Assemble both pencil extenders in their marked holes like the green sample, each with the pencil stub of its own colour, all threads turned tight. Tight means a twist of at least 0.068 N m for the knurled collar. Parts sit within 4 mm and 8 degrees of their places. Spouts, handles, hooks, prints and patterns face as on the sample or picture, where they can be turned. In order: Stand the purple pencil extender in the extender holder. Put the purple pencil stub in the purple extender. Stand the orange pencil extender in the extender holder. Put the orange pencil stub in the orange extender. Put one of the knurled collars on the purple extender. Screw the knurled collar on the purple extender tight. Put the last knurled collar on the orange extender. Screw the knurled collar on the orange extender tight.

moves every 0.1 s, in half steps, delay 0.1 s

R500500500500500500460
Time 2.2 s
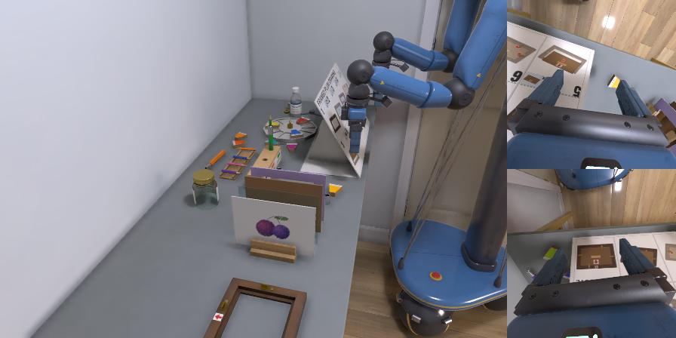C530 R617644626500600500481500402094e691611643 L574645531500600500481500402094e650607537

R499502524500498500460 L495486487500496506500
R500504561500494500460 L487464464500490515500
R495508587500492500500 L480450448500486520500
R486512597502490499460 L474442444499486522500
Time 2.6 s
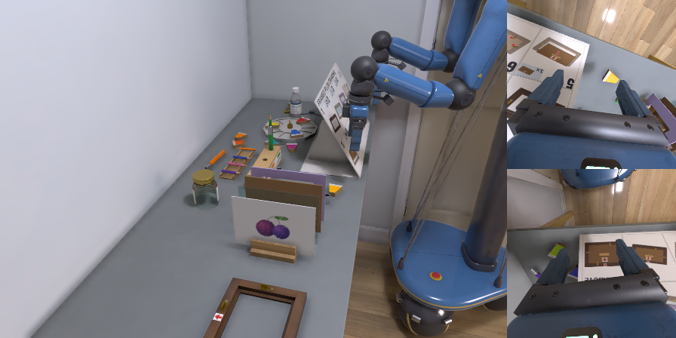C530 R616646637500600499485499401069e692611644 L571638524491600500488499401094e651607535

R476516599502490499463 L469440441497484525500
R467522596503490501500 L466440440498484527500
R457526594503490501500 L467440442497486525500
R448526589502490499500 L469442446497488525500
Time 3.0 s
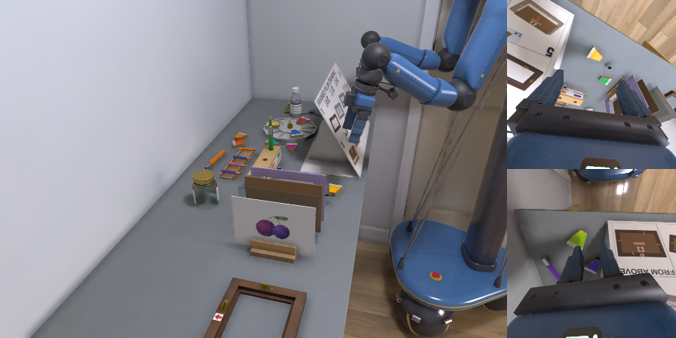C530 R610650658500600500492500400032e687611646 L564625512472596497499496400094e648606531

R441528581502490499500 L479458461497490519500
R435530577503490501500 L490480482
R430530575503490501500
R427530570503490501500
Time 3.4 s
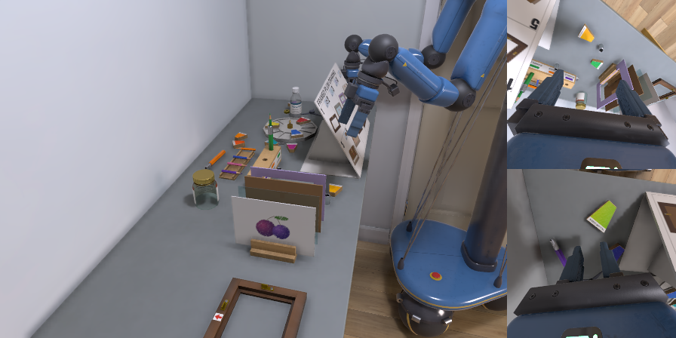C530 R596657675501600500500500400032e672608652 L561619506464593494504495400094e647606530

R424530567501492502500
R423530565500492500500
R432530559500494500500
R449532549499494503500
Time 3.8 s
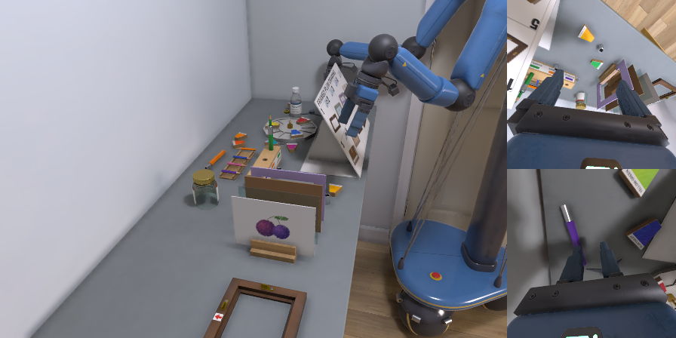C530 R582663688501600500505500400032e659602659 L561619506464593494504495400094e647606530

R470524532
R488510512
R496500502
hold
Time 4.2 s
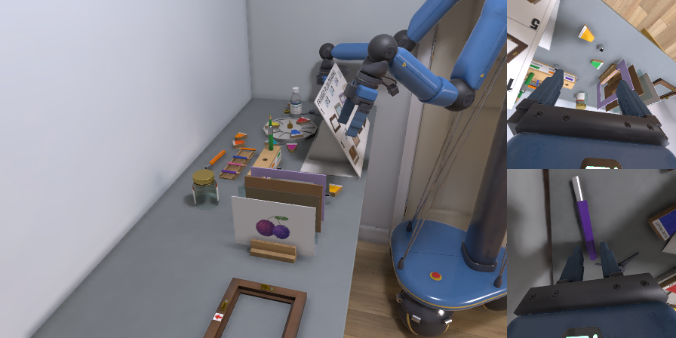C530 R577667694500600499507499400032e650596664 L561619507464593494504495400094e647606530

L502500499
hold
R504502500
R521508504
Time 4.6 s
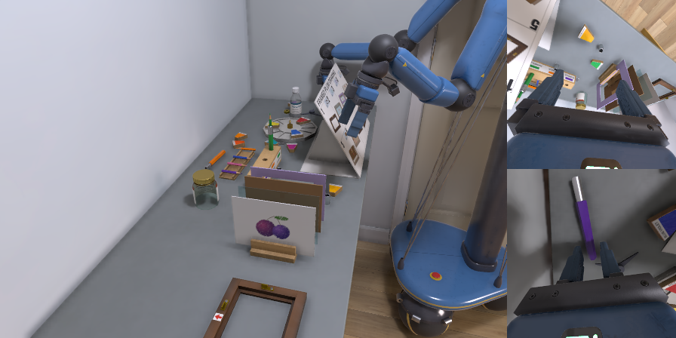C530 R577667694500600500507500400032e650596664 L561619506464593494504495400094e647606530

R534516508
R526524504
R510524502
R502516499
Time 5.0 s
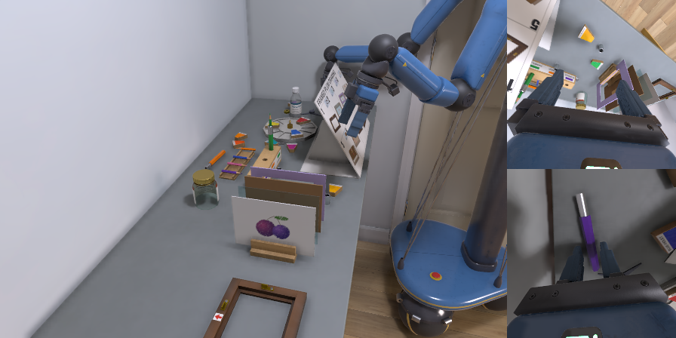C530 R582672695500600500507500400032e654598664 L561619506464593494504495400094e647606530

hold
hold
R500498500
hold
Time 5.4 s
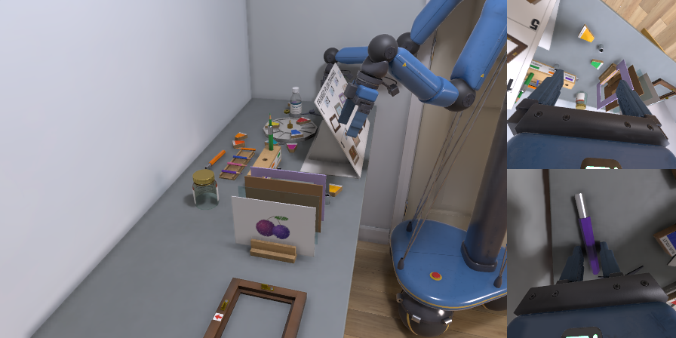C530 R582673695500600500507500400032e654598664 L561619506464593494504495400094e647606530

hold
hold
R500498500
hold
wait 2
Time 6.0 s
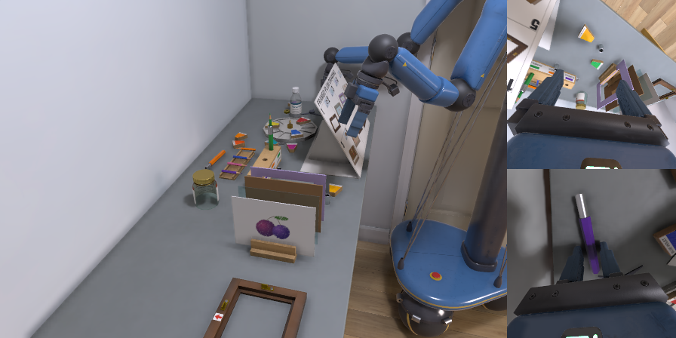C530 R582673695500600500507500400032e654598664 L561619506464593494504495400094e647606530

R500508500502502499500
R500514500501502497468
R498510501
hold
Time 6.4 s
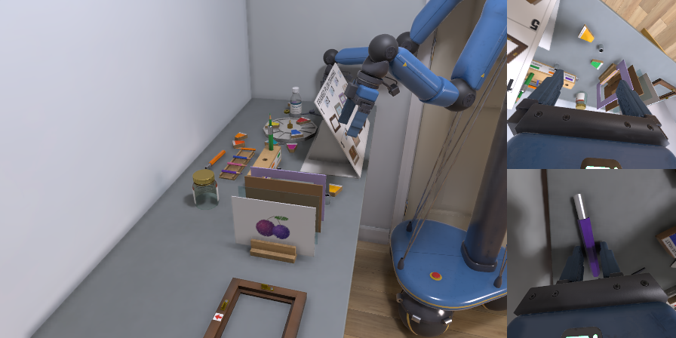C530 R582675695501600500506500400032e653597664 L561619506464593494504495400094e647606530

hold
hold
hold
hold
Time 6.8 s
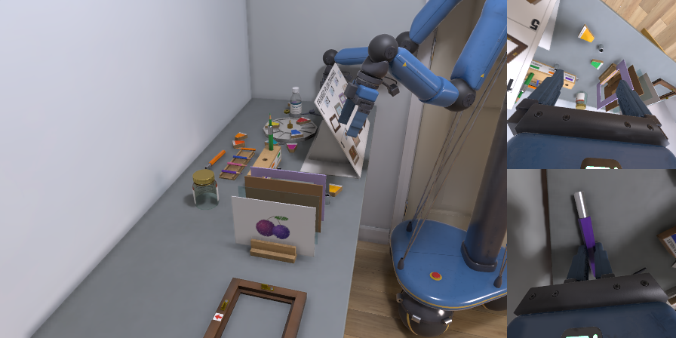C530 R582675695501600500506500400016e653597664 L561619506464593494504495400094e647606530

hold
R496490491500510500500
R492482482502522499500
R493486483502528499500
R494496492500530500500
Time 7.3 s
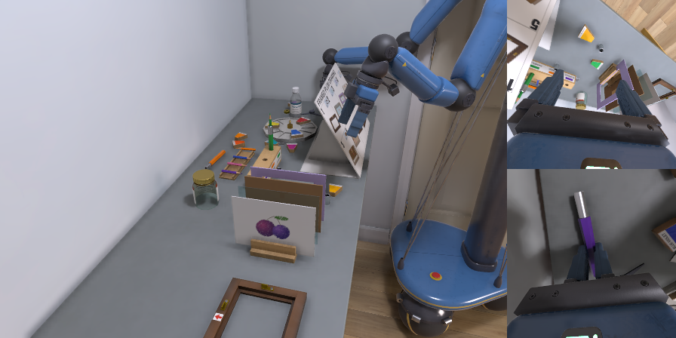C530 R581672692501600501496501400016e653598663 L561619507464593494504495400094e647606530

R497496497500532500500
R497494499500532500500
R497500497498528501500
R496508495498522501500
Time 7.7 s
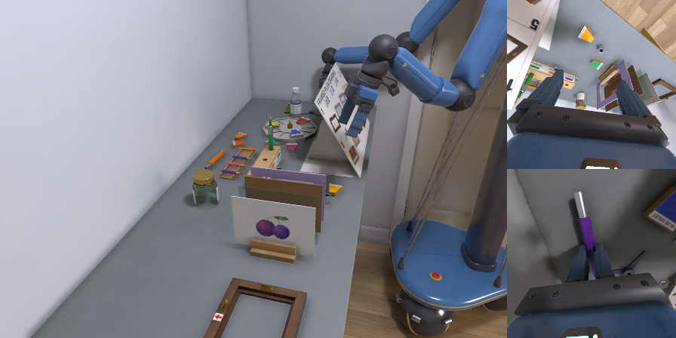C530 R580672691501600500472501404016e652597663 L561619506464593494504495400094e647606530

R497512497500514500500
R497512499500506500515
R500508500
hold
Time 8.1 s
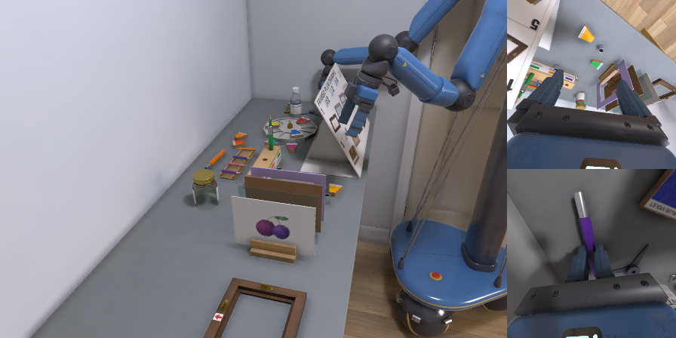C530 R579674691501600500464500407016e651596663 L561619506464593494504495400094e647606530

hold
hold
hold
hold
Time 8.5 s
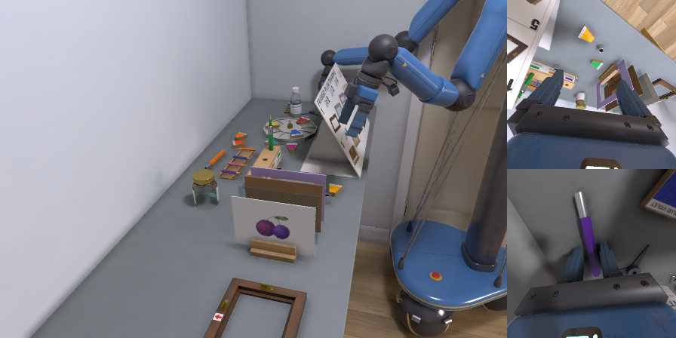C530 R579674691501600500464500407031e651596663 L561619506464593494504495400094e647606530

hold
R481466501500496504500
R460434502499494507500
R441420503500490511500
R431420505499488513500
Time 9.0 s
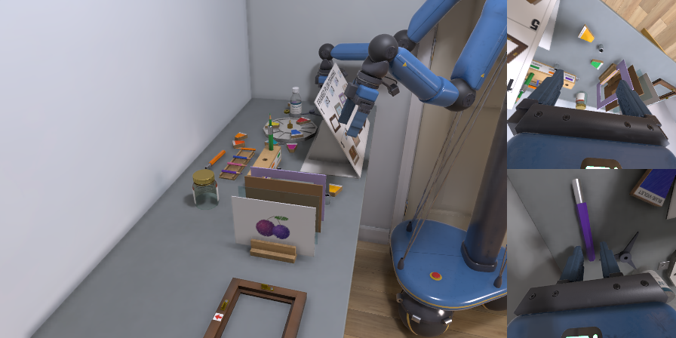C530 R573665691497600499467498406031e649596663 L561619507464593494504495400094e647606530

R425420508499488513500
R426420509499490513500
R428420509499490513500
R430420508498490512500
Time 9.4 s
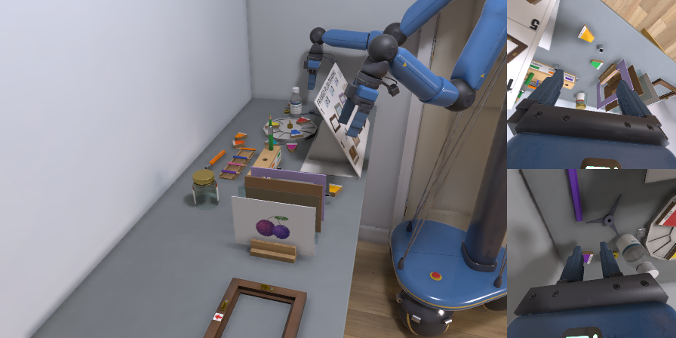C530 R555645693486599498477495403031e638586667 L561619506464593494504495400094e647606530

R431422507498490512500
R438428507498490512500
R462456503
hold
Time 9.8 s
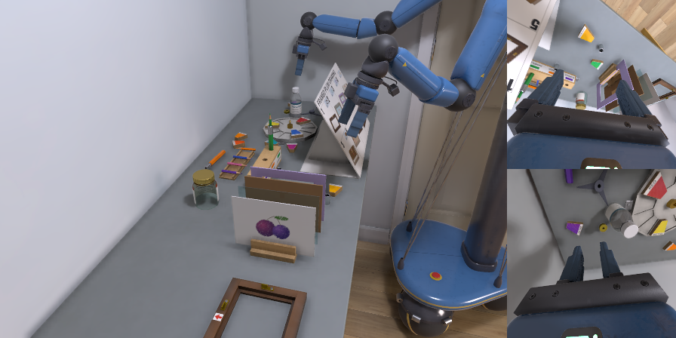C530 R543632695479598496483492402031e631577669 L561619506464593494504495400094e647606530

R500500500501500502500
hold
hold
hold
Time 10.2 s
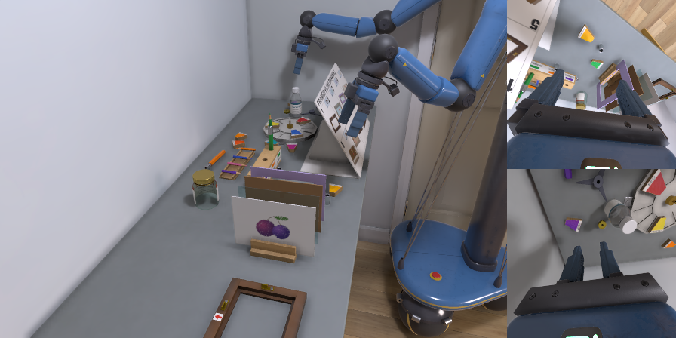C530 R542631695479598496483493402031e630576670 L561619507464593494504495400094e647606530

B502503500
B506509500
B510517500
B514523499
B517529499
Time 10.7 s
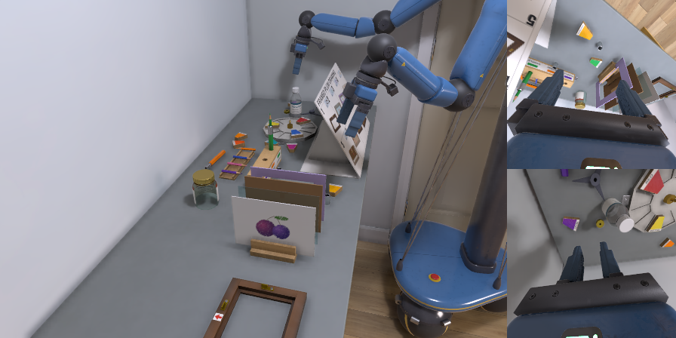C530 R540631693478598496483492402031e627576666 L559618504464593494504495400094e644606527

B521535500
B523540500
B526544499
B528547499
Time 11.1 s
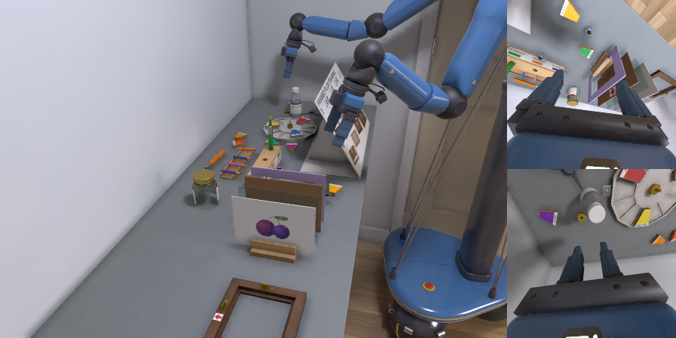C530 R527631677479598496483492402031e612576649 L545619489464593494504495400094e629606509

B530550499
B532552499
B533554499
B533555499
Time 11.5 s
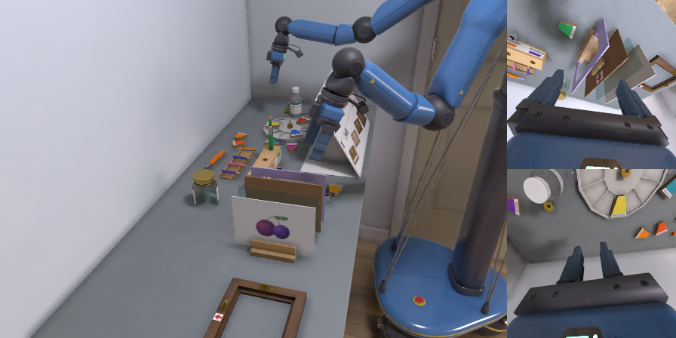C530 R512631661479598496483492402031e599576635 L529619472464593494504495400094e616606495

B532555499
B532553499
B531551499
B529548499
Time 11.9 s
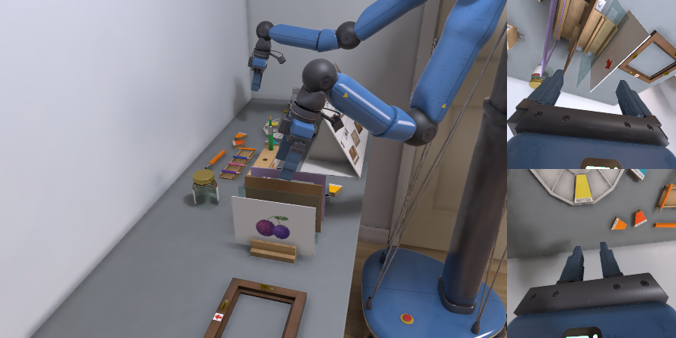C530 R491631637479598497483493402031e576576609 L508619449464593494503495400094e592606469

B526545499
B524541499
B522537499
B519531500
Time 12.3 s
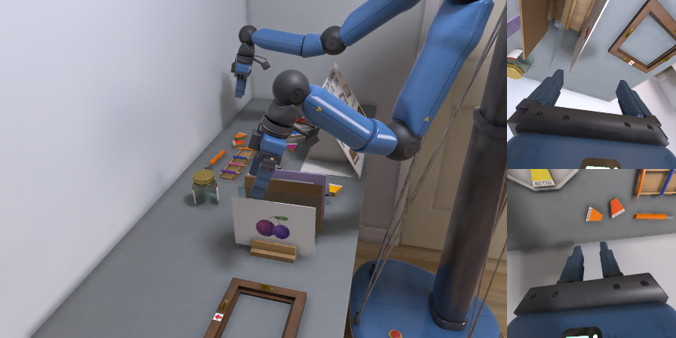C530 R477631623479598497482493402031e565576597 L494620434465593494503495400094e581606457

B515525500
B511519500
B507513499
B504506500
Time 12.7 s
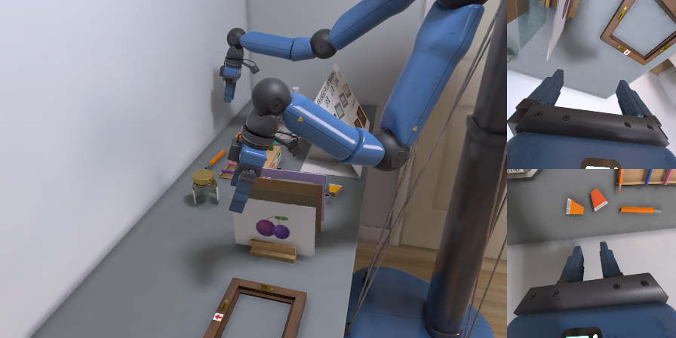C530 R467631612479598497482493402031e555576586 L484620424465593495503495400094e570606446

hold
hold
hold
hold
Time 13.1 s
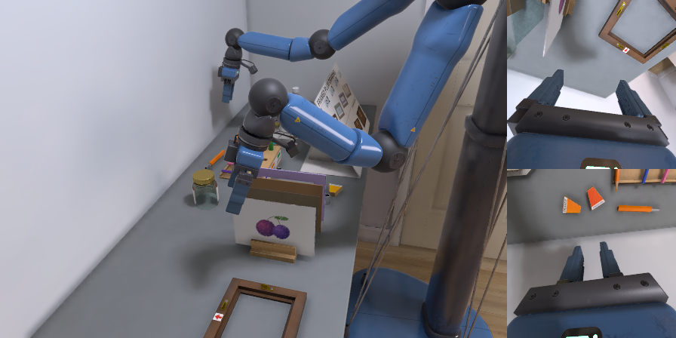C530 R467631612479598496482493402031e555576586 L484619424464593494503495400094e570606446

hold
R520492522494514500500
R544484549487530501500
R558480565486534502500
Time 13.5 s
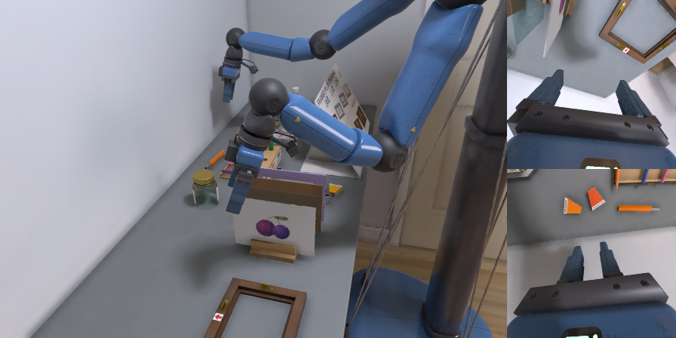C530 R470630615478597495475490404031e558579588 L483620423464593495503495400094e570606446

R564482569486534502500
R569484571483534501500
R570484568482534499500
R572486568482532499500
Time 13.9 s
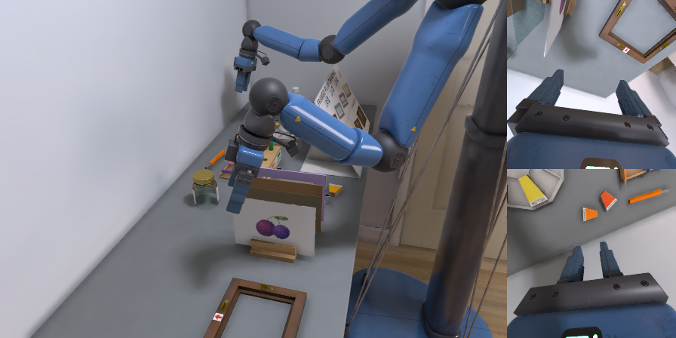C530 R483627628475596490454479414031e565583594 L484619424464593494503495400094e570606446

R575490566482532499500
R579496564482532499500
R580498562482534499500
R580502556482534499500
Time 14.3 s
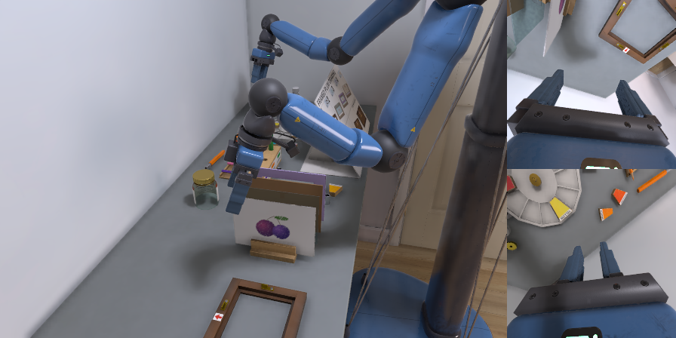C530 R501624644472594483432468434031e577587603 L483619423464593494503495400094e570606446

R578506552482532499500
R576510546484532498500
R573512541484534498500
R570512538485534500500
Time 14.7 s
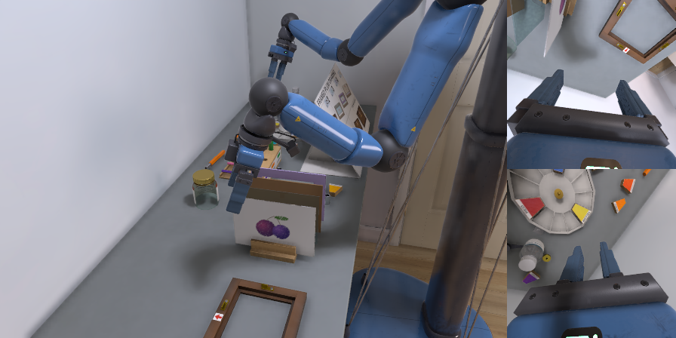C530 R519626655468592478418461458031e587590607 L484619423464593494503495400094e570606446

R567514537485534500500
R565516531484534498500
R562518528486534497500
R559520527487534499500
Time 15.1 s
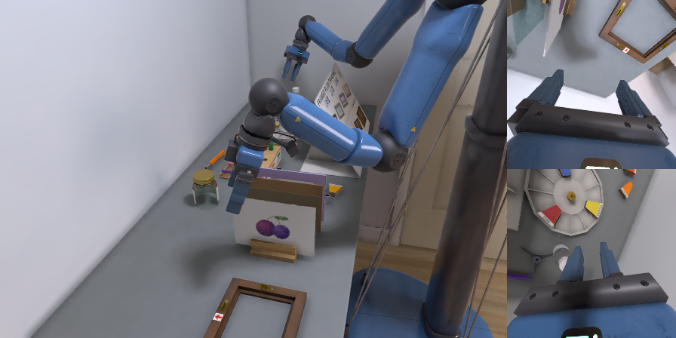C530 R532629662463590477411458483031e593592608 L484619423464593494503495400094e570606446

R558520524485534500500
R556520520485534500500
R554520521487534501500
R550520520487534501500
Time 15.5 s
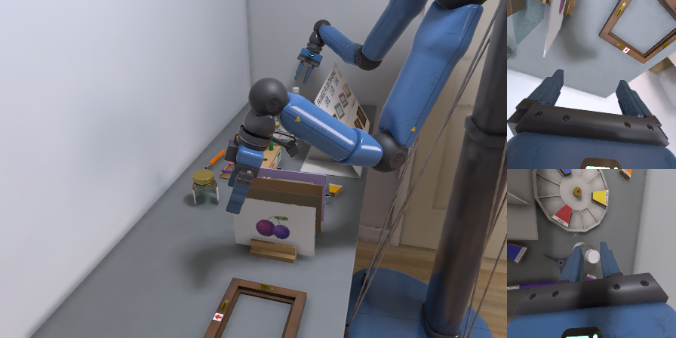C530 R546634668456587478410458515031e603596608 L484619423464593494503495400094e570606446

R549520519486534502500
R548520517486534502500
R547522515486534502500
R545522514486534502500
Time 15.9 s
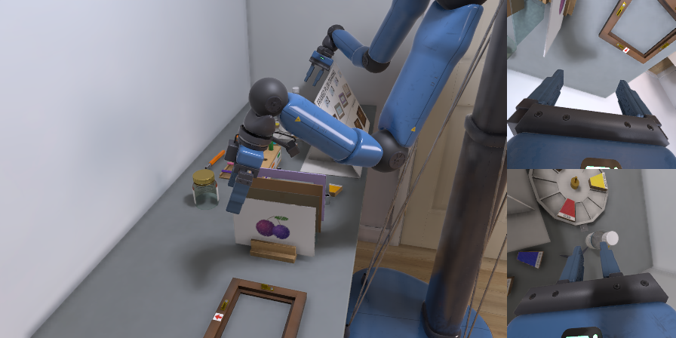C530 R557639672449584481418460542031e609598606 L484619423464593494503495400094e570606446

R543520515488534503500
R542520513488534503500
R540522513486534504500
R540522512486534504500
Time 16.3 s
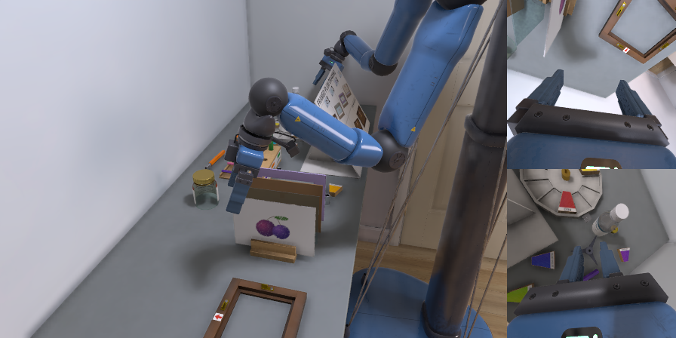C530 R565643675444581486431463563031e613600604 L484619423464593494503495400094e570606446

R540522512486534504500
R537520511487534505500
R535520511487534505500
R534522509485534506500
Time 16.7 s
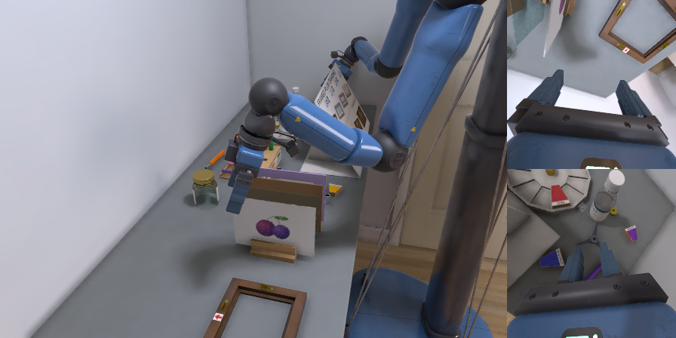C530 R575648677437578494455470584031e619602601 L484619423464593494503495400094e570606446

R534520509486534508500
R535520511488534507500
R532522510488534507500
R530522509486534508500
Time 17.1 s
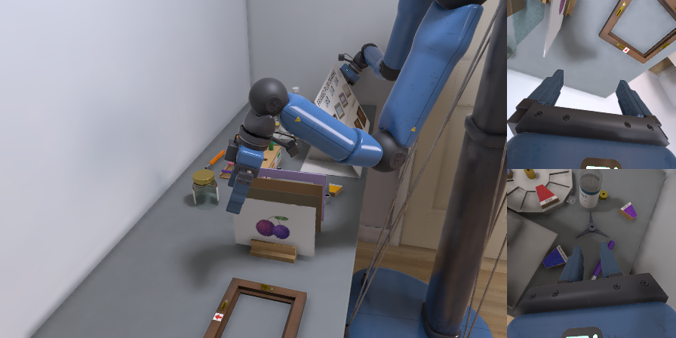C530 R582653680432574503480477595031e622603598 L484619423464593494503495400094e570606446

R530520509486534508500
R528520510489534509500
R527522508489534509500
R525522509488534512500
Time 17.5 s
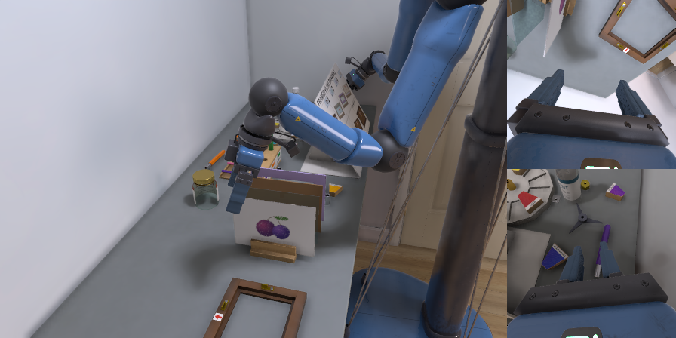C530 R588657682430570512503486599031e624604595 L484619423464593494503495400094e570606446

R524524510488532512500
R518528512488532512500
R512528512489530511500
R507518506494518507500
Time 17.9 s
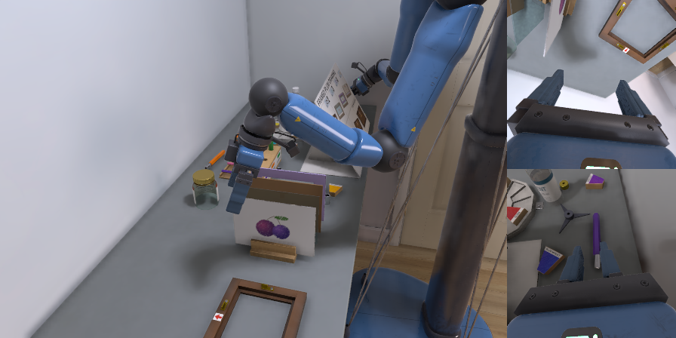C530 R593663684428565524529497596031e626605593 L484619423464593494503495400094e570606446

R503504501
hold
hold
R480502509
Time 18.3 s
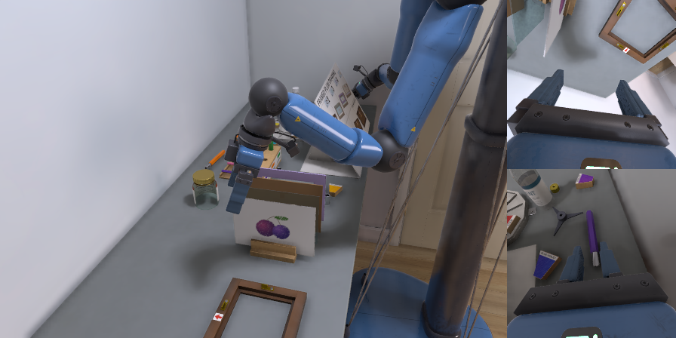C530 R594665685428564528536500593031e626606592 L484619423464593494503495400094e570606446

R462506518
R468516516499500498500
R482526510
R493526503
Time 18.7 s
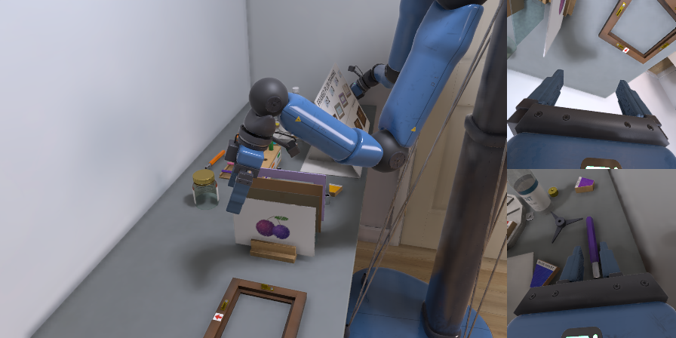C530 R588668687429565527536500593031e624604596 L484619423464593494503495400094e570606446

R498520501
R502512499
hold
hold
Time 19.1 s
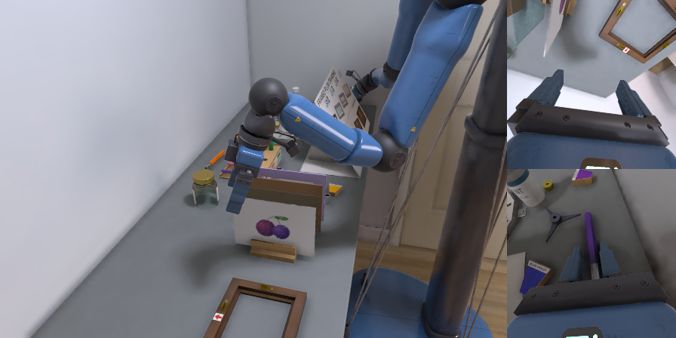C530 R587671688429565527536500593031e624603598 L484619423464593494503495400094e570606446

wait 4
R500500500
hold
hold
R501502502
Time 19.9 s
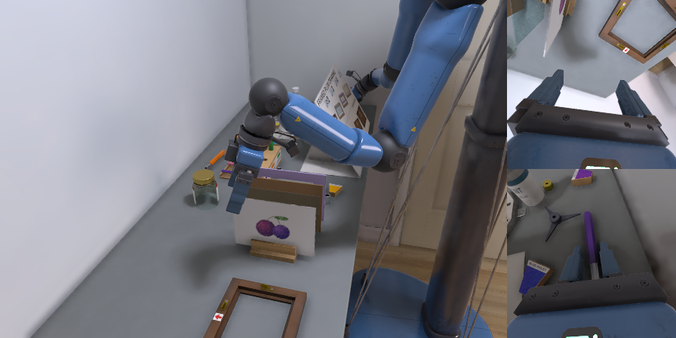C530 R587672688429565527536500593031e624603598 L484619423464593494503495400094e570606446

R503504501502500499469
hold
hold
hold
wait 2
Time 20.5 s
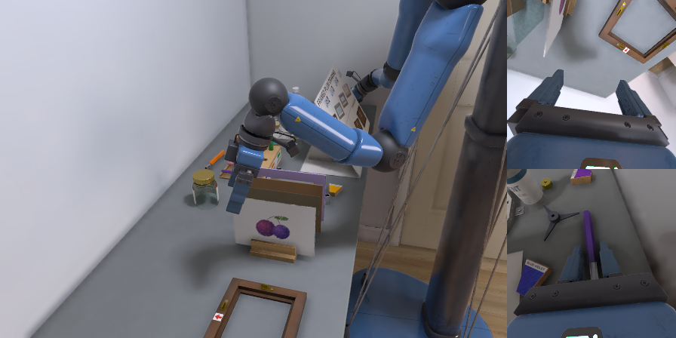C530 R588672688429565528536499593031e624603598 L484619423464593494503495400094e570606446

hold
hold
hold
hold
hold
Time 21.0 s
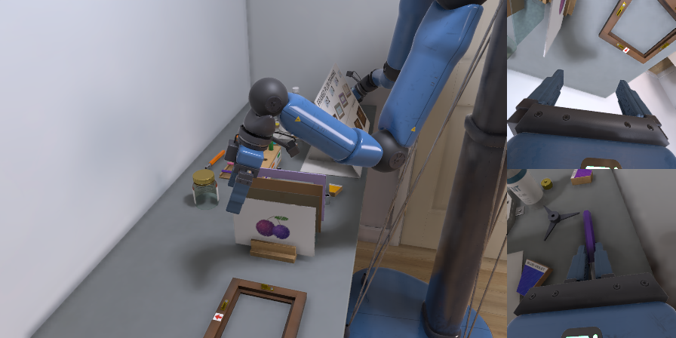C530 R588672688429565528536499593016e624603598 L484619423464593494503495400094e570606446

hold
R494460500502498499500
R485420500504494498500
R473404498507486495500
R461402495510480494500
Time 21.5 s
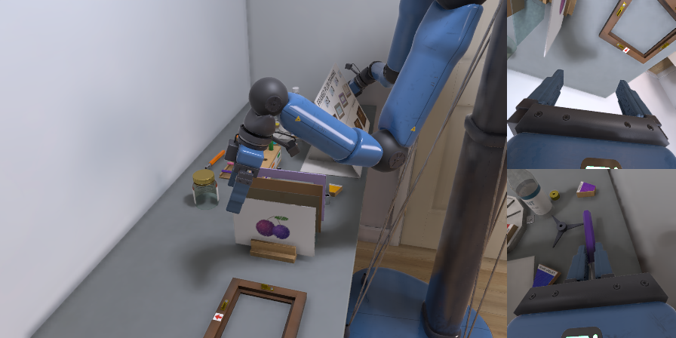C530 R585661688429565527533497594016e624605595 L484619424464593494503495400094e570606446

R449404491514476492500
R442410485518474490500
R437416479519472488500
R434424471517470489500
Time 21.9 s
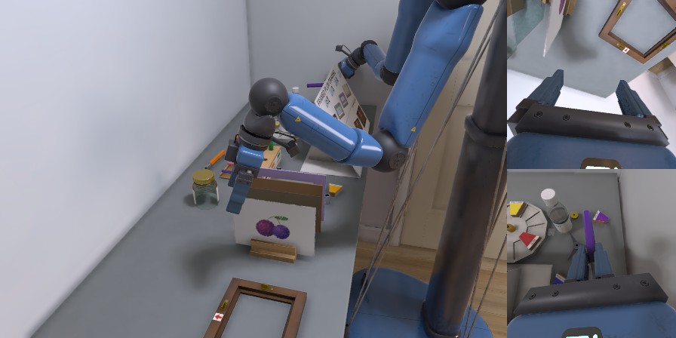C530 R574641685430568522515484598016e620605593 L484619423464593494503495400094e570606446

R433430465520470490500
R433438459520470490500
R432446451520470490500
R432448446520470490500
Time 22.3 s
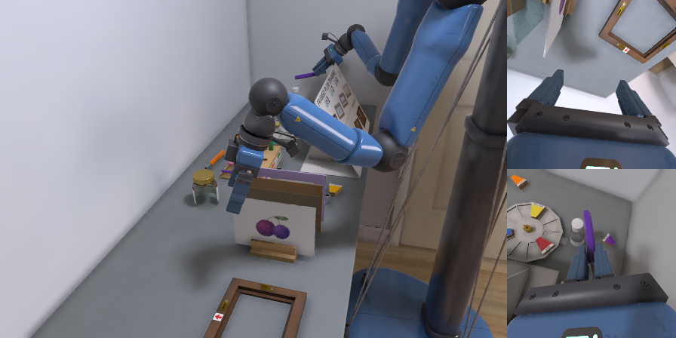C530 R559626677432572516491469595016e616605593 L484619423464593494503495400094e570606446

R436454440521472489500
R436460436522472491500
R436466431520470491500
R439470426520470490500
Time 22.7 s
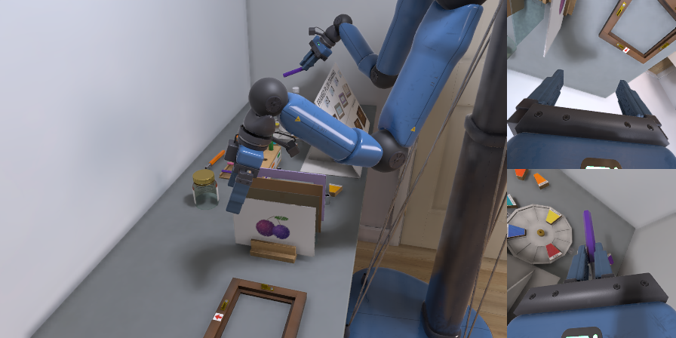C530 R543616662435575513465455582016e609606588 L484619423464593494503495400094e570606446

R441474421521472489500
R441476416524472490500
R442480414522472491500
R445484410522472491500
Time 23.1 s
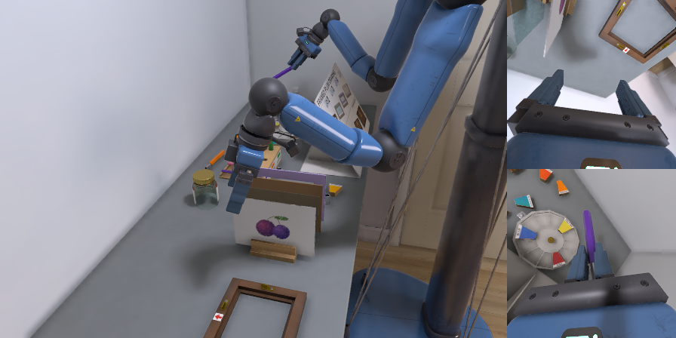C530 R529610644439578513445446564016e605607582 L484619423464593494503495400094e570606446

R448488407524474490500
R452492405524474490500
R453496405522474491500
R455498402522474491500
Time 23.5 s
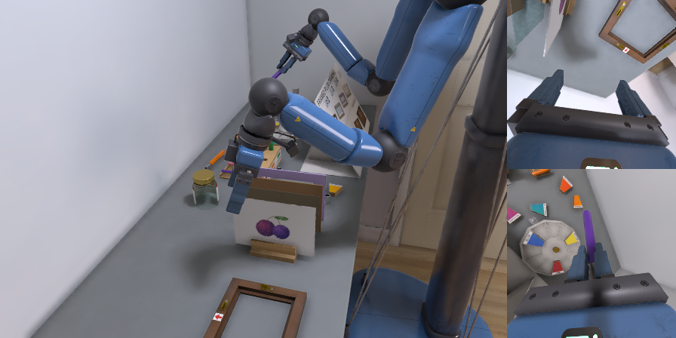C530 R519609626442580516431442544016e604608576 L484619423464593494503495400094e570606446

R458502400523474488500
R461504401523474488500
R465506400524474490500
R466508399524476490500
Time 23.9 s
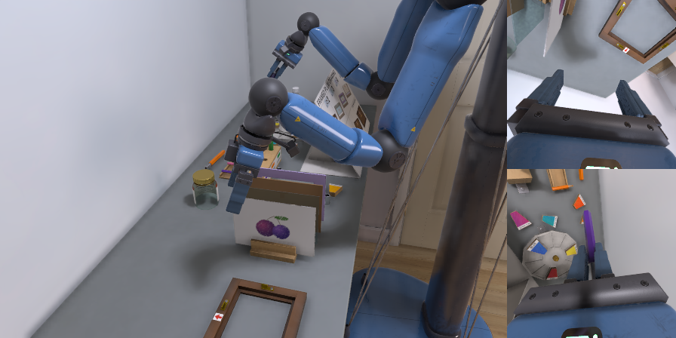C530 R510609604446582520420443518016e601609569 L484619423464593494503495400094e570606446

R469510400525476487500
R471512399525474487500
R475516398525474487500
R478518401523476488500
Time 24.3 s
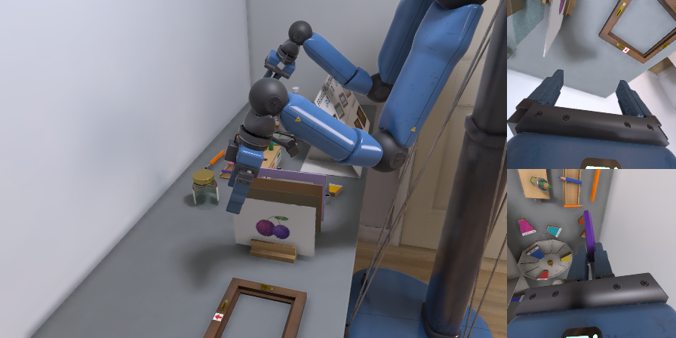C530 R503612582450582526414450492016e599609562 L484619423464593494503495400094e570606446

R481520402523476488500
R483522403525476487500
R484524405525476487500
R487526408524476485500
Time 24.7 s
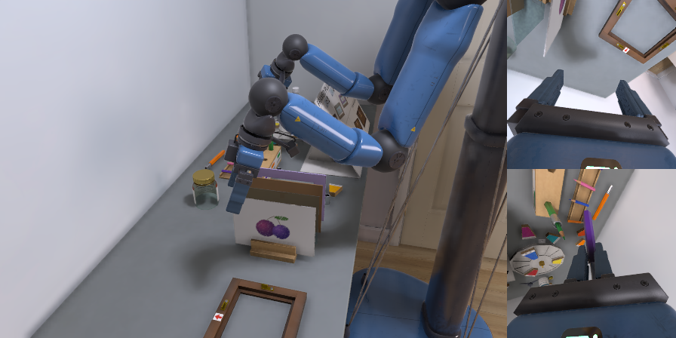C530 R498618557453581534414465465016e595607554 L484619423464593494503495400094e570606446

R491528411524478485500
R493532412524478485500
R494536414524476485500
R498540418524476485500
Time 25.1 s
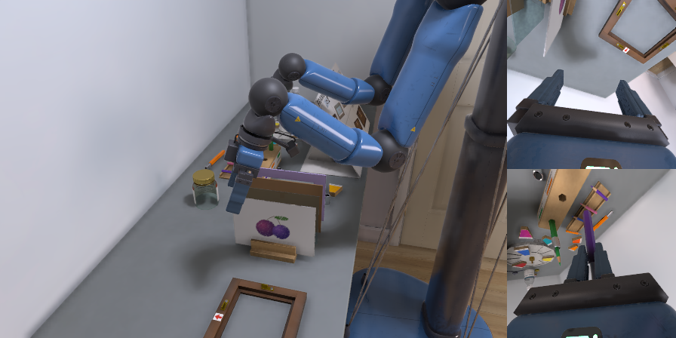C530 R496624540455579541417481447016e592605548 L484619423464593494503495400094e570606446

R501544430522480486500
R503544445519484488500
R502540464512488493500
R500532480505494496500
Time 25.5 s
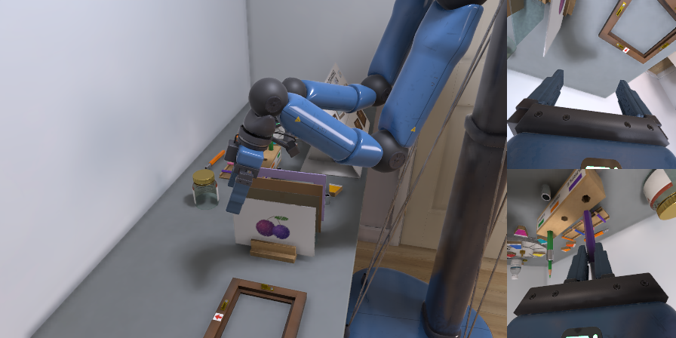C530 R496633526457577548425498434016e589603540 L484619423464593494503495400094e570606446

R501520493
R502506499500498500500
hold
hold
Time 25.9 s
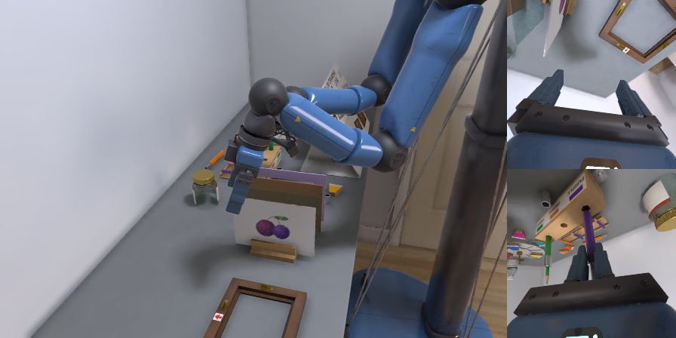C530 R497637524456576548426500432016e589603539 L484619423464593494503495400094e570606446

R500504500
R502508499498500501500
R502508499
R500508500
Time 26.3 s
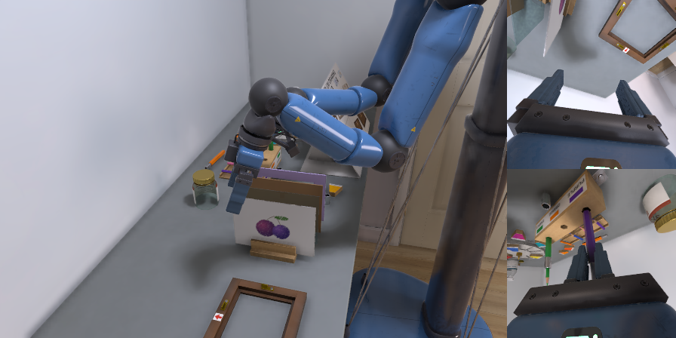C530 R497638524456577547426499432016e589603539 L484619423464593494503495400094e570606446

R500512500
R500514500
R500510500
R500504500
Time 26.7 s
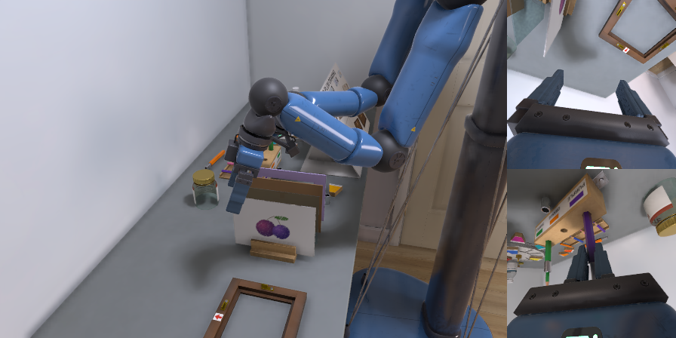C530 R497641524456577547426499432016e589603539 L484619423464593494503495400094e570606446

hold
hold
R500518500
R500538500
R500538500
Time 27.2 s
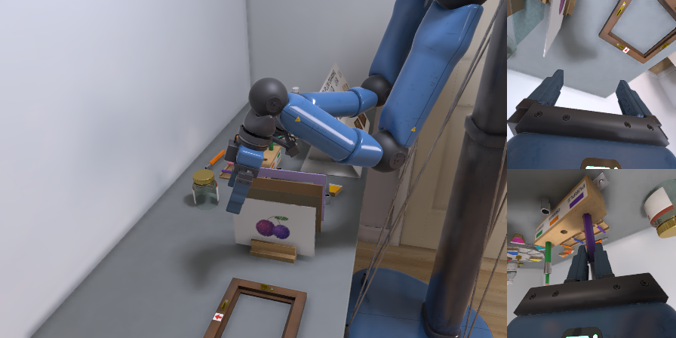C530 R497644524456577547426499432016e590603540 L484619423464593494503495400094e570606446

R500530500
R500522500
R500516500
R500508500
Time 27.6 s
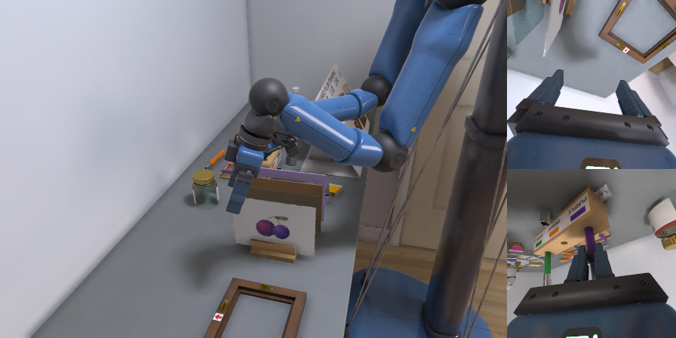C530 R497650524456577547426499432016e590603540 L484619423464593494503495400094e570606446

hold
hold
R500502500500500500513
hold
hold
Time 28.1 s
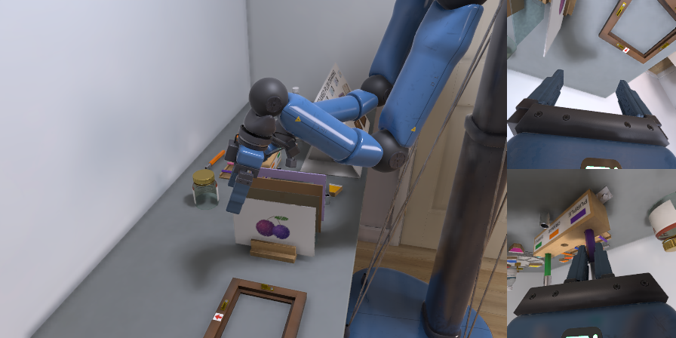C530 R497651524456576547426499432017e590603540 L484619423464593494503495400094e570606446

hold
hold
hold
hold
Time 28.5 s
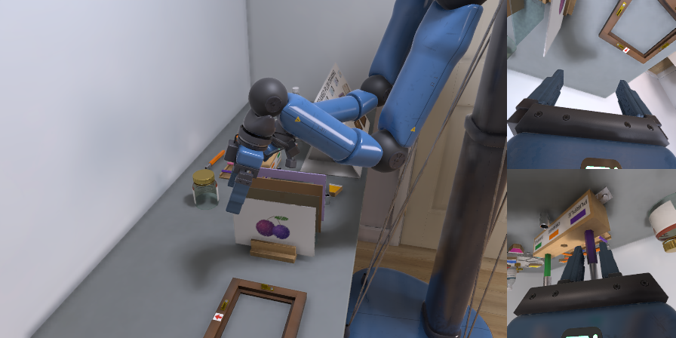C530 R497651524456576547426499432029e590603540 L484619423464593494503495400094e570606446

R514464481493504505500 L498502520496516500460
R525430468485506511500 L494508544490530498460
R523418482479510517500 L492510553488536496460
R511418511475514519500 L493508555490536496500
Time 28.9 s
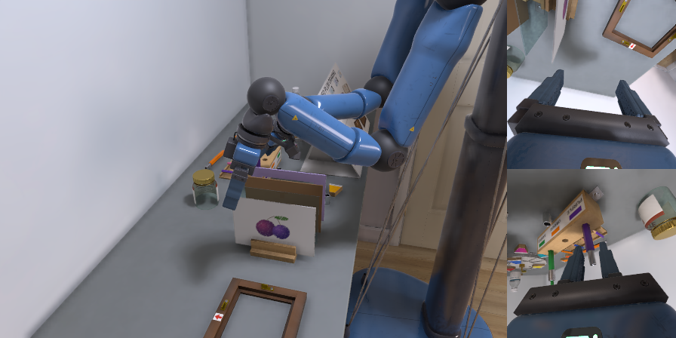C530 R500639520452577542424487436029e594605541 L482621431465594495485489402079e570606448

R497420538474514520500 L491508556490536498460
R484424561472516521500 L489510557490536498460
R477430575474516520500 L490512558490536496468
R474434583475514519500 L488510559488536498500
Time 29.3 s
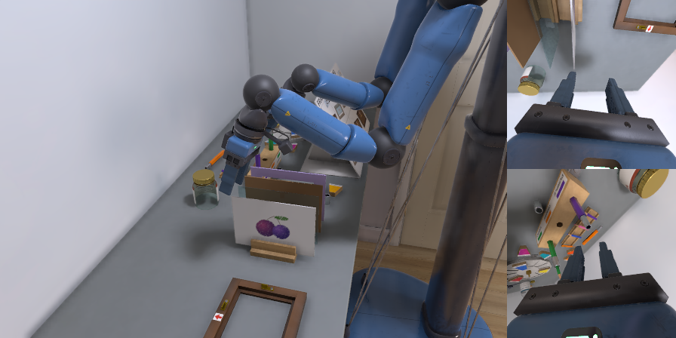C530 R499624529445577532421466449029e596607545 L481623442466594497461483409049e570606451

R474440587475514519500 L488510559488536498500
R474442587476516521500 L491512560490536498500
R474440589476516521500 L489512561490536498500
R474442589474516520500 L487514562490536498500
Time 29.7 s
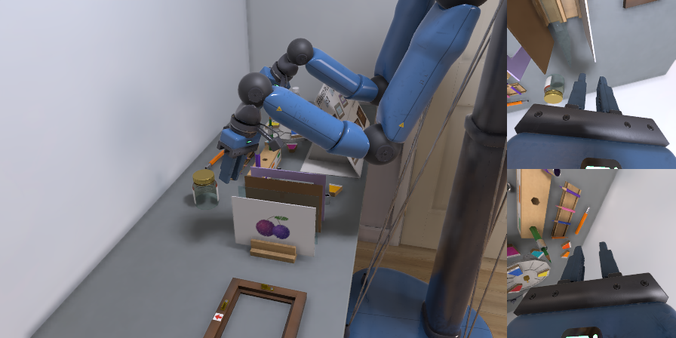C530 R492609551436573524424444468029e596608554 L478626457467595498435476428022e569606455

R475442586474516520500 L485514563490536498500
R479444585474516520500 L487514562490536498500
R484444580474516522500 L486514560490536498500
R488446570476516521500 L486516560490536498500
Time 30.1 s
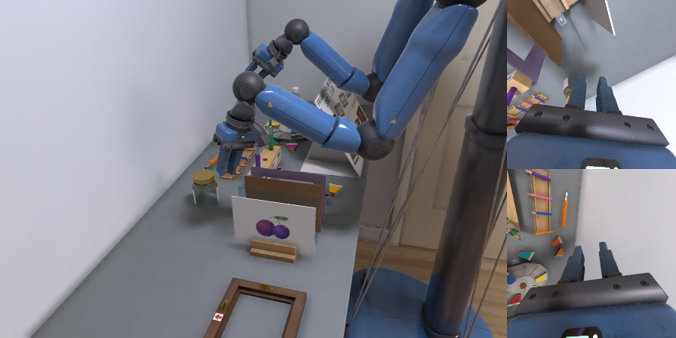C530 R488596570427567517431428491029e593607560 L475629471469595500417473450022e566605460

R494466542485510511500 L488516559490536498500
L488514559491538499500
L487516557491538499500
L489518557491536499500
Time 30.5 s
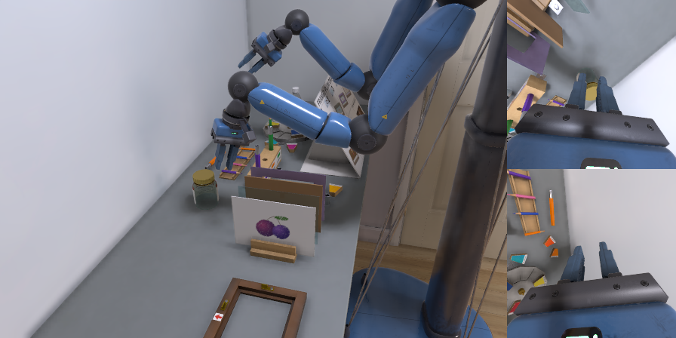C530 R487592575425564516435424499029e591606562 L472633484471596501407471478022e563603464

L488516555491536499500
L492516553491536499500
L491516551491536499500
L493516551491536499500
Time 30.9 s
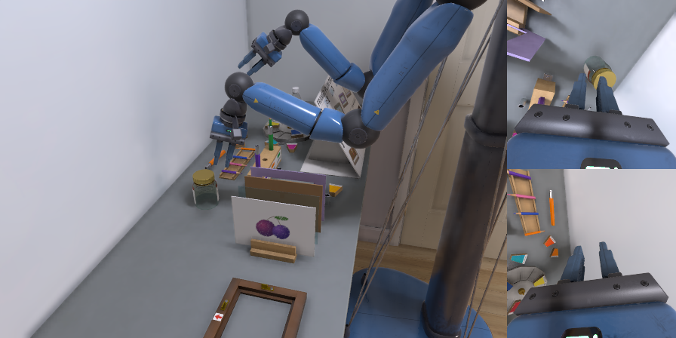C530 R487592575425564516435424498029e591606562 L470636494471596502404471503022e560601468

L492516549491536499500
L493516546492538501500
L494518544492538501500
L494516544491536499500
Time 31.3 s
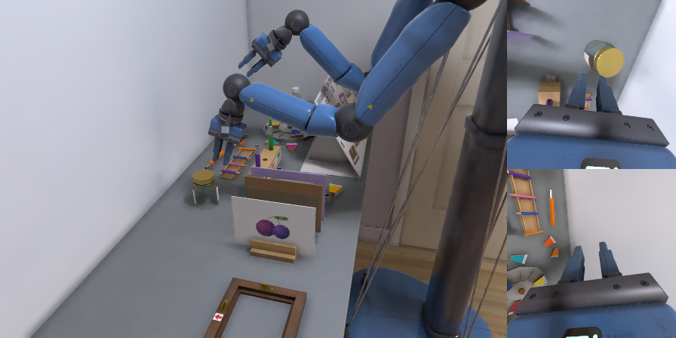C530 R487592575425564516435424498029e591606562 L468641506472596503410473535022e557598473

L496516543491536499500
L498516542492536501500
L497518540492536501500
L498518538492536501500
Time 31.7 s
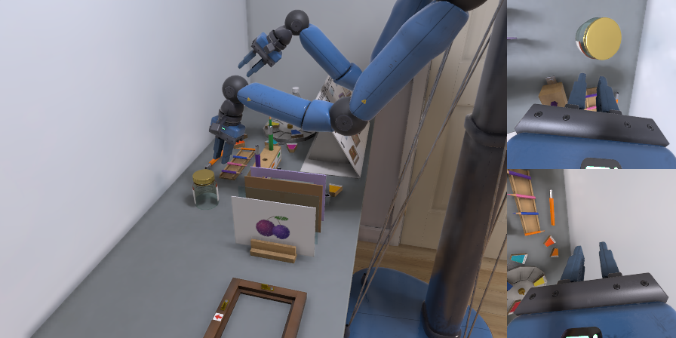C530 R487592575425564516435424498029e591606562 L468644514473596504422476557022e555596476

L499516535492538501500
L501516534492538501500
L502516532492536501500
L502516532492536501500
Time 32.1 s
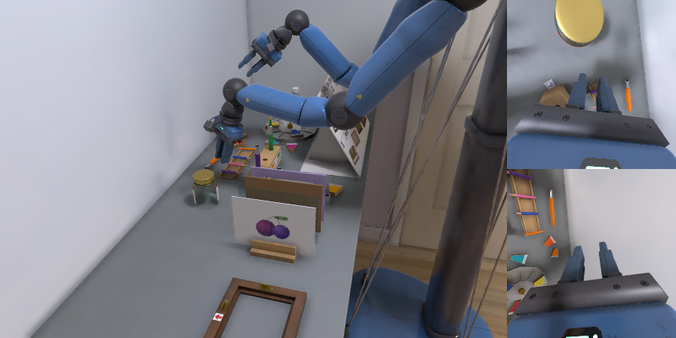C530 R487592575425564516435424498029e591606562 L468649523474596505444480581022e553594481

L504518531492536501500
L503516529492536501500
L503516527493536503500
L506518526493538503500
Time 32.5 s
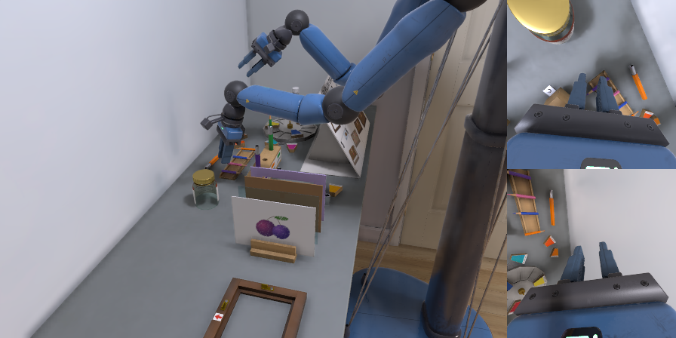C530 R487592575425564516435424498029e591606562 L468652529474596506466485593022e552592483

L508518525492538501500
L506516526492536501500
L507516523493536503500
L509518520493536503500
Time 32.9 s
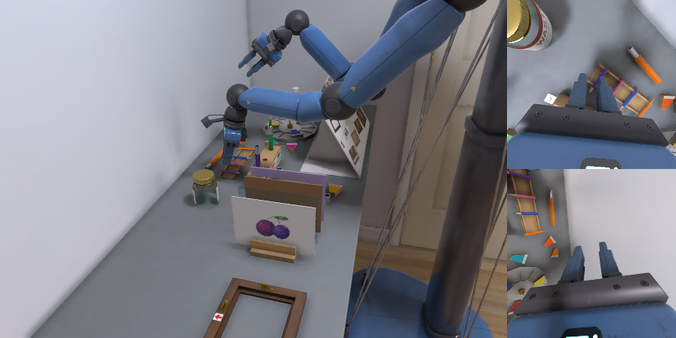C530 R487592575425564516435424498029e591606562 L470656534475597507494491599022e551590486

L510520520492536501500
L510520520492536501500
L511524517493536503500
L512526514493534503500
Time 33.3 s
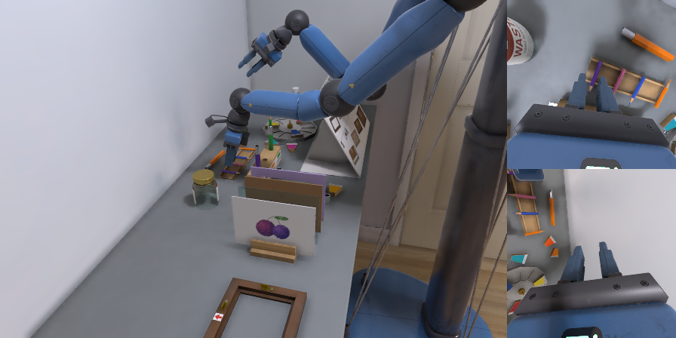C530 R487592575425564516435424498029e591606562 L472661539475597508525498597022e551589489

L508518508496520502500
hold
L499500498500500500500
hold
L502502499
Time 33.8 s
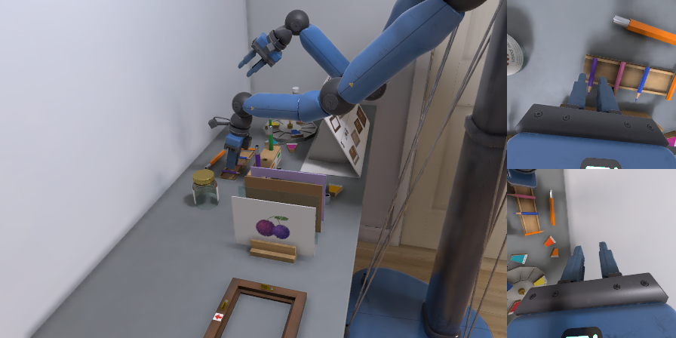C530 R487592575425564516435424498029e591606562 L473664540476597509534500594022e551588490

L504512500
L506524500500502500500
L504526498
L502520499
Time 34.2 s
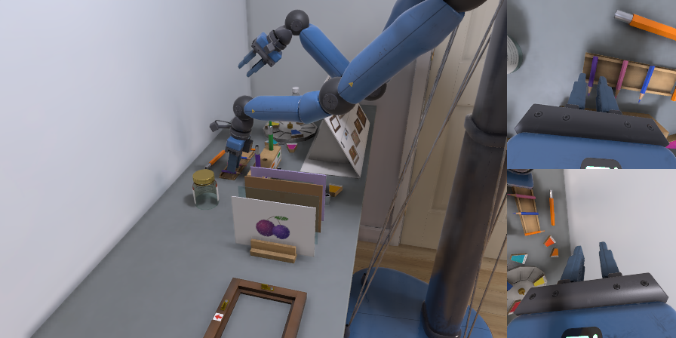C530 R487592575425564516435424498029e591606562 L474668540476597509534500594022e551588490

L500510500
L500502500
hold
hold
hold
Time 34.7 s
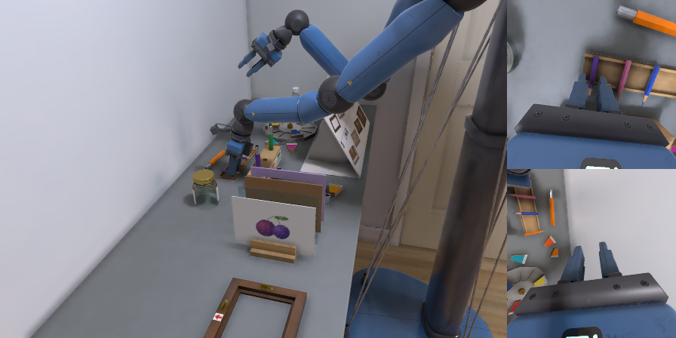C530 R487592575425564516435424498029e591606562 L474670540476597509534500594022e550587491

hold
hold
L501498502
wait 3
L500502500
L500506500500500500478
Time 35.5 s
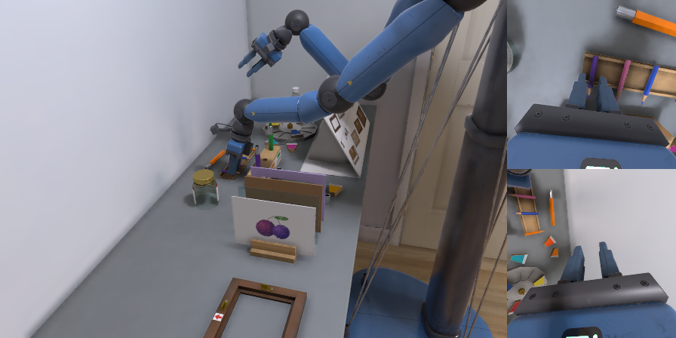C530 R487592575425564516435424498029e591606562 L474669540476597509534500594022e550587491

hold
hold
hold
hold
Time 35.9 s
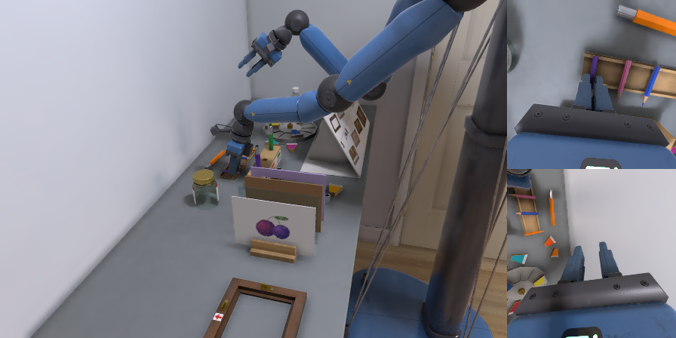C530 R487592575425564516435424498029e591606562 L474670540476597509534500594008e549587491

hold
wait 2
L499482503508490492500
L495468504516478487500
L493466505520474485500
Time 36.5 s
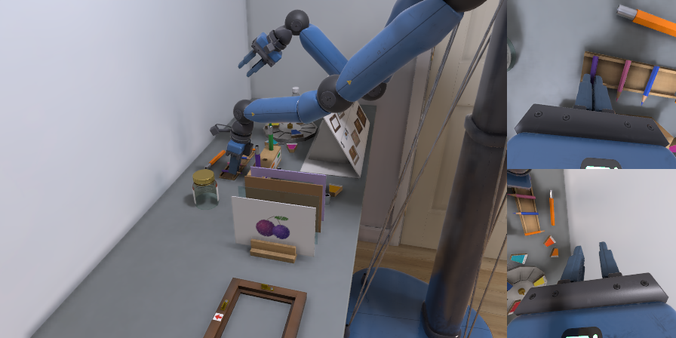C530 R487592575425564516435424498029e591606562 L474668541478597512529495596008e549587490

L497472503520474485500
L498474501520472485500
L501476502522472484500
L501476502522474484500
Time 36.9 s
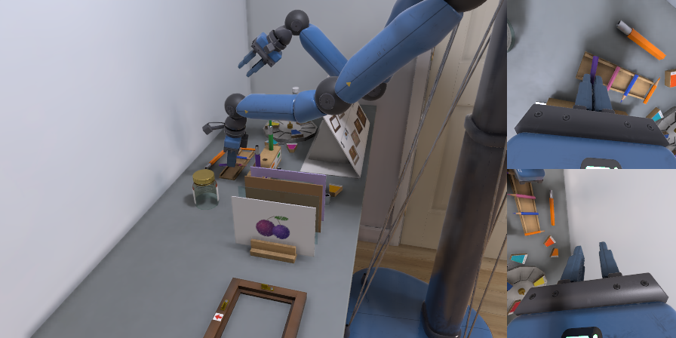C530 R487592575425564516435424498029e591606562 L473662541485597521510480598008e548587487

L503474501520474485500
L506474500520474485500
L506476500520474485500
L506476500520472485500
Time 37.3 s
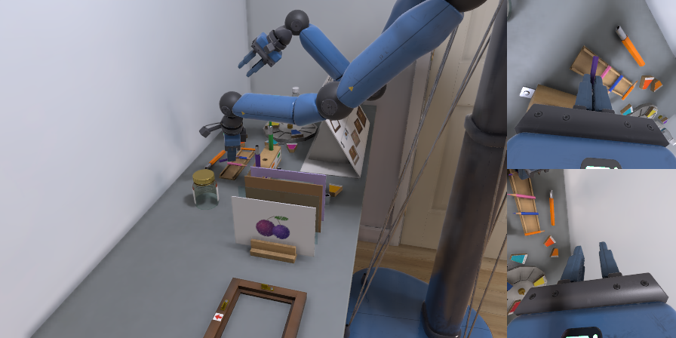C530 R487592575425564516435424498029e591606562 L474656541491593535485464592008e549590482

L507476497520472485500
L509474496522474486500
L512472497522474486500
L511472495521472487500
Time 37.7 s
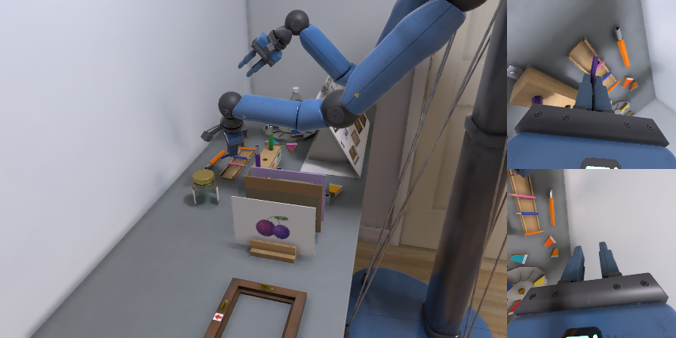C530 R487592575425564516435424498029e591606562 L475651541492587548462453580008e552595477

L513474495521472487500
L515474494521474487500
L515474494521474487500
L515472494521472487500
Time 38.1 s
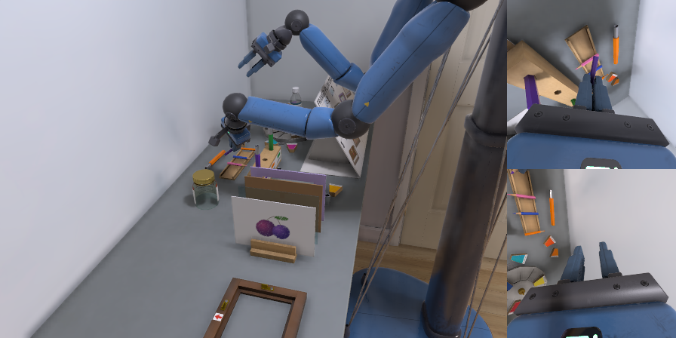C530 R487592575425564516435424498029e591606562 L478645539489580559442447561008e559599472

L514472492522472486500
L516472491522474486500
L516474491521474489500
L516474491521474489500
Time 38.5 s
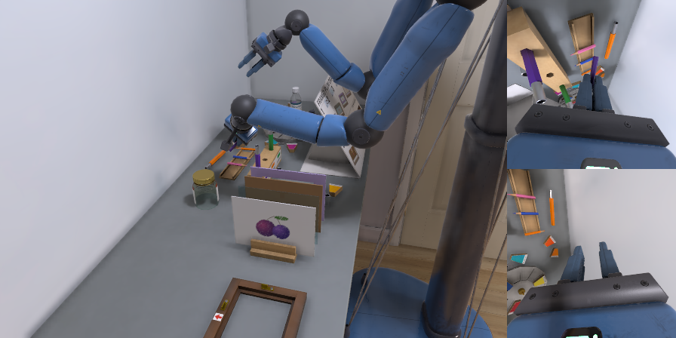C530 R487592575425564516435424498029e591606562 L481639538485572568427446541008e564603469

L518472490523474488500
L518472490523472488500
L518474490522472486500
L517474489522474486500
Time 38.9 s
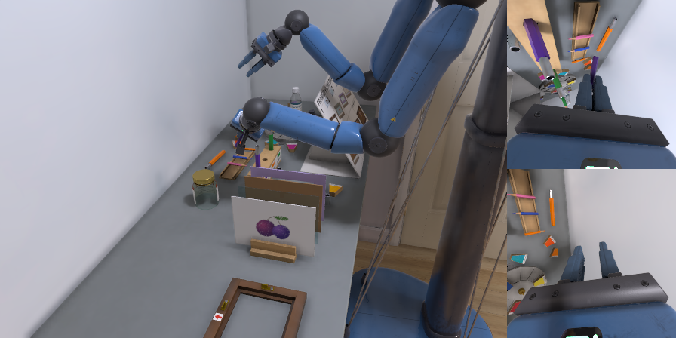C530 R487592575425564516435424498029e591606562 L485633536476562575416448516008e573607464

L517474489521474489500
L517474489522474491500
L517474489523474488500
L516474487523474488500
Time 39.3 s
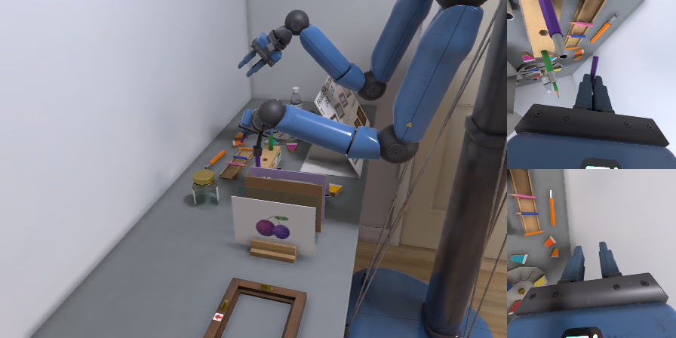C530 R487592575425564516435424498029e591606562 L488628533465552578411456490008e583610461

L516476487524474490500
L516478487524474490500
L514478488523474488500
L512478488523474488500
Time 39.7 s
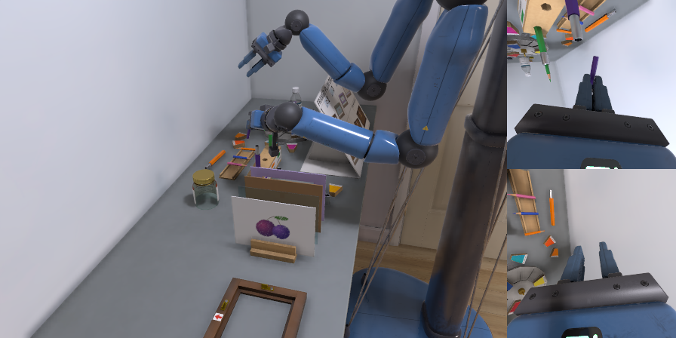C530 R487592575425564516435424498029e591606562 L492623530454541579412468465008e593611457

L512480488523474488500
L512482488523474488500
L512484486524476490500
L510488487524476490500
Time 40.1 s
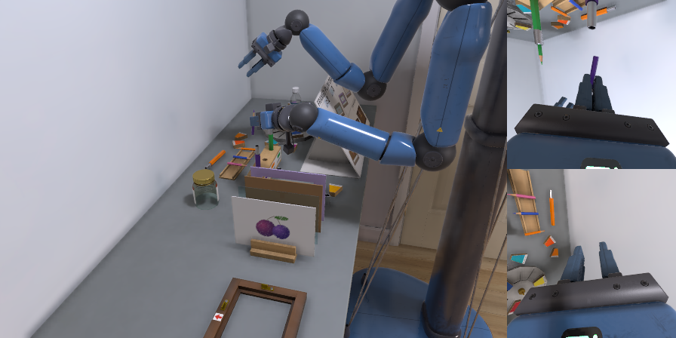C530 R487592575425564516435424498029e591606562 L495617527440531574420486441008e604611453

L506492489523476488500
L504496494515486494500
hold
L500500500
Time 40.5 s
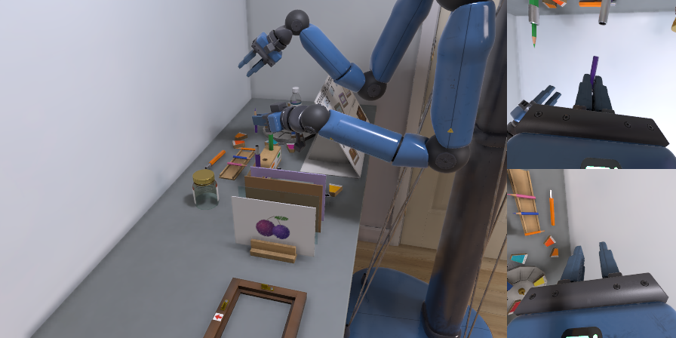C530 R487592575425564516435424498029e591606562 L496616525432525569428500430008e608611451

hold
L500504500
L500524500499500498500
L500542500
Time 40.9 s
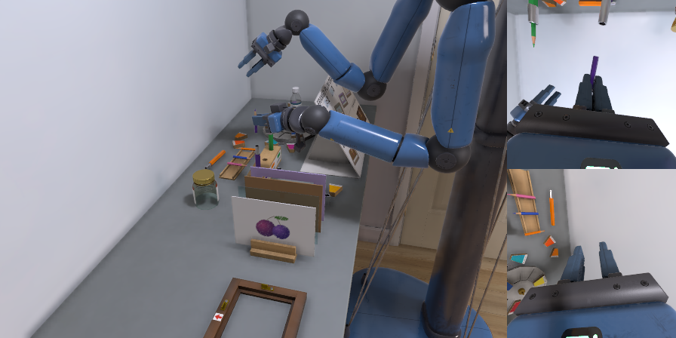C530 R487592575425564516435424498029e591606562 L496617525433526569428500430008e608611451

L500542500
L500534500
L500520500
hold
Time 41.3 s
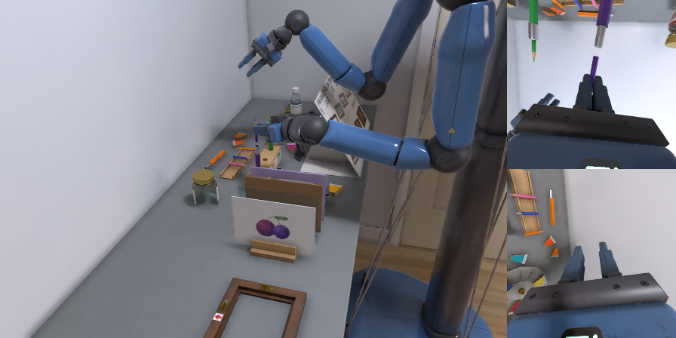C530 R487592575425564516435424498029e591606562 L496626525433526569428500430008e608611451

hold
hold
L499502498
L501506497
L502508499
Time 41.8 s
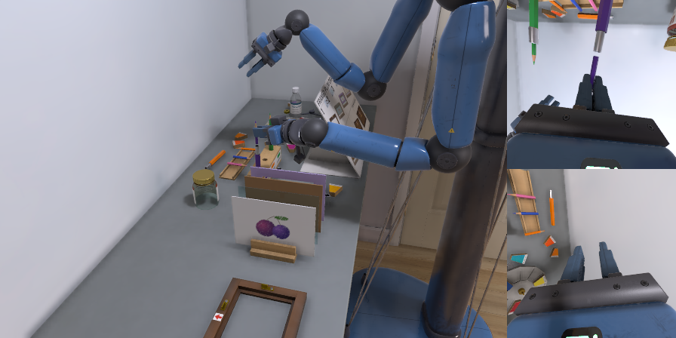C530 R487592575425564516435424498029e591606562 L496626525433526569428500430008e608611451

L500508500
L500508500
L500508500
hold
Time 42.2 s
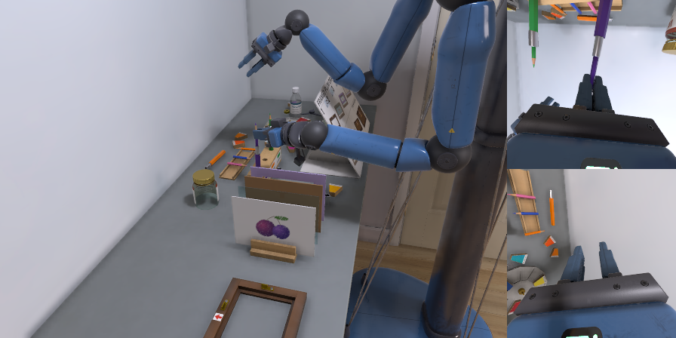C530 R487592575425564516435424498029e591606562 L496628525433526569428500430008e608611451

hold
hold
L500514500
L500528500
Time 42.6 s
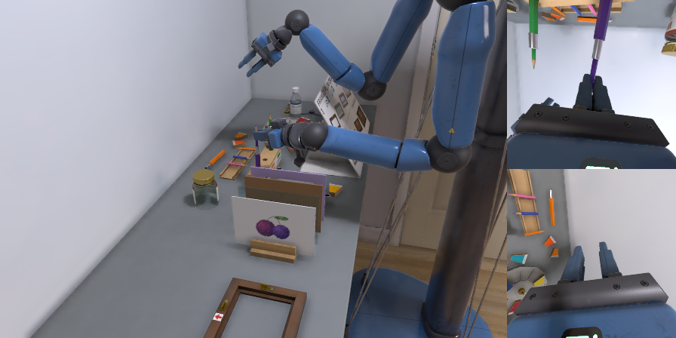C530 R487592575425564516435424498029e591606562 L496630525433526569428500430008e608611451

L500528500
L502522499500500500514
hold
hold
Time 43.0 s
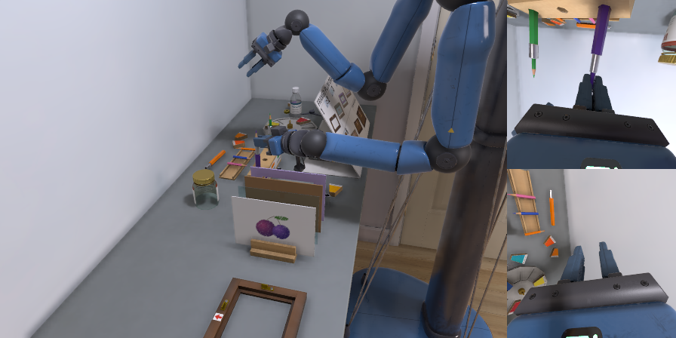C530 R487592575425564516435424498029e591606562 L496635525433526569428500430008e608611451

L500500500
hold
hold
hold
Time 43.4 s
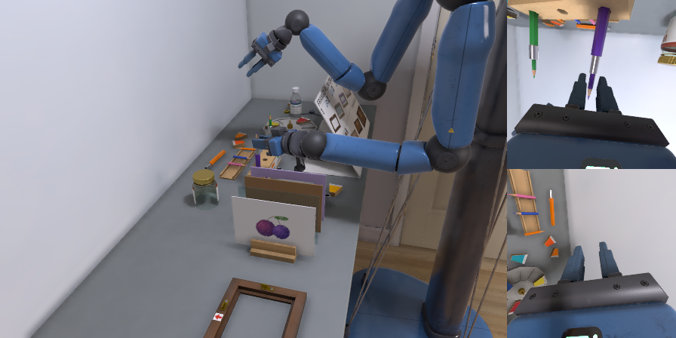C530 R487592575425564516435424498029e591606562 L496635525433526569428500430022e608611451

hold
hold
hold
hold
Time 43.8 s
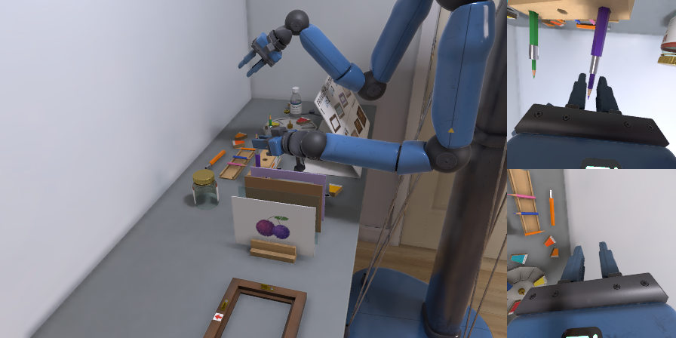C530 R487592575425564516435424498029e591606562 L496635525433526569428500430022e608611451

hold
hold
hold
hold
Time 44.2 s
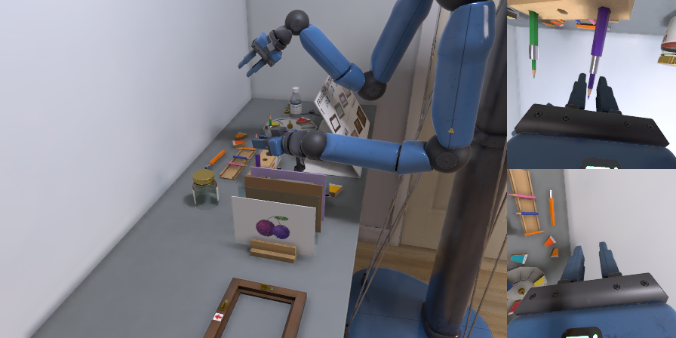C530 R487592575425564516435424498029e591606562 L496635525433526569428500430022e608611451

hold
R526508520510492498503 L510470487
R550520537519484494500 L516440476
R566524548521482493500 L513420484
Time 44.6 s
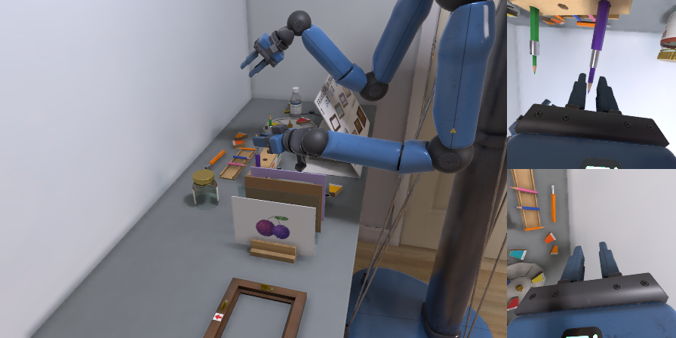C530 R490594578425565517434426492029e593607562 L497630523433526569428500430022e609611450

R570526553521482493500 L502412499
R570530553523482493500 L491414515
R565530553523482493500 L485424521
R562530550523482493500 L489456515
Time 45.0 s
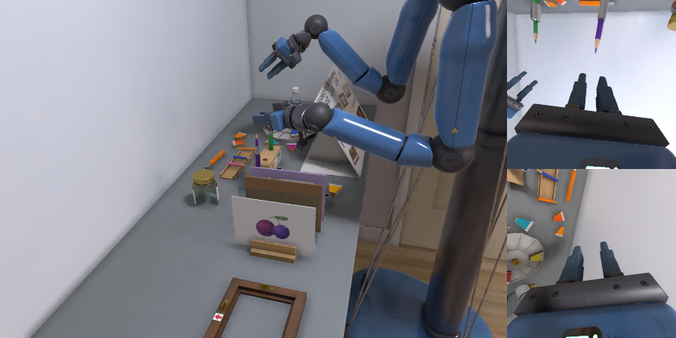C530 R507601590427566517433433468032e611611563 L497610524433526569428500430022e607611451

R561528546522480491500
R553522539522480491500 L500498500
R543518530523482493500
R525510518515490494500
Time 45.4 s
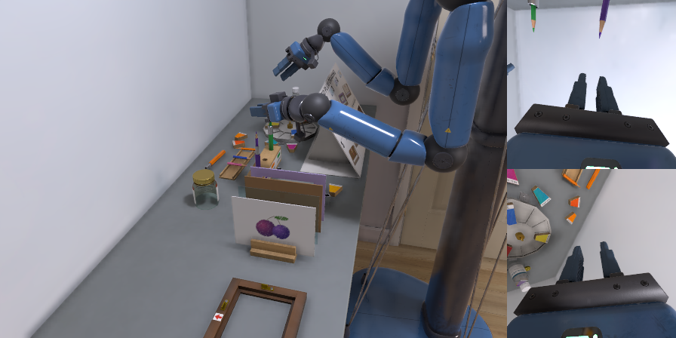C530 R518605598428567517435443450032e619611561 L496608525433526569428500430022e606611452

hold
hold
hold
hold
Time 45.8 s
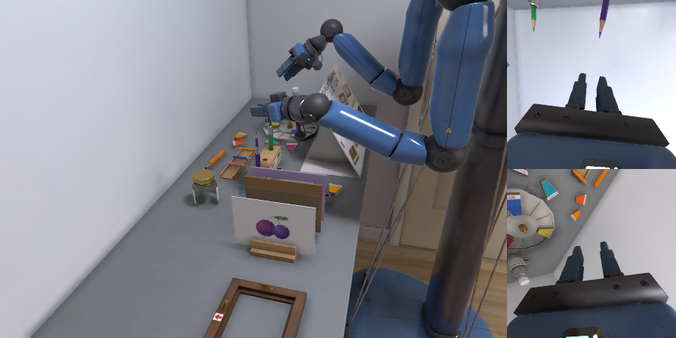C530 R520606600429568518435447446032e621612560 L496609525433526569428500430022e606611452

R500500500
hold
L503498501
hold
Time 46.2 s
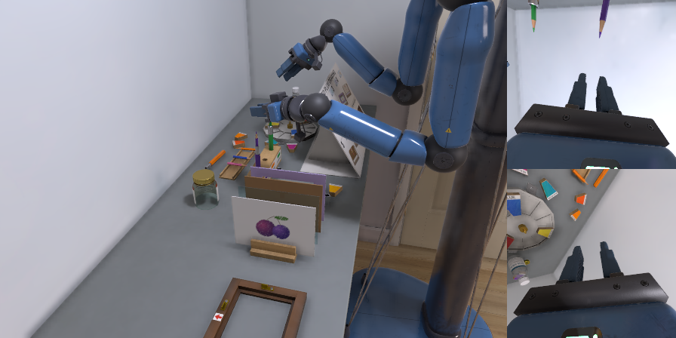C530 R520606600429568518435447446032e621612560 L496608525433526569428500430022e606611452

L500500500
hold
hold
B501501503
B504506514
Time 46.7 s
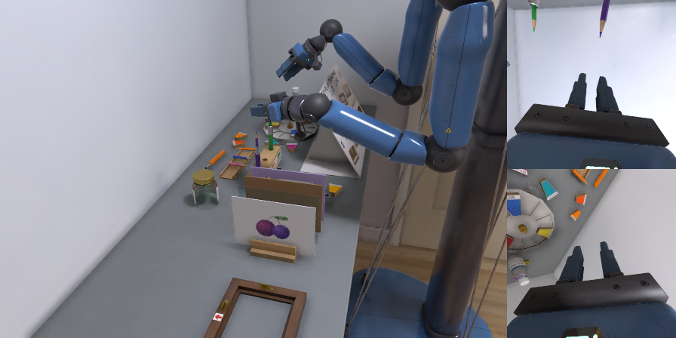C530 R520606600429568518435447446032e621612560 L496608525433526569428500430022e606611452

B508514529
B511522543
B514528554
B517532563
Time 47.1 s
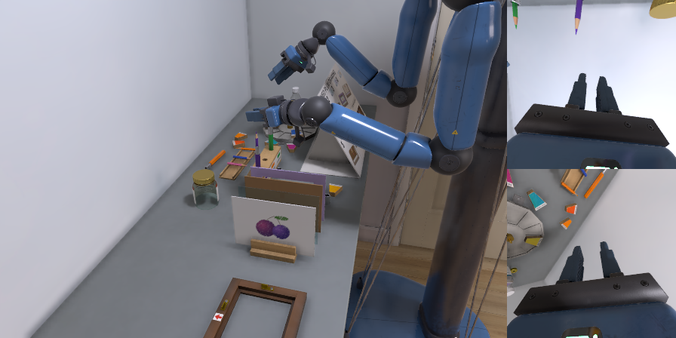C530 R506607583427568511441446440032e608612551 L490608506426526562436499423022e607611441

B518535569
B518536570
B517535569
B516531564
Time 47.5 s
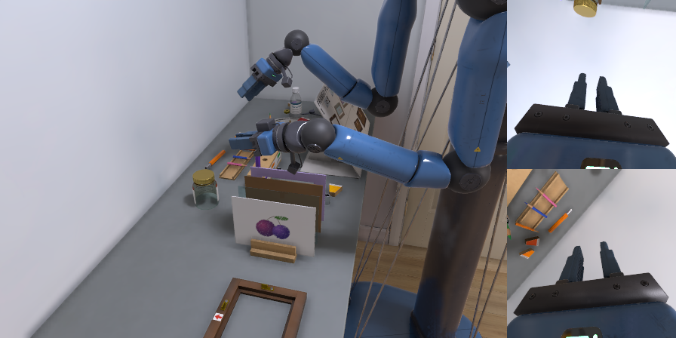C530 R481607540427568496455447428032e588612531 L482609461415526545453500412022e610611423

B513527556
B511522545
B508516532
B505508517
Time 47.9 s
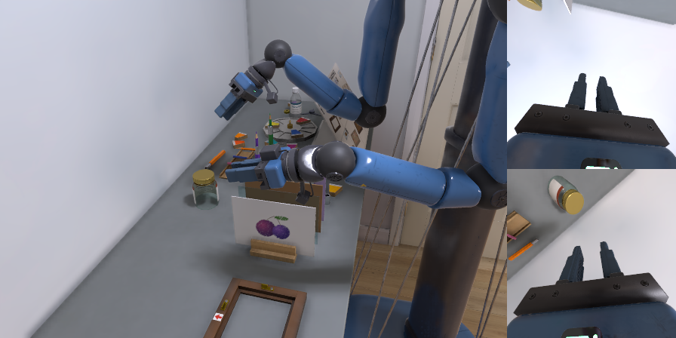C530 R470606505429568484467447422032e577611516 L483609428409526531468500405022e615611412

hold
hold
hold
hold
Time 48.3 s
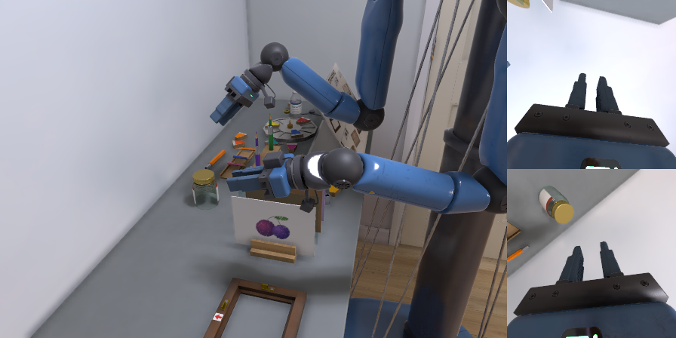C530 R469606502429568483468447421032e577612515 L484608425408526530469500405022e615611412

hold
hold
R495512504508488494500 B500500500
R489524515516474487500
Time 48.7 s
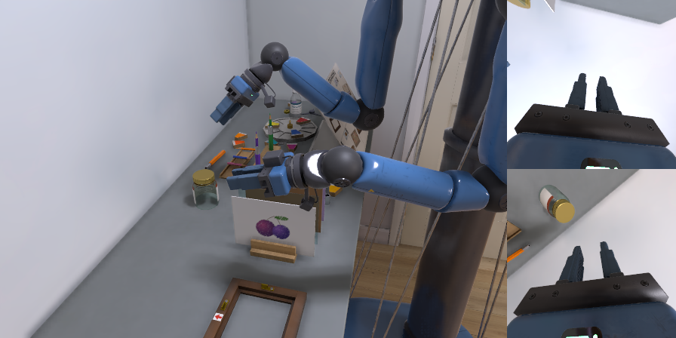C530 R469606502429568483468447422032e577612515 L484608425408526530469500405022e615611412

R485528521518470486500
R486530523520470485500
R487530521522472484500
R488528518522472484500
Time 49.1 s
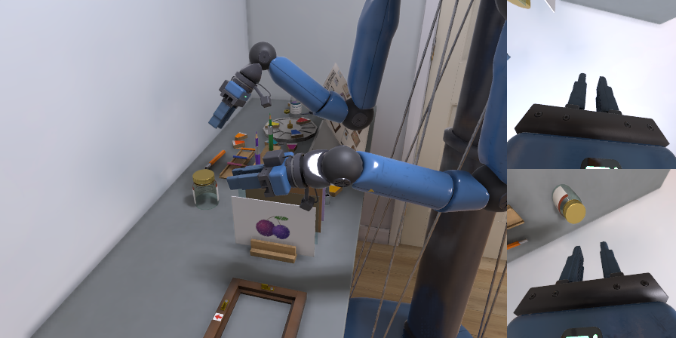C530 R466613507442579479483463409032e566611516 L483608426408526530469500405022e615611412

R489530520522472484500
R488530522519472483500
R487532527519472483500
R487536531521472483500
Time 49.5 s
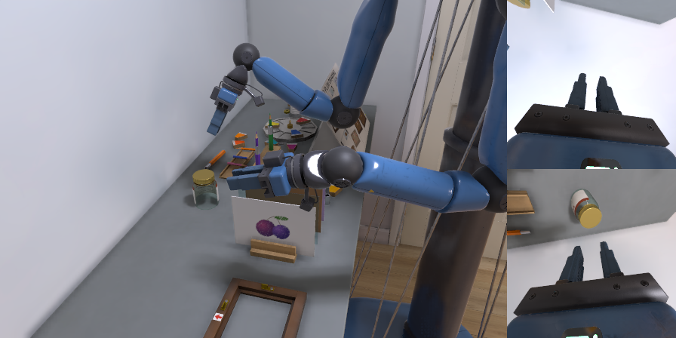C530 R463620511457588481500479402032e556609517 L484608425408526530469500405022e615611412

R487538531521472483500
R487538531519472483500
R488538533520472485500
R487540536519472483500
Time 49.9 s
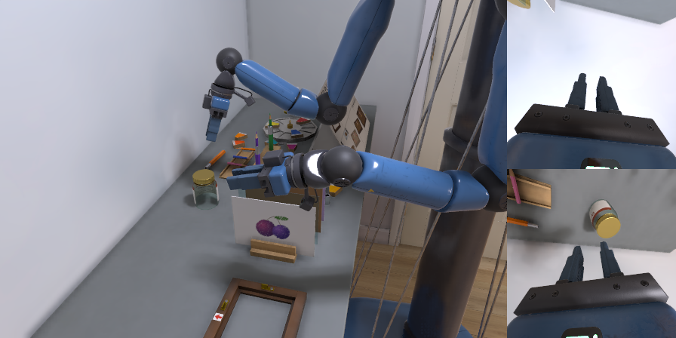C530 R460629519472595487520492402032e548606519 L483608425408526530469500405022e615611412

R487542540519472483500
R487544542519472483500
R488544544517470484500
R487542547517470484500
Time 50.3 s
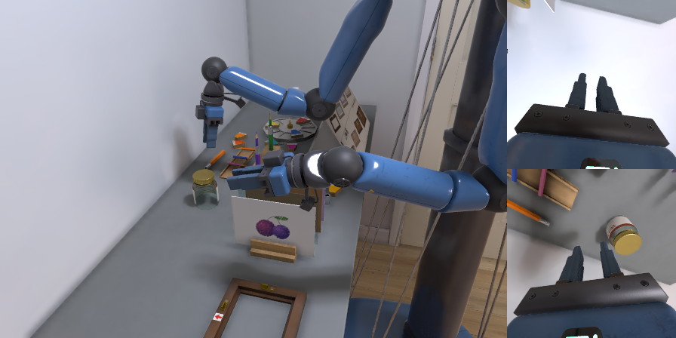C530 R458637526485599495538501408032e542604520 L484608425408526530469500405022e615611412

R487544547517470484500
R487544547515468483500
R486542549515468485500
R487542551514468486500
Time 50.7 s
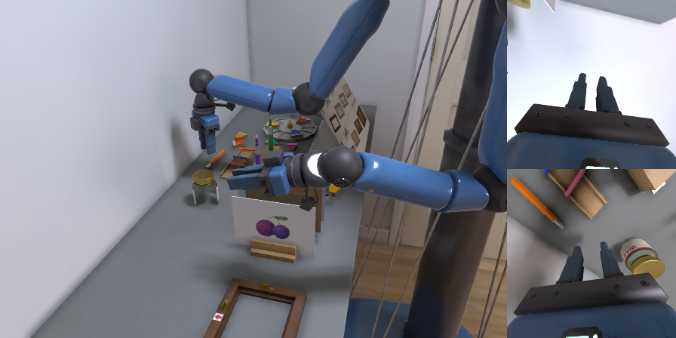C530 R455647537499600504560504420032e534600522 L484608425408526530469500405022e615611412

R489542550514468486500
R489540550514468486500
R490538550514468486500
R490538550512468488500
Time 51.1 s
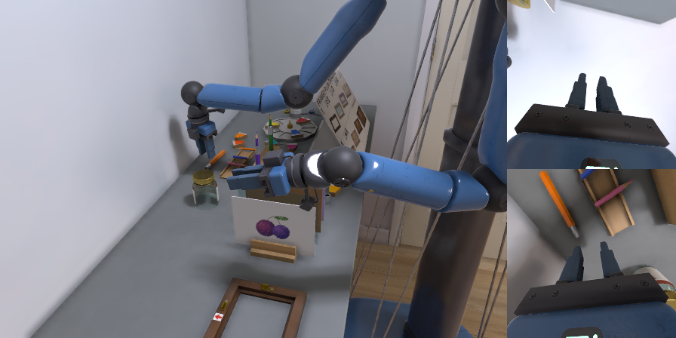C530 R452658549509598517580503440032e524593525 L484608425408526530469500405022e615611412

R493540551511468489500
R499538548510472492500
R502522530507484495500
hold
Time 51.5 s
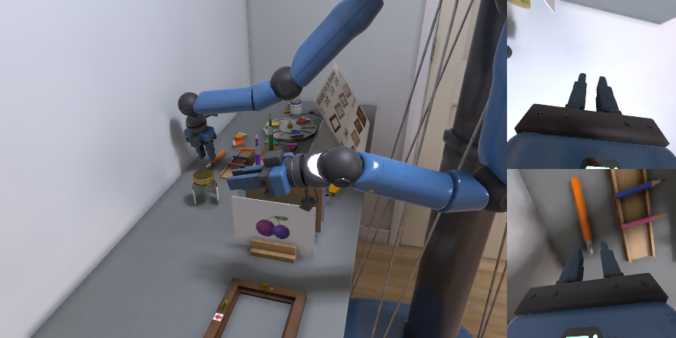C530 R451666559512596526591500457032e520590528 L483608425408526530469500405022e615611412

R498498501
hold
hold
hold
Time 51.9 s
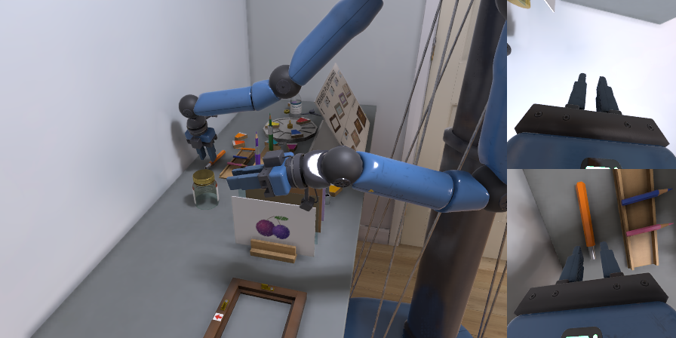C530 R451667560512596527591500459032e519589528 L484608425408526530469500405022e615611412

hold
R509506522
R518512542
R515520535
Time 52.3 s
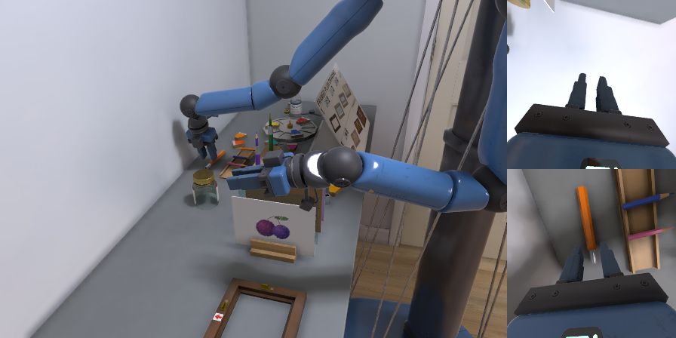C530 R452668563512596527591500459032e520589529 L483608425408526530469500405022e615611412

R507526517
R502526506
R501520502
hold
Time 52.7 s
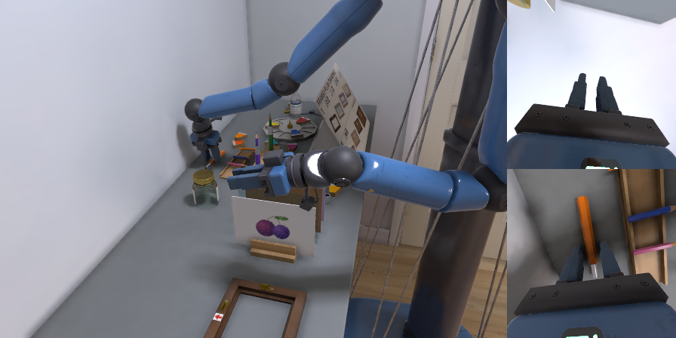C530 R454673567512596527591500459032e519588531 L484608425408526530469500405022e615611412

hold
R500500500498500501468
hold
hold
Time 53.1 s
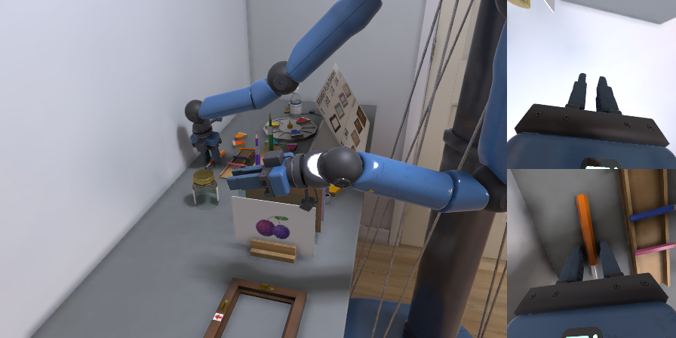C530 R454674567512596526591500459032e518587532 L484608425408526530469500405022e615611412

hold
hold
hold
hold
hold
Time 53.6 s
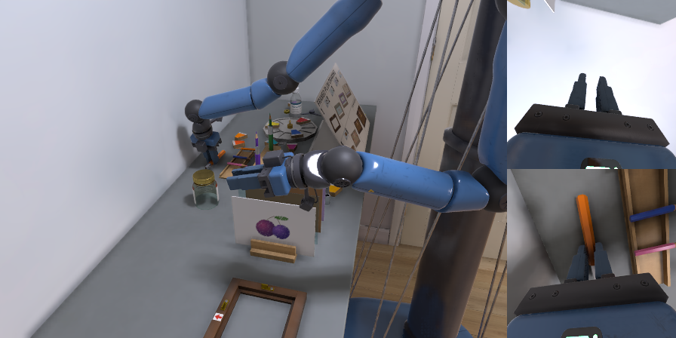C530 R454674567512596526591500459016e518587532 L484608425408526530469500405022e615611412

R501470482502512506500
R503442462505522513500
R511432454507528517500
R517434454508530518500
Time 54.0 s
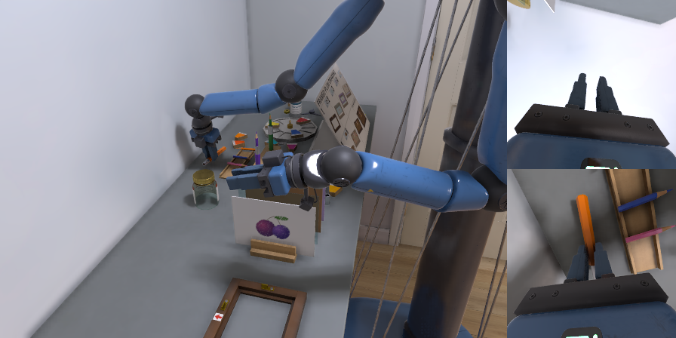C530 R454666562508596528586507450016e524593528 L483608425408526530469500405022e615611412

R522436458507530521500
R526438463505528522500
R530442468506526524500
R530444474505526526500
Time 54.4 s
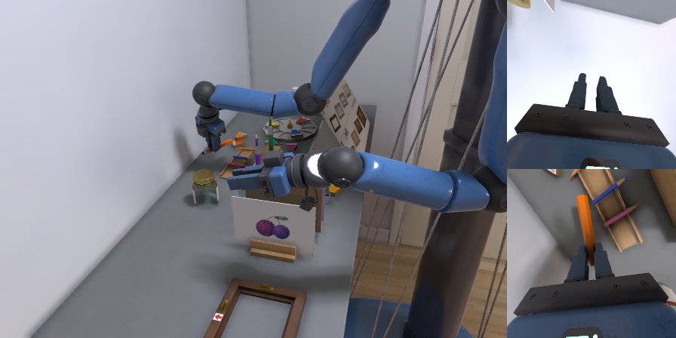C530 R459652553499595531571523433016e537601522 L484608425408526530469500405022e615611412

R532448478505526526500
R535450481503524529500
R534454483503522529500
R533458486502522530500
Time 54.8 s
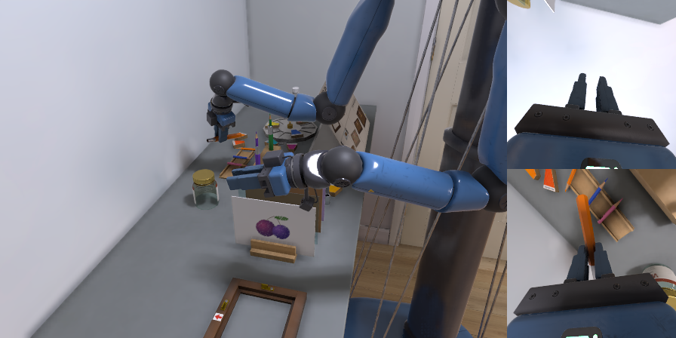C530 R466640548485592536551538423016e550607519 L483608425408526530469500405022e615611412

R535464490502520530500
R534468492502520530500
R532470493500520530500
R533474495500518530500
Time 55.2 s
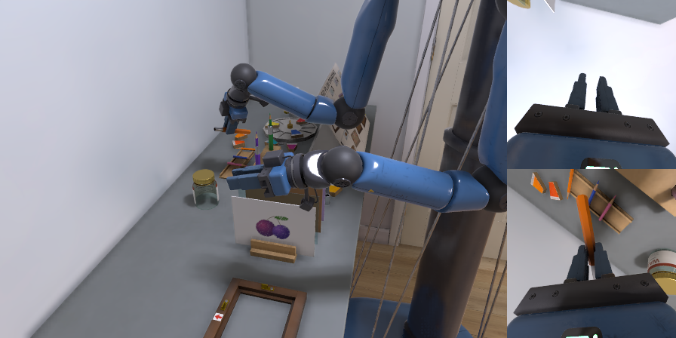C530 R474632546468586541525549416016e567611516 L484608425408526530469500405022e615611412

R533478495501518532500
R531480496499518533500
R530482498498518531500
R530484498498518531500
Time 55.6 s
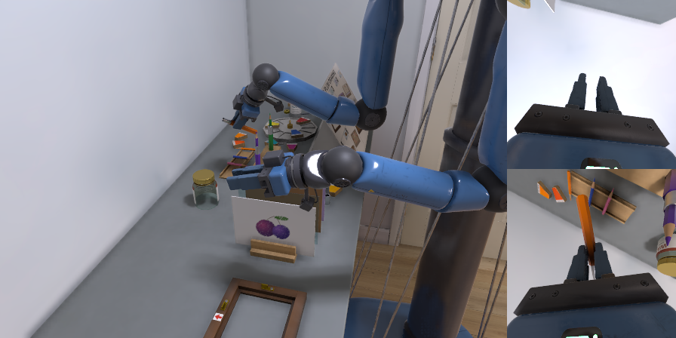C530 R481627545455577546501551414016e582611515 L484608425408526530469500405022e615611412

R528488499498518531500
R527490497496518532500
R525494498496518532500
R526496500496518532500
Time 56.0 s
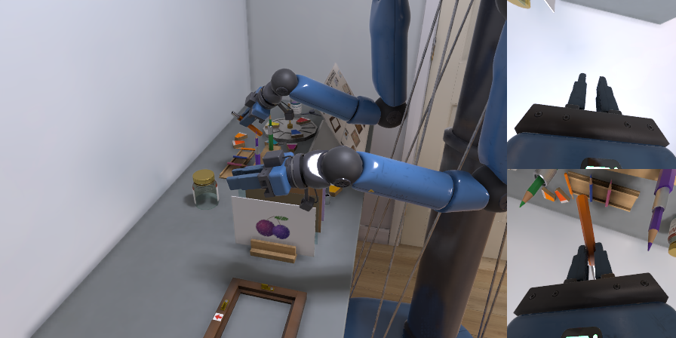C530 R487625544444565551477547415016e597610515 L484608425408526530469500405022e615611412

R526498500496516532500
R526500500496516532500
R523502499496518532500
R523504499493518531500
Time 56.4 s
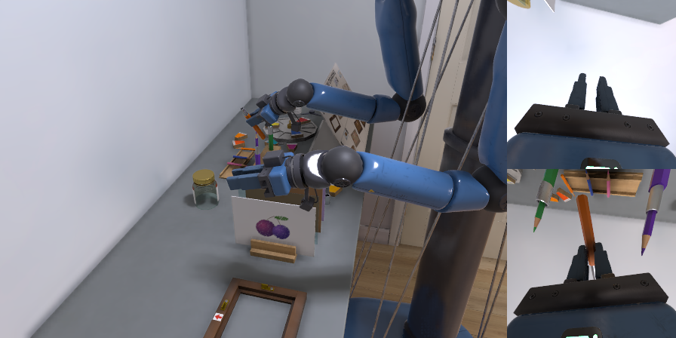C530 R492625544437554556458538417016e606607517 L484608425408526530469500405022e615611412

R522508500493518531500
R522512501493518531500
R522516500493520531500
R522522500493520531500
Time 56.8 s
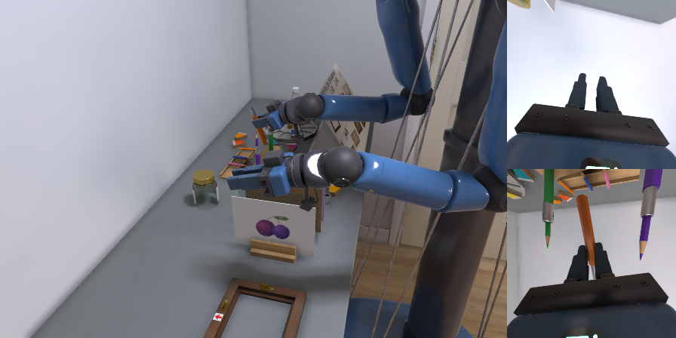C530 R497627544434541563440522423016e614604521 L484608425408526530469500405022e615611412

R519530499493518531500
R517538499493516529500
R511538500493512520500
R506534500496508510500
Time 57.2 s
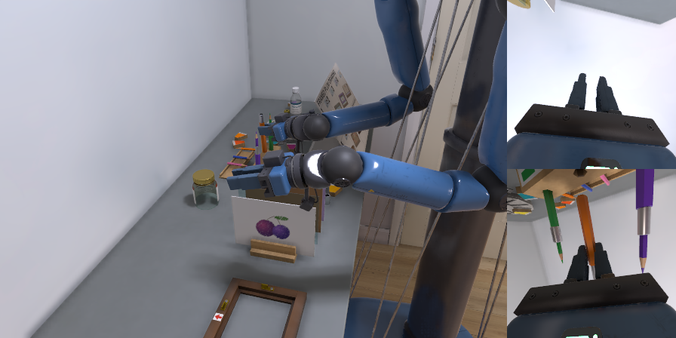C530 R501635544435529570427503432016e614603527 L484608425408526530469500405022e615611412

R503520501
hold
hold
hold
hold
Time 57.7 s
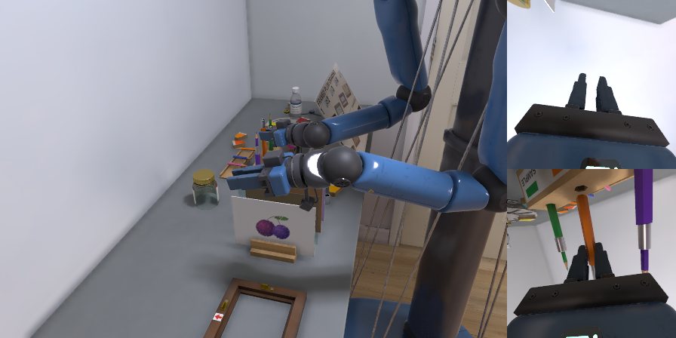C530 R501638544436529571426501433016e613604527 L484608425408526530469500405022e615611412

R501504497499500503500
R502510495
R501510497
R500508500
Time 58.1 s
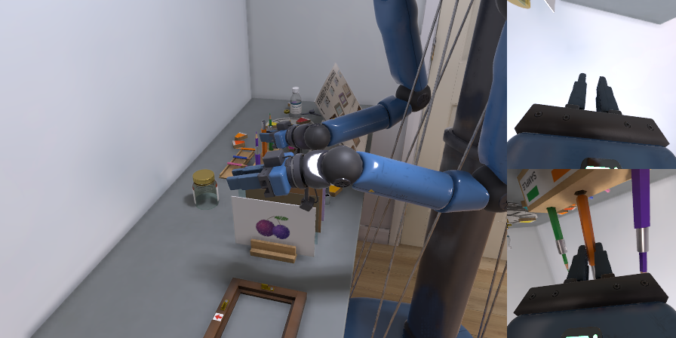C530 R502639544435528571426500433016e613604527 L484608425408526530469500405022e615611412

R500512500
R500516500
R500512500
hold
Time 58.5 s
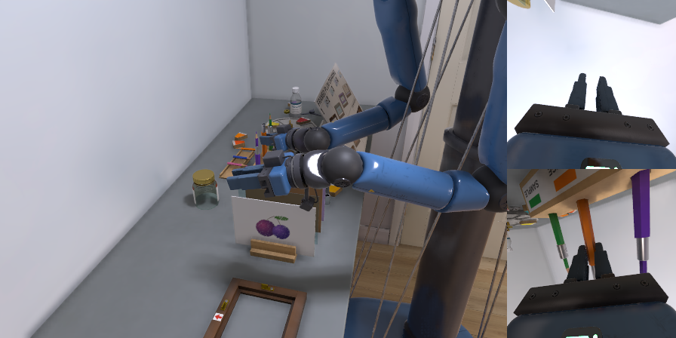C530 R502642544436528571426500433016e612604527 L484608425408526530469500405022e615611412

hold
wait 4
R499498498
hold
hold
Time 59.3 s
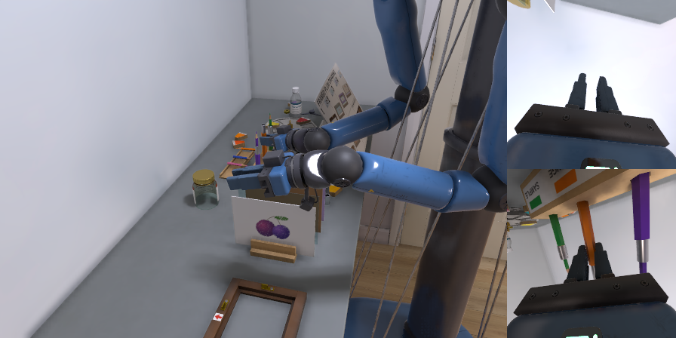C530 R502642544436528571426500433016e612604527 L484608425408526530469500405022e615611412

R500500500498500501500
R500502500
R502520499
R499536498
R499538498
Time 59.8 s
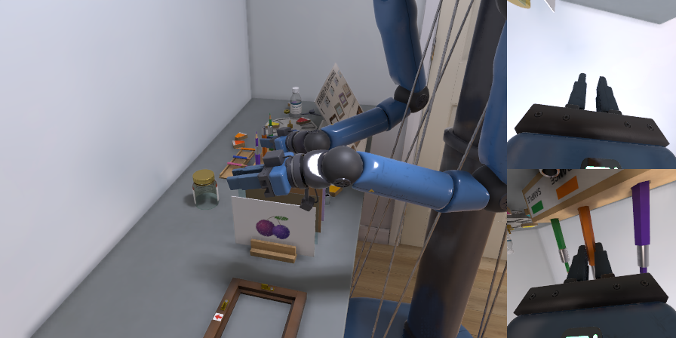C530 R502646544436528571426499433016e611604527 L484608425408526530469500405022e615611412

R500530500
R500522500
R499516498
R499510498
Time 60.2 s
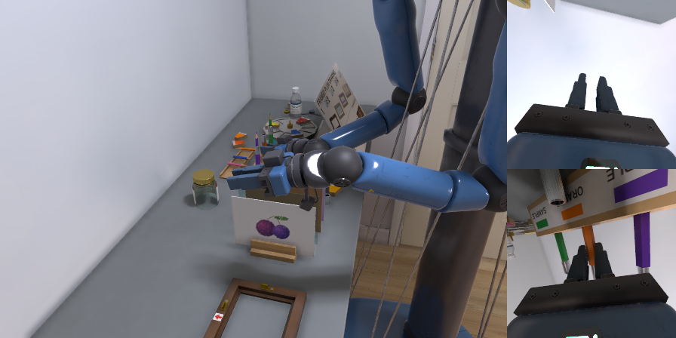C530 R502652544436529571426500433016e610605526 L484608425408526530469500405022e615611412

hold
hold
R500500500500500500513
hold
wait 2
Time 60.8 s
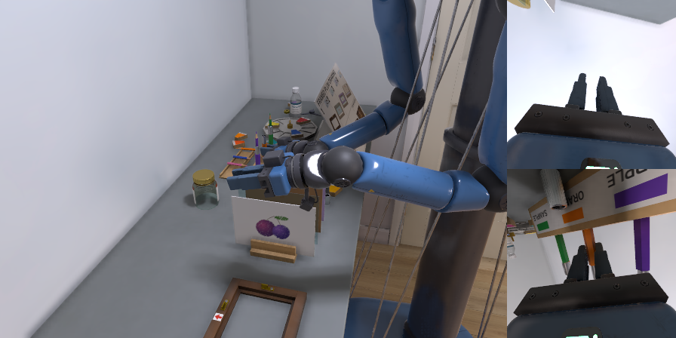C530 R502652544436528571426500433016e609605526 L484608425408526530469500405022e615611412

hold
hold
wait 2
R515466485500500496493
R530430472501502491500
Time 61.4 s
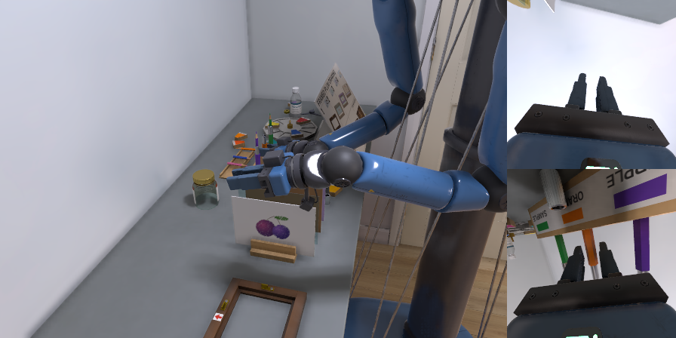C530 R502652544436528571426500433029e609605526 L484608425408526530469500405022e615611412

R529410477501506482500
R519408488502510473500
R502420499501510467500
R484436509500510463500
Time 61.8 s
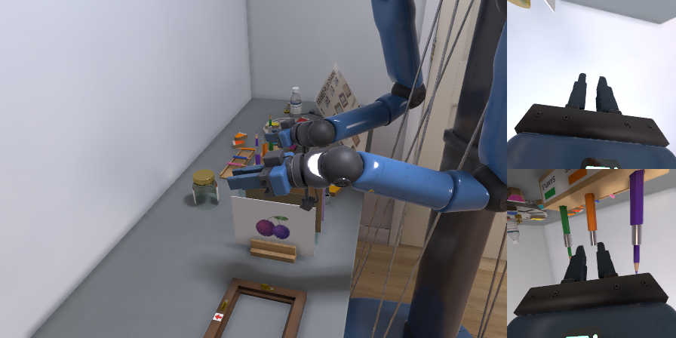C530 R507635539443536574424510436022e611604532 L484608425408526530469500405022e615611412

R468452518500510463500
R460464523500510463500
R451478527497508462500
R445490530495506461500
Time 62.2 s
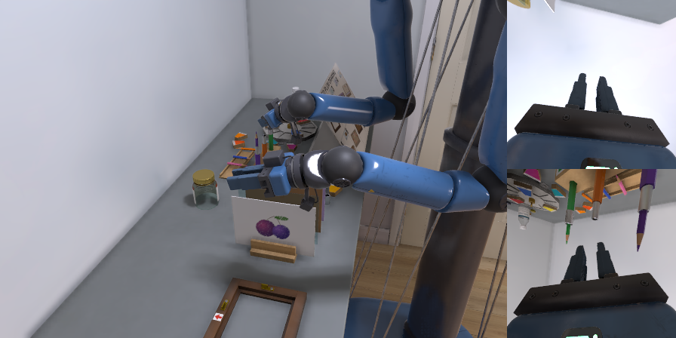C530 R500623543463552577426533442022e594610519 L484608425408526530469500405022e615611412

R444500532493506462500
R442508533492508464500
R443518535490506465500
R447524535487506464500
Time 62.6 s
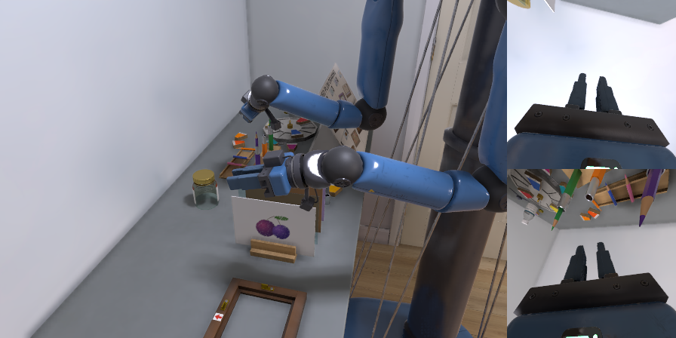C530 R487624550484565575434549443022e570611514 L484608425408526530469500405022e615611412

R454528535483506466500
R458530535481504469500
R463534537479504470500
R468538537477502471500
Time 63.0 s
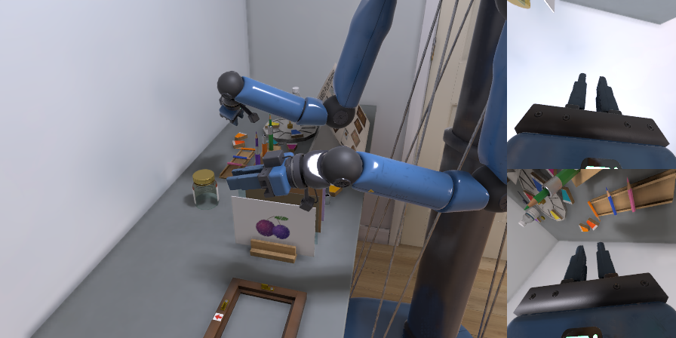C530 R477630559504575566446557438022e549607517 L484608425408526530469500405022e615611412

R474540537473500472500
R481540536470500476500
R485540537469500478500
R489540537468498481500
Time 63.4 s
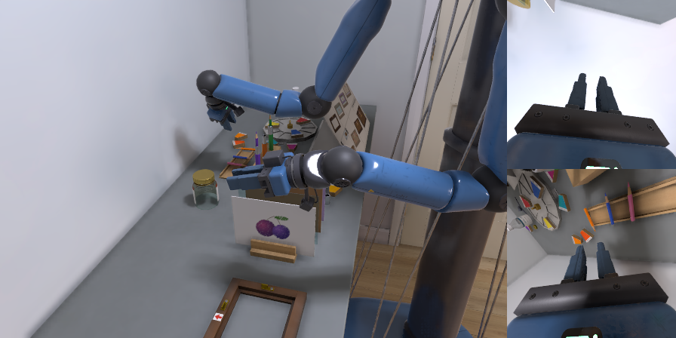C530 R472639567522585548457553427022e535600524 L483608425408526530469500405022e615611412

R496542536465496484500
R500542537465496489500
R502540536464494491500
R506540534465494493500
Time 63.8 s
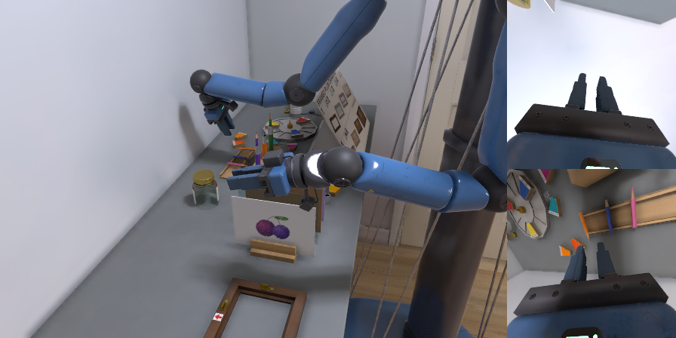C530 R471648574530591529464539415022e529596532 L484608425408526530469500405022e615611412

R510540535464492498500
R515540535464492502500
R519542531465492504500
R523540525469492504500
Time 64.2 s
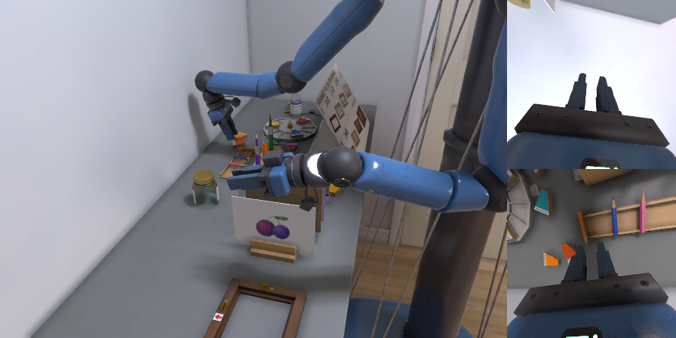C530 R473657582532595504470515406022e525589543 L483608425408526530469500405022e615611412

R517524515483494505500
hold
hold
hold
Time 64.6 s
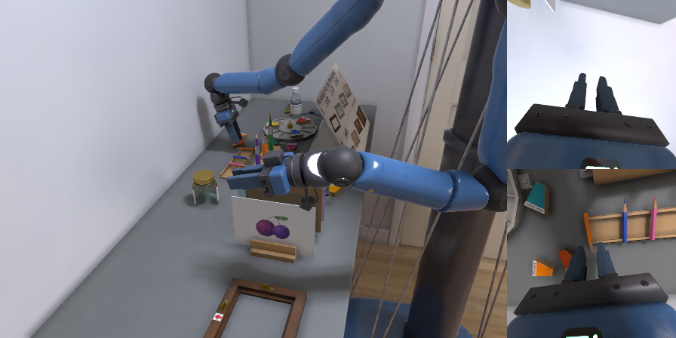C530 R477663586529595492473500404022e525586549 L484608425408526530469500405022e615611412

R502500499
hold
R513504499499500498500
R534510494498500494500
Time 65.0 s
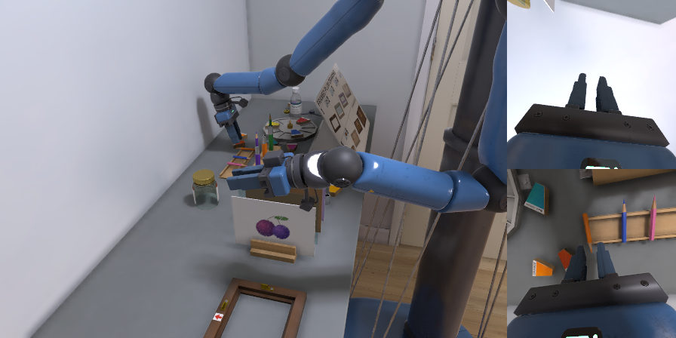C530 R477663585529595492474500404022e526587548 L484608425408526530469500405022e615611412

R540518492500500494500
R526524494500500496500
R508526499499500498500
R503522501
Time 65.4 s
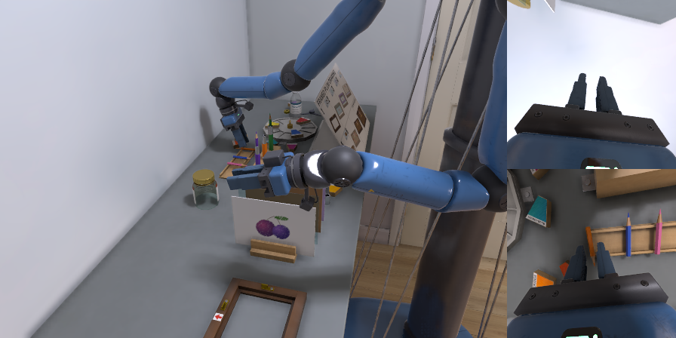C530 R483667584533594491473500404022e528589548 L484608425408526530469500405022e615611412

R500514500
hold
R500500500
R500498500500500500478
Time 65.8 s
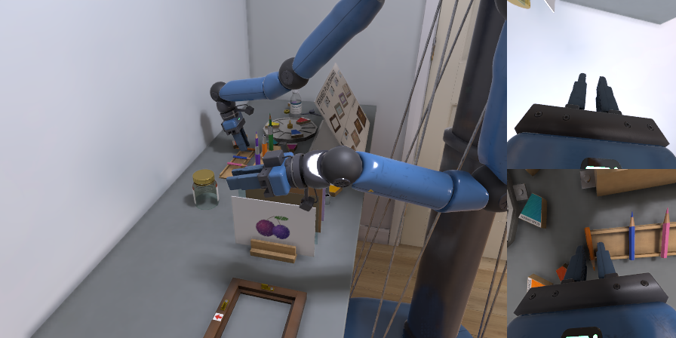C530 R483670584533594491473500404022e527589548 L483608425408526530469500405022e615611412

hold
hold
hold
hold
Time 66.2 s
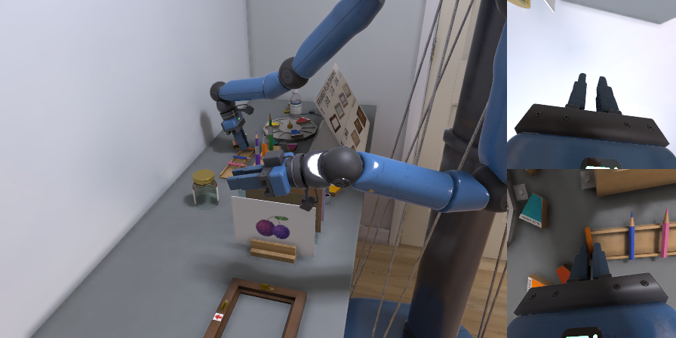C530 R483670584533594491473500404008e527589548 L484608425408526530469500405022e615611412

hold
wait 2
R482478484512504497500
R462458466526506495500
R455452454533506497500
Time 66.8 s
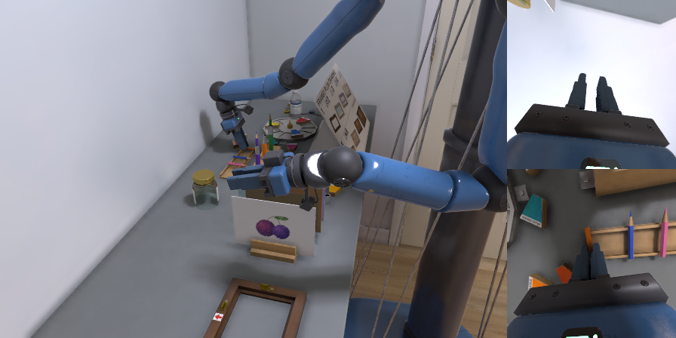C530 R481667582534594496472506404008e527590543 L484608426408526530469500405022e615611412

R456452447533508501500
R462450445534508508500
R471450447533506512500
R481450449530504515500
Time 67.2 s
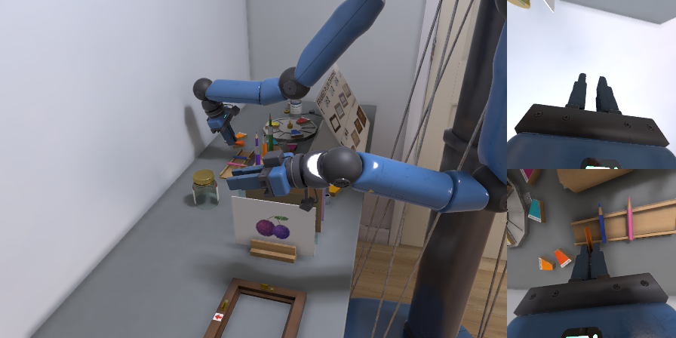C530 R472657572533593516467527410008e527594534 L483608425408526530469500405022e615611412

R488448451527504519500
R498448453525504524500
R506452458524504527500
R515454463522504527500
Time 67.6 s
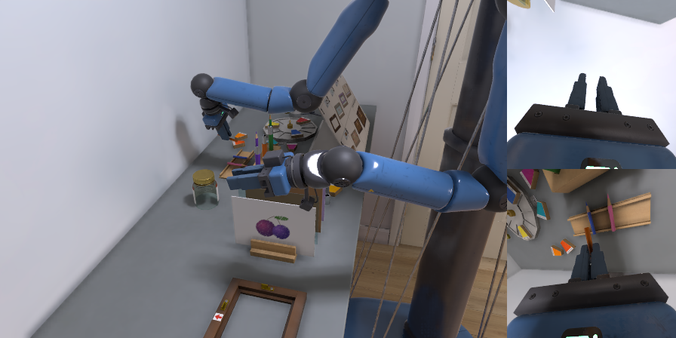C530 R469646561520591535459541418008e535601524 L484608425408526530469500405022e615611412

R518456466521504528500
R524460470519504531500
R529464475518502532500
R532468478516502532500
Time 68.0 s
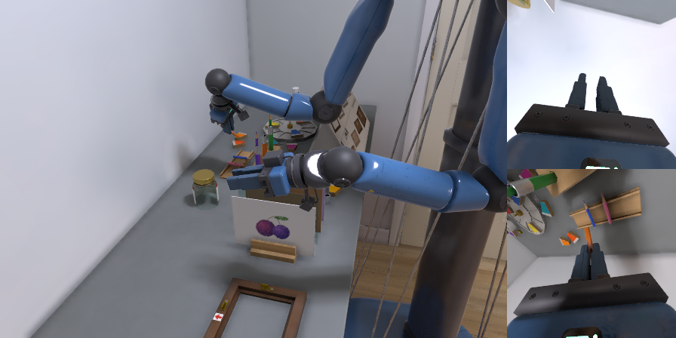C530 R474635552498586551445542428008e553608517 L484608425408526530469500405022e615611412

R533472480516502532500
R536474483516500532500
R537476485514500533500
R538480486512500534500
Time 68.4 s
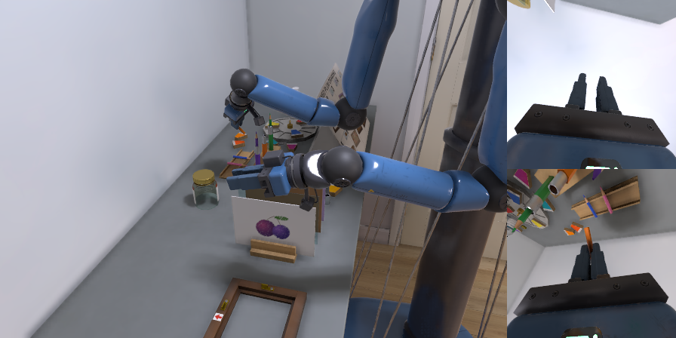C530 R481629548478576561435535433008e572611515 L484608425408526530469500405022e615611412

R538484488512498534500
R539486490512498534500
R538488493510496535500
R538492493508496536500
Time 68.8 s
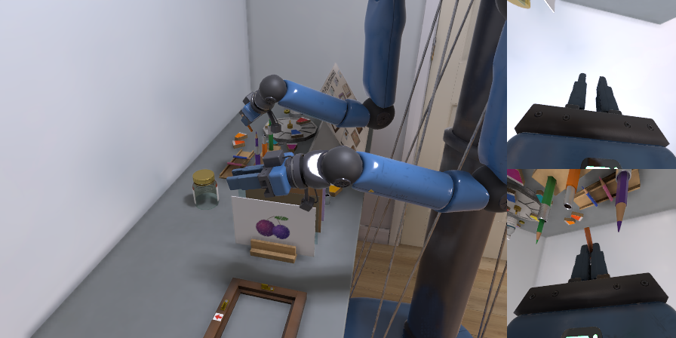C530 R490625545459562567428523435008e592610517 L484608425408526530469500405022e615611412

R538494493508496536500
R536498493508494534500
R535504496508492534500
R531512496505492528500
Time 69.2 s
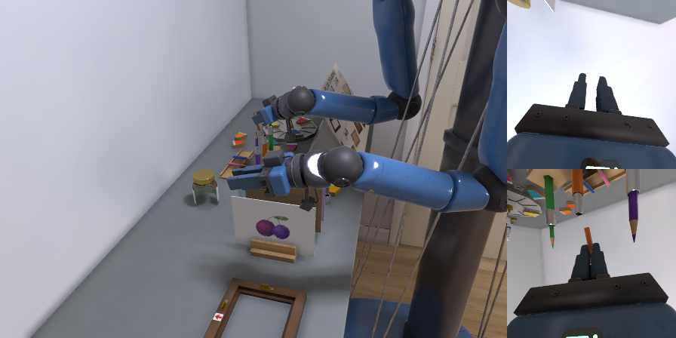C530 R497624544444547568426510433008e607606522 L484608425408526530469500405022e615611412

R523518497505492522500
R511512500503496512500
R504504498
hold
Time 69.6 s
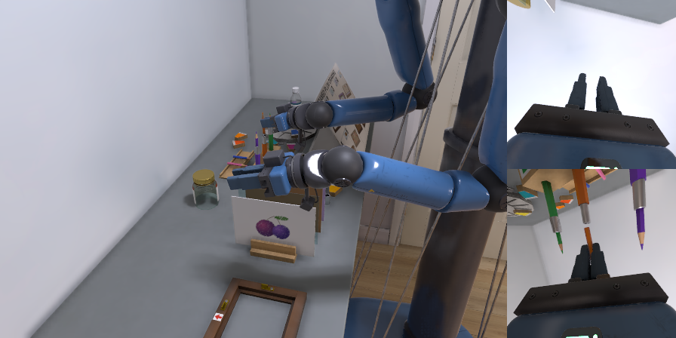C530 R502627543434535567429500430008e617602527 L484608425408526530469500405022e615611412

hold
R500502500497500503500
R500506500496500506500
R500508500
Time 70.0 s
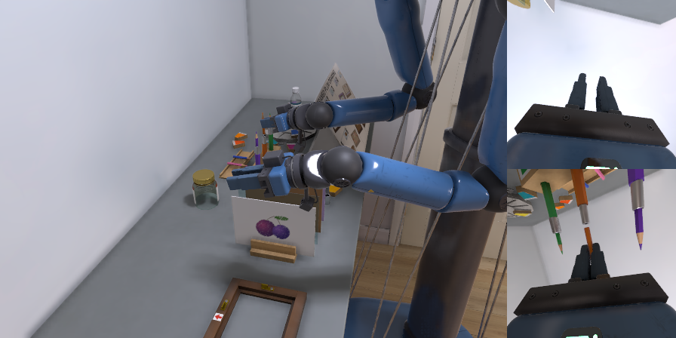C530 R502627543434535566429499430008e617602527 L483608425408526530469500405022e615611412

R500508500
R500508500
R500508500
hold
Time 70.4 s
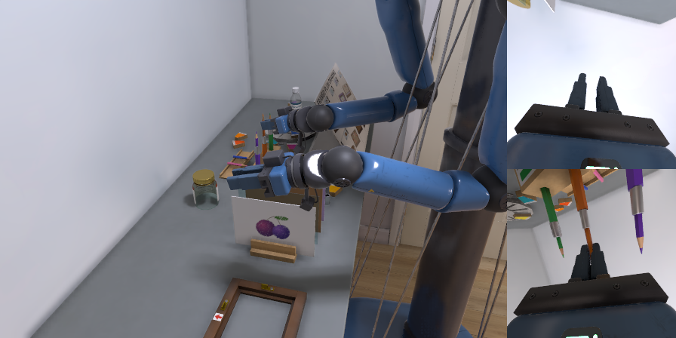C530 R502629543433534566429497430008e618601527 L484608425408526530469500405022e615611412

hold
hold
R500514500
R500530500
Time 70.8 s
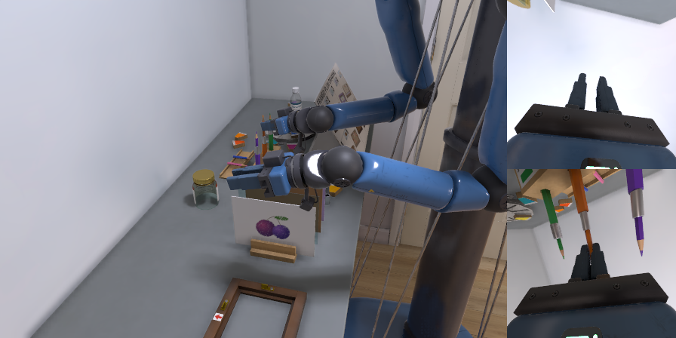C530 R502631543433534566429497430008e617602527 L484608425408526530469500405022e615611412

R500528500
R500520500498500501514
R500512500
R502504499
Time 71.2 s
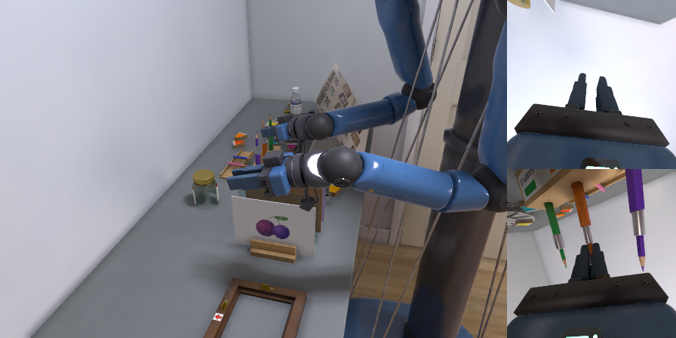C530 R502636543433534566429496430008e617602527 L484608425408526530469500405022e615611412

hold
hold
hold
hold
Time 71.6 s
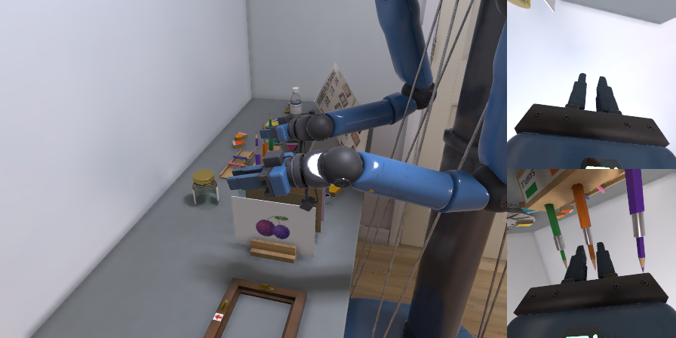C530 R502636543433534566429496430022e617602527 L484608425408526530469500405022e615611412

hold
hold
R512466486500502504500
R520430474498506512500
R507410480497508523500
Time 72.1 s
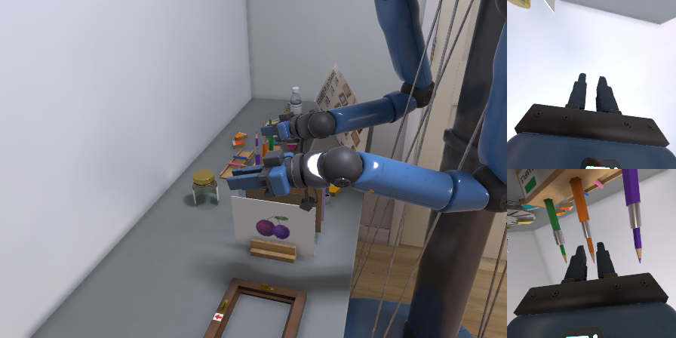C530 R504628540433532567428493431022e617601532 L484608425408526530469500405022e615611412

R485404491495510530500
R466404506494510533500
R450408516493508531500
R443416524493506531500
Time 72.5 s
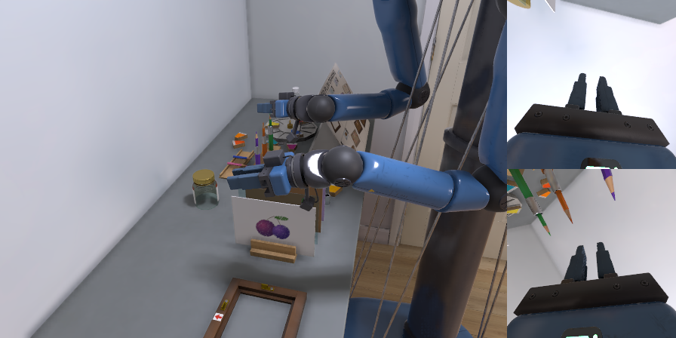C530 R498607541432519570427473437022e612604529 L484608425408526530469500405022e615611412

R441422525492504534500
R445428523491504534500
R454438519492504532500
R472464510495502519500
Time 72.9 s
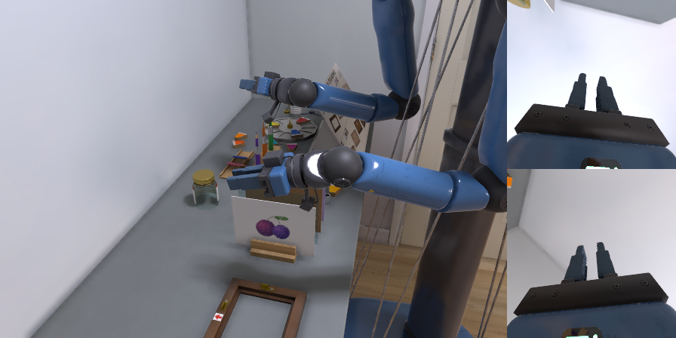C530 R487593545431508572433454441022e605607522 L484608425408526530469500405022e615611412

hold
R502498499501500502500
hold
hold
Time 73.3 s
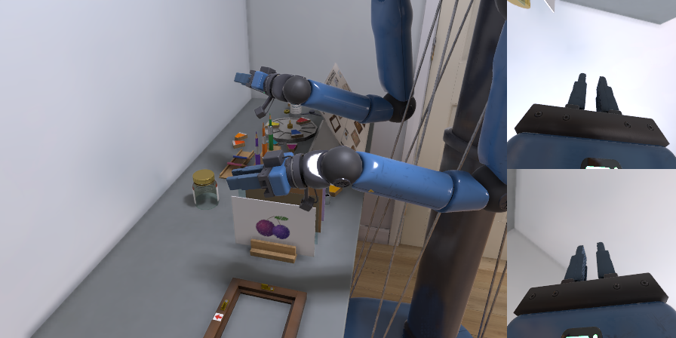C530 R485590546431505572436450442022e601608520 L484608425408526530469500405022e615611412

hold
R498502501 B498498500
B494493499
B489488499
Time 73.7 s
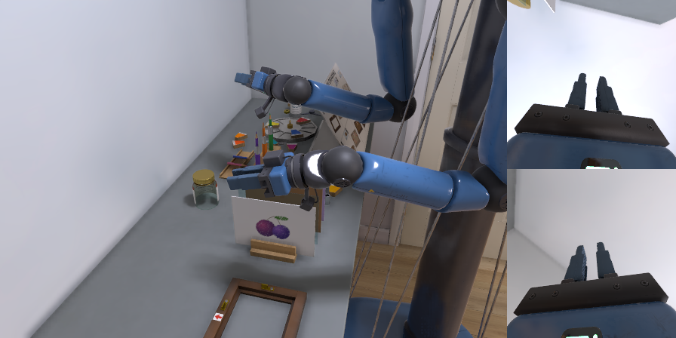C530 R485591547431505572436450442022e602608522 L484609426408526530469500405022e616611414

B484483499
B480479498
B477476497
B474472497
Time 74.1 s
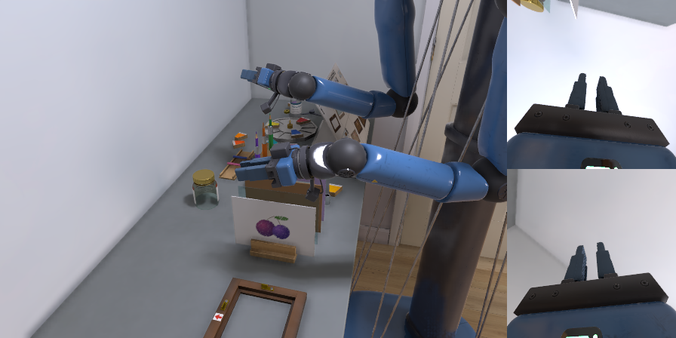C530 R492591559432505573435450443022e607608532 L489608438408526530469500405022e621611424

B471469498
B469467497
B468466497
B467465497
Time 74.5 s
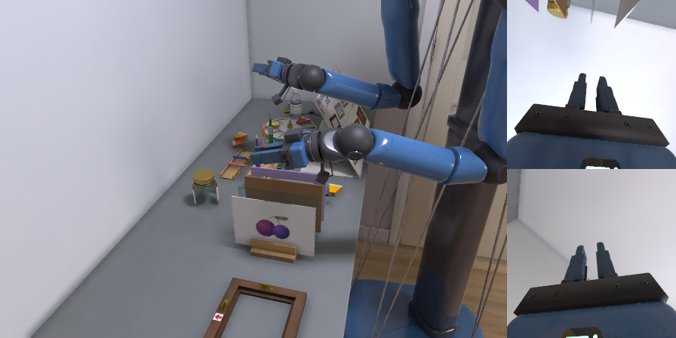C530 R501591578432505573435450443022e617608550 L498608457409526531468500405022e630611442

B466464497
B466464496
B467465496
B469467497
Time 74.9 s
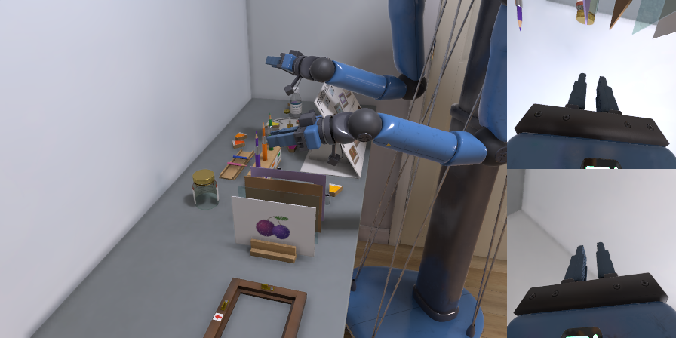C530 R512591599433505574434450444022e628608569 L508608478409526532467500406022e639611461

B471469497
B473471497
B476474498
B479478498
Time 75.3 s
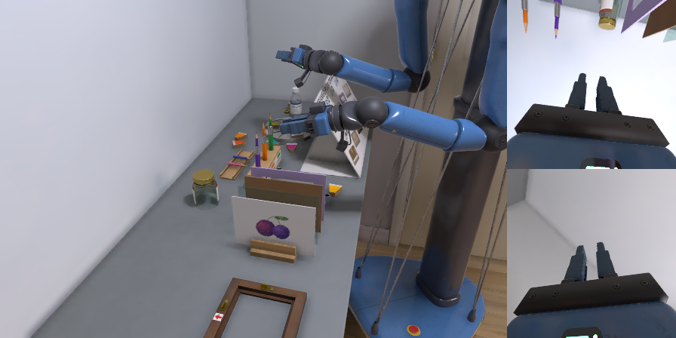C530 R521591616434505575434450444022e636608585 L516608495409526533466500406022e647611477

B483482498
B487486499
B492491500
B496496500
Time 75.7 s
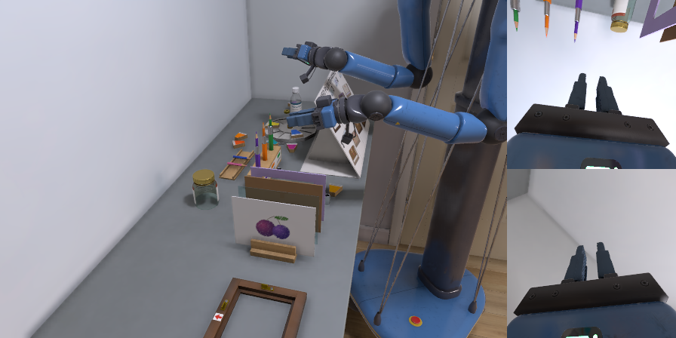C530 R526591624434505575434450445022e641608593 L520608503409526533466500406022e651611484

hold
hold
hold
hold
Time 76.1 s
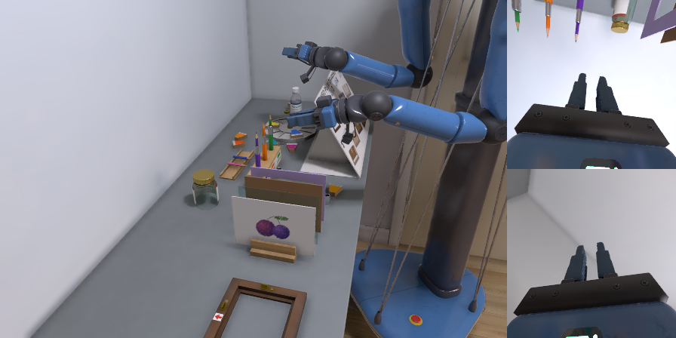C530 R526591623434505575434450445022e641608593 L520609502409526533466500406022e651611484

hold
hold
hold
hold
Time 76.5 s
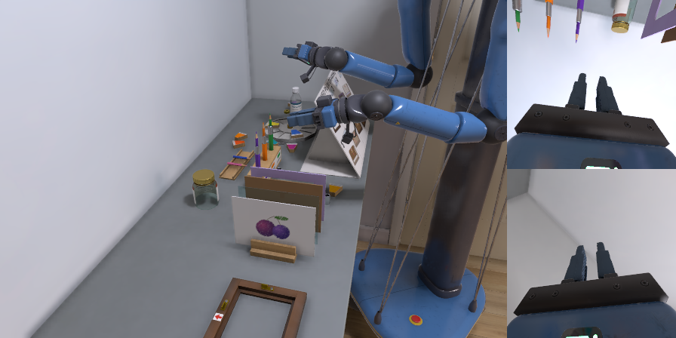C530 R526591624434505575434450445022e641608593 L520608503409526533466500406022e651611485

hold
L507516495504488490508
L515534494511478480500
L519542494514474477500
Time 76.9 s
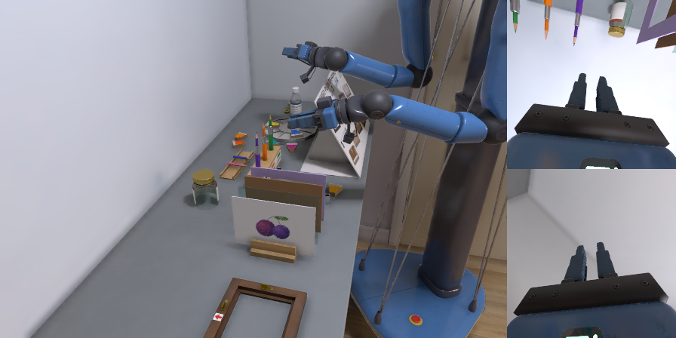C530 R526591624434505575434450445022e641608593 L521612502409532527474506404022e653611484

L519542494511474476500
L518542492511474476500
L518544492513474475500
L520544491513474475500
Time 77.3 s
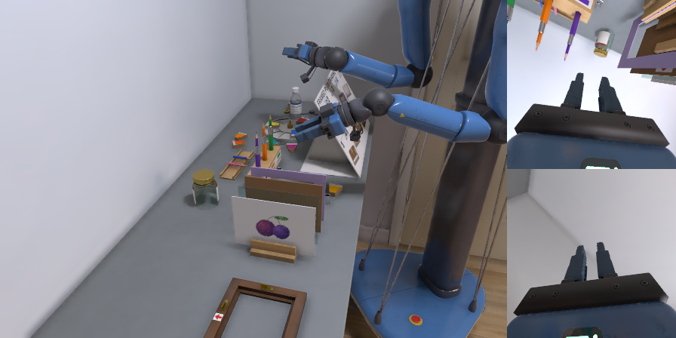C530 R526591624434505575434450445022e641608593 L525620501412545514493517402030e655611483

L520542491513474475500
L521542493512474478500
L519542494512474478500
L519542494513474475500
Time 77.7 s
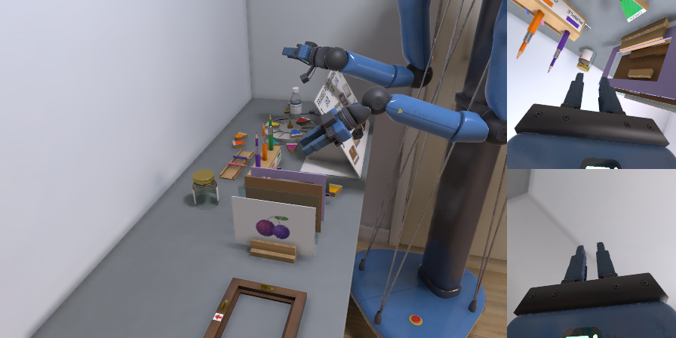C530 R526591624434505575434450445022e641608593 L530630499419559502516525405030e654611483

L519540494513474475500
L519538494511474476500
L519538494511474476500
L517536495513474475500
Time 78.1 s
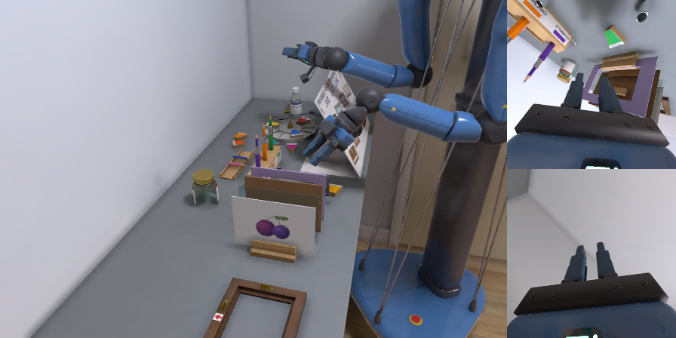C530 R526591624434505575434450445022e641608593 L534640497434575493542529414030e649611483

L518536497513474475500
L520534496511474476500
L518532497511476476500
L518530497513476475500
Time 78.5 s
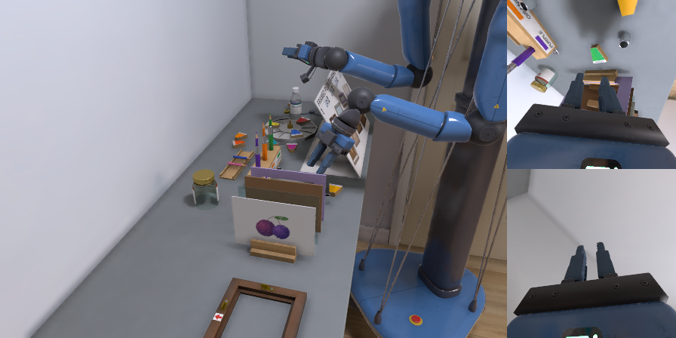C530 R526591624434505575434450445022e641608593 L538648496451587489563526427030e644612485

L518530497513474475500
L516530498511474476500
L516528498512474478500
L517528499514474477500
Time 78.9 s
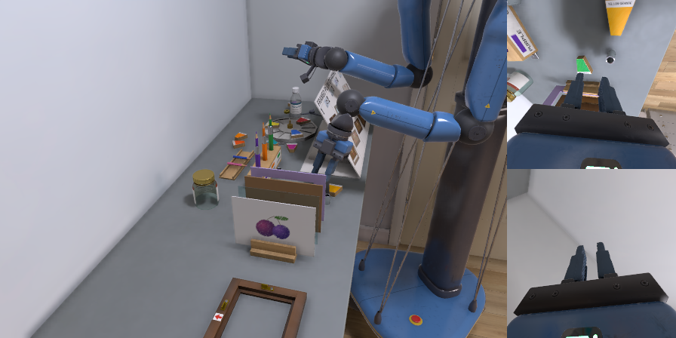C530 R526591624434505575434450445022e641608593 L542654496468594490579520442030e639611486

L517528499513474475500
L516528498511474476500
L516530498511476476500
L515534500512476478500
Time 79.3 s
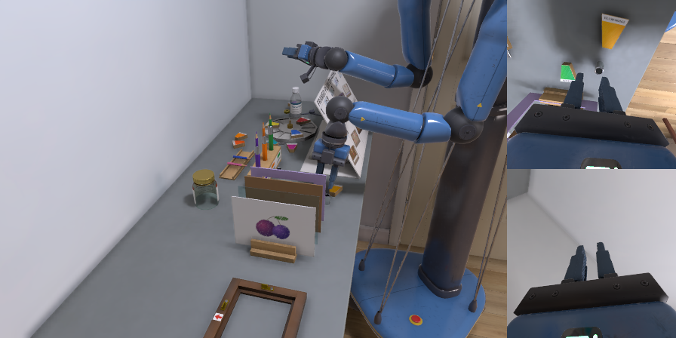C530 R526591624434505575434450445022e641608593 L546661495490599495592508462030e631610486

L513534501511478480500
L508522499507486486500
hold
L500500500
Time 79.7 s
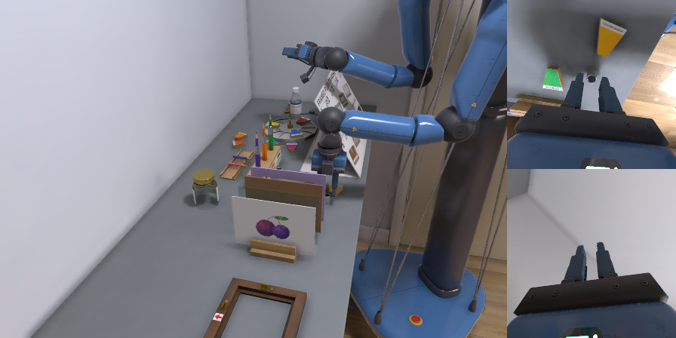C530 R526591624434505575434450445022e641608593 L548666495501600500596500473030e627610486

hold
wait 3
L499502498
hold
hold
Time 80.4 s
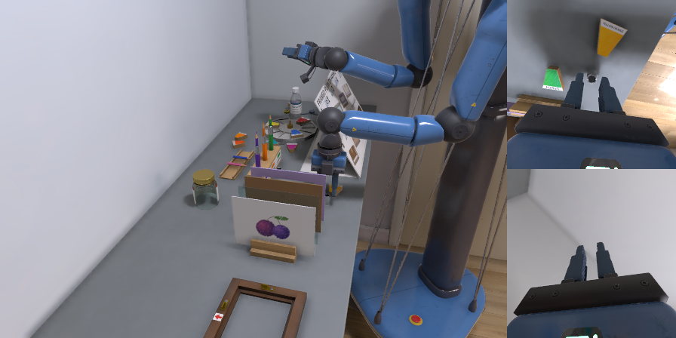C530 R526591624434505575434450445022e641608593 L548666495500600500596500473030e627610486

hold
L501514502
L501530502
L501532502
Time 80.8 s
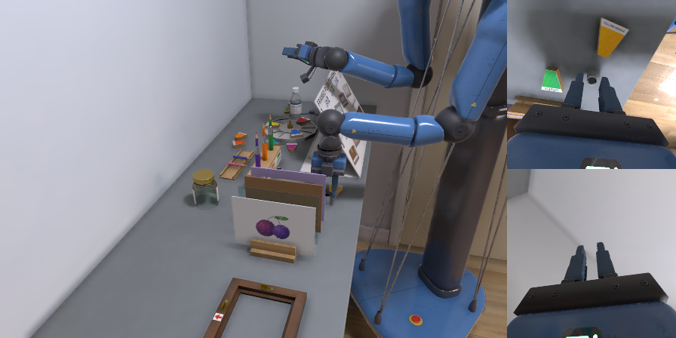C530 R526591624434505575434450445022e641608593 L548670495500600500596500473030e627610486

L500524500
L500518500
L500512500
L500506500
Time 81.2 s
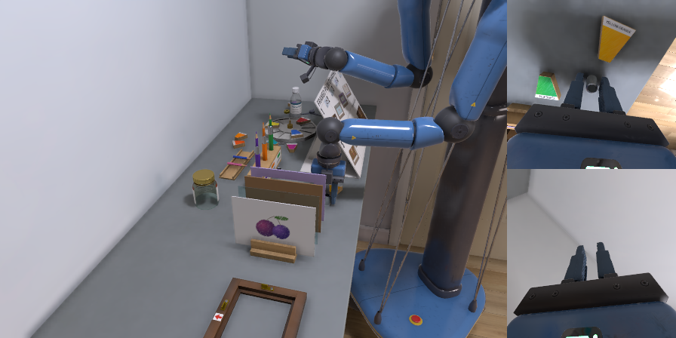C530 R526591624434505575434450445022e641608593 L548674495500600500596500473030e627610486

L500502500
hold
L500500500498500501470
hold
hold
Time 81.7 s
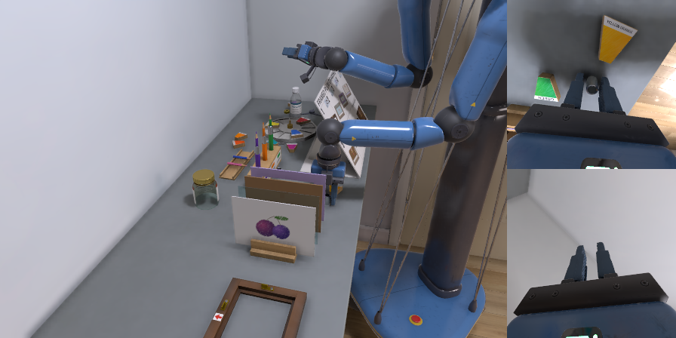C530 R526591624434505575434450445022e641608593 L547674495500600500596500473030e627610486

hold
hold
hold
hold
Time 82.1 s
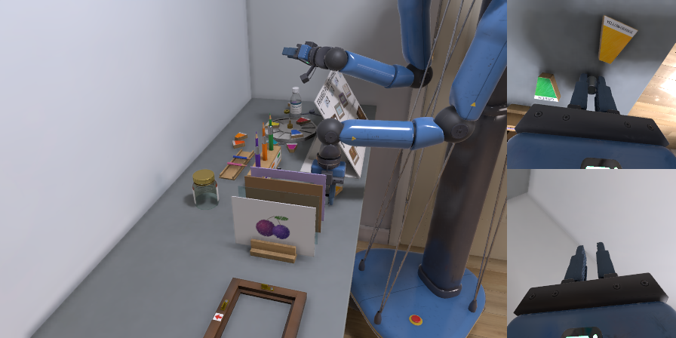C530 R526591624434505575434450445022e641608593 L547674495500600499596500473017e627610486

hold
L481464506500492504500
L457430511499482507500
L438418517499474507500
L429420521499468507500
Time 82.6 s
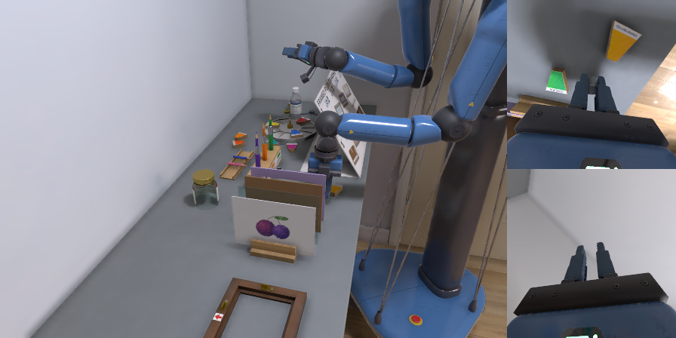C530 R526590624434505575434450445022e641608593 L543667497497600499598503479017e624609487

L425420523499466507500
L426420525499466507500
L427420526500466506500
L430420529502466504500
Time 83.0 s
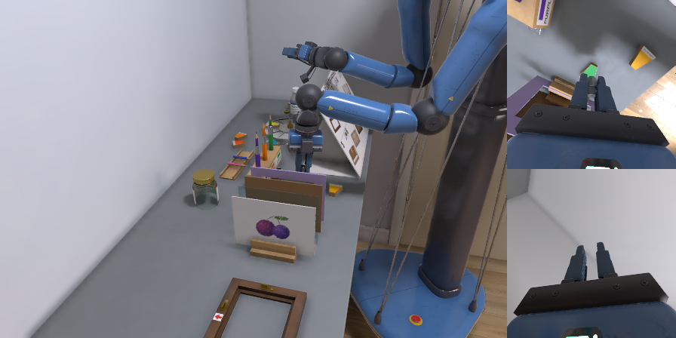C530 R526591624434505575434450445022e641608593 L525647502492600496599508507017e605602491

L432420535503466503500
L432422539504466500500
L431428548505468496500
L434436554504468494500
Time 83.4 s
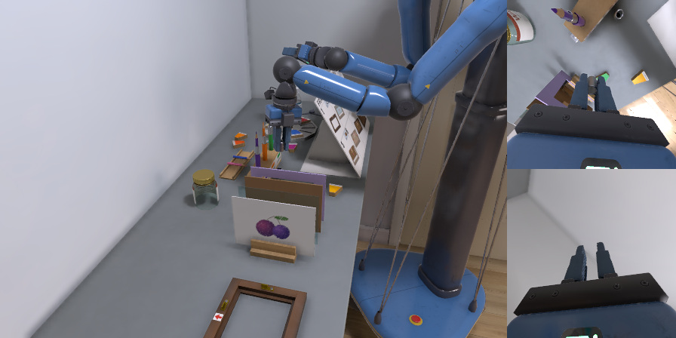C530 R526591624434505575434450445022e641608593 L510630511492600497594508533017e587590497

L441454555504470494500
L452472551506476493500
L467494540504484494500
L481508527503490497500
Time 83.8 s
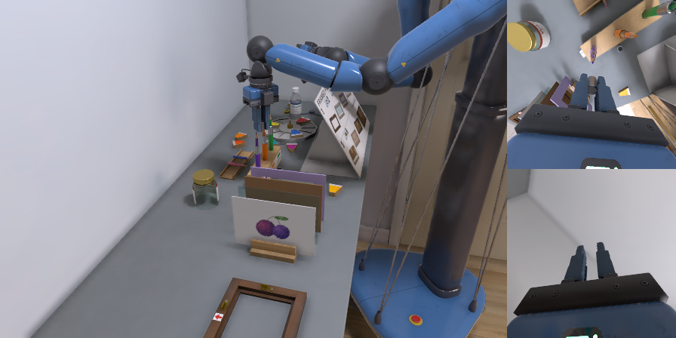C530 R526591624434505575434450445022e641608593 L498621522499600499586502552017e574575503

L492510512502494499500
hold
hold
L500500500
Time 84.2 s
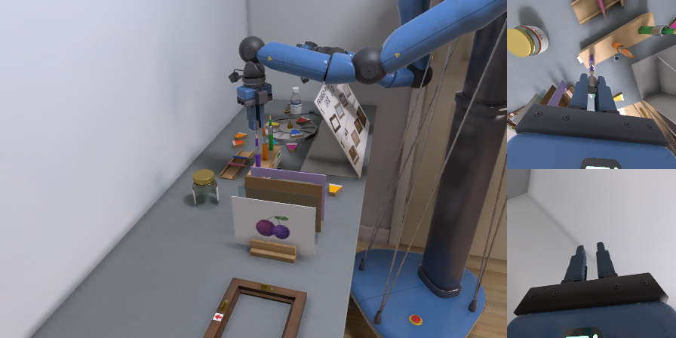C530 R526591624434505575434450445022e641608593 L496623525500600500583500555017e573573504

hold
hold
L500514500
L500532500499500498500
L500550500
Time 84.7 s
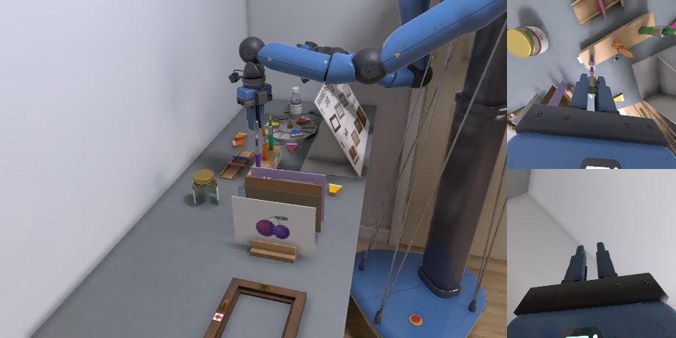C530 R526591624434505575434450445022e641608593 L496625525500600500584500555017e573573504

L498558501
L500548500
L500528500
L500514500
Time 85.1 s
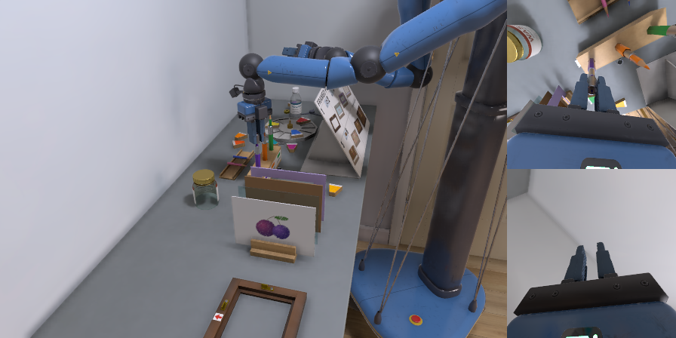C530 R526591624434505575434450445022e641608593 L496636525501600499584500555017e572573504

L500506500
L502506499
L502508499
L500506500
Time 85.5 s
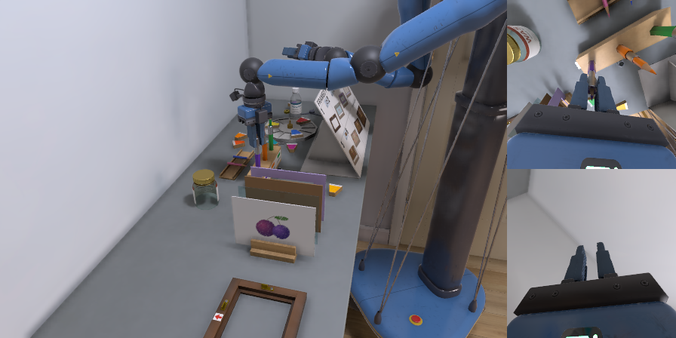C530 R526591624434505575434450445022e641608593 L496638525501600499584500555017e572573504

hold
hold
hold
hold
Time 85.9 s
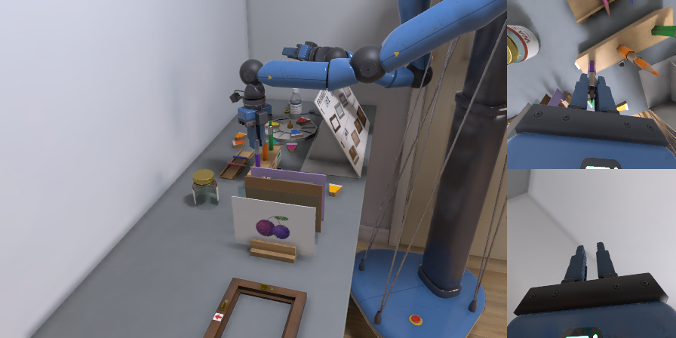C530 R526591624434505575434450445022e641608593 L496639525501600499584500555017e572572504

hold
hold
L500502500
L500512500
L500522500
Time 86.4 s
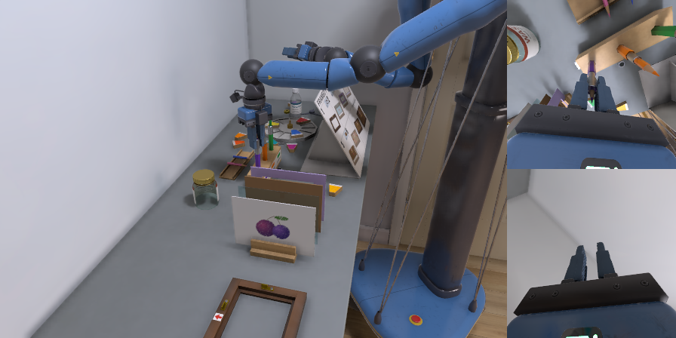C530 R526591624434505575434450445022e641608593 L496639525501600499584500555017e572572504

L502524499
L500518500500508500500
L500510500500546500500
L502506499500586500500
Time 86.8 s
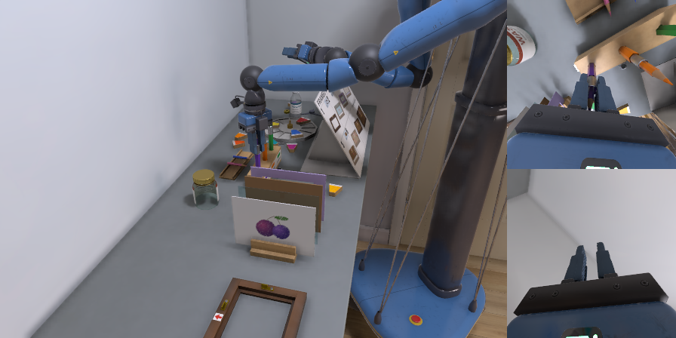C530 R526591624434505575434450445022e641608593 L496643525501600499587500549017e571570505

L502506499500604500500
L500506500500608500500
L500506500500608500500
L502506499500608500500
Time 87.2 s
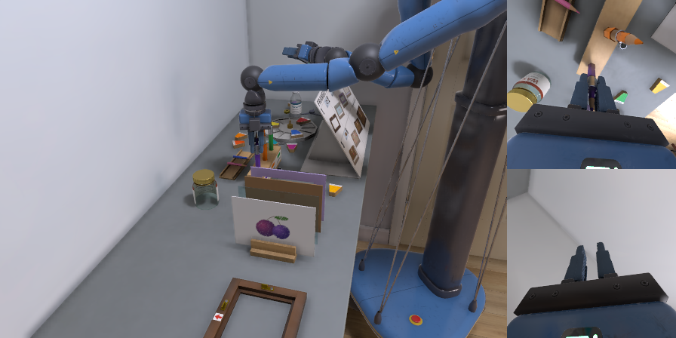C530 R526591624434505575434450445022e641608593 L496644525500600499597500474017e572571505

L502506499500608500500
L502506499499608498500
L502506499499610498500
L502506499499610498500
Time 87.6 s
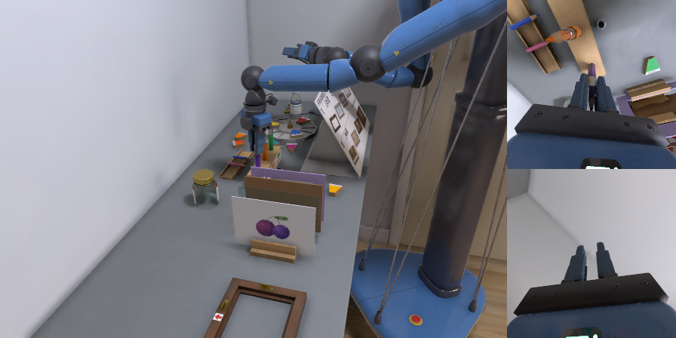C530 R526591624434505575434450445022e641608593 L496644525499600499557500418017e572572504

L502506499499608498500
L501506497499608498500
L501506497500608500500
L501506497500608500500
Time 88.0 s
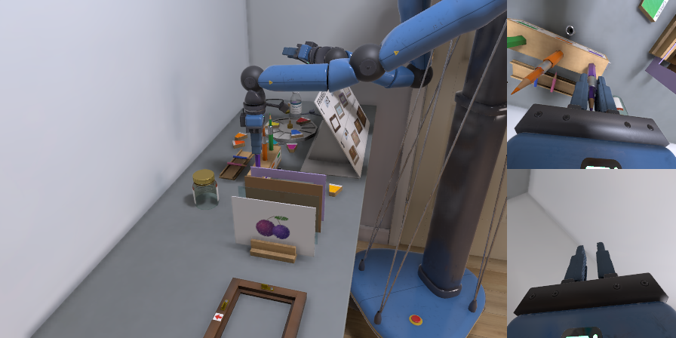C530 R526591624434505575434450445022e641608593 L496644525500600500469500405017e572572504

L502506499499610498500
L502506499499610498500
L501506497500608500500
L501506497500608500500
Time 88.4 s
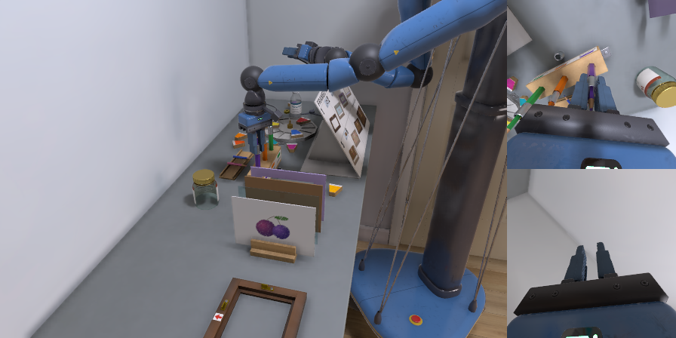C530 R526591624434505575434450445022e641608593 L496644525500600500414500449017e571571504

L501506497498610501500
L501506497498610501500
L501506497500608500500
L501506497500608500500
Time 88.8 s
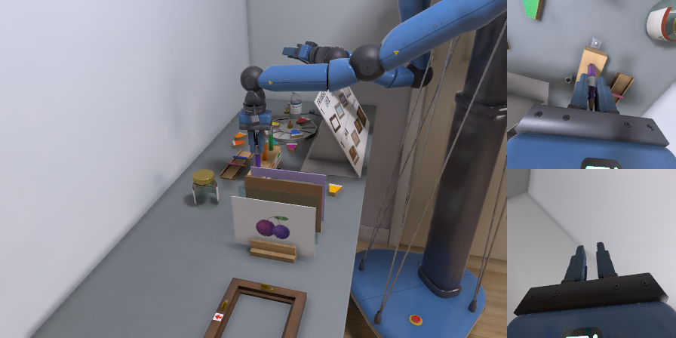C530 R526590624434505575434450445022e641608593 L496644525500600500404500528017e571571504

L501504497500608500500
L501504497498608501500
L499504498500610500500
L500504500500602500510
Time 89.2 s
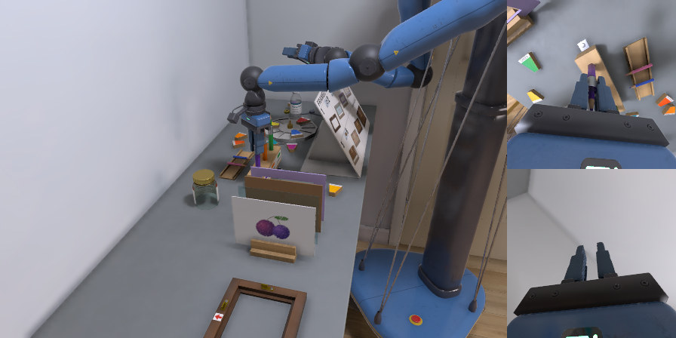C530 R526591624434505575434450445022e641608593 L496644525500600500454500589017e572571504

L502504499500564500507
hold
hold
hold
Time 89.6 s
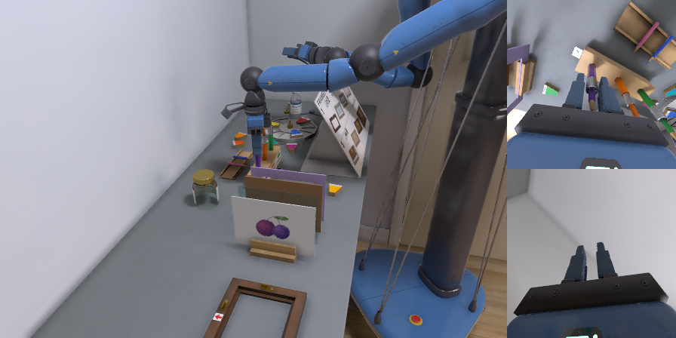C530 R526591624434505575434450445022e641608593 L496644525501600500501500600024e571571504

L500500500
hold
hold
hold
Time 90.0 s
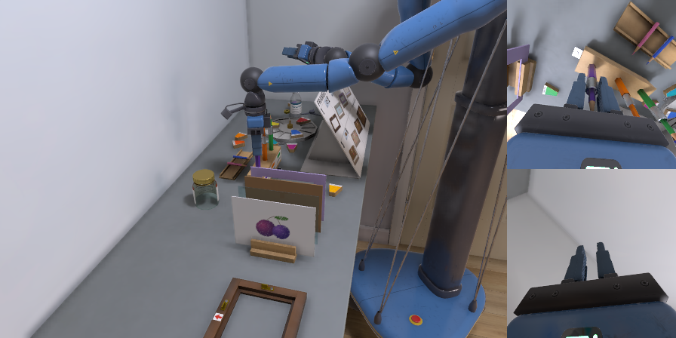C530 R526591624434505575434450445022e641608593 L496644525501600500501500600024e571571504

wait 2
L500498500500456500500
L500498500500410500500
L500498500498392501500
L500498500498392501500
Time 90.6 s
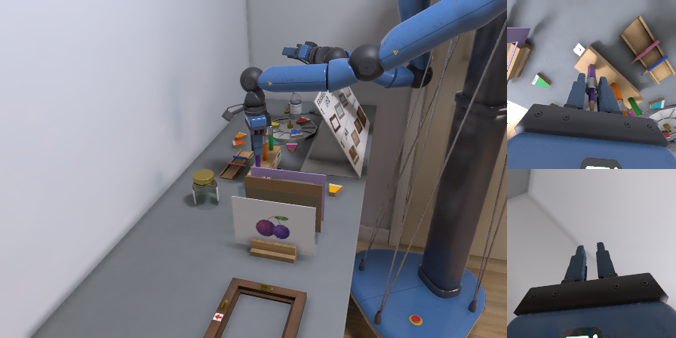C530 R526591624434505575434450445022e641608593 L496644525501600500468500595024e571571504

L500498500500392500500
L502500499500392500500
L502500499500392500500
L500500500500392500500
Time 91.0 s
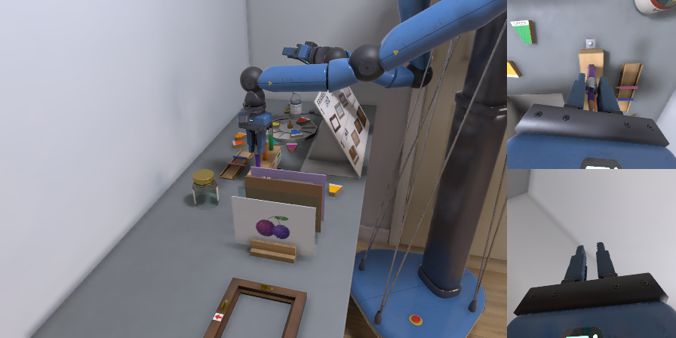C530 R526591624434505575434450445022e641608593 L496644525500600500405500532024e572572504

L500498500500392500500
L500498500498392501500
L500500500498392501500
L500500500500392500500
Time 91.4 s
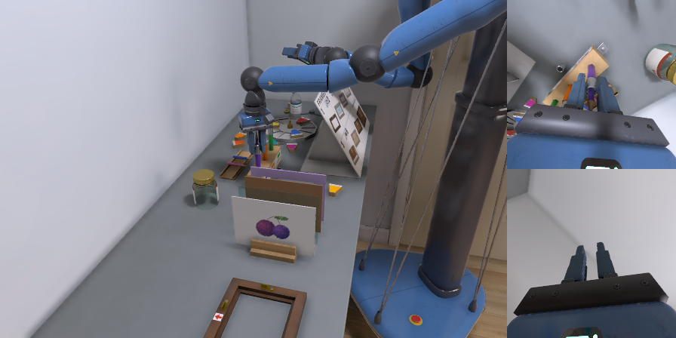C530 R526591624434505575434450445022e641608593 L496644525500600500408500462024e572572504

L500500500500390500500
L500498500500390500500
L500498500501392502500
L502500499500392500500
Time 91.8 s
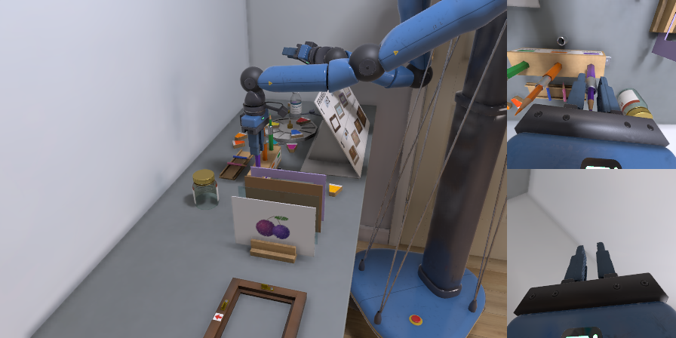C530 R526591624434505575434450445022e641608593 L496644525500600500466500406024e572571504

L502500499500392500500
L500498500498392501500
L500500500500392500500
L500500500500392500500
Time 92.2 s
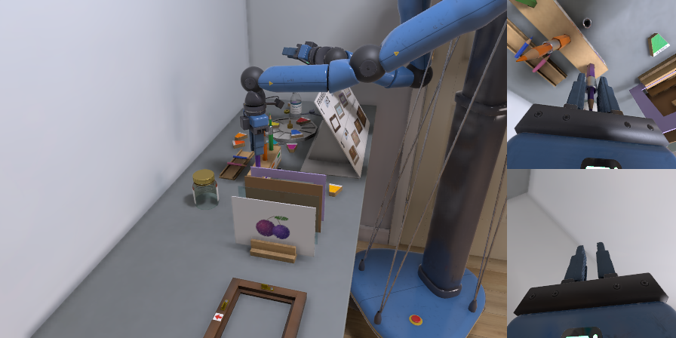C530 R526591624434505575434450445022e641608593 L496644525500600499554499416024e572572504

L500500500500392500500
L501498502498392501500
L500500500498392501500
L500500500501392502500
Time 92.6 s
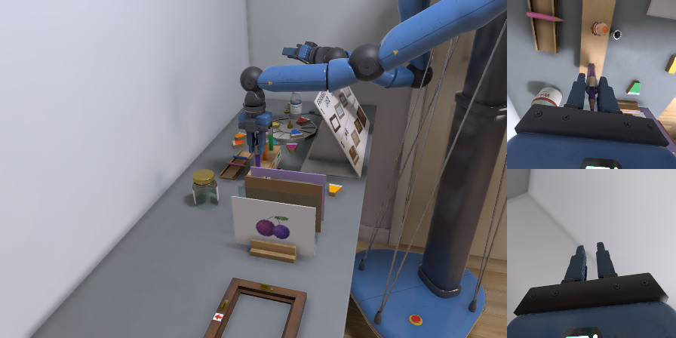C530 R526591624434505575434450445022e641608593 L496644525501600499598499483024e571571505

L502500499501392502500
L502500499500392500500
L500498500500392500500
L500498500500398500500
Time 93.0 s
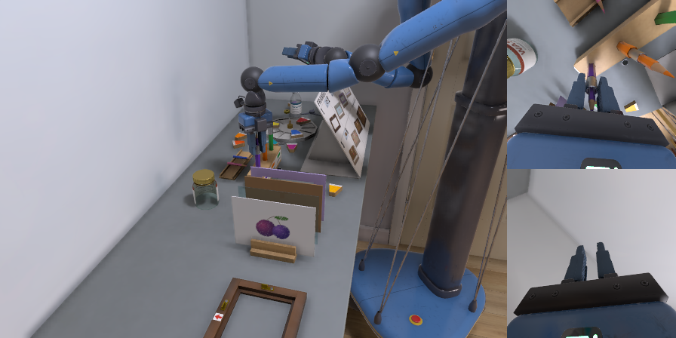C530 R526591624434505575434450445022e641608593 L496644525501600500580500560024e571571504

L500500500500436500500
L500500500
hold
L500500500500500500476
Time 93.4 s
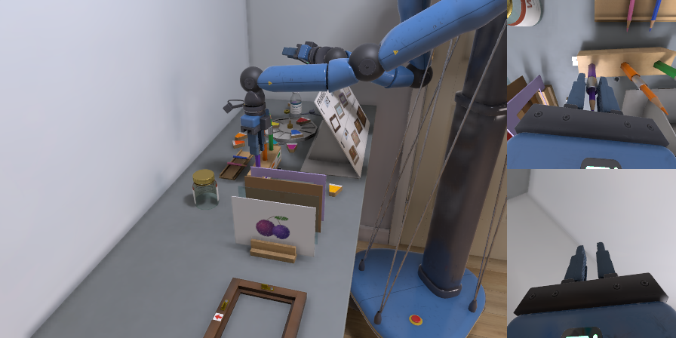C530 R526591624434505575434450445022e641608593 L496644525501600500551500586024e571571504

hold
hold
hold
L502500499
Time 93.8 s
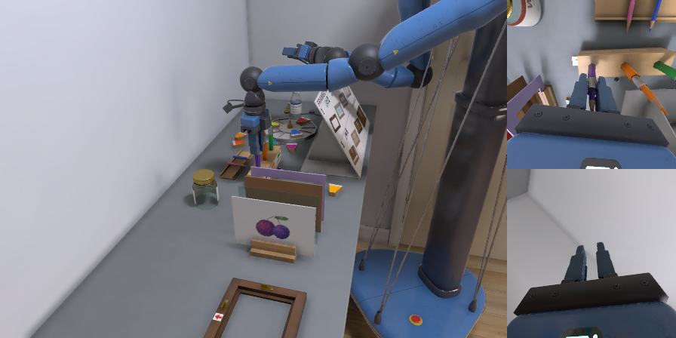C530 R526591624434505575434450445022e641608593 L496644525501600500551500586018e571571504

hold
hold
hold
L500500500500546500500
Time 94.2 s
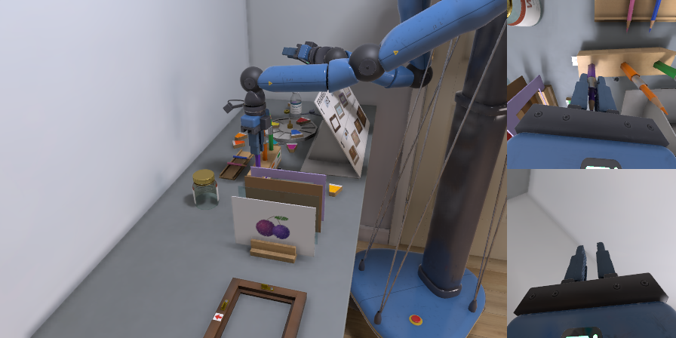C530 R526591624434505575434450445022e641608593 L496644525501600500551500586017e572571504

L500500500500592500500
L500500500500608500500
L500502500500608500500
L502502499500608500500
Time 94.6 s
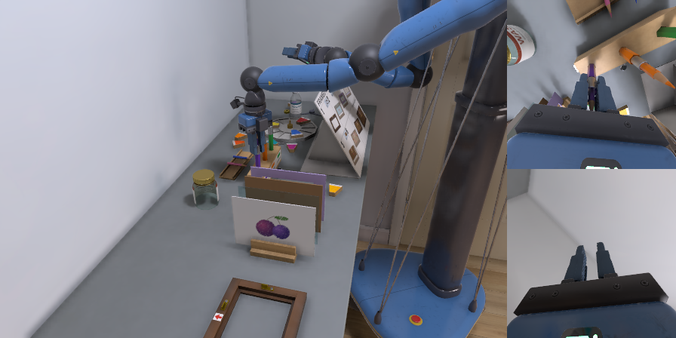C530 R526591624434505575434450445022e641608593 L496644525500600500593500537017e571571504

L502502499500608500500
L500502500500608500500
L500502500499608498500
L499504498499608498500
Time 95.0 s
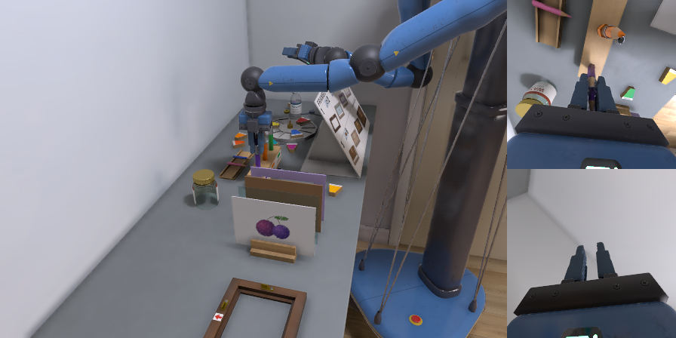C530 R526591624434505575434450445022e641608593 L496644525500600500591500458017e571571505

L501504497500608500500
L502502499500608500500
L502502499500608500500
L499502498500608500500
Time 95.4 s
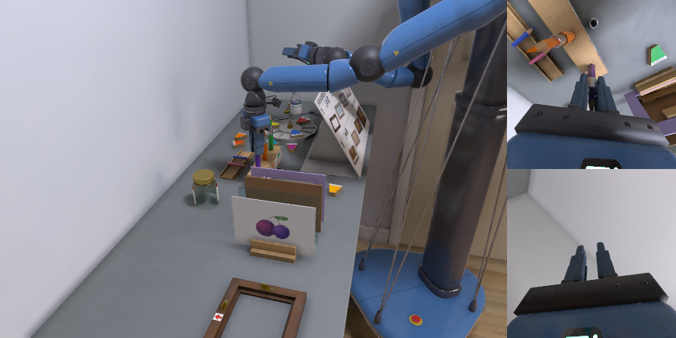C530 R526591624434505575434450445022e641608593 L496644525500600500531500405017e572572504

L499502498499608498500
L500502500499608498500
L502502499500608500500
L502502499500608500500
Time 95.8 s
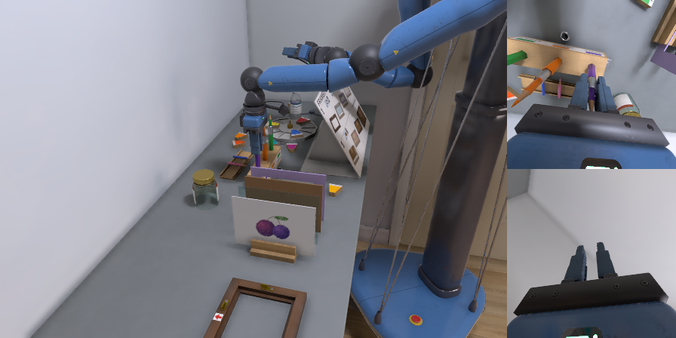C530 R526591624434505575434450445022e641608593 L496644525500600500460500408017e571571504

L501502497500608500500
L501502497500608500500
L500502500498610501500
L500502500498608501500
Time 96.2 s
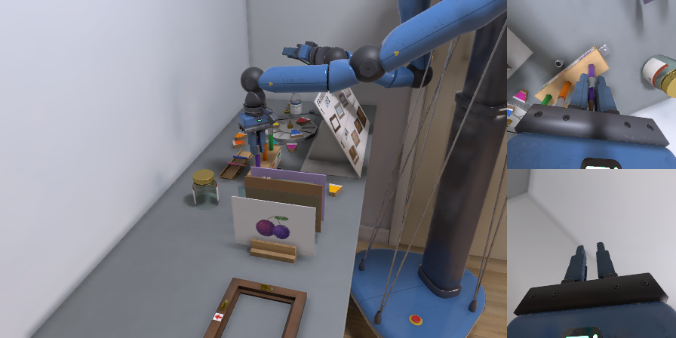C530 R526591624434505575434450445022e641608593 L496644525500600501406500466017e572572504

L499502498499608498500
L499502498499608498500
L501502497500608500500
L502502499500608500500
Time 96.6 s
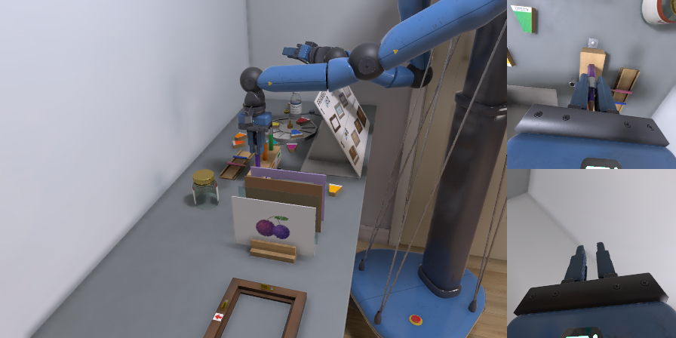C530 R526591624434505575434450445022e641608593 L496644525501600500411501546017e571571504

L502502499500608500500
L502502499500610500500
L499502498500602500510
L499502498500562500507
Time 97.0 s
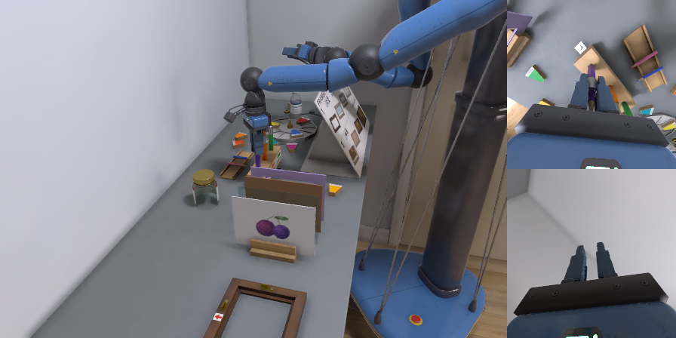C530 R526591624434505575434450445022e641608593 L496644525501600500483500599017e571571504

L502502499500522500500
hold
hold
hold
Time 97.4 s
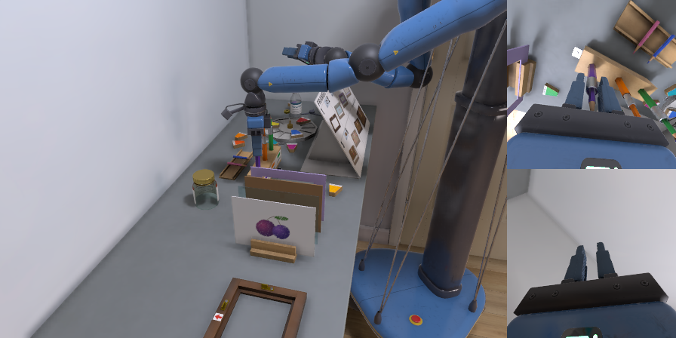C530 R526591624434505575434450445022e641608593 L496645525501600500502500600024e571571504

hold
L500498500
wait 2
L500498500500454500500
L500498500498408501500
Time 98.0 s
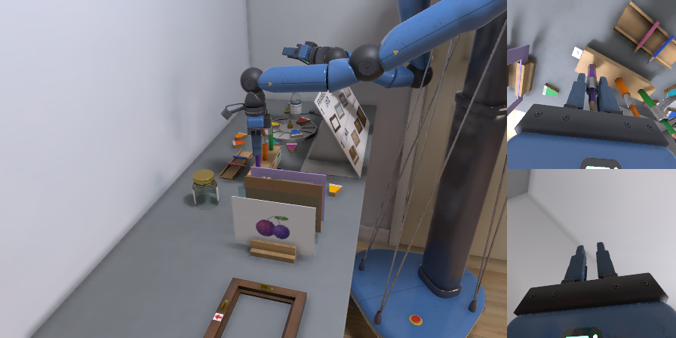C530 R526591624434505575434450445022e641608593 L496645525501600500488500599024e571571504

L500498500498392501500
L500498500500392500500
L500500500500392500500
L500500500500392500500
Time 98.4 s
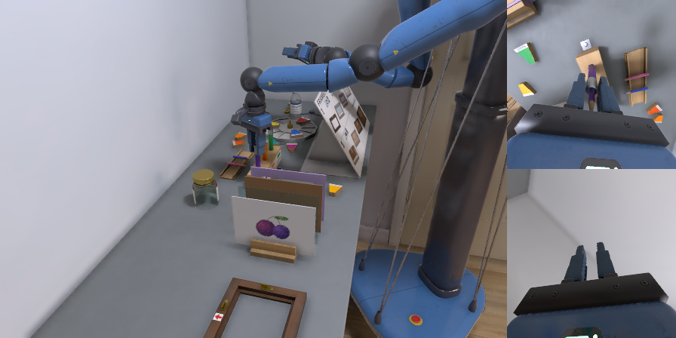C530 R526591624434505575434450445022e641608593 L496644525501600500419501559024e571571504

L500500500500392500500
L500500500500392500500
L500498500498392501500
L502498499498392501500
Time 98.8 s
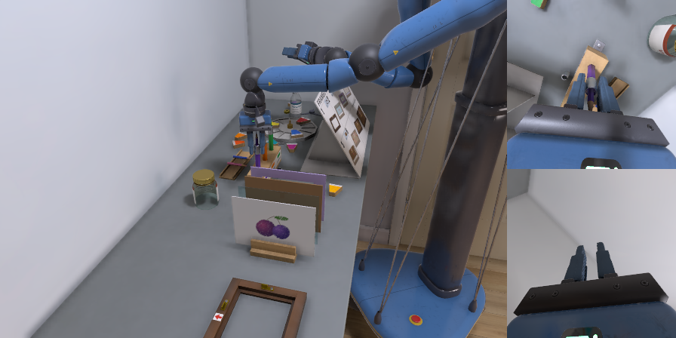C530 R526591624434505575434450445022e641608593 L496644525500600500402500481024e571571504

L502500499500392500500
L500500500500392500500
L500498500500392500500
L500498500500392500500
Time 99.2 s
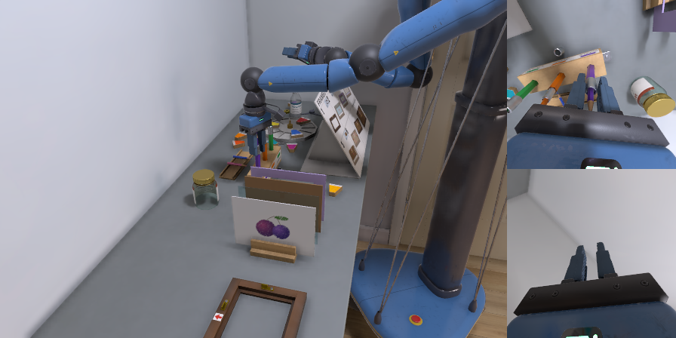C530 R526591624434505575434450445022e641608593 L496644525500600500447500415024e572572504

L500500500498392501500
L500500500498390501500
L500500500501392502500
L500500500501392502500
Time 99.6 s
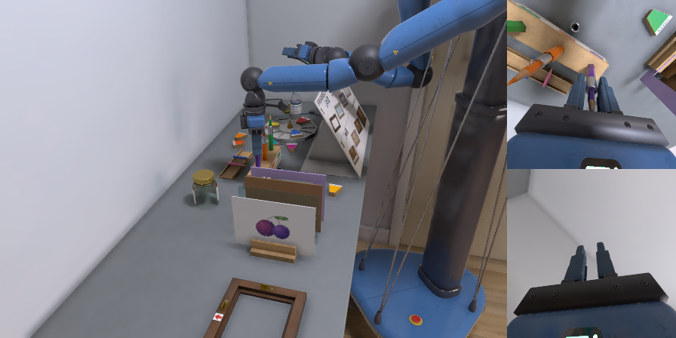C530 R526591624434505575434450445022e641608593 L496644525500600499526499403024e572572504

L502500499500392500500
L500498500500392500500
L500498500500392500500
L500500500500392500500
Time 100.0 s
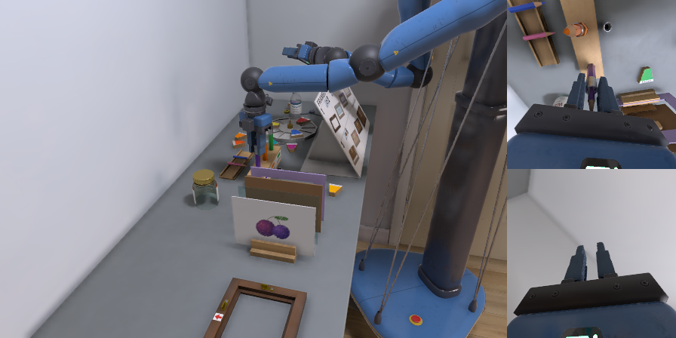C530 R526591624434505575434450445022e641608593 L496644525500600499588499453024e572571504

L500500500500392500500
L500500500498390501500
L502500499498390501500
L503500501500392500500
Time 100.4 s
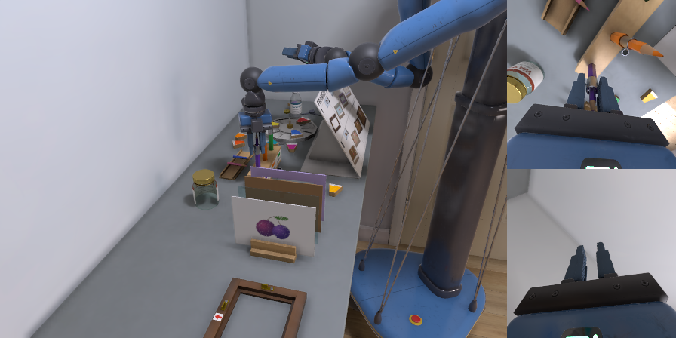C530 R526591624434505575434450445022e641608593 L496644525501600499594500534024e571571505

L500500500500392500500
L500498500500400500500
L500498500501438502500
L500500500500478500500
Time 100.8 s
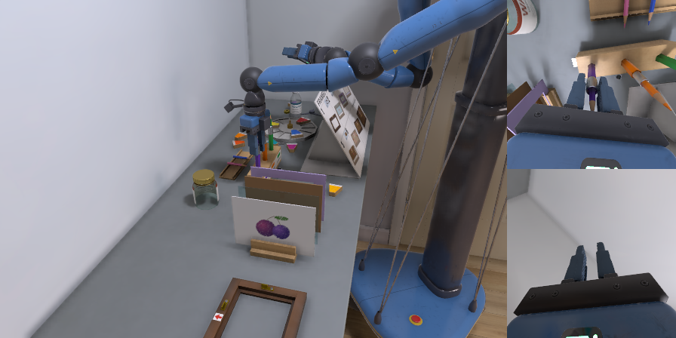C530 R526591624434505575434450445022e641608593 L496644525501600500553500585024e571571504

hold
L500498500498500501476
hold
hold
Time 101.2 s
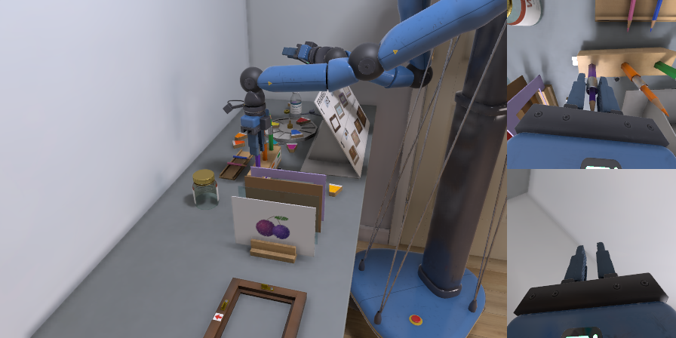C530 R526591624434505575434450445022e641608593 L496644525501600499551500586024e571571505

hold
hold
hold
hold
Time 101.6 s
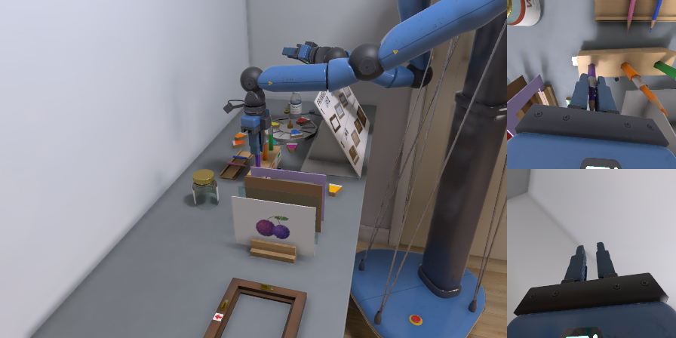C530 R526591624434505575434450445022e641608593 L496644525501600499551500586017e571571505

hold
hold
hold
hold
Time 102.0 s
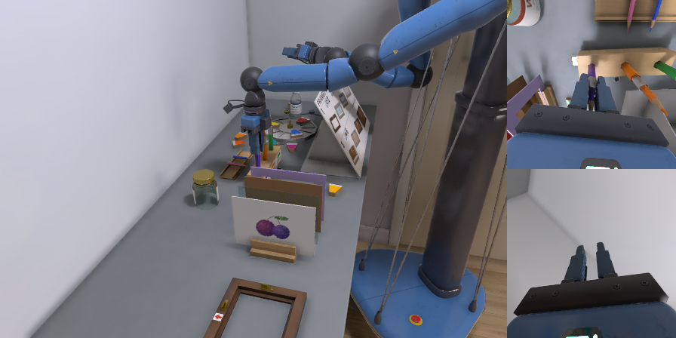C530 R526591624434505575434450445022e641608593 L496644525501600499551500586017e571571505

hold
hold
hold
hold
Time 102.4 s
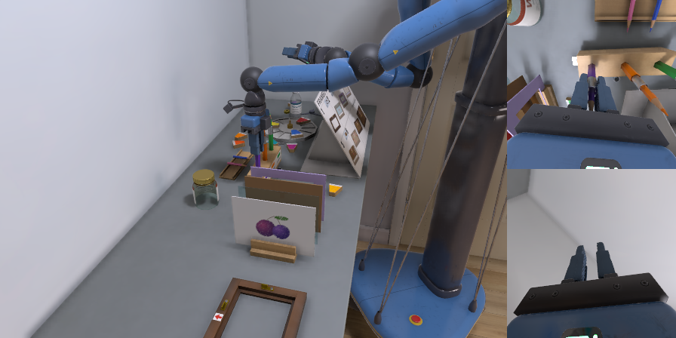C530 R526591624434505575434450445022e641608593 L496644525501600499551500586017e571571505

hold
hold
hold
hold
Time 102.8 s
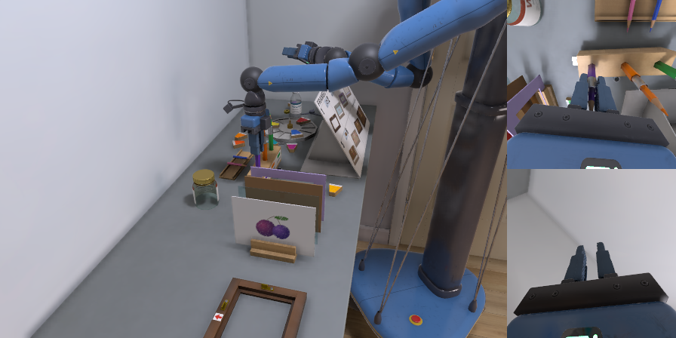C530 R526591624434505575434450445022e641608593 L496644525501600499551500586017e571571505

L500500500500546500500
L500500500500592500500
L500502500500608500500
L500502500500608500500
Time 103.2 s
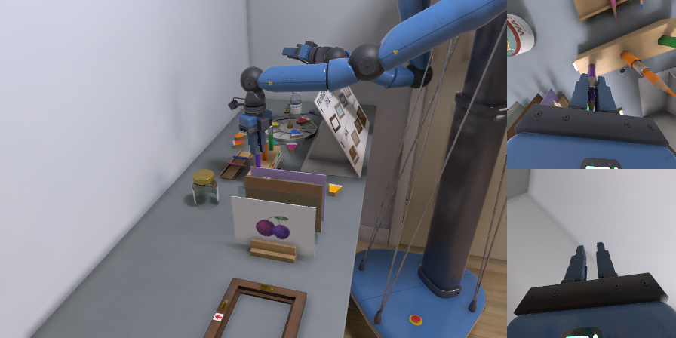C530 R526591624434505575434450445022e641608593 L496644525500600499588500547017e571571505

L500502500502608499500
L500502500502608499500
L500502500500608500500
L502504499500608500500
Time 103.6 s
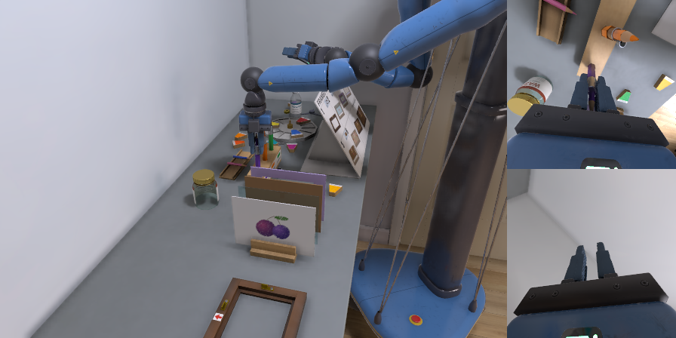C530 R526591624434505575434450445022e641608593 L496644525500600499597500477017e571571505

L502504499499608498500
L500504500499608498500
L502504499499610498500
L502504499499608498500
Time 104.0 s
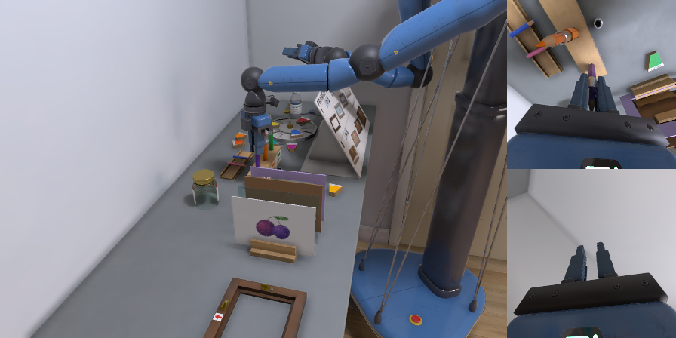C530 R526591624434505575434450445022e641608593 L496644525499600499540500408017e572572505

L501504497499608498500
L501502497499608498500
L501502497499608498500
L501502497499608498500
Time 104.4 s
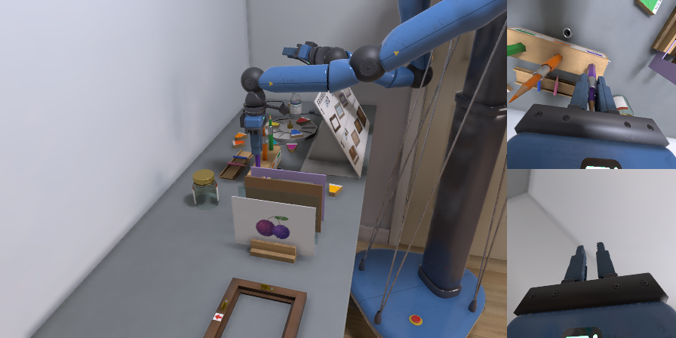C530 R526591624434505575434450445022e641608593 L496645525499600500470500405017e572572504

L501502497499608498500
L501502497500608500500
L501502497500608500500
L502502499498608501500
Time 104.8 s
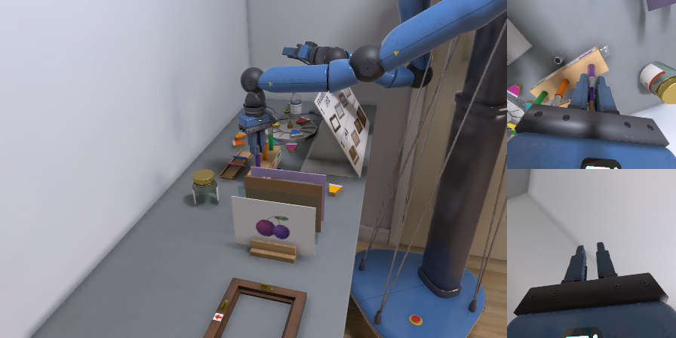C530 R526591624434505575434450445022e641608593 L496645525500600501410500457017e572572504

L502502499498608501500
L499502498497608499500
L499502498499608498500
L501502497500608500500
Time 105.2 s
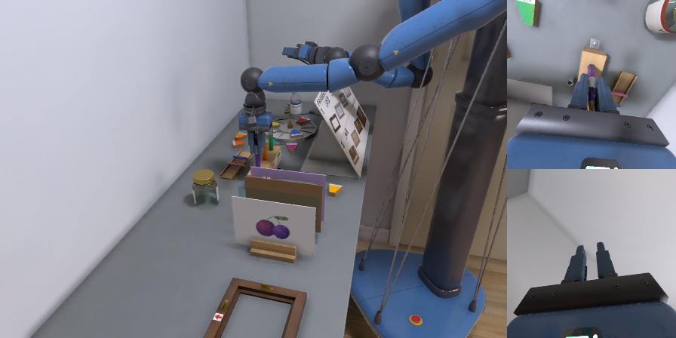C530 R526591624434505575434450445022e641608593 L496645525500600500407500537017e571571504

L501502497500610500500
L501502497500610500500
L500502500500608500500
L500502500500600500510
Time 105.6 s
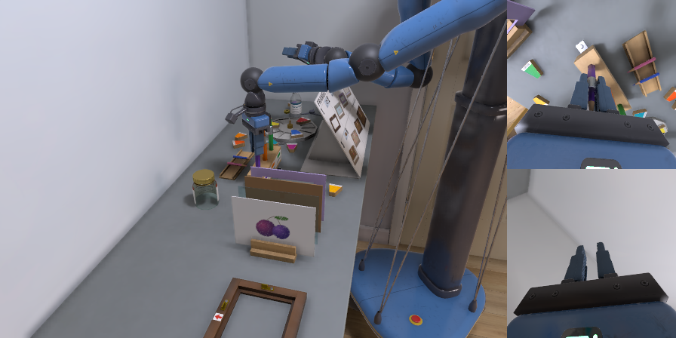C530 R526591624434505575434450445022e641608593 L496645525500600500464500593017e571571504

L502502499500562500507
L501502497500522500500
hold
hold
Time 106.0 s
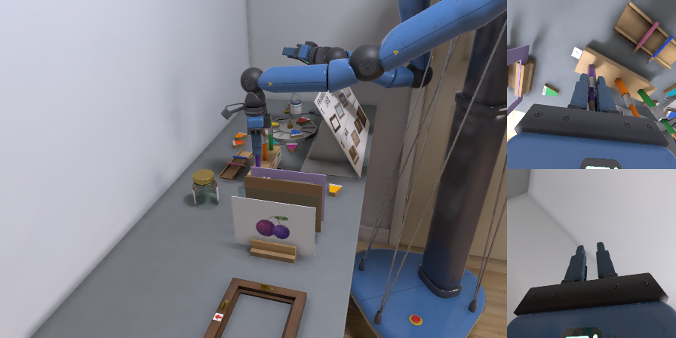C530 R526591624434505575434450445022e641608593 L496645525501600500502500600027e571571504

hold
hold
hold
hold
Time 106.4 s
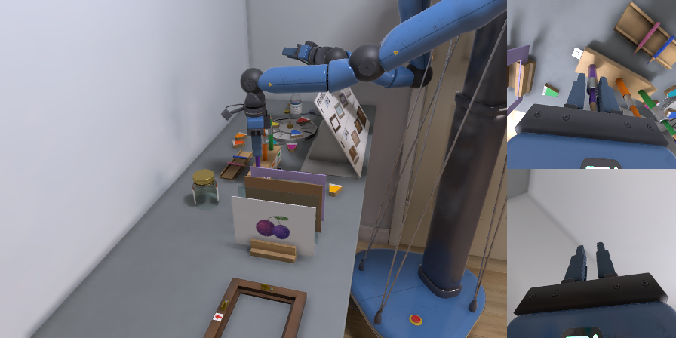C530 R526591624434505575434450445022e641608593 L496645525501600500502500600024e571571504

hold
L500498500500494500500
L500498500500458500500
L500498500500420500500
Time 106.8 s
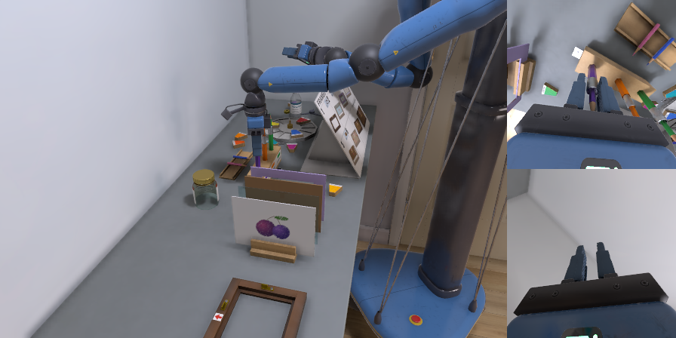C530 R526591624434505575434450445022e641608593 L496645525501600500488500599024e571571504

L501500502498402501500
L500500500498400501500
L500498500500400500500
L500498500500400500500
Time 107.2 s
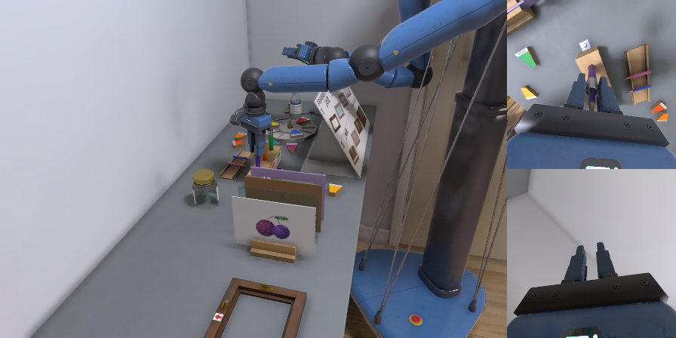C530 R526591624434505575434450445022e641608593 L496645525500600500424500565024e571571504

L500500500500400500500
L500500500500400500500
L500500500500398500500
L500498500500398500500
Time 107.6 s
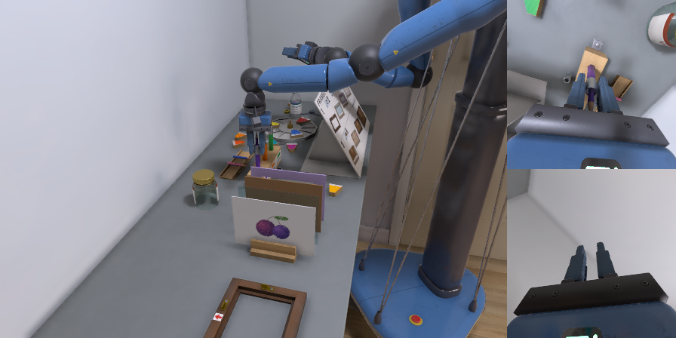C530 R526591624434505575434450445022e641608593 L496645525500600500400500494024e571571504

L502498499500400500500
L502500499498400501500
L500500500498400501500
L500498500500400500500
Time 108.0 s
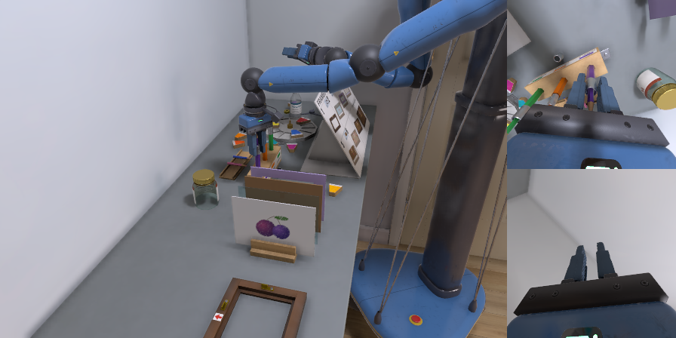C530 R526591624434505575434450445022e641608593 L496645525500600499432500426024e572572504

L500498500500400500500
L500500500500400500500
L500500500501400502500
L500500500500398500500
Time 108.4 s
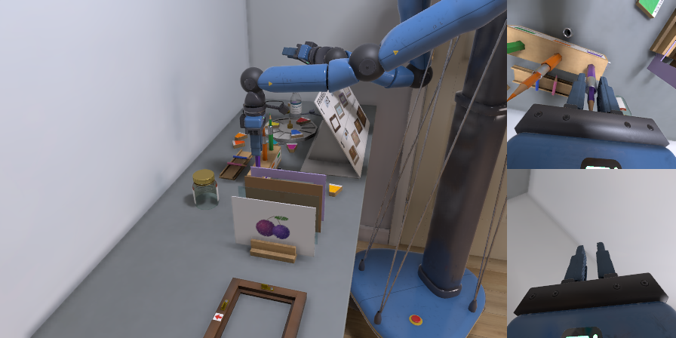C530 R526591624434505575434450445022e641608593 L496645525500600500502500400024e572572504

L500500500500400500500
L500498500498406501500
L502500499500442500500
L500498500500480500500
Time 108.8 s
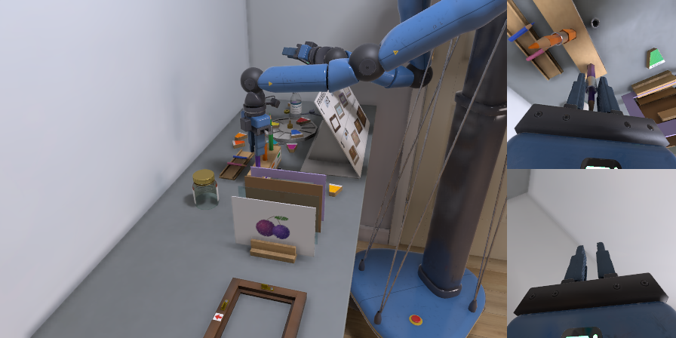C530 R526591624434505575434450445022e641608593 L496645525500600499559499419024e571571505

L502500499
L501500502500500500476
hold
hold
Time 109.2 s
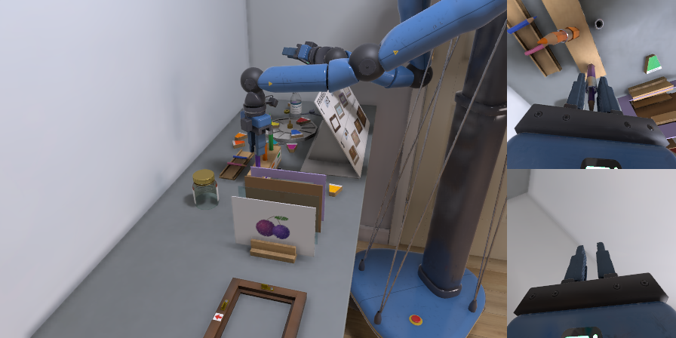C530 R526591624434505575434450445022e641608593 L496645525500600499562499421024e571571505

hold
hold
hold
L502500499500508500500
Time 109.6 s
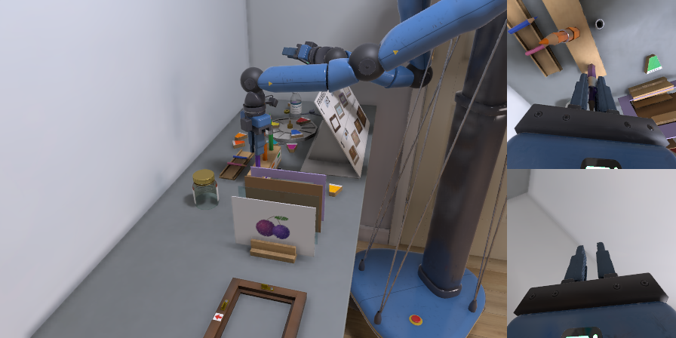C530 R526591624434505575434450445022e641608593 L496645525500600499562499421017e571571505

L502500499500544500500
L502500499500582500500
L500500500500600500500
L500502500500604500500
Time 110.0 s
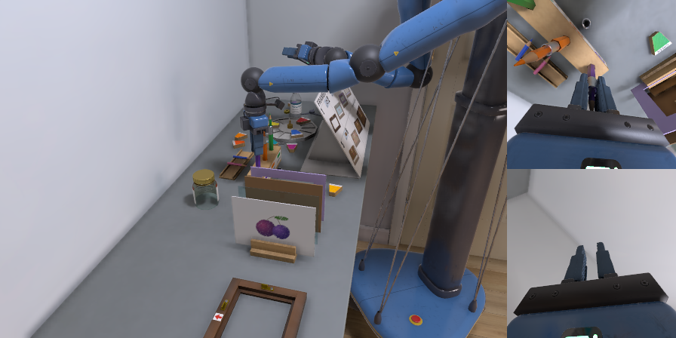C530 R526591624434505575434450445022e641608593 L496645525500600500524500403017e572572504

L501502497499604498500
L501502497499604498500
L501502497500604500500
L502502499500604500500
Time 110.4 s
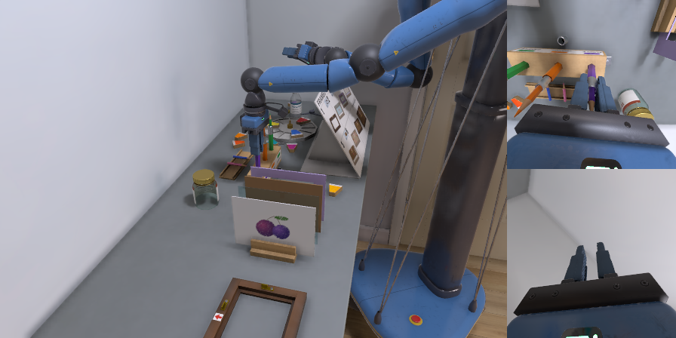C530 R526591624434505575434450445022e641608593 L496645525500600500440500420017e572572504

L502502499500604500500
L500502500499604498500
L499502498499604498500
L501502497500598500500
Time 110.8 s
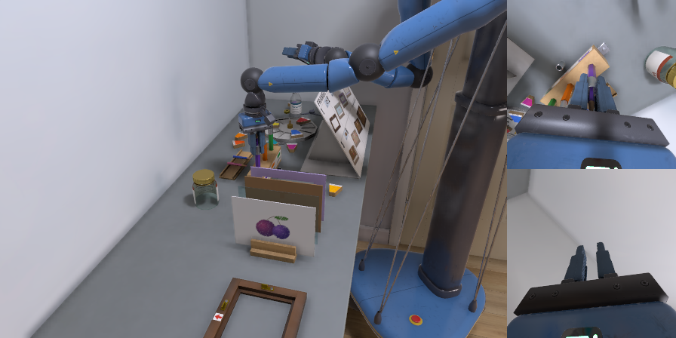C530 R526591624434505575434450445022e641608593 L496645525500600500403500477017e571571504

L501502497500560500500
L500502500500522500500
hold
hold
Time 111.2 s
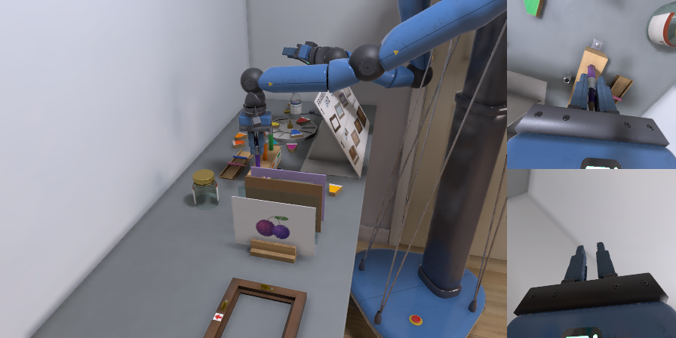C530 R526591624434505575434450445022e641608593 L496645525500600500401500514017e571571504

L500502500500540500500
L500502500500574500500
L502502499500554500500
L502500499500522500500
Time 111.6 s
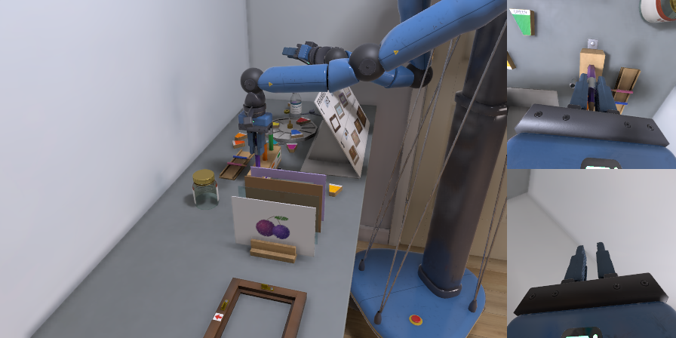C530 R526591624434505575434450445022e641608593 L496645525500600500410500544018e571571504

hold
hold
L500500500500528500500
L500500500499550498500
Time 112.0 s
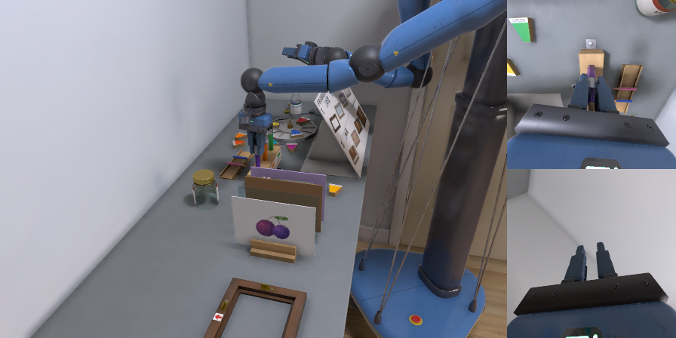C530 R526591624434505575434450445022e641608593 L496645525500600500416500555017e572572504

L500500500499536498500
L502500499500514500500
hold
hold
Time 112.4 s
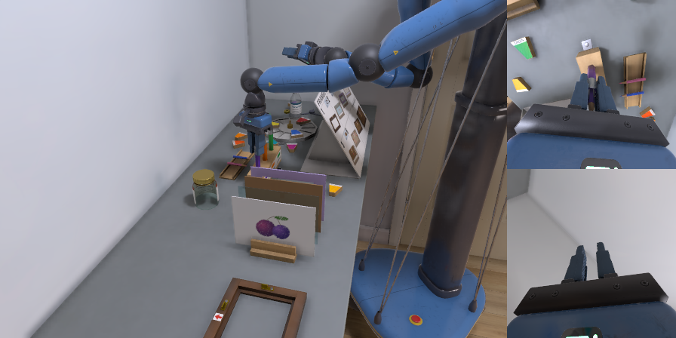C530 R526591624434505575434450445022e641608593 L496645525500600500427500568017e571571504

L503500501500528500500
L503500501500554500500
L502500499499540498500
L499500498499516498500
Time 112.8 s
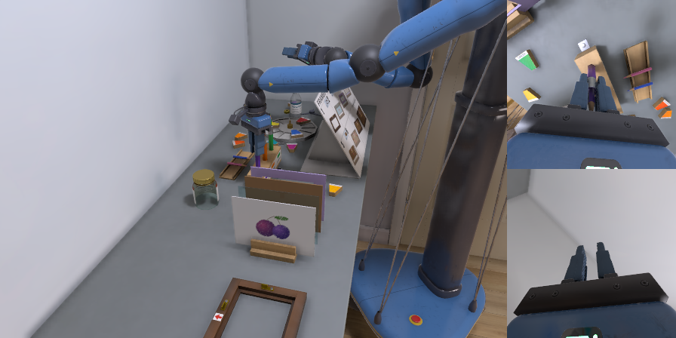C530 R526591624434505575434450445022e641608593 L496645525500600500444500583017e572572504

hold
hold
L502500499500514500500
L502500499500528500500
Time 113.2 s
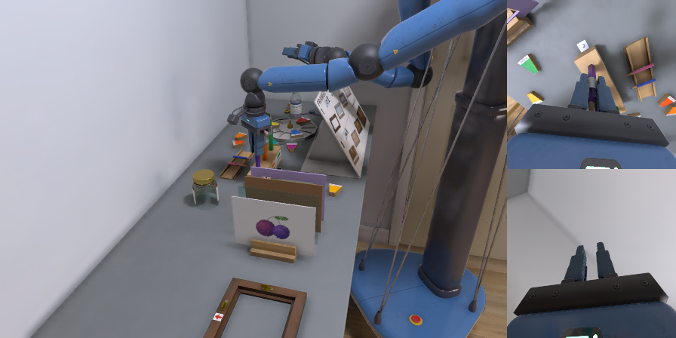C530 R526591624434505575434450445022e641608593 L496645525500600500450500586017e571571504

L502500499500522500500
hold
hold
L500500500499500498512
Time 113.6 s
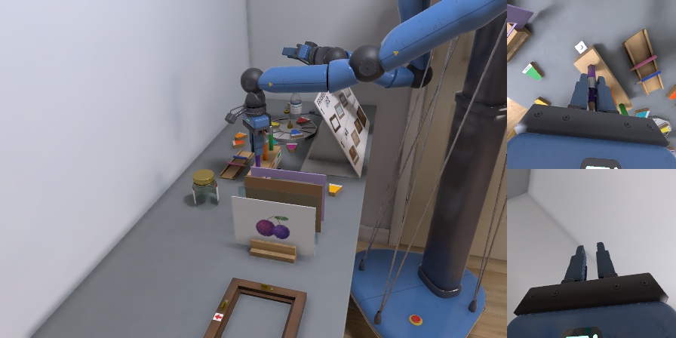C530 R526591624434505575434450445022e641608593 L496645525500600500458500591017e572572504

hold
hold
hold
hold
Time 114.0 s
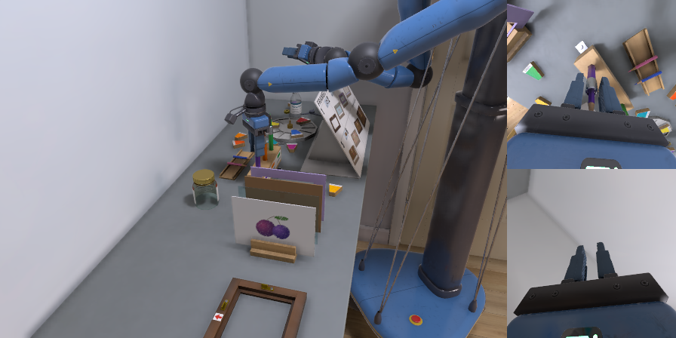C530 R526591624434505575434450445022e641608593 L496645525501600500458500591029e571570505

hold
hold
L502458499501498502497
L502418499
L502398499502492504500
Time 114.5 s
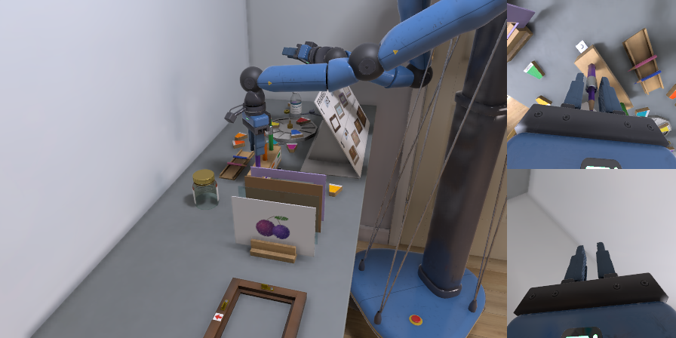C530 R526591624434505575434450445022e641608593 L496642525501600500458500591029e572572504

L504394498503486503500
L508402499507476506500
L510420498508468508500
L514448496509466507500
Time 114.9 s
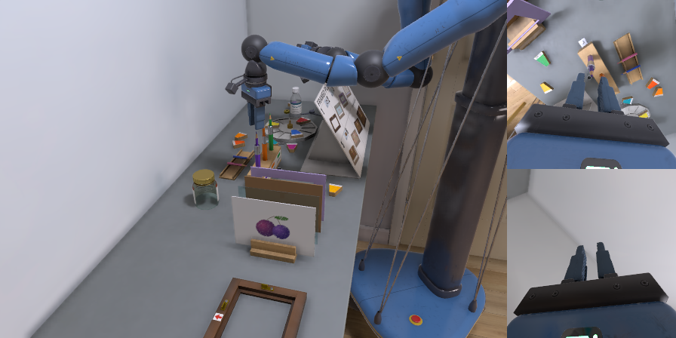C530 R526591624434505575434450445022e641608593 L497618525495600504446494584026e575577503

L516470496512466508500
L520492496512464508500
L520504496511464506500
L521514498511466506500
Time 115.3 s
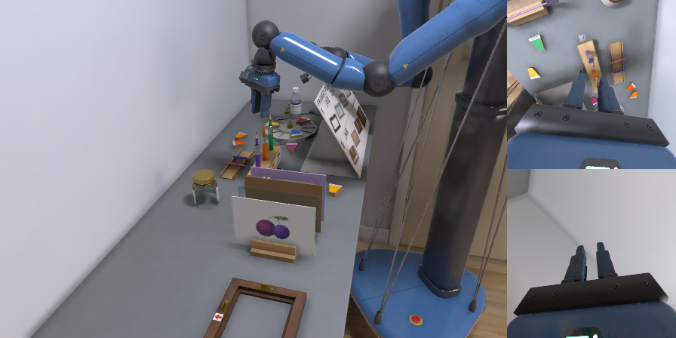C530 R526591624434505575434450445022e641608593 L500612524488599509428485568026e579582501

L523522497513466505500
L523530497512464504500
L523534497512464504500
L523538499514466503500
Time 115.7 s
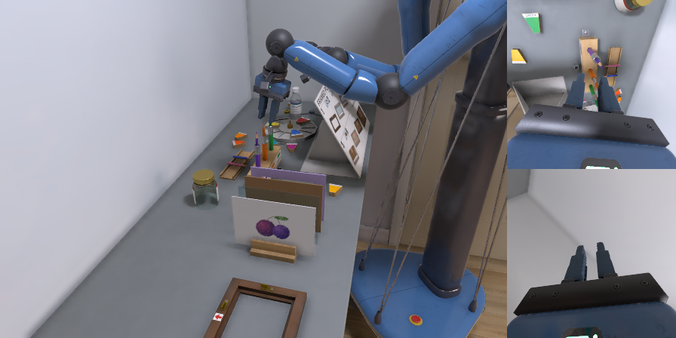C530 R526591624434505575434450445022e641608593 L505618523481597514412476541026e590592497

L523540499513466501500
L524542501513464501500
L525544503513464501500
L523546503513466499500
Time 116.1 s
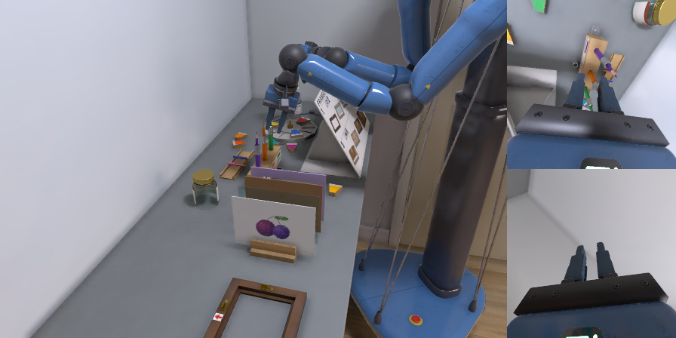C530 R526591624434505575434450445022e641608593 L510626523476595518405472517026e597598496

L519546505513466499500
L518546506513466499500
L516546508512466497500
L515544511514466496500
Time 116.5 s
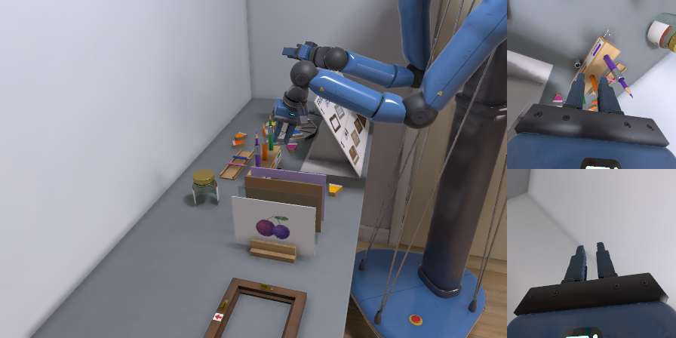C530 R526591624434505575434450445022e641608593 L515637524471593520405473486026e608603494

L512544512514464496500
L510544513513464495500
L506540515511466495500
L504540516511466495500
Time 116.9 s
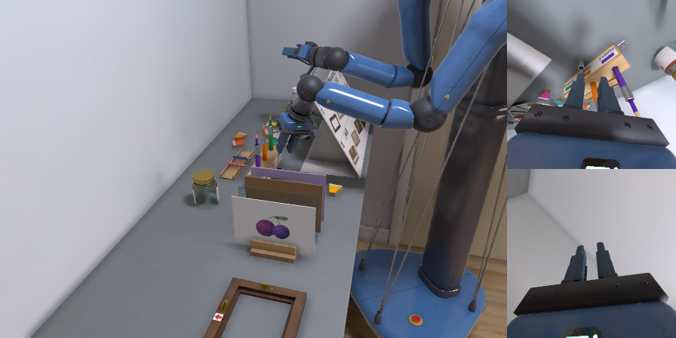C530 R526591624434505575434450445022e641608593 L517647527468592521412479458026e612605494

L501538519513466495500
L498536520512464493500
L494534522512464493500
L490532524512466493500
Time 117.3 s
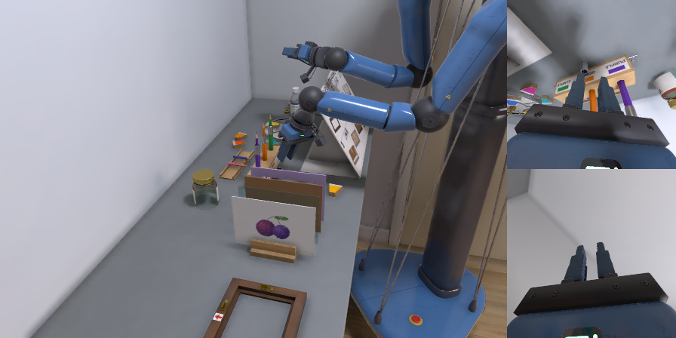C530 R526591624434505575434450445022e641608593 L517655531467592521423487437026e613605494

L487532525512466493500
L485536526510466494500
L485536526509470496500
L489524515506482498500
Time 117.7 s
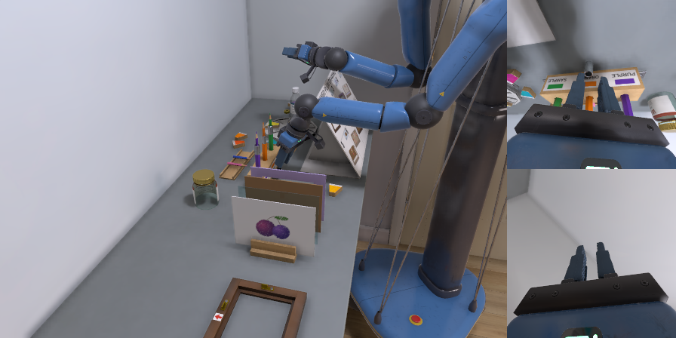C530 R526591624434505575434450445022e641608593 L514663537467592520445498417026e608603498

hold
hold
hold
hold
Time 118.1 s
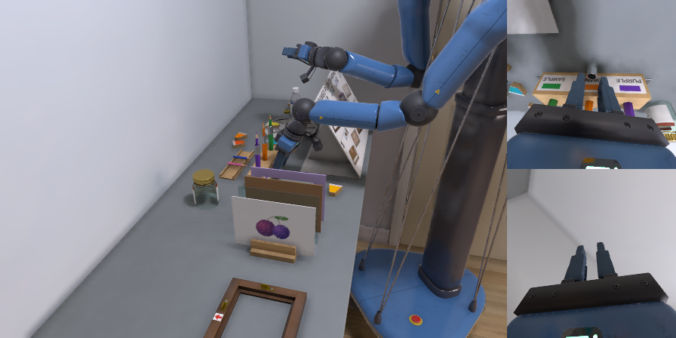C530 R526591624434505575434450445022e641608593 L513665538466592520449500414026e607602499

L503514501
L503530501
L500530500
L500522500
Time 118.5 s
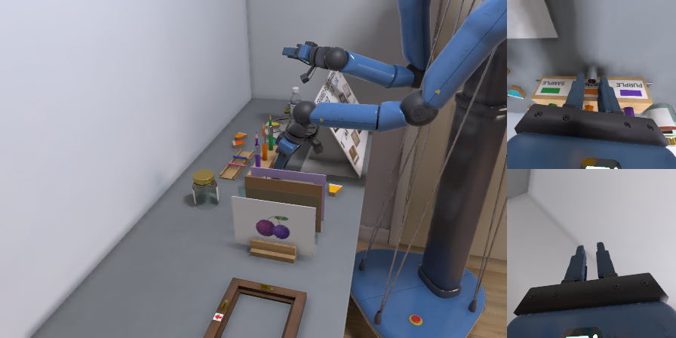C530 R526591624434505575434450445022e641608593 L513670539466592520449500414026e607602499

L502512499
hold
hold
hold
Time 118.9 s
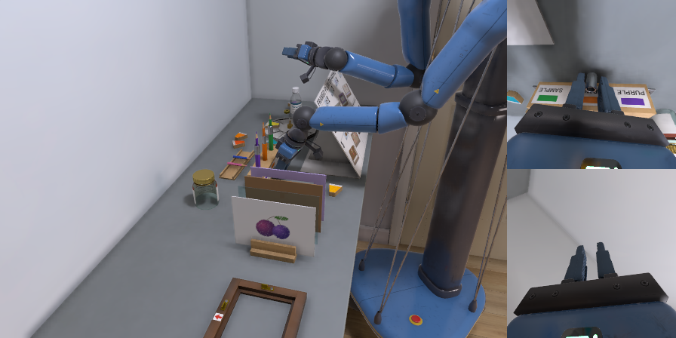C530 R526591624434505575434450445022e641608593 L514672538466592520449500414026e607602499

L498508501
L498514501501502497474
L500510500
L499502498500500500500
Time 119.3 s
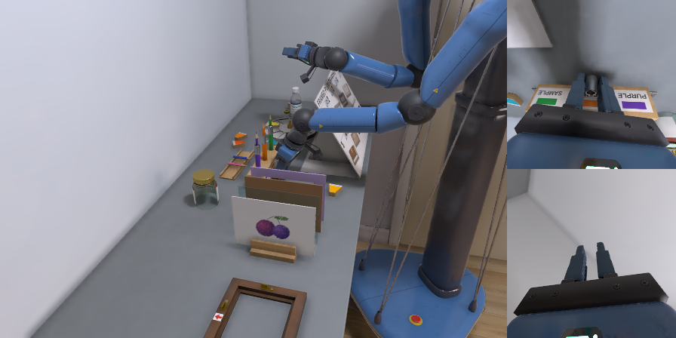C530 R526591624434505575434450445022e641608593 L513674539467592521448501414025e606602499

hold
hold
hold
L508464494502498499500
L515428489506494498500
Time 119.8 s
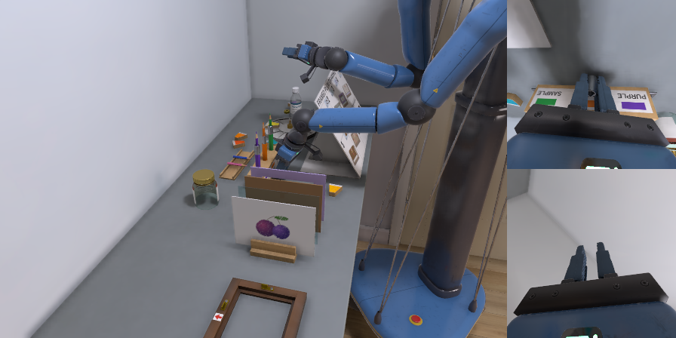C530 R526591624434505575434450445022e641608593 L514673538467592520448501414017e607602498

L518408486507492497500
L519402488507492495500
L512398493505490496500
L502398499505488496500
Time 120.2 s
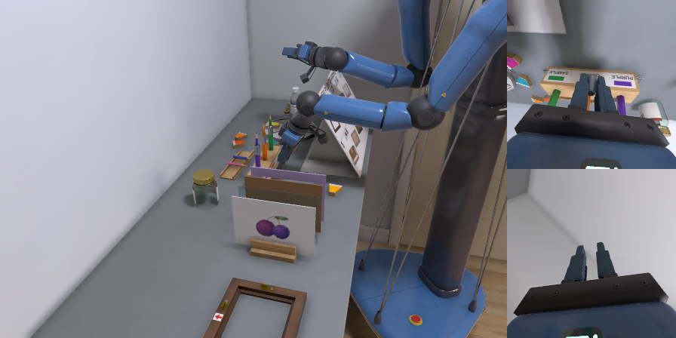C530 R526590624434505575434450445022e641608593 L517653535468592523454506412017e611605496

L492398508503484497500
L481400512499482498500
L467408520497482499500
L456418525494480500500
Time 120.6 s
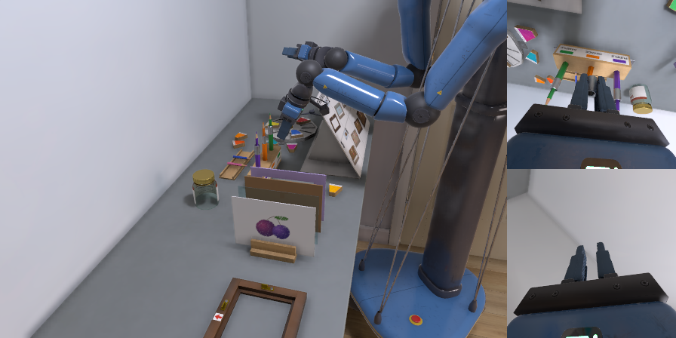C530 R526591624434505575434450445022e641608593 L516633537467592521463508407017e607602498

L451444527493480503500
L448470526493482503500
L458496518494486502500
L474510511497492503500
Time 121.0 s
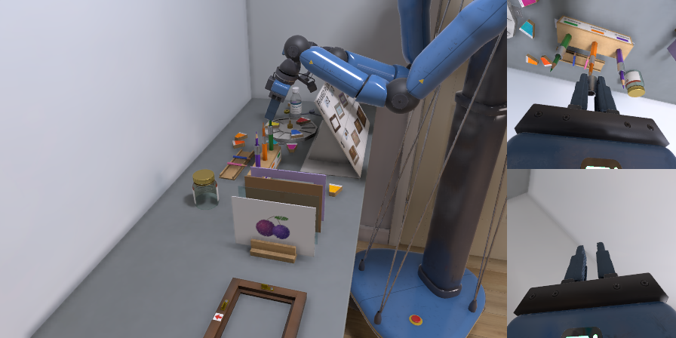C530 R526591624434505575434450445022e641608593 L505621542464593511477503403017e595594506

L489510505499496503500
L497502499
hold
hold
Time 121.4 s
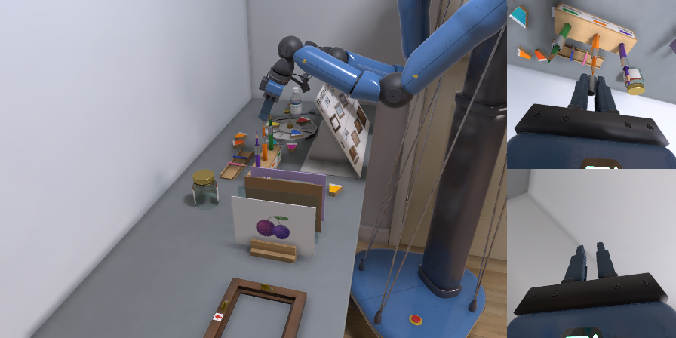C530 R526591624434505575434450445022e641608593 L501623544462592508482501402017e593592508

L500514500
L500532500
L500550500
L500558500
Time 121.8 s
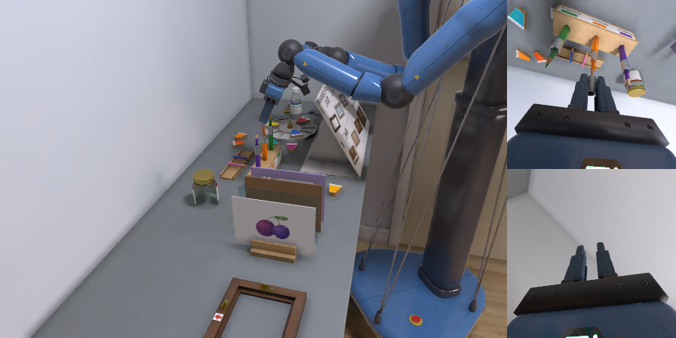C530 R526591624434505575434450445022e641608593 L501627544462592508481501402017e595593507

L502546499
L502528499
L500514500
L500508500
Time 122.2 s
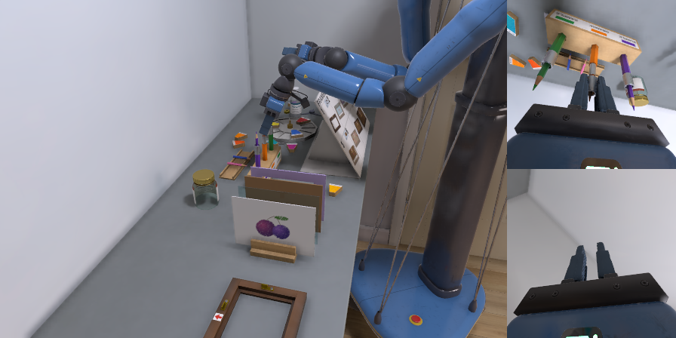C530 R526591624434505575434450445022e641608593 L502636544462592508481501402017e596594506

L500508500
L500508500
L500506500
hold
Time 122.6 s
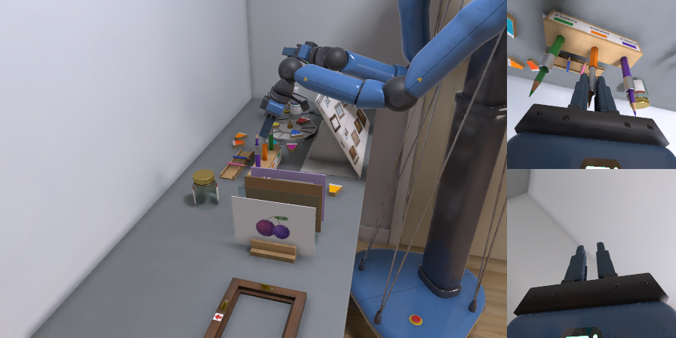C530 R526591624434505575434450445022e641608593 L501638544462592508481501402017e596594506

L502498499
hold
L500500500
L500512500
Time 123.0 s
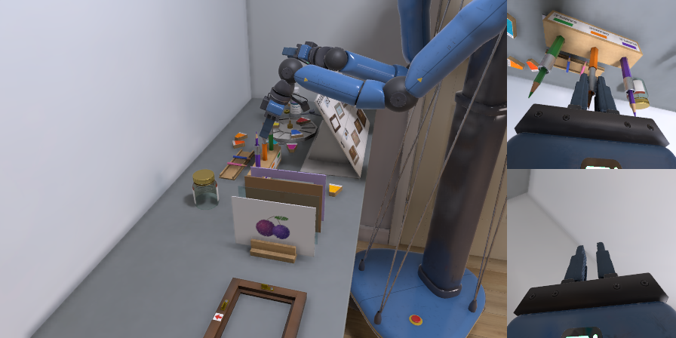C530 R526591624434505575434450445022e641608593 L502638544462592508481501402017e596595506

L500520500
L500522500
L500516500500500500510
L500508500500500500507
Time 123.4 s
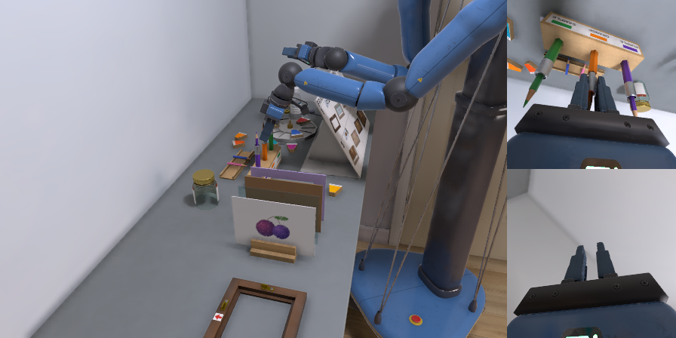C530 R526591624434505575434450445022e641608593 L501642544462592508481501402017e596595506

hold
hold
hold
hold
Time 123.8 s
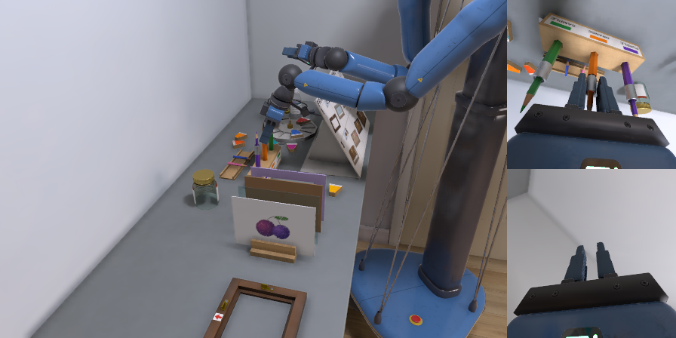C530 R526591624434505575434450445022e641608593 L501643544462592508481501402024e596595506

L502500499499500498500
L500502500496500486500
L500502500495500472500
L498500501494500466500
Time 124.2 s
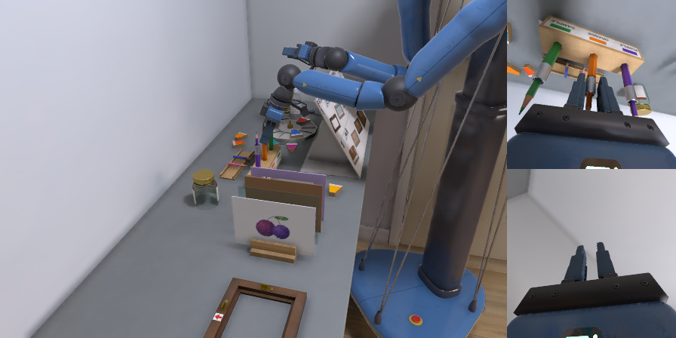C530 R526591624434505575434450445022e641608593 L502643544466594507481500402024e594593507

L498500501494500466500
L500500500492500466500
L502498499493500468500
L502496499496500480500
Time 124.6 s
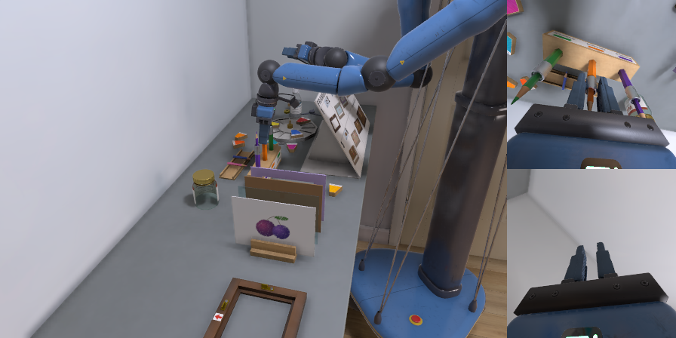C530 R526591624434505575434450445022e641608593 L501644544494600501482500402024e576574513

hold
L504500498
L502500499500500500476
hold
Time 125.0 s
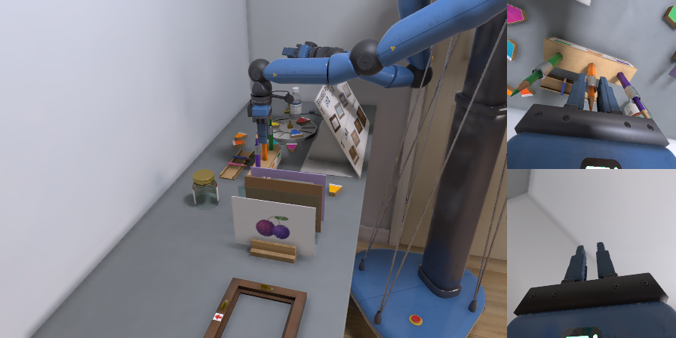C530 R526591624434505575434450445022e641608593 L501643544500600500482500402024e574571513

hold
hold
hold
hold
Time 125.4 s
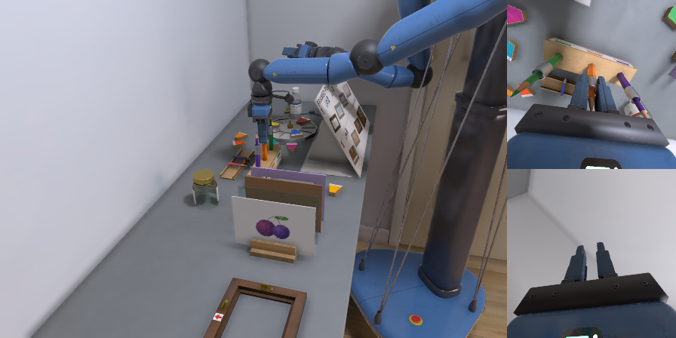C530 R526591624434505575434450445022e641608593 L502643544501600500482500402017e574570514

L500502500501506502500
L500504500501538502500
L500504500500578500500
L500504500500598500500
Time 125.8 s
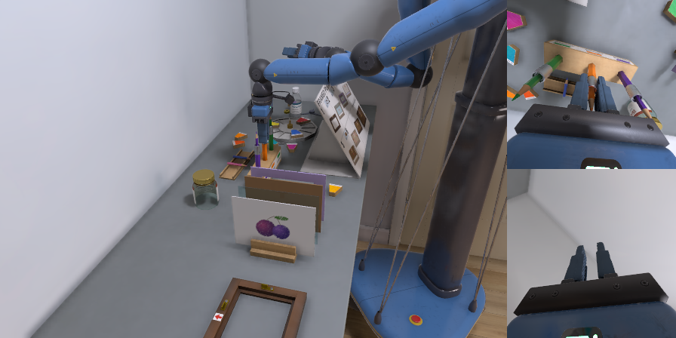C530 R526590624434505575434450445022e641608593 L502643544500600500462500407017e574570514

L500504500500600500500
L500504500500600500500
L499504498500602500500
L499504498500602500500
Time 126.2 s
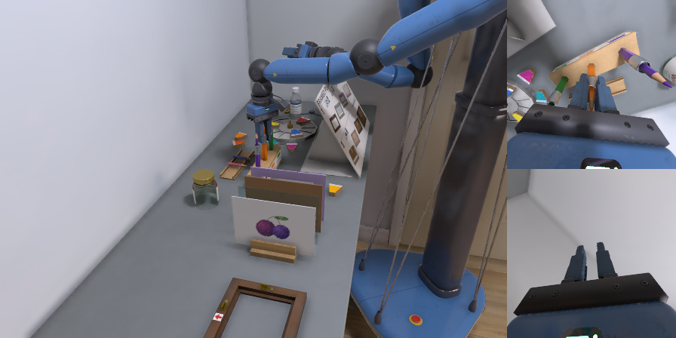C530 R526591624434505575434450445022e641608593 L502643544500600500413500450017e574570514

L499504498500602500500
L500504500500602500500
L500504500500602500500
L499504498501602502500
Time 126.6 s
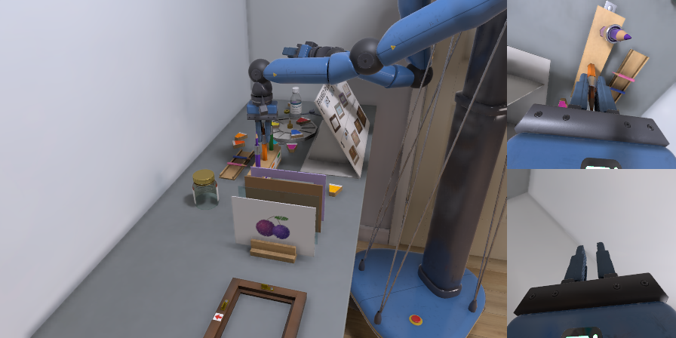C530 R526591624434505575434450445022e641608593 L502644544501600500406501533017e574570514

L499504498501602502500
L499504498498602501500
L500504500498602501500
L500504500500602500500
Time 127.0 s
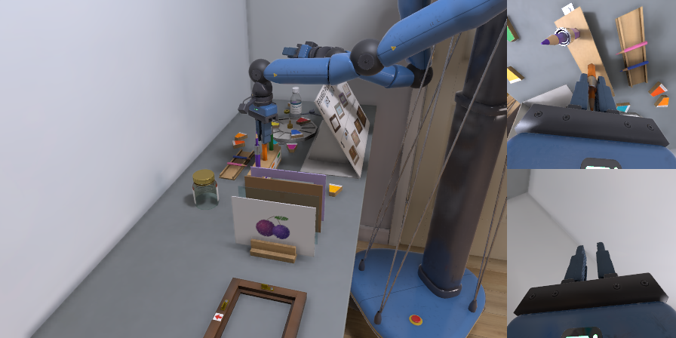C530 R526590624434505575434450445022e641608593 L502644544500600500455500589017e574570514

L499504498500598500510
L499504498501562502507
L499502498501524502500
hold
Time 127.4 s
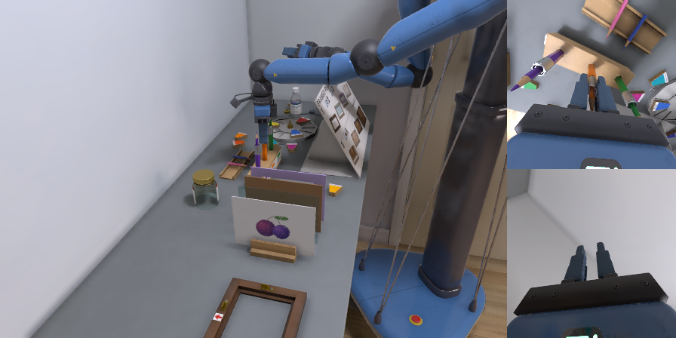C530 R526591624434505575434450445022e641608593 L502644544500600500510500600027e574571513

L500500500
hold
hold
hold
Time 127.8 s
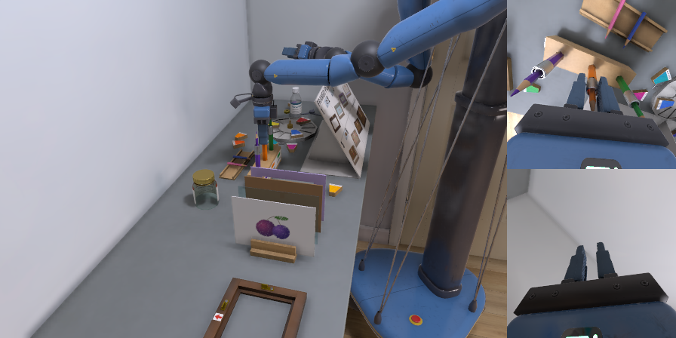C530 R526591624434505575434450445022e641608593 L501644543500600500511500599024e574571513

hold
hold
L500498500500454500500
L500498500500408500500
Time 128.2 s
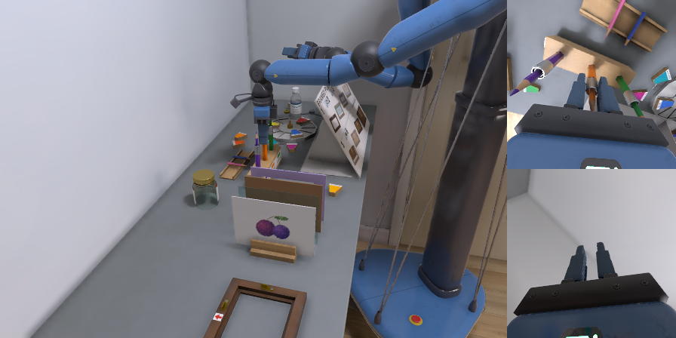C530 R526591624434505575434450445022e641608593 L501644544500600500506500600024e575571513

L500498500500392500500
L500498500500392500500
L502498499500392500500
L502500499500392500500
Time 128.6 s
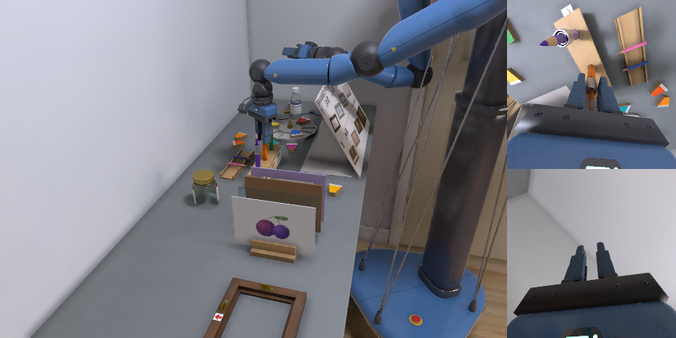C530 R526591624434505575434450445022e641608593 L501644544500600500432500573024e574571513

L500500500500392500500
L500498500500392500500
L500500500500392500500
L500500500500392500500
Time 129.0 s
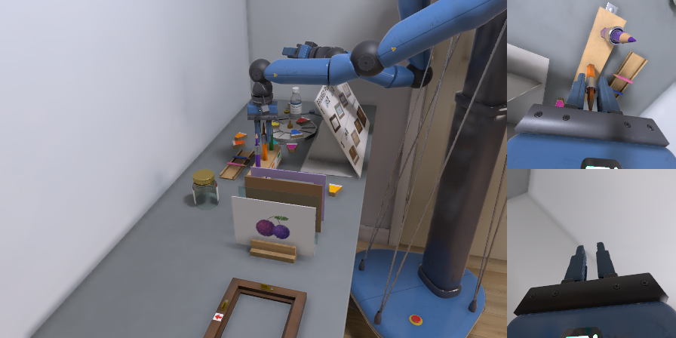C530 R526591624434505575434450445022e641608593 L501644543500600500400500490024e574571514

L500498500500392500500
L502500499502392499500
L502500499502392499500
L500500500500390500500
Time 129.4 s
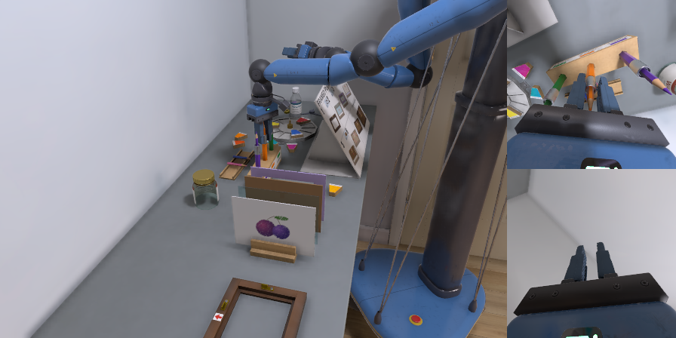C530 R526591624434505575434450445022e641608593 L502644543500600500439500420024e574571513

L500500500500392500500
L501500502500392500500
L500500500500392500500
L500498500500392500500
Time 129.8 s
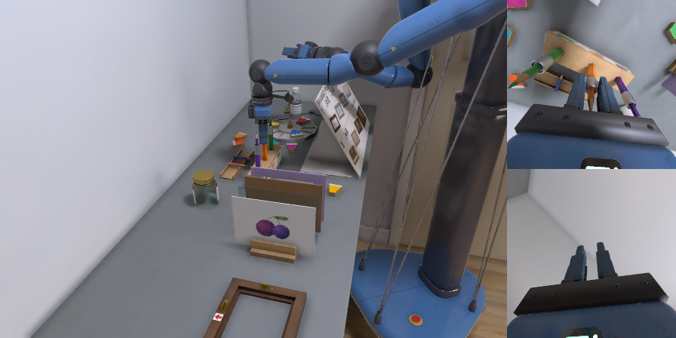C530 R526591624434505575434450445022e641608593 L501644544500600500517500402024e574571513

L502500499500392500500
L502500499500392500500
L500500500500392500500
L500498500500392500500
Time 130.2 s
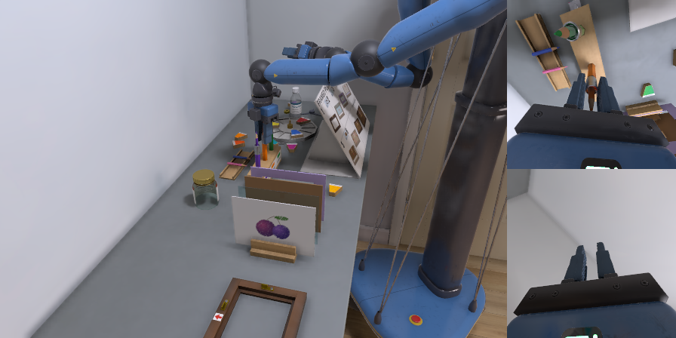C530 R526591624434505575434450445022e641608593 L502644543500600500578500437024e574571513

L500498500500392500500
L500500500500390500500
L500500500500390500500
L500500500500392500500
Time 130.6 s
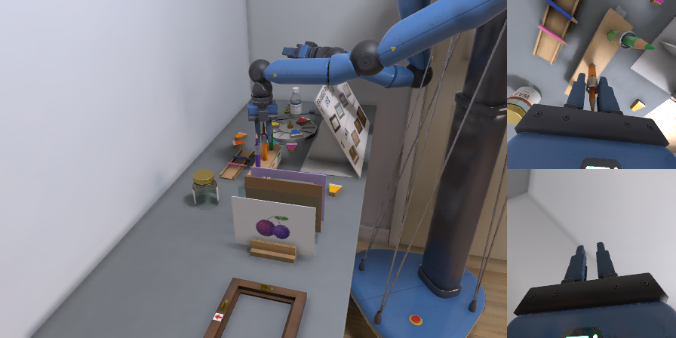C530 R526591624434505575434450445022e641608593 L501644544500600500597500525024e574571513

L500500500501392502500
L500498500501400502500
L502500499500438500500
L500498500500478500500
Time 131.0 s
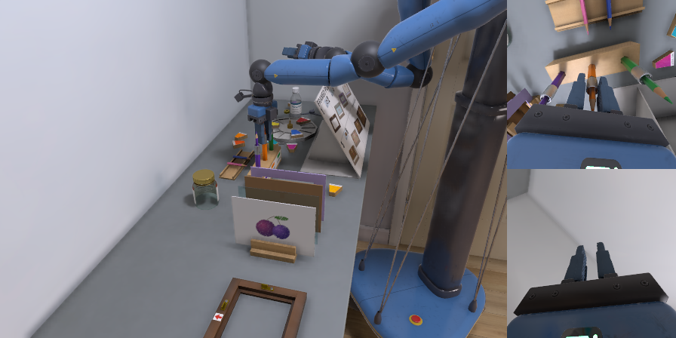C530 R526591624434505575434450445022e641608593 L502644543500600500560500580024e575571513

hold
L500500500500500500476
hold
hold
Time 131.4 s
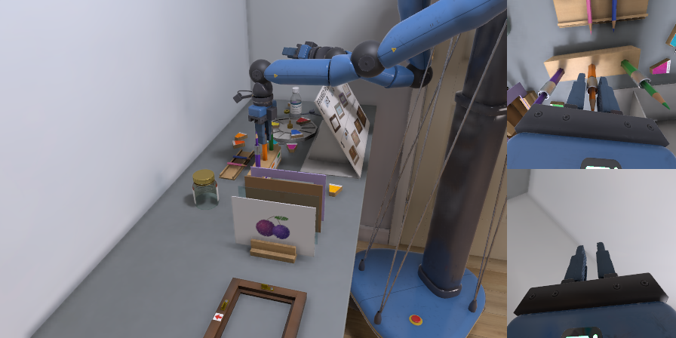C530 R526591624434505575434450445022e641608593 L502644543500600500559500581024e575571513

hold
L500498500
hold
hold
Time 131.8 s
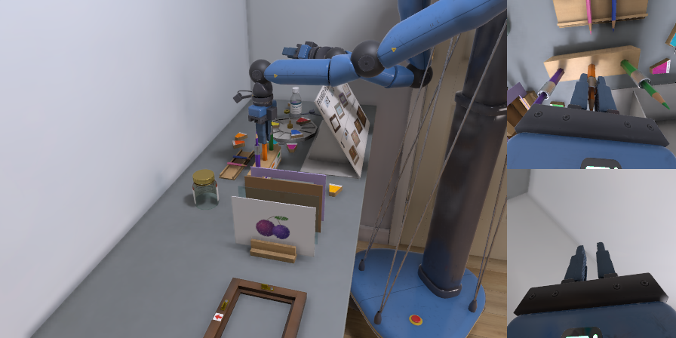C530 R526591624434505575434450445022e641608593 L502644544500600500559500581017e575571513

hold
hold
hold
hold
L500500500500508500500
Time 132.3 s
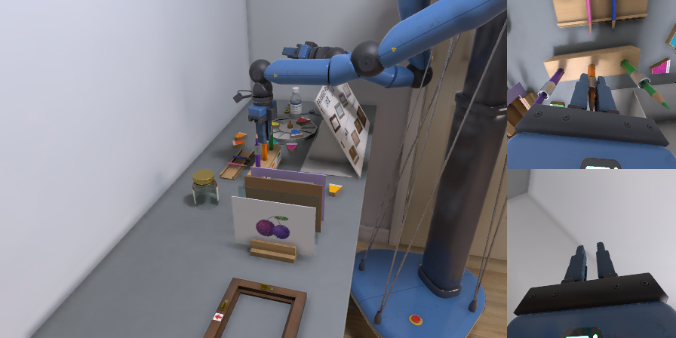C530 R526591624434505575434450445022e641608593 L502644544500600500559500581017e574571513

L500500500500546500500
L500500500500586500500
L500500500500604500500
L500500500500608500500
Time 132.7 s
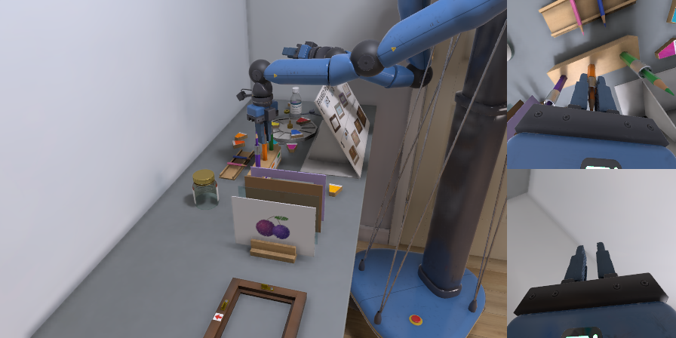C530 R526591624434505575434450445022e641608593 L502644544500600500588500548017e574571513

L500502500500608500500
L500502500501608502500
L499502498501608502500
L499502498500608500500
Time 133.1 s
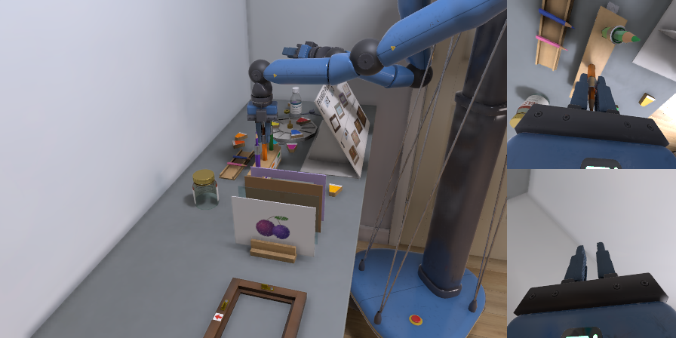C530 R526591624434505575434450445022e641608593 L502644544500600501595500469017e574571513

L499502498500610500500
L500502500498610501500
L500502500499608503500
L499502498500608500500
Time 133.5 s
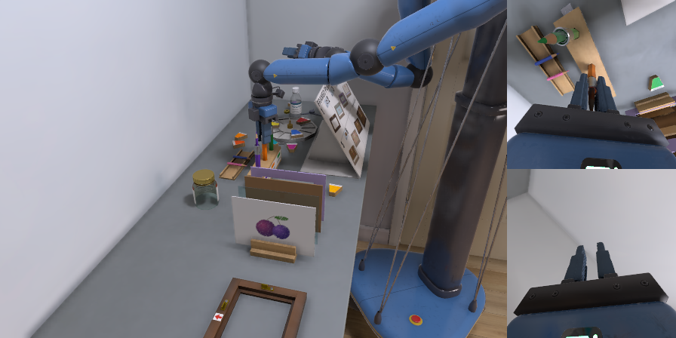C530 R526591624434505575434450445022e641608593 L502644544501600500550500414017e574570514

L499502498500608500500
L499502498500608500500
L500502500500608500500
L500502500500608500500
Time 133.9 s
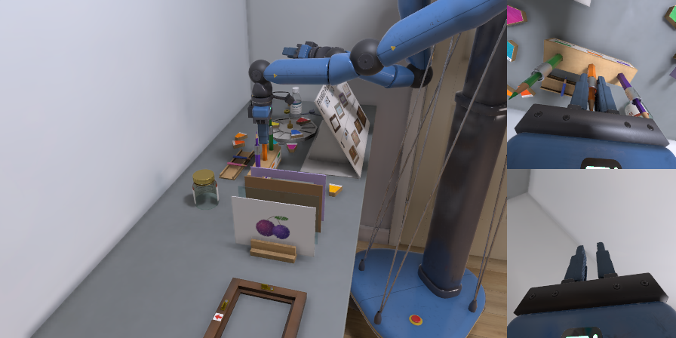C530 R526591624434505575434450445022e641608593 L502644544501600500462501408017e574570514

L500502500500610500500
L500502500500610500500
L500502500501608502500
L500502500501608502500
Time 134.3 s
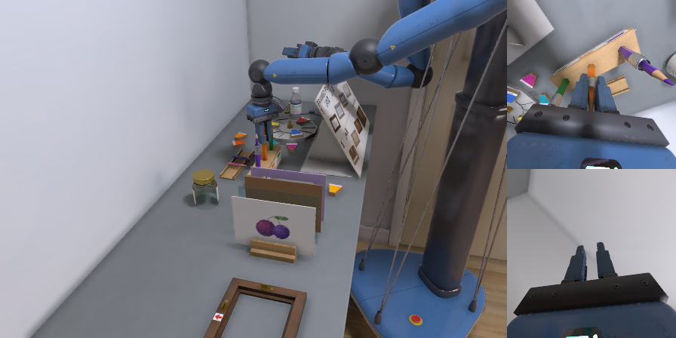C530 R526591624434505575434450445022e641608593 L502644544501600500406501466017e574570513

L500502500500608500500
L500500500498608501500
L500500500498608501500
L499500498500608500500
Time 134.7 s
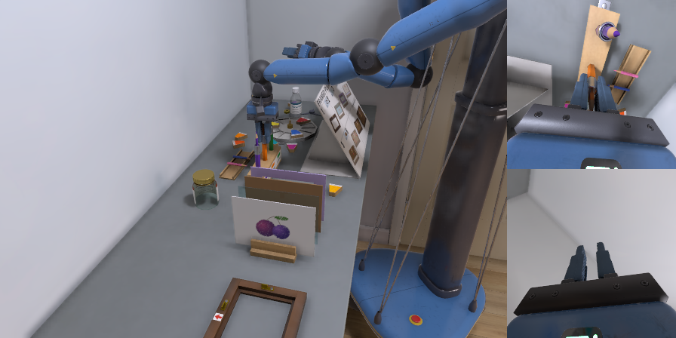C530 R526591624434505575434450445022e641608593 L502644544500600500411500545017e574570514

L499500498500608500500
L500500500500608500500
L500500500500608500500
L500500500500602500510
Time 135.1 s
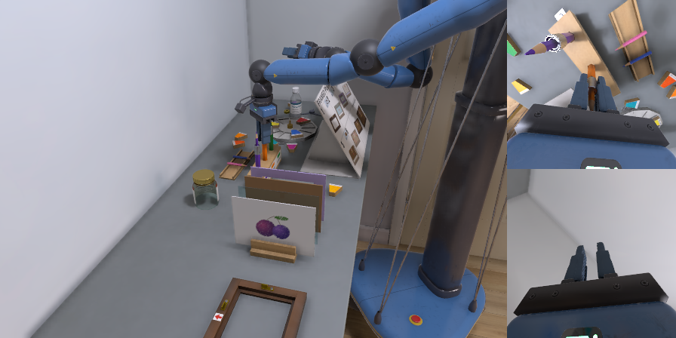C530 R526591624434505575434450445022e641608593 L502644544500600500472500596017e574570514

L499500498501564502507
hold
hold
hold
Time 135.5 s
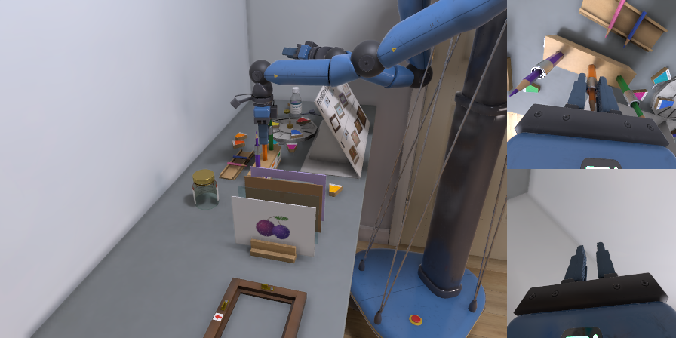C530 R526591624434505575434450445022e641608593 L502644543500600500511500599027e575571513

hold
L501500502
hold
hold
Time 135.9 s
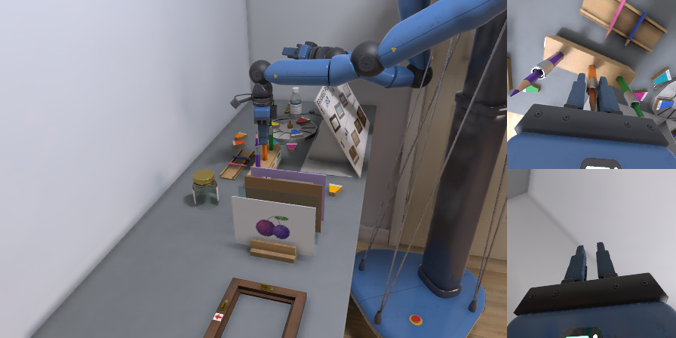C530 R526591624434505575434450445022e641608593 L501644544500600500510500599024e575571513

hold
L500498500500456500500
L500498500499410498500
L500498500499392498500
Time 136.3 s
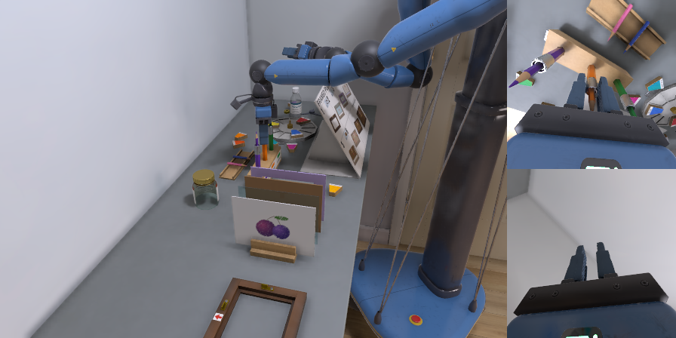C530 R526591624434505575434450445022e641608593 L501644544500600500487500599024e575571513

L502498499500392500500
L502498499500392500500
L500500500500392500500
L500500500500392500500
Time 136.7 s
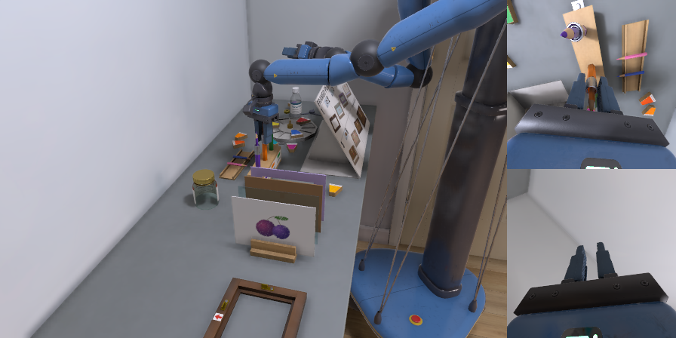C530 R526591624434505575434450445022e641608593 L502644544500600500419500558024e574571513

L500500500500392500500
L500500500500390500500
L500500500500390500500
L502500499500392500500
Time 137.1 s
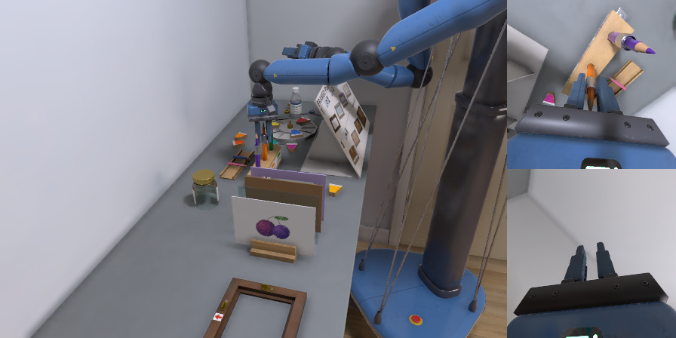C530 R526591624434505575434450445022e641608593 L501644544500600500405500470024e574571513

L502500499500392500500
L500500500499392498500
L500498500500392500500
L500498500500392500500
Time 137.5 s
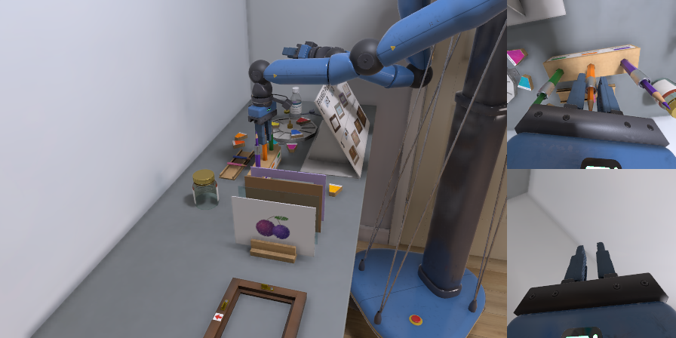C530 R526591624434505575434450445022e641608593 L501644544500600500448500414024e574570514

L502500499500392500500
L500498500500392500500
L500500500500392500500
L500500500500392500500
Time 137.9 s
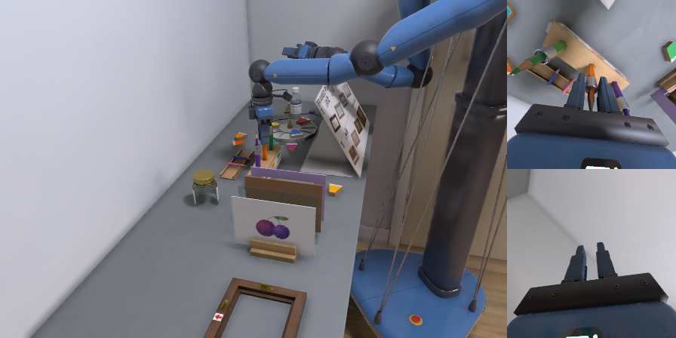C530 R526591624434505575434450445022e641608593 L501644544500600500527500404024e574571514

L500500500500392500500
L500498500500392500500
L500498500500392500500
L500500500500392500500
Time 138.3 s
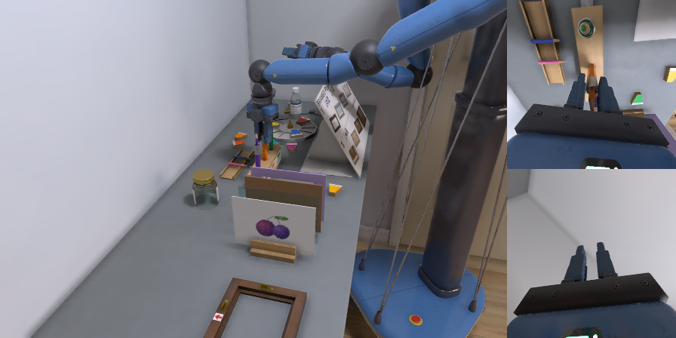C530 R526591624434505575434450445022e641608593 L501644544500600500589500454024e574570514

L500500500501392502500
L500498500501392502500
L502500499500392500500
L500500500500390500500
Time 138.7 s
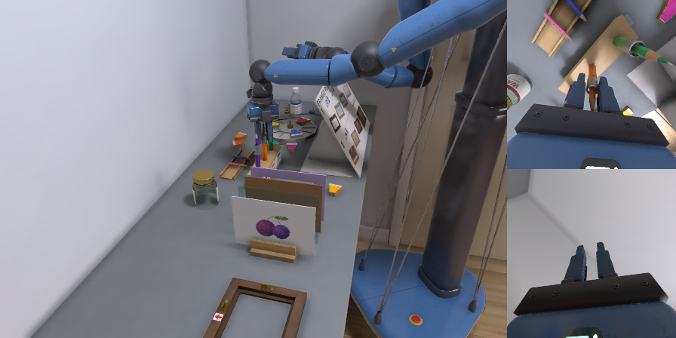C530 R526591624434505575434450445022e641608593 L501644544500600500594500534024e575571513

L500500500500398500500
L500500500500438500500
hold
hold
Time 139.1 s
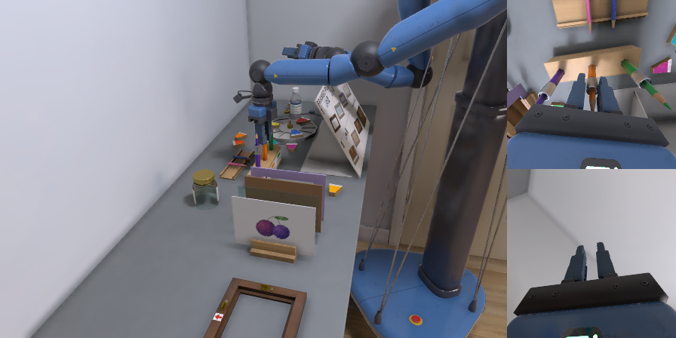C530 R526591624434505575434450445022e641608593 L501644543500600500559500581024e574571513

L500498500500500500476
hold
hold
hold
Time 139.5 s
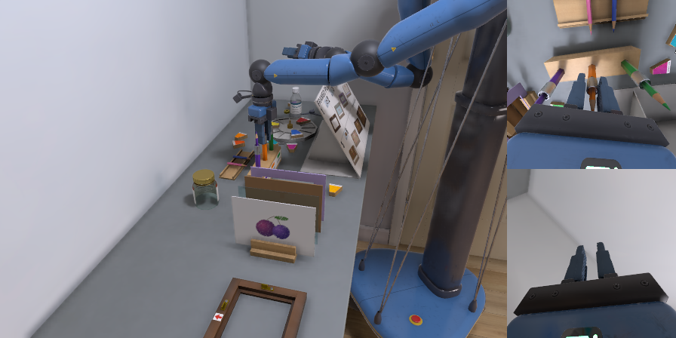C530 R526591624434505575434450445022e641608593 L501644544500600500559500581018e574571513

hold
hold
hold
hold
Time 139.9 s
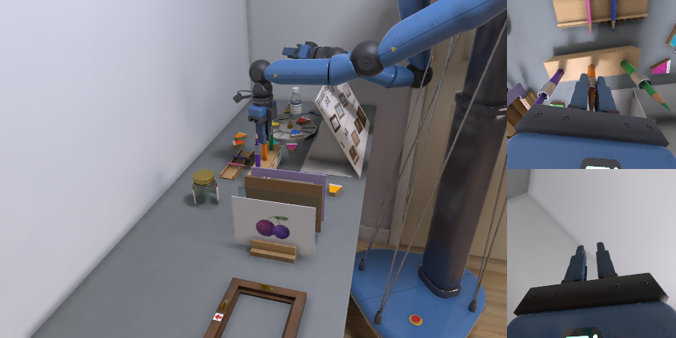C530 R526591624434505575434450445022e641608593 L501644544500600500559500581017e574571513

hold
hold
hold
hold
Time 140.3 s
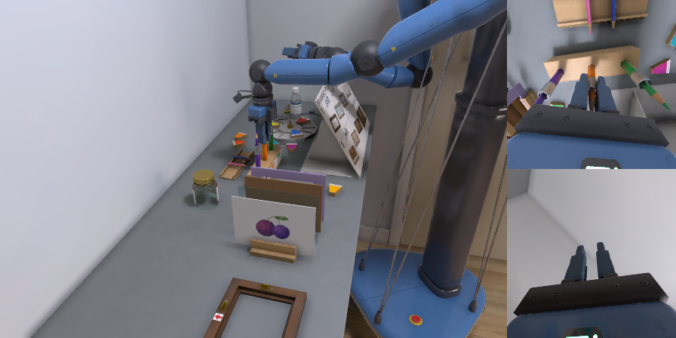C530 R526591624434505575434450445022e641608593 L501644544500600500559500581017e574571513

hold
L502500499500546500500
L502500499500592500500
L500502500498606501500
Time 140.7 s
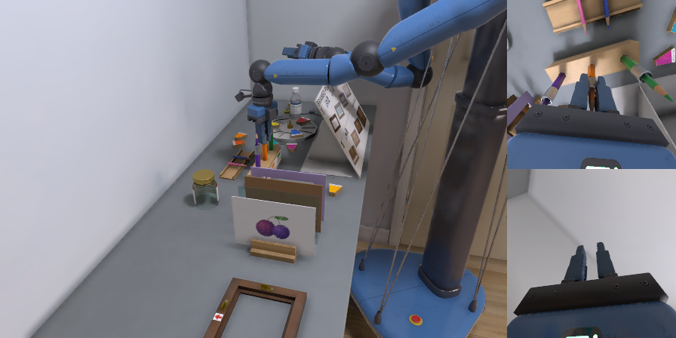C530 R526591624434505575434450445022e641608593 L502644544500600501577500564017e574571513

L500502500498606501500
L499502498500608500500
L499502498500610500500
L499502498500608500500
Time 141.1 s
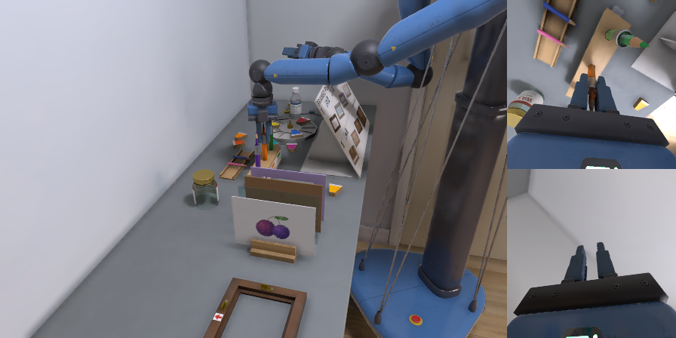C530 R526591624434505575434450445022e641608593 L502644544500600501599500488017e574571513

L499504498498608501500
L499504498498608501500
L499504498500608500500
L499504498500608500500
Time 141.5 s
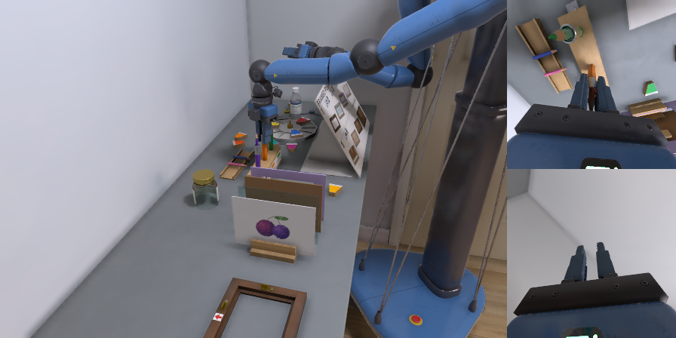C530 R526590624434505575434450445022e641608593 L502644544500600500559500419017e574570514

L499504498500608500500
L499504498500608500500
L500504500500608500500
L500502500500610500500
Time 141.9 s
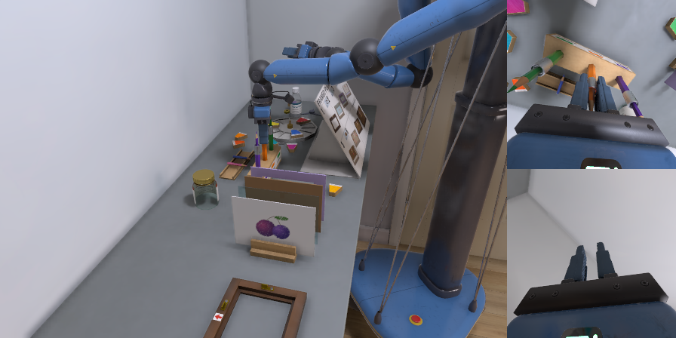C530 R526591624434505575434450445022e641608593 L502644544501600500472500404017e574570514

L500502500500610500500
L500502500500608500500
L500502500500608500500
L500502500501608502500
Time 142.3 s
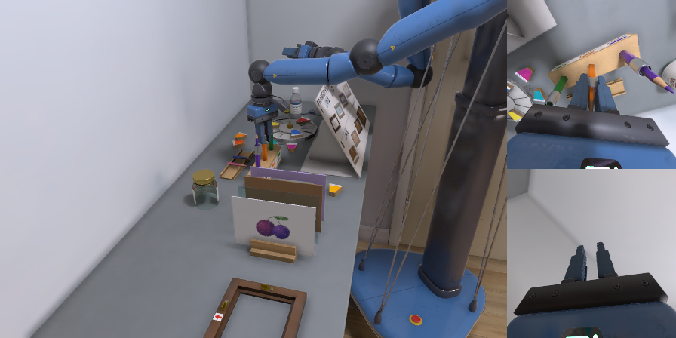C530 R526591624434505575434450445022e641608593 L502644544501600500410501456017e574570514

L500502500501608502500
L500502500498608501500
L500502500498608501500
L500502500500608500500
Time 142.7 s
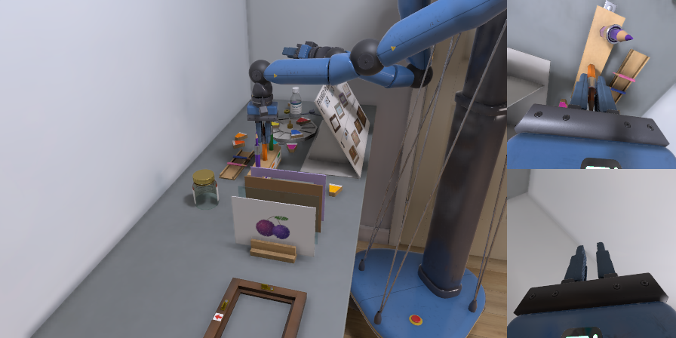C530 R526591624434505575434450445022e641608593 L502644544500600500403500526017e574570514

L499502498500608500500
L500502500500610500500
L500502500500608500500
L500502500500608500500
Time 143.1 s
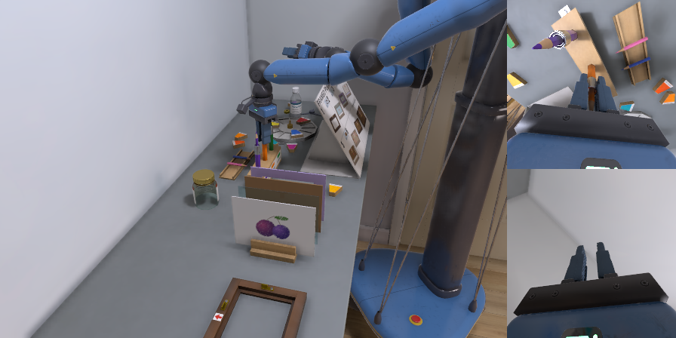C530 R526591624434505575434450445022e641608593 L502644544500600500454500589017e574570514

L500502500500602500510
L500502500501564502507
hold
L499502498500502500500
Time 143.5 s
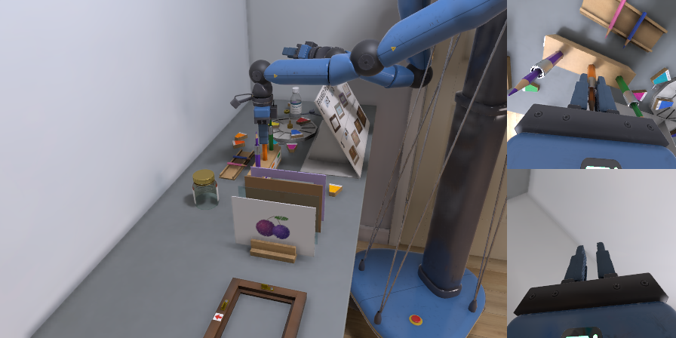C530 R526591624434505575434450445022e641608593 L502644544500600500511500599027e574571513

hold
hold
hold
hold
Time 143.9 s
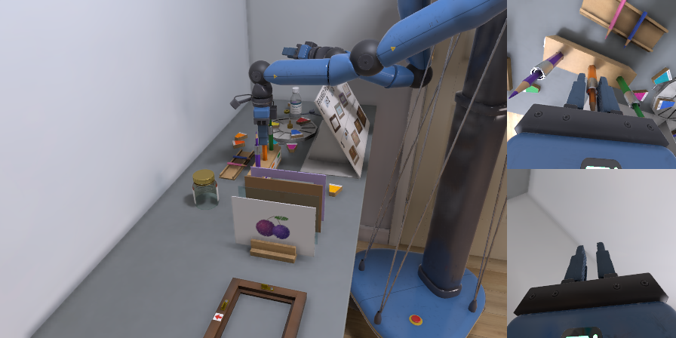C530 R526591624434505575434450445022e641608593 L501645543500600500511500599024e574570513

hold
hold
L500498500500454500500
L500498500500408500500
L500498500500394500500
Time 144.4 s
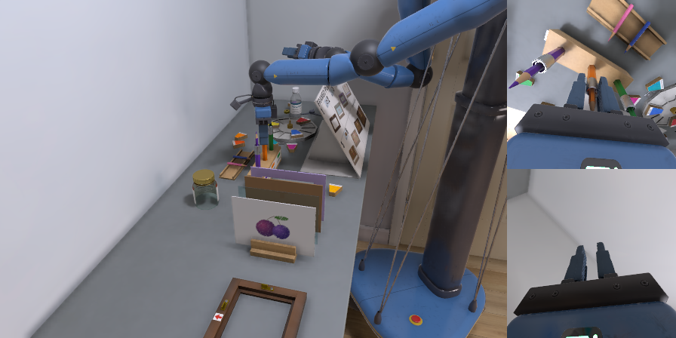C530 R526591624434505575434450445022e641608593 L501644543500600500487500599024e574571513

L502500499500392500500
L502500499500392500500
L500500500500392500500
L500498500500392500500
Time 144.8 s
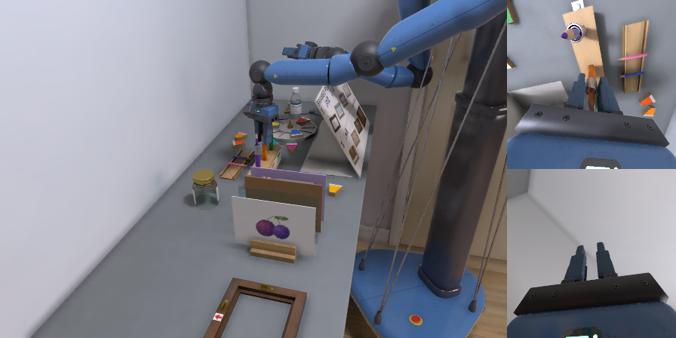C530 R526591624434505575434450445022e641608593 L501644543500600500413500550024e574571513

L501498502499392498500
L501500502499392498500
L500500500500392500500
L502500499500390500500
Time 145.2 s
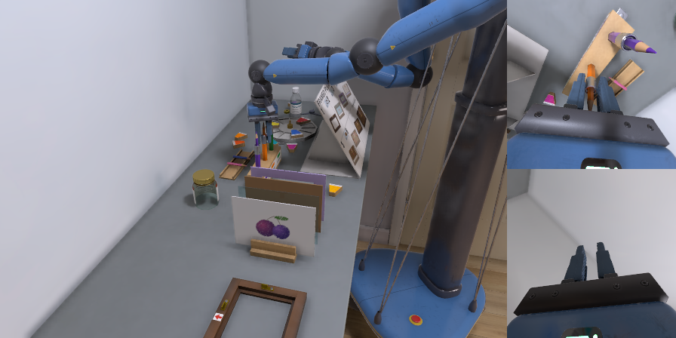C530 R526591624434505575434450445022e641608593 L501644544500600500405500470024e574570514

L502498499500390500500
L500498500500392500500
L500500500500392500500
L500500500500392500500
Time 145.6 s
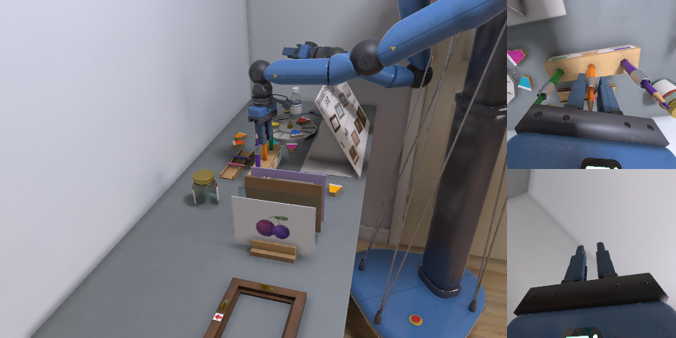C530 R526591624434505575434450445022e641608593 L502644544500600500457500410024e574570514

L500500500500392500500
L500500500500392500500
L500500500500392500500
L500498500500392500500
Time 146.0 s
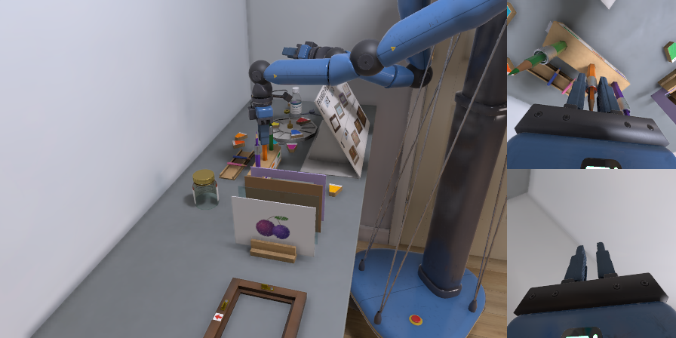C530 R526591624434505575434450445022e641608593 L501644544500600500537500407024e574570513

L500498500500392500500
L500500500500392500500
L500500500500392500500
L500498500500392500500
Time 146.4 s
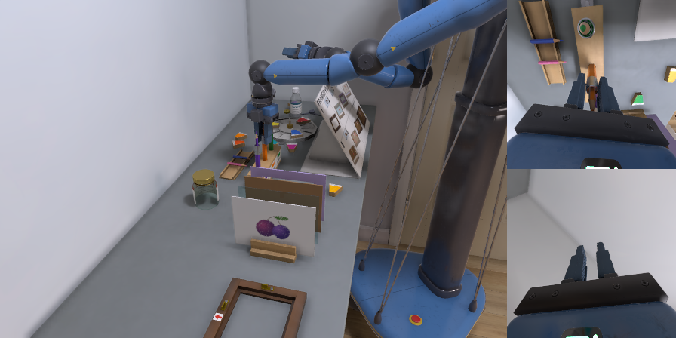C530 R526591624434505575434450445022e641608593 L501644544500600500593500464024e574570514

L502498499500392500500
L502500499500392500500
L500500500500392500500
L500500500500390500500
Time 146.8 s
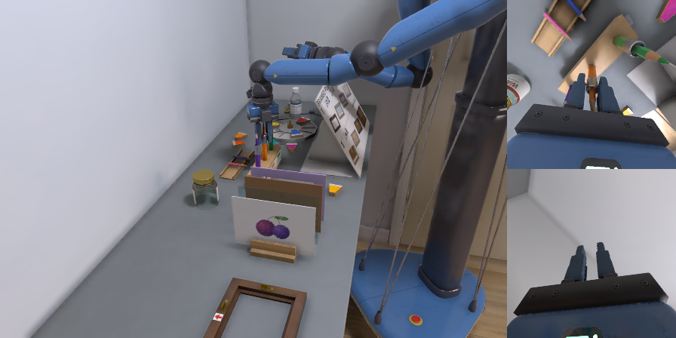C530 R526591624434505575434450445022e641608593 L501644544500600500590500544024e574571513

L500500500500398500500
L500500500500438500500
L500500500500478500500
hold
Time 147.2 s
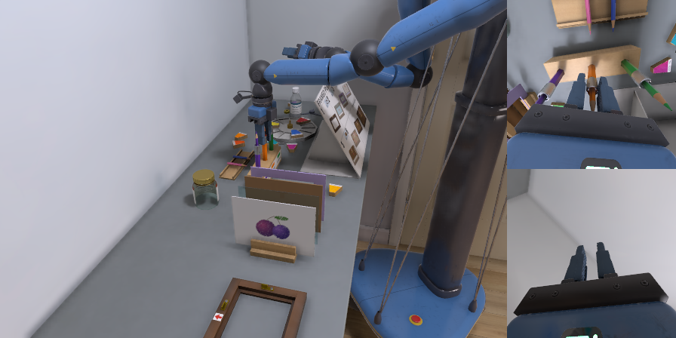C530 R526591624434505575434450445022e641608593 L501644544500600500559500581024e574571513

L500498500500500500476
hold
hold
hold
hold
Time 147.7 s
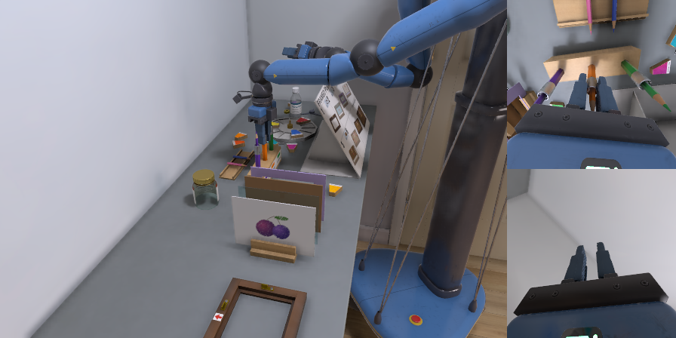C530 R526591624434505575434450445022e641608593 L501644544500600500558500581017e574570513

hold
hold
hold
hold
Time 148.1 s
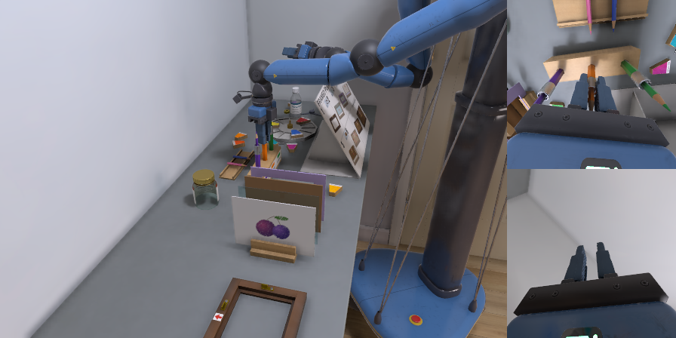C530 R526591624434505575434450445022e641608593 L501644544500600500559500581017e574570513

hold
hold
hold
hold
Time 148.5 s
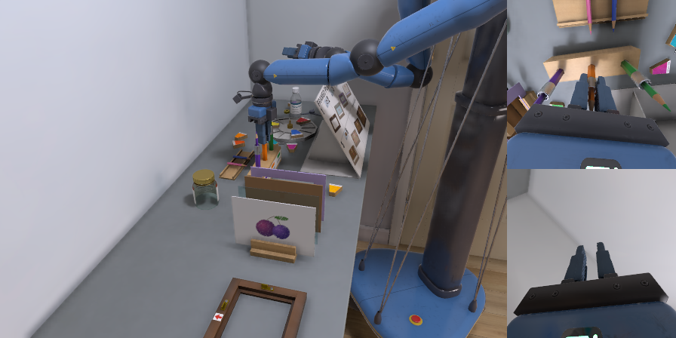C530 R526591624434505575434450445022e641608593 L501644544500600500559500581017e574570513

hold
hold
hold
hold
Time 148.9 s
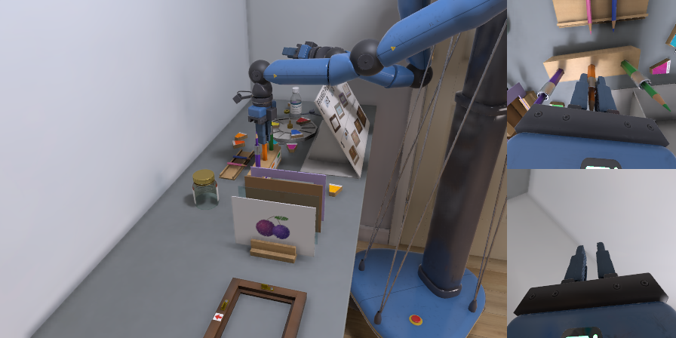C530 R526591624434505575434450445022e641608593 L501644544500600500559500581017e574570513

hold
hold
L500500500498546501500
L500500500500590500500
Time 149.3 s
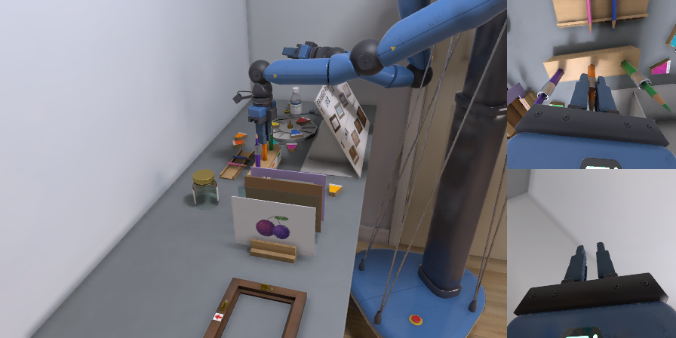C530 R526591624434505575434450445022e641608593 L501644544500600500559500581017e574570513

L500502500500604500500
L501502497501606502500
L501502497501606502500
L499502498500606500500
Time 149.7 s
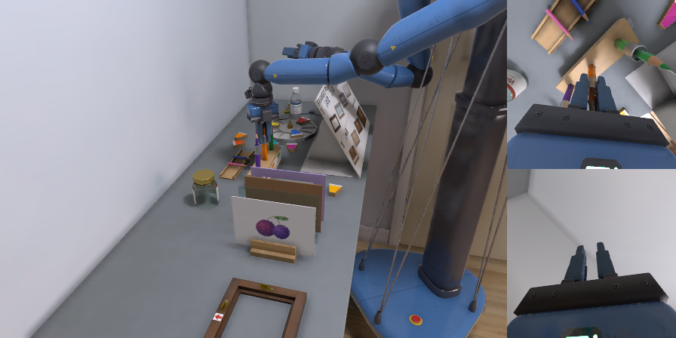C530 R526591624434505575434450445022e641608593 L502644544500600500598500521017e574571513

L499502498498606501500
L499504498498606501500
L500504500500606500500
L500504500500606500500
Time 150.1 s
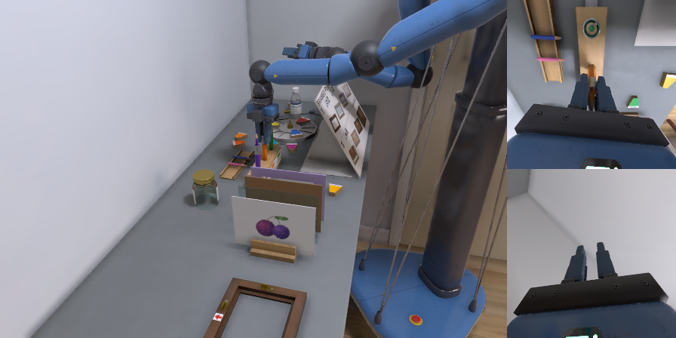C530 R526591624434505575434450445022e641608593 L502644544500600500577500436017e574570513

L499502498500606500500
L499502498500606500500
L500502500500606500500
L500502500500606500500
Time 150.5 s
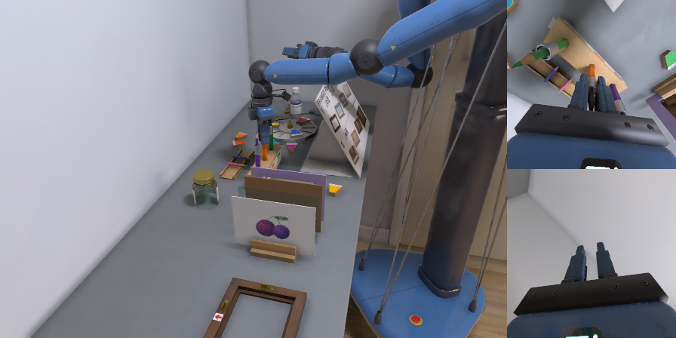C530 R526591624434505575434450445022e641608593 L502644544501600501507500400017e574570513

L500502500500606500500
L500502500500606500500
L500502500501606502500
L500502500501606502500
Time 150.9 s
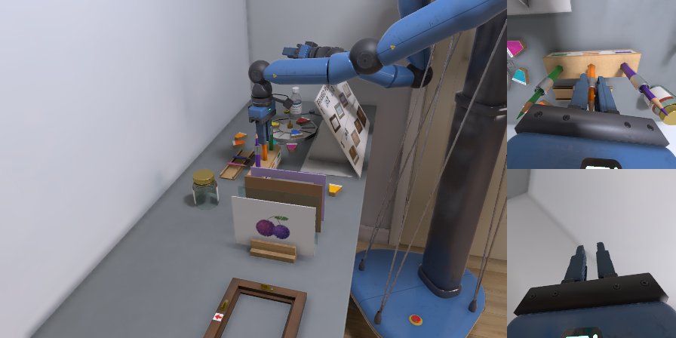C530 R526591624434505575434450445022e641608593 L502644544501600500441501420017e573570514

L500502500498606501500
L500502500498606501500
L500502500500606500500
L499502498500606500500
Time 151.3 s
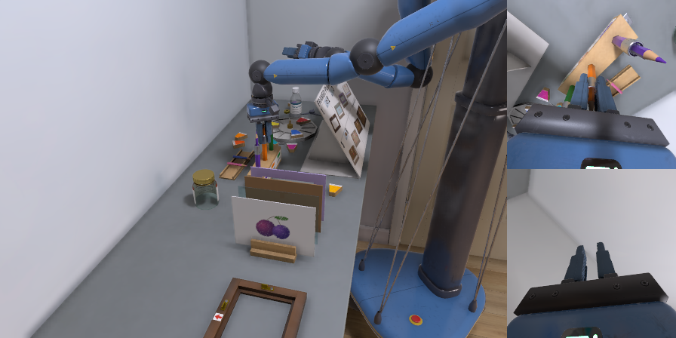C530 R526591624434505575434450445022e641608593 L502644544500600500401500487017e574570514

L500502500500606500500
L500502500500598500500
L500502500500562500500
L500502500500524500500
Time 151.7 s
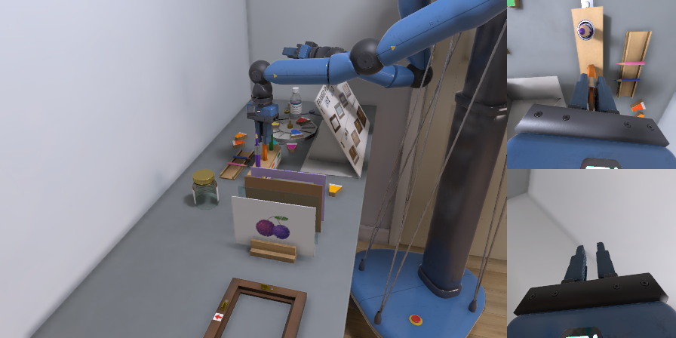C530 R526591624434505575434450445022e641608593 L502645544500600500420500560017e574570514

hold
hold
L500502500500544500500
L500502500500580500500
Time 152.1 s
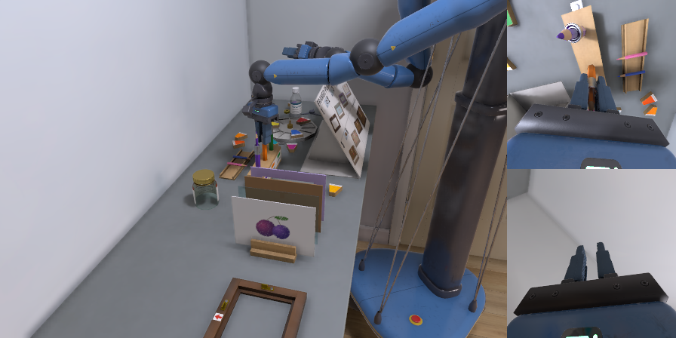C530 R526591624434505575434450445022e641608593 L501645543500600500427500568017e574570514

L500502500500560500500
L500500500500522500500
hold
hold
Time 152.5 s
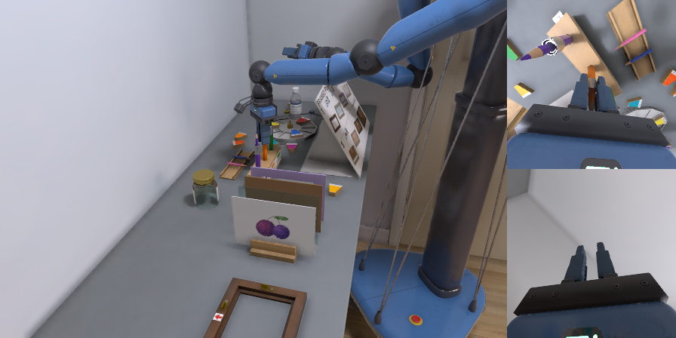C530 R526591624434505575434450445022e641608593 L501645544500600500458500591017e574570514

L502500499500500500523
hold
hold
hold
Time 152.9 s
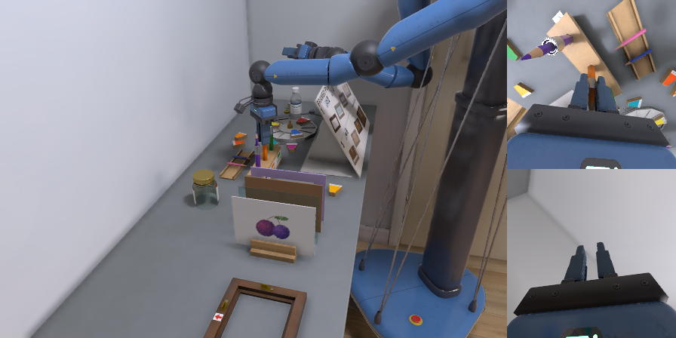C530 R526591624434505575434450445022e641608593 L501645543500600500458500591017e574571513

hold
L500500500500502500500
hold
hold
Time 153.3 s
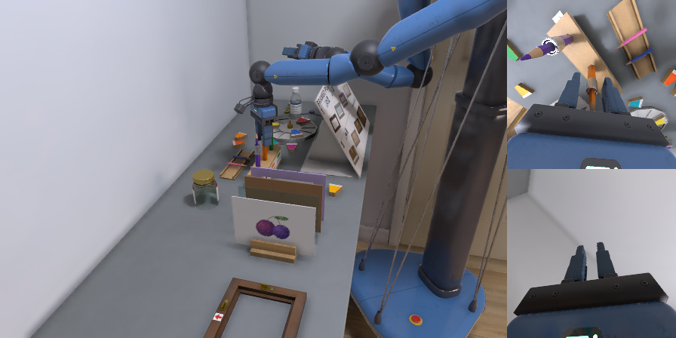C530 R526591624434505575434450445022e641608593 L502645543500600500458500591040e574571513

L500478500
L500444500
L500416500
L501402502
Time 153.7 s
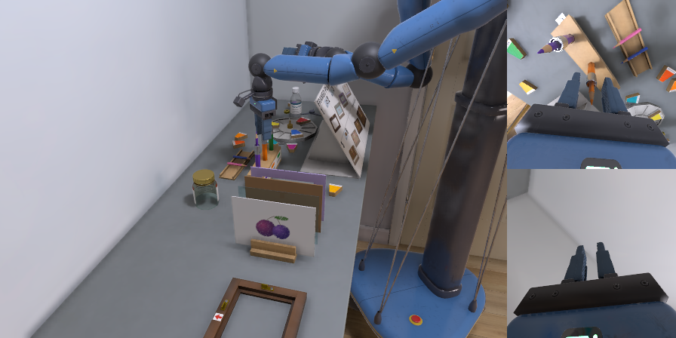C530 R526591624434505575434450445022e641608593 L501637543500600500458500591040e575572513

L503400501
L502404499
L500428500
L498466501
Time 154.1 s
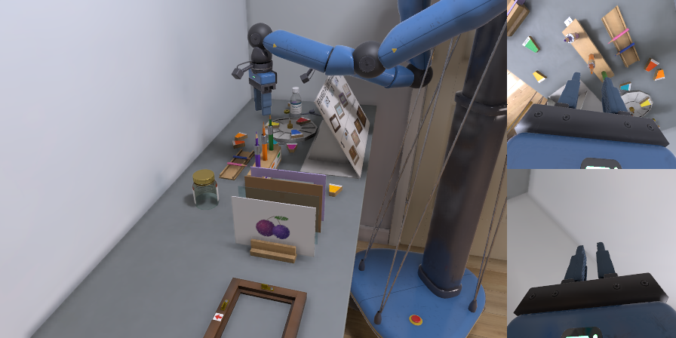C530 R526591624434505575434450445022e641608593 L502614544499600500458500591040e574571513

hold
hold
L491506469500492500490
L480512437500484500500
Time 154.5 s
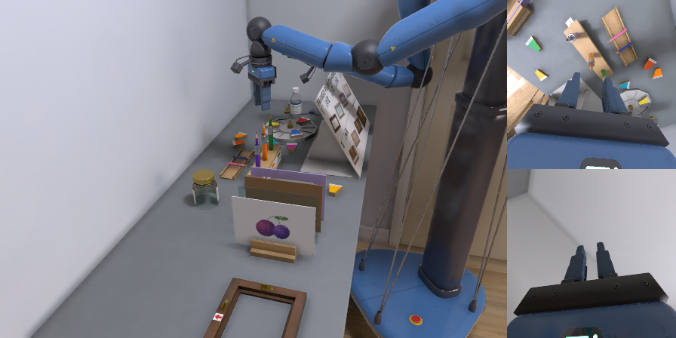C530 R526591624434505575434450445022e641608593 L501614541500600500456500590040e574571512

L476514421500480500500
L476520423500482500500
L487546447500488500500
L494570476500494500500
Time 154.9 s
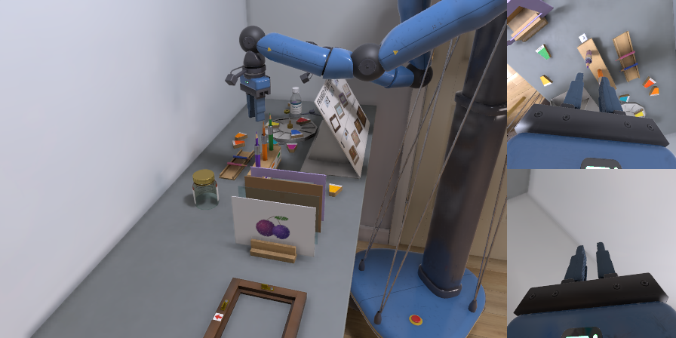C530 R526591623434505575434450445022e641608593 L496620526500600500445500584030e572572505

L500570494
L500556500
L503544501
L502532499
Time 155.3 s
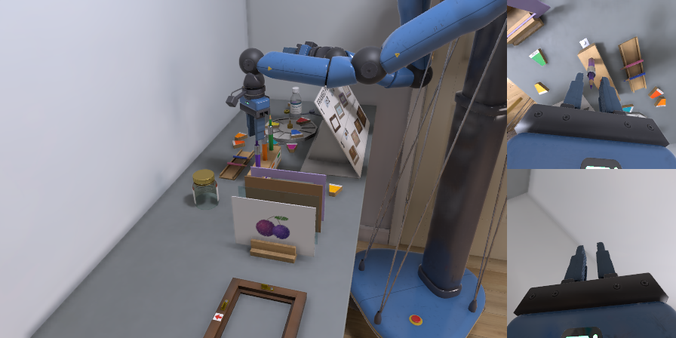C530 R526591624434505575434450445022e641608593 L496633525500600500445500583030e573573504

L499516498
L499504498
hold
L501500502500498500500
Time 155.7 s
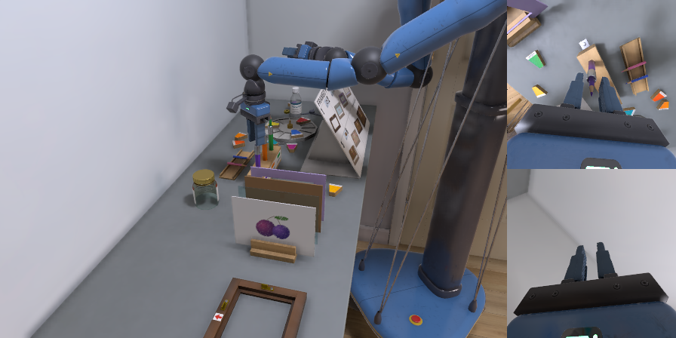C530 R526591624434505575434450445022e641608593 L496636525500600500445500583030e573573504

L501498502
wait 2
L500500500
L500500500500500500477
hold
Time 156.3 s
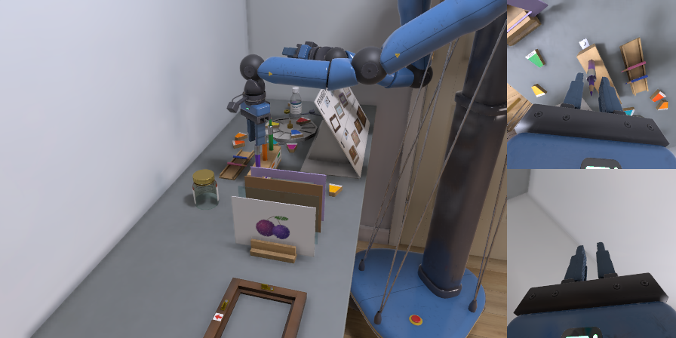C530 R526591624434505575434450445022e641608593 L496636525500600500444500583030e573573504

hold
hold
hold
hold
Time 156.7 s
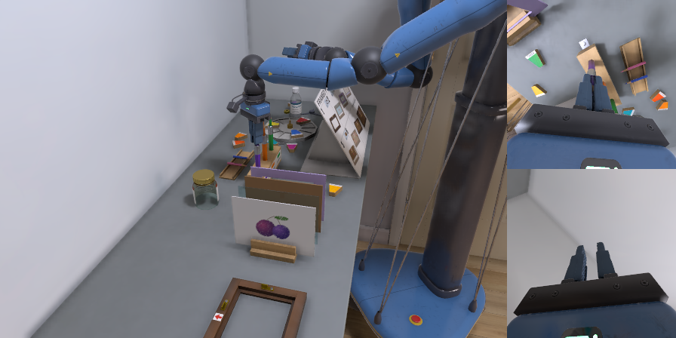C530 R526591624434505575434450445022e641608593 L496636525500600500444500583007e573573504

hold
L500500500500492500500
L500500500500484500500
L500500500500480500500
L500500500500482500523
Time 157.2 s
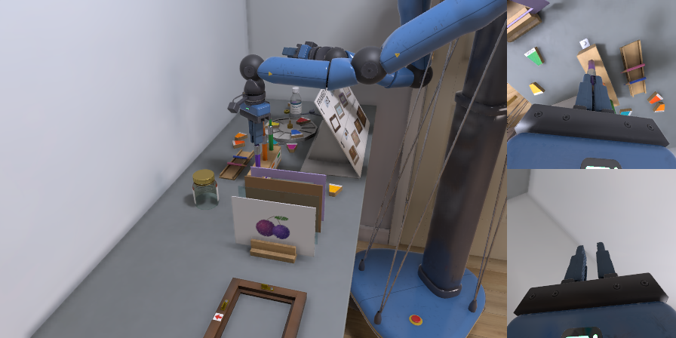C530 R526591624434505575434450445022e641608593 L496636525500600500439500579007e573573504

L500500500500490500500
hold
hold
hold
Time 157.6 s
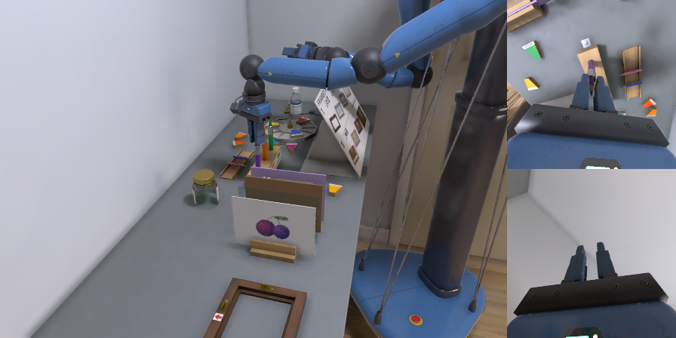C530 R526591624434505575434450445022e641608593 L496636525500600500433500574028e573573504

hold
hold
hold
hold
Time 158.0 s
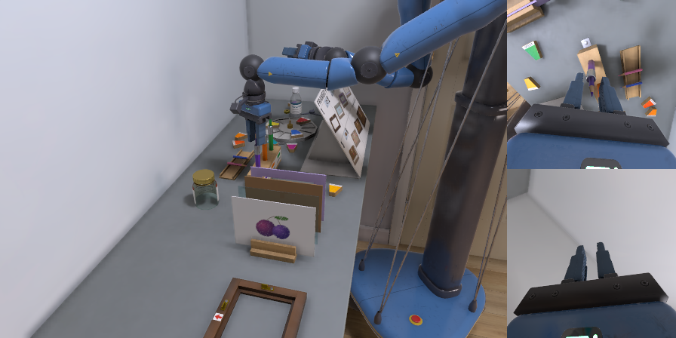C530 R526591624434505575434450445022e641608593 L496636525500600500433500574030e573573504

hold
hold
hold
L500470500500500500515
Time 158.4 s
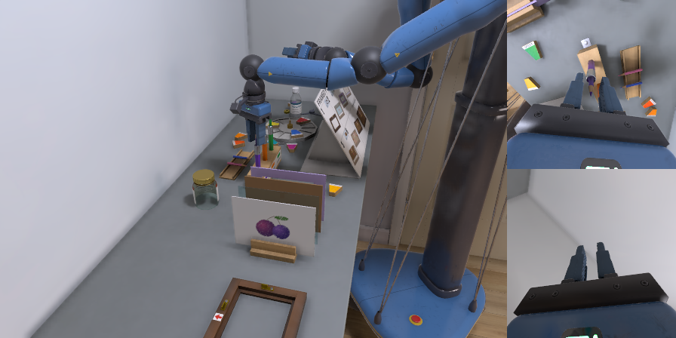C530 R526591624434505575434450445022e641608593 L496636525500600500433500574030e573573504

L500442500
L502428499
L503424501
L500424500
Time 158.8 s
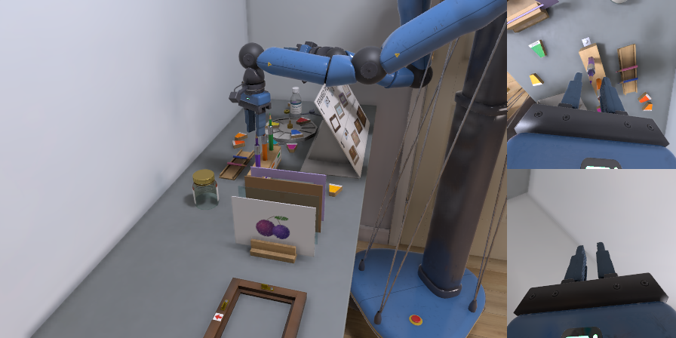C530 R526591624434505575434450445022e641608593 L496625525500600500433500574041e573573504

L500432500
L500458500
hold
hold
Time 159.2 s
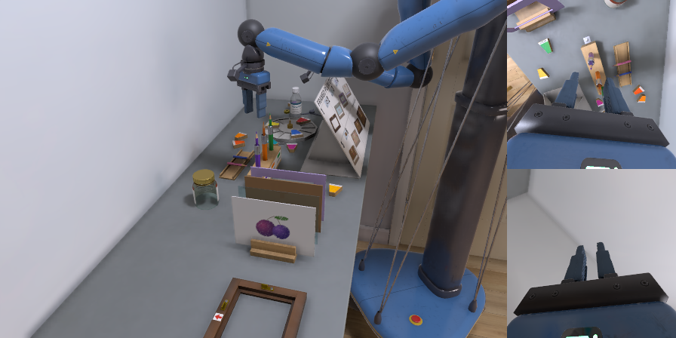C530 R526591624434505575434450445022e641608593 L496612525500600500433500574045e571571505

hold
hold
hold
hold
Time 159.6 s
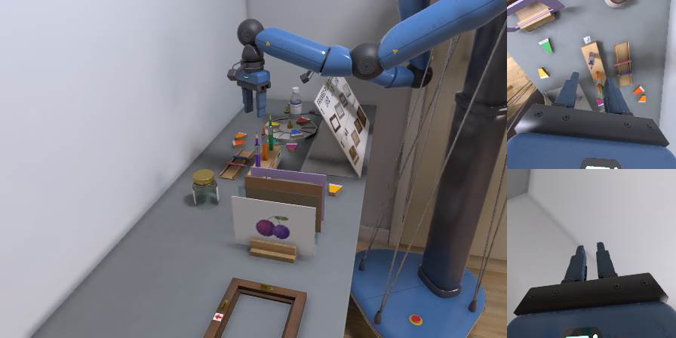C530 R526591624434505575434450445022e641608593 L496612525500600500433500574045e571570505

hold
hold
hold
hold
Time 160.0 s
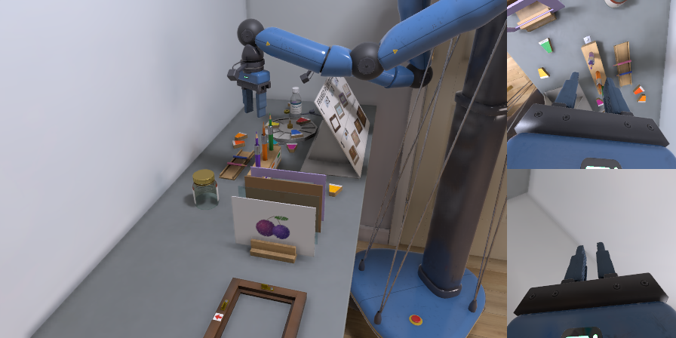C530 R526591624434505575434450445022e641608593 L496612525500600500433500574045e571570505

done
